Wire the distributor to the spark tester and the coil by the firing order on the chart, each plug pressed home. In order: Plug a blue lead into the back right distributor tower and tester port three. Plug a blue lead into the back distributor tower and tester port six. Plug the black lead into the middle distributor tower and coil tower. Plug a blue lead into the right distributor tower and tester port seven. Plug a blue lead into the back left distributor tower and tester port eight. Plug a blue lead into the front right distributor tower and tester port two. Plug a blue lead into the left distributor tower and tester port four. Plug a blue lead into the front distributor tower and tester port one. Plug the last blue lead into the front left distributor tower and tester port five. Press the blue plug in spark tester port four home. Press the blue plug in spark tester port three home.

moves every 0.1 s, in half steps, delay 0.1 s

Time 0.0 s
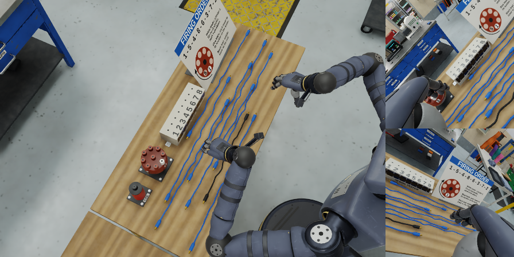C566 R576814424500600500429500570096t515488623i521606624m504606625r487607622l472604602e655800447 L513829370500600500571500430096t515512623i521394624m504394625r487393622l472396602e509822287

hold
Lm500502500
Li498500500m500519499r500511501l500502501
Li496500500m500544485r500542494l502524507
Li495500500m502555462r502563467l506554496
Lm502540457r503550448l507560468
Li498500500m502517470l505537455
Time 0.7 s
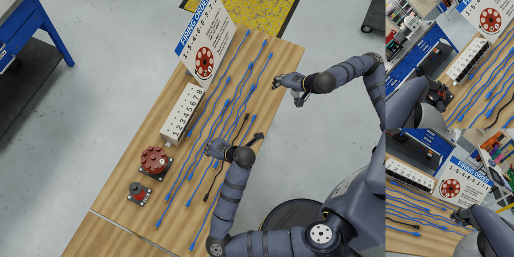C566 R576814424500600500429500570096t515488623i521606624m504606625r487607622l472604602e655800447 L513829370500600500571500430076t515512623i517395624m505448599r488451602l476439605e509822287

Ll501511465
Lm500501494l500500486
Lm500500495r500499495l500499494
Rm500498500
Ri498500500m500481499r500489501l500498501 Lr500500498
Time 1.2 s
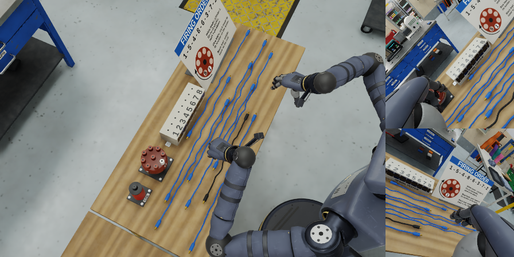C566 R576814424500600500429500570096t515488623i521606624m504606625r487607622l472604602e655800447 L513829370500600500571500430072t515512623i515394624m506457575r490460568l478461561e509822287

Ri496500500m500456485r500458494l502476507 Lr500500499
Ri495500500m502445462r502437467l506446496
Rm502460457r503450448l507440468
Ri498500500m502483470l505463455
Rl501489465
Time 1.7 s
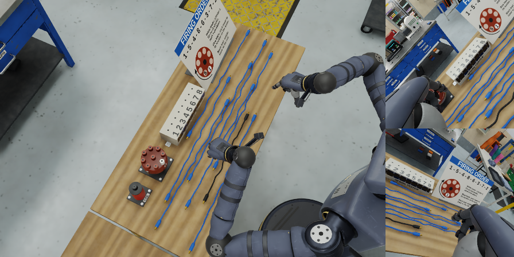C566 R576814424500600500429500570072t515488623i516604624m506545585r490540580l478541586e655800447 L513829370500600500571500430072t515512623i515394624m506457574r490460566l479461560e509822287

Rm500499494l500500486
Rm500500495r500501495l500501494
R500494500 L500494500
R500480500r500500498e500482500 L500480500e500482500
R500464500r500500499e500464500 L500464500e500464500
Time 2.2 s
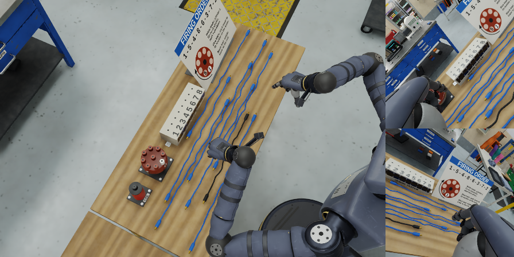C566 R576814424500600500429500570072t515488623i515605624m506543574r490540567l479539560e655800447 L513828370500600500571500430072t515512623i515394624m506457574r490460566l479461560e509822287

R501454498e500454500 L501454498e500454500
R503452499e500454500 L501452498e499454502
R500458500e500458500 L500456500e500458500
R500472500e502468501 L500470500e502466496
R500488500
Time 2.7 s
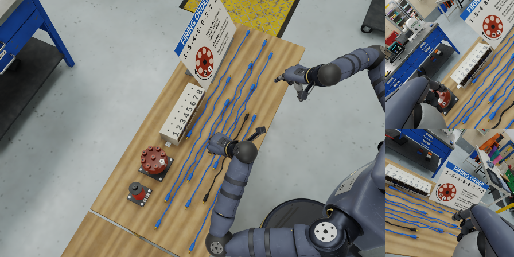C566 R576801424500600500429500570072t515488623i515606624m506543574r490540566l479539560e655787447 L513816370500600500571500430072t515512623i515394624m506457574r490460566l479461560e509809287

R500498500
hold
hold
hold
B501500501
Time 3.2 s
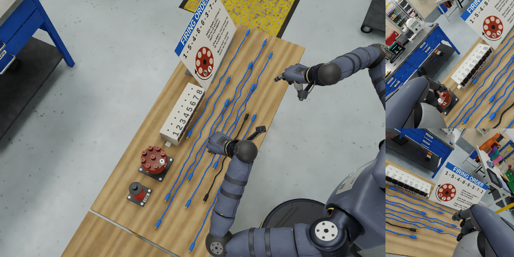C566 R576801424500600500429500570072t515488623i515606624m506543574r490540566l479539560e655787447 L513816370500600500571500430072t515512623i515394624m506457574r490460566l479461560e509809287

B508500507
B521500519
B534501531
R486506507 B545502542
B553502548
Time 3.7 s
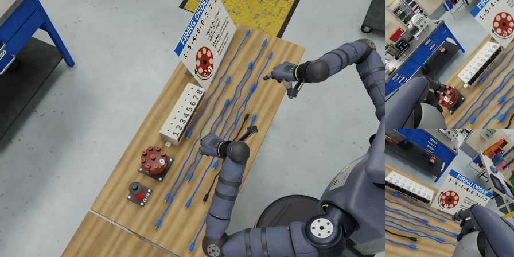C566 R562801426499600500424499565072t515488623i515606624m506543574r490540566l479539560e642787454 L503815368500600500576500435072t515512623i515394624m506457574r490460566l479461560e505809286

L494504499 B558503551
R499498497 L500500496 B559503553
B556503551
B550502545
B541502537
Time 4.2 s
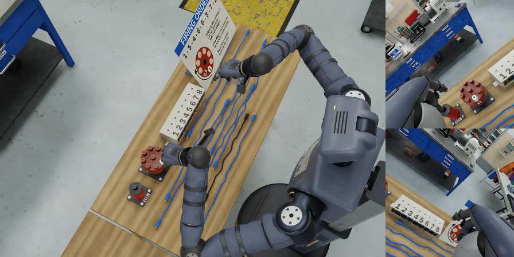C566 R516801429500600500413500549072t515488623i515606624m506543574r490540566l479539560e591787471 L470816360500600500587500451072t515512623i515394624m506457574r490460566l479461560e489809280

L504498500 B530501526
B516501514
R513496500 L511494501
hold
hold
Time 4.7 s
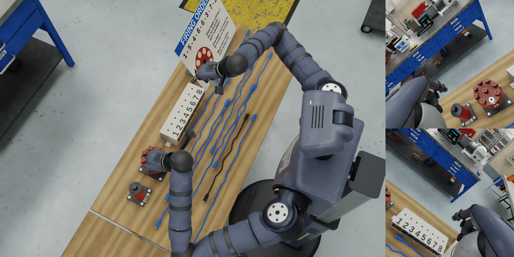C566 R501801428500600500410500544072t515488623i515606624m506543574r490540566l479539560e568787475 L459816356501600500590499456072t515512623i515394624m506457574r490460566l479461560e482809276

hold
hold
hold
hold
hold
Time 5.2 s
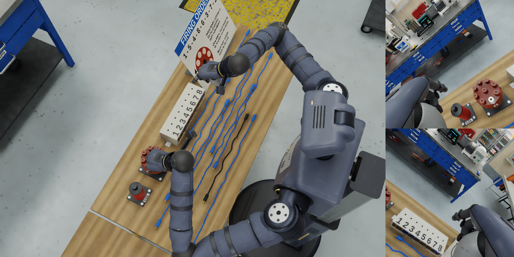C566 R501801427500600500410500544072t515488623i515606624m506543574r490540566l479539560e569787475 L459816356501600500590499457072t515512623i515394624m506457574r490460566l479461560e482809276

hold
hold
B500500500
R499502497498500499500
R501504494494502499500
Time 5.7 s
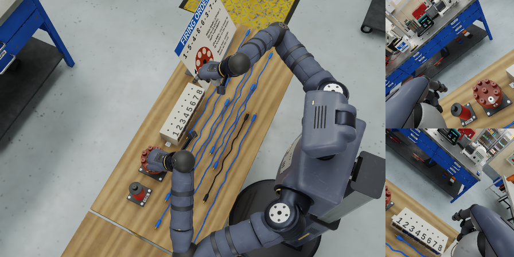C566 R502801427500600500410500544072t515488623i515606624m506543574r490540566l479539560e569787475 L459816356500600500590500457072t515512623i515394624m506457574r490460566l479461560e482809276

R502506487491504500500e505498504
R501508483487504500500e505492503
R501508479482506500500e505496503
R503512475477508498500e507498503
R504514469472508498500e509500504
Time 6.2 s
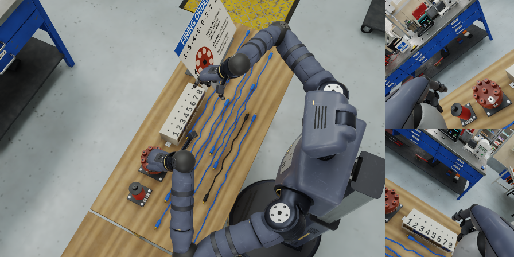C566 R502803422500599487412506547072t515488623i515606624m506543574r490540566l479539560e569786476 L460816356500600500590500457072t515512623i515394624m506457574r490460566l479461560e482809276

R506514465469512496500e507502503
R510516460465514494500e511500505
R510514456460518492500e513496506
R512512452455520487500e513496506
R514510451452524484500e514494507
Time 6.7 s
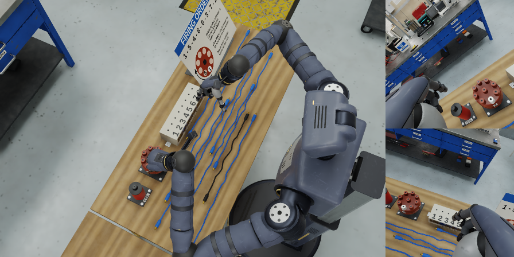C566 R504807411501590456420528553072t515488623i515606624m506543574r490540566l479539560e572786477 L460816356500600500590500457072t515512623i515394624m506457574r490460566l479461560e482809276

R515506450450528480500e514494507
R516502448447532477500e514498507
R518500449442538472500e517496506
R517494450440542467500e522496510
R514488456439544460500e522496510
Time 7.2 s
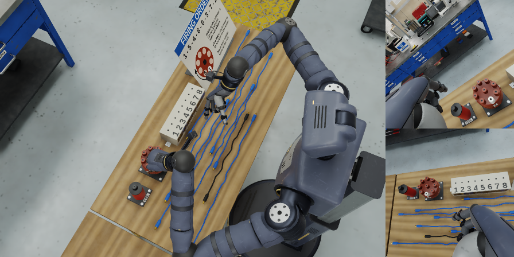C566 R508807395497557418447569549072t515488623i515606624m506543574r490540566l479539560e576785478 L459816356500600500590500457072t515512623i515394624m506457574r490460566l479461560e482809276

R513484460436548454500e521500508
R508480464435552447500e523496509
R503480470434554440500e521496508
R498476477433556435500e523498509
R494474484432558430500e524498509
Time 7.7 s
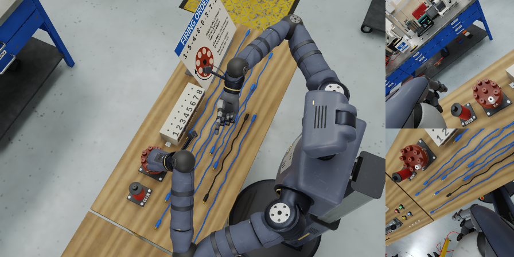C566 R509800384467509406506600507072t515488623i515606624m506543574r490540566l479539560e581784480 L460816356500600500590500457072t515512623i515394624m506457574r490460566l479461560e482809276

R486472491428560424500e523496507
R478470500424562417500e523498507 Le500496500
R472470509419562415500e520498505
R463472518415564413500e520500505
R452472526413562417500e516496503 Le499498497
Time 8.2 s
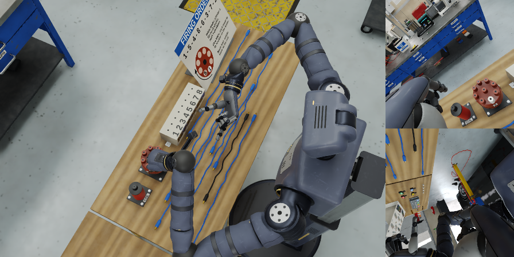C566 R502792385419496441550549429072t515488623i515606624m506543574r490540566l479539560e587782482 L460816356500600500590500457072t515512623i515394624m506457574r490460566l479461560e482809276

R448478535416560429500
R447484541426558441500
R449492547435556451500
R452500550442556459500
R459510554449556462500
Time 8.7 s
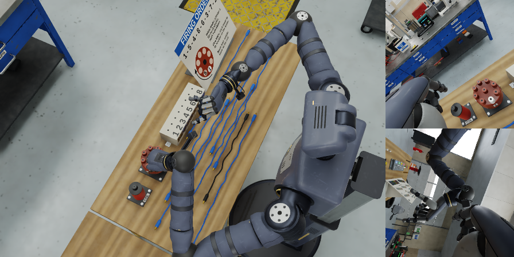C566 R487789398404526486505465406072t515488623i515606624m506543574r490540566l479539560e589781482 L460816356500600500590500457072t515512623i515394624m506457574r490460566l479461560e482809276

R467518555456556466500e490496497
R477528558465556468500e488498497
R487538560469554467500
R496544560472554467500
R508550557476554466500
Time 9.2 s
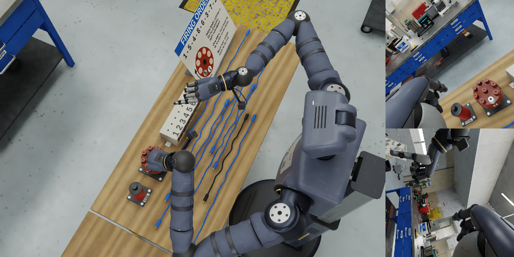C566 R481797415419556518447443438072t515488623i515606624m506543574r490540566l479539560e587780482 L460816356500600500590500457072t515512623i515394624m506457574r490460566l479461560e482808276

R520554556481552466500e488490497
R528556553484550468500e488490497
R536552550488548470500e490490497
R544548547492546470500
R550544544495544469500
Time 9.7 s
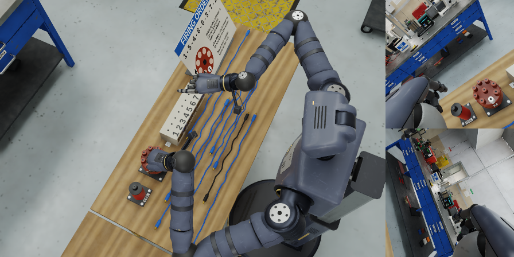C566 R489813431454581536411457482072t515488623i515606624m506543574r490540566l479539560e584778481 L460816356500600500590500457072t515512623i515394624m506457574r490460566l479461560e482809276

R554540539499542471500
R557534534500538473500
R556528531503534475500e487490494
R555522529505532476500e490488497
R553516523506530478500e488492497
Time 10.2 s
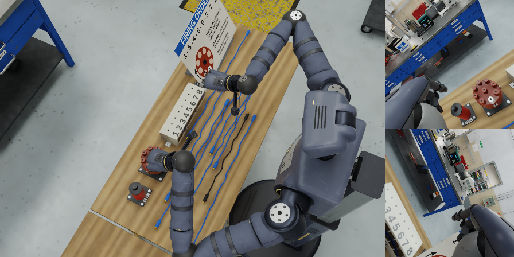C566 R506823441491589545403481517072t515488623i515606624m506543574r490540566l479539560e583777481 L460816356500600500590500457072t515512623i515394624m506457574r490460566l479461560e482809276

R550512520505526480500e491494496
R544508519507522481500
R541506517508520484500
R536502513507516486500
R531500510505514489500
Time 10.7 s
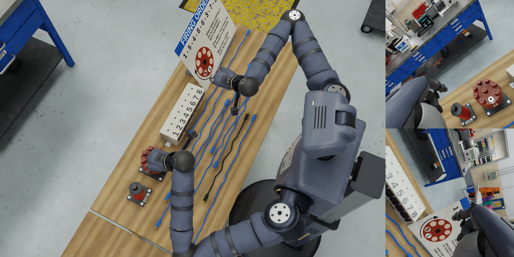C566 R520826447516586549408495538072t515488623i515606624m506543574r490540566l479539560e581776480 L460816356500600500590500457072t515512623i515394624m506457574r490460566l479461560e482809276

R525500508504510491500
R518500504503508493500
R512500503503506495500
hold
hold
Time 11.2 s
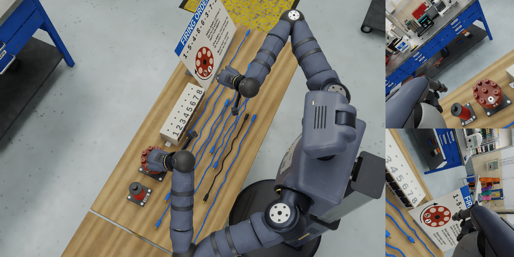C566 R525826449526583550411500545072t515488623i515606624m506543574r490540566l479539560e580776480 L460816356500600500590500457072t515512623i515394624m506457574r490460566l479461560e482809276

hold
R492510485503500499500t500507502i500493502e472490489 L500512496494500504500t500493502i500507502
R482524472505500498500t500512501i500489501e446484479 L497530488485500508500t500488501i500511501
R479550474506500496500t500511501i500488501e440480473 L493560477478500509500t500489501i500512501
R480576486506500496500t500511500i500488500e443486471 L491588467474500512500t500489500i500512500
R485586495508500497500t500510500i500488500e447508472 L493600463473502514500t500490500i500512500
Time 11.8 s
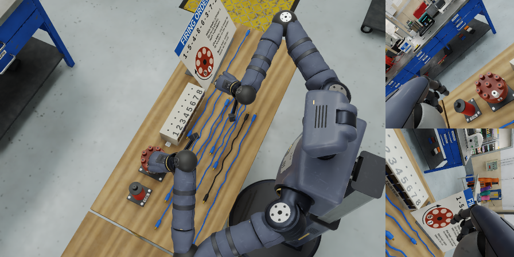C566 R523832445527581552411500545055t515499625i515594625m506543574r490540566l479539560e571773476 L459822353496599490590500457055t515501625i515406625m506457574r490460566l479461560e483809275

R491584500508500497500t500511500i500488500e457532479 L498598462473502514500t500489500i500512500
R503580499506498496500t500511500i500488500e468542484 L505594456474500512500t500489500i500512500
R515578496506498496500t500510500i500488500 L513590449474500512500t500490500i500512500
R528570493508500497500t500510500i500488500 L520582439476500513500t500490500i500512500
R537560491507500499500t500509500i500490500 L529574430477500511500t500491500i500505500
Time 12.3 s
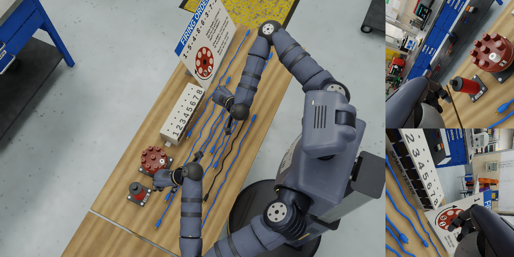C566 R522854444530576558411500545030t515514625i515575626m506543574r490540566l479539560e560780470 L459849341484593466590500456030t515486625i515425626m506457574r490460566l479461560e489816266

R547552489505500498500t500509500i500495500 L536566424479500512500t500491500i500505500
R555546491506500496500t500501499i500497499e495540493 L542558422480502510500t500498499i500506499
R562540490506500496500t500511497i501486496m500500498r500500498l500500498e496538494 L547552420480502508500t501489497i502516496m500500498r500500498l500500498
R567536490505500498500t500503500i500499500m500501500r500501500l501500500e500538496 L548548419480500508500t500497499i500503499m500499500r499500500l501500500
R568536488504500497500t501511498i501492498m500500499r500500499l500500499e492534485 L548546419482500509500t501488498i501508498m500500499r500500498l500500499
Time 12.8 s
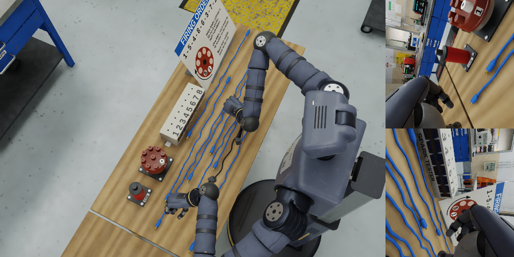C566 R535868442532571563411500545013t515525624i516563624m506543574r490540566l478539559e558792468 L468866319474582449589500455012t515474624i516438624m506457574r490460566l478461559e499817252

R566540487504500497500t500498501i499506502m500500501r500500501l500500501e471520473 L550548419482500509500t499503501i498492502m500500501r500500501l500500501
R565546489506500496500t500504499i500497499r499500500e456518461 L550556424482500509500t500499500i499500500
R560548491506500496500t499497501i499506501m500500501r500500501e457526455 L544562430483500507500t499505502i498492502m500500501
R542550491i499504501e475538464 L532558456487500505500
R522548495e496542480 L520550481492500503500
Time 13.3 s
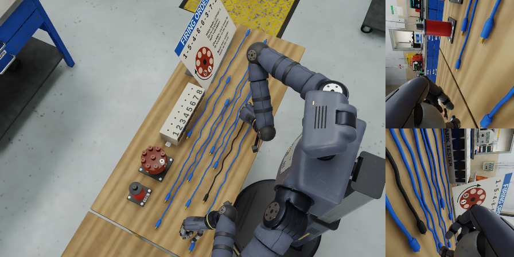C566 R554881439533567567410500544007t515531624i516562624m506544574r490540566l478539560e549802459 L482881296467569436589500455010t515471624i515436625m506456574r490460566l478461560e509817242

R510530498501500498500e505530494 L511530496t500501500
Re503510499
hold
hold
hold
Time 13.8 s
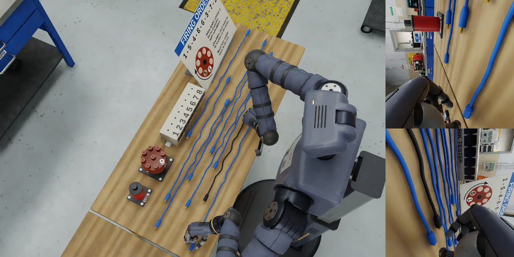C566 R556886438533567567410500544010t515529624i515565626m506544574r490540566l478539560e550806458 L484886295466567434589500455013t515473624i515434626m506456574r490460566l478461560e510819243

hold
R502516501500498500500t500499500 L501514503
R503530499500496500500 L501526503
R503532499 L502530501
R500526500e508522497 L502526501500502500500
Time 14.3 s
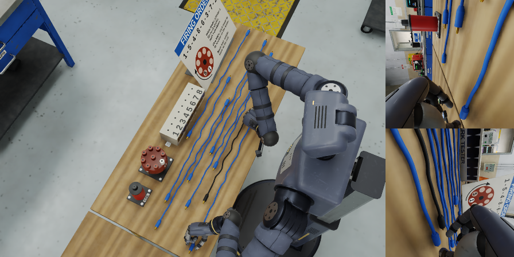C566 R556889438532566567410500543011t515529624i515565626m506544574r490540566l478539560e550808457 L484889295467567434589500455013t515473624i515434626m506456574r490460566l478461560e510821244

R501520498 L500520500
R500514500 L500514500
R500508500 L502508501
Ri500501500
hold
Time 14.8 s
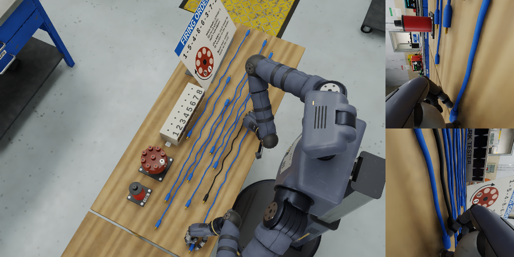C566 R556894438532566568410500543011t515528624i515564625m506544574r490540566l478539560e551812456 L484894295466567434589500454013t515473624i515434626m506456574r490460566l478461560e510823245

hold
Rt500504500i500495500 Lt500495500i501506500
hold
Ri501495500 Lt501495500i501506500
Rt500503500i501493499 Lt500495500i501507500
Rt500503500i501493499 Li501507500
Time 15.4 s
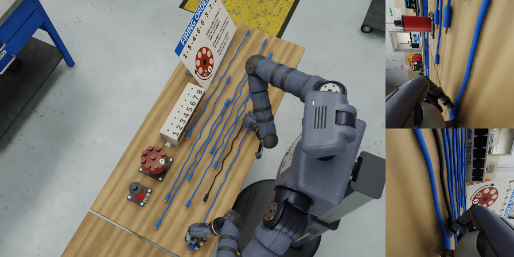C566 R556894438532566568410500543006t515532624i515562626m506544574r490540566l478539560e551812456 L484894295466567434589500454006t515468624i515438626m506457574r490460566l478461560e510823245

Rt500503500i501492499 Lt500498500i501508499
Rt500501500i500497499 Lt501494498i501509497r500500499
R503502499t501505498i502491497m500500499r500500499l500500499 Lt501487496i502514495m500500497r500500497l501500497
Rt501511496i502485494m500500497r500500497l501500497 Lt502481493i503518492
Rt502516495i504481493 Lm500500497r500500497
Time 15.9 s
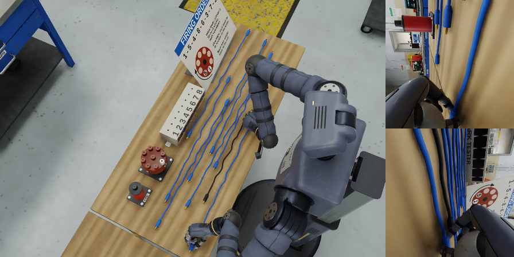C566 R556894438532566568410499543003t515534624i515560626m506544574r490540566l478539559e551812456 L484894295466567434589500454002t515466625i516442626m506456573r490460565l479461559e510823245

Ri503482493m500500497r500500497l501501497 Lt502481494i503519493m500500497r500500497l501499497
Rm500500497r500500497l501500497 Lt501488496i502514495m500500497
Rm500500497r500500497l500500498 Lt501492498i502510497m500500497r500500497l500500498
Rm500500497r500500497l500500498 Lm500500497r500500497l500500498
Lt501490497i502511496m500500497l500500498
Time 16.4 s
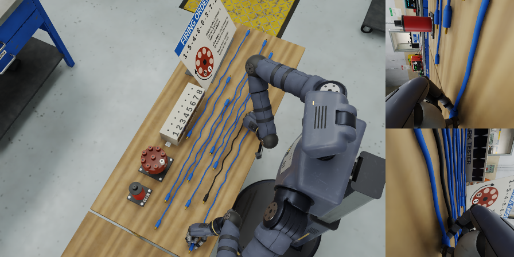C566 R556894438532566568410500543001t515535624i516559625m506544569r491540561l479539555e551812456 L484894295466567434589500454002t515466624i516442626m506456569r490460560l479460555e510823245

R496488500496502503500m500500497r500501497l500501498 L496486503502498501500t501487496i502513496m500500497r500499498l500499498
R490462502494504508500 L492462507509494500500t502485495i503515495m500500497
R480436506490510515500t501513496i502485495m500500497l500501498 L484436515520490501500t501490497i501510497r500499499l500499499
R468420511485514522500t501508497i502491497m500500497r499501498e522428546 L474418521526486501500m500499498r499499499l500499499
R457416520482516524500t501506498i501492498m500501498l500501499e531414550 L462414528530484501500m500499499
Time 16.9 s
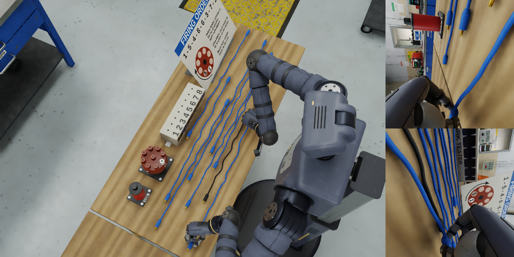C566 R554887438530571563411496546002t515535624i516558625m506544565r491541558l479541552e553806460 L482887297468572438591503458002t515466624i517442626m506456564r490459558l478459552e510820243

R449422529479518525500r499501499e545412550 L453422533531484499500r500498499
R440430533479518525500r500502500 L445430536531484499500
R435434538480518524500 L440434538532482498500
R433438539480518524500r500501500 L439438540532480498500
R433440539480518524500e560446528 L438440541530482497500
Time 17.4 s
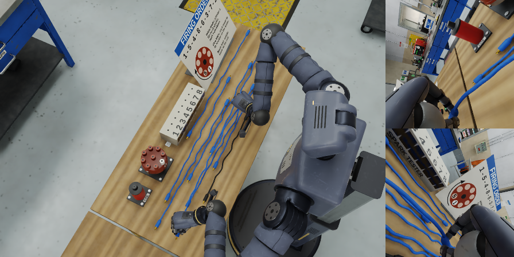C566 R539867445520587544423487562003t515534624i516559626m506545563r490543556l478542551e566784474 L469867307477588457596513475003t515466624i516442626m506455563r490457556l478458551e506811242

R430444540480520524500e554456521 L437444543530482497500e473490520
R430446540480520524500e550468520 L435446542532482498500
R433450539480520524500e540480513 L435450544531480499500
R435452538480520524500e531482508 L439454544529480499500
R438456537480520524500e527488508 L444456544529480499500
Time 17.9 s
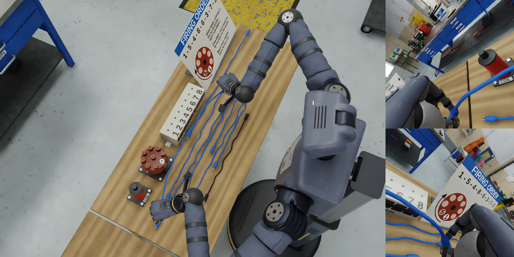C566 R519852455506597524439485578003t515534624i516559626m506545563r490543556l478542551e579774479 L452852320485597481599514497003t515466624i516442626m506455563r490457556l478458551e499809248

R441460536480520524500e520492505 L446458543531480499500
R445464531480520524500 L450464545531480499500
R450468527482520524500 L454470545529480499500
R458476522483522525500 L463476545529480500500
R471486515483522525500 L474484545530480501500
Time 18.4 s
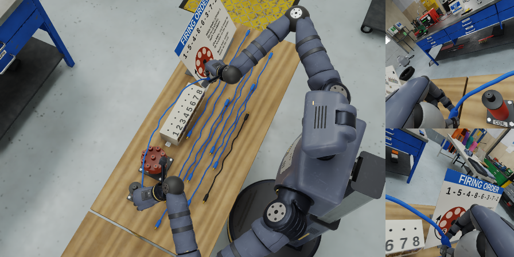C566 R503842463487599506458490590003t515534624i516559626m506545563r490543556l478542551e584772480 L438842333489599507598510520003t515466624i516442626m506455563r490457556l478458551e492813258

R477500498483520525500 L490494553531480504500
R478516476483520525500 L509506564531480504500
R473530454485520526500e464522492 L524514576530480503500
R467544435486518524500e445526485 L533522584527482504500
R461552424487516523500 L537528591525484503500
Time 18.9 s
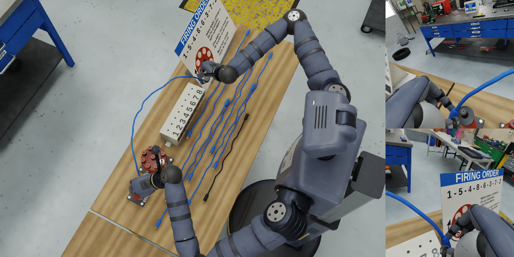C566 R494843460464593495478497598003t515534624i516559626m506545563r490543556l478542551e581777480 L437841350483593532592503540003t515466624i516442626m506455563r490457556l478458551e490821270

R460554421490514522500 L538530591523484502500
R459556423491514518500 L535530590521486503500e504544575
R457556422492512516500e436574458 L529532592518490504500e505536573
R447556435496508518500e453596455 L511536589516492508500t502490497e510532571
R431552458500506522500t501508498e467606453 L487540587518494513500e514526564
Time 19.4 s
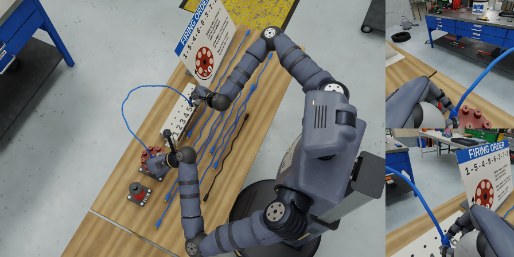C566 R482858439447585493491503600003t515534624i516559626m506545563r490543556l478542551e562792471 L446849375475584548585496552003t515466624i516442626m506455563r490457556l478458551e491832290

R429542482503504521500e479592457 L472538573515496516500e512518550
R439528498505502518500t501510497i502490496e488564465 L469528552511498514500t502488497i502512496
R461514503505500513500t501511497i502488496e495540478 L475516528508500511500t502486496i503514495
R483504503t501513496i502486495 L489506508504500506500t502484495i503516494
Rt501511496i502488496m500500499r500500499 Lt501486496i502514495
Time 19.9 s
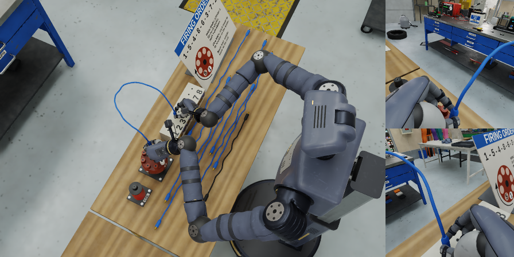C566 R466867433434575496495501600003t515534624i516559626m506545563r490543556l478542551e556812461 L440857393464575556584499554003t516466625i516442626m506455563r490457556l478458551e494836302

Rt500506498i501492498 Lt501491497i501509497
L498500499
Rm500500501
Rr500500501 Li501510497
R499498502
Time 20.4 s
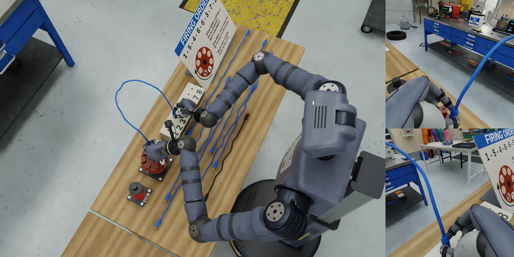C566 R465867434433575496494500600003t515534624i516559626m507545563r490543556l478542551e557813461 L439857393463574556584500554003t516466624i516442626m506455563r490457556l478458551e494837302

hold
R500498500500502500500
R500500500
hold
hold
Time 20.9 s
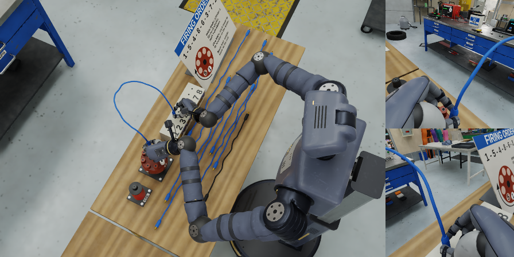C566 R465867434433574497495500600003t515534624i516559626m507545563r490543557l478542551e556813461 L439857393463574556584500554003t516466624i516441626m506455563r490457556l478458551e494837302

hold
hold
hold
hold
hold
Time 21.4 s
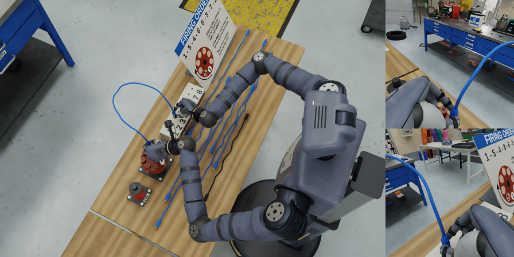C566 R465867434433575497495500600003t515534624i516559626m507545563r490543557l478542551e556813461 L439857393463574556584500554003t516466624i516441626m506455563r490457556l478458551e494837302

hold
hold
hold
Lt500491498
hold
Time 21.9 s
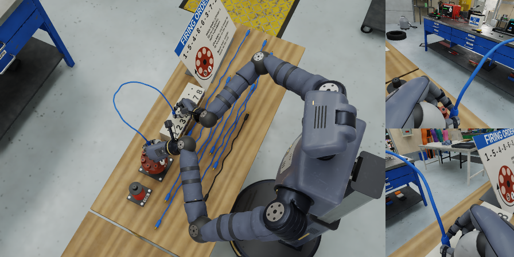C566 R465867434433575497495500600003t515534624i516559626m507545563r490543557l478542551e556813461 L439857393463574556584500554003t516466624i516441626m506455563r490457556l478458551e494837302

hold
hold
hold
hold
hold
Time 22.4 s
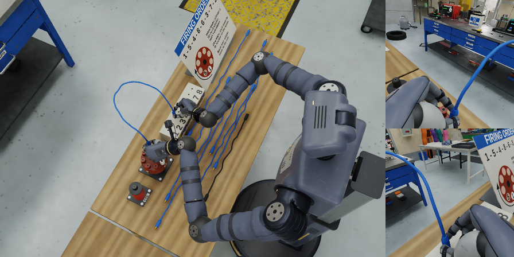C566 R465867434433575497495500600003t515534624i516559626m507545563r490543557l478542551e556813461 L439857393463574556584500554003t516466625i516441626m506455563r490457556l478458551e494837302

hold
hold
R503504499 L501504498
R504506497e508516497 L500508496
R504508497e511522496 L500510496
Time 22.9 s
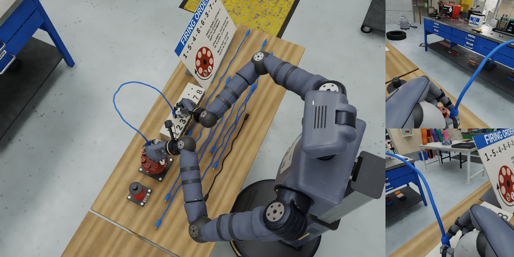C566 R465867434433575497495500600003t515534624i516559626m507545563r490543557l478542551e557813461 L440857393463574556584500554003t516466625i516441626m506455563r490457556l478458551e494837302

R502510501e508518497 L499508497
R500510500e506518496 L500508500
R500508500e507518495 L500508500
R499508497e507518495 L502510501
R500510496t500507498i502491497e505518494 L503510499
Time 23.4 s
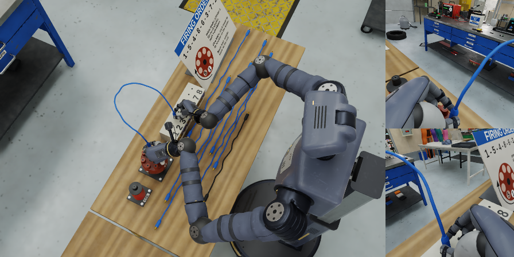C566 R466870434433575497495500600003t515534624i516559626m507545563r490543557l478542551e559818459 L439860392463574556584500555003t516466625i516441626m506455563r490457556l478458551e495837301

R500514496t500509498i502489496r500500499 L504512500
R500516496t500510497i502487495m500500499 L503512499t499490497i502513496
Rt499512496i502486494 Lt499488496i502514495
R501514498t499513496i503484494 L499508502t500486495i502516494
R501514498t499514495i503482493 Lt501484495i503517494
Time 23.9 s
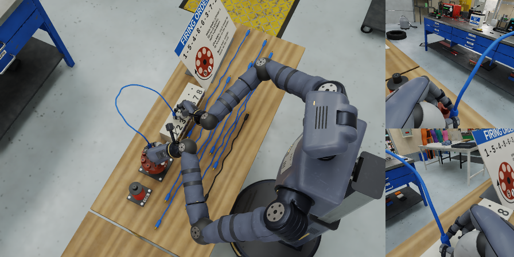C566 R465870433433574497495500600002t517535624i516559626m507545563r490543556l478542551e559821458 L440861392463574556584500555003t515466625i516442626m506455563r490457556l478458551e495838301

Lt501482494i503518493
Rt498514495 Li503519492
hold
hold
hold
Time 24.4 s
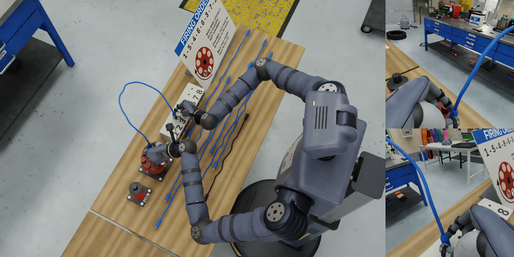C566 R466870433433574497495500600001t517536623i517559626m507545563r490543556l478542551e559821458 L440861392463574556584500555002t515466625i516442626m506455563r490457556l478458551e495838301

hold
hold
hold
hold
hold
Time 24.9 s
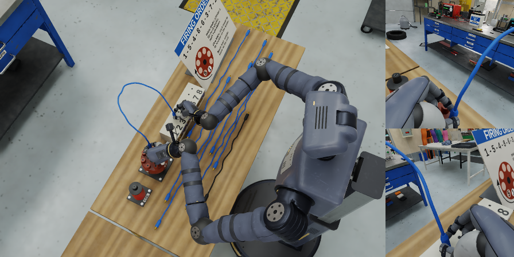C566 R466870433433574497495500600002t517536623i517559626m507545563r490543556l478542551e559821458 L440861392463574556584500555002t515466625i516443626m506455563r490457556l478458551e495838301

hold
hold
R502514496
R504514495
R504516495
hold
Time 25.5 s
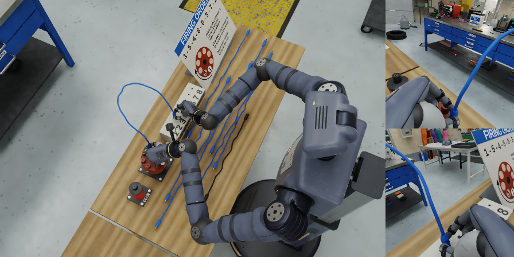C566 R466870433433574497495500600001t517536623i517559626m507545563r490543556l478542551e560821459 L440861392463574556584500555002t515466625i516442626m506455563r490457556l478458551e495838301

R502516496
hold
hold
hold
hold
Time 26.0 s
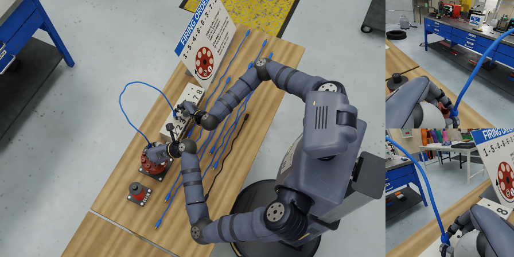C566 R466870433432574497495499600001t517536623i517559626m507545563r490543556l478542551e560821459 L440861392463574556584500555002t515466625i516443626m506455563r490457556l478458551e495838301

hold
hold
hold
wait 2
L497508501t502478492i504521492
L497510501t503474489i505525489
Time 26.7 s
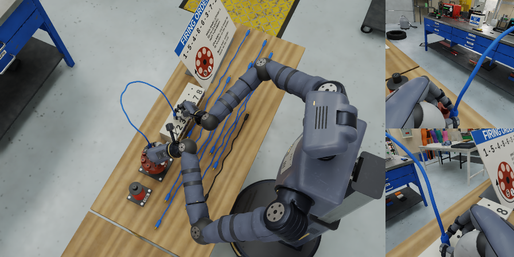C566 R466870433432574497495499600001t517536623i517559626m507545563r490543556l478542551e560821459 L440861392463574556584500555002t515466625i516443626m506455563r490457556l478458551e495838301

L497518501t503473489i505526488
L497526501
L499536502t502474489
L499542502
L499534502
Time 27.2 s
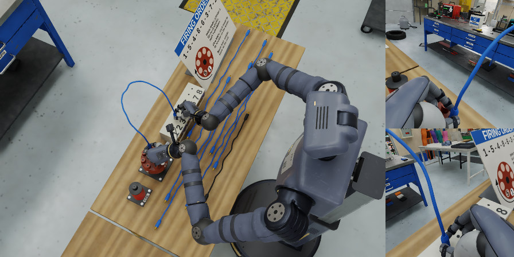C566 R466870433432574497495499600002t517536623i517559626m507545563r490543556l478542551e560821458 L440863392462573557584501555001t516465624i516442626m506455563r490457556l478458551e496839301

L497530501
L496514503
L497500501
L498498504
L499500502
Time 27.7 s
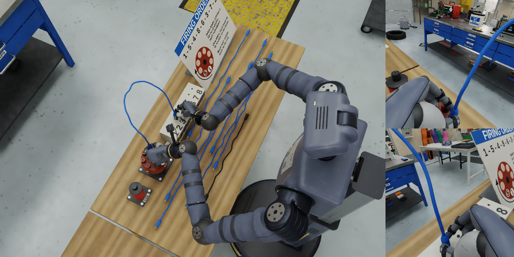C566 R466870433432574497495499600002t517536623i517559625m507545563r490543556l478542551e560821458 L440863392463574557584501554001t516465624i516442626m506455563r490457556l478458551e496839301

hold
Lt503475489i505527487
hold
hold
Lt502482494i503520492m500500499r499499499
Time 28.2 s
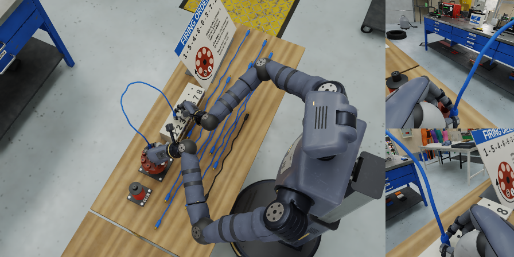C566 R466870433432574497495499600002t517536623i517559625m507545563r490543556l478542551e560821459 L440863392463574556584500555002t516465624i516442626m506455563r490457556l478458551e496839301

Lt502484495i502518493
Lt502488496i502514495
Lt502486496i502515495
Lt502483494i503518493
Lt502488496i502514495
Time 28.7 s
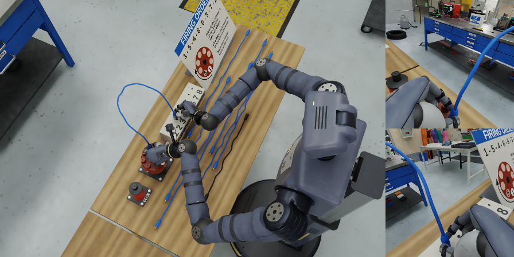C566 R466870433432574497495499600002t517536623i517559625m507545563r490543556l478542551e560821459 L440863392463574556584500555002t516466624i516442626m506455562r490456556l478458551e496839301

Lt502485495i503517494
Rt498514495i502481493 Lt503482493i504520492
R503510499t498516494i502480492 Lt503479492i504523491
R503500499 Lt502484494i502519493
R501490498i503480492 Lt501485495i500518493
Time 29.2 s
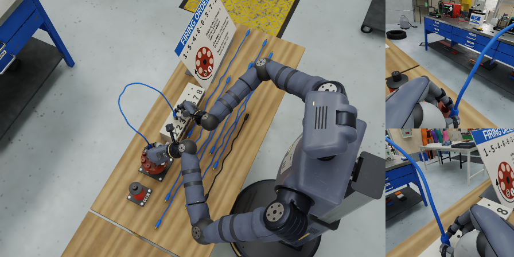C566 R466870433433574497495500600002t516535623i517559625m507545563r490543556l478542551e560821459 L440863392463574556584500555002t517465624i518442626m506455562r490456556l478458551e496839301

R499482497t500517494 Lt502484495i502519493
R500482500t501513496i501484494 Lt503487496i502514495
Rt503507498i497491497r500501499 Lt504484495i503517494
Rt506506498i498492497 Lt503483494i502518493
Rt506508498 Lt503487496i502514495
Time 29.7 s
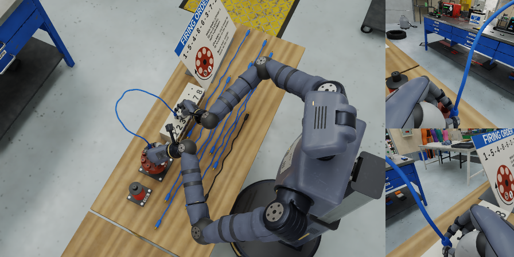C566 R467867432433575497495500600002t511535623i516558625m507545563r490543556l478542551e560820459 L440863392463574556584500554002t516466624i516442626m506455562r490456556l478458551e496839301

Rt503508498 Lt503485495i502516494
Lt503482494i503519493
Li503518493
Lt503487496i502514495
hold
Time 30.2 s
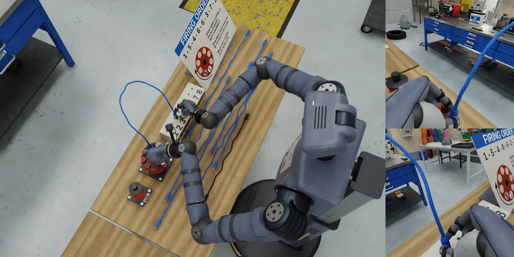C566 R466867432433575497495500600003t516533624i516558625m507545563r490543556l478542551e560820459 L440863392463574556584500554002t516465624i516442626m506455562r490456556l478458551e496839301

Lt504486496i503515495
Lt504483494i503518493
Lt504481493i504520492
Lt504478492i504523491
R496502503 Lt504481493i503520492
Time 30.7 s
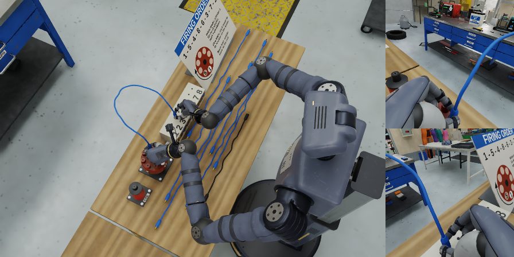C566 R466867432433575497495500600003t516533624i516558625m507545563r490543556l478542551e560820459 L440863392463574556584500554002t516465624i517442626m506455562r490456556l478458551e496839301

R495506506 Lt503479492i502523490
R494508508 Lt504481493i503520492
R496510505 Lt503479492i501523490
R499510502 Lt503476490i501525488
R500510500t501509498i501492498 Lt503474489i502527487
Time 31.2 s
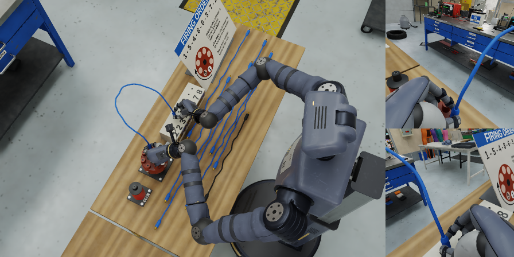C566 R465869433433575497495500600003t516533624i516558625m507545563r490543556l478542551e560820459 L440863392463574556584500555002t518465624i519442626m506455562r490456556l478458551e496839301

R500508500 Lt505476490i505524489
R501508498 Lt505474489i505527488
R501510498
R501512498
R501512498t501509497i501488496
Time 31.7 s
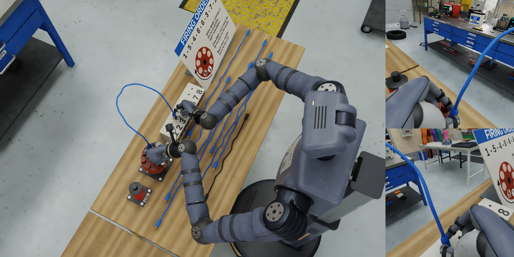C566 R465871433433574497495500600003t516535624i516559626m507545563r490543556l478542551e560821458 L440863392463574556584500554001t516465624i516442626m506455562r490456556l478458551e496839301

Rt501511496i502486495e496496498 Lt504482493i503520492
Rt501513495i502484494 Lt504488496i502514495
Rt501515494i502483493 Lt504487496i502515495
Rt501517494i502481493 Lt504484494i503518493
Rt502519493i504481492 Lt504481493i503520492
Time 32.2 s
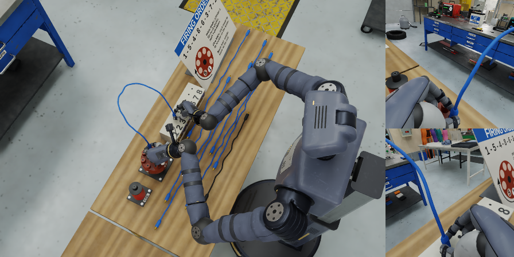C566 R465872433433574497495500600002t516535624i516558626m507545562r490543556l478542551e559821458 L440863392463574556584500554002t516465624i516442626m506455562r490456556l478458551e496839301

Lt504479492i504523491
Lt505476491i505525489
Lt505474489i505527487
L499500502
Lt504477491i504524489
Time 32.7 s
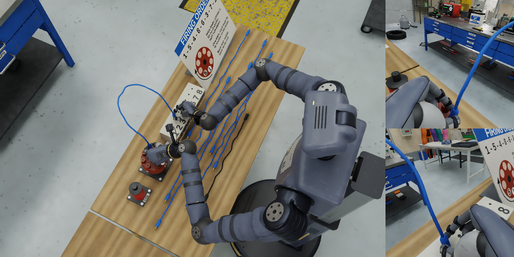C566 R465872433433574497495500600002t516535624i520558626m507545562r490543556l478542551e559821458 L440863392463574556584500554002t517465624i516442626m506455562r490456556l478458551e496839301

Rt502521492i500479491 Lt504474489i504527487
R502504501t503523491i501477490
R504508500i501476489 Lt504481493i503520492
R504516500t504523490 Lt503488496i501513495
R503524499 Lt503486496i500515495
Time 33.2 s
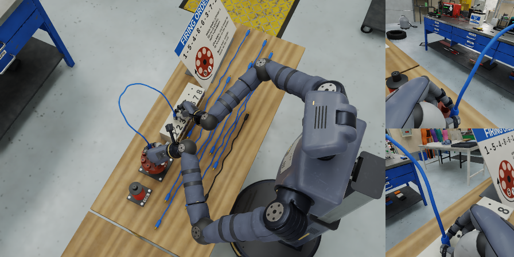C566 R466872433433574497495500600002t516535624i516558625m507545562r490543556l478542551e560821458 L440863392463574556584500555002t518465624i519442626m506455562r490456556l478458551e496839301

R502534496 Lt503484495i501518493
R502538496t501523491e505524489 Lt504486496i502516495
R502536496 Lt504484494i502518493
R501524498 Lt503482493i502522491
R501510498e506510496 Lt504480492i504524490
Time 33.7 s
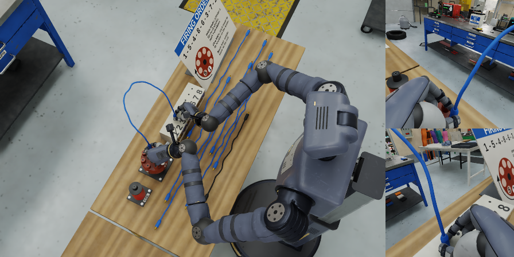C566 R466874433432573498495499600001t519535623i516558625m507545562r490543556l478542551e561824457 L440863392463574556584500554002t517465624i515441626m506455562r490456556l478458551e496839301

R501496498 Lt505477491i505525489
R499494497 Lt505474489i505527487
Li503528487
Li505527488
R501498498
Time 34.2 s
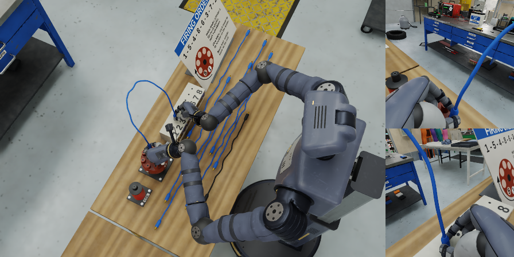C566 R466874433433575497495500600002t517535624i516558625m507545562r490543556l478542551e561825457 L440863392463574556584500554002t517465624i516442626m506455562r490456556l478458551e496839301

hold
hold
hold
hold
hold
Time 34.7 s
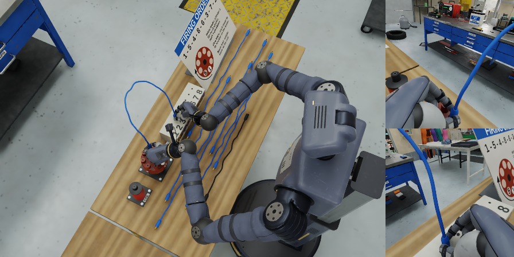C566 R466874433433575497495500600002t517535624i516558625m507545562r490543556l478542551e561825457 L440863392463574556584500554001t517465624i516442626m506455562r490456556l478458551e496839301

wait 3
R501496498 L500498500
Rt503523491
hold
hold
R501500498t502512496i502487495 L500500500t502487496i503514495
R501502498t500500499i500499500 L500504500t500499500i500501500
Rt500499500i500501500 Lt500501500i500499500
R503500499t500497500i500502500 L500502500t500502500i499497500
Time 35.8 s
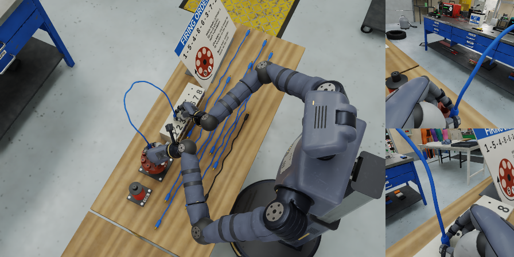C566 R466874433433574497495500600004t517534624i516560626m507545562r490543556l478542551e561825457 L440863392463574556584500554003t517466625i516441627m506455562r490456556l478458551e496839301

R511500501t500497500i500503499 L506500492t500503499i499497499e495496491
R523496502t500497500 L514498480t500506499i499494499m500500502r500501502l500501502
R539492503i499502500 L522492468t499504500m500501507r500502506l500501504
R549488504t499499500i499502500m500500502r500499502l501498502 L526488459t499502500i500498499m500501505r500501504l500501503
R552484503m500499507r500498506l500498505 L527482457t498499500i500501500m500501507r501503504l501501505
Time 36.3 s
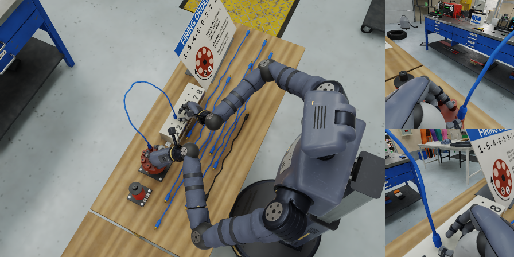C566 R472873433433575497495500600009t517530624i515563625m507545563r490543556l478542551e565825460 L443862387463574556584500554012t517472624i515434626m507456567r490458560l478459554e496839297

R545482504m500499505r500498504l500499504e526490524 L524482463m500500505r500502504
R525490503m500499507r500497504l500499503 L515490478m500500505r500501505l501501504
R506496501m500500505r500498504l500500502 Ll500500502
Rm499500505 Lm500500502l500500501
Rl501500502
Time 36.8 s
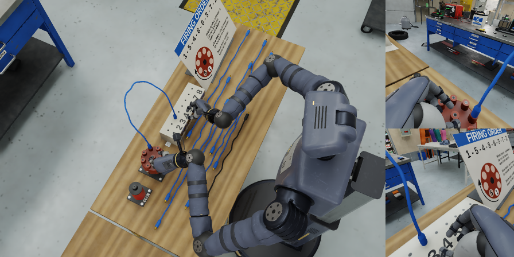C566 R480870434433574497495500600009t516530624i515565625m507543572r490539563l478539557e570824464 L447859381463574556584500554010t515471624i515436626m507457573r490460565l478461559e498840289

R504500502501498498500t499497500i500502500m500500502r500500502 L503498499498500499500t500497500i500503500
R520494509505496494500l500500502 L511494490491504500500t501495499i501507498
R539488521509492486500r500501501l500500502 L521490484483508499500t500498500i500503500
R551482542515486478500 L527486491474512499500t500495499i501506498e483480499
R558480563517484473500 L530486503470516499500t501488496i502513496m500500497r500500497l501500498
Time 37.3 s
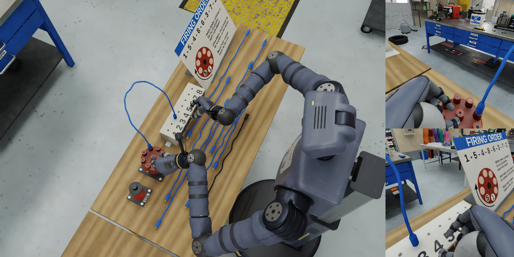C566 R486868437439579498490496599013t515527624i515566625m507543574r490540566l479539559e573822467 L450858378466579551586504551004t515467624i516440625m507457574r490460566l478461559e497839288

R559480577518484471500e557444547 L531488510466518497500t500499500i500502500m499500500r500500501l501500500
R558482579518484471500e559444544 L531488515466518497500t500496499i500504499m500500498r500500499l500500499
R555480579518482471500e562446536 L529488518465516499500t499507502i498491502m500500502r500500502l500500501
R554482577518482471500e565450531 L530490516465516499500i499493502
R556484578518484471500e564454524 L532492517466516497500i499493502
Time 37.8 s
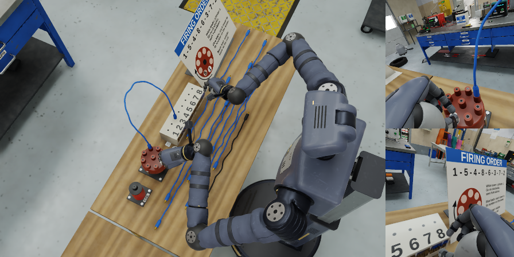C566 R502863458462592505471484594013t515527624i515567625m507543574r490540566l479539560e589808478 L459855381474592528593517533000t515464623i516443624m506457573r490460565l479461559e492833295

R559486577518484471500e565460518 L532494516466518497500t500502501
R563490577518484471500e568458515 L535498515466518497500
R565494573517484473500 L538502514468516498500
R564498570517484473500 L542506514468516498500e482466542
R566502567517484473500 L545510513468516498500e457416544
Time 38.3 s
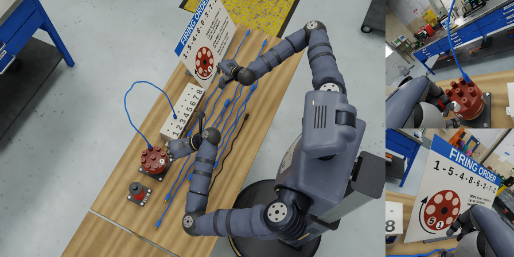C566 R520861479486598517452478585013t515527624i515567625m507543574r490540566l479539560e607796483 L469855384478598502597522512005t515468624i516439625m506456574r490460566l479461559e489829307

R570506567519484474500 L547514509468516498500e453390553
R576512567519484474500 L548520505468516498500e471402561
R579516567517484473500 L553524505466516497500e489426566
R581518563517484473500 L556526504467516495500e502442570
R583522559517484473500 L558530503469516496500e512460568
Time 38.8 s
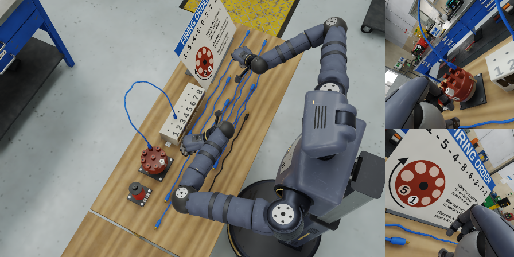C566 R541864498507594533435480573013t515527624i515567625m507543574r490540566l479539560e624790482 L482860385477594475597521490005t515468624i516439625m506456574r490460566l479461559e481807322

R583526557517484473500 L559532502468516498500e520472569
R584528556517484473500 L560534500468516498500e528482571
R584530556517484473500 L560538500468514498500e533492566
R584532556517484475500 L560540500469516496500e537502562
R584536556518484476500 L560544500469516496500e543508563
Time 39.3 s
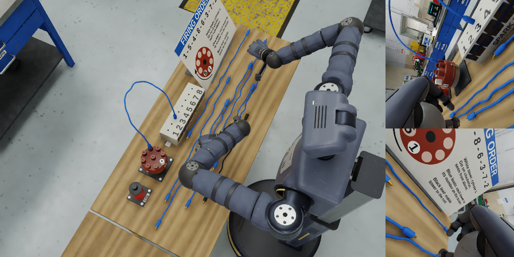C566 R564871514524583550420488559013t515527624i515567625m507543574r490540566l479539560e637786478 L498869384473583451595513470005t515468624i516439625m506456574r490460566l479461559e487800341

R580544551519484474500 L558550499468516498500e549524559
R575552547517484473500 L555558500468516498500e554540550
R551554533513488477500 L538560500475512497500e543546530
R522552515509492486500 L517556501485508499500e530550508
R504534502505496494500 L503536499494504499500e516538499
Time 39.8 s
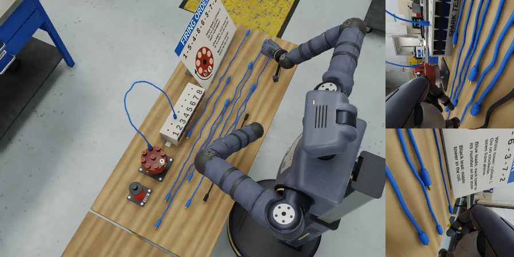C566 R583883527533568565411499546013t515527624i515567625m507543574r490540566l479539560e640786477 L511883383467568435590501456005t515468624i516439625m506456574r490460566l479461559e500807355

R499512497 L499514497498502499500
hold
hold
R500500500
hold
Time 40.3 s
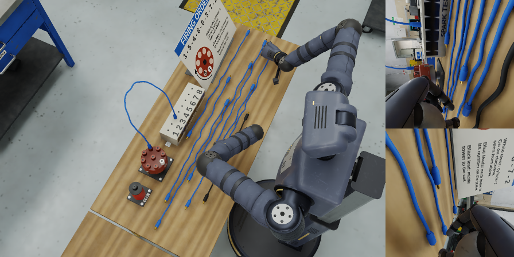C566 R583886527534567566411500545013t515527624i515567625m507543574r490540566l479539560e637789478 L511886383466567434589500455005t515468624i516439625m506456574r490460566l479461559e502812354

R498506499 L499504502
R500518496500498500500 L500518500500502500500e504522491
R503528495 L502526501e507536486
R502530496 L500528500e508532488
R498526499 L500524500e508526493
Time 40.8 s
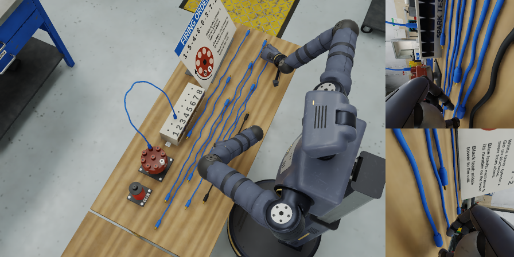C566 R583891526533567567410500544013t515527624i515567625m507543574r490540566l479539560e635790479 L511890383466567434589500454005t515468624i516439625m506456574r490460566l479461559e503816353

R498518499 L500520500e506522492
R501512498 L500514500e504516491
hold
Rt500499500 L502504496
R500502500t501503500i501496499m500500499l500500499
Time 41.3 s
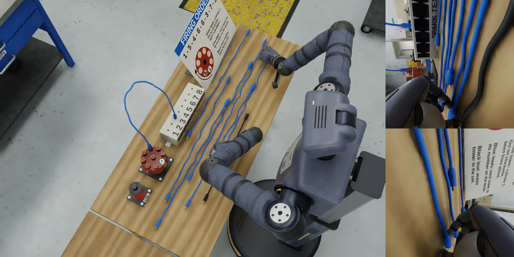C566 R583894526533567567410500545013t515527624i515567625m507543574r490540566l479539560e632793479 L511894384465567434589501454006t515468624i515437626m506456574r490460566l479461559e504821351

Rt501508499i501491498m500500497r500500498l500500497 Li500503499
Rt502513497i502487496r500500497l501500497
Ri502490497m500500497
Rt501502500i501497500m500500497r500500497l501501497 Li501504499
Rm500500497r500500497 Lt500495500i500502500
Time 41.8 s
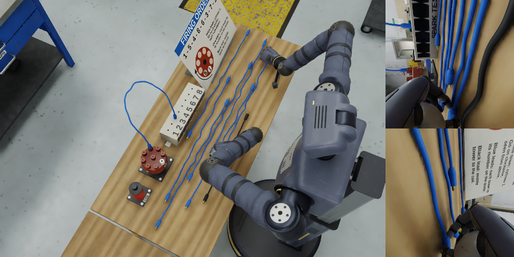C566 R583894526533567567410500545002t515534623i516560623m507544571r491540563l479539557e632793479 L511894384465567434589501454006t515468624i515437626m506456574r490460566l479461559e504821351

Rt501507498i501492498m500500497l500500498 L501502498i500501500
Rt501512496i501490496m500500497r500500497l500500498 Lt500495500
Rt501513496i502487496m500500497l500500498 Lt501495498i501506498
R500500500i502488496m500500497r499501497l500501498 Lt501489496i502513496m500500497r500500497l500500498
Rm500500497 Lt502483494i503519494
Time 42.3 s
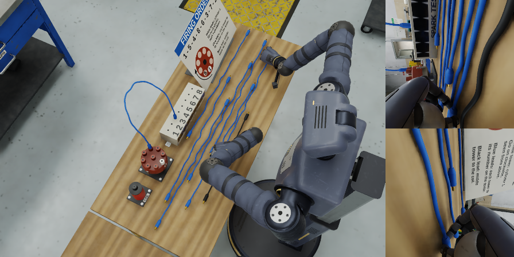C566 R583894526533567567410500544002t515535623i516559624m507544566r491540558l479540553e632793479 L511894383466567434589500454002t515464624i515438625m506456574r490460566l479461559e504821351

Rt502511497m500501498l500501499 Lt502483494i503519494m500500497r500500497l501500497
Rt501508498i501491498m500501498r500501499l500501499 Lm500500497r500500497
Rt502510497i502490497 Lm500500497r500500497l501499498
Rt501512496i502488496r500502499 Lm500500497r500500497l501499498
Ri502489496 Lm500500497r500500497l500500498
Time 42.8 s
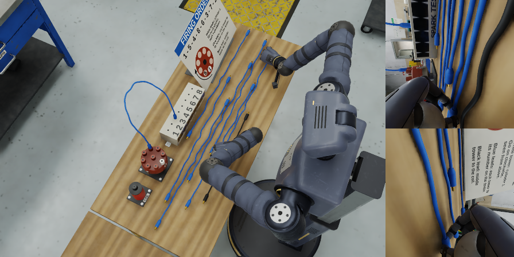C566 R583894526533567567410500544003t515534623i516559624m507545563r490542557l478542551e632793479 L511894383466567434589500454001t515464624i516440626m507456569r490460561l479460555e504821351

Rt501513495i502487495 Lm500500497l500500498
Lm500500497r500499497l500500498
Rt502512496i502488496
Rt501507499i501493498 Lm500500497l500499498
Rt501505500i501496499
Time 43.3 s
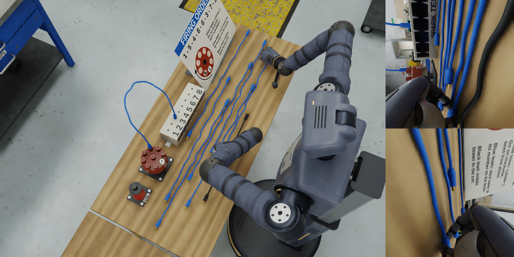C566 R583894526533567567410500544002t515534623i516559624m507545562r490543556l478542551e632793479 L511894383466567434589500454001t515464624i516440626m507456565r490459557l479460552e504821351

Rt501507498i501494498 Lm500499498r500499499
Rt501509497i501492497
R497492501499502502500t501512496i501489496 L499490502503500499500
R493466501497504507500t501507498i501493498 L497464507510498498500r499498499l500499500e481470502
R486438502490508515500t501505499i501495499 L489438510517494497500e466444502
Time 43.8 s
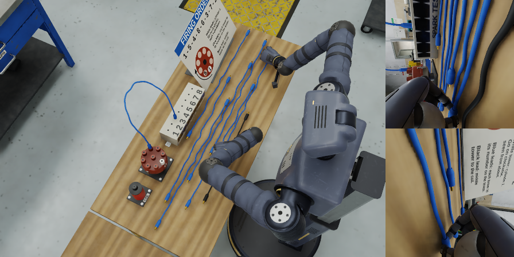C566 R582893526533568566411499545003t515534624i516559624m507545562r490543556l478542551e632792479 L511893384466568435589500454001t515464624i516440626m507455563r490458556l478459551e504820351

R476418500485514522500m500500501 L479420508524490496500e453434487
R461412497482516524500 L467414500529488494500e442438464
R449416491479518525500 L452418490532488493500e436448439
R438424486479518525500 L439426480531488490500e437444428
R431430482479518525500 L431432474531488490500e438440415
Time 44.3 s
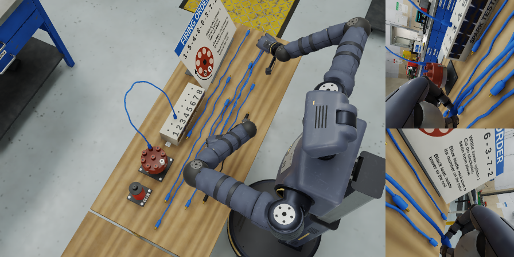C566 R573872525525583550419489558003t515534624i516559625m507545563r490543556l478542551e642784476 L502872385475584452593506463001t515464624i516440626m507455563r490457556l478458551e490805344

R428436479479518525500 L428436470531488490500
R426440478479520525500t501506498i501493498 L427440467531488490500e457470391
R423442475480520524500 L425444466531486490500
R421444471478520523500 L422446465529486490500
R420448468478520523500 L422450465529486490500
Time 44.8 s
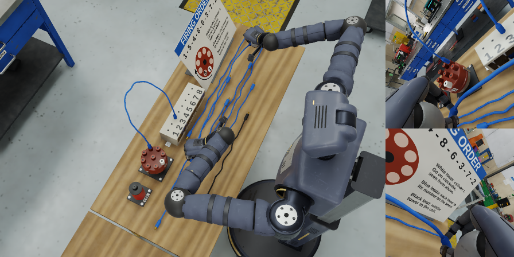C566 R552856518511595529435485574003t515534624i516559625m507545563r490543556l478542551e639784477 L483856377488597477597506477001t515464624i516440626m507455563r490457556l478458551e476793316

R421452467480520524500 L422452467531486490500
R420456464480520524500 L423456470531486490500
R421460460480522524500 L425460471530486492500e507482410
R421464456480522524500 L425464475530484492500
R421470451482520524500 L429470482530484492500
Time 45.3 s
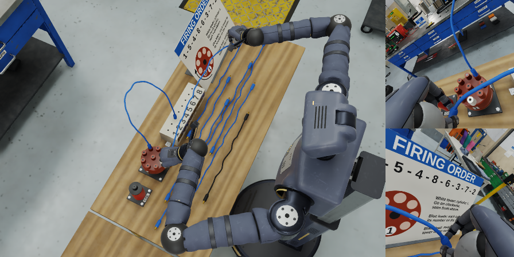C566 R529844507493599509454488588003t515534624i516559625m507545563r490543556l478542551e626786482 L462844370498600504600502491001t515464624i516440626m507455563r490457556l478458551e475788288

R422476445483520525500e442502510 L434478489530484492500
R427488434483522525500e441506507 L443488499531486495500
R432496425483520525500e440510505 L450492507530486497500
R437506419484518524500e439514502 L459498511529486496500
R439510418487518523500 L464500516526486497500
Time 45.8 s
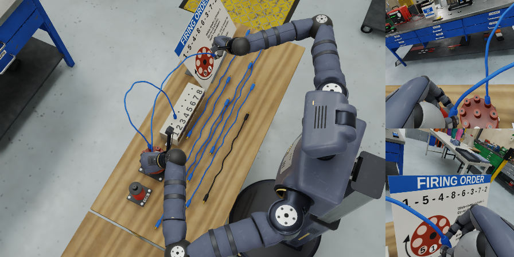C566 R508839489470595497474495596003t515534624i516559625m507545563r490543556l478542551e610788484 L446839370501595532600497505001t515464624i516440626m507455563r490457556l478458551e478789276

R442516413488516521500 L470502517525488499500
R444520413488514521500 L472502518522490500500
R444524413488514521500 L472502518522490500500
R442532417491514520500e423532481 L474502523522490500500
R441546428493512519500 L474510527520492501500
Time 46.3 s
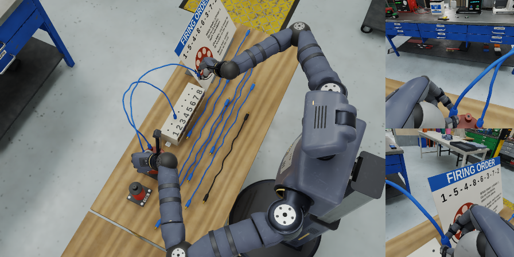C566 R492844465451587492488502599003t515534624i516559625m507545563r490543556l478542551e592796482 L438839376499585552599493515001t515464624i516440626m507455563r490457556l478458551e479794275

R444560446495510520500 L474526532520494505500
R452580470500506522500t501507498i501493498 L484560534517496510500e503542521
R465584490504502520500t501509498i501491497 L496580536513496515500e506552525
R479570499506502516500t501511497i502489496 L502572528509498513500
R489546504504500511500t501512497i502488496 L503550517506500510500
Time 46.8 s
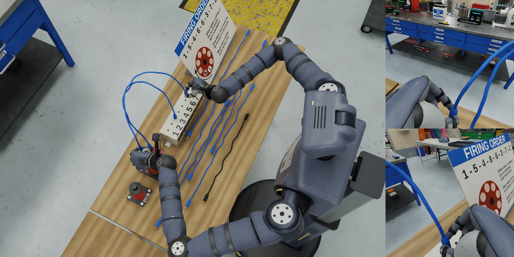C566 R478863456436577495494502600003t515534624i516559625m507545563r490543556l478542551e577809475 L433852385490576564598497518001t515464624i516440626m507455563r490457556l478458551e479803280

R495520502502500505500t501511497m500500499 L502524505
Rt501509498i501490497
Rt500506498i500493498
hold
Rm499500501
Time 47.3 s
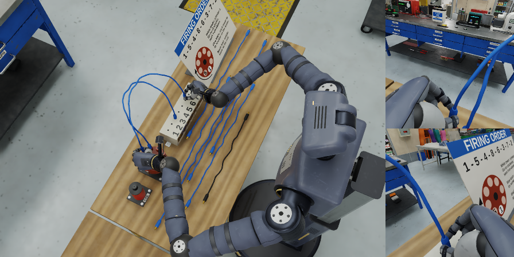C566 R477867456434575497495500600003t515534624i516559625m507545562r490543556l478542551e576813473 L433857387488574566598500518001t515464624i516440626m507455563r490457556l478458551e481809282

Rt501506498
hold
hold
hold
hold
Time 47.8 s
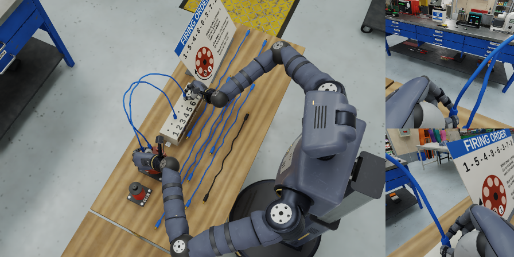C566 R477867456434575496495500600003t515534624i516559625m506545563r490543556l478542551e576813473 L433857387488575566598500518001t515464624i516440626m507455563r490457556l478458551e481809282

hold
hold
hold
hold
hold
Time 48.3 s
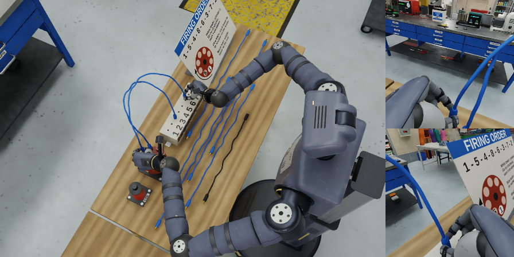C566 R477867456434575496495500600003t515534624i516559625m506545563r490543556l478542551e576813473 L433857387488575566598500518001t515464624i516440626m507455563r490457556l478458551e481809282

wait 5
R500506500 L500502500
R500510500 L500506500
R500512500 L500510500
R500510500 L500510500
R500510500 L500508500
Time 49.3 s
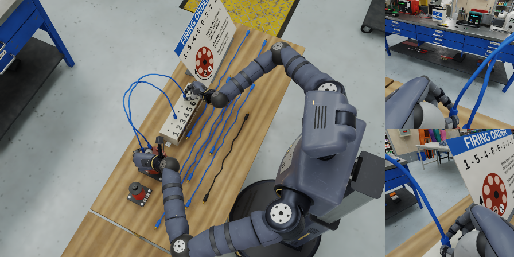C566 R477869456434575496495500600003t515534624i516559625m506545563r490543556l478542551e576814472 L433859387488575565598500518001t515464624i516440626m507455563r490457556l478458551e481809282

R500508500 L500508500
R500508500 L502508501
R503510499 L503508499
R504512497t500507498i501492497 L503512499
R503512499t500508498i502490497 L500514500
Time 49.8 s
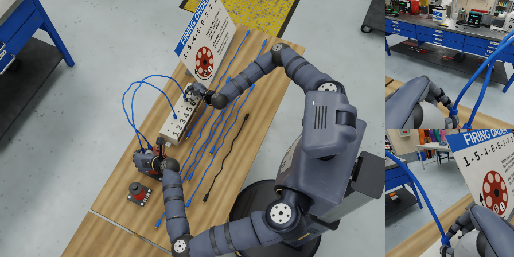C566 R477871456433574497495500600003t516534624i516559625m506545563r490543556l478542551e576815472 L433860386488574566598500518001t515464624i516440626m507455563r490457556l478458551e481810282

R501510498t500510497i502489496
Rt500512496i502488495
Rt500514496i502486495
R500506500t500516495i502485494m500500499
hold
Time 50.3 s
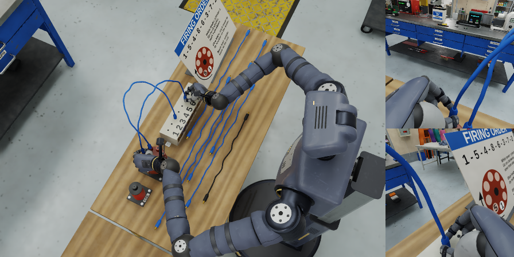C566 R477872456433574497495500600002t515534624i516558625m506545563r490543556l478542551e577816472 L433861386488574566598500518001t515464624i516440626m507455563r490457556l478458551e481811282

Rt501515495
hold
hold
hold
hold
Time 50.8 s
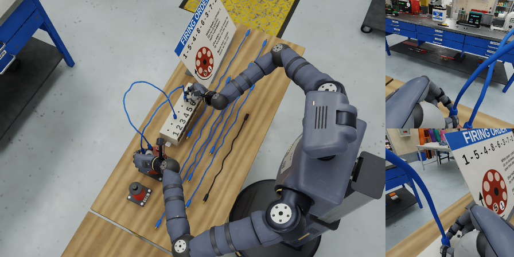C566 R477872456433574497495500600002t515534624i516558624m506545562r490543556l478542551e577816472 L433861386488574566598500518001t515464624i516440626m507455563r490457556l478458551e481811282

hold
hold
hold
R500508500t501518494i503482493e496496500 L502508501t503480492i503520492
R500510500t502522491i504478490 L502510501t504475490i505524490
R500518500t502523491 L502518501i505525489
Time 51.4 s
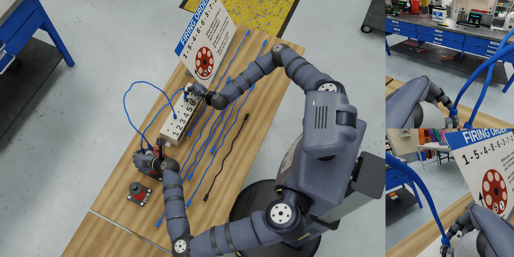C566 R477872456433574497495500600002t515534624i516558624m506545562r490543556l478542551e576815472 L433861386488574566598500518001t515464624i515440626m507455563r490457556l478458551e481811282

R500526500i504478490 L502526501
R499532502 L502536501e502508505
R499538502 L501542503
R497532501 L500536504
R497528501 L501530503
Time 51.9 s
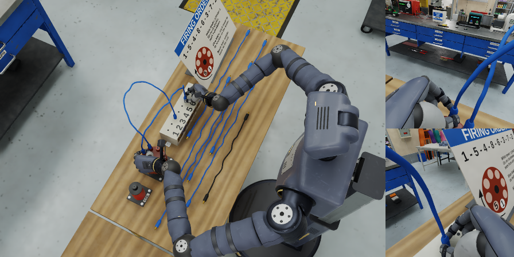C566 R477874456432573497495499600001t517535624i516558624m506545562r490543556l478542551e576816471 L433863386486573567598502518001t517463624i516441625m507455563r490457556l478458551e482812283

R497514501 L501516503
R497498501 L501500503
R498496499 L501498503
Rt503523491
hold
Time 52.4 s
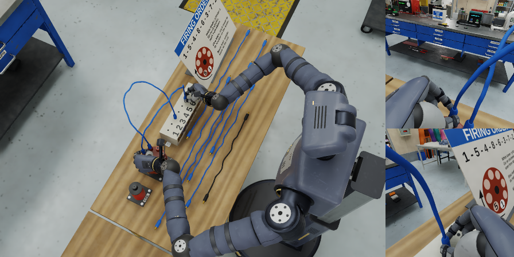C566 R477873456434575496495500600001t515535624i516558624m506545562r490543556l478542551e577816471 L433863386488574566598500518001t516464624i516441625m507455563r490457556l478458551e481812282

Rt502516494i502485494m500501500
Rt501509497i501491497r500501499
R500500500t502509497
hold
hold
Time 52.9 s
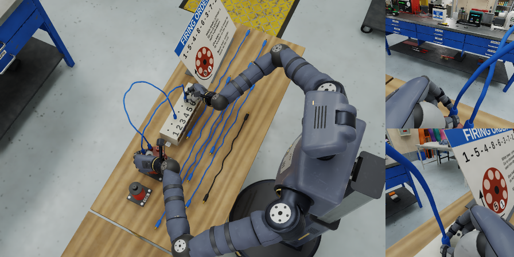C566 R477873456434575496495500600003t515535624i516559625m506545562r490544555l478542551e576816471 L433863386488575565598500518001t516464624i516441625m507455563r490457556l478458551e481811282

R500498500 L502498501
R500496500 Lt504474489
hold
R500496500 L502496501
Rt503513496i502488496
Rt503515495i503485495
Rt502512496i502488496 L502498501t503480493i503519493
R500500500t501504499i501496499 L502502501t501493498i501507498
R500502500t500499500i499501500 L502504501t500501500i500499500
Rt500498500i499502500 Lt500502500i500498500
R502502501t500497500i499502500 L501502498t501503500i500498500
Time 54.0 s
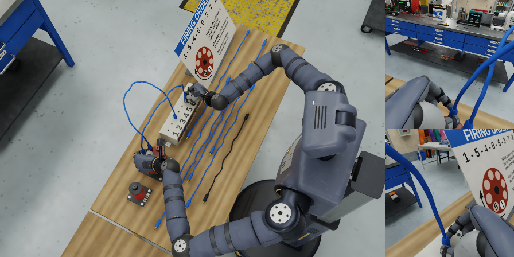C566 R477873456433575497495500600004t515534624i516560625m506545562r490544555l478542551e576816471 L433863386488574566598500518003t515464625i515439626m507455563r490457556l478458551e482812283

R513500502 L503500490t501504500i500497500
R526496501e517492510 L505496476t500505500i500497500m500501505r500502504l501502503
R539492501i500502500m500499505r500498504l500498504e526488515 L507492461m500501504r500501504l500501503
R548488501t500499500m500498507l500499503e536490517 L508488451i499500500m500501507r500502507l500501504
R550486502i500502500m500497506r500498507l501498506e540488519 L509484449r500500504l500501502
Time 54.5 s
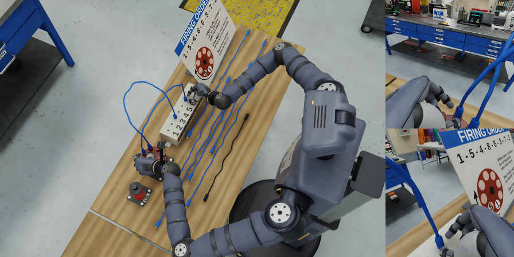C566 R482872456433575497495500600008t515531624i515562625m506545563r490543556l478541552e580814473 L434862382488575566598500518010t516470625i515434626m507456566r490458559l478459553e482811278

R546484502t500499501m500500505r500499504e536486517 L508484455m499499504r500500503l501502504
R526488501m500500505l501499504 L503488475m499499503r500500502
Rm500501504r500500502l500500502 L502496492r500500502l501501503
R499502502r500500502 Lm500500502r500500502
Rm500501502r500500502l500500501
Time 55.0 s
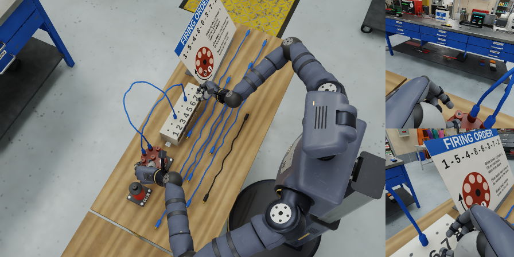C566 R491869457434575497495500600009t514530625i515564625m506543573r490541564l479539559e587812477 L436859373488574566598500518011t515471625i515435626m506456572r490459565l479461558e485808269

Rm500500501r500500502 Lm500500501r500501501l500500501
Lm500500501
hold
R503500499
hold
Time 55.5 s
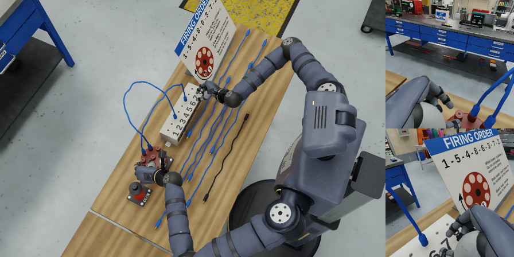C566 R491869457434575496495500600009t514530625i515564625m506543574r490541566l479539559e587812477 L436859373488575566598500518010t515471625i515435626m506456574r490460566l479461560e485808269

hold
hold
R516496499505496494500t501497500i500502500 L507496486493502501500t499502500i500498500
R531494499509492486500 L513496473483504503500
R539496497514488480500 L522500468476508504500t500502500e498472486
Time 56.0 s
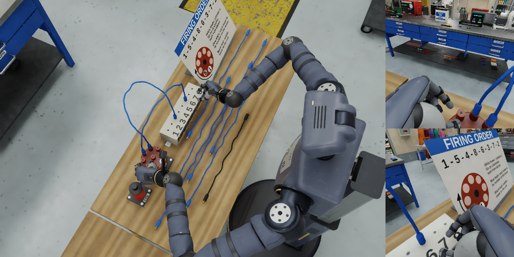C566 R494869457436577497493498600011t515528625i516565625m506543574r490541566l479539559e588812477 L437859371488577563598501517012t515472625i515434626m506456574r490460566l479461560e485807268

R538502494517484475500 L533506473471510504500e496476494
R535506492517482473500 L534510479469510505500
R533508491518484471500 L534514481467510504500
R530508492518484471500 L533512482467510504500
R528508491517484473500 L535514483467512504500
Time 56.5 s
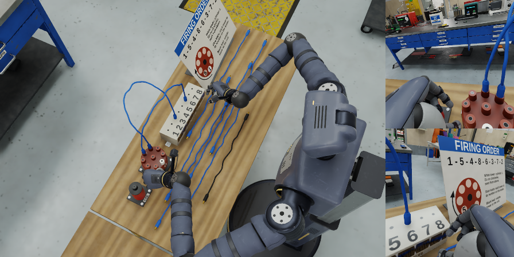C566 R504870455457590503476486596013t515527625i516566625m506543574r490541566l479539559e590808479 L445861363489591540599509507014t515473625i515433626m506456574r490460566l479461560e484802267

R531508490517484473500e490488502 L536514486467512504500
R531508490517482473500 L536514486469510505500
R528508491518482471500 L536514486469510505500
R529510490518484471500 L534514485469510505500e489492523
R529510490519484474500 L536516486468510502500
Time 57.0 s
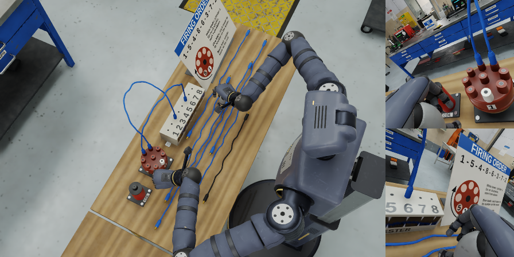C566 R513873453480597513457479588013t515527625i516566625m506543574r490541566l479539559e588806479 L455865358487598513599514493014t515473625i515433626m506456574r490460566l479461560e482802271

R531510490519484474500 L537516487468510502500
R532510489517484473500 L540516486467510504500
R531510486517484473500e477498493 L540516486469510505500
R531510486518484471500e475500492 L542520487469510505500
R531510486518484471500e475500492 L544520486467510504500
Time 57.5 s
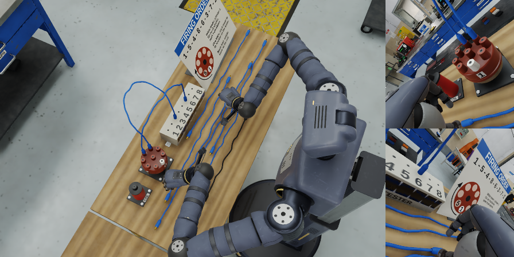C566 R523876451501596529438478576013t515527625i516566625m506543574r490541566l479539559e584805478 L465870353483597485597514480014t515473625i515433626m506456574r490460566l479461560e479802279

R535512483517484473500 L548520487467510504500
R535512481517484473500 L550520488467510504500
R538512481518484471500 L554522488467510504500
R539512479518484471500 L559522488469510505500e501524558
R539512474517484473500 L564524491469510505500e503526563
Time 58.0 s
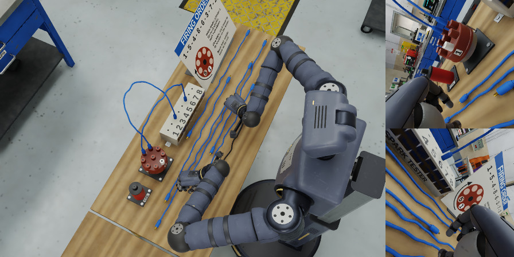C566 R533878446520586546423485562013t515527625i516566625m506543574r490541566l479539559e577807475 L479875348476588458594510467014t515473625i515433626m506456574r490460566l479461560e478807291

R539514470517484473500e458512476 L570528493468510502500e503508592
R541520471517484473500e426488465 L571532494468510502500e502476630
R542524478517484473500e404472454 L564532495469510505500e512468641
R534528490515488478500e430488460 L547534498473508505500e523490611
R526530497510492485500e470510475 L533536500481504502500e525512572
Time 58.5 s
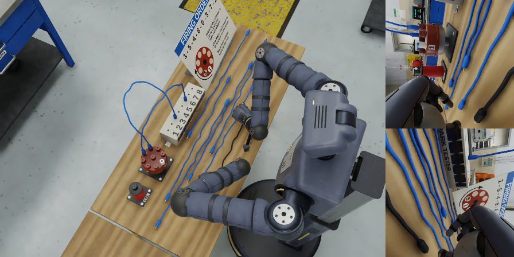C566 R544883440531571564412497547013t515527625i516566625m506543574r490541566l479539559e561807467 L496883346467571438589502455014t515473625i515433626m506456574r490460566l479461560e480806319

R516520499504496491500 L520524501491502500500
hold
hold
hold
hold
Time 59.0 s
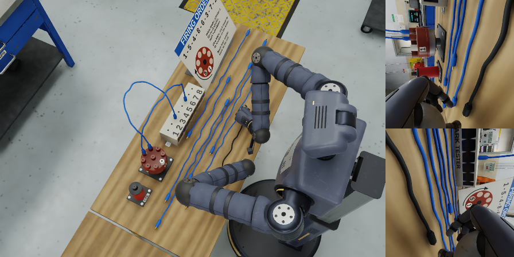C566 R547886440533567566411500545013t515527625i516566625m506543574r490541566l479539559e557808463 L499886346465567434589500454014t515473625i515433626m506456574r490460566l479461560e484808329

R500500500
R501508498 L502506501
R502522496500498500500 L501520503500502500500
R502530496500496500500 L501528503
R501530498 L502528501500502500500
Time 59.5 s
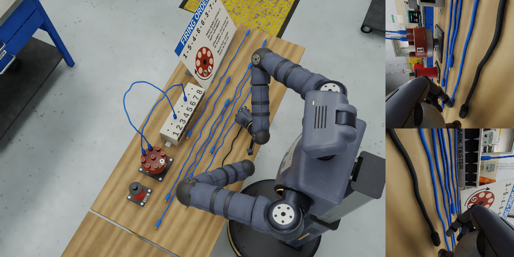C566 R547890440532567567410500543013t515527625i516566625m506543574r490541566l479539559e557811462 L499890346465567434588500453014t515473625i515433626m506456574r490460566l479461560e485810329

R500524500 L500522500
R500518500 L501518498
R500510500 L500512500
hold
R500502500500500500500
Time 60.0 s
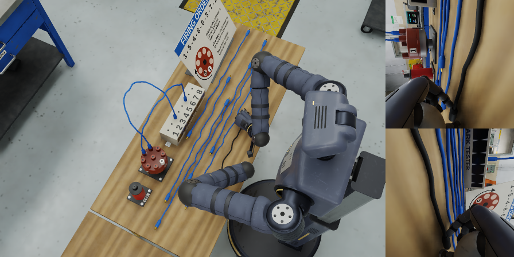C566 R547894440532567567410500543013t514527625i515566625m506543574r490541566l479539559e557813461 L499894346465567435588500453014t515473625i515434626m506456574r490460566l479461560e486813329

hold
L500500500i500500499
Rt501507500i500496500 Lt501494500i501507500
Li501506500
Rt501507500i500495500 Lt500494500i500506500
Rt501506500i501494500 Lt500495500i501508500
Rt501506500i501494500 Lt500495500
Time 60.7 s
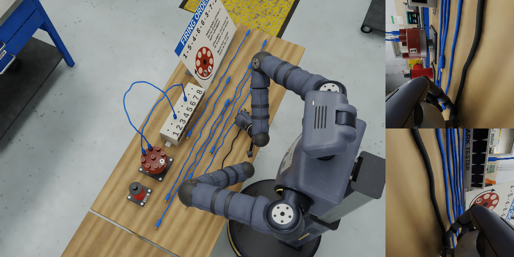C566 R547894440532567567410500543006t514533625i515564626m506543574r490541566l479539559e557813461 L499894346465567435588500453005t515468625i515439626m506456574r490460566l479461560e486813329

Rt501506499i501493499 Lt501498499i501504499
Rt501502499i501495499 Lt501492497i502509496m500501499r500500499l500499499
R500486500497502501500t501508497i502490497m500500499r500500499 L499488502503498499500t502486495i503515494m500500497r500500497l501500497
R495460502492504507500t502514495i503483494m500500497r500500497l500500497e506466520 L496460509509494500500t501482494i503519493l501499497e486470493
R481432502487506514500t502517494i503483494l501500497e511444532 L485432513520490501500t501485495i502515494m500500497r500500497e475450479
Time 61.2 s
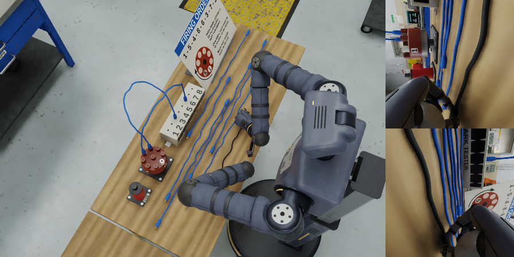C566 R547892440532568566410499544001t515536625i516561626m506543573r490541565l479539559e558813462 L499892347466568436589501454002t515466624i517442626m506456572r490460564l479461558e485813329

R469414501480508519500t501511497i501489497m500500497r500500497e522432542 L473414509529486500500t501490497i501510497m500500497r500500497l501499498e467436458
R454408498476512522500t501509497i501491497m500500497r500500497l501501497e529428542 L459408503533482500500t502492498i501508498m500500497l500500498e463428438
R443410495474512521500m500500497e528432533 L442412497533482500500t502490497i502510497m500500497r500500497l500500498e465422421
R432416490475512519500m500500497r500500497l500500498e523440526 L429418491532482498500t502492498i502509497m500500497l500500498
R426422487474512518500m500500497r500500497l500500498e517450515 L422422487532480498500m500500497r500499497l500499498
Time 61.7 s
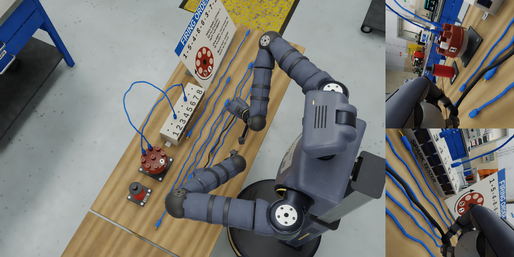C566 R535870439523585548415493553001t515536624i516560626m507544569r490541561l479540554e563795471 L488870349474584452594512469003t515466624i516442626m506456568r490460560l479460554e477795316

R422426483474512518500m500500497 L419426484530480497500i501508497m500500497l500499498
R420428482474512518500m500500497r499501498 L418430481530482497500
R418432481474514518500m500501498l500501499 L416434480532482498500
R417436478474514521500 L416436480532480498500r500499499l500499499
R416440476474514521500t501510497m500501499r500501499l500501499 L417438478530478497500
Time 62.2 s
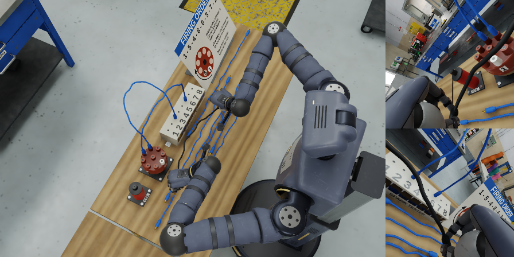C566 R513851433512597523424494565002t515536624i516560626m507544564r490541558l479540552e566785474 L467851345483596476598515491003t515466624i516442626m506456564r490459558l478459552e476779286

R415444473474514518500t502512497i502489497l500501499e477480487 L418442476530480497500e528478418
R419448470474514518500t502514496i502487496m500500499r500501499e472482484 L422448478532480498500e528484431
R420452468474514521500t502515495i502485495r500501499e471492482 L428454479531478499500e525492443
R423460466474516521500t502516494i502483494e470498479 L437460479531478499500
R428468461474516521500t502518493i503481493 L444466482531478499500
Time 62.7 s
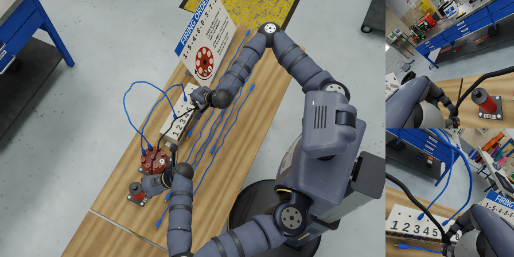C566 R490836424495600498434498576001t515537624i515561626m507545563r490543556l478542551e560781470 L446837340488599502598511515003t515466624i516442626m506456564r490458557l478458551e483774265

R433478455476516522500 L457478484530478501500
R442492450478516523500 L469490485532478502500
R448510446478514523500 L482504487532478502500
R454526443478514523500 L491518487531478504500
R456540439479516525500e468542465 L494532488531480504500
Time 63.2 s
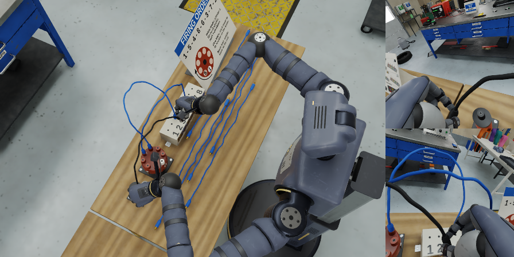C566 R471835408471593477447505585001t515537624i515561626m507545563r490543556l478542551e548788461 L436834337483594531592504539003t515466624i516442626m506456564r490458557l478458551e488778255

R456554435479516525500 L495542491531480504500
R453562431483512523500 L496548494529482505500
R449564431486510520500 L495552497524484505500
R440558436491508520500e464550432 L486550515523488509500e490522513
R431552445498506523500e466540428 L471548542520492514500
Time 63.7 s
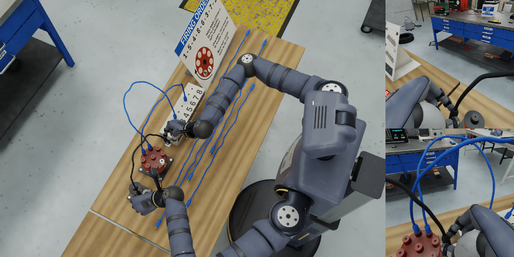C566 R458849391452582469455508589001t515537624i515561626m507545563r490543556l478542551e541800450 L434845336474584548585496553003t515466624i516442626m506456564r490458557l478458551e490784251

R433540459503504521500e472532433 L464538556515496516500t501491497i501509497m500499499r500499500
R448528475503502517500e481522451 L468528553509498513500
R469516490504500511500 L479514539506500510500t501489497i501511497r500499499
R490504497 L494504517t501487496i502512496
R500498500501500503500t502514495i503483494m500500499 Lt501489497i502511496m500500499
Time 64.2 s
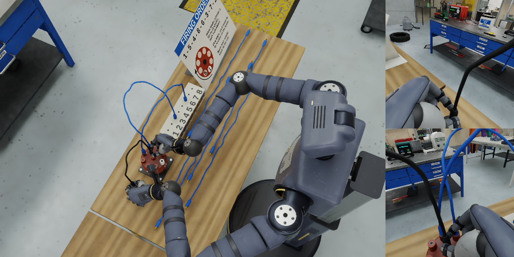C566 R444857383440575471457500590001t515537624i515561626m507545563r490543556l478542551e534808435 L426853349464574556584500554003t515466624i516442626m506455563r490457556l478458551e484790262

Rt502509497i502489496 Lt501492498i501509497
Rt501508498i501490497 Li501508497
Ri501491497m500500501 Lm500500501
hold
R499500502
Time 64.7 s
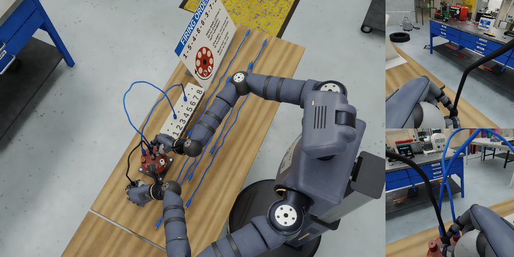C566 R444857383440574471457500590002t515536625i515560626m507545563r490543556l478542551e534808434 L426853348464574556584500554003t515466624i516442626m507455563r490457556l478458551e484791263

hold
hold
hold
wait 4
L500500500
R500500500 L500502500
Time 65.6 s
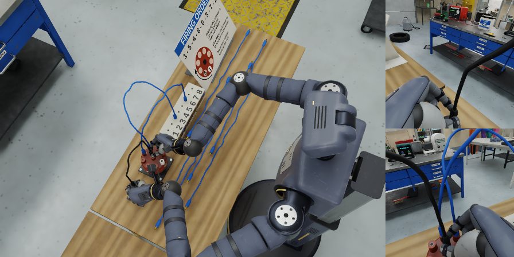C566 R443857383440574471457500590002t515536625i515561626m507545563r490543556l478542551e534808434 L426853348464574556584500554003t515466624i516441626m507455564r490457556l478458551e484790263

R503504499 L499506497
R504510497 L500508496
R503510499 L499508497
R502510501 L500508500
R502510501 L502510501
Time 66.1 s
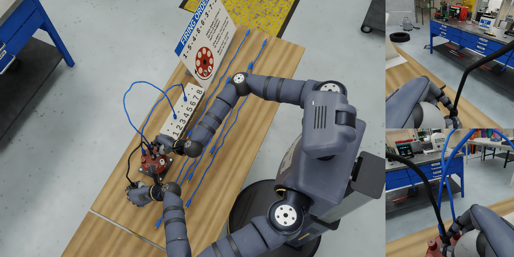C566 R444859383440574471457500590002t515536625i515561626m507545563r490543556l478542551e534809434 L426855348464574556584500554003t515466624i516441626m507455564r490457556l478458551e484791262

R500510500 L500510500
R499508497 L499508502
R499508497 L499510502
R499510497 L499512502t501491497i502510497
R499510497t501511497i502490497 L499512502t501489497i502511497m500500499
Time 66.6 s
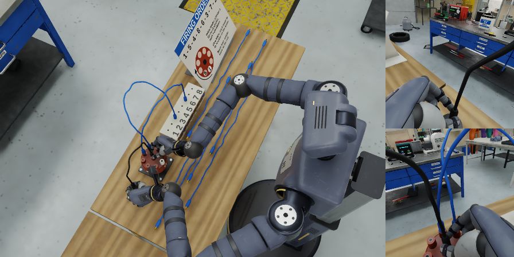C566 R444861383439574471457500590002t515536625i515560626m507545563r490543556l478542551e535810433 L426857348463574556584500554003t516466624i516442625m507455564r490457556l478458551e484792263

R498510499t501512496i502488497 Lt501487496i502513496
R498508499t501514495i502486496 Lt501486495i502515494
Rt501515495i502484495m500500499 Lt501484495i503517494
Rt501516494i503482493 Lt501483494i503518493
Rt501521491i504476490 L500506500t501478492i503522491
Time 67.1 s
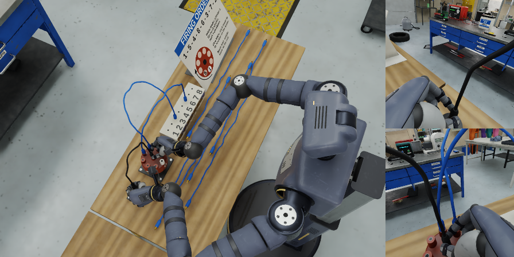C566 R444862383439574471457500590001t515537624i515561626m507545563r490543556l478542551e535811433 L426857348463574556584500554002t516466624i517442626m507455563r490457556l478458551e484793263

R501506498t502525489i505474488 L501506498t502475490i503525489
R503508499 L501510498i502525488
R499514502i499473488 L499516497
R500526500t505524490i504473489 L498528499t503476490
R500534500 L500536500
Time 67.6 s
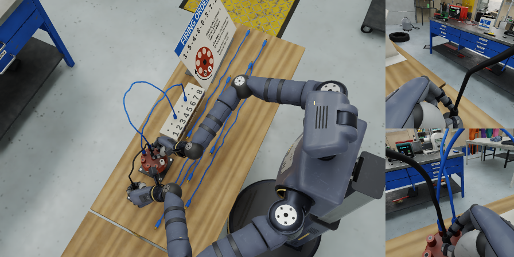C566 R444862383439574471457499590000t515538624i517560626m507545562r490543556l478542551e535811433 L426858348463574557584501554002t515465624i517442626m507455563r490457556l478458551e484793263

R498536499 L500540500
R499530497e499504493 L500534500
R499524497 L500528500
R497506496 L497510501e504512497
R499494497 L498498499e504504491
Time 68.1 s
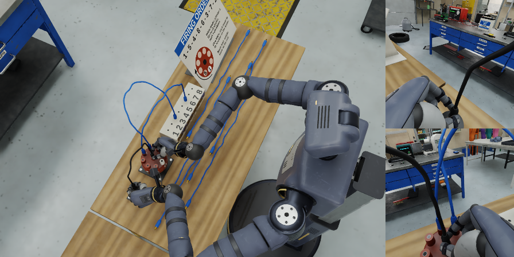C566 R444864383438573471457499590000t517538624i516561626m507545562r490543556l478542551e535812432 L426859348462573557584501554001t517464624i517442626m507455563r490457556l478458551e484795264

R499494497 L498498499e501500498
L500500500
Rt503521492i504478491
Rt503520492 Lt503480492i503521491
Rt504524490i505475489 Lt502488497i502513496m500500499r499499499l500500499
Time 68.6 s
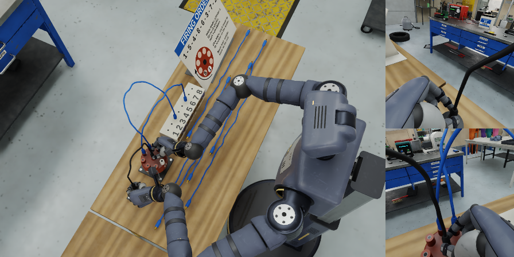C566 R444863383440574471457500590000t515537624i515561626m507545562r490543556l478542551e535811433 L426859348464574556584500554002t515465624i517442626m507455563r490457556l478458551e484795263

Rt504526489i505473488 L500498500t502487496i501514495
L500496500t501484495i500517494
Lt502483494i501518493
Lt502488496i501512495
Lt503488496i502512496m500500501
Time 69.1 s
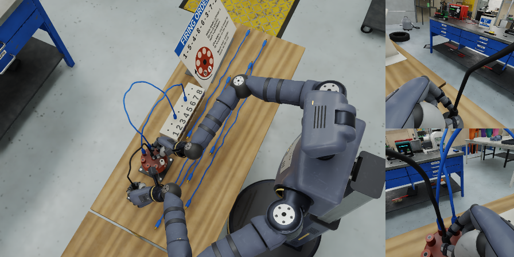C566 R444863383440574471457500590000t515537624i516560626m507545562r490543556l478542551e535811433 L426859348464574556584500554003t515466624i516442626m507455562r489456555l478458550e484795263

hold
hold
Rt505526489
L503498499
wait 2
R501500498t504517494i503482494 L503500499t502492498i501508497
R501504498t501504499i501496499 L503502499t500498500i500502500
Rt500499500i500501500 Lt500501500i500499500
R503502499t500498500i499502500 L502500496t500503500i500498500
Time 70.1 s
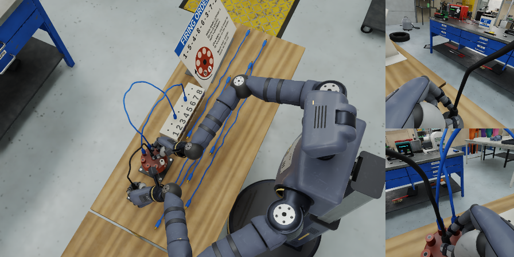C566 R444863383440574471457500590002t516537625i517562626m507545562r490543556l478542551e535811433 L426859348463574556584500554004t515466624i515440626m507455563r489456555l478458550e484795263

R512500503t500496500i499502500 L505500489t500504499i500497499
R522498510t500494500i499504499m500500501r500500501l500500501e515512520 L514496480t500504500i499496500
R536492517t500494500m500500502r500499502e525520532 L522490468t500502500i499496500m500500502r500501502l500501501
R544488523i499500499m500499507r500498506l501498505 L528486460m500502506r501503504l500501503
R546484524m499501507r500499504l500499503 L529484458i500500499m500501504r500502504l501502506
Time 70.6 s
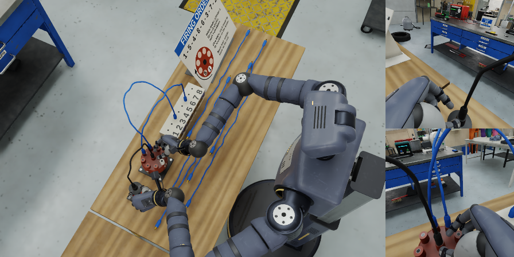C566 R450862385440574471457500590011t515530625i515567626m507545564r490542558l478541552e538813437 L430858342464574556584500554010t515470624i515435626m507455564r490457556l477459551e487794258

R540484519i500498500m500500503l501497504 L524484463m500501507r500501507l501501504
R523488511m500498504r500500502l501498503 L513490477r500501505
Rm500499504 L503496493m499500505r500501504l500500502
Ri500499500m500499504r500500502 Lr500500502
Rr500500502l500501501 Lm500500502r500500502
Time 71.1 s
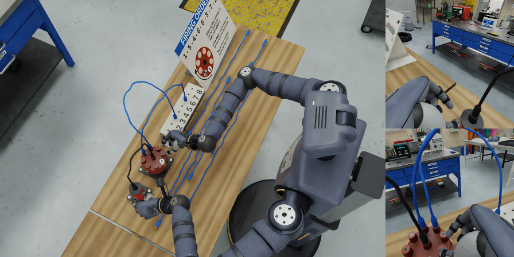C566 R457859389440574471457500590010t515529624i515565626m507543572r490541563l479538558e542813444 L434855336464574556584500554010t515470624i515435625m506457573r490460564l478460556e492793250

Rm500501501r500500502 Ll501500502
Rr500500502l500501501
Rl500500501
R501500498r500499501 Ll500500501
R501500498 Ll500501501
hold
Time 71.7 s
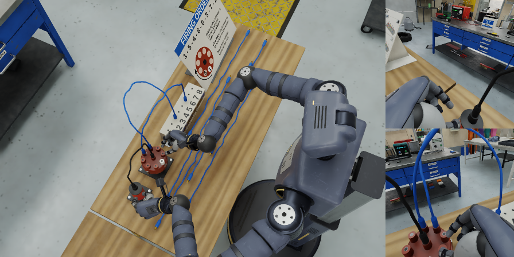C566 R457859388440574471457500590010t515529624i515564626m507544574r490540566l479539559e542813444 L434855336464574556584500554009t515470624i515435625m507457574r490460566l478461559e492793251

hold
R519496511505498494500t500498500i500502500 L509496491491504500500t500503500i500498500
R538496523512494488500 L518494486483508499500
R551500538518492482500e514474536 L520496496476512500500
R559506548522490477500e517470539 L518500513471514500500
R559510553523490475500e520470541 L514504522470516499500
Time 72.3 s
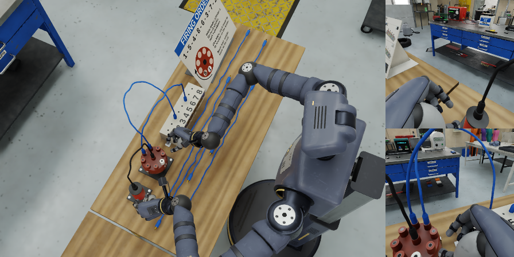C566 R464859393447581475453496588013t515527624i515566626m507544574r490540566l479539559e544811449 L437855334467580550587505549013t515473624i515434625m507457574r490460566l478461560e492791250

R559514553524490474500 L513506524470516499500
R557514552525490474500 L513506524470516499500e475492539
R556514549525490476500 L514506527470516499500e472490544
R556514549523490475500 L514506527470516499500
R558514550524490474500 L513508528470516499500
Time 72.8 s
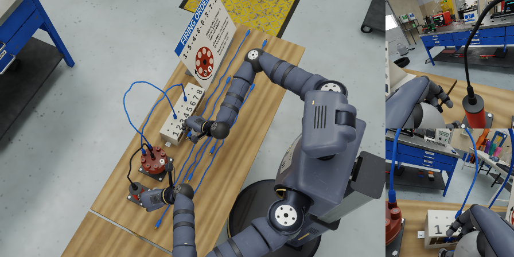C566 R481863407469595491443489582013t515527624i515566626m507544574r490540566l479539559e550804459 L441856340474592529593516532013t515473624i515434625m507457574r490460566l478461560e486789259

R558516550524490474500e519476525 L513508528470516499500
R558516550523490475500e518476522 L514510527470514499500
R559516553523490475500e522478524 L516510523469514501500
R560516555524490474500 L519512520467516500500
R560516555523490475500 L524512520468516498500
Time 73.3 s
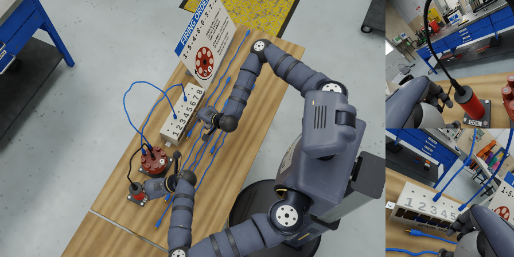C566 R498868422492599511433487573013t515527624i515566626m507544574r490540566l479539559e556798466 L445859346477597505597522513013t515473624i515434625m507457574r490460566l478461560e480788272

R564518557523490475500 L526514519468516498500
R564518561523490475500e529484523 L529516514470516499500
R566518562522490477500e532484522 L532518511470516499500e487496549
R567518565521490479500e539486525 L537522506468516498500
R567518568521492479500e540488523 L540522504467516500500
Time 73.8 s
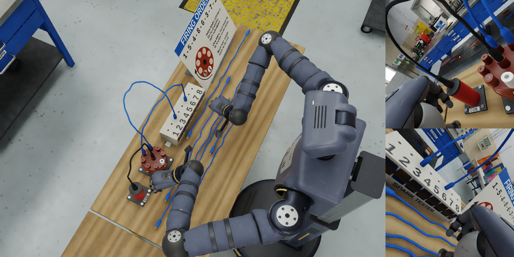C566 R516872439512594532423488563013t515527624i515566626m507544574r490540566l479539559e564795472 L452863349477595479597522491013t515473624i515434625m507457574r490460566l478461560e476788285

R567518569518492480500e544488523 L547524498470516499500
R567518569518492482500e559502526 L552526494470516499500
R567516569517492484500e581516530 L554530488470516499500
R568516572515494483500e596528526 L556532485472516498500
R567518574517494484500e596522521 L557532483472514498500
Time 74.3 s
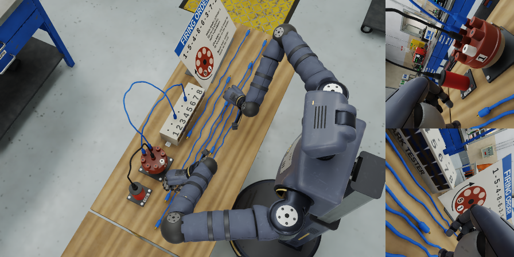C566 R534877458524584549417492555013t515527624i515566626m507544574r490540566l479539559e580794479 L465870347473586456594515471013t515473624i515434625m507457574r490460566l478461560e475791297

R568520572516494485500e591516514 L558536481470514499500
R567524568516492485500e587514508 L554544479470516499500
R564528561517492484500e572514503 L548550479471514500500
R549532541513494486500 L528550482478512500500
R531530519510496489500 L509546486485508499500
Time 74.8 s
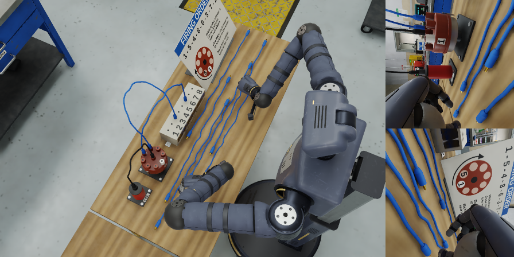C566 R553882478533571562413498549013t515527624i515566626m507544574r490540566l479539559e604799483 L479880341466571439589504455013t515473624i515434625m507457574r490460566l478461560e476799309

R513518506 L500528491492504498500
hold
R499500497
R501500498
L500500500
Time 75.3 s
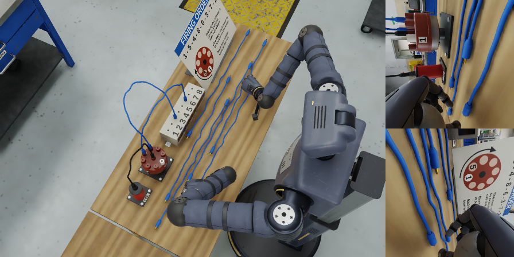C566 R557886481535567566412500547013t515527624i515566626m507544574r490540566l479539559e604801482 L480886339464567435587500451013t515473624i515434625m507457574r490460566l478461560e478804311

hold
hold
R497500501
hold
hold
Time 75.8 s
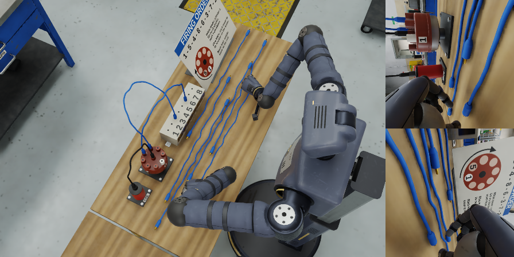C566 R557886481535567565412500547013t515527624i515566626m507544574r490540566l479539559e604801482 L480887339464567435587500451013t515473624i515434625m507457574r490460566l478461560e478804311

hold
R502514496 L501512503
R504528495 L502526505
R504532497 L503530504
R501526498 L502526501
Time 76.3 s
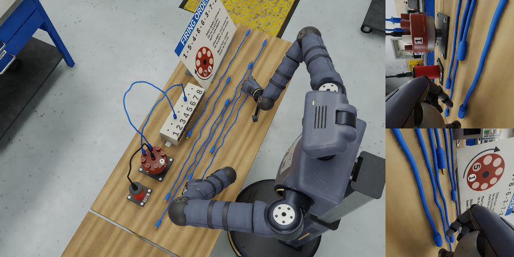C566 R557890480535567566412500547013t515527624i515566626m507544574r490540566l479539559e603803482 L480890340464567435587500451013t515473624i515434625m507457574r490460566l478461560e478806312

R500520500 L500520500
R500514500 L501516498
hold
L500502500
R503502499500498500500
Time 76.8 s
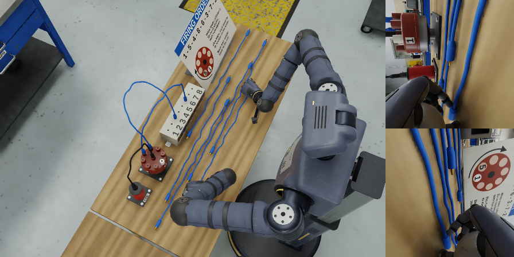C566 R557894480535567566412500547013t515527624i515566626m507544574r490540566l479539559e601805481 L481894340464567435587500451013t515473624i515434625m507457574r490460566l478461560e480809312

hold
R500502500500500500500
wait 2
Ri500501500 L499500502
Rt501500500 L498500504
Ri499501500
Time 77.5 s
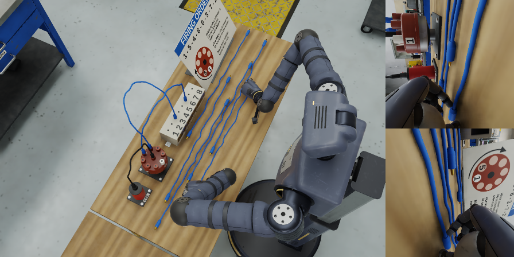C566 R557894480535567566412500547013t514527624i515566625m507544574r490540566l479539559e601806481 L480894340464567435587500451013t515473624i515434625m507457574r490460566l478461560e480809312

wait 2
Rt501505500i500495500 Lt500495500i500504500
Ri501495500
Rt501506500i501494500 Li500504500
Rt501505500i501493500 Lt500496500i500504500
Rt501505500i501493500 Li500504500
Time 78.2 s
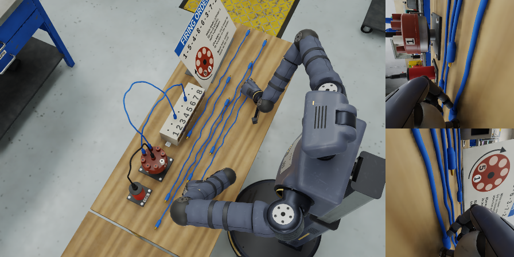C566 R557894480534567566412499547008t514531624i515564626m507544574r490540566l479539559e601806481 L480894340464567435587500451007t515469624i515437625m507457574r490460566l478461560e480809313

Rt500505500i501492499 Lt501497500i501505500
Rt500501500 Lt501496500i501506500
Rt501507498i502489497r500500499l500500499 Lt501500500i500502499
R504502500t502513495i503483494m500500497r500500497l501500498 Lt500494498i501508497m500500499r500500499l500500499
Rt502518493i504479492l501501497 Lt501488496i502513495m500500497r500500497l501500497
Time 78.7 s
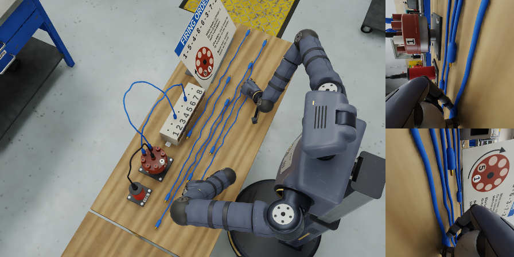C566 R557894480534567566411499547003t515534625i515560627m507544574r490540566l479539559e601806481 L480894340463567435587500451003t515466625i515440626m507457574r490460566l478461560e480809313

Rm500500497r500500497 Lt501491497i502509497
Rm500500497r500500497l501500497 Lt501494498i501507498m500500497r500500497l501499497
Ri503479492m500500497r500500497l500500498 Lm500500497r500500497l501499497
Rm500500497r500500497l500500498 Lt501492498i501509497m500500497
Rm500500497r500500497l500500498 Lt501493498i501507498m500500497r500500497l500500498
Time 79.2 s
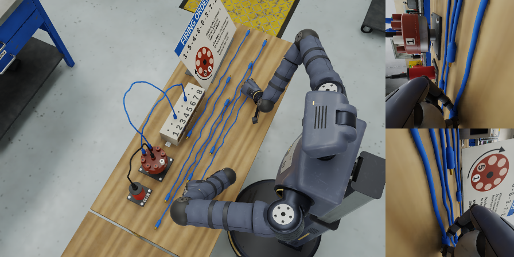C566 R557894480534566566412499547001t515536624i517559626m507544569r490540561l479539555e601805481 L480894340464567435587500451002t515466624i516441625m507456570r490460562l479460555e480809313

Lm500500497l500500498
Rt503516495m500500497r500501498l500501498 Lm500500497r500499498
Lm500500497r500499498l500499499
hold
Rt503517494m500501498r499501499l500501499
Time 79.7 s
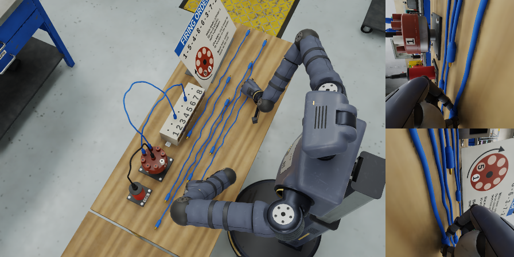C566 R557893481534566567412499547001t515536624i518559627m507544565r491541558l479540552e601805481 L480894340464567435587500451002t515466624i516441625m507456565r490459558l479460553e480809313

Lm500499499r499499499l500499499
hold
Rt504517494r500501499
Le501508489
Le507532461
Le515552441
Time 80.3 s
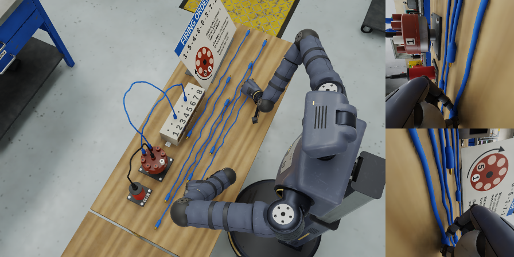C566 R557893481534566567412499547002t516536624i518559627m507545563r490542556l478541551e601805481 L480894341463567435587500451003t515466624i516441625m507455564r490458557l478459552e480810312

Li501508497r500499499e522560435
Lt501491498i502510497e527560438
Lt501489497i502511496m500500499r500499499e534558443
Lt501487496i502512496e538556447
Lt501486495i502514495e542554454
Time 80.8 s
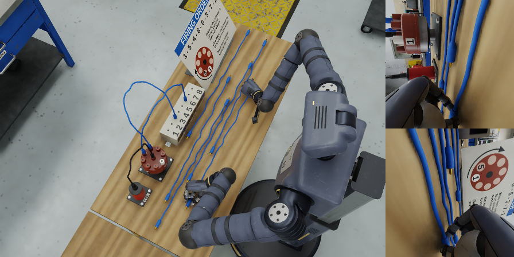C566 R557893481534566567412499547002t516536624i518559627m507545563r490542556l478541551e602805481 L480894340464567435587500451003t515466624i516441625m507455563r490458556l478459551e486825296

Rt505517494r500501500l500501500 Lt502484494i503516494e545554457
Le549552462
Le554552466
Li502516494l500500499e557550469
Le560548476
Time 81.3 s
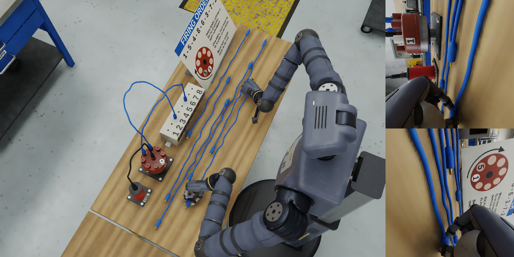C566 R557893481534566567412499547002t518535624i518559627m507545563r490543556l478542551e601805481 L480894340464567435587500451002t515465624i517441625m507455563r490457556l478459551e499839285

Le563546479
L499502502e568546484
Le572544488
Le576542494
Le580540499
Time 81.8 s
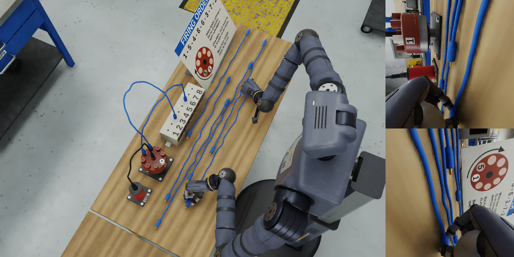C566 R557893481534566567412499547002t518535624i518559627m507545563r490543556l478542551e601805481 L480894340464567435587500451002t515465624i516441625m507455563r490457556l478459551e516852280

Le584538505
Le588534511
R499492497495502502500 L499486502504498502500e570524516
R495466497492504507500 L497462505509492504500
R486440502491508514500t502515495i500482493 L492438512519488507500t502488496i502513495
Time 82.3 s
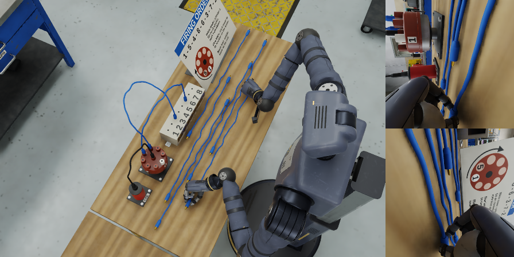C566 R557892480534568565412499548002t518535624i519559627m507545563r490543556l478542551e602805481 L480892340465568436588501453002t515465624i516441625m507455563r490457556l478459551e538861282

R479424503487512518500t501510497i498487496 L489426515525482508500t502493498i501508497e507508528
R473424505483514521500t500508498i499489497 L482424516528478507500t501494499i500507498e506508538
R470430508483514523500i501490497 L474430517528478507500l501500501
R464436511483516523500t500509497m500500501l501499500 L467436518528478507500t501493498i501506498
R459440511483516523500t500510497 L465442517528476507500m500500501e469498541
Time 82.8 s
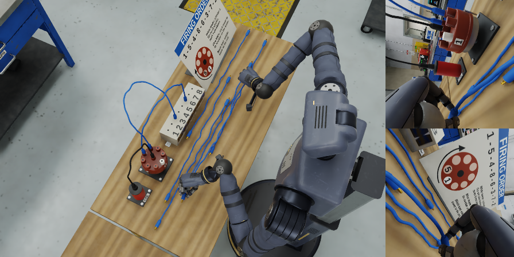C566 R550874481527582551419490558003t518534625i516558626m507545563r490543556l478542551e612795483 L475873345471580448595516472003t515466624i516441625m507455563r490457556l478459551e539863290

R458444513483516521500 L464444516528476507500e464494543
R458446513483516521500 L461446517526476506500e470494548
R457448515482516520500 L463448518526476506500
R457450515482516520500 L463452518526476506500
R456452512483516523500 L463454518528476507500
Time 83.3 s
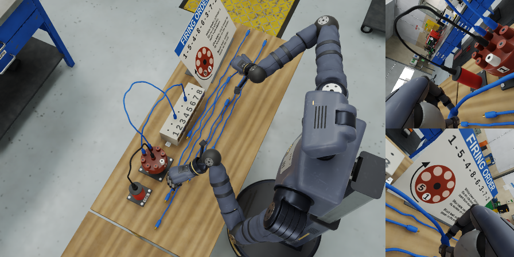C566 R538859484516593533432486572003t517534625i516559626m507545563r490543556l479541551e616789483 L466859350476590464597525499003t515466624i516441625m507455564r490457556l478459551e531861302

R456454512483516523500 L464454516528476507500
R457458511483518521500 L464458514526474506500
R458460509482518520500 L466460515526474506500
R458462509483516521500 L468462516525476508500
R459466507483516521500 L469464514525476508500e475480534
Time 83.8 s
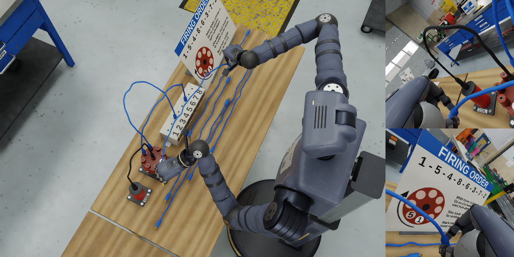C566 R526847486500599515447487584003t517534625i516559626m507545563r490543556l479541551e615787484 L456848355478596482592527529003t515466624i516441625m507455564r490457556l478459551e526857317

R463470504483518521500e483488503 L472470511525474508500e465478519
R463472502483518521500t499510497 L477474511525474508500e467480513
R463478498485518522500 L481478511527476508500e476484513
R468484493485518522500 L489484510527476508500e486488511
R472496489485518522500 L498492513526476510500e493492505
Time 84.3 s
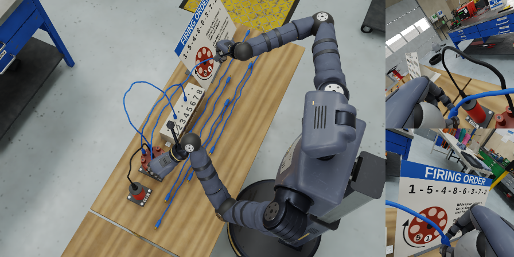C566 R514840486482598502464492593003t515534625i516559626m507545563r490543556l479541551e611785484 L449840359473596500580523555003t515466624i516441625m507455564r490457556l478459551e518852323

R475508479487516523500 L508500520526476510500e495496502
R473522467487516523500 L519508534524476509500e504500511
R472534460487518523500 L528516549524476509500e519502525
R470548452489518523500 L534524563526476510500e530504534
R466560446489516523500 L541530573526476510500e534502536
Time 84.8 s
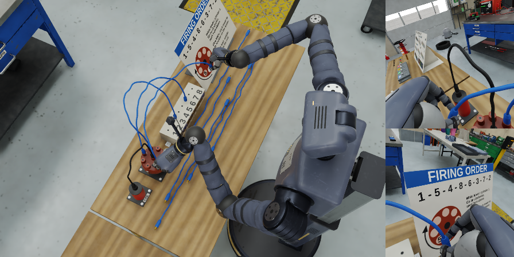C566 R506845478461592494481498598003t515534625i516559626m507545563r490543556l479541551e605788484 L453842369462591515563514577003t515466624i516441625m507455564r490457556l478459551e519852326

R461566442489516523500 L541534573525478512500e528500529
R455568441490514522500 L533540565523480511500e518500518
R443564448494510522500 L505544554521484512500e494496504
R427556467500508524500 L466542544519490516500t502492498i501508498e466488488
R425542484503504521500i502489496 L442538532516494517500t502491497i501509497e452482484
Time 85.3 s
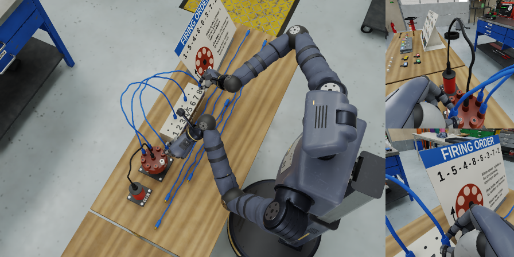C566 R492862464442581493493503600003t515534625i516559626m507545563r490543556l479541551e590800481 L459852387448582525547502588003t515465624i516441625m507455564r490457556l478459551e524852332

R440526496506502516500t502512496i502487495 L443528526511498514500t502489497i501511497m500500499e457482488
R466512502504500511500t502514496i503486495 L463514518506500510500t502487496i502513496e470486492
R489502504502500505500t502516495i503484495m500500499 L486502507t502486495i503514495
Rt501514495i502486495 Lt501488496i502513496
Rt501509497i501490497 Lt501493498i501508498l500500499
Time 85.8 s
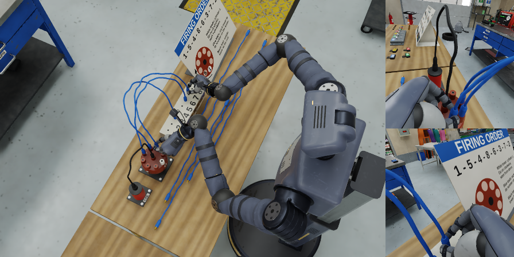C566 R481867464434575496494500600002t515535624i517559626m507545563r490543556l479541551e581807476 L448857392440574530545500589002t516465624i517441625m507455563r490457556l478459551e515848330

Lt501494498i500507498
R498500499m500500501 Ll500500501
Ri501490497 Lt501494498m499500501l500500501
hold
hold
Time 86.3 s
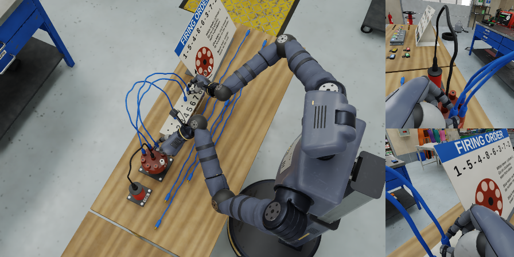C566 R481867463434575496494500600003t515534624i516559626m507545563r490543556l479541551e581807476 L448857392440574530545500589003t516465624i516440626m506455563r490457556l478459551e515848330

hold
hold
hold
hold
hold
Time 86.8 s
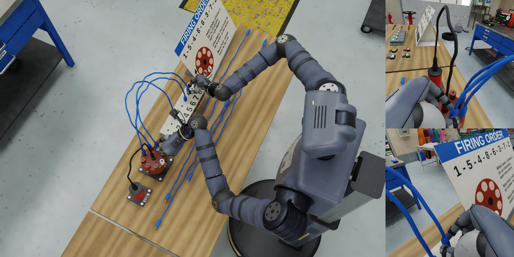C566 R481867463434575496494500600003t515534624i516559626m507545564r490543556l479541551e581807476 L448857392440574530545500589003t516465624i516440626m506455563r490457556l478459551e515848330

hold
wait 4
R500506500 L499504502
R501510498 L497510501e490496493
R501512498 L497512501e485494490
R500510500 L498510499e488496492
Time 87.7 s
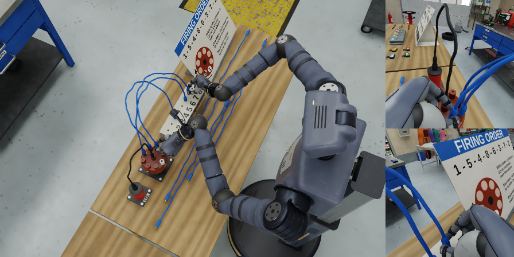C566 R481868463434575496494500600003t515534624i516559626m507545564r490543556l479541551e580808476 L448858392440574530545500589003t516465624i516440626m506455563r490457556l478459551e515848329

R500508500 L500508500t500494498l501500500e495500496
R500508500 L502508501e500502496
R501510498 L503508499
R501510498 L503512499
R498512499t501511497i502488496 L502514501t500492498i501509497
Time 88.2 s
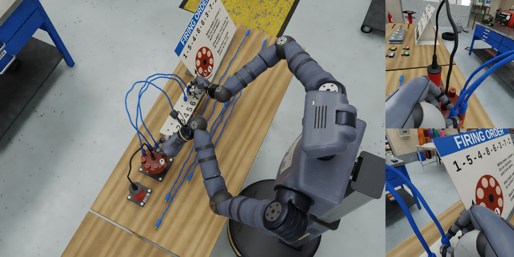C566 R481870463433574496494500600003t516535624i516559626m507545564r490543556l479541551e580809476 L448860392440574530545500589003t515466624i516441626m506455563r490457556l478458551e513847328

R498514499t501513496i502486495 L502514501t500490497i502510496
Rt501514495i502485494m500500499 L502510501t500488497i502512496m500500499
Rt501516495i503483494 Lt500486496i502513496
Rt501518494i503482494 Lt501485495i502514495
Rt501519493i503481493 Lt501485494i503516494
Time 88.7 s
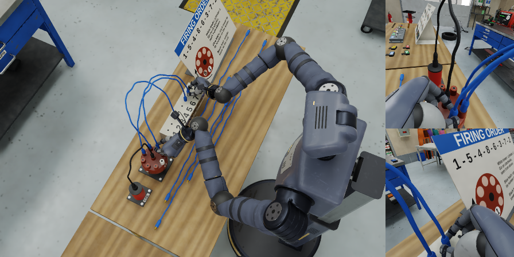C566 R481871463433574497495500600002t516535624i516558626m507545563r490543556l479541551e580809475 L449861392440574530545500589002t516465624i516441625m506455563r490457556l478458551e514848328

hold
Rt501518494 Li502516494
hold
hold
hold
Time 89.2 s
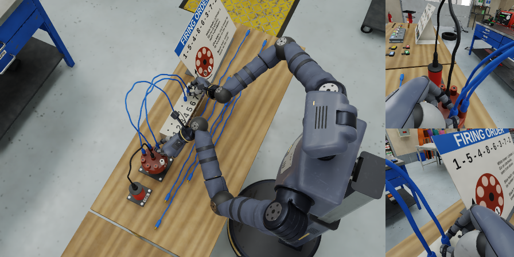C566 R481871463433574497495500600002t516535624i516558626m507545563r490543556l479541551e580809475 L449861392440574530545500589002t516465623i516441625m506455562r490457556l478458551e514848328

hold
hold
hold
hold
hold
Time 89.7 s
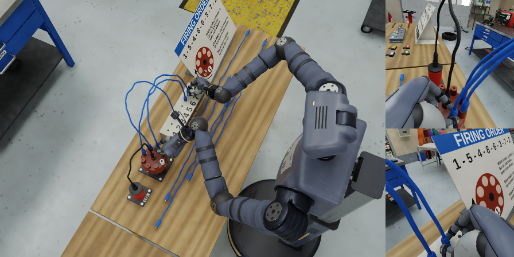C566 R481871463433574497495500600002t516535624i516558626m507545563r490543556l479541551e580809475 L449861392440574530545500589002t516465623i516441625m506455562r490457556l478458551e514848328

hold
hold
hold
hold
hold
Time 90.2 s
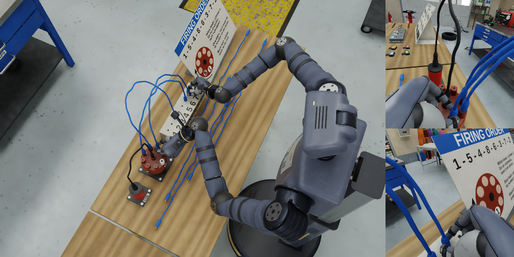C566 R481871463433574497495500600002t516535624i516558626m507545563r490543556l479541551e580809475 L449861392440574530545500589002t516465623i516441625m506455562r490457556l478458551e514848328

hold
R503510499t502524490i505475489 L498508499t502479492i504522491
R503512499t502526489i505473488 L498510499t502477491i504523490
R503518499 L498518499
R501526498e503520493 L500528500
R501534498e504528491 L497534501
R501540498e503526490 L497540501
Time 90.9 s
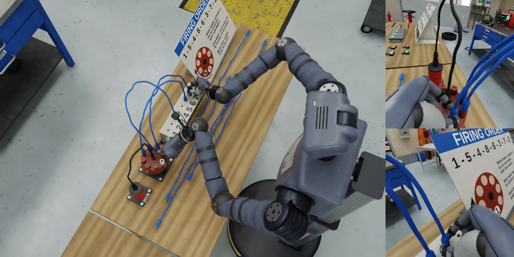C566 R481872463432574497495499600001t516536624i517558626m507545563r490543556l479541551e581811475 L449862392439573530545500589001t517464623i517441625m506456562r490457556l478458551e514848327

R498532499e501518494 L497534501
R498528499i504472487 L497530501t500478491i503524489
R498512499 L496514503
R498498499 L496500503
R498496499 L497498501
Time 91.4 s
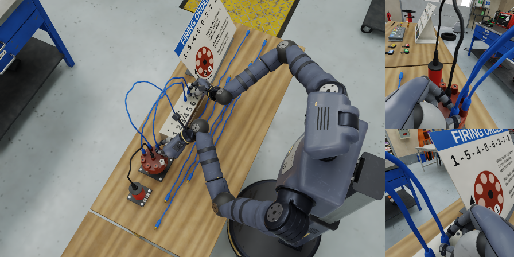C566 R482873463432574497495499600001t517536624i517559626m507545563r490543556l479541551e582813474 L449863392439573531545500589001t518464623i517442625m506456562r490457556l478458551e515849327

hold
L500502500
Rt502518493i503479491r500501499l500501500
Rt502515495i503482493
Rt503518494i504479492
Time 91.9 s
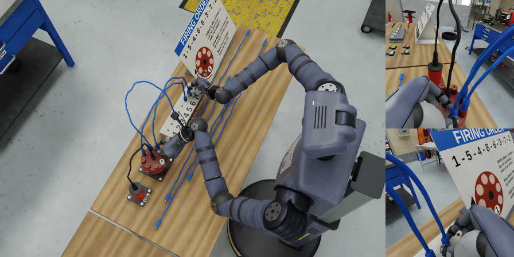C566 R481873463433575497495500600001t515536624i516559626m507545563r490543556l478542551e582813475 L449863392440574530545500589001t516465623i516442625m506456562r490457556l478458551e514848328

Rt503521492i504477490
Rt502519493i502479491 Lt503477491
Rt502522491i502475489
R498498499t502524490i503473488 L500500500
R501496498t504526489i505472487 L500496500
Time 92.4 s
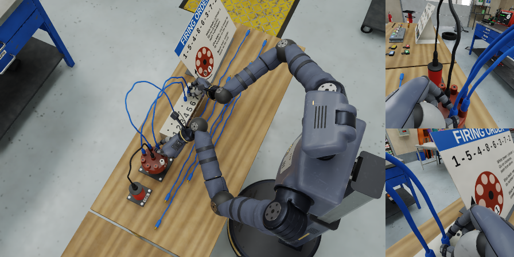C566 R481873463433575496495500600002t515536624i516559626m507545563r490544556l478542551e582813475 L449863392440574530545500589001t516465623i516442625m506456562r490457556l478458551e514848328

Rt504523491i505475489 Lt504479492i504521491m500499500
Rt503519493i503478491 Lt503487496i502514495r500499499l500499499
Rt504522492i504476490 Lt503485495i502515494
Rt504524490i505473488 Lt503483494i503518493
Rt504521492i504477491 Lt503485495i503515494
R501500498t501508497i501491497 L500500500t501494498i501506498
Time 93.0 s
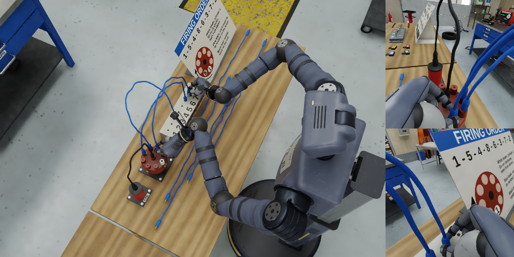C566 R481873463434575496494500600001t515536624i516559626m507545563r490544556l478542551e582813475 L449863392440575530545500589002t516465624i516441625m506455562r490457555l478458550e514848328

R501502498t500499500i499501500 L500504500t500501500i500499500
Rt499498500i498502500 Lt500503500i499498500
Rt500497500i499503499 L501502498t500504500i499498500
R511500501t500496500i499503499 L510500494i499498500
R523496502t500496500i499505499m500500502r500499502l500500502 L520496490i500498500
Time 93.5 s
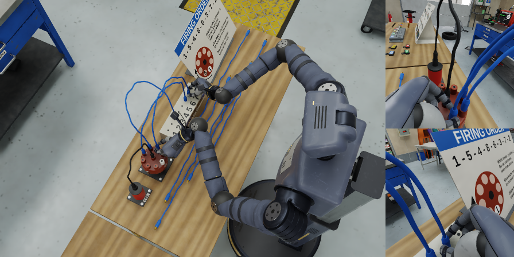C566 R481873463433574496494500600005t515533624i516562626m507545563r490544556l478542551e582813475 L449863392440574530545500589006t515468624i515439625m506455562r490457555l478458550e514848328

R539492503i500503499m500499507r500498506l501498505 L535492483m500502503r500501502l500501501
R548488501i500501500m500499505r500498504l501496505e537484515 L543488479t500501501i500499500m500501503r500502506l501502505e511514477
R552484503i500499500m499499507r500498506l501498505 L545486475i500499500m500500506r500502504l501503506e509512476
R545482504m499500505r500499505l500500503 L540484477m500500504r500502506l500501503e509510482
R528490502m500500505l500500503 L524488487m500502505r500501505l501502503
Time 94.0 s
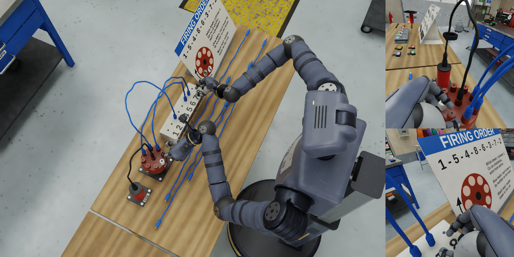C566 R492870464433575496494500600010t515530624i515566626m507544569r490541561l479539556e590810478 L458860387440574530545500589009t515470624i515436625m506456566r490459560l478460555e517852323

R509496500i500499500 Lm500502504r500501505l501501503
Rr500500501 Lm500501504r500500502
Lr500500501
R502500501t500498500i500502500 L503500499t500502500i500498500r500500501l500500501
R515496505504498495500 L513498495494506499500m500499501
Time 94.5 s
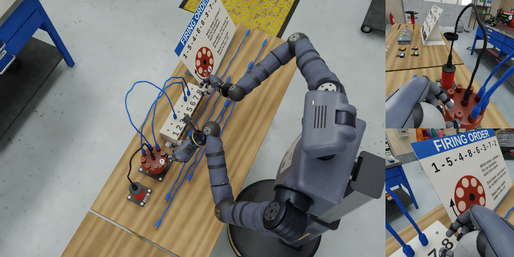C566 R495869464434575496494500600010t515530624i515565626m507544574r490540566l479539559e593809479 L461859386440574530545500589009t515470625i515436625m506458572r490460565l479461558e518852322

R531494510508494488500t500498500 L524494492486512498500m500499501e506506492
R542494522510490483500 L529498494479516497500m500499501e515510496
R547498536514486480500 L532504502476520495500m500499501e520510501
R547502545515486478500 L531508508471524495500e519508502
R547502549515486478500 L528508511471524495500e513506504
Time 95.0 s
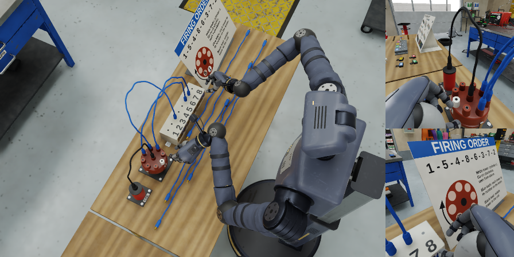C566 R504868469443582498487493599013t515527624i515567626m507544574r490540566l479539559e600804481 L467859385446580526555511582012t515472625i516433626m506457574r490460566l479462559e521854321

R546504548515486478500 L525510512471522495500e509504504
R544502547515486478500 L523510511471522495500e507502503
R544504547516486476500 L523510511471524495500e507502503
R544504547516486476500 L525510512471524495500e505502503
R544504547515486478500 L525510512471522495500e503500504
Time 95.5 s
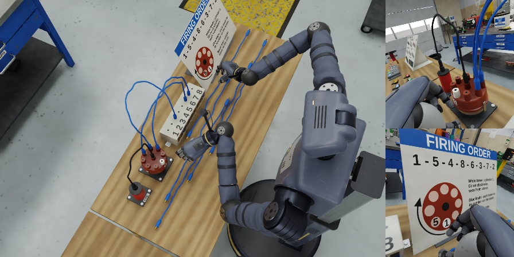C566 R517870482461592504472484594013t515527624i515567626m507544574r490540566l479539559e612797483 L474862387454588514573528562012t515472625i516433626m506456574r490460566l479462559e523855322

R545504550515488478500 L523510511472522493500e502498505
R545504550515488478500 L525510512472524493500e502500505
R546504548515486478500 L525512512471524495500e502500505
R546504548515486478500 L525512512471522495500e502498505
R545504550516486476500 L524510514471522495500e503498508
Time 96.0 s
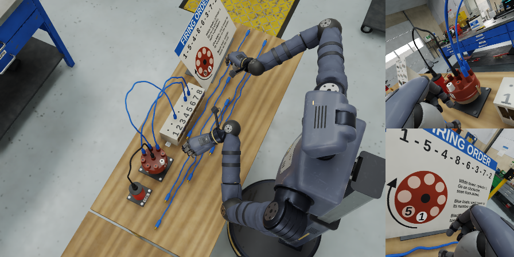C566 R530871496480597514456478587013t515527624i515567626m507544574r490540566l479539559e621792482 L482865390460592498585538536012t515472625i516433626m506456574r490460566l479462559e524855323

R545506550516486476500 L526510515472524493500
R546506548515486478500 L527512513472524493500
R546504548515486478500 L525514512471524495500
R544504547515486478500 L525512512473522496500
R546506548517488479500 L527512513474522494500
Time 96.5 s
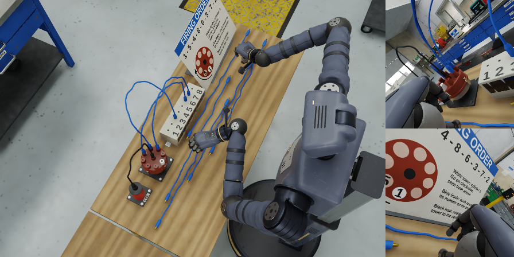C566 R543873510498597526440478577013t515527624i515567626m507544574r490540566l479539559e628789481 L489868393462591482592539505012t515472625i516433626m506456574r490460566l479462559e524854325

R546508548517486479500 L527512513472524493500
R546506548516486476500 L525512512471524495500
R544506547515488478500 L525512512471524495500
R545506546515488478500 L527514513472522493500
R546508547515486478500 L525514512472522493500
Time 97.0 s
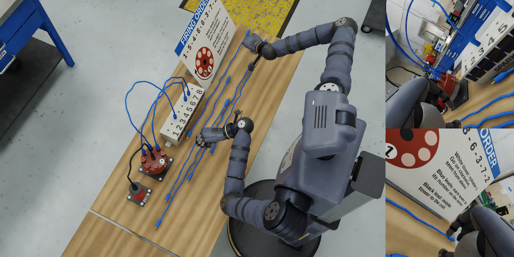C566 R556874524513590541427481565013t515527624i515567626m507544574r490540566l479539559e633788479 L496871396461585466591532475012t515472625i516433626m506456574r490460566l479462559e523853328

R544508547515486478500 L525514512471524495500
R544510547515486478500 L527514513471524495500
R545512546515486478500 L528518511472522493500
R543514545515486478500 L526520510474522494500e496492513
R542522542516486476500 L523528511472524493500e483484516
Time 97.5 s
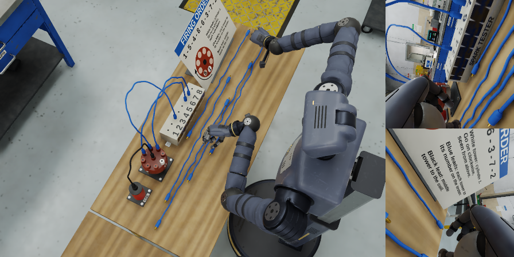C566 R569876538525580555416490553013t515527624i515567626m507544574r490540566l479539559e636787479 L503875399456577453584517449012t515472625i516433626m506456574r490460566l479462559e524852332

R537532538515486478500 L522536510472524493500e486484515
R524542525512490484500 L513544506478518496500e498494508
R509546509510492489500 L506548501486512498500e506504501
R502530501505496494500 L503532499
L501512498499502497500
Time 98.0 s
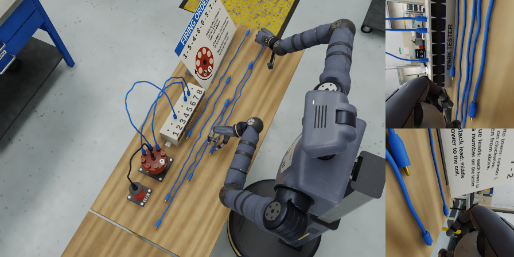C566 R577885546531568567409499543013t515527624i515567626m507544574r490540566l479539559e631791480 L507885401449567445574501433012t515472625i516433626m506456574r490460566l479462559e523850335

R499500497
L501500498500500500500
L500498500
Le488492506
Le478484509
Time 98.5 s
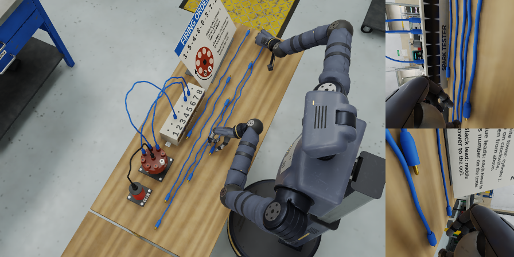C566 R577887546531567568409500542013t515527624i515567626m507544574r490540566l479539559e630792480 L508887401449567445573500432012t515472625i516433626m506456574r490460566l479462559e523850335

R500500500 L500502500500498500500e479482512
R501512498 L502512501500490500500e505494513
R503526495 L504522502500480500500
R504530497 L503526504500484500500
R503526499e479510503 L501526503e507498508
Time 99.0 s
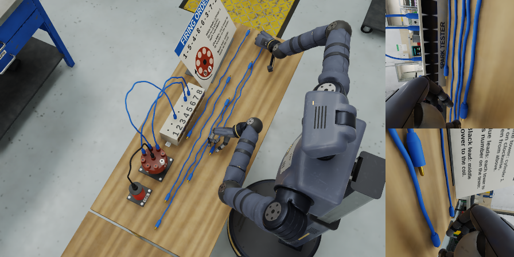C566 R577889546531567568409500542013t515527624i515567626m507544574r490540566l479539559e629793480 L508889401454567442578500438012t515472625i516433626m506456574r490460566l479462559e523848338

R500520500 L500520500e496496505
R498512499 L499514497e494496504
R499508497 L499508497e497496501
L500504500e500498500
hold
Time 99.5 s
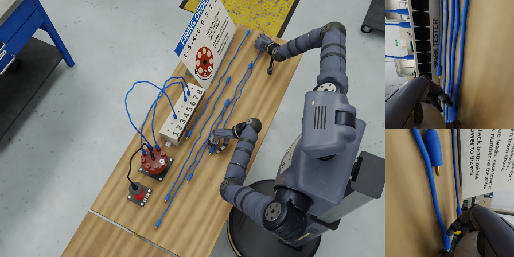C566 R577894546531567568409500542013t514527624i515567625m507544574r490540566l479539559e625796481 L508894401455567441580500440012t515472625i516433626m506456574r490460566l479462559e523847340

hold
Rt501503500i500496500 Lt500496500i500504500
Rt501505500i501495500 Lt500494500i500505500
Ri501494500 Li500505500
Rt501505500i501493500 Lt500495500i500506500
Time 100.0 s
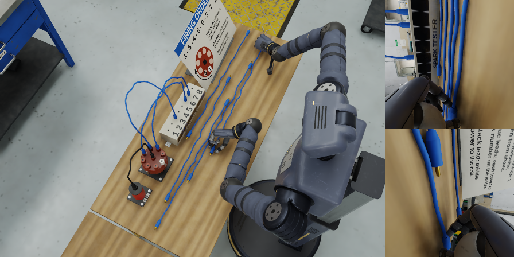C566 R577894546531567568409500542010t514530624i515565626m507544574r490540566l479539559e625796481 L508894401455567441580500440006t515468625i516437626m506456574r490460566l479462559e523847340

Rt501504500i501493499 Lt500495500i500506500
R503502499t500504500i501492499 Lt500498499i500503499
Rt500504500i501492499 Lt501491497i502509497m500500498r500500498l500499499
Rt501502499i501495499 Lt502485494i503515494m500500497r500500497l501499498
R502502501t501508497i502489496m500500499r500500499l500500499 Lt502482494i503516494m500500497r500500497l501499497
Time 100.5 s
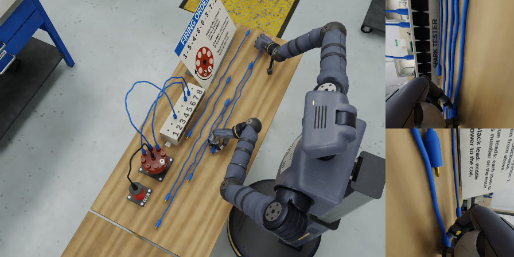C566 R577894545531567568409499542003t515534625i515560627m507544574r490540566l479539559e625796481 L508894401455567441580500440003t515466624i516440626m506456573r490460565l478461558e523847340

Rt502515495i503484494m500500497r500500497l501500497 Li503517494m500500497r500500497
Rt502517494i503482493 Lm500500497r500500497l501500498
Rt502517494m500500497r500500497l501501497 Lt502483494m500500497r500500497l500500498
Ri503482493m500500497r500500497l500500498 Lm500500497r500500497l500500498
Rm500500497l500500498
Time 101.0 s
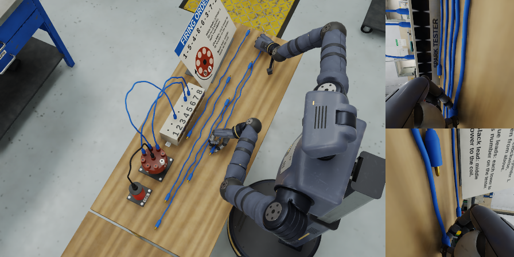C566 R577894546531567568409499542001t515535624i516559626m507544570r491540562l479540556e625796481 L508894401455567441580500440001t515464624i517441626m507456568r490460561l479460555e523847340

Rm500500497r500500497l500500498 Lt503483494m500500497r500499497l500499498
R500500500 L502498501501500498500
R497478501497504505500m500500497r499501497l500501498 L499476506506496496500m500500497l500499498
R493448501494510513500 L495450511514494498500i501517493r500499499
R486424498489514519500t501511497i502487496m500500497l500501498 L489428510521490497500e484496492
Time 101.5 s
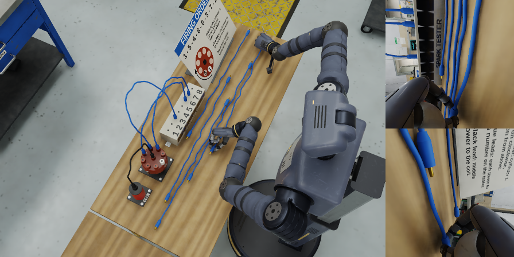C566 R577891546531568566410498544001t515535624i516559626m507544566r490541558l479540553e626795481 L508891402457569442581501441001t515464624i518441626m507456564r490459557l478459552e523847340

R476416491486518524500t500507498i501491497m500500497r500501498 L479416501527486495500t504483494m500499499r499499499l500499499e503514479
R465418485484520528500m500501498l500501499 L467420491530484492500e513524468
R457426479484522528500r500502499 L456428481530484492500e503520466
R450434474483522525500t501508498i501492498 L446434474530484492500i503516494r500499499e490512466
R444438469483522525500 L441438470528484491500e481506466
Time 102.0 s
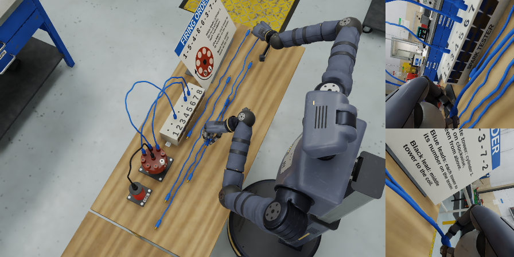C566 R568871541523583551422484561003t515534624i516559626m507545563r490542556l478541551e636787478 L500870401468585458588510454002t515465624i516441625m507455563r490458556l478458551e522850334

R439440464483522525500 L439442466528484491500e475500468
R438442462483522525500 L438444464528484491500e473498467
R438446459483522525500 L437446461528482491500e473496467
R437448456483522525500 L438448459528482491500e467492467
R434452453482524524500 L435452460528482491500e469492467
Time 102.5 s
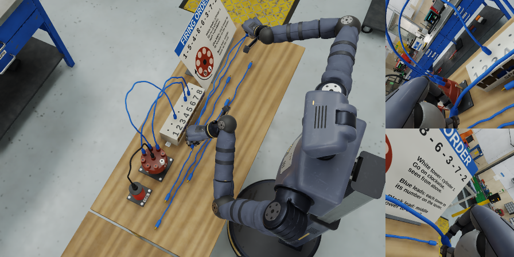C566 R551856531510594533441479578003t515534624i516559626m507545563r490543556l478542551e635785479 L484855392482596479595512472002t515465624i516441625m507455563r490457556l478458551e516850325

R435454451483524523500 L433456459528482491500e478494472
R434458448484524524500 L433460459528482491500
R433462446486524524500 L435462460528482491500
R433466446486524524500 L437466461528480491500
R434470444485524526500 L438472464528480491500e483494474
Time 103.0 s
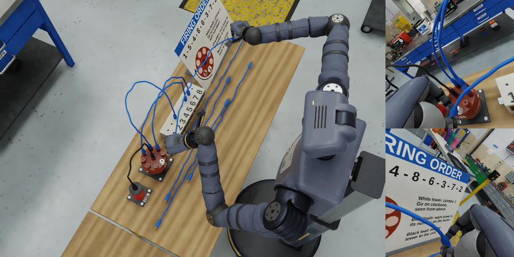C566 R532844516494598518466480592003t515534624i516559626m507545563r490543556l478542551e625786482 L466844382492600504599508491002t515465624i516441625m507455563r490457556l478458551e510848318

R437478441485524526500 L441480465528482493500e471486459
R437484437486522524500 L442484468529482496500e468484451
R439492429488522525500 L445490471529480496500e483492461
R440500422487524527500 L449494476529480496500
R441510419487524527500e434514499 L455500478529482496500
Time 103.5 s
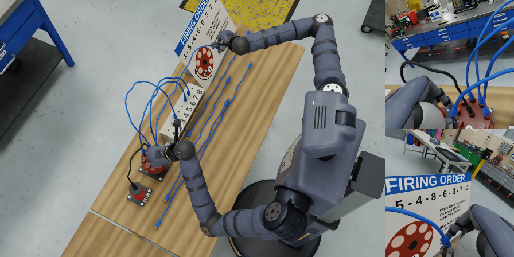C566 R514839498473596510491487599003t515534624i516559626m507545563r490543556l478542551e611788484 L451839375495596529599502511002t515465624i516441625m507455563r490457556l478458551e504846308

R443518415490522526500e425516495 L456502481528482498500
R444524413490520526500e423524490 L458502482527484500500
R443528415490520526500e423530485 L459502485525484499500
R442542426492520525500 L460508492524484500500
R441560443495516524500 L461518503523486502500
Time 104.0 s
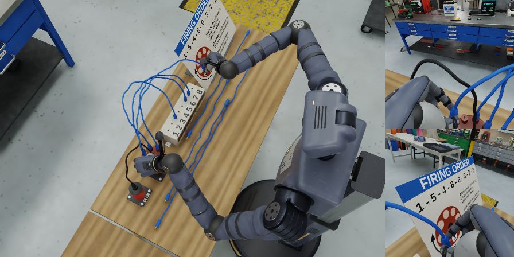C566 R497845475451587508513498599003t515534624i516559626m507545563r490543556l478542551e591793482 L438839371491585551596495526002t515465624i516441625m507455563r490457556l478458551e507849305

R448578469498510523500 L469546518521492508500e523518484
R461588494502506523500t502509498i501491497 L484576530515496514500e533524469
R473576505504502520500t503511497i502489496 L495578529511498514500e538524476
R484554506505500513500t503513496i502487495e497548483 L500560522507498512500e534520490
R494528504t502515495i502486495e503536488 L503534512e521512497
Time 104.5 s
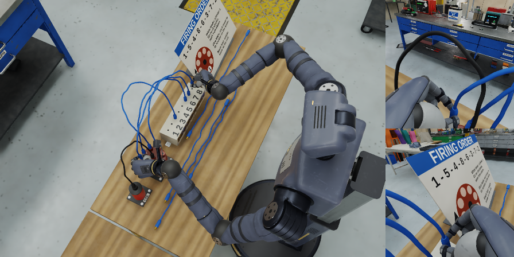C566 R485865470436576513520501598003t515534625i516558626m507545563r490543556l478542551e578807476 L432854377481576563595498531002t515465624i516441625m507455563r490457556l478458551e514854302

R499510502501500503500t502516494i503485494 L503512504501500503500
R499500502t502511497i502490497 L502500501
Rt501508498i501492498
hold
hold
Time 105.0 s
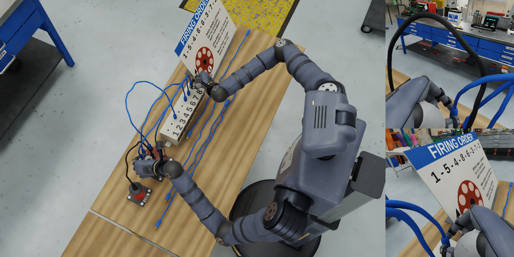C566 R485867471435575513520500598003t515534625i516559626m507545563r490543556l478542551e579812474 L432857378479575563595500531002t515465624i516441625m507455563r490457556l478458551e517855301

hold
L500500500
hold
hold
hold
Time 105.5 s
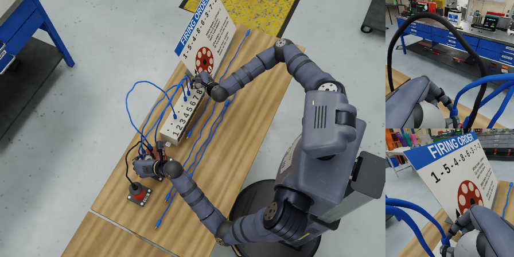C566 R485867471435575513520500598003t515534625i516559626m507545563r490543556l478542551e579812474 L432857378479575563595500531002t515465624i516441625m507455563r490457556l478458551e517855301

hold
hold
hold
Lt504482494
hold
hold
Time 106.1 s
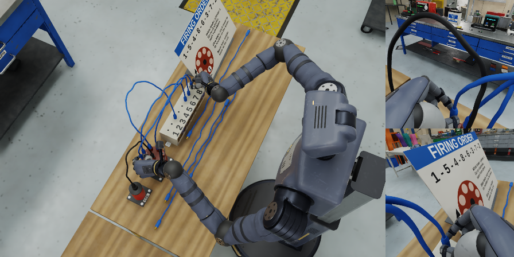C566 R485867471435575513520500598003t515534625i516559626m507545563r490543556l478542551e579812474 L432857378479575563595500531002t516465624i516441625m507455563r490457556l478458551e517855301

hold
hold
hold
R503504499 L499506497
R504510500e504514495 L495512496
R504512502e507520495 L497514496
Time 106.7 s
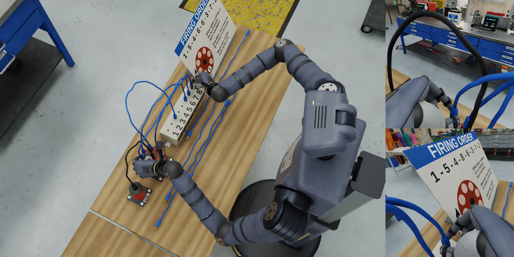C566 R485868471435575513520500598003t515534625i516559626m507545563r490543556l478542551e579812474 L432858378479575563595500531002t516465624i516441625m507455563r490457556l478458551e517855301

R502510501e505520494 L499510497
R500508500e500512496 L500508500
R500510500 L500508500
R498508499 L502510501
R501510498e501514494 L503512504
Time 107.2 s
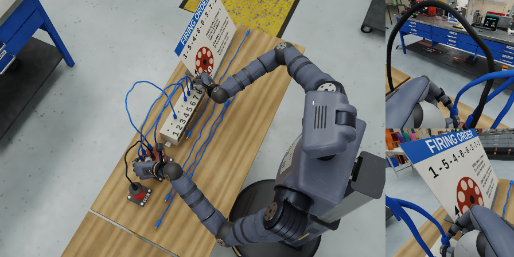C566 R485870471435574513520500598003t515534625i516559626m507545563r490543556l478542551e580815473 L432860378479574563595501531002t516465624i516441625m507455563r490457556l478458551e518856301

R501512498e504520491 L503514504501500498500
R500514500t501510497i502490497e503518493 L503514504
Rt501512496i502488496e501512494
Rt501514495i502487495 L503510504
Rt501515495i502485494
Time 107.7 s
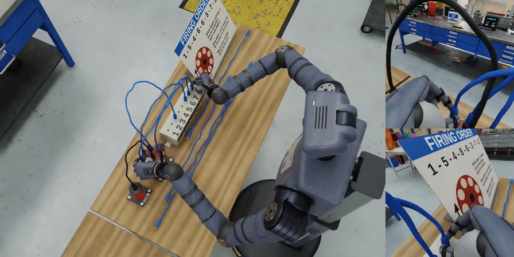C566 R485872471434574514520500598002t516535624i516559626m507545563r490543556l478542551e581819472 L432861378479574564595500531002t517465624i517441625m507455563r490457556l478458551e518856301

Rt501516494i503483493
Rt501520493i503480492 Lt503480492i502519493
R498506499t502524490i504476489 L503510504t503475490i503523490
R498510499t502525489 L504514502t504475489i504523490
R501518498i505476489 L504522502
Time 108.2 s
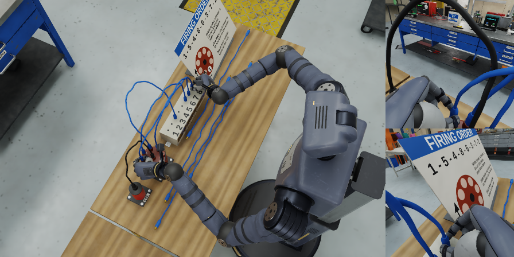C566 R485872471434574514520500598002t516535624i517558626m507545563r490543556l478542551e581819472 L432862378479574564595501531001t516464624i518441626m507455563r490457556l478458551e519856301

R500526500t502524490i503475489 L501528503i501524489
R499534502 L500536504
R498540499 L500542504
R498534499 L500536504
R498530499e502516492 L500532504t500476490
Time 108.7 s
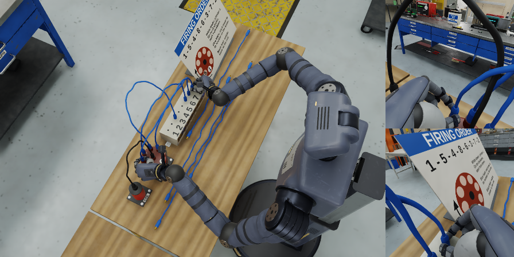C566 R485874471433573514520499598001t518536624i516558625m507545563r490543556l478542551e581820471 L433864378477573565595502531001t518463624i519441626m507455563r490457556l478458551e520857300

R498514499498500495500e505516494 L497516505
R498500499 L497500505
R498498499 L500498504
R498500499
L501502503
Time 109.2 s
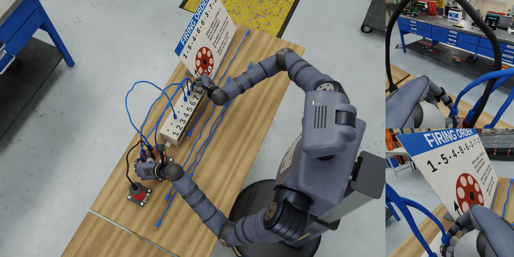C566 R485874471435574514520499598001t516536624i516559626m507545563r490543556l478542551e582822471 L433863378479574564595500531001t516464624i518441626m507455563r490457556l478458551e520857301

hold
Rt502520492i504478490 Lt504476490
Rt502512496i503485495m500500499r500501499l500501499
R500498500t501510497i501487496 L501500503
R497494501t500513496i499485494 L499498502
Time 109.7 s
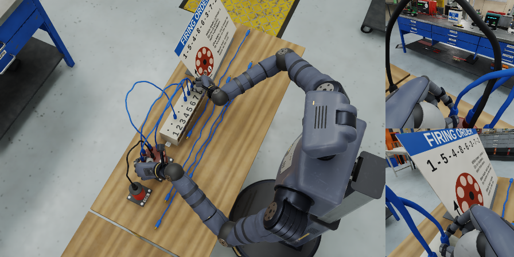C566 R485874470435575514521500598002t517535624i518559626m507545562r490543556l478542551e582822470 L433863378479574564595500531001t516464624i518441626m507455563r490457556l478458551e520856301

Rt501511497i500487495 L501496503
Rt503511497
Rt504514495i503485495r500499500l501499501
Rt504517494i503483494
Rt503514495i502486495 Lt504481493i501519493
R500500500t501504499i500495499r500501500l500501500 L501500503t501493498i500507498
R500502500t500499500i500501500 L501504503t500501500i500499500
Rt500497500i500502500 Lt500502500i500498500
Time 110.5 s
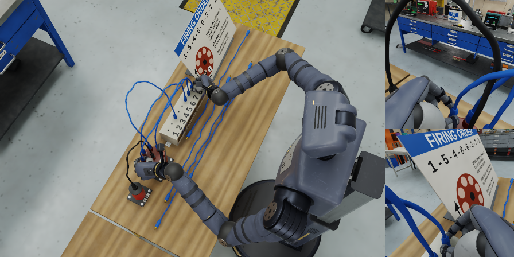C566 R485873471435574514520500598003t515535624i515560626m507545562r490543556l478542551e582822470 L433863378479574563595500531002t515464624i518440626m507455563r490457556l478458551e519856301

R503502499t500496500i500503499 L500502500t500503500i500497500
R512500499t500496500i499504499 L503500490t500504500i500497500
R524496496 L507496477
R539492492m500499503r500498502l500498502 L514490462t500503500i499499500m500501503r500501502l500501502
R548488487m500499504r500499504l500499503 L516486452i498500499m500501506r500501503l500501503
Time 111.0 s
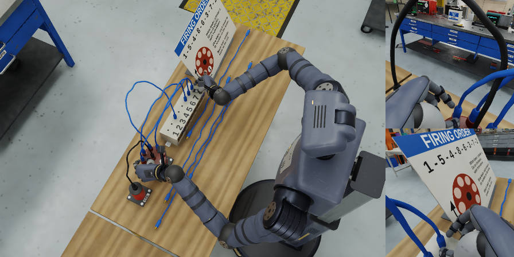C566 R488873470435574514520500598010t515530624i515565625m507545562r490544556l478543551e584822471 L434863375479574564595500531009t515469624i518436626m507455563r490457556l478458551e520857299

R550484488i500499500m499499508r500499505l500499504 L515484450m500500506r500502507l501502506
R542482491i500499500m499499505r500499503l501497504 L514484458m500500506l501501504
R524490496m500500502r500497504l501498504 L508488475i499500500m500501505r500500503e501498474
Rm500500502r500499504l500500503 Lr500500502l500500502e497498488
R502502501r500499504l500500503e496494503 Lm500500502r500500502
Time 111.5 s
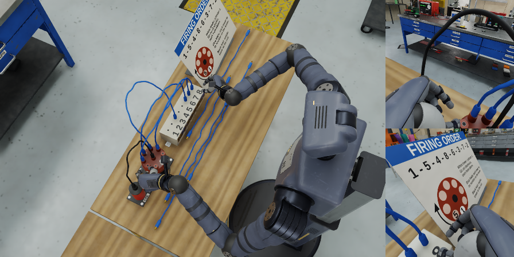C566 R498869468435574514520500598010t515530624i515565625m506543569r490540562l478539557e593820474 L437859365479574564595500531009t515470624i516436625m507457572r490459563l478460556e523857290

Lm500500502r500500502l500500502
Rm500500502r500500502 Lr500500502
R503498499t500498500i500501500m500500502 L501498498t500498500i500502500l501501502
R514496498503496493500m500500502 L506496487493502501500t501494499i501505499m499500499l501501501
R525494499507490486500m500500502 L509496476484506501500t500499500i500502500m499500500
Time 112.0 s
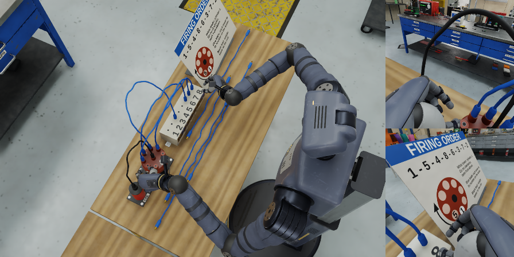C566 R499869468435575514520499598011t515529624i515565625m506543572r490540566l478539559e593819475 L437859365479575563595500531008t515469624i515437625m507457574r490460566l479461559e523857289

R527496504510486478500 L514500476477510502500t501494498i501506498m500500499r500500499l500500499
R524498509513482473500 L515504483472512502500t499502501i499499501m500500501r500500501l500499500
R520500514514480471500m500501501 L512506488470512503500t500495499i500504499m500500499r500500499l500500499
R518504518514480471500 L511510492469510501500t501489497i501510497m500500497r500500497l500500498
R516504518513480473500 L512512493469510501500t500503501i500498501m500499500r500500501l500500501
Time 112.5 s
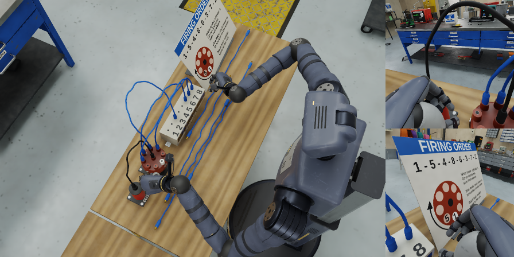C566 R506869470451586514503486599012t515528624i515566625m507543574r490540566l478539559e596815477 L441860359483587545597509521000t515464623i516442624m506457573r490460565l479461559e519855284

R515504516513482473500 L512510493471512501500i499494502r500500502l500500501
R515504516514482471500 L512510493471512501500t499508502r500500502
R513504515514480471500 L512512494470512503500m500500501
R512504517514480471500e499480506 L513512495470512503500
R514504518514482471500e499482506 L513512495469510501500
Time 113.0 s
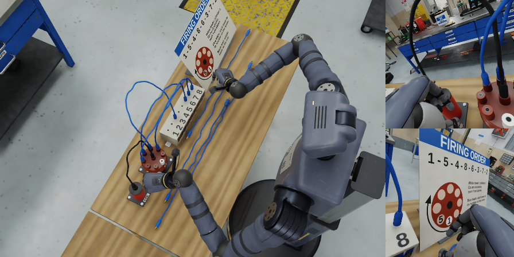C566 R511871475473594519480475595012t515528624i515566625m507544574r490540566l478539559e597811479 L444864356484597521599515507006t515468624i516439626m506456574r490460566l478461559e515852283

R516506517516482472500e500486504 L513512495469510501500
R516506517513480473500 L513514495471512501500
R512504517513480473500 L512514494471512501500
R513506515514482471500 L512512494471512501500
R514506513514482471500 L513512495471512501500e484490501
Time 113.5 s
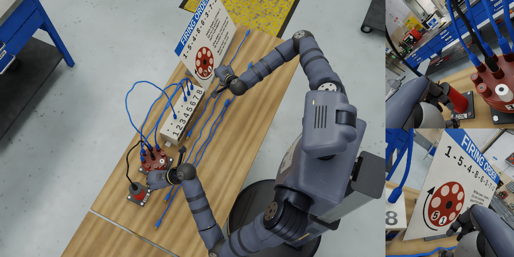C566 R516872480494596528456472585012t515528624i515566625m507544574r490540566l478539559e598806480 L448867354484598494598516492006t515468624i516439626m506456574r490460566l478461559e511849284

R515506516513480473500 L513514495470510503500e483492503
R515508516513480473500 L513514495470510503500
R515508516516482472500 L516514494471512501500
R515506514516482472500 L516514494471512501500
R515506514514480471500 L514516493469512501500
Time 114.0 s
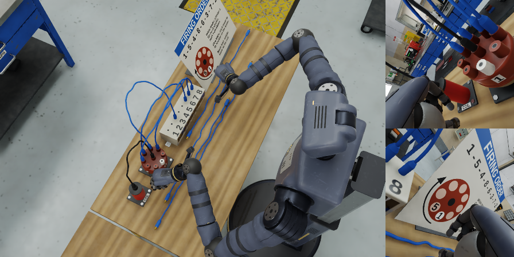C566 R520874484513590542435476572012t515528624i515566625m507544574r490540566l478539559e597805481 L451871351479593469596514477006t515468624i516439626m506456574r490460566l478461559e508848285

R515508516513480473500e496486503 L513516495471512501500
R515510516513482473500 L513516495471510501500
R515512514514482471500 L513520495471510501500
R515516514514480471500 L513524495471512501500
R514524513513480473500 L512532494470512503500
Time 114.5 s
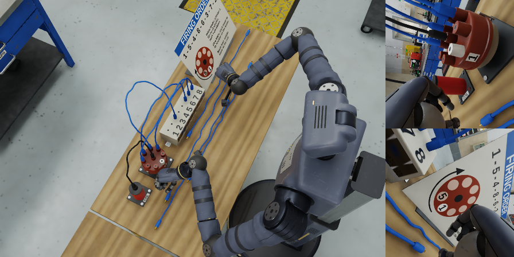C566 R525876489527578556418488556012t515528624i515566625m507544574r490540566l478539559e596803481 L455876349473580446593507464006t515468624i516439626m506456574r490460566l478461559e506847287

R513534510513482473500 L512540494471510501500
R509544504510486478500 L508548497478508500500
R504546502506490487500 L503548499486506502500
R500530500 L501530498
L503510499
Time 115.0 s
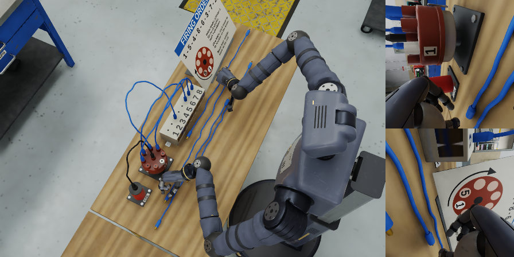C566 R528886491533567567410500544012t515528624i515566625m507544574r490540566l478539559e593806480 L456886348467567433590500456006t515468624i516439626m506456574r490460566l478461559e508848290

R500500500500500500500
L500500500
R501502498t500499500 L500502500
R502514496500498500500 L504514502500502500500
R504526495500496500500 L507524503500504500500
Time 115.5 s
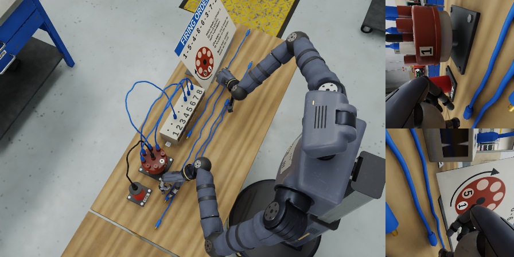C566 R528887491533567567410500544013t515527624i515566625m507544574r490540566l478539559e593807479 L457887348467567433590500456006t515468624i516439626m506456574r490460566l478461559e508849290

R504530495500496500500 L505528503
R501526498 L502524501e499500502
R500520500 L500520500
R500514500e490502497 L498514499
R500508500 L500508500
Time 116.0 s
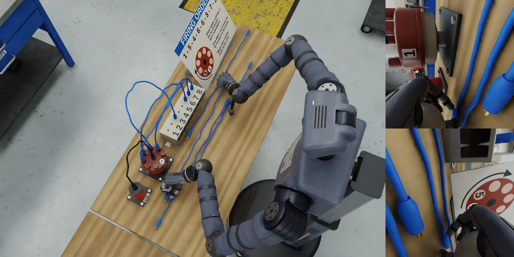C566 R528894491531567567409500542013t515527624i515566625m507544574r490540566l478539559e592810478 L457894348466567434589500455006t515468624i516439626m506456574r490460566l478461559e509849290

Ri500501500 L501504498
hold
R500502500500500500500 Lt502500500
Rt501504500i500497500 L498502499t502496500i501504500
Ri500496500 Lt501495500i500505500
Rt501505500 Li500506500
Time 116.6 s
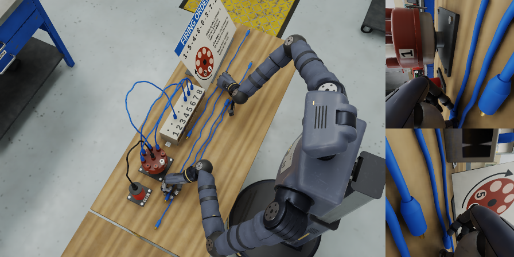C566 R528894491531567568409500542012t514528624i515565625m507544574r490540566l478539559e591810478 L458894348466567434589500455004t514467624i516440626m506456574r490460566l478461559e509850290

Rt501504500i501495500 Lt502494499i501507498m500500499r500500499
Rt501504500i501495500 Lt502486496i502515495m500500497r500500497l501500498
Rt501504500i501494500 Lt503480493i504520492
Rt500504500i501493500 Lm500500497r500500497l501499497
R503502499t500504500i501492499 Lm500500497r500500497
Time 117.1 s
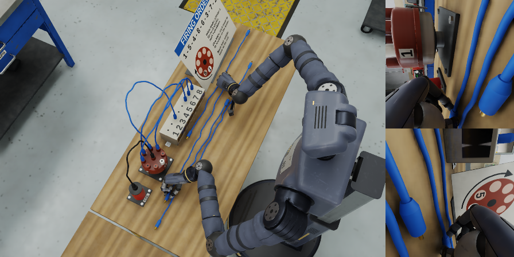C566 R528894491531567568409500542004t515534624i515562626m507544574r490540566l478539559e590810478 L457894348466567434589501455002t514465624i517442626m506456572r490460564l479461558e509850290

Rt500502499i501494498 L502504501m500500497r500500497l501500498
Rt501509497i502488496m500500498r500500498l501500499 L502506501499500497500m500500497r500500497l500500498
Rt502515494i503483493m500500497r500500497l501500497
Rt502518494i503482493m500500497 Lm500500497r500499497l500500498
Rm500500497r500500497l501500497
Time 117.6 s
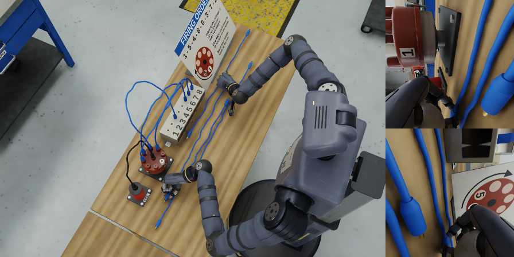C566 R528894491531567568409500542002t515535624i516559626m507544572r490540564l479539557e591810478 L457894348466567434589501455001t514465624i518442626m506456567r490460560l479460554e509849290

Ri503482493m500500497r500500497 Lm500500497r500499498l500499498
Rm500500497l501501498
Rm500500497r500500497l500500498
Lm500499498r499499499l500499499
R500498500m500500497r499500497l500500498 L504500502501500498500
R498474499497504507500 L503478504508498497500
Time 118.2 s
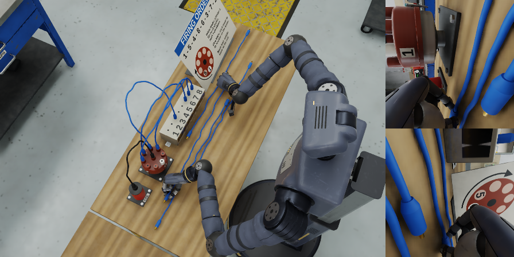C566 R528894491531567568409500542001t515535624i516559626m507544567r491540559l479539554e591810478 L457894348466567434589501455001t514465624i518442626m506456564r490459557l478459552e509849290

R496446498493510514500t502514495i503485494m500500497r500501498 L501450507515496496500t504482494r500499499
R495426496491516520500t501509497i502490497m500500497l500501499 L500426504521494497500t504487496i499514495
R495420491488520525500t501507498i501492498m500501498 L498418499527492495500t504491498i498510497
R492424489487522527500t501508498r499502499e520472509 L494424495528490493500m500500501
R490432489487524527500i501490497l500501500e514474509 L489432490528490493500
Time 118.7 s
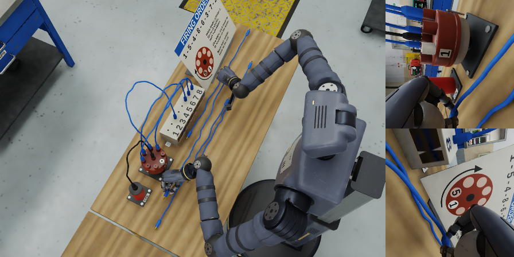C566 R527880489527575560415490552002t515535624i516559626m507545563r491541557l479540552e597805481 L458880349471577444591504459002t514465624i516441626m506455562r490457556l478458551e508848287

R490440489487524527500i501491497 L487438490528490491500
R489442486485524526500 L489442486528488491500t501490497e492488480
R490444484485524526500 L489444486528488491500
R490448484486524524500 L487446485528488491500r500500501
R490450484486524524500 L487450485528488491500
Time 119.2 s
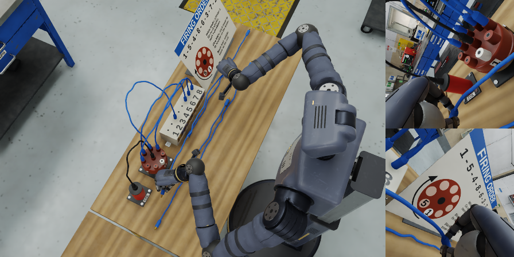C566 R524864485518588544433478571003t515534624i516559626m507545563r490542557l478541552e600799482 L455864347482592464595507470003t515466625i516441626m506455563r490457556l478458551e505845282

R488452483486524524500 L487454485527488491500
R487454481486524524500 L485456484527488491500
R485456480486524524500 L485456484528486491500
R486456478486524524500 L487458485528486493500t500490497i502511496
R484460477488524525500e485494499 L487460485528488493500
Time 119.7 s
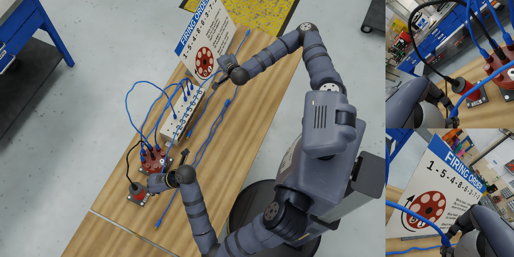C566 R520851480504596529457476587003t515534624i516559626m507545563r490542557l478541552e599798483 L452851344493599488599505484003t515466625i516441626m506455563r490457557l478458551e505844280

R483464474488524525500e479494499 L486464487527488491500
R482466472488526525500 L486468487527486491500
R479472470488526525500 L485472489528486493500
R475478464488524525500 L488476492527486495500e507504499
R467486453488524525500 L491486500527486495500
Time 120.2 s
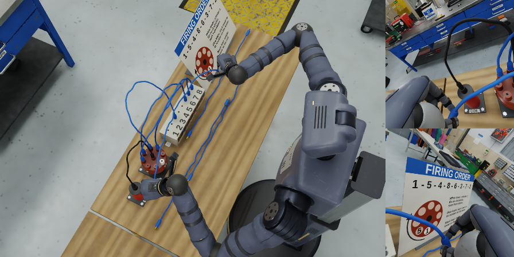C566 R515841472486597519484479596003t515534624i516559626m507545563r490542557l478541552e594798482 L448842341500599514600500497003t513466625i516442626m506455563r490457557l478458551e506845280

R459494443490524526500 L494492508527486495500
R447502430491524524500e419528470 L498498523526488497500
R438508422493520523500e405502466 L503500539523490498500
R433510417495518520500e397480460 L510502549521490499500
R433510417494516517500t502511497i501490497e397474451 L514502555519490498500
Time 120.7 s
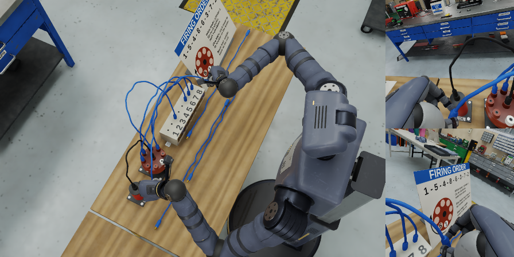C566 R501840455467593515509488599003t515534624i516559626m507545563r490542557l478541552e575802476 L448839347501593538600495508003t513466625i516442626m506455563r490457557l478458551e509848285

R430512418494514517500t502509497i501492497e405486444 L517502561516492499500
R430516420495512515500t502511497i502490497e413498436 L518500564516494499500
R429520422495512515500t501512496i502488496e421510429 L518500569516494499500
R426522427495512515500t501513496i502486496l500501499e432522425 L517502572515492501500
R426536441497510516500t501514495i502484494r500501499e446530428 L514506578514492502500e514510544
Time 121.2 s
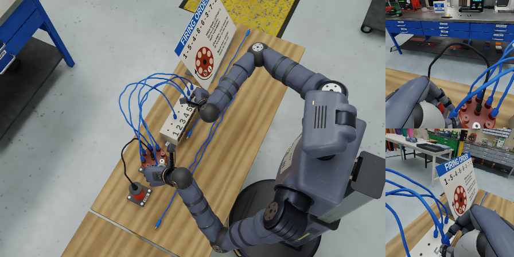C566 R482844433455588516524495597002t516535624i516559626m507545563r490542557l478541552e549800459 L452839364499585552599492514003t513466625i516442626m506455563r490457557l478458551e513853297

R428550457498510519500t501516494i503482493e459532434 L513516579516494503500e508504521
R441572481501508521500t501517494e478540449 L507548565516496508500e525514494
R457586502505504522500 L500578547515498514500t501489497e549528481
R475576510507502519500e509552477 L498578528511500514500t501487496i502513496r500500499
R487554509505500513500e512548484 L499560515508500511500t501485495i502514495
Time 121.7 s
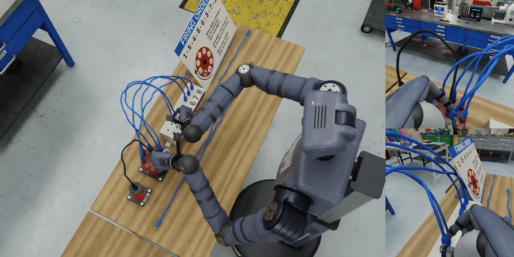C566 R464860424442579521533500594002t516535624i516559626m507545563r490543556l478542551e540810443 L453849383492577563598496518003t513466625i516442626m506455563r490457557l478458551e519856301

R496530505e511530492 L501532507t502484495i503516494r500499499
R499510502501500503500t501514495i503485495 L502512501t502486496i502515495m500500499
R499500502t500509497i501490497m500500499 Lt502490498i501510497
Rt500508498i501492498 L499500497499500502500
Rt500507498i501491497m499500500 L500500500t503490497m500500501
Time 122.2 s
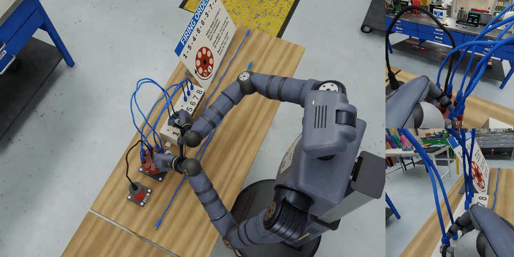C566 R462867425437575523534500594002t516535624i516559626m507545563r490543556l478542551e541817440 L453857385488574566598499518002t511466625i516442626m506455563r490457556l478458551e525859298

Rm500500501r500500501l501499501
hold
hold
hold
hold
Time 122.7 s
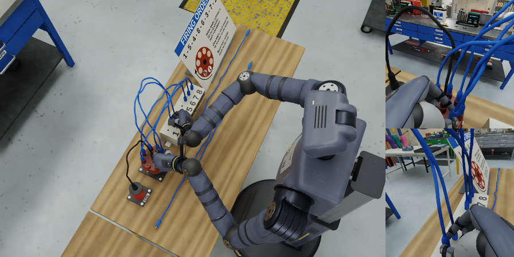C566 R462867425437575523533500594003t516535624i516559626m507545563r490543557l478541552e541817440 L453857385488574566598500518003t512466625i516442626m506455563r490457556l478458551e525859298

hold
hold
hold
hold
hold
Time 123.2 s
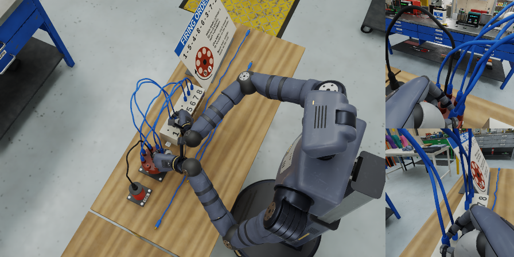C566 R462867425437575523533500594003t516535624i516559626m507545563r490543557l478541552e541817440 L453857385488574566598500518003t512466625i516442626m506455563r490457556l478458551e525859298

hold
hold
hold
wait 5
R502504501 L502502501
R504508502e508514502 L503506504
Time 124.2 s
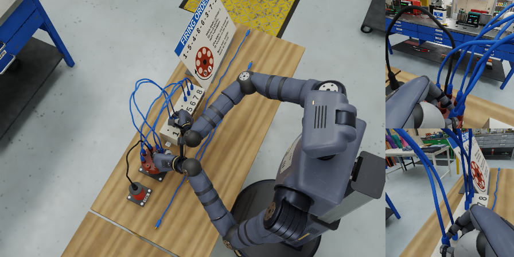C566 R462867425437575523533500594003t516535624i516559626m507545563r490543557l478541552e541817440 L453857385488574566598500518003t512466625i516442626m506455563r490457556l478458551e525859298

R504510502e508520497 L503508504t501490497r500500501
R503510499e508518497 L501508503
R500508500e505516494 L500508500
R501508498e507516495 L501510498
R499508497e507516495 L499510497
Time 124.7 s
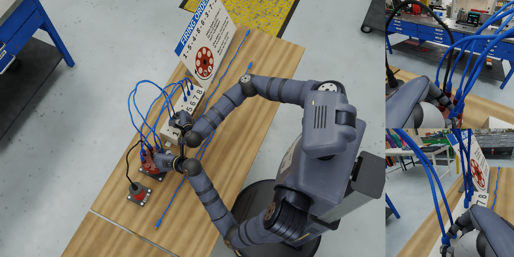C566 R462870426438575523534500594003t516535624i516559626m507545563r490543557l478541552e543821440 L454859386488574566598500518003t512466624i516442626m506455563r490457557l478458551e525859298

R497510496e506516492 L499512497t501489497i502511496
R497512496t500509497i502490497e504514491 L496514498t501487496i502513495r500500499
R497512496t500511497i502489497r500500499e506514492 L496516498t501485496i502514495m500500499
Rt500512496i502487496 L496512498t501484494i502516494
Rt501514496i502485495l500500499 Lt501482494i503517494
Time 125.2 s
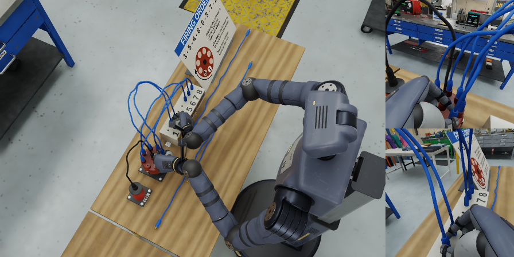C566 R462871425437574523534499594002t515535624i516560626m507545563r490543557l478541552e545825438 L453861385487574566598501518002t513466625i516442626m506455563r490457556l478458551e526859298

R498506499t501515495i503483494m500500499 Lt501480493i503519493
Rt501516494i503481493 Lt501481493
Rt501516494
hold
Rt502519493i503478491 Lt501478492i504522491
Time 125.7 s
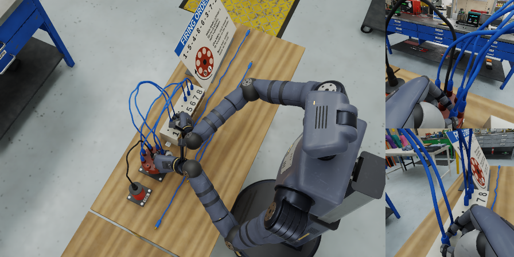C566 R462872425437574523534499594002t515536624i517559626m507545562r490543556l478541551e545825437 L453861385487574566598501518002t513465624i516442626m506455563r490457556l478458551e526859297

R498506499t502523490i503474488 L496510498t502474490i505526488
R498508499t503524490i500474488e507514495 L496514498t502473489i505527487
R497512501i495474487e511520492 L496520498
R499524502t506523490i501474487e509520491 L497530501
R498532499 L496538500
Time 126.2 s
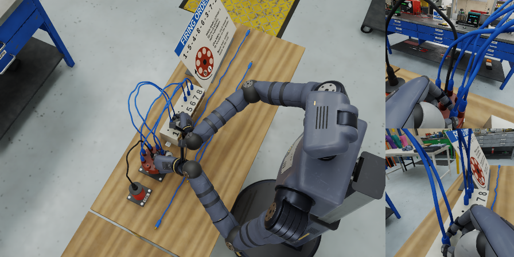C566 R462872425437574523534500594001t514536624i517559626m507545562r490543556l478541551e546827437 L453861385487574566598501518001t513465624i517443626m506455563r490457556l478458551e526860297

R496538498 L496544500
R496532498t502524490i504475489 L496540500t505473489
R496526498497498496500t501523490i505474488 L495536502
R496510498 L495520502
R495496497 L494504504
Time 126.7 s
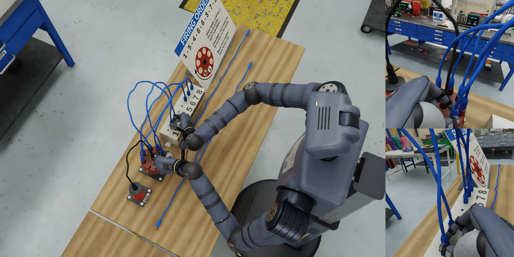C566 R462874425436573523533499594001t518536624i516559625m507545562r490543556l478541551e546829436 L453863385486573567598502518001t515465624i517442626m506455563r490457556l478458551e528860296

R495494497 L496502503
hold
L497506501
hold
hold
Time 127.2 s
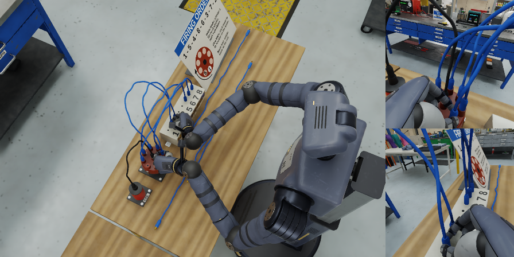C566 R462873425437575523533499594001t515536624i516559625m507545562r490543556l478541551e546829436 L453862385488574566598500518001t514465624i517443626m506455563r490457556l478458551e527860297

hold
hold
Rt505524490i505474489
hold
hold
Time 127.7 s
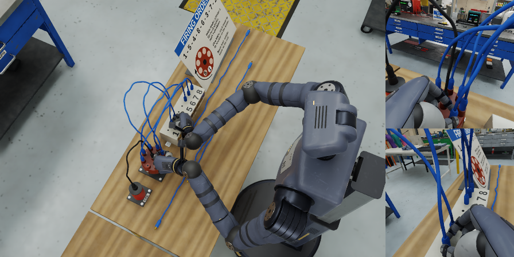C566 R462873425437575523533500594001t515536624i516559626m507545562r490543556l478541551e546829436 L453862385488574566598500518001t514465624i517443626m506455563r490457556l478458551e527860297

R499498497 L497502501
R499496497 L497498501
L497496501
Lt506473489i504526488
hold
hold
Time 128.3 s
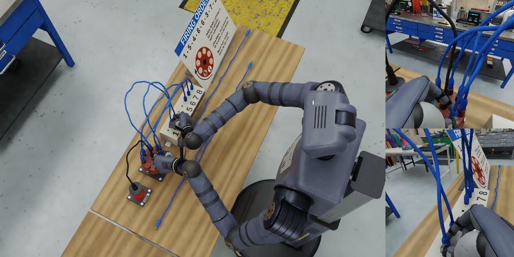C566 R462873425437575522533500594001t515536624i516559626m507545562r490543556l478541551e546829436 L453862385488575565598500518002t513465624i517442626m506455563r490457556l478458551e527860297

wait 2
R499500497t503513496i502486495 L497502501t504486496i502514495
R499502497t501500500i500499500 L497504501t500501500i500501500
Rt500499500i500501500 Lt500501500i500498500
R500502496t500498500i500502500 L498502499t500502500i500497500
R510500494t500497500i500502500 L501500489t500503500i500496500
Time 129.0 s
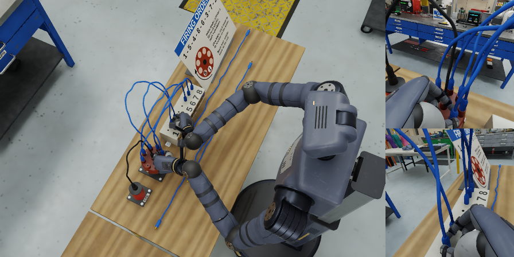C566 R462873425437574522533500594004t515534624i515561626m507545562r490543556l478541551e546829436 L453862385488574566598500518005t513467625i517441626m506455563r490457556l478458551e527860297

R522498491 L505496476t500505500i499494500m500500502r500501502l500501501
R537492487t500499500i500500499 L507492461t501504499i499496499m500503504r500500504l500500503
R547488485i500501499m500500502r500499502l500499501e526522510 L510488452t502501499i499498499m500500505r500502505l500501504
R547484485i500500499m500497504r500497503l501498505e531530504 L510484452t501499500m500502505r500501503
R542484487t500499500m499499505r500498506e529530500 L509482458m500500507r500503504l501502505
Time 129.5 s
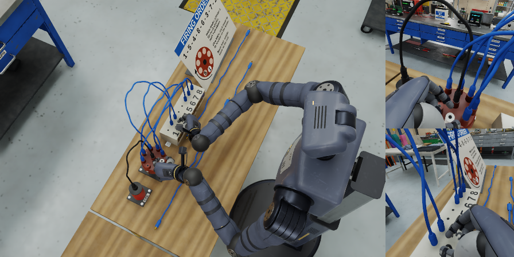C566 R470871421437575522533500594007t515532624i516563625m507545563r490542557l478541551e550832438 L455861376488574566598500518011t515472624i516435625m507456567r490458561l478459555e529860291

R525490494m500498505r500499504 L505488476l501502503
Rm500500507l500500502 Lm500499504r500501503l501501503
Rm500500505r500500502l500500502 L498500499r500500502
Rm499501504 Ll500500501
Rr500500502l500500502 Lr500499501l500500501
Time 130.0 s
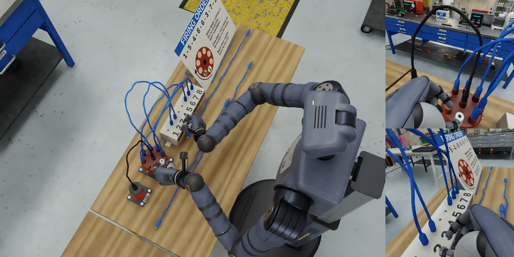C566 R475869420437575522533500594007t515531624i516563625m507543572r490540563l478539557e554835439 L455859372488574566598500518010t515471624i516435625m507457574r490460565l479461559e529859286

R501498498r500500502
R509496500502498496500t500496500i499504500m500500501r500500502l500500502 L503498495496500500500t501499500
R525494503503492488500r500500502 L506496483488502501500t501492498i501507498m500500499r500500499l500500499
R541496517507488481500l501500501e528510525 L510496478481506502500t500497500i499502500m500500501r500500501l501500500e482488478
R551498538509482476500i500501500e544508539 L516500485476510504500t500495499i500504499m499500500r499500500
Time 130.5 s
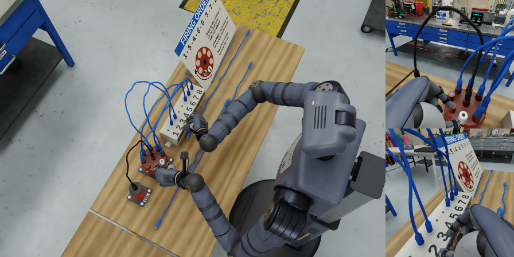C566 R478868421441578521529496596012t515528624i515566625m506543574r490540566l478539559e555835440 L456858369488578561599502517004t515467624i516438624m507457573r490460565l479461559e529859285

R554502554511480472500e548496554 L520506496471510504500t501488496i502511496m500500498r500500498l500499498
R554502563512480470500e546482562 L519510502470510503500t500499500i500501500m499500500r499500500l499500500
R553504565512480470500e543476563 L518510504469510505500t501494498i501505499m500500499r500500499l500500499
R549504565512480470500e544472561 L518512504470510503500t499508503i498494503m500500502r500500502l500500501
R549504563512480470500e546468557 L518510504471510504500
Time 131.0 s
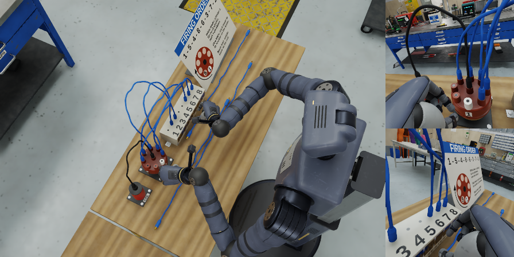C566 R494869436459589521508481598013t515527624i515566625m506543574r490540566l479539560e567833455 L461861367489591539599509506000t516460622i517444623m506457573r490460565l478461559e523856284

R549504563512480470500e549464555 L518510504471510504500i499495502
R550504566512480470500e551464551 L520512505470510503500
R550504566510480469500e553462547 L519514507470510503500
R550506566510480469500e553460543 L519514507470510503500
R550506566512480470500e554460539 L519512507471510506500
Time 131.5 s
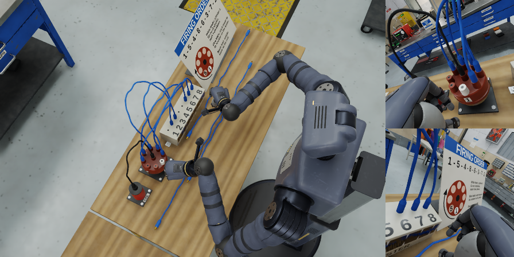C566 R508871454481595525482472594013t515527624i515566625m506543574r490540566l479539560e581824469 L466864367488598514599513494005t515467625i516439626m506457574r490460566l478461559e517855288

R551506564512480470500e555462533 L520514505471510506500
R553506565512480470500e557462529 L520514505470508503500
R552506567512480470500e556460527 L520514505470508503500
R550506566511480472500e553460523 L519514507471510504500
R551506564511480472500 L519514507471510504500
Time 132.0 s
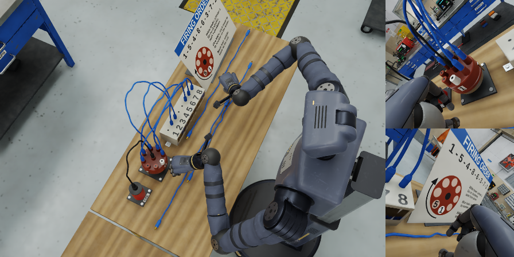C566 R523873472502594534456470585013t515527624i515566625m506543574r490540566l479539560e596813478 L471868368484598487597514481005t515467625i516439626m506457574r490460566l478461559e514853294

R551506564512480470500 L520514505470510503500
R551506564512480470500 L520514505470510503500
R551508564510480469500 L520516505471510504500
R551508564510480469500 L520516505471510504500
R550510562511480472500 L520516505470510503500
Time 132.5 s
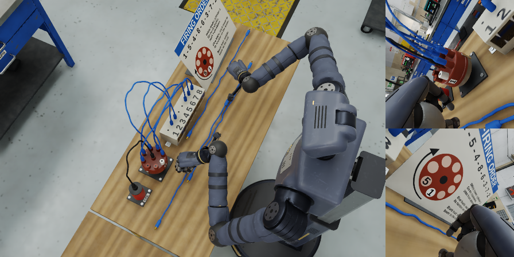C566 R538874491520587545434478572013t515527624i515566625m506543574r490540566l479539560e610804481 L476872368478590462594510469005t515467625i516439626m506457574r490460566l478461559e512852300

R550512562511478472500 L520520505470510503500
R550514562512478470500 L518522504471510506500
R549520559512480470500 L518526504471510504500
R547528555511480472500 L518536504470508503500
R535538543509482476500e504496500 L514546502474508503500
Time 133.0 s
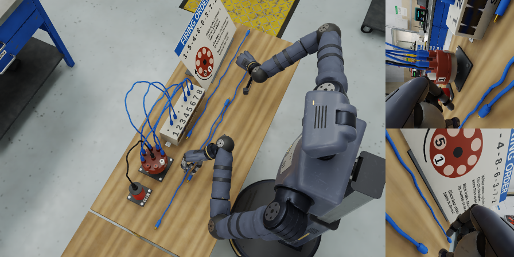C566 R552878508533574559417492555013t515527624i515566625m506543574r490540566l479539560e621798481 L481878369470575441591504458005t515467625i516439626m506457574r490460566l478461559e511851307

R518548522506488483500 L508552502483506503500
R505538504504492491500 L502542501490504502500
R501518498 L500520500
hold
hold
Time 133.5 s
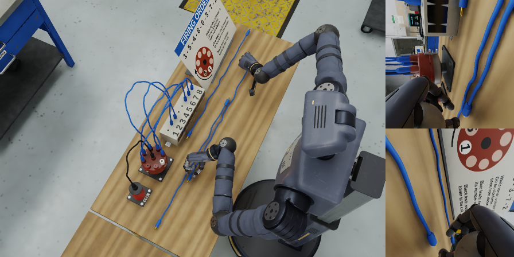C566 R555887512535567566412500547013t515527624i515566625m506543574r490540566l479539560e620800481 L482887369466567434589500454005t515467625i516439626m506457574r490460566l478461559e514853310

hold
R502516496500496500500 L502512501501502498500t500501500i500499500
R503530493500494500500 L504526502501504498500
R503532493500496500500 L504530500
R501524498 L502526501
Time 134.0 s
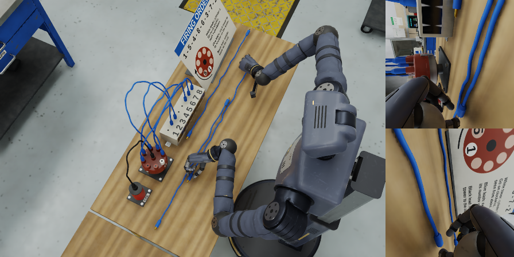C566 R556891511533567567411500545013t515527624i515566625m506543574r490540566l479539560e619801481 L483890369465567435588500453006t515468625i516438626m506457575r490460566l478461559e515853309

R500520500 L500520500
R500514500 L500514500
L501510498
Li500503499
R500502500 Li500505499
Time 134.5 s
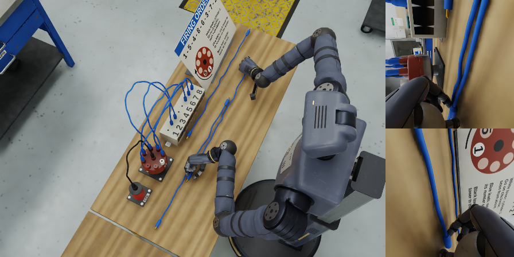C566 R556894511533567567411499545013t514527624i515566625m506543574r490540566l479539560e617804481 L483894370465567435588500452008t515468625i515435626m506456575r490460566l478461559e516854309

Rt501500501 L502504496498500499500
Rt501503501i500497501 Lt500495500i500504499
Rt501504500i500496500 Lt500494500i500503499
Rt501506500i500495500 L502502496t500494499
Rt501506500i501493500 Lt500494499
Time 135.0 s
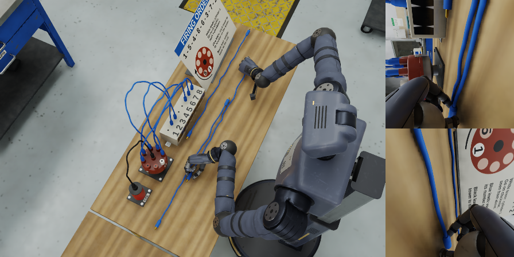C566 R556894511533567567411499545009t514530625i515564626m506543574r490540566l479539560e617804481 L483894370464567435588500452003t515463625i515434626m506456575r490460566l478461559e516854309

Rt501505500 Lt500495500
Rt501506499i501492499 Lt500497500i500503499
Rt500506500i501490499 Lt500501500i500504499
R503498499t500501499i501494498 L501498498500498500500t501494497i502512497m500500498r500500499l501500499
R500474500496504505500t501507497i502488496m500500499r500500499l500500499 L501474503507496499500t502487495i503518495m500500497r500500497l501500497
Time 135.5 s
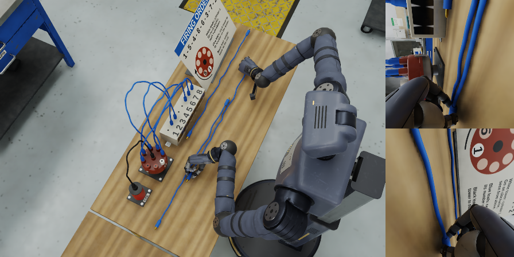C566 R555894511533567567411499545002t515535625i515561627m506543574r490540566l479539560e617804481 L483894369465567435588500452000t515460624i515434626m506456575r490460566l478461559e516854309

R495446502492508512500t502515495i503484494m500500497r500500497l500500497 L498446508515492501500t502483494i503520494m500500497
R486422498486512520500t502513496i502490497 L488422506524488500500m500500497r500500497
R477414491482516524500t501510497i501492497m500500497r500500497l501500497 L481414498530484501500m500500497r500500497l501500498e477488491
R468416487481518526500m500500497r500500497l501501498 L470418488533482500500m500500497l501500498
R464424483479518525500m500500497l501501498 L462426482532482498500m500500497r500500497l500500498
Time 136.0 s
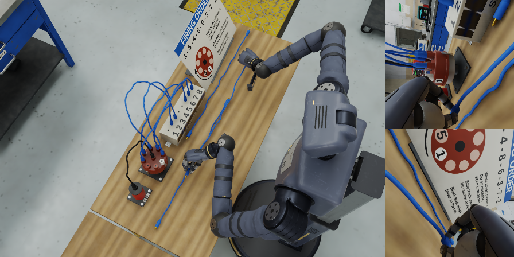C566 R552877510527579555416491554002t515534624i516559626m506544571r490540562l479539556e624796481 L480877371470579446592509463000t515459624i515438625m506456570r490460562l479460556e513853308

R459430478479518525500m500500497r500500497l500500498 L457432475532480498500m500500497r500500497l500500498
R456436477480518524500 L455436470532480498500
R455440474478518523500t502509497m500500497r500501497l500500498 L454440467530480497500m500500497r500499497l500499498
R452442470477520525500 L451444468530480497500
R451444468479520525500e478494505 L449446467532480498500
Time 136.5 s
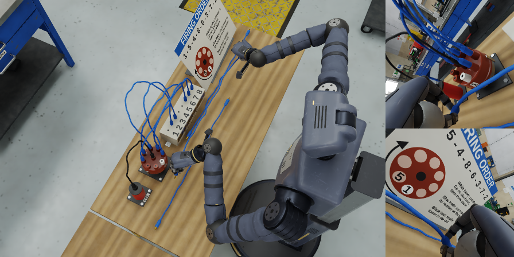C566 R540860503515593534430486570002t515534624i516559626m506544566r490541558l479540553e626791481 L469860364481593468598514484000t515459624i515438625m507456565r490460558l479460552e509850302

R449446467480520524500m500501498r499501499l500501499e472492507 L449448467532480498500m500499498r500499499l500499499
R447450466478520523500 L450452465529480499500
R447454463478520523500 L449456467529478499500
R446460461480520524500 L452458470531478499500r499498499
R445462458482522524500 L455462474531478499500e492494494
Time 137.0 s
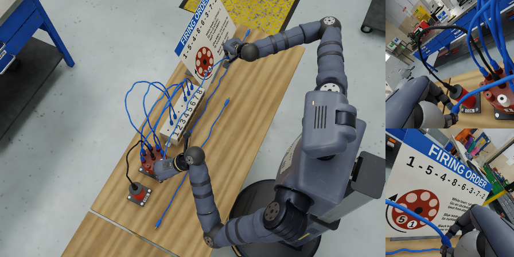C566 R525847493498599513448487585003t515534624i516559626m506545564r490542557l478541552e619790483 L455847356487599494599513508000t515459624i515438625m507455563r490459556l478459551e507849299

R445468454482522524500 L458468476529478499500
R441474447482520524500 L460474481529480499500
R437484441482520524500 L467484491530480501500
R436494434482520524500 L474492499530478501500
R435504427484520524500e426522492 L483496507530480503500
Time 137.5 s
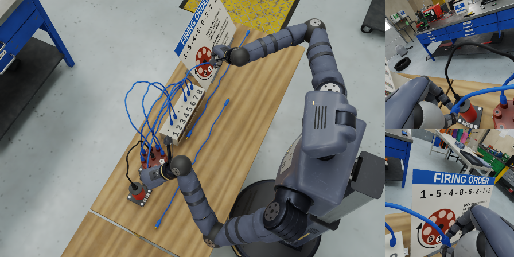C566 R508840478476597499469493595003t515534624i516559626m506545564r490542557l478541552e605794483 L445840353487597520595507530000t515459624i515438625m507455563r490457556l478459551e506848299

R436508421487518523500e422524487 L490498515527482504500
R436512416489516523500e419532479 L497500521524482505500
R437518414490516522500e418540472 L500502524523484502500
R438524417489514519500e419540466 L502502528522486504500e513506510
R439530420489512519500e423542461 L502504532521486503500e503502499
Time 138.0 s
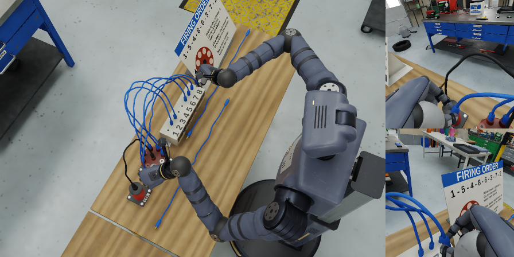C566 R489843455455589493485500599003t515534624i516559626m506545564r490542557l478541552e584802479 L443839359479589540589500546000t515459624i515438625m507455563r490457556l478459551e512852305

R436542430491512518500e430544456 L496506536520488505500e497500496
R437554441495510520500e440548454 L493518539519490507500e503502495
R446574465499508521500t500510497i501490497m500500499r500501499e464552459 L486550538517492510500e524516487
R459586485503504521500t501512497i502489497l500501499e485552466 L484578534515496514500e544526481
R474574499505502518500t501513496i502487496r500501499e496542476 L488578525511498514500e544526481
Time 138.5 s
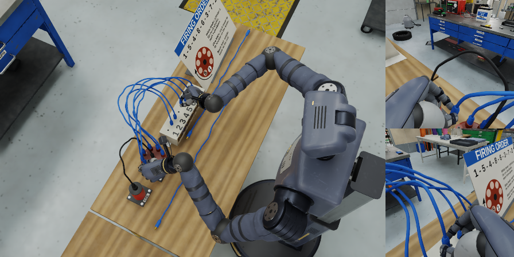C566 R473858441440579494494503600003t515535624i516559626m506545564r490542557l478541552e567814467 L440847369469579552584497554000t515459624i515438625m507455563r490457556l478459551e514853303

R486554502505500513500t501515496i503485495e501528485 L494558517507500512500
R495528502t501516495i503483494 L497530507
Rt501514495i503484494m500500499 L500510500
R501500503502500501500t500508497i501489496
Ri501490497
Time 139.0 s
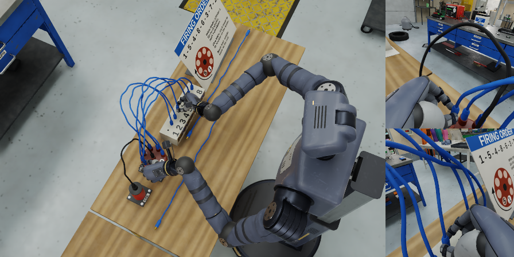C566 R469867441434575496494500600002t516535624i517559626m506545563r490543556l478542551e567821464 L438857372464575556584500554000t515459624i515438625m507455563r490457556l478459551e521857300

hold
Ri501491497m500500501
hold
R501498498
hold
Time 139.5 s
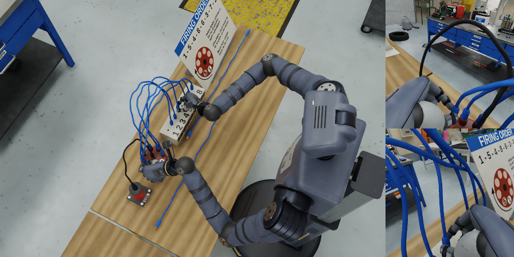C566 R469867441433575497494500600002t515535624i516560626m506545563r490543556l478542551e567821464 L438857372464575556584500554000t515459624i515438625m507455563r490457556l478459551e521857300

hold
hold
R500500500
hold
hold
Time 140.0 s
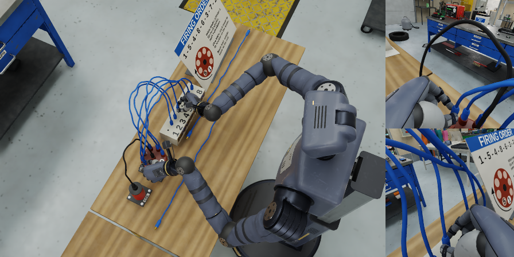C566 R469867441433575497494500600002t515535624i515560626m506545563r490543556l478542551e567821464 L438857372464575556584500554000t515459624i515438625m507455563r490457556l478459551e521857300

hold
hold
hold
hold
hold
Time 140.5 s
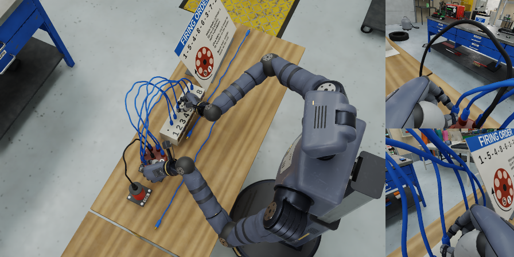C566 R469867441433575497494500600002t515535624i515560626m506545563r490543556l478542551e567821464 L438857372464575556584500554000t515459624i515438625m507455563r490457556l478459551e521857300

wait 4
R502504501 L504502500
R501510503 L506506501
R501512503 L506508501
R502510501 L503510499
R501508498 L500510500
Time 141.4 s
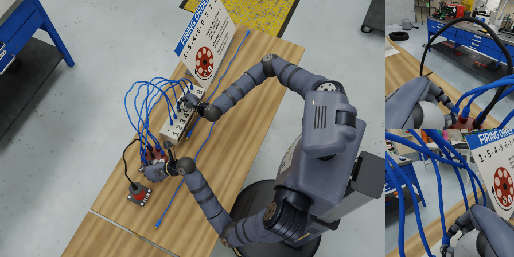C566 R470869441433575497494500600002t515535624i516560626m506545563r490543556l478542551e567822463 L439858372464575556584500554000t515459624i515438625m507455563r490457556l478459551e522858300

R501508498 L500508500
R499508497 L499508502
R499510497 L498510504
R497512496t500509497i502488496 L498512504
R497514496t500511497i502486496 L498514504
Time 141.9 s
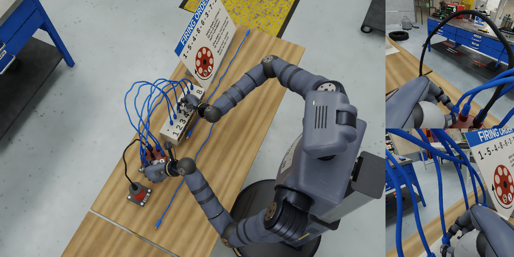C566 R470871441433574497495499600002t515535624i516560626m506545563r490543556l478542551e567823463 L439860372463574556584500554000t515459624i515438625m507455563r490457556l478459551e523858300

Rt500513496i502485495m500500499
Rt501515495i503483494
Rt501516494i503482493
Rt501517494i503481493
hold
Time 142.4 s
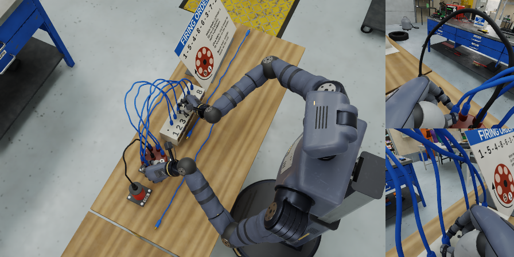C566 R470871441433574497495499600002t515536624i516559626m506545563r490543556l478542551e567823462 L439861373463574556584501554000t516459624i515438625m507455563r490457556l478459551e523858300

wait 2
L497506501t500488495i502513496
L499502502t500496499i501504499
Lt500501500i500499500
L496504503t500502500i500498500
L492504503t500503500i499497500
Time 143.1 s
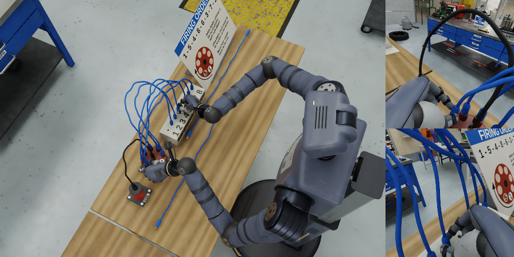C566 R469872441433574497495499600001t515536624i516559626m506545563r490543556l478542551e567823462 L439860373463574556584500555000t516460625i515437625m507455563r490457556l478459551e523858300

L488502501t500504500i500496500
Lt500510500i500495500m500502503r500502504l500501502
Lt500510499i500498500m500503505r500501504l501502505
L497502501t500509499i500502500m500502508r500502507l500501504
Lt500502500i500504500m500500506
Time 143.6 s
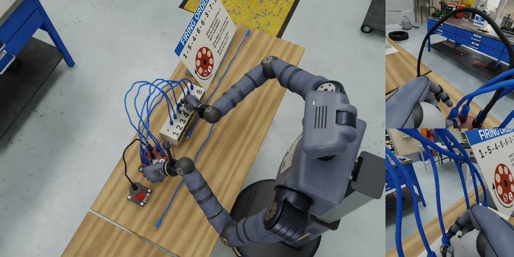C566 R469872441433574497495499600002t515536624i516559626m506545563r490543556l478542551e567823462 L438861373464575556584500554011t515470624i515432625m507457566r490459559l478460553e522858301

Li500503500r500499503l500500502
Lt500498501m499499504r500500502
Lt500497500i500504500r500500503l501501504
Lt500495500i500505500m500499502r500501502l501501503
Lt500495500i500506500
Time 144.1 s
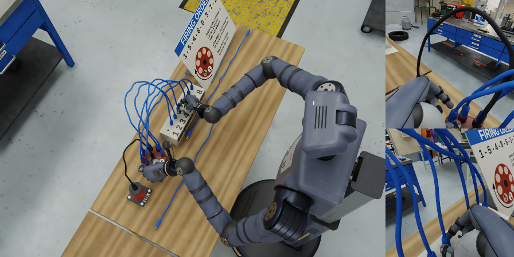C566 R469872441433574497495499600002t515536624i516559626m506545563r490543556l478542551e567823462 L438861373464575556584500554010t515472625i515436626m506457574r490459565l478461558e522858301

Lt500495500i501506500
Lt500501500i501506500
Lt500496499i501504499
Lt501489496i502510496m500500498r500500498l500499498
Lt502481494i502514494m500500497r500500497l501500497
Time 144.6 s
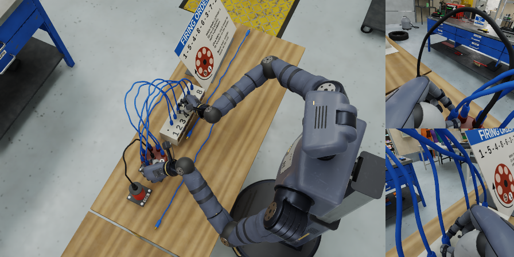C566 R469872441433574497495499600002t515536624i516559626m506545563r490543556l478542551e567823462 L438861373464575556584500554006t515470625i516442626m506456574r490460566l479461560e522858301

Lt502481494i502515494m500500497r500500497l501500497
Li503516493m500500497r500500497l501499497
Lm500500497r500500497l501500498
Lm500500497r500500497l500500498
Li501515494m500500497r500500497l500500498
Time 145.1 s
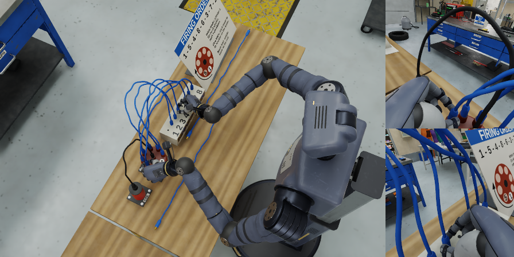C566 R469872441433574497495499600002t515536624i516559626m506545563r490543556l478542551e567823462 L438861373464575556584500554003t515467624i517443625m507456570r490460562l479460555e522858301

hold
Lm500500497r500499497l500499498
hold
L497500501m500500497l500499498
hold
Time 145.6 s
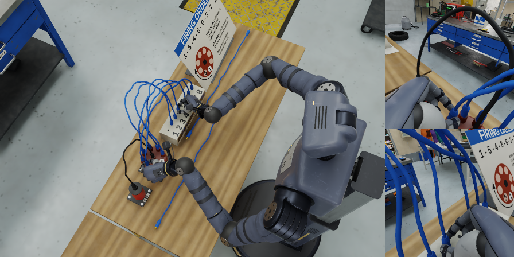C566 R469872441433574497495499600002t515536624i516559626m506545563r490543556l478542551e567823462 L438861373464575556584500554003t515467624i516443625m507456565r490459558l478460552e522858301

L498498499m500499498r500499499l500499499
hold
hold
Lt502482494r499498499
R501508498t501523491i505475489 L501500498t503476491i504521491
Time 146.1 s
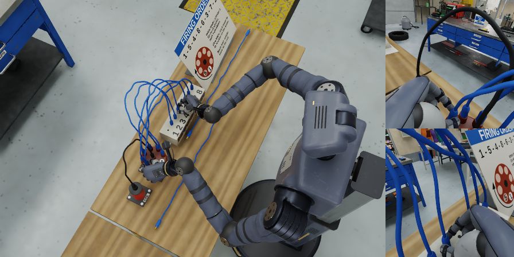C566 R469872441433574497495499600002t515536624i516559626m506545563r490543556l478542551e567823462 L438861373464575556584500554003t515467624i516443625m507455563r490458556l478458551e522858301

R501510498t501524490i505473488 L502502496t503475490i504522490
R501516498t501525490 L500510496t503474490i504523490
R500524496 L500522496
R499532497 L499532497
R501540498 L498540499
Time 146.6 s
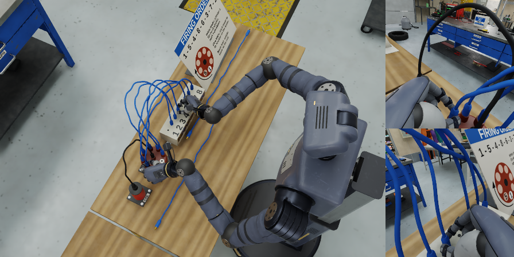C566 R470873441432574497495499600001t515536624i517559626m506545563r490543556l478542551e567824461 L438863372463574557584501554002t518466624i518443625m507455563r489457556l478458551e523858300

R498536499 L497542501
Rt502524490 L496536503t498476490i502524489
R496526498e496500498 L494522504
R496508500e495492502 L494504504e492498498
R496500500 L496498503e491496500
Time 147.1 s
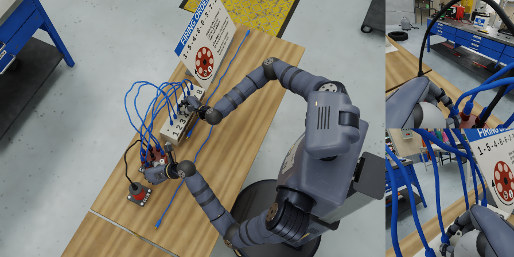C566 R470874441432573497495499600001t517536624i517559626m506545563r490543556l478542551e567824461 L438864372462573557584501554002t519466624i517443625m507455563r489457556l478458551e524859299

R496500498 L497498501t501476490
hold
hold
hold
hold
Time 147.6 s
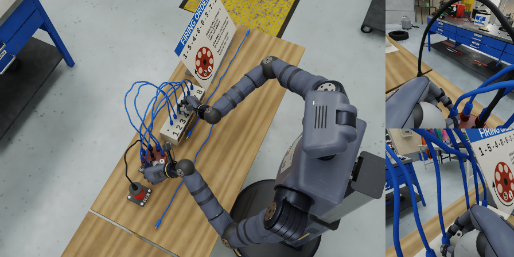C566 R470873441433574497495499600001t515536624i516559626m506545563r490543556l478542551e567823462 L438863372464574556584500554002t517466624i517443625m507455563r489457556l478458551e523858299

hold
R498500499 L499498502
R498496499
L497496501
Rt503518494i503479492
Rt504520493i503478491
Rt504522491i504475489
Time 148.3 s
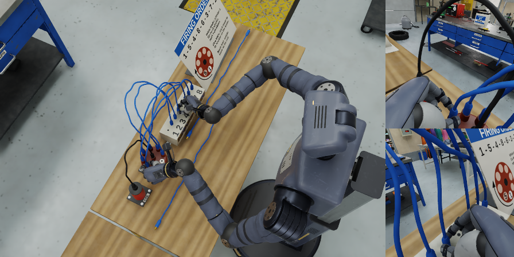C566 R470873441434575497495500600001t515536624i516559626m506545563r490543556l478542551e567823462 L438863372464575556584500554002t517466624i517443625m507455563r489457556l478458551e523858300

Rt503518493i503480492 L500498500t502481493i502518492
R498502499t501506498i501493498 L500500500t501493498i501506498
R498504499t500499500i500501500 L500504500t500501500i501499500
Rt501498500i501502500 Lt500502500i500498500
R503502499t501497500i501503500 L501502498t500503500i500497500
R511500501t501496500i500503500 L504500491t500504500i500497500
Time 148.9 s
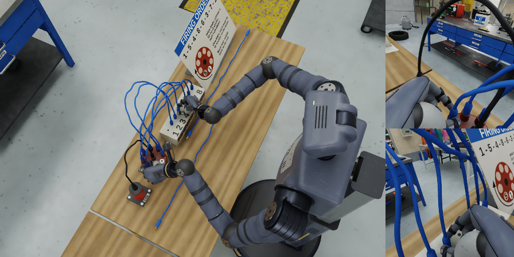C566 R469873440433574497494500600005t514534624i516562626m506545562r490543556l478542551e567823462 L438863372463574556584500554006t517468624i516440625m507455563r489457556l478458551e523858300

R523496502t500496500i499504499m500499505r500499502l501498502 L512496479t500503500
R539492501i499502499m500499504r500498506l500499503 L523492466t499501500i499498500m500500502r500501502l500501501
R550488502m500499508r500498506l501498505 L528488460i499498500m500501507r500502506l501502505
R552484503m500500505r500500503l500499503e533490524 L529484458m500501505r500501504l501501504
R545484504m500501504r500500502 L524482463m499501507r501503504l500501503
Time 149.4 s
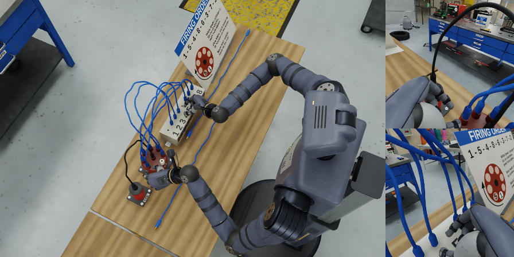C566 R478871441433574497494500600010t515530624i515565625m507543569r490540562l478540555e572823465 L443861365464575556584500554010t516471624i515436626m507456567r490458560l478460554e526859294

R525490503i499499500m500500502r500500502l500500502 L513488477t499500500m499500505r501502504l501502503
Rm500500502 Lm500500505e499498488
Ri500499500m500500502r500500502 Lr500500502l501501502
Rm500500502r500500502l501500502 Lr499500502l500500501
R503500499t500497500i500502500 L501500498t500502500i500498500
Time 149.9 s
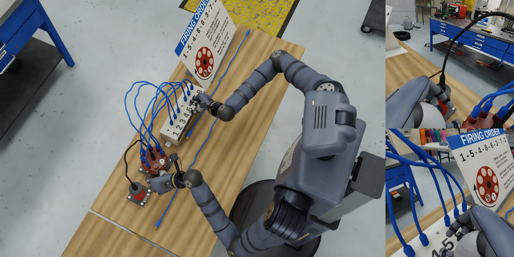C566 R483869441433575497494500600010t515530624i515565625m507544573r490541564l478540558e576822468 L445860361464575556584500554010t515471624i515436626m507457574r491461564l479462558e528859289

R517496501503496493500 L509496486493504501500r500499501l500499501
R531492506510492485500 L513494473483508499500r500499501
R533494509515488478500 L511500468474512499500l500499501
R533500509517484475500 L506506469470516499500
R530504512517484473500 L503510470468516498500
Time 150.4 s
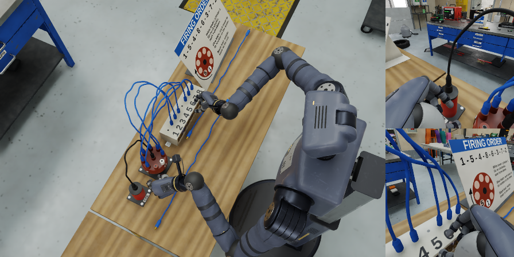C566 R490868443443582499487493599013t515527624i515566625m507544574r490541566l479539559e578819471 L448860355468582547588507548013t515473624i515434626m507456574r490460566l479461559e527858284

R525504512517484473500e498472513 L500510473468518498500
R524504514518484471500e497472512 L500510473466518497500
R524502514518484471500 L500512473466516497500
R523504511518484471500 L499512475467516500500
R525506512517484473500 L500512476467516500500
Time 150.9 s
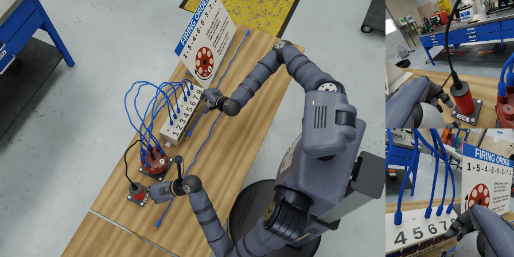C566 R498870446467594507469482593014t515527624i515567625m507544574r490541566l479539559e579813474 L448863346475594524594518529013t515473624i515434626m507456574r490460566l478461559e521853277

R523506513517484473500 L500514476466516497500e476478475
R525506512518484471500 L499514475466518497500
R523506511518484471500 L499514475468518498500
R523506511517484473500 L501514474468516498500
R525506512517484473500 L501512474468516498500
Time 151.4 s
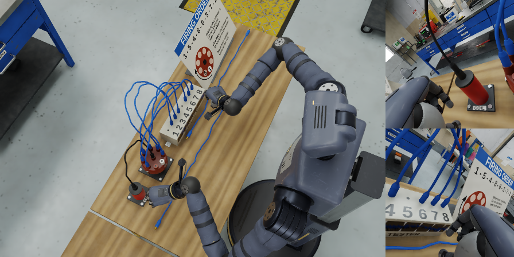C566 R505872450490598519450478584014t515527624i515567625m507544574r490541566l479539559e578809475 L448867338478598497597522507013t515473624i515434626m507456574r490460566l478461559e515848271

R525508512517484473500e492484503 L500512476468516498500
R525508512518484471500 L500516476468518498500
R523508511518484471500 L500516473467518500500
R524508509517482473500 L500516476467516500500
R526508510517482473500 L500514476466516497500
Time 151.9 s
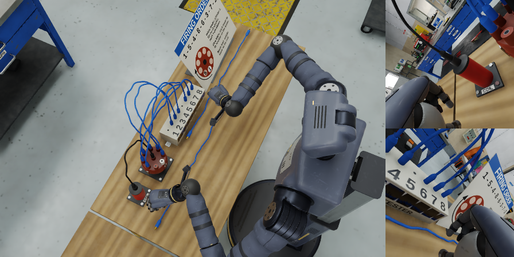C566 R513874454511593536432481571014t515527624i515567625m507544574r490541566l479539559e576806475 L448871330476593471597520485013t515473624i515434626m507456574r490460566l478461559e512843266

R525508512518484471500 L502516477466516497500
R523510511518484471500 L501518474468516498500
R524514509519484474500e487494496 L501520474468518498500
R524516509519484474500 L500524476467518500500
R523524511517484473500 L502532477467516500500
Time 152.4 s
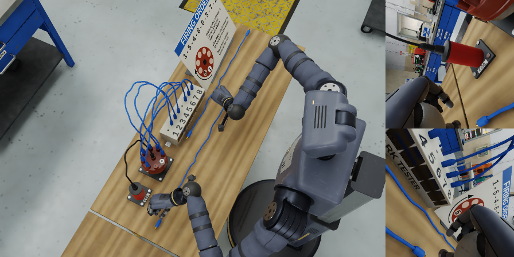C566 R520876458527580554418489556014t515527624i515567625m507544574r490541566l479539559e574805475 L448875323471580447593510465013t515473624i515434626m507456574r490460566l478461559e510840263

R522536510517484473500 L503540479470516499500
R515546505512488479500 L502548487477512498500
R506546501509494486500 L500550496485508499500
R501530498 L500532500e499504506
R500510500501498498500 L502510501498502499500
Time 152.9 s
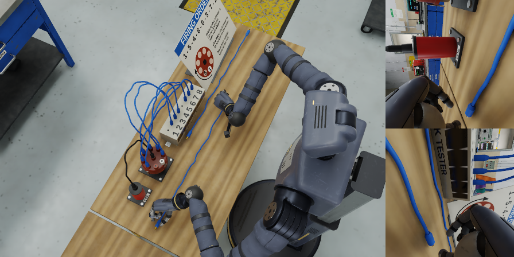C566 R524886460535567566411500546014t515527624i515567625m507544574r490541566l479539559e570809471 L448886319465567434589500454013t515473624i515434626m507456574r490460566l478461559e511840263

hold
hold
L500500500
hold
R501508498e493500497 L500508500
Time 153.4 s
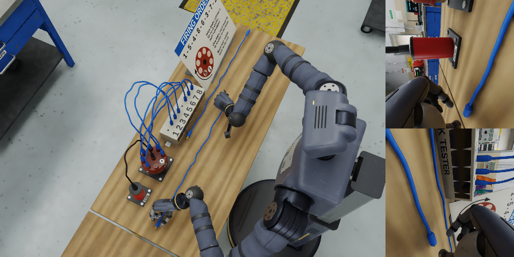C566 R524886460534567566411500546014t515527624i515567625m507544574r490541566l479539559e570809471 L448887319465567434588500453013t515473624i515434626m507456574r490460566l478461559e510840263

R503522495500502500500 L503520499500502500500
R503530495 L503528499500504500500
R501530498 L502528501
R500524500 L502524501
R500518500 L500518500
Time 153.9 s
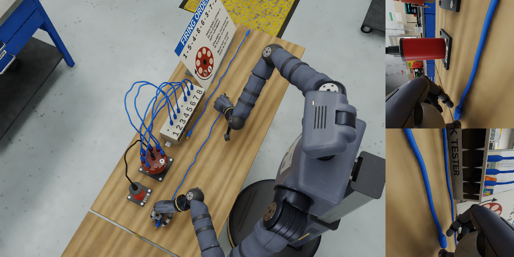C566 R525893459535566566412500547014t515527624i515567625m507544574r490541566l479539559e569812469 L448892319464567435588500452013t515473624i515434626m507456574r490460566l478461559e512841263

R502510501 L500510500
R500504500
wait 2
Rt501501501 Li499500500
hold
Rt502501500
L500502500
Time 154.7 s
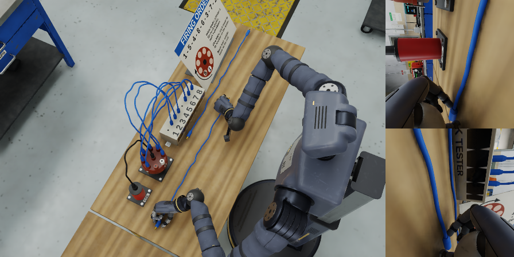C566 R525894459535566566412500547013t514527624i515566625m507544574r490541566l479539559e568814468 L448894319464567435587500452013t514473624i515434626m507456574r490460566l478461559e512842264

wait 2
R502502501t502505500i501496500 Lt501496500i501505500
Rt501505500i500495500 Li501506500
Rt501505500i501494500 Lt501495500i501507500
Rt501505500i501493500 Lt500496500i501507499
R502502501t501505500i501492500 Lt500496500i501508499
Rt500505500i501491499 Lt500496500i501507499
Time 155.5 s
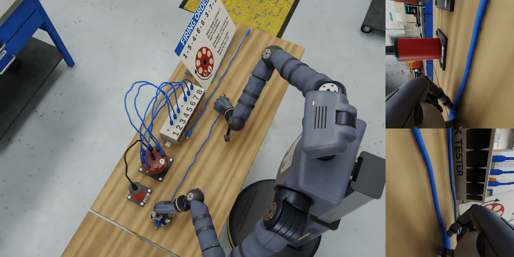C566 R524894459534566566411500546007t515532624i515564626m507544574r490541566l479539559e568814468 L448894319464567435587500452006t515468624i515439626m507456574r490460566l478461559e512842264

Rt500505500i501490499 Lt500499500i500502499
Rt501504498i502491497 Lt501493498i502508497m500500499r500500499l501500499
Rt501510496i502485495m500500498r500500498l500500498 Lt501487495i502514494m500500497r500500497l501500497
Rt502517494i504479492m500500497r500500497 Lt502483494i503518493
Rt502518494m500500497l501500497 Lm500500497r500500497l501500497
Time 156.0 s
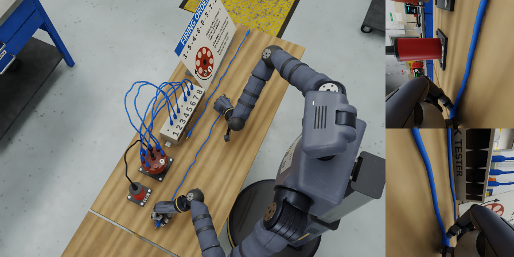C566 R524894459534566566411499546002t515535624i515559627m507544574r490541565l479539559e568814468 L448894319464567435587500452002t515466624i516441625m507456573r490460565l479461558e512842264

Rm500500497r500500497 Lm500500497r500500497l501500498
Ri503479492m500500497r500500497l501501498 Lm500500497l500500498
Rm500500497l500500498 Lm500500497r500500497l500500498
R503500499497502501500m500500497r500500497l500500498 L502498501
R501476498497506507500 L501474503505500498500m500500497r500499497l500499498
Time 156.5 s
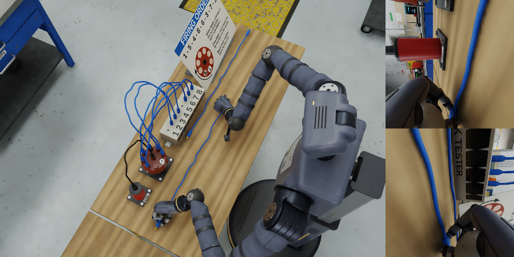C566 R524894459534566566411499546001t515536624i515559626m507544568r490541561l479540555e568814468 L448894319464567435587500452002t515465624i516442625m507456568r490460561l479461554e512842264

R496446498494510513500t502514495i503482493m500500497r500501497l500501498e512474517 L500444504515498496500t502487496i503514495m500500497l500499498
R493424497491514520500t501509497i502488496m500500497l500501498e516462523 L499424506523494493500t501492498i501509498m500500497r500499498
R491420496490520526500t501507498i502490497e520466523 L499418506527494491500t501494498i501507498m500499498r500499498l500499499
R488424497488522530500t502510497i502490497m500501498r500501499l500501499e522474519 L496422505528494489500
R487430498486522529500t502512496i502488496e521476517 L495430502528492489500r499498499
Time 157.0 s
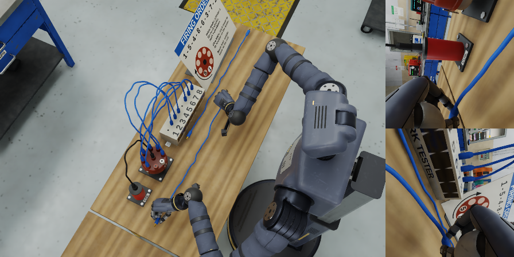C566 R523880458531576558418490556002t515534624i516558626m507544564r490541557l479541552e572807473 L449880320469578445589503454003t515466624i516441626m507456564r490459557l478459552e510837259

R491438500485522526500t501511497i501490497r500501499l500501499e518480513 L493438501528492487500
R489442499487524527500t501510497r499501499 L493440501528492487500
R489444499488524525500 L493442501528492487500t501492498
R489446499486524524500 L493446501527492486500
R489448499485524526500 L491450500527490486500
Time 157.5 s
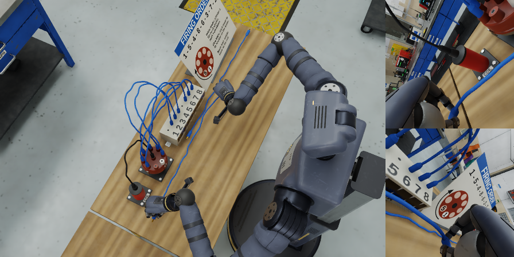C566 R520863457520589542436479574003t515534624i516559626m507545563r490543556l478542551e577802477 L448863322483593466592503462003t515467624i516442625m507455564r490457556l478459551e508831254

R487450498487524527500 L491450500529490485500e492480489
R487454498488524525500 L490452502529492485500e492480489
R487456496488524525500 L490454502527492486500
R487458496488524525500e499490502 L493458501527490486500
R485460495487524527500e496488500 L493460501528488487500
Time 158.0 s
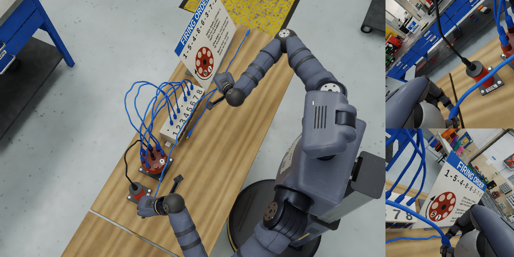C566 R516850456504596527461477589003t515534624i516559626m507545563r490543556l478542551e579801478 L446850323498600491595500470003t515466624i516442625m507455564r490457556l478459551e506826252

R485462495487524527500e490484497 L492464503528490487500
R481468493488524525500e487478500 L491470505528490487500
R477474491490526526500e479478497 L490474506528490489500
R474480485490526526500e476482495 L491482509528490489500
R463492471490524526500e459488485 L495492520527488491500
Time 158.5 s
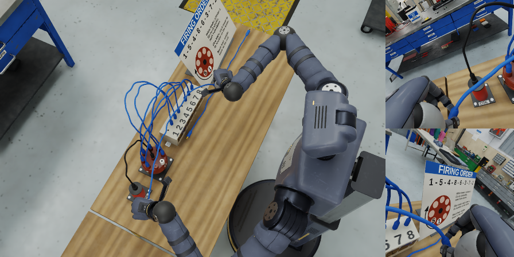C566 R510841454485597517488481597003t515534624i516559626m507545563r490543556l478542551e576796478 L444841325509598517598495479003t515466624i516442625m507455564r490457556l478459551e506826251

R452504457492524527500e441494474 L498500532527488491500
R439514442492522525500e424500459 L504506546526490492500
R432524430493518523500e415506446 L510510558522492495500
R431528423494516522500t503510497e417516438 L513512566520494496500
R431528423493514519500t502512497i502487496e424524433 L516512569518494495500
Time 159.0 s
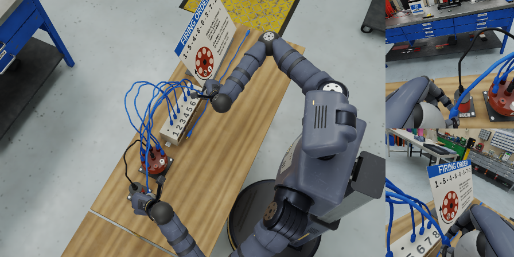C566 R495843441465593515513489599003t515535624i516559626m507545563r490543556l478542551e559795469 L445841336514590541599491487003t515466624i516442625m507455564r490457556l478459551e507833257

R430532424494512517500t502514496i502486495e431528427 L518514573515494496500
R431536427495512515500t501515495i503484494e436532421 L519516576514494498500
R429542431497512516500t501516494i503482493e445532421 L519520580516494499500
R426548441497510516500t501518493i503480492 L519526585516494499500
R426558465499510521500i503481493 L518540588516496503500
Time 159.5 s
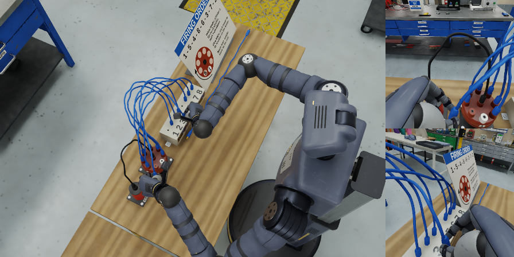C566 R475852421453587516527496596002t516535624i516559626m507545563r490543556l478542551e541803448 L449845357514582555599490491003t515466624i516442625m507455564r490457556l478459551e508842270

R429566491501508525500t501517494 L515550585517498510500
R446558507504504524500 L512548563515498514500i501508498
R465540512506502520500 L508540539511498514500t502490497i502510497
R485520508506500512500e505524489 L506522516506498510500t502488497i502512496m500500499l500499500
L503508504t501490497i501510496
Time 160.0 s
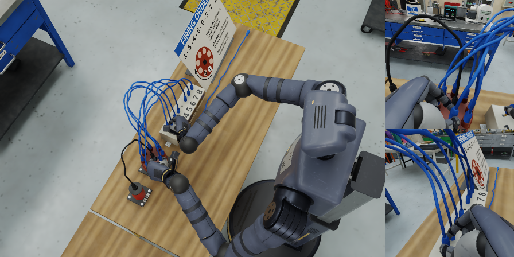C566 R458866417439576522533500594002t516535624i515559626m507545563r490543556l478542551e536812434 L452856376506575566600499492003t515466624i516442626m507455564r490457556l478459551e516852281

R502500501t501515495i503483494 Lt501493498i501507497
Rt500509497i502488496m500500499 Li501507498
Rt500508498i502490497 Lm500500501
Rm499500500
Rm500500501
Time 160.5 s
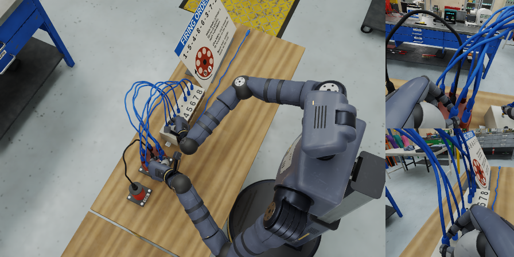C566 R458867418437575522533500594002t516535624i516559626m507545563r490543556l478542551e536814433 L452857377505574567600500493003t516466624i516441626m507455563r489457556l478458551e518853281

Rm500500501
hold
hold
hold
hold
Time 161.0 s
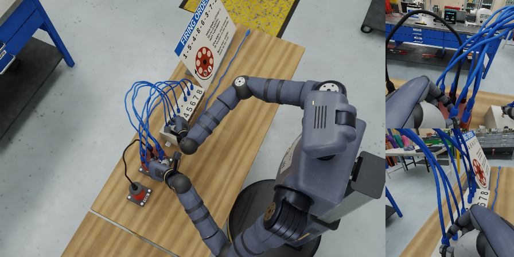C566 R458867418437575522533500594003t516535625i516559626m507545563r490543556l478542551e536814434 L452857377505574567600500493003t516466624i516441626m507455564r489457556l478458551e518853281

hold
hold
hold
hold
hold
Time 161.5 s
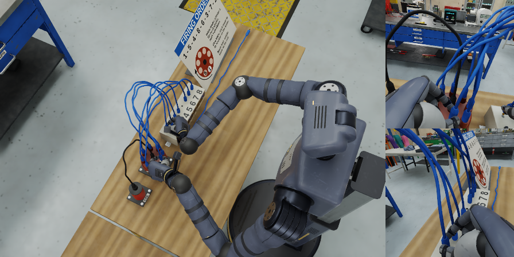C566 R458867418437575522533500594003t516535625i516559626m507545563r490543556l478542551e536814434 L452857377505574567600500493003t516466624i516441626m507455564r489457556l478458551e518853281

hold
hold
Lt500494498l501501500
hold
hold
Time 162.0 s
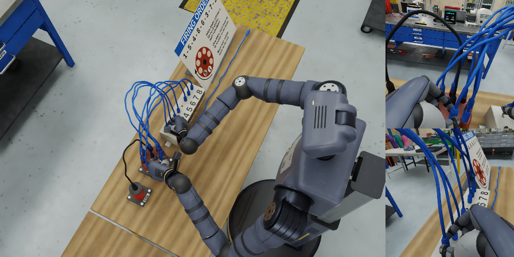C566 R458867418437575522533500594003t516535625i516559626m507545563r490543556l478542551e536814434 L452857377505574567600500493003t516466624i516441626m507455564r489457556l478458551e518853281

hold
hold
hold
R503502499 L499506502
R506504501 L496512503
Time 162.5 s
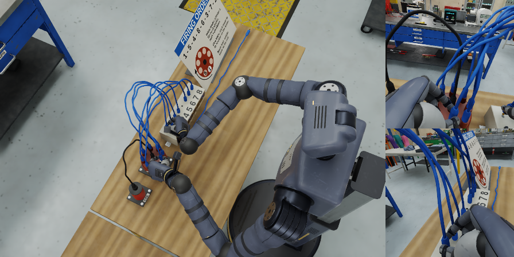C566 R458867418437575522533500594003t516535625i516559626m507545563r490543556l478542551e536814434 L452857377505574567600500493003t515466624i516441626m507455564r489457556l478459551e518853281

R504506500e506512501 L499514502
R502508501e506518496 L500510500
R500508500e507520495 L500508500
R501508498e506516496 L500508500
R499508497e505514494 L503510499
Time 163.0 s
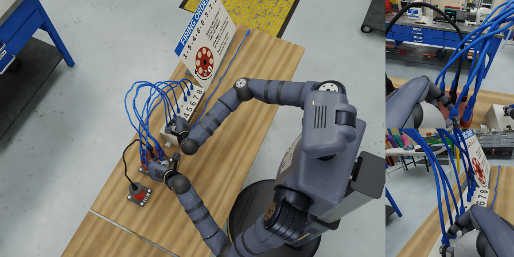C566 R458869418437575522533500594003t516535625i516559626m507545563r490543556l478542551e538817433 L452860377505574567600500493003t515466624i516441626m507455564r489457556l478459551e518853281

R496510498e504514491 L504510497
R496510498t500510497e504516491 L502512496t499493498i501509497
R497512496t500512496i501488496e503516490 L501514498t500491497i502511496
Rt501514495i502486495 L501512498t500489497i502512496m500500499l500499500
Rt501515495i502484495m500500499 Lt500487496i502513495
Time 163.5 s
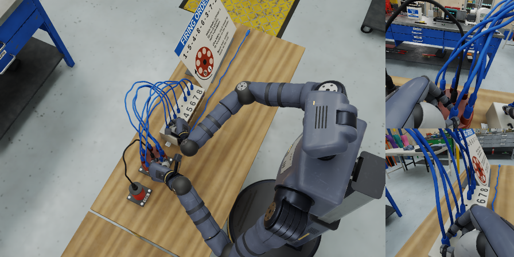C566 R458871417437574523533499594002t515535624i516559626m507545563r490543556l478542551e539821431 L452862377504574567600501493003t515466624i516442625m507455564r489457556l478459551e520854281

Rt502516494i503482493 Lt500485495i502515494
Rt502518494i503480493 Lt501484495i503516494
hold
Rt502521492i503478491 Lt501481493i503519492
R499506497t502525489i504473488 L498508499t502477491i504523490
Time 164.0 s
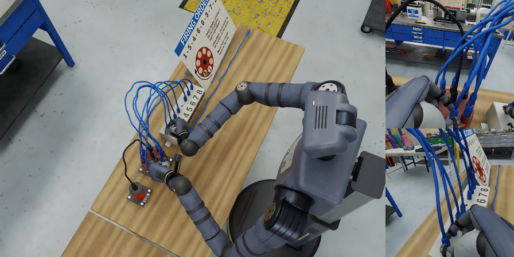C566 R458871417437574523533499594001t516536624i516559627m507545562r490543556l478542551e539821431 L452862377504574567600501493002t515466624i517442625m507455563r489457556l478458551e520854281

R499510497t503525489e505514494 L496512498i505524489
R499516497i505473488e509522491 L498518499t502476491
R499524497e510522489 L498528499
R498532499498500499500e508522488 L497536501
R496538498e509522486 L499542502
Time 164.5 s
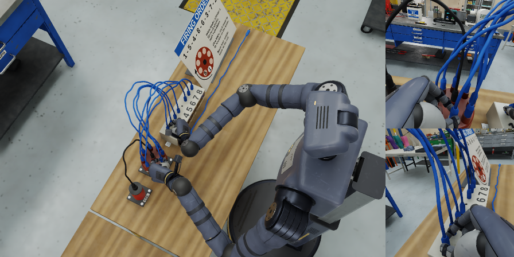C566 R458872417437574523533499594000t516537624i517559627m507545562r490543556l478542551e540824430 L452863376504574568600502493002t517465624i516442625m507455563r489457556l478458551e520854280

R496532498 L499536502
R496528498t501523490i504471486 L499532502
R496512500e504510497 L497516501
R494496499 L497502501
R495496497 L499500502
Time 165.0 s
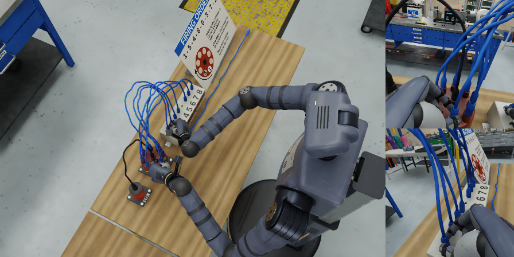C566 R458873417437574523534500594001t517536624i517558626m507545562r490543556l478542551e542827429 L452864376504574568600502493002t517465624i516443625m507455563r489457556l478458551e521854280

hold
R499498497 Lt502476490
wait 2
Rt504525490i504472487
L500502500
R499498497 L500500500
L500498500
Lt503479492i504521491r500500499
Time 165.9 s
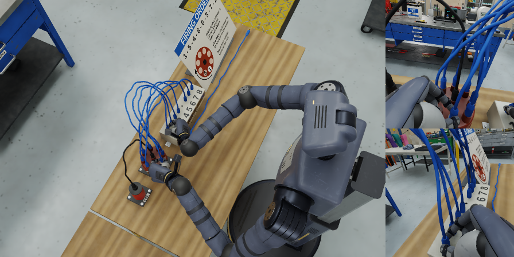C566 R458873417437575522534500594001t515536624i517559626m507545562r490543556l478542551e542827430 L452864377505574567600500493002t516465624i516443625m507455563r489457556l478458551e520854280

R499496497 Lt502487495i502513495l500500499
L500498500t502490497i502510497
hold
L500498500t502489497
hold
R499500497t503513496i502485495 L500500500t501494498i501505498
R499502497t501500500i500499500 L500504500t500499500i499500500
Rt500498500i500501500 Lt500501500i500498500
Rt500497500i500502500 Lt500503500i500497500
R504500497t500496500i500503499 L498502495t500504500i500496500
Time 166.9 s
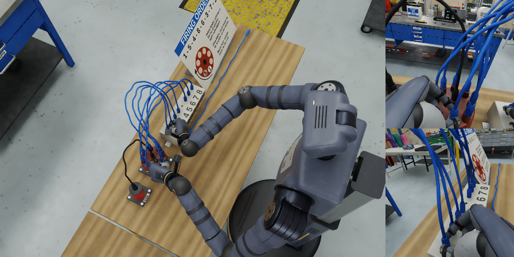C566 R458872417437574522533500594004t515534624i517561627m507545562r490543556l478542551e542827429 L452864376505574567600501493005t516468624i516441626m507455563r490457555l478458550e520854280

R514498493t500497500 L499498484
R529494490t500499500 L499492469t499501500i499497500m500500502r500501502l500501501
R543490485i499502500m500500501r500500501l500500501e523524513 L499490455m500501507r500502506l501502505
R547486485i499500500m500499505r500500503l501498503e529532509 L497486450m500501505r500501504l501503505
R547484485m500499506r500499503l501497504e529532505 L496482452m499503505r501502504l501501505
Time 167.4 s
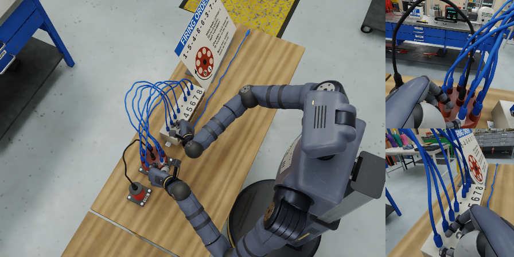C566 R464871415437575522533500594009t515531624i516564626m507545563r490543556l478542551e545829432 L452863370505574567600500493010t515471624i515436626m507456565r490458558l478459552e521853275

R534486490i500498499r500498506l500499503e521522503 L497486465m499502504r500501505
R515494496i500499499m500498504l500500502e509512500 L499492484l500499503
Rm500498504r500500504l500500502 Lm500500502l500500502
R500502500i499500500r500500502 Lm500499502r500500502
Rm500500502r500500502l500500502
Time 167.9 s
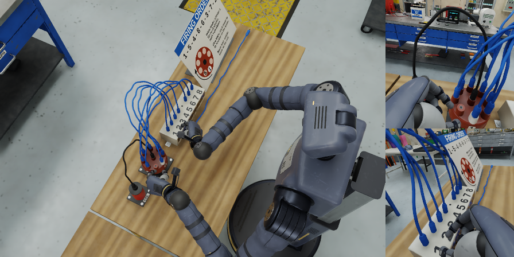C566 R471869412437575522533500594006t515531624i516563625m507542571r490541563l478540556e549834432 L451860363505574567600500493009t515471624i515435626m506458572r490460565l478460558e521850268

Rr500500502l501500502 L500500500l501500501
Ri500499500m499501501r500500502 Lm500499501
Rm499501501l501500501 Lm500499501l501501501
Rm500501501l500500501 Lm500499501
Rm500501501
R501498498m500501501l500499501
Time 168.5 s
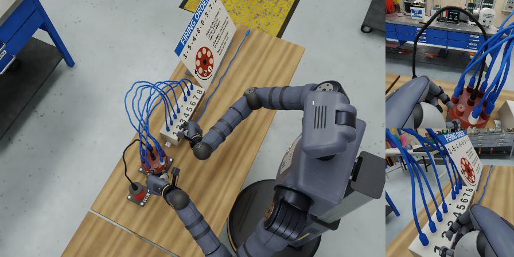C566 R471869412437575522533500594007t515531624i515563625m506543573r490541566l478540559e549834432 L451860363505574567600500493010t515471624i515435626m506457574r490460566l479461560e521850268

hold
R503500499t500497500i500502500
R512498497504494495500
R522496495510488489500
R524496500516482485500
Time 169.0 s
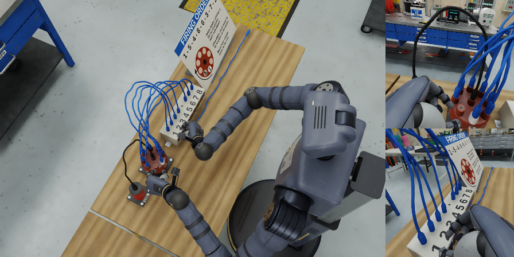C566 R473868412438576522530497595010t515529624i516564625m506544574r490540566l478539560e549834433 L451860363505574567600500493010t515471624i515435626m506457574r490460566l479461560e521850268

R520500505518478482500e514504518
R516502508518476480500e518510513
R514504507518476480500e514502518
R514504509518476480500
R511504510520476481500
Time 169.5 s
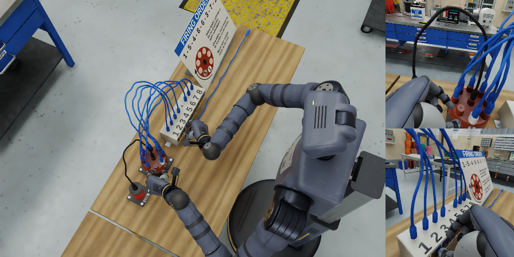C566 R478869413447582523507478597011t515528624i516564625m506544574r490540566l478539560e552835437 L451860363505574567600500493010t515471624i515435626m506457574r490460566l479461560e521850268

R511506510520476481500
R511506510518476480500
R511506510518476480500
R509504509518476480500
R508504511518476480500
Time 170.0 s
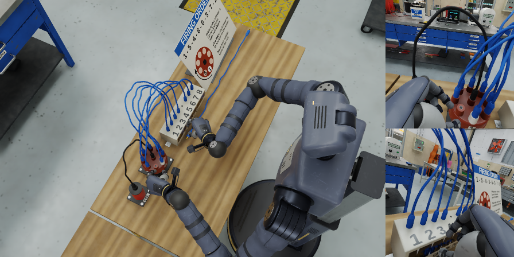C566 R481871416457586528480461590011t515528624i516564625m506544574r490540566l478539560e553831444 L451860363505574567600500493010t515471624i515435626m506457574r490460566l479461560e521850268

R509506509518476482500e501476525
R511506510518476482500
R511506510518476480500
R510506511518476480500
R511506510518476480500
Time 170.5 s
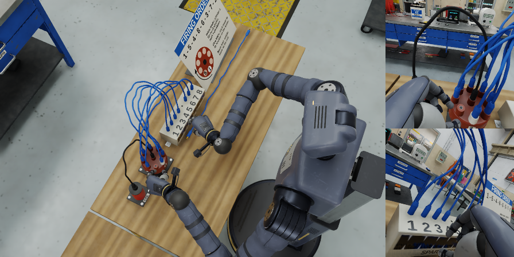C566 R484872419467588534453453575011t515528624i516564625m506544574r490540566l478539560e554825450 L451860363505574567600500493010t515471624i515435626m506457574r490460566l479461560e521850268

R511506510518476480500
R511506510518476480500
R511506510518476480500e498472519
R511508510518476480500
R509506509518476482500
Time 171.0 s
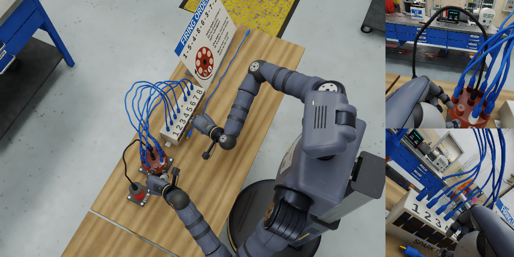C566 R488874422474587543429453552011t515528624i516564625m506544574r490540566l478539560e554819455 L451860363505574567600500493010t515471624i515435626m506457574r490460566l479461560e521850268

R511506510518476482500
R512508508518476480500
R512506508518476480500
R511506510518476480500
R511508510518476480500e498470513
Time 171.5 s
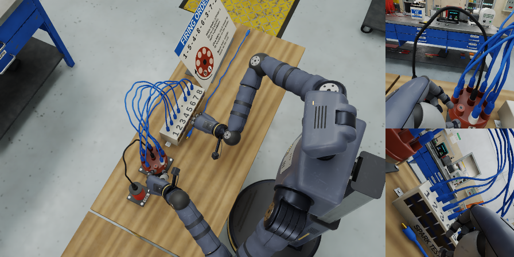C566 R491876424479582553412461526011t515528624i516564625m506544574r490540566l478539560e555813459 L451860363505574567600500493010t515471624i515435626m506457574r490460566l479461560e521850268

R511508510518476480500
R509508509518476480500
R509510509518476480500
R509510509518476480500
R508510511518476482500
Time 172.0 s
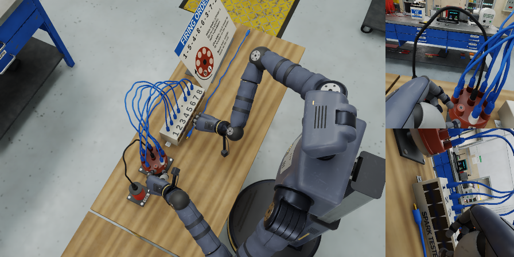C566 R493878427481576562403476499011t515528624i516564625m506544574r490540566l478539560e555807462 L451860363505574567600500493010t515471624i515435626m506457574r490460566l479461560e521850268

R506514512518476482500
R499518515518476480500
R491526518518478480500e505498504
R481532517514482485500e503510499
R475532515509488491500e496510494
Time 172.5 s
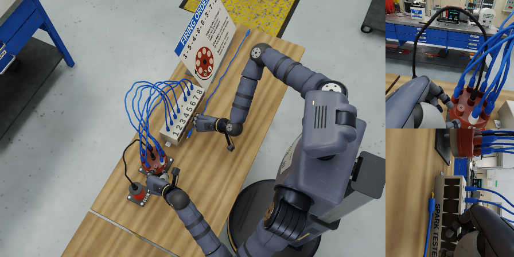C566 R493883432479568571403496476011t515528624i516564625m506544574r490540566l478539560e555803463 L451860363505574567600500493010t515471624i515435626m506457574r490460566l479461560e521850268

R483520507503492495500e495506493
Re498498499
hold
hold
R494514504
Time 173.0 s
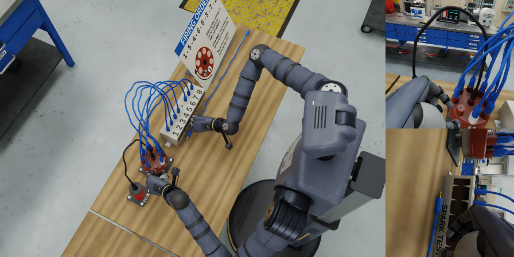C566 R490887433478567571404500471011t515528624i516564625m506544574r490540566l478539560e554804463 L451860363505574567600500493010t515471624i515435626m506457574r490460566l479461560e521850268

R488528506e505528494
R492530503e510536494
R496524503e511530496
R499518502
R500514500
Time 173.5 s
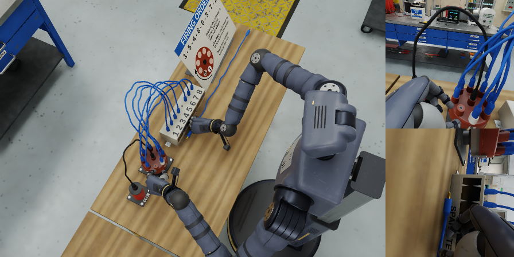C566 R488893434479567571404500471011t515528624i516564625m506544574r490540566l478539560e556810462 L451860363505574567600500493010t515471624i515435626m506457574r490460566l479461560e521850268

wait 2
R502502501
Ri499501500
Rt500505500i500497500
Ri500496500
R500500500i501495500
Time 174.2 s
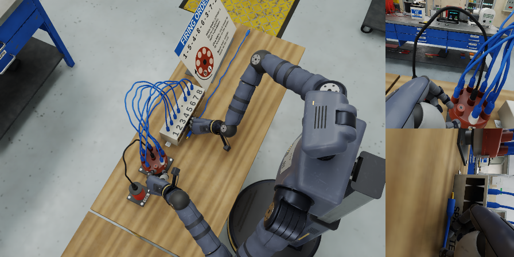C566 R488894434478567571404500471009t514530624i515564626m506544574r490540566l478539560e556811461 L451860363505574567600500493010t515471624i515435626m506457574r490460566l479461560e521850268

Rt501504500i501494500
Rt500504500i501494500
Rt500504500i501493500
Rt500504500i501492499
Rt500505500i501491499
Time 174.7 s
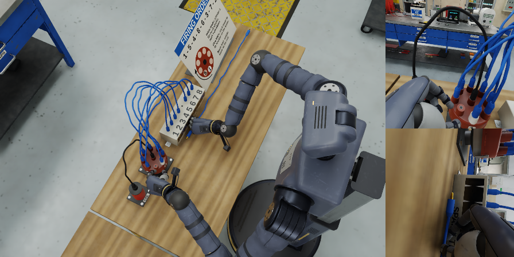C566 R488894434478567571404500471001t515536625i516559627m506544574r490540566l478539560e556811461 L451860363505574567600500493010t515471624i515435626m506457574r490460566l479461560e521850268

Rt500506500i501491499
Rt500507500i501491498
Rt500509499i501491498
Rt501507499i501495499
Rt501509497i502490497r500500499l501500499
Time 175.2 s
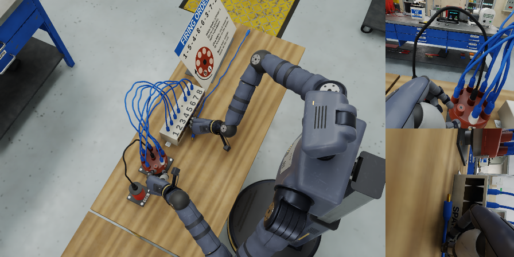C566 R488894434478567571404500471000t514539626i516555627m506544574r490540566l478539560e556811461 L451860363505574567600500493010t515471624i515435626m506457574r490460566l479461560e521850268

Rt502514495i503485495m500500497r500500497l501501498
Rt502516494i503483494l501501497
Rm500500497r500500497
Rm500500497r500500497l501500498
Rm500500497r500500497l500500498
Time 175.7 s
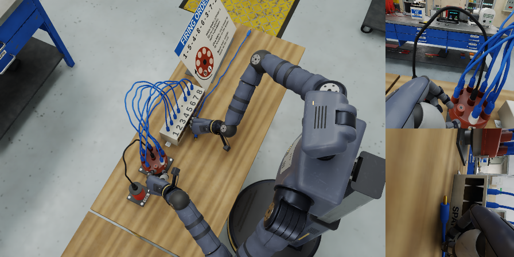C566 R488894434478567571404500471000t514540625i516554626m506544571r490540563l479540557e556811461 L451860363505574567600500493010t515471624i515435626m506457574r490460566l479461560e521850268

Rm500500497r500500497l500500498
R504502497m500500497r500500497l500500498
R510500483500504500500m500500497l500501498
R518498462500508500500m500500497r500501497l500501498
R519496441500512500500m500500497l500501498
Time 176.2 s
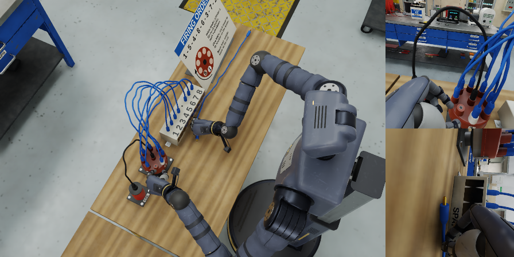C566 R490894432480567572404500473000t514540625i516554626m506544566r490540559l478540553e556812461 L451860363505574567600500493010t515471624i515435626m506457574r490460566l479461560e521850268

R520496425500518500500m500501498e467532449
R517498417500522500500t502513496i502485495m500501498r500501499l500501499e462536435
R515500418500524500500t502512496i502486495e465540430
R510500418503524499500t502511496i502488496r500501499
R503500419503524499500t501509497i501492497m500500501r500501500
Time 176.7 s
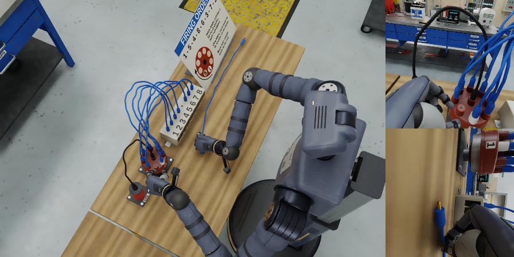C566 R495894411493567574400500491000t514539626i517552626m506545562r490542557l478542551e548821447 L451860363505574567600500493010t515471624i515435626m506457574r490460566l479461560e521850268

R497498419500522500500m500500503r500500501l501499501
R491498422500520500500t501511497m500499503r500500502l501499502
R489500435500518500500m500499503
R491500454500512500500e500526445
R495500478500506500500r500500501l500500501
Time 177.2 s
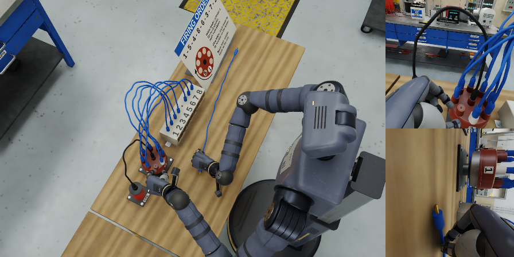C566 R494893392508567574401500510000t514538626i517552626m506544566r490542558l479541553e542830425 L451860363505574567600500493010t515471624i515435626m506457574r490460566l479461560e521850268

hold
R500500500
hold
hold
hold
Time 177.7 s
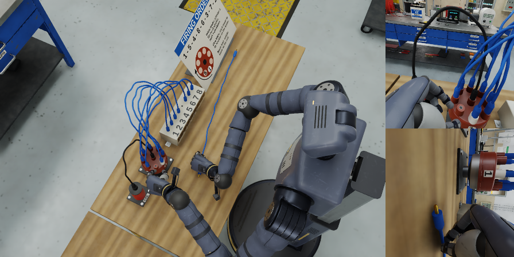C566 R493893390509567574401500512000t514538626i517552626m506544567r490542559l478541554e543832421 L451860363505574567600500493010t515471624i515435626m506457574r490460566l479461560e521850268

hold
hold
Rt501509497i501494498m500500501r500499501
Rt501502499i500501500m500500504r500500502l500500502
Rt501493499i499512501m500500506r500500502l500500503
Rt501491499i498515501m500500506r500500502l500498505
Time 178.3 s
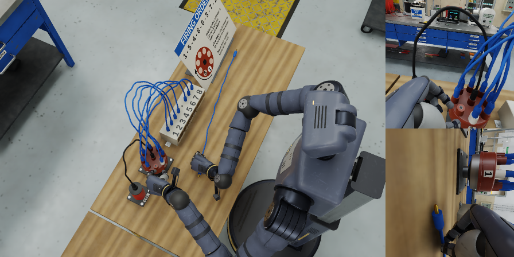C566 R493893390509567574401500512000t514537625i517552626m506544569r490542561l478541555e543832421 L451860363505574567600500493010t515471624i515435626m506457574r490460566l479461560e521850268

Rt500491499i498515500m500500504r500500502l501498503
Ri499505499l501499503
Rt500498500i500500499r500500502
hold
Rr500500502
Rr500499501
R500494500
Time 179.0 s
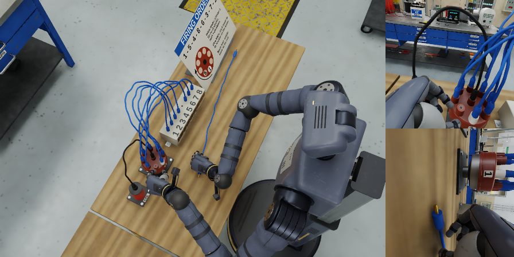C566 R493893390509567574401500512011t515528624i515565625m506544574r490542564l479539560e543832421 L451860363505574567600500493010t515471624i515435626m506457574r490460566l479461560e521850268

R500482500r500499501e504502506
R500466500e507506512
R502450501e502498514
R501454503
R499476502
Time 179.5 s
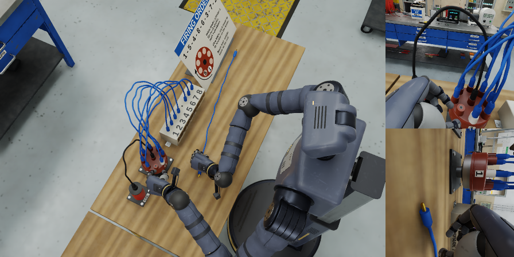C566 R494886390509567574401500512011t515528624i515565625m506544574r490540566l479539560e543832423 L451860363505574567600500493010t515471624i515435626m506457574r490460566l479461560e521850268

hold
hold
Le490488489
Le476472471
Le468462465
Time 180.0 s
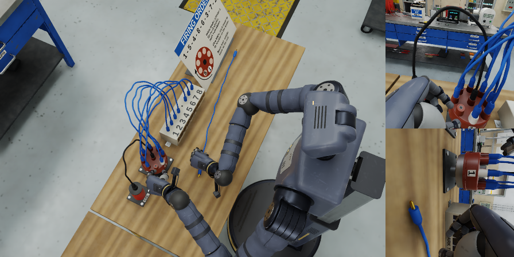C566 R493883390509567574401500512011t515528624i515565625m506544574r490540566l479539560e543831424 L451860363505574567600500493010t515471624i515435626m506457574r490460566l479461560e520849267

Le467460467
R502496505t500499500i500502500 L500500496498502499500t500502500i500498500e472460471
R509490527 L502496487494502499500e480468477
R516486554500502500500 L506494483486500502500e487478485
R524486580500504500500 L516500490479500503500
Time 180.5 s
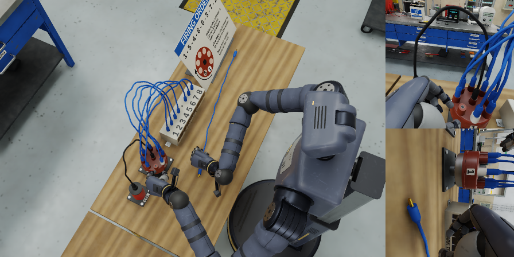C566 R494883392509566574401500512012t515528624i515566625m506544574r490540566l479539560e544831427 L451860361505576565600500492012t515472624i515434626m506456574r490460566l479461560e513839259

R530488596499504502500 L523502502472502502500
R533494602500504500500e544480590 L528506511470502503500
R532496604500504500500e545474586 L531510515467502504500
R531496603500504500500e552472582 L532512516467502504500
R531496601500504500500e557472576 L532510517467502504500
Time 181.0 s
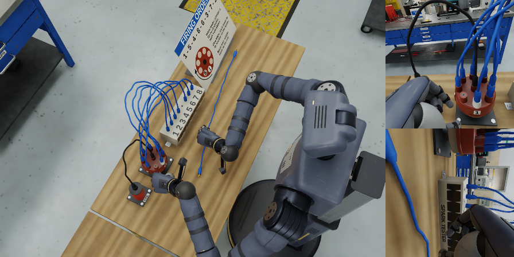C566 R502880417511567574401500515013t515527624i515566625m506544574r490540566l479539560e554826449 L457861361503590544600501491013t515473624i515434626m506456574r490460566l479461560e509839264

R533496602500504500500e562470570 L533510518467502504500
R533496602500504500500e567468565 L533512518468502502500
R533496602500504500500e567466559 L533512520470500503500
R531498601500504500500e569466555 L533514520469500505500e475500557
R531498601501504498500e571464547 L533514518467502504500e475496557
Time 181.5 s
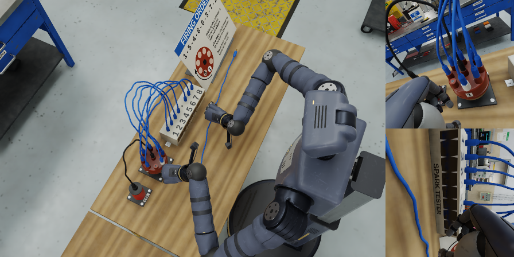C566 R511879445513567573402500518013t515527624i515566625m506544574r490540566l479539560e571817468 L466865365500599516599502489013t515473624i515434626m506456574r490460566l479461560e503841278

R533496602501504498500e571464541 L532514517468502502500e482500560
R533496602500504500500e571462536 L533514520468502502500
R532498600499504502500e570466529 L533514518468502502500
R530496596500504500500e565468522 L533512520470502503500e489494559
R528496591500504500500e558470517 L532512522472502502500e449448556
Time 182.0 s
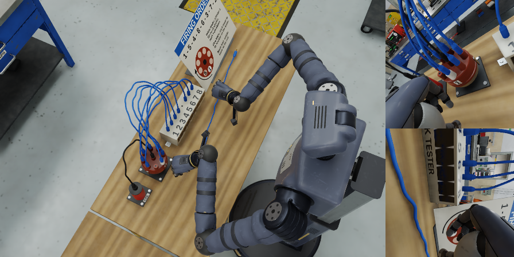C566 R520878473516567572402500522013t515527624i515566625m506544574r490540566l479539560e591808479 L474869368497599485599502487013t515473624i515434626m506456574r490460566l479461560e499842294

R527496588e553472514 L533512520474502503500e413392561
R527498588500502500500e550474511 L525514512472500502500e417374571
R529498592502504501500 L525516512471500501500e448390586
R533498598500504500500 L531516515468500502500e476412597
R534498600500504500500 L534516516468500502500e496432600
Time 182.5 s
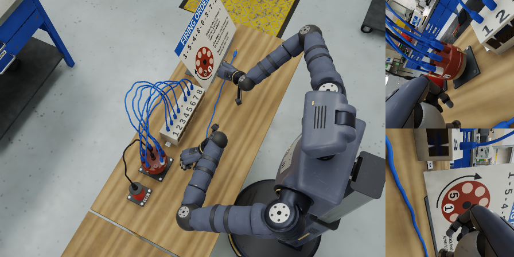C566 R527878498519566572403500525013t515527624i515566625m506544574r490540566l479539560e605800482 L482873372492591460599502485013t515473624i515434626m506456574r490460566l479461560e483818313

R533500602499504502500 L533520518468502502500e514448602
R532508600500504500500 L532528517467502504500e530474596
R529518598500504500500 L530538516465500503500e543496591
R522532575 L524548514471500501500e545518568
R513544537502502501500 L514550509481502502500e539538539
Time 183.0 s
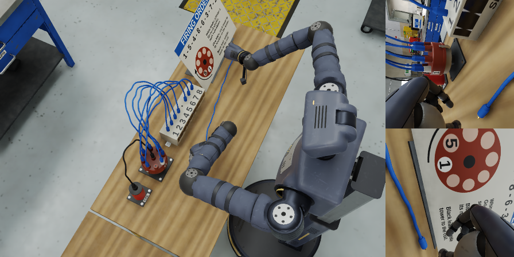C566 R536880525522567571404500529013t515527624i515566625m506544574r490540566l479539560e613797483 L491879375489574433599501484013t515473624i515434626m506456574r490460566l479461560e488807339

R505538509 L505540503490502502500e526536515
R499518497 L499520497
L499504497
hold
R502498501
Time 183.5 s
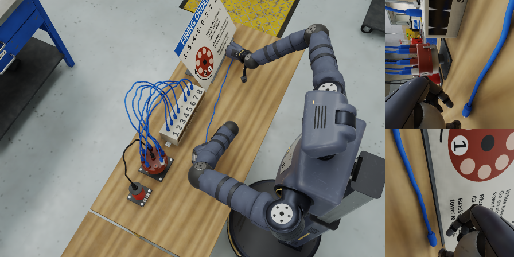C566 R538887530522566571405500530013t515527624i515566625m506544574r490540566l479539560e610800482 L492887376487567427599500483013t515473624i515434626m506456574r490460566l479461560e494814344

hold
L500500500
R499498502
hold
hold
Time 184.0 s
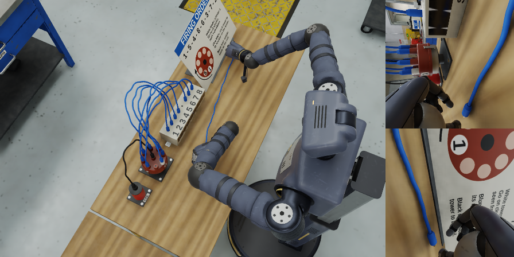C566 R538887531522566571405500530013t515527624i515566625m506544574r490540566l479539560e610800482 L493887376487567427599500483013t515473624i515434626m506456574r490460566l479461560e494814344

hold
R500514496500504500500 L500514500500502500500e504516495
R502528492500506500500 L498526499500504500500e509530491
R502532492 L499530497e510530489
R500526496 L498526499e510524494
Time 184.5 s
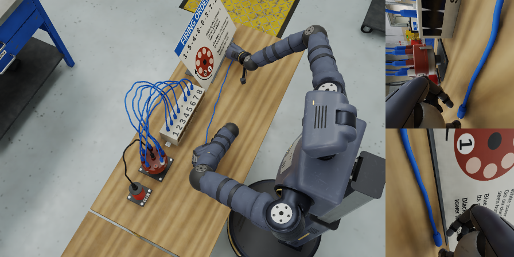C566 R538890530524566571405500533013t515527624i515566625m506544574r490540566l479539560e609801482 L492890376486567427598500482013t515473624i515434626m506456574r490460566l479461560e495817343

R500520500 L500520500e510522494
R500516500 L502514501e507518495
Le504510495
hold
L499502497
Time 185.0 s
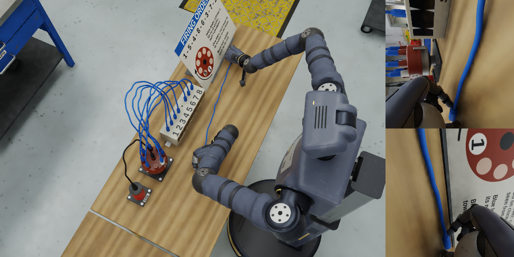C566 R538894530524566571405500533013t514527624i515567625m506544574r490540566l479539560e606804481 L492894376486567427598500482013t515473624i515434626m506456574r490460566l479461560e497822342

hold
Rt501505500i500496500 Lt500495500i500504500
Rt501506500i500495500 Li500505500
R500500500i501494500 Lt500495500i500506500
Rt501505500i501493500 Lt501495500i501507500
Rt501505500i501493500 Lt501496500i501507500
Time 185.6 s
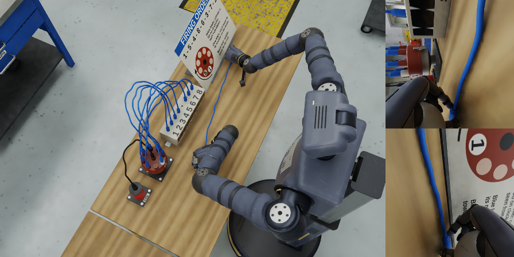C566 R538894530524566571405500533006t515532624i515563626m506544574r490540566l479539560e606804481 L492894376486567427598501481007t514468624i515437626m506456574r490460566l479461560e497822342

Rt500504500i501492500 Lt500496500i501508499
Rt500503499i501494498 Lt500499500
R502496501497502501500t501509497i502488496m500500498r500500499l500500498 L502498501501500498500t501493498i502510497m500500499r500500499l500500499
R503474499495506506500t502515494i503483493m500500497r500500497l500500497 L500476504505498498500t502487495i503516494m500500497r500500497l500500497e486480498
R500448496494512513500t502516494i503485494m500500497l501500497 L497448507513496500500t502484494i503517494l501500497e470454497
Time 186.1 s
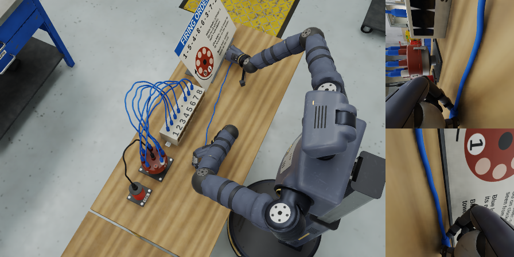C566 R538893529524567570406499533002t515534625i516559626m506544573r490540565l479539559e606804481 L492894377486568428598500482003t515466625i516441626m506456574r490460566l479461559e497822342

R498430490492518521500t501510497i502490497m500500497r500500497l501500497 L493428505521496501500t501486495i502514495m500500497r500500497e459436489
R496422485490520526500t501508498i501492498m500500497r500500497 L487422500526494501500t501488496i501511496m500500497r500500497l501499497e454432476
R494426480487522527500m500500497l500500498 L477426491527492500500t502487496i502514495m500500497e454428467
R492434476487524527500t501509498i501491497m500500497r499500497l500500498 L472434484527492500500t502485495i503515494m500500497r500500497l500500498e457422464
R489440472488526525500t502511497i502489496m500500497l500500498 L467440476525492499500t502483494i503517493m500500497r500500497l500500498e459424452
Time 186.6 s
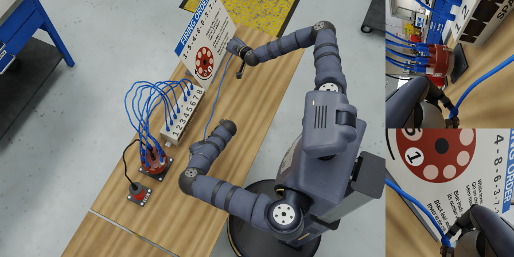C566 R537875525520578559415484550002t515534624i516559626m506544568r491540561l479539555e615796483 L489875377489582443599505487002t515466624i516442626m506456569r490460561l479460555e487806337

R488444470488526525500t501509497i501492497m500500497r500501497l500501498 L465444472526492497500t502484495i503515495m500500497l500500498e463440438
R488446465486524524500t501511497i501491497m500500497r500501498 L462446469526492497500t502483494i502516494m500500497r500499498l500499498e466458422
R487448463486524524500t501509497i501492497l500501499 L460448468526490497500t502482494i502517494m500500497r500499498e472474414
R484450459487526523500t502509497i502491497m500501498r500501499l500501499 L459452465526490497500t502488496i502513495l500499499
R482452458487526523500t502511497i502489497 L459454465526492497500t501492498i501508498m500499498r500499499l500499499
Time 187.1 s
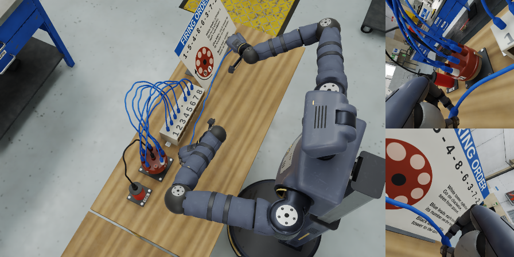C566 R533859514511589543438473573002t515534624i516559626m506544564r490541557l478541552e618792483 L478860369495594467600504497002t515465624i516442626m507456564r490460557l479460552e476790314

R482456458486526524500t502509497i501491497r500501499l500501499 L458456467528492498500m500499499
R483458456488526525500t502508498i501492498r499501499 L458456467527490500500r499498500l500499500
R482458454489526523500 L459458465525490499500i502509497r499498500
R480460453487526523500t502510497i501491497 L458460467526490497500
R479464450487526523500t502511496i501489496r500501500 L460464468526490497500e510482418
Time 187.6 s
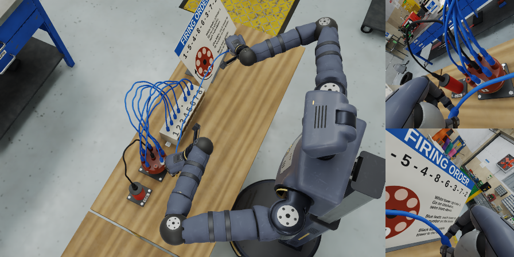C566 R528849503500595532461470587003t515534624i516559626m507545563r490542556l478542551e616792483 L468849362498599489600502506003t515466624i516441626m507455563r490458557l478458551e475785294

R480466448489526523500t502513496i502488496 L461468470525490499500
R478470448489526523500t502511497i502490497m500500499r500501499 L462470473527490500500
R478474445489528523500t502513496i502488496e453506500 L465474477527490500500
R474480439491528524500t502514495i502486495e449508500 L467480482527490500500
R469486434491526524500t502513496i501488496e442514497 L470486488526490501500
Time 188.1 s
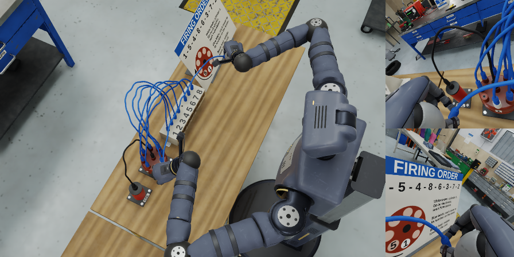C566 R522841488485596524491475596002t515535624i516559626m507545563r490543556l478542551e607793484 L458841356500599514599498515003t515466624i516441626m507455563r490457557l478458551e479783274

R461496428491526524500t503514495i502486495e428520492 L476492495526490501500t502491497m500500501
R450502423492526525500t502509498i501491497 L481496502526490501500
R441506419492524525500t502508498i501492498 L485498508525490503500
R433512417491522523500m500500501e396524466 L489502510523490502500
R430514420492520521500r500500501e393490464 L492502512521492501500
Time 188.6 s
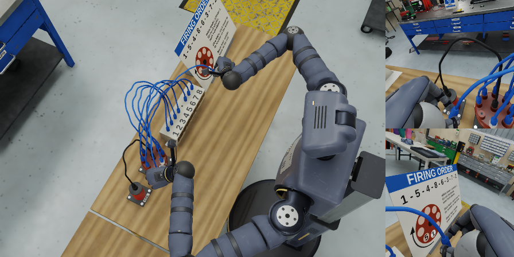C566 R508840467468592522520484597003t515534624i516559626m507545562r490543556l478542551e586800480 L452839357496593536597495524003t515466624i516441626m507455564r490457557l478458551e482786265

R425514424495518520500e394480458 L492502512521492503500
R424520428495518520500t501509497i502490496e403492452 L493502514521492503500
R423526434495518520500t501510497i502488496e412510443 L493502519519494502500
R421538451495516520500t501512496i502487495r500500499e430526442 L492506527518494504500
R424554468497514521500t501514495i502486495m500500499e448538446 L489518532519494507500
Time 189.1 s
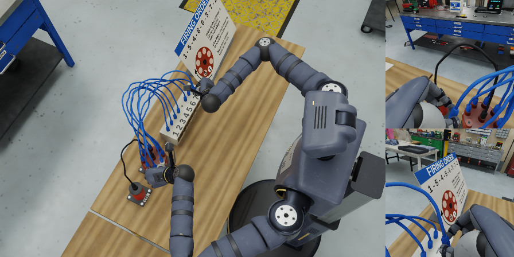C566 R487846448455586525538494592002t516535624i516559626m507545563r490543557l478542551e559799467 L449840361491585553595492529003t515466624i516441626m507455564r490457557l478458551e483789263

R440574491500510522500t501516495i503484494e471544459 L489550537518496513500
R458588509505506522500t501517494i503482493 L492578536515498516500
R476576513507502519500 L495578529511498514500t502490497i501511496r500500499
R489554510505500513500e511548485 L497558521508500511500t502488497i501512496m500500499e499536521
R497528505e512534493 L500530509t502490497i501510497
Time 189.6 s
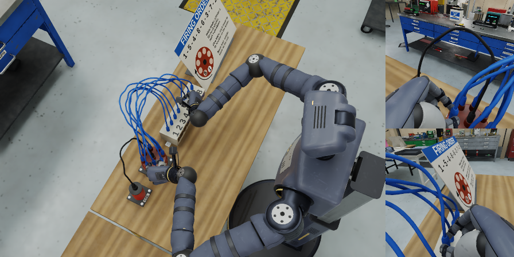C566 R474865448442576530546499589002t516535624i516559626m507545563r490543556l478542551e551811456 L446855371480575563595499531003t516466624i516441626m507455564r490457557l478458551e482800270

R501510503t500511496i502487496 L502508501501500503500t501491498i501508498
Rt499507498i501492498
L500500500t501492498
Rt500507498i502491497m500500501 Li502510497
hold
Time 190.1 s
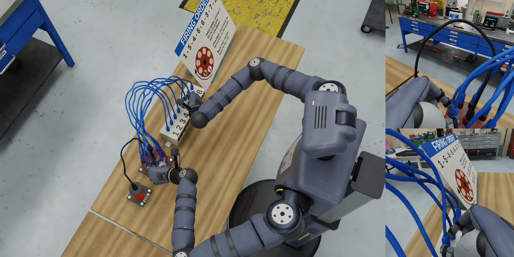C566 R473867448441575530545500589003t515535624i515560626m507545562r490543556l478542551e552815455 L446857371479574564595500531003t516465624i515441626m507455563r490457556l478458551e482802271

hold
hold
hold
hold
hold
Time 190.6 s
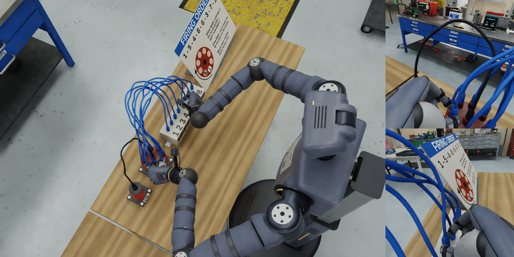C566 R473867448441575530545500589003t515535624i516560626m507545563r490543556l478542551e552815455 L446857371479574564595500531003t516465624i516441626m507455563r490457556l478458551e482802271

hold
hold
hold
R503504499 L500508500
R505508498501500503500 L500514500
R503510499 L500514500
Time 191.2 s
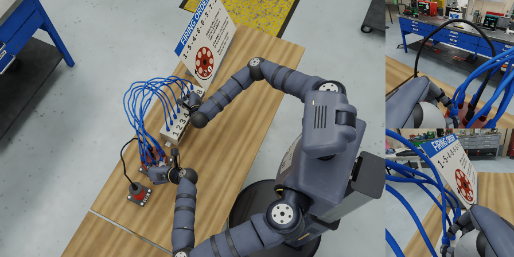C566 R473867448441575530545500589003t515535624i516560626m507545563r490543556l478542551e552815455 L446858371479574564595500531003t516465624i516441626m507455563r490457556l478458551e482803271

R501510498500500500500 L500510500
R501510498 L500508500
R500510500 L501508498
R498508499e506514496 L503510499t500492498m500500501
R497508496e506520492 L503512499
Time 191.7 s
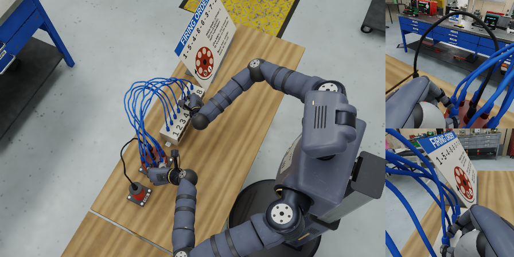C566 R474870448441574531546500589003t515535624i516560626m507545563r490543556l478542551e553817455 L446861371479574564595500531003t516465624i516441626m507455563r490457556l478458551e482804272

R497510496t501508498i501490497e504520491 L503512499t500490497i501511496
R496512498t501510497i501488496e503516493 L501514498t500488496i501513496m500500499
R496510498t501512496i501487495e503510495 Lt501486495i502514495
Rt501514496i502485495m500500499 Lt501485494i503516494
Rt502515495i503484495 Lt501484494i503518493
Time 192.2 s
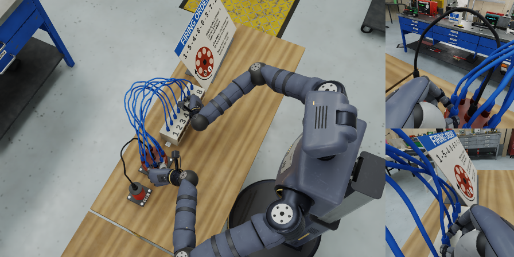C566 R473872448441574531546500589002t516535624i516559626m507545563r490543556l478542551e554821453 L446862371479574564595500531002t516465624i516441626m507455563r490457556l478458551e483805272

Rt502517494i503482494 Lt501483494
Ri503482493 Lr500499499l500500499
Rt502519492i503479491 Lt501480493i504520492
R499506497t502523491i504475489 L500508500t502475490i505525489
R500510496t503524490e504514495 L500512500
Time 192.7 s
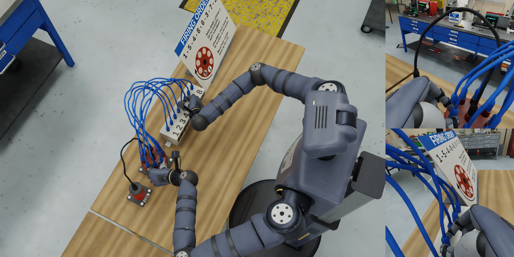C566 R473872447441574531546500589002t516536624i516559626m507545563r490543556l478542551e554821453 L446862371479574564595500531002t516465624i517442626m507455563r490457556l478458551e483805272

R500516496i505475489e508522493 L498520499i503526488
R499524497e507522490 L501530498
R496532498e508522488 L501538498
R495536497e507524486 L499544502
R497532496 L501540503
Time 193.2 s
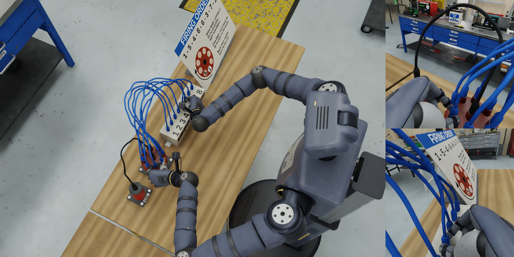C566 R474874447440573531546499589001t517536624i516559626m507545562r490543556l478542551e555825451 L446864371478573565595501531001t517465624i516442626m507455563r490457556l478458550e483806272

R496526498 L499536502
R495512497e505510498 L499520502
R495496497e508514497 L499506502
R496494498e507510499 L499504502
hold
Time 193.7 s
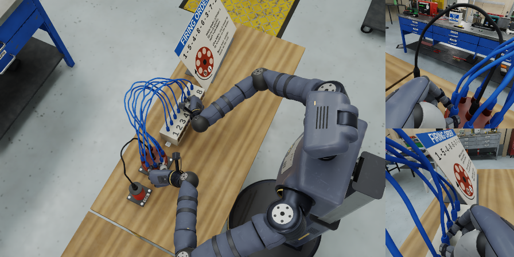C566 R474873447440574531546499589001t517536624i516559626m507545562r490543556l478542551e557828450 L446864371478573564595501531001t517465624i516442626m507455563r490457556l478458550e483806271

hold
R497496496 L502502501
Re504508495 L502498501
L500498500
L500498500
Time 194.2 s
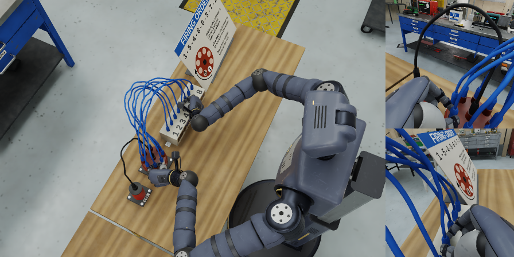C566 R473873447441575531546500589001t516536624i516559626m507545562r490543556l478542551e557829450 L446864371479574564595500531001t516465624i516442626m507455563r490457556l478458550e483806271

Lt502479492i504523490
Lt502486495i503516494
Rt503518493i503480492 Lt501492498i501510497
R499500497t501506498i501493498 L502500501t500497499i499504499
R499502497t500499500i500501500e505510494 L502504501t499500500i499500500
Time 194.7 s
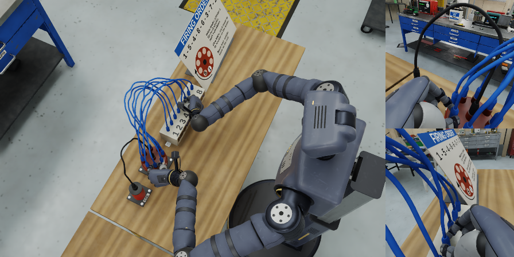C566 R473873447441575531546499589001t516536624i516559626m507545562r490543556l478542551e557829450 L446864371479574564595500531002t516466624i516442626m507455563r490457556l478458550e483806271

Rt500498500i500502500e508516493 Lt500501500i500499500
R502500496t500497500i500502500 L501502498t500503500i500498500
R512498494t500497500i500501499e512514497 L503500488t500504500i500497499
R522496491e519518498 L507496477i499496499m500501505r500502504l501502504
R535492483e527524500 L513492464t499502500m500501504l500501503
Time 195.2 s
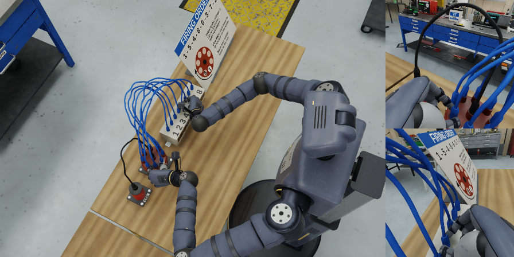C566 R474873447441575530545500589007t515533624i515563626m507545562r490543556l478542551e559832449 L447864370479574564595500531007t516469624i516438626m507455563r490457556l478458550e483806271

R544488477m500499504r500498503l500499503e532528498 L517488455i499498500m500501507r500502507l501502505
R544486477r500497504e533530496 L516484452r500500504
R538484481m500499508r500498506l501498506e528526493 L514484458i500501500m499499504r500500504l500500502
R523490489m500500505e518516495 L508490475m499499503r500500502l500500502
R508496497l500500503 Lm500500502r500500502
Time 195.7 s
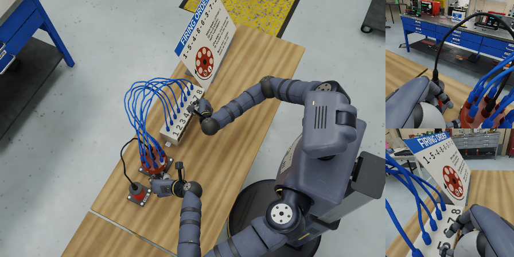C566 R485870441440574530545500589007t515532624i515563625m507544567r490540560l478540555e567839448 L450860359479574564595500531010t515470624i515435626m507456570r490459563l478461556e488802260

Rm499500502r500500502l500500502 L499500502m500500502r500500502
Rm499500502r500500502 Lm500500502l501500502
Rm500500502r500500502 Lr500501501
Rm500500502r500500502l501500501
R501500498m500500502 L501498498
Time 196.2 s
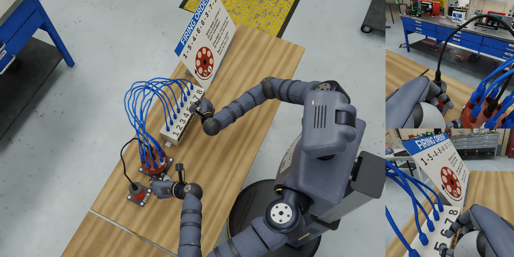C566 R485869441441575530545500589007t515532624i515563625m506544572r490540564l478539559e568840447 L450860358479574564595500531010t515470624i515435626m506456574r490459566l479461559e488802259

Rm500500502
R498502499
hold
hold
hold
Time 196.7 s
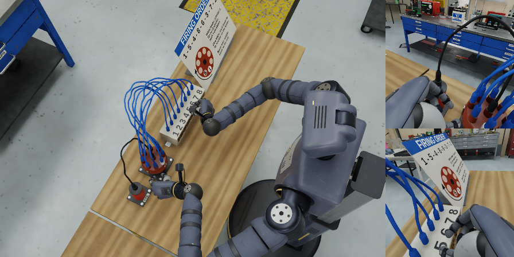C566 R485869441441574530545500589007t515532624i515563625m506544574r490540566l479539559e567840447 L451860358479574564595500531010t515470624i515436626m506456574r490460566l479461559e488801259

R512496488e510516489
R517494477e520538467
R489504472e503540444
R450512479e478526434
R430516498
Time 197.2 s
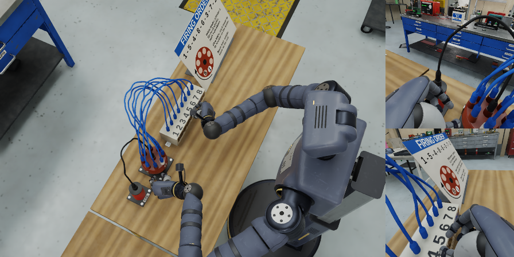C566 R484869436441575530545500589007t515532624i515563625m506544574r490540566l479539559e569846441 L451860358479574564595500531010t515470624i515436626m506456574r490460566l479461559e488802259

R430516517
R443512526
R464508520
R481502511
hold
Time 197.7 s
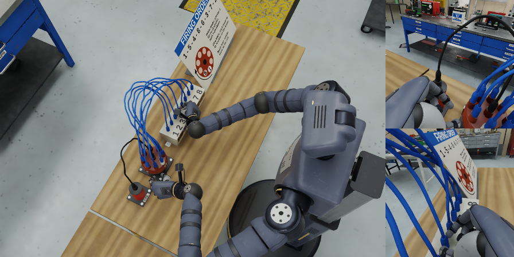C566 R470873440441575531546500589007t515532624i515563625m506544574r490540566l479539559e560844433 L451860358479574564595500531010t515470624i515436626m506456574r490460566l479461559e488801259

hold
R499500502t500499501
hold
Rt500498501
hold
R500502500
R500504500
hold
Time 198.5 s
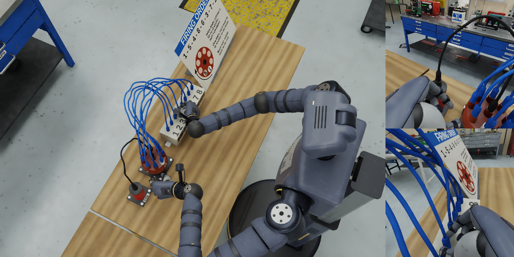C566 R469873440441574530545500589007t515531625i515563625m506544574r490540566l479539559e560844433 L451860358479574564595500531010t515470624i515436626m506456574r490460566l479461559e488801259

hold
Rt499499500
Ri499500501
Rt500506500i500496501
Ri500495500
Rt500506500i501492500
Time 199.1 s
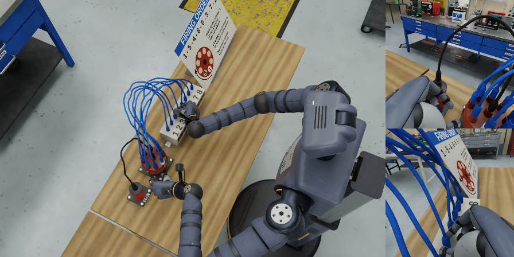C566 R469873440441574530545500589004t515533625i515561626m506544574r490540566l479539559e560844432 L451860358479574564595500531010t515470624i515436626m506456574r490460566l479461559e488801259

Rt500505498i501493498
Rt501511496i502487495m500500497r500500498l500500498
Rt502517493i504481492r500500497
Rt502519493m500500497r500500497l501500497
Ri503482493m500500497r500500497
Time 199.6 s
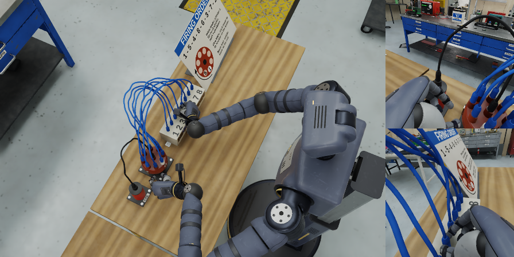C566 R469873440441575530546500589002t515535624i517559626m506544572r490540564l479539558e560844432 L451860358479574564595500531010t515470624i515436626m506456574r490460566l479461559e488801259

Rt501517494m500500497r500500497l501500498
Rt502517494m500500497r500500497l500500498
hold
Rm500500497r500501497l500500498
Rt504523491i504476490m500500497l500501498
R500502500t504525490i504475488m500500497r500501498l500501498
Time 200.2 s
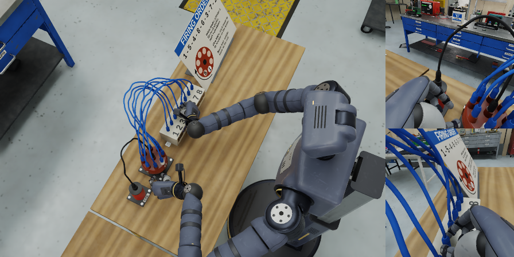C566 R469873440441575530545500589001t515535624i516559626m507544567r490540559l479540554e560844432 L451860358479574564595500531010t515470624i515436626m506456574r490460566l479461559e488801259

R503506499m500500497r500501498l500501498
R503514499i505475488m500501498
R500524500
R500532500m500501499r499501499l500501499
R500536500
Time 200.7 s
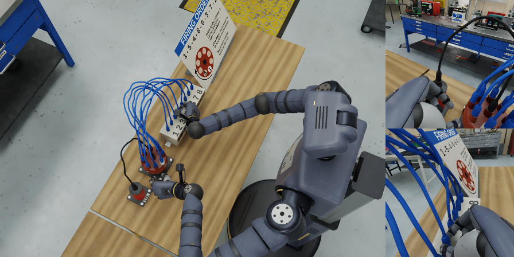C566 R469874440439573531545500589001t516536624i516558625m507545563r490541556l478541551e560844432 L451859357479574564595500531010t515470624i515436626m506456574r490460566l479461559e488801259

hold
R500524500
R499506502
R499498502e497494507
hold
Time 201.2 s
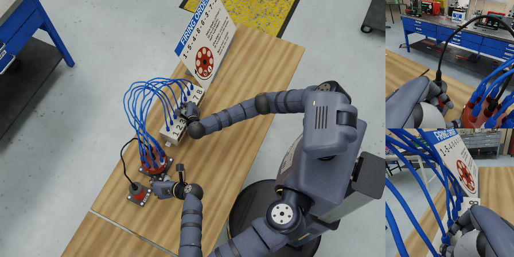C566 R469874440440574531545500589001t516536624i516559625m507545563r490542556l478542551e560845432 L451860358479574564595500531010t515470624i515436626m506456574r490460566l479461559e488802259

hold
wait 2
R500504500t501513496i502487496
R500506500t501500500i500499500
Rt500498500i500501500
R503504499t500497500i500502500
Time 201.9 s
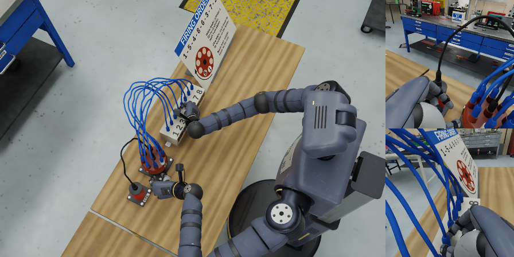C566 R469874440440574531545500589003t516535624i516560626m507545563r490542556l478542551e560844433 L451860358479574564595500531010t515470624i515436626m506456574r490460566l479461559e488801259

R512502494
R520498490i500501500
R535492483t500499500m500500501r500500501l500500501
R543486479m500499505r500500503l500499504
R546484478m500499504r500499503l500499503
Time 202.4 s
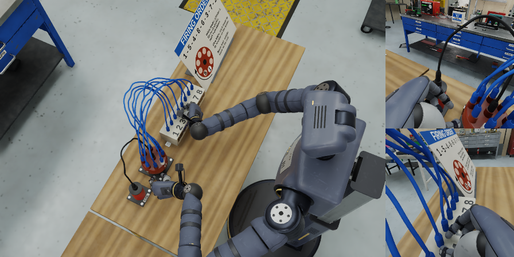C566 R474873438441574530545500589007t516532624i516562626m507545563r490542556l478542551e563846433 L450860358479574564595500531010t515470624i515436626m506456574r490460566l479461559e488801259

R540484481m500499507r500498506l501498505
R523490489t499499500m500500504r500500504l500500503
Rm499501504r500500503l500500503e499498506
Rm500500502r500500502
Rm500500502r500500502l501500501
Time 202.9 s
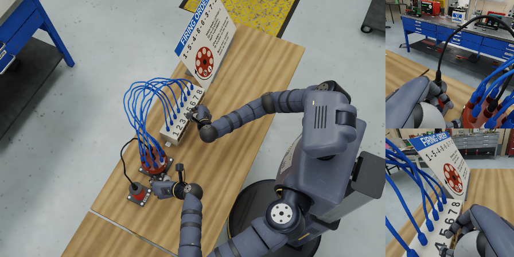C566 R482870434440574530545500589007t515531624i516562626m506544571r490541562l478540557e567848435 L451860358479574564595500531010t515470624i515436626m506456574r490460566l479461559e488802259

Rm500500502r500500502l501500501
Rr500500502
R506498492m500500502l500499501
R518494482
R504496473
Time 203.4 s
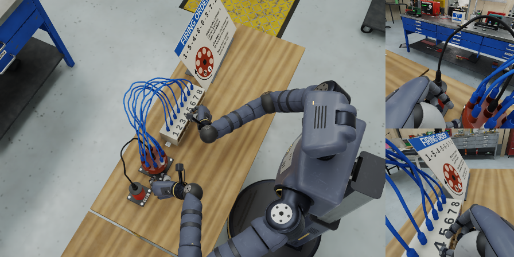C566 R483870433441574530545500589007t515531624i516562626m506544574r490541565l478540559e567848435 L451860358479574564595500531010t515470624i515436626m506456574r490460566l479461559e488802259

R467502471l501500501
R438510481
R427514505e451476477
R436514523
R453508524
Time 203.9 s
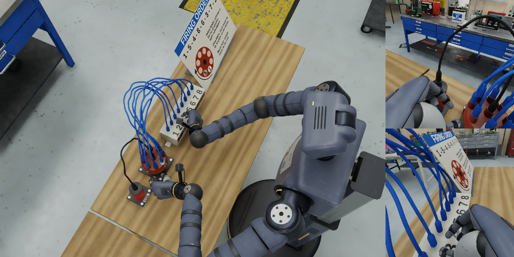C566 R471872430441574531546499589007t515531624i516562626m506544574r490541566l479539560e559846428 L450860357479574564595500531010t515470624i515436626m506456574r490460566l479461559e488802259

R473504516
R488500507
R497500501
Ri500501499
Rt501500500
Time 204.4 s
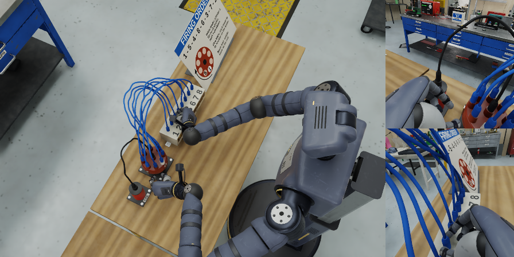C566 R466873432441574531546500589007t514531624i516562626m506544574r490541566l479539560e555843427 L451860358479574564595500531010t515470624i515436626m506456574r490460566l479461559e488802259

Ri499501500
hold
R501502503
Rt501499501
hold
Ri499502500
hold
Rt500505499i500497500
Rt500507499i500496500
hold
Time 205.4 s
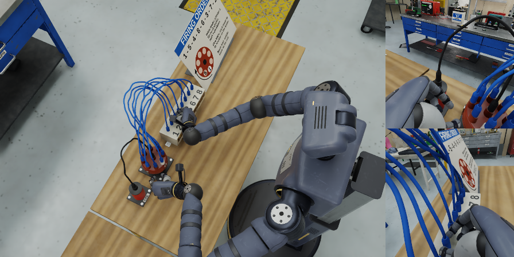C566 R466873433441574531545500589006t515532625i515561625m507544574r490541566l479539560e555843427 L451860358479574564595500531010t515470624i515436626m506456574r490460566l479461559e488802259

Rt500504499
Rt501510497i502490497m500499497r500500498l500500498
Rt502516494i503484494r500500497
Rt502517494i503484494m500500497l501500497
Rt502518494i503483494m500500497r500500497
Rm500500497r500500497l501501498
Rm500500497l500500498
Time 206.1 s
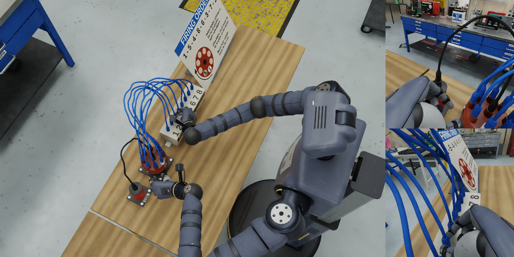C566 R466873433441575530545500589002t515534624i516559625m507544571r490541563l479540557e555843427 L451860358479574564595500531010t515470624i515436626m506456574r490460566l479461559e488802259

Rm500500497r500500497l500500498
Rt502521492i502480492m500500497l500500498
R500502500t502525490i503476489m500500497r500501497l500501498
R500504500t503526490m500500497l500501498
R500512500t503526489r500501498l500501498
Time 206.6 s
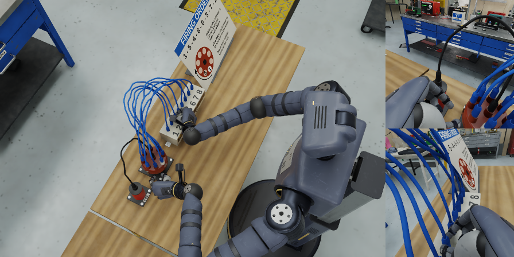C566 R466873433441574531546500589002t515535624i516559625m507544565r490541558l478541553e555843427 L451860358479574564595500531010t515470624i515436626m506456574r490460566l479461559e488802259

R498520499m500501498r500501498
R500530500
R499538502
R499536502
R499532502
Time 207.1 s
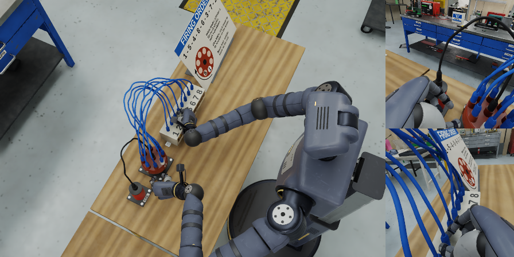C566 R466874432439573531546500589001t519536624i518560625m507545563r490542556l478541551e556844426 L451859357479574564595500531010t515470624i515436626m506456574r490460566l479461559e488801259

R496516503
R496502503
R496500503
R498502504
hold
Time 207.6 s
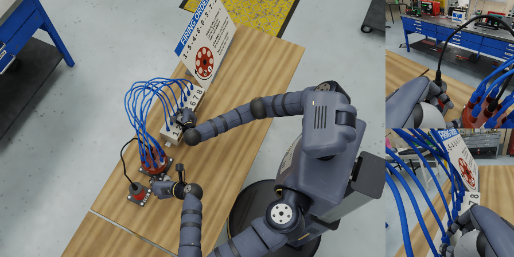C566 R466874432440574531545500589002t517536624i518560626m507545563r490542556l478541551e555844426 L451860358479574564595500531010t515470624i515436626m506456574r490460566l479461559e488802259

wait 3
R499506502t502519493i502481492r500501500
Rt500507498i500493498
Rt500499500i500501500r500499500
Rt500498500i500502500r500499500
R508504497t500498500i500502500e505500507
R522500491e511504510
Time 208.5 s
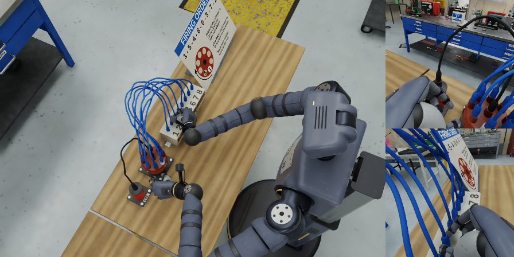C566 R466874432440574531545500589004t517534624i517561626m507545563r490542556l478541551e555844426 L451860358479574564595500531010t515470624i515436626m506456574r490460566l479461559e488802259

R535494483t500499500m500500501
R543488479t499499500i499500500m500499505r500498503l500499504
R545484479t498498500m500500506r500499506l500499503
R538482481i498500500m500500506l501498504
R521490488m500500502r500500503l501499504
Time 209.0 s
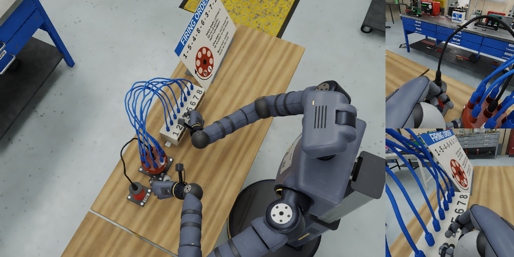C566 R475872428440574530545500589007t516532624i517563626m507544567r491540559l478540554e561847428 L451860358479574564595500531010t515470624i515436626m506456574r490460566l479461559e488801259

R506496496m500500502r500500502l501499504
Rm499500502r500500502l500500503
Rr500500502
R504500500500498500500t500496500i500504499m500500502r500500502l500500501 L502498496t500504500i500496500
R521496499500492500500t500488500i500512499m500500502r500500502 L504496478500502500500t500513500i500488500
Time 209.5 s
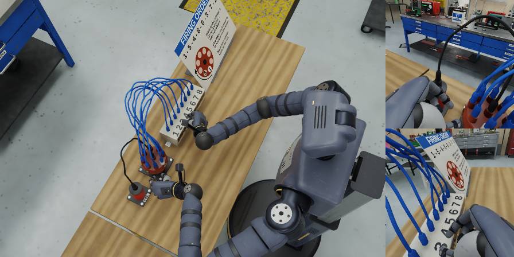C566 R478870426441574530545500589008t515531624i515563626m506544571r491540564l479539559e562848428 L451860358479574564595500531010t515470624i515436626m506456574r490460566l479461559e488801259

R540496499500486500500t500480500i500520500 L506494454500506500500t500519500i500481500
R558498508500480500500t500483500i500517500m500500501e566520538 L507496430500508500500
R570502520500476500500m500499501e593528538 L506502414500510500500t500509500
R574508535500476500500e608524543 L502508408500512500500
R572514545500476500500 L500514411500510500500
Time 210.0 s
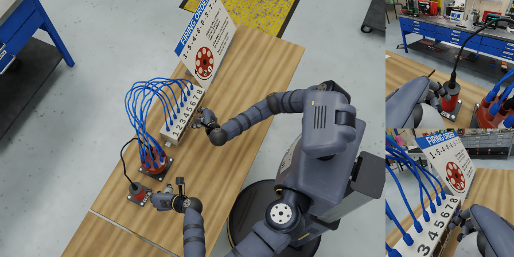C566 R489870428437575521532500595038t515511624i515584625m506544574r491540566l479539559e576852436 L452859344483574565597500526038t515489624i515416626m506456574r490460566l479461559e497796245

R555514542500480500500 L497514428500508500500
R539510530500486500500 L497512450500506500500
R519506516 L497508474
hold
L498500499
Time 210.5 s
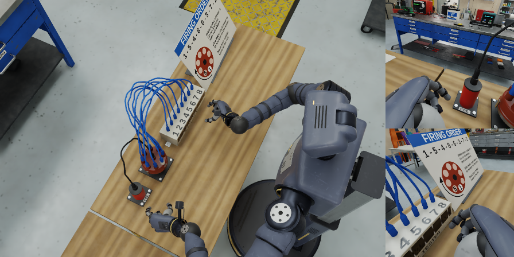C566 R503873436434575511517500599039t515509624i515584625m506543574r491540566l479539559e596851447 L452862327487574566598500519040t515491625i515416626m506456574r490460566l479461559e508791234

R500500500
R502500501
hold
hold
R502500501 L499500502
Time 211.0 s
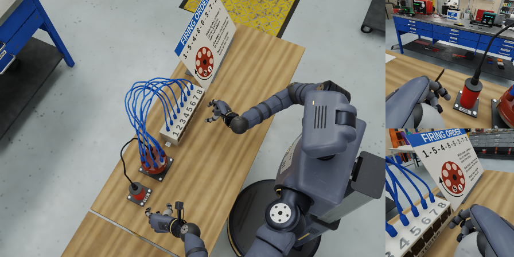C566 R503873436434575511517500599039t515509624i515584625m506543574r491540566l479539559e597851447 L451862327487574566598500519040t515491625i515416626m506456574r490460566l479461559e508791234

hold
hold
hold
hold
hold
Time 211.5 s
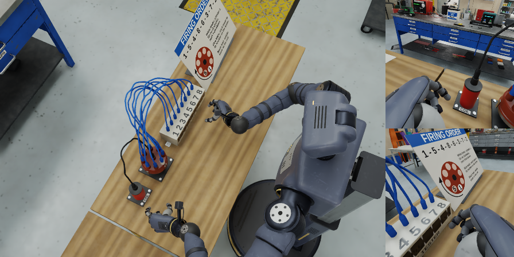C566 R503873436435575511517500599039t515509624i515584625m506543574r491540566l479539559e597851447 L451862327487574566598500519040t515491625i515416626m506456574r490460566l479461559e508791234

hold
hold
hold
hold
hold
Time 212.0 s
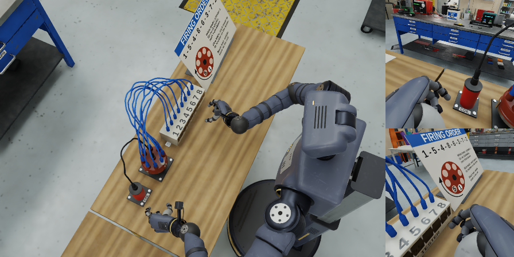C566 R503873436435575511517500599039t515509624i515584625m506543574r491540566l479539559e597851447 L451862327487574566598500519040t515491625i515416626m506456574r490460566l479461559e508791234

done
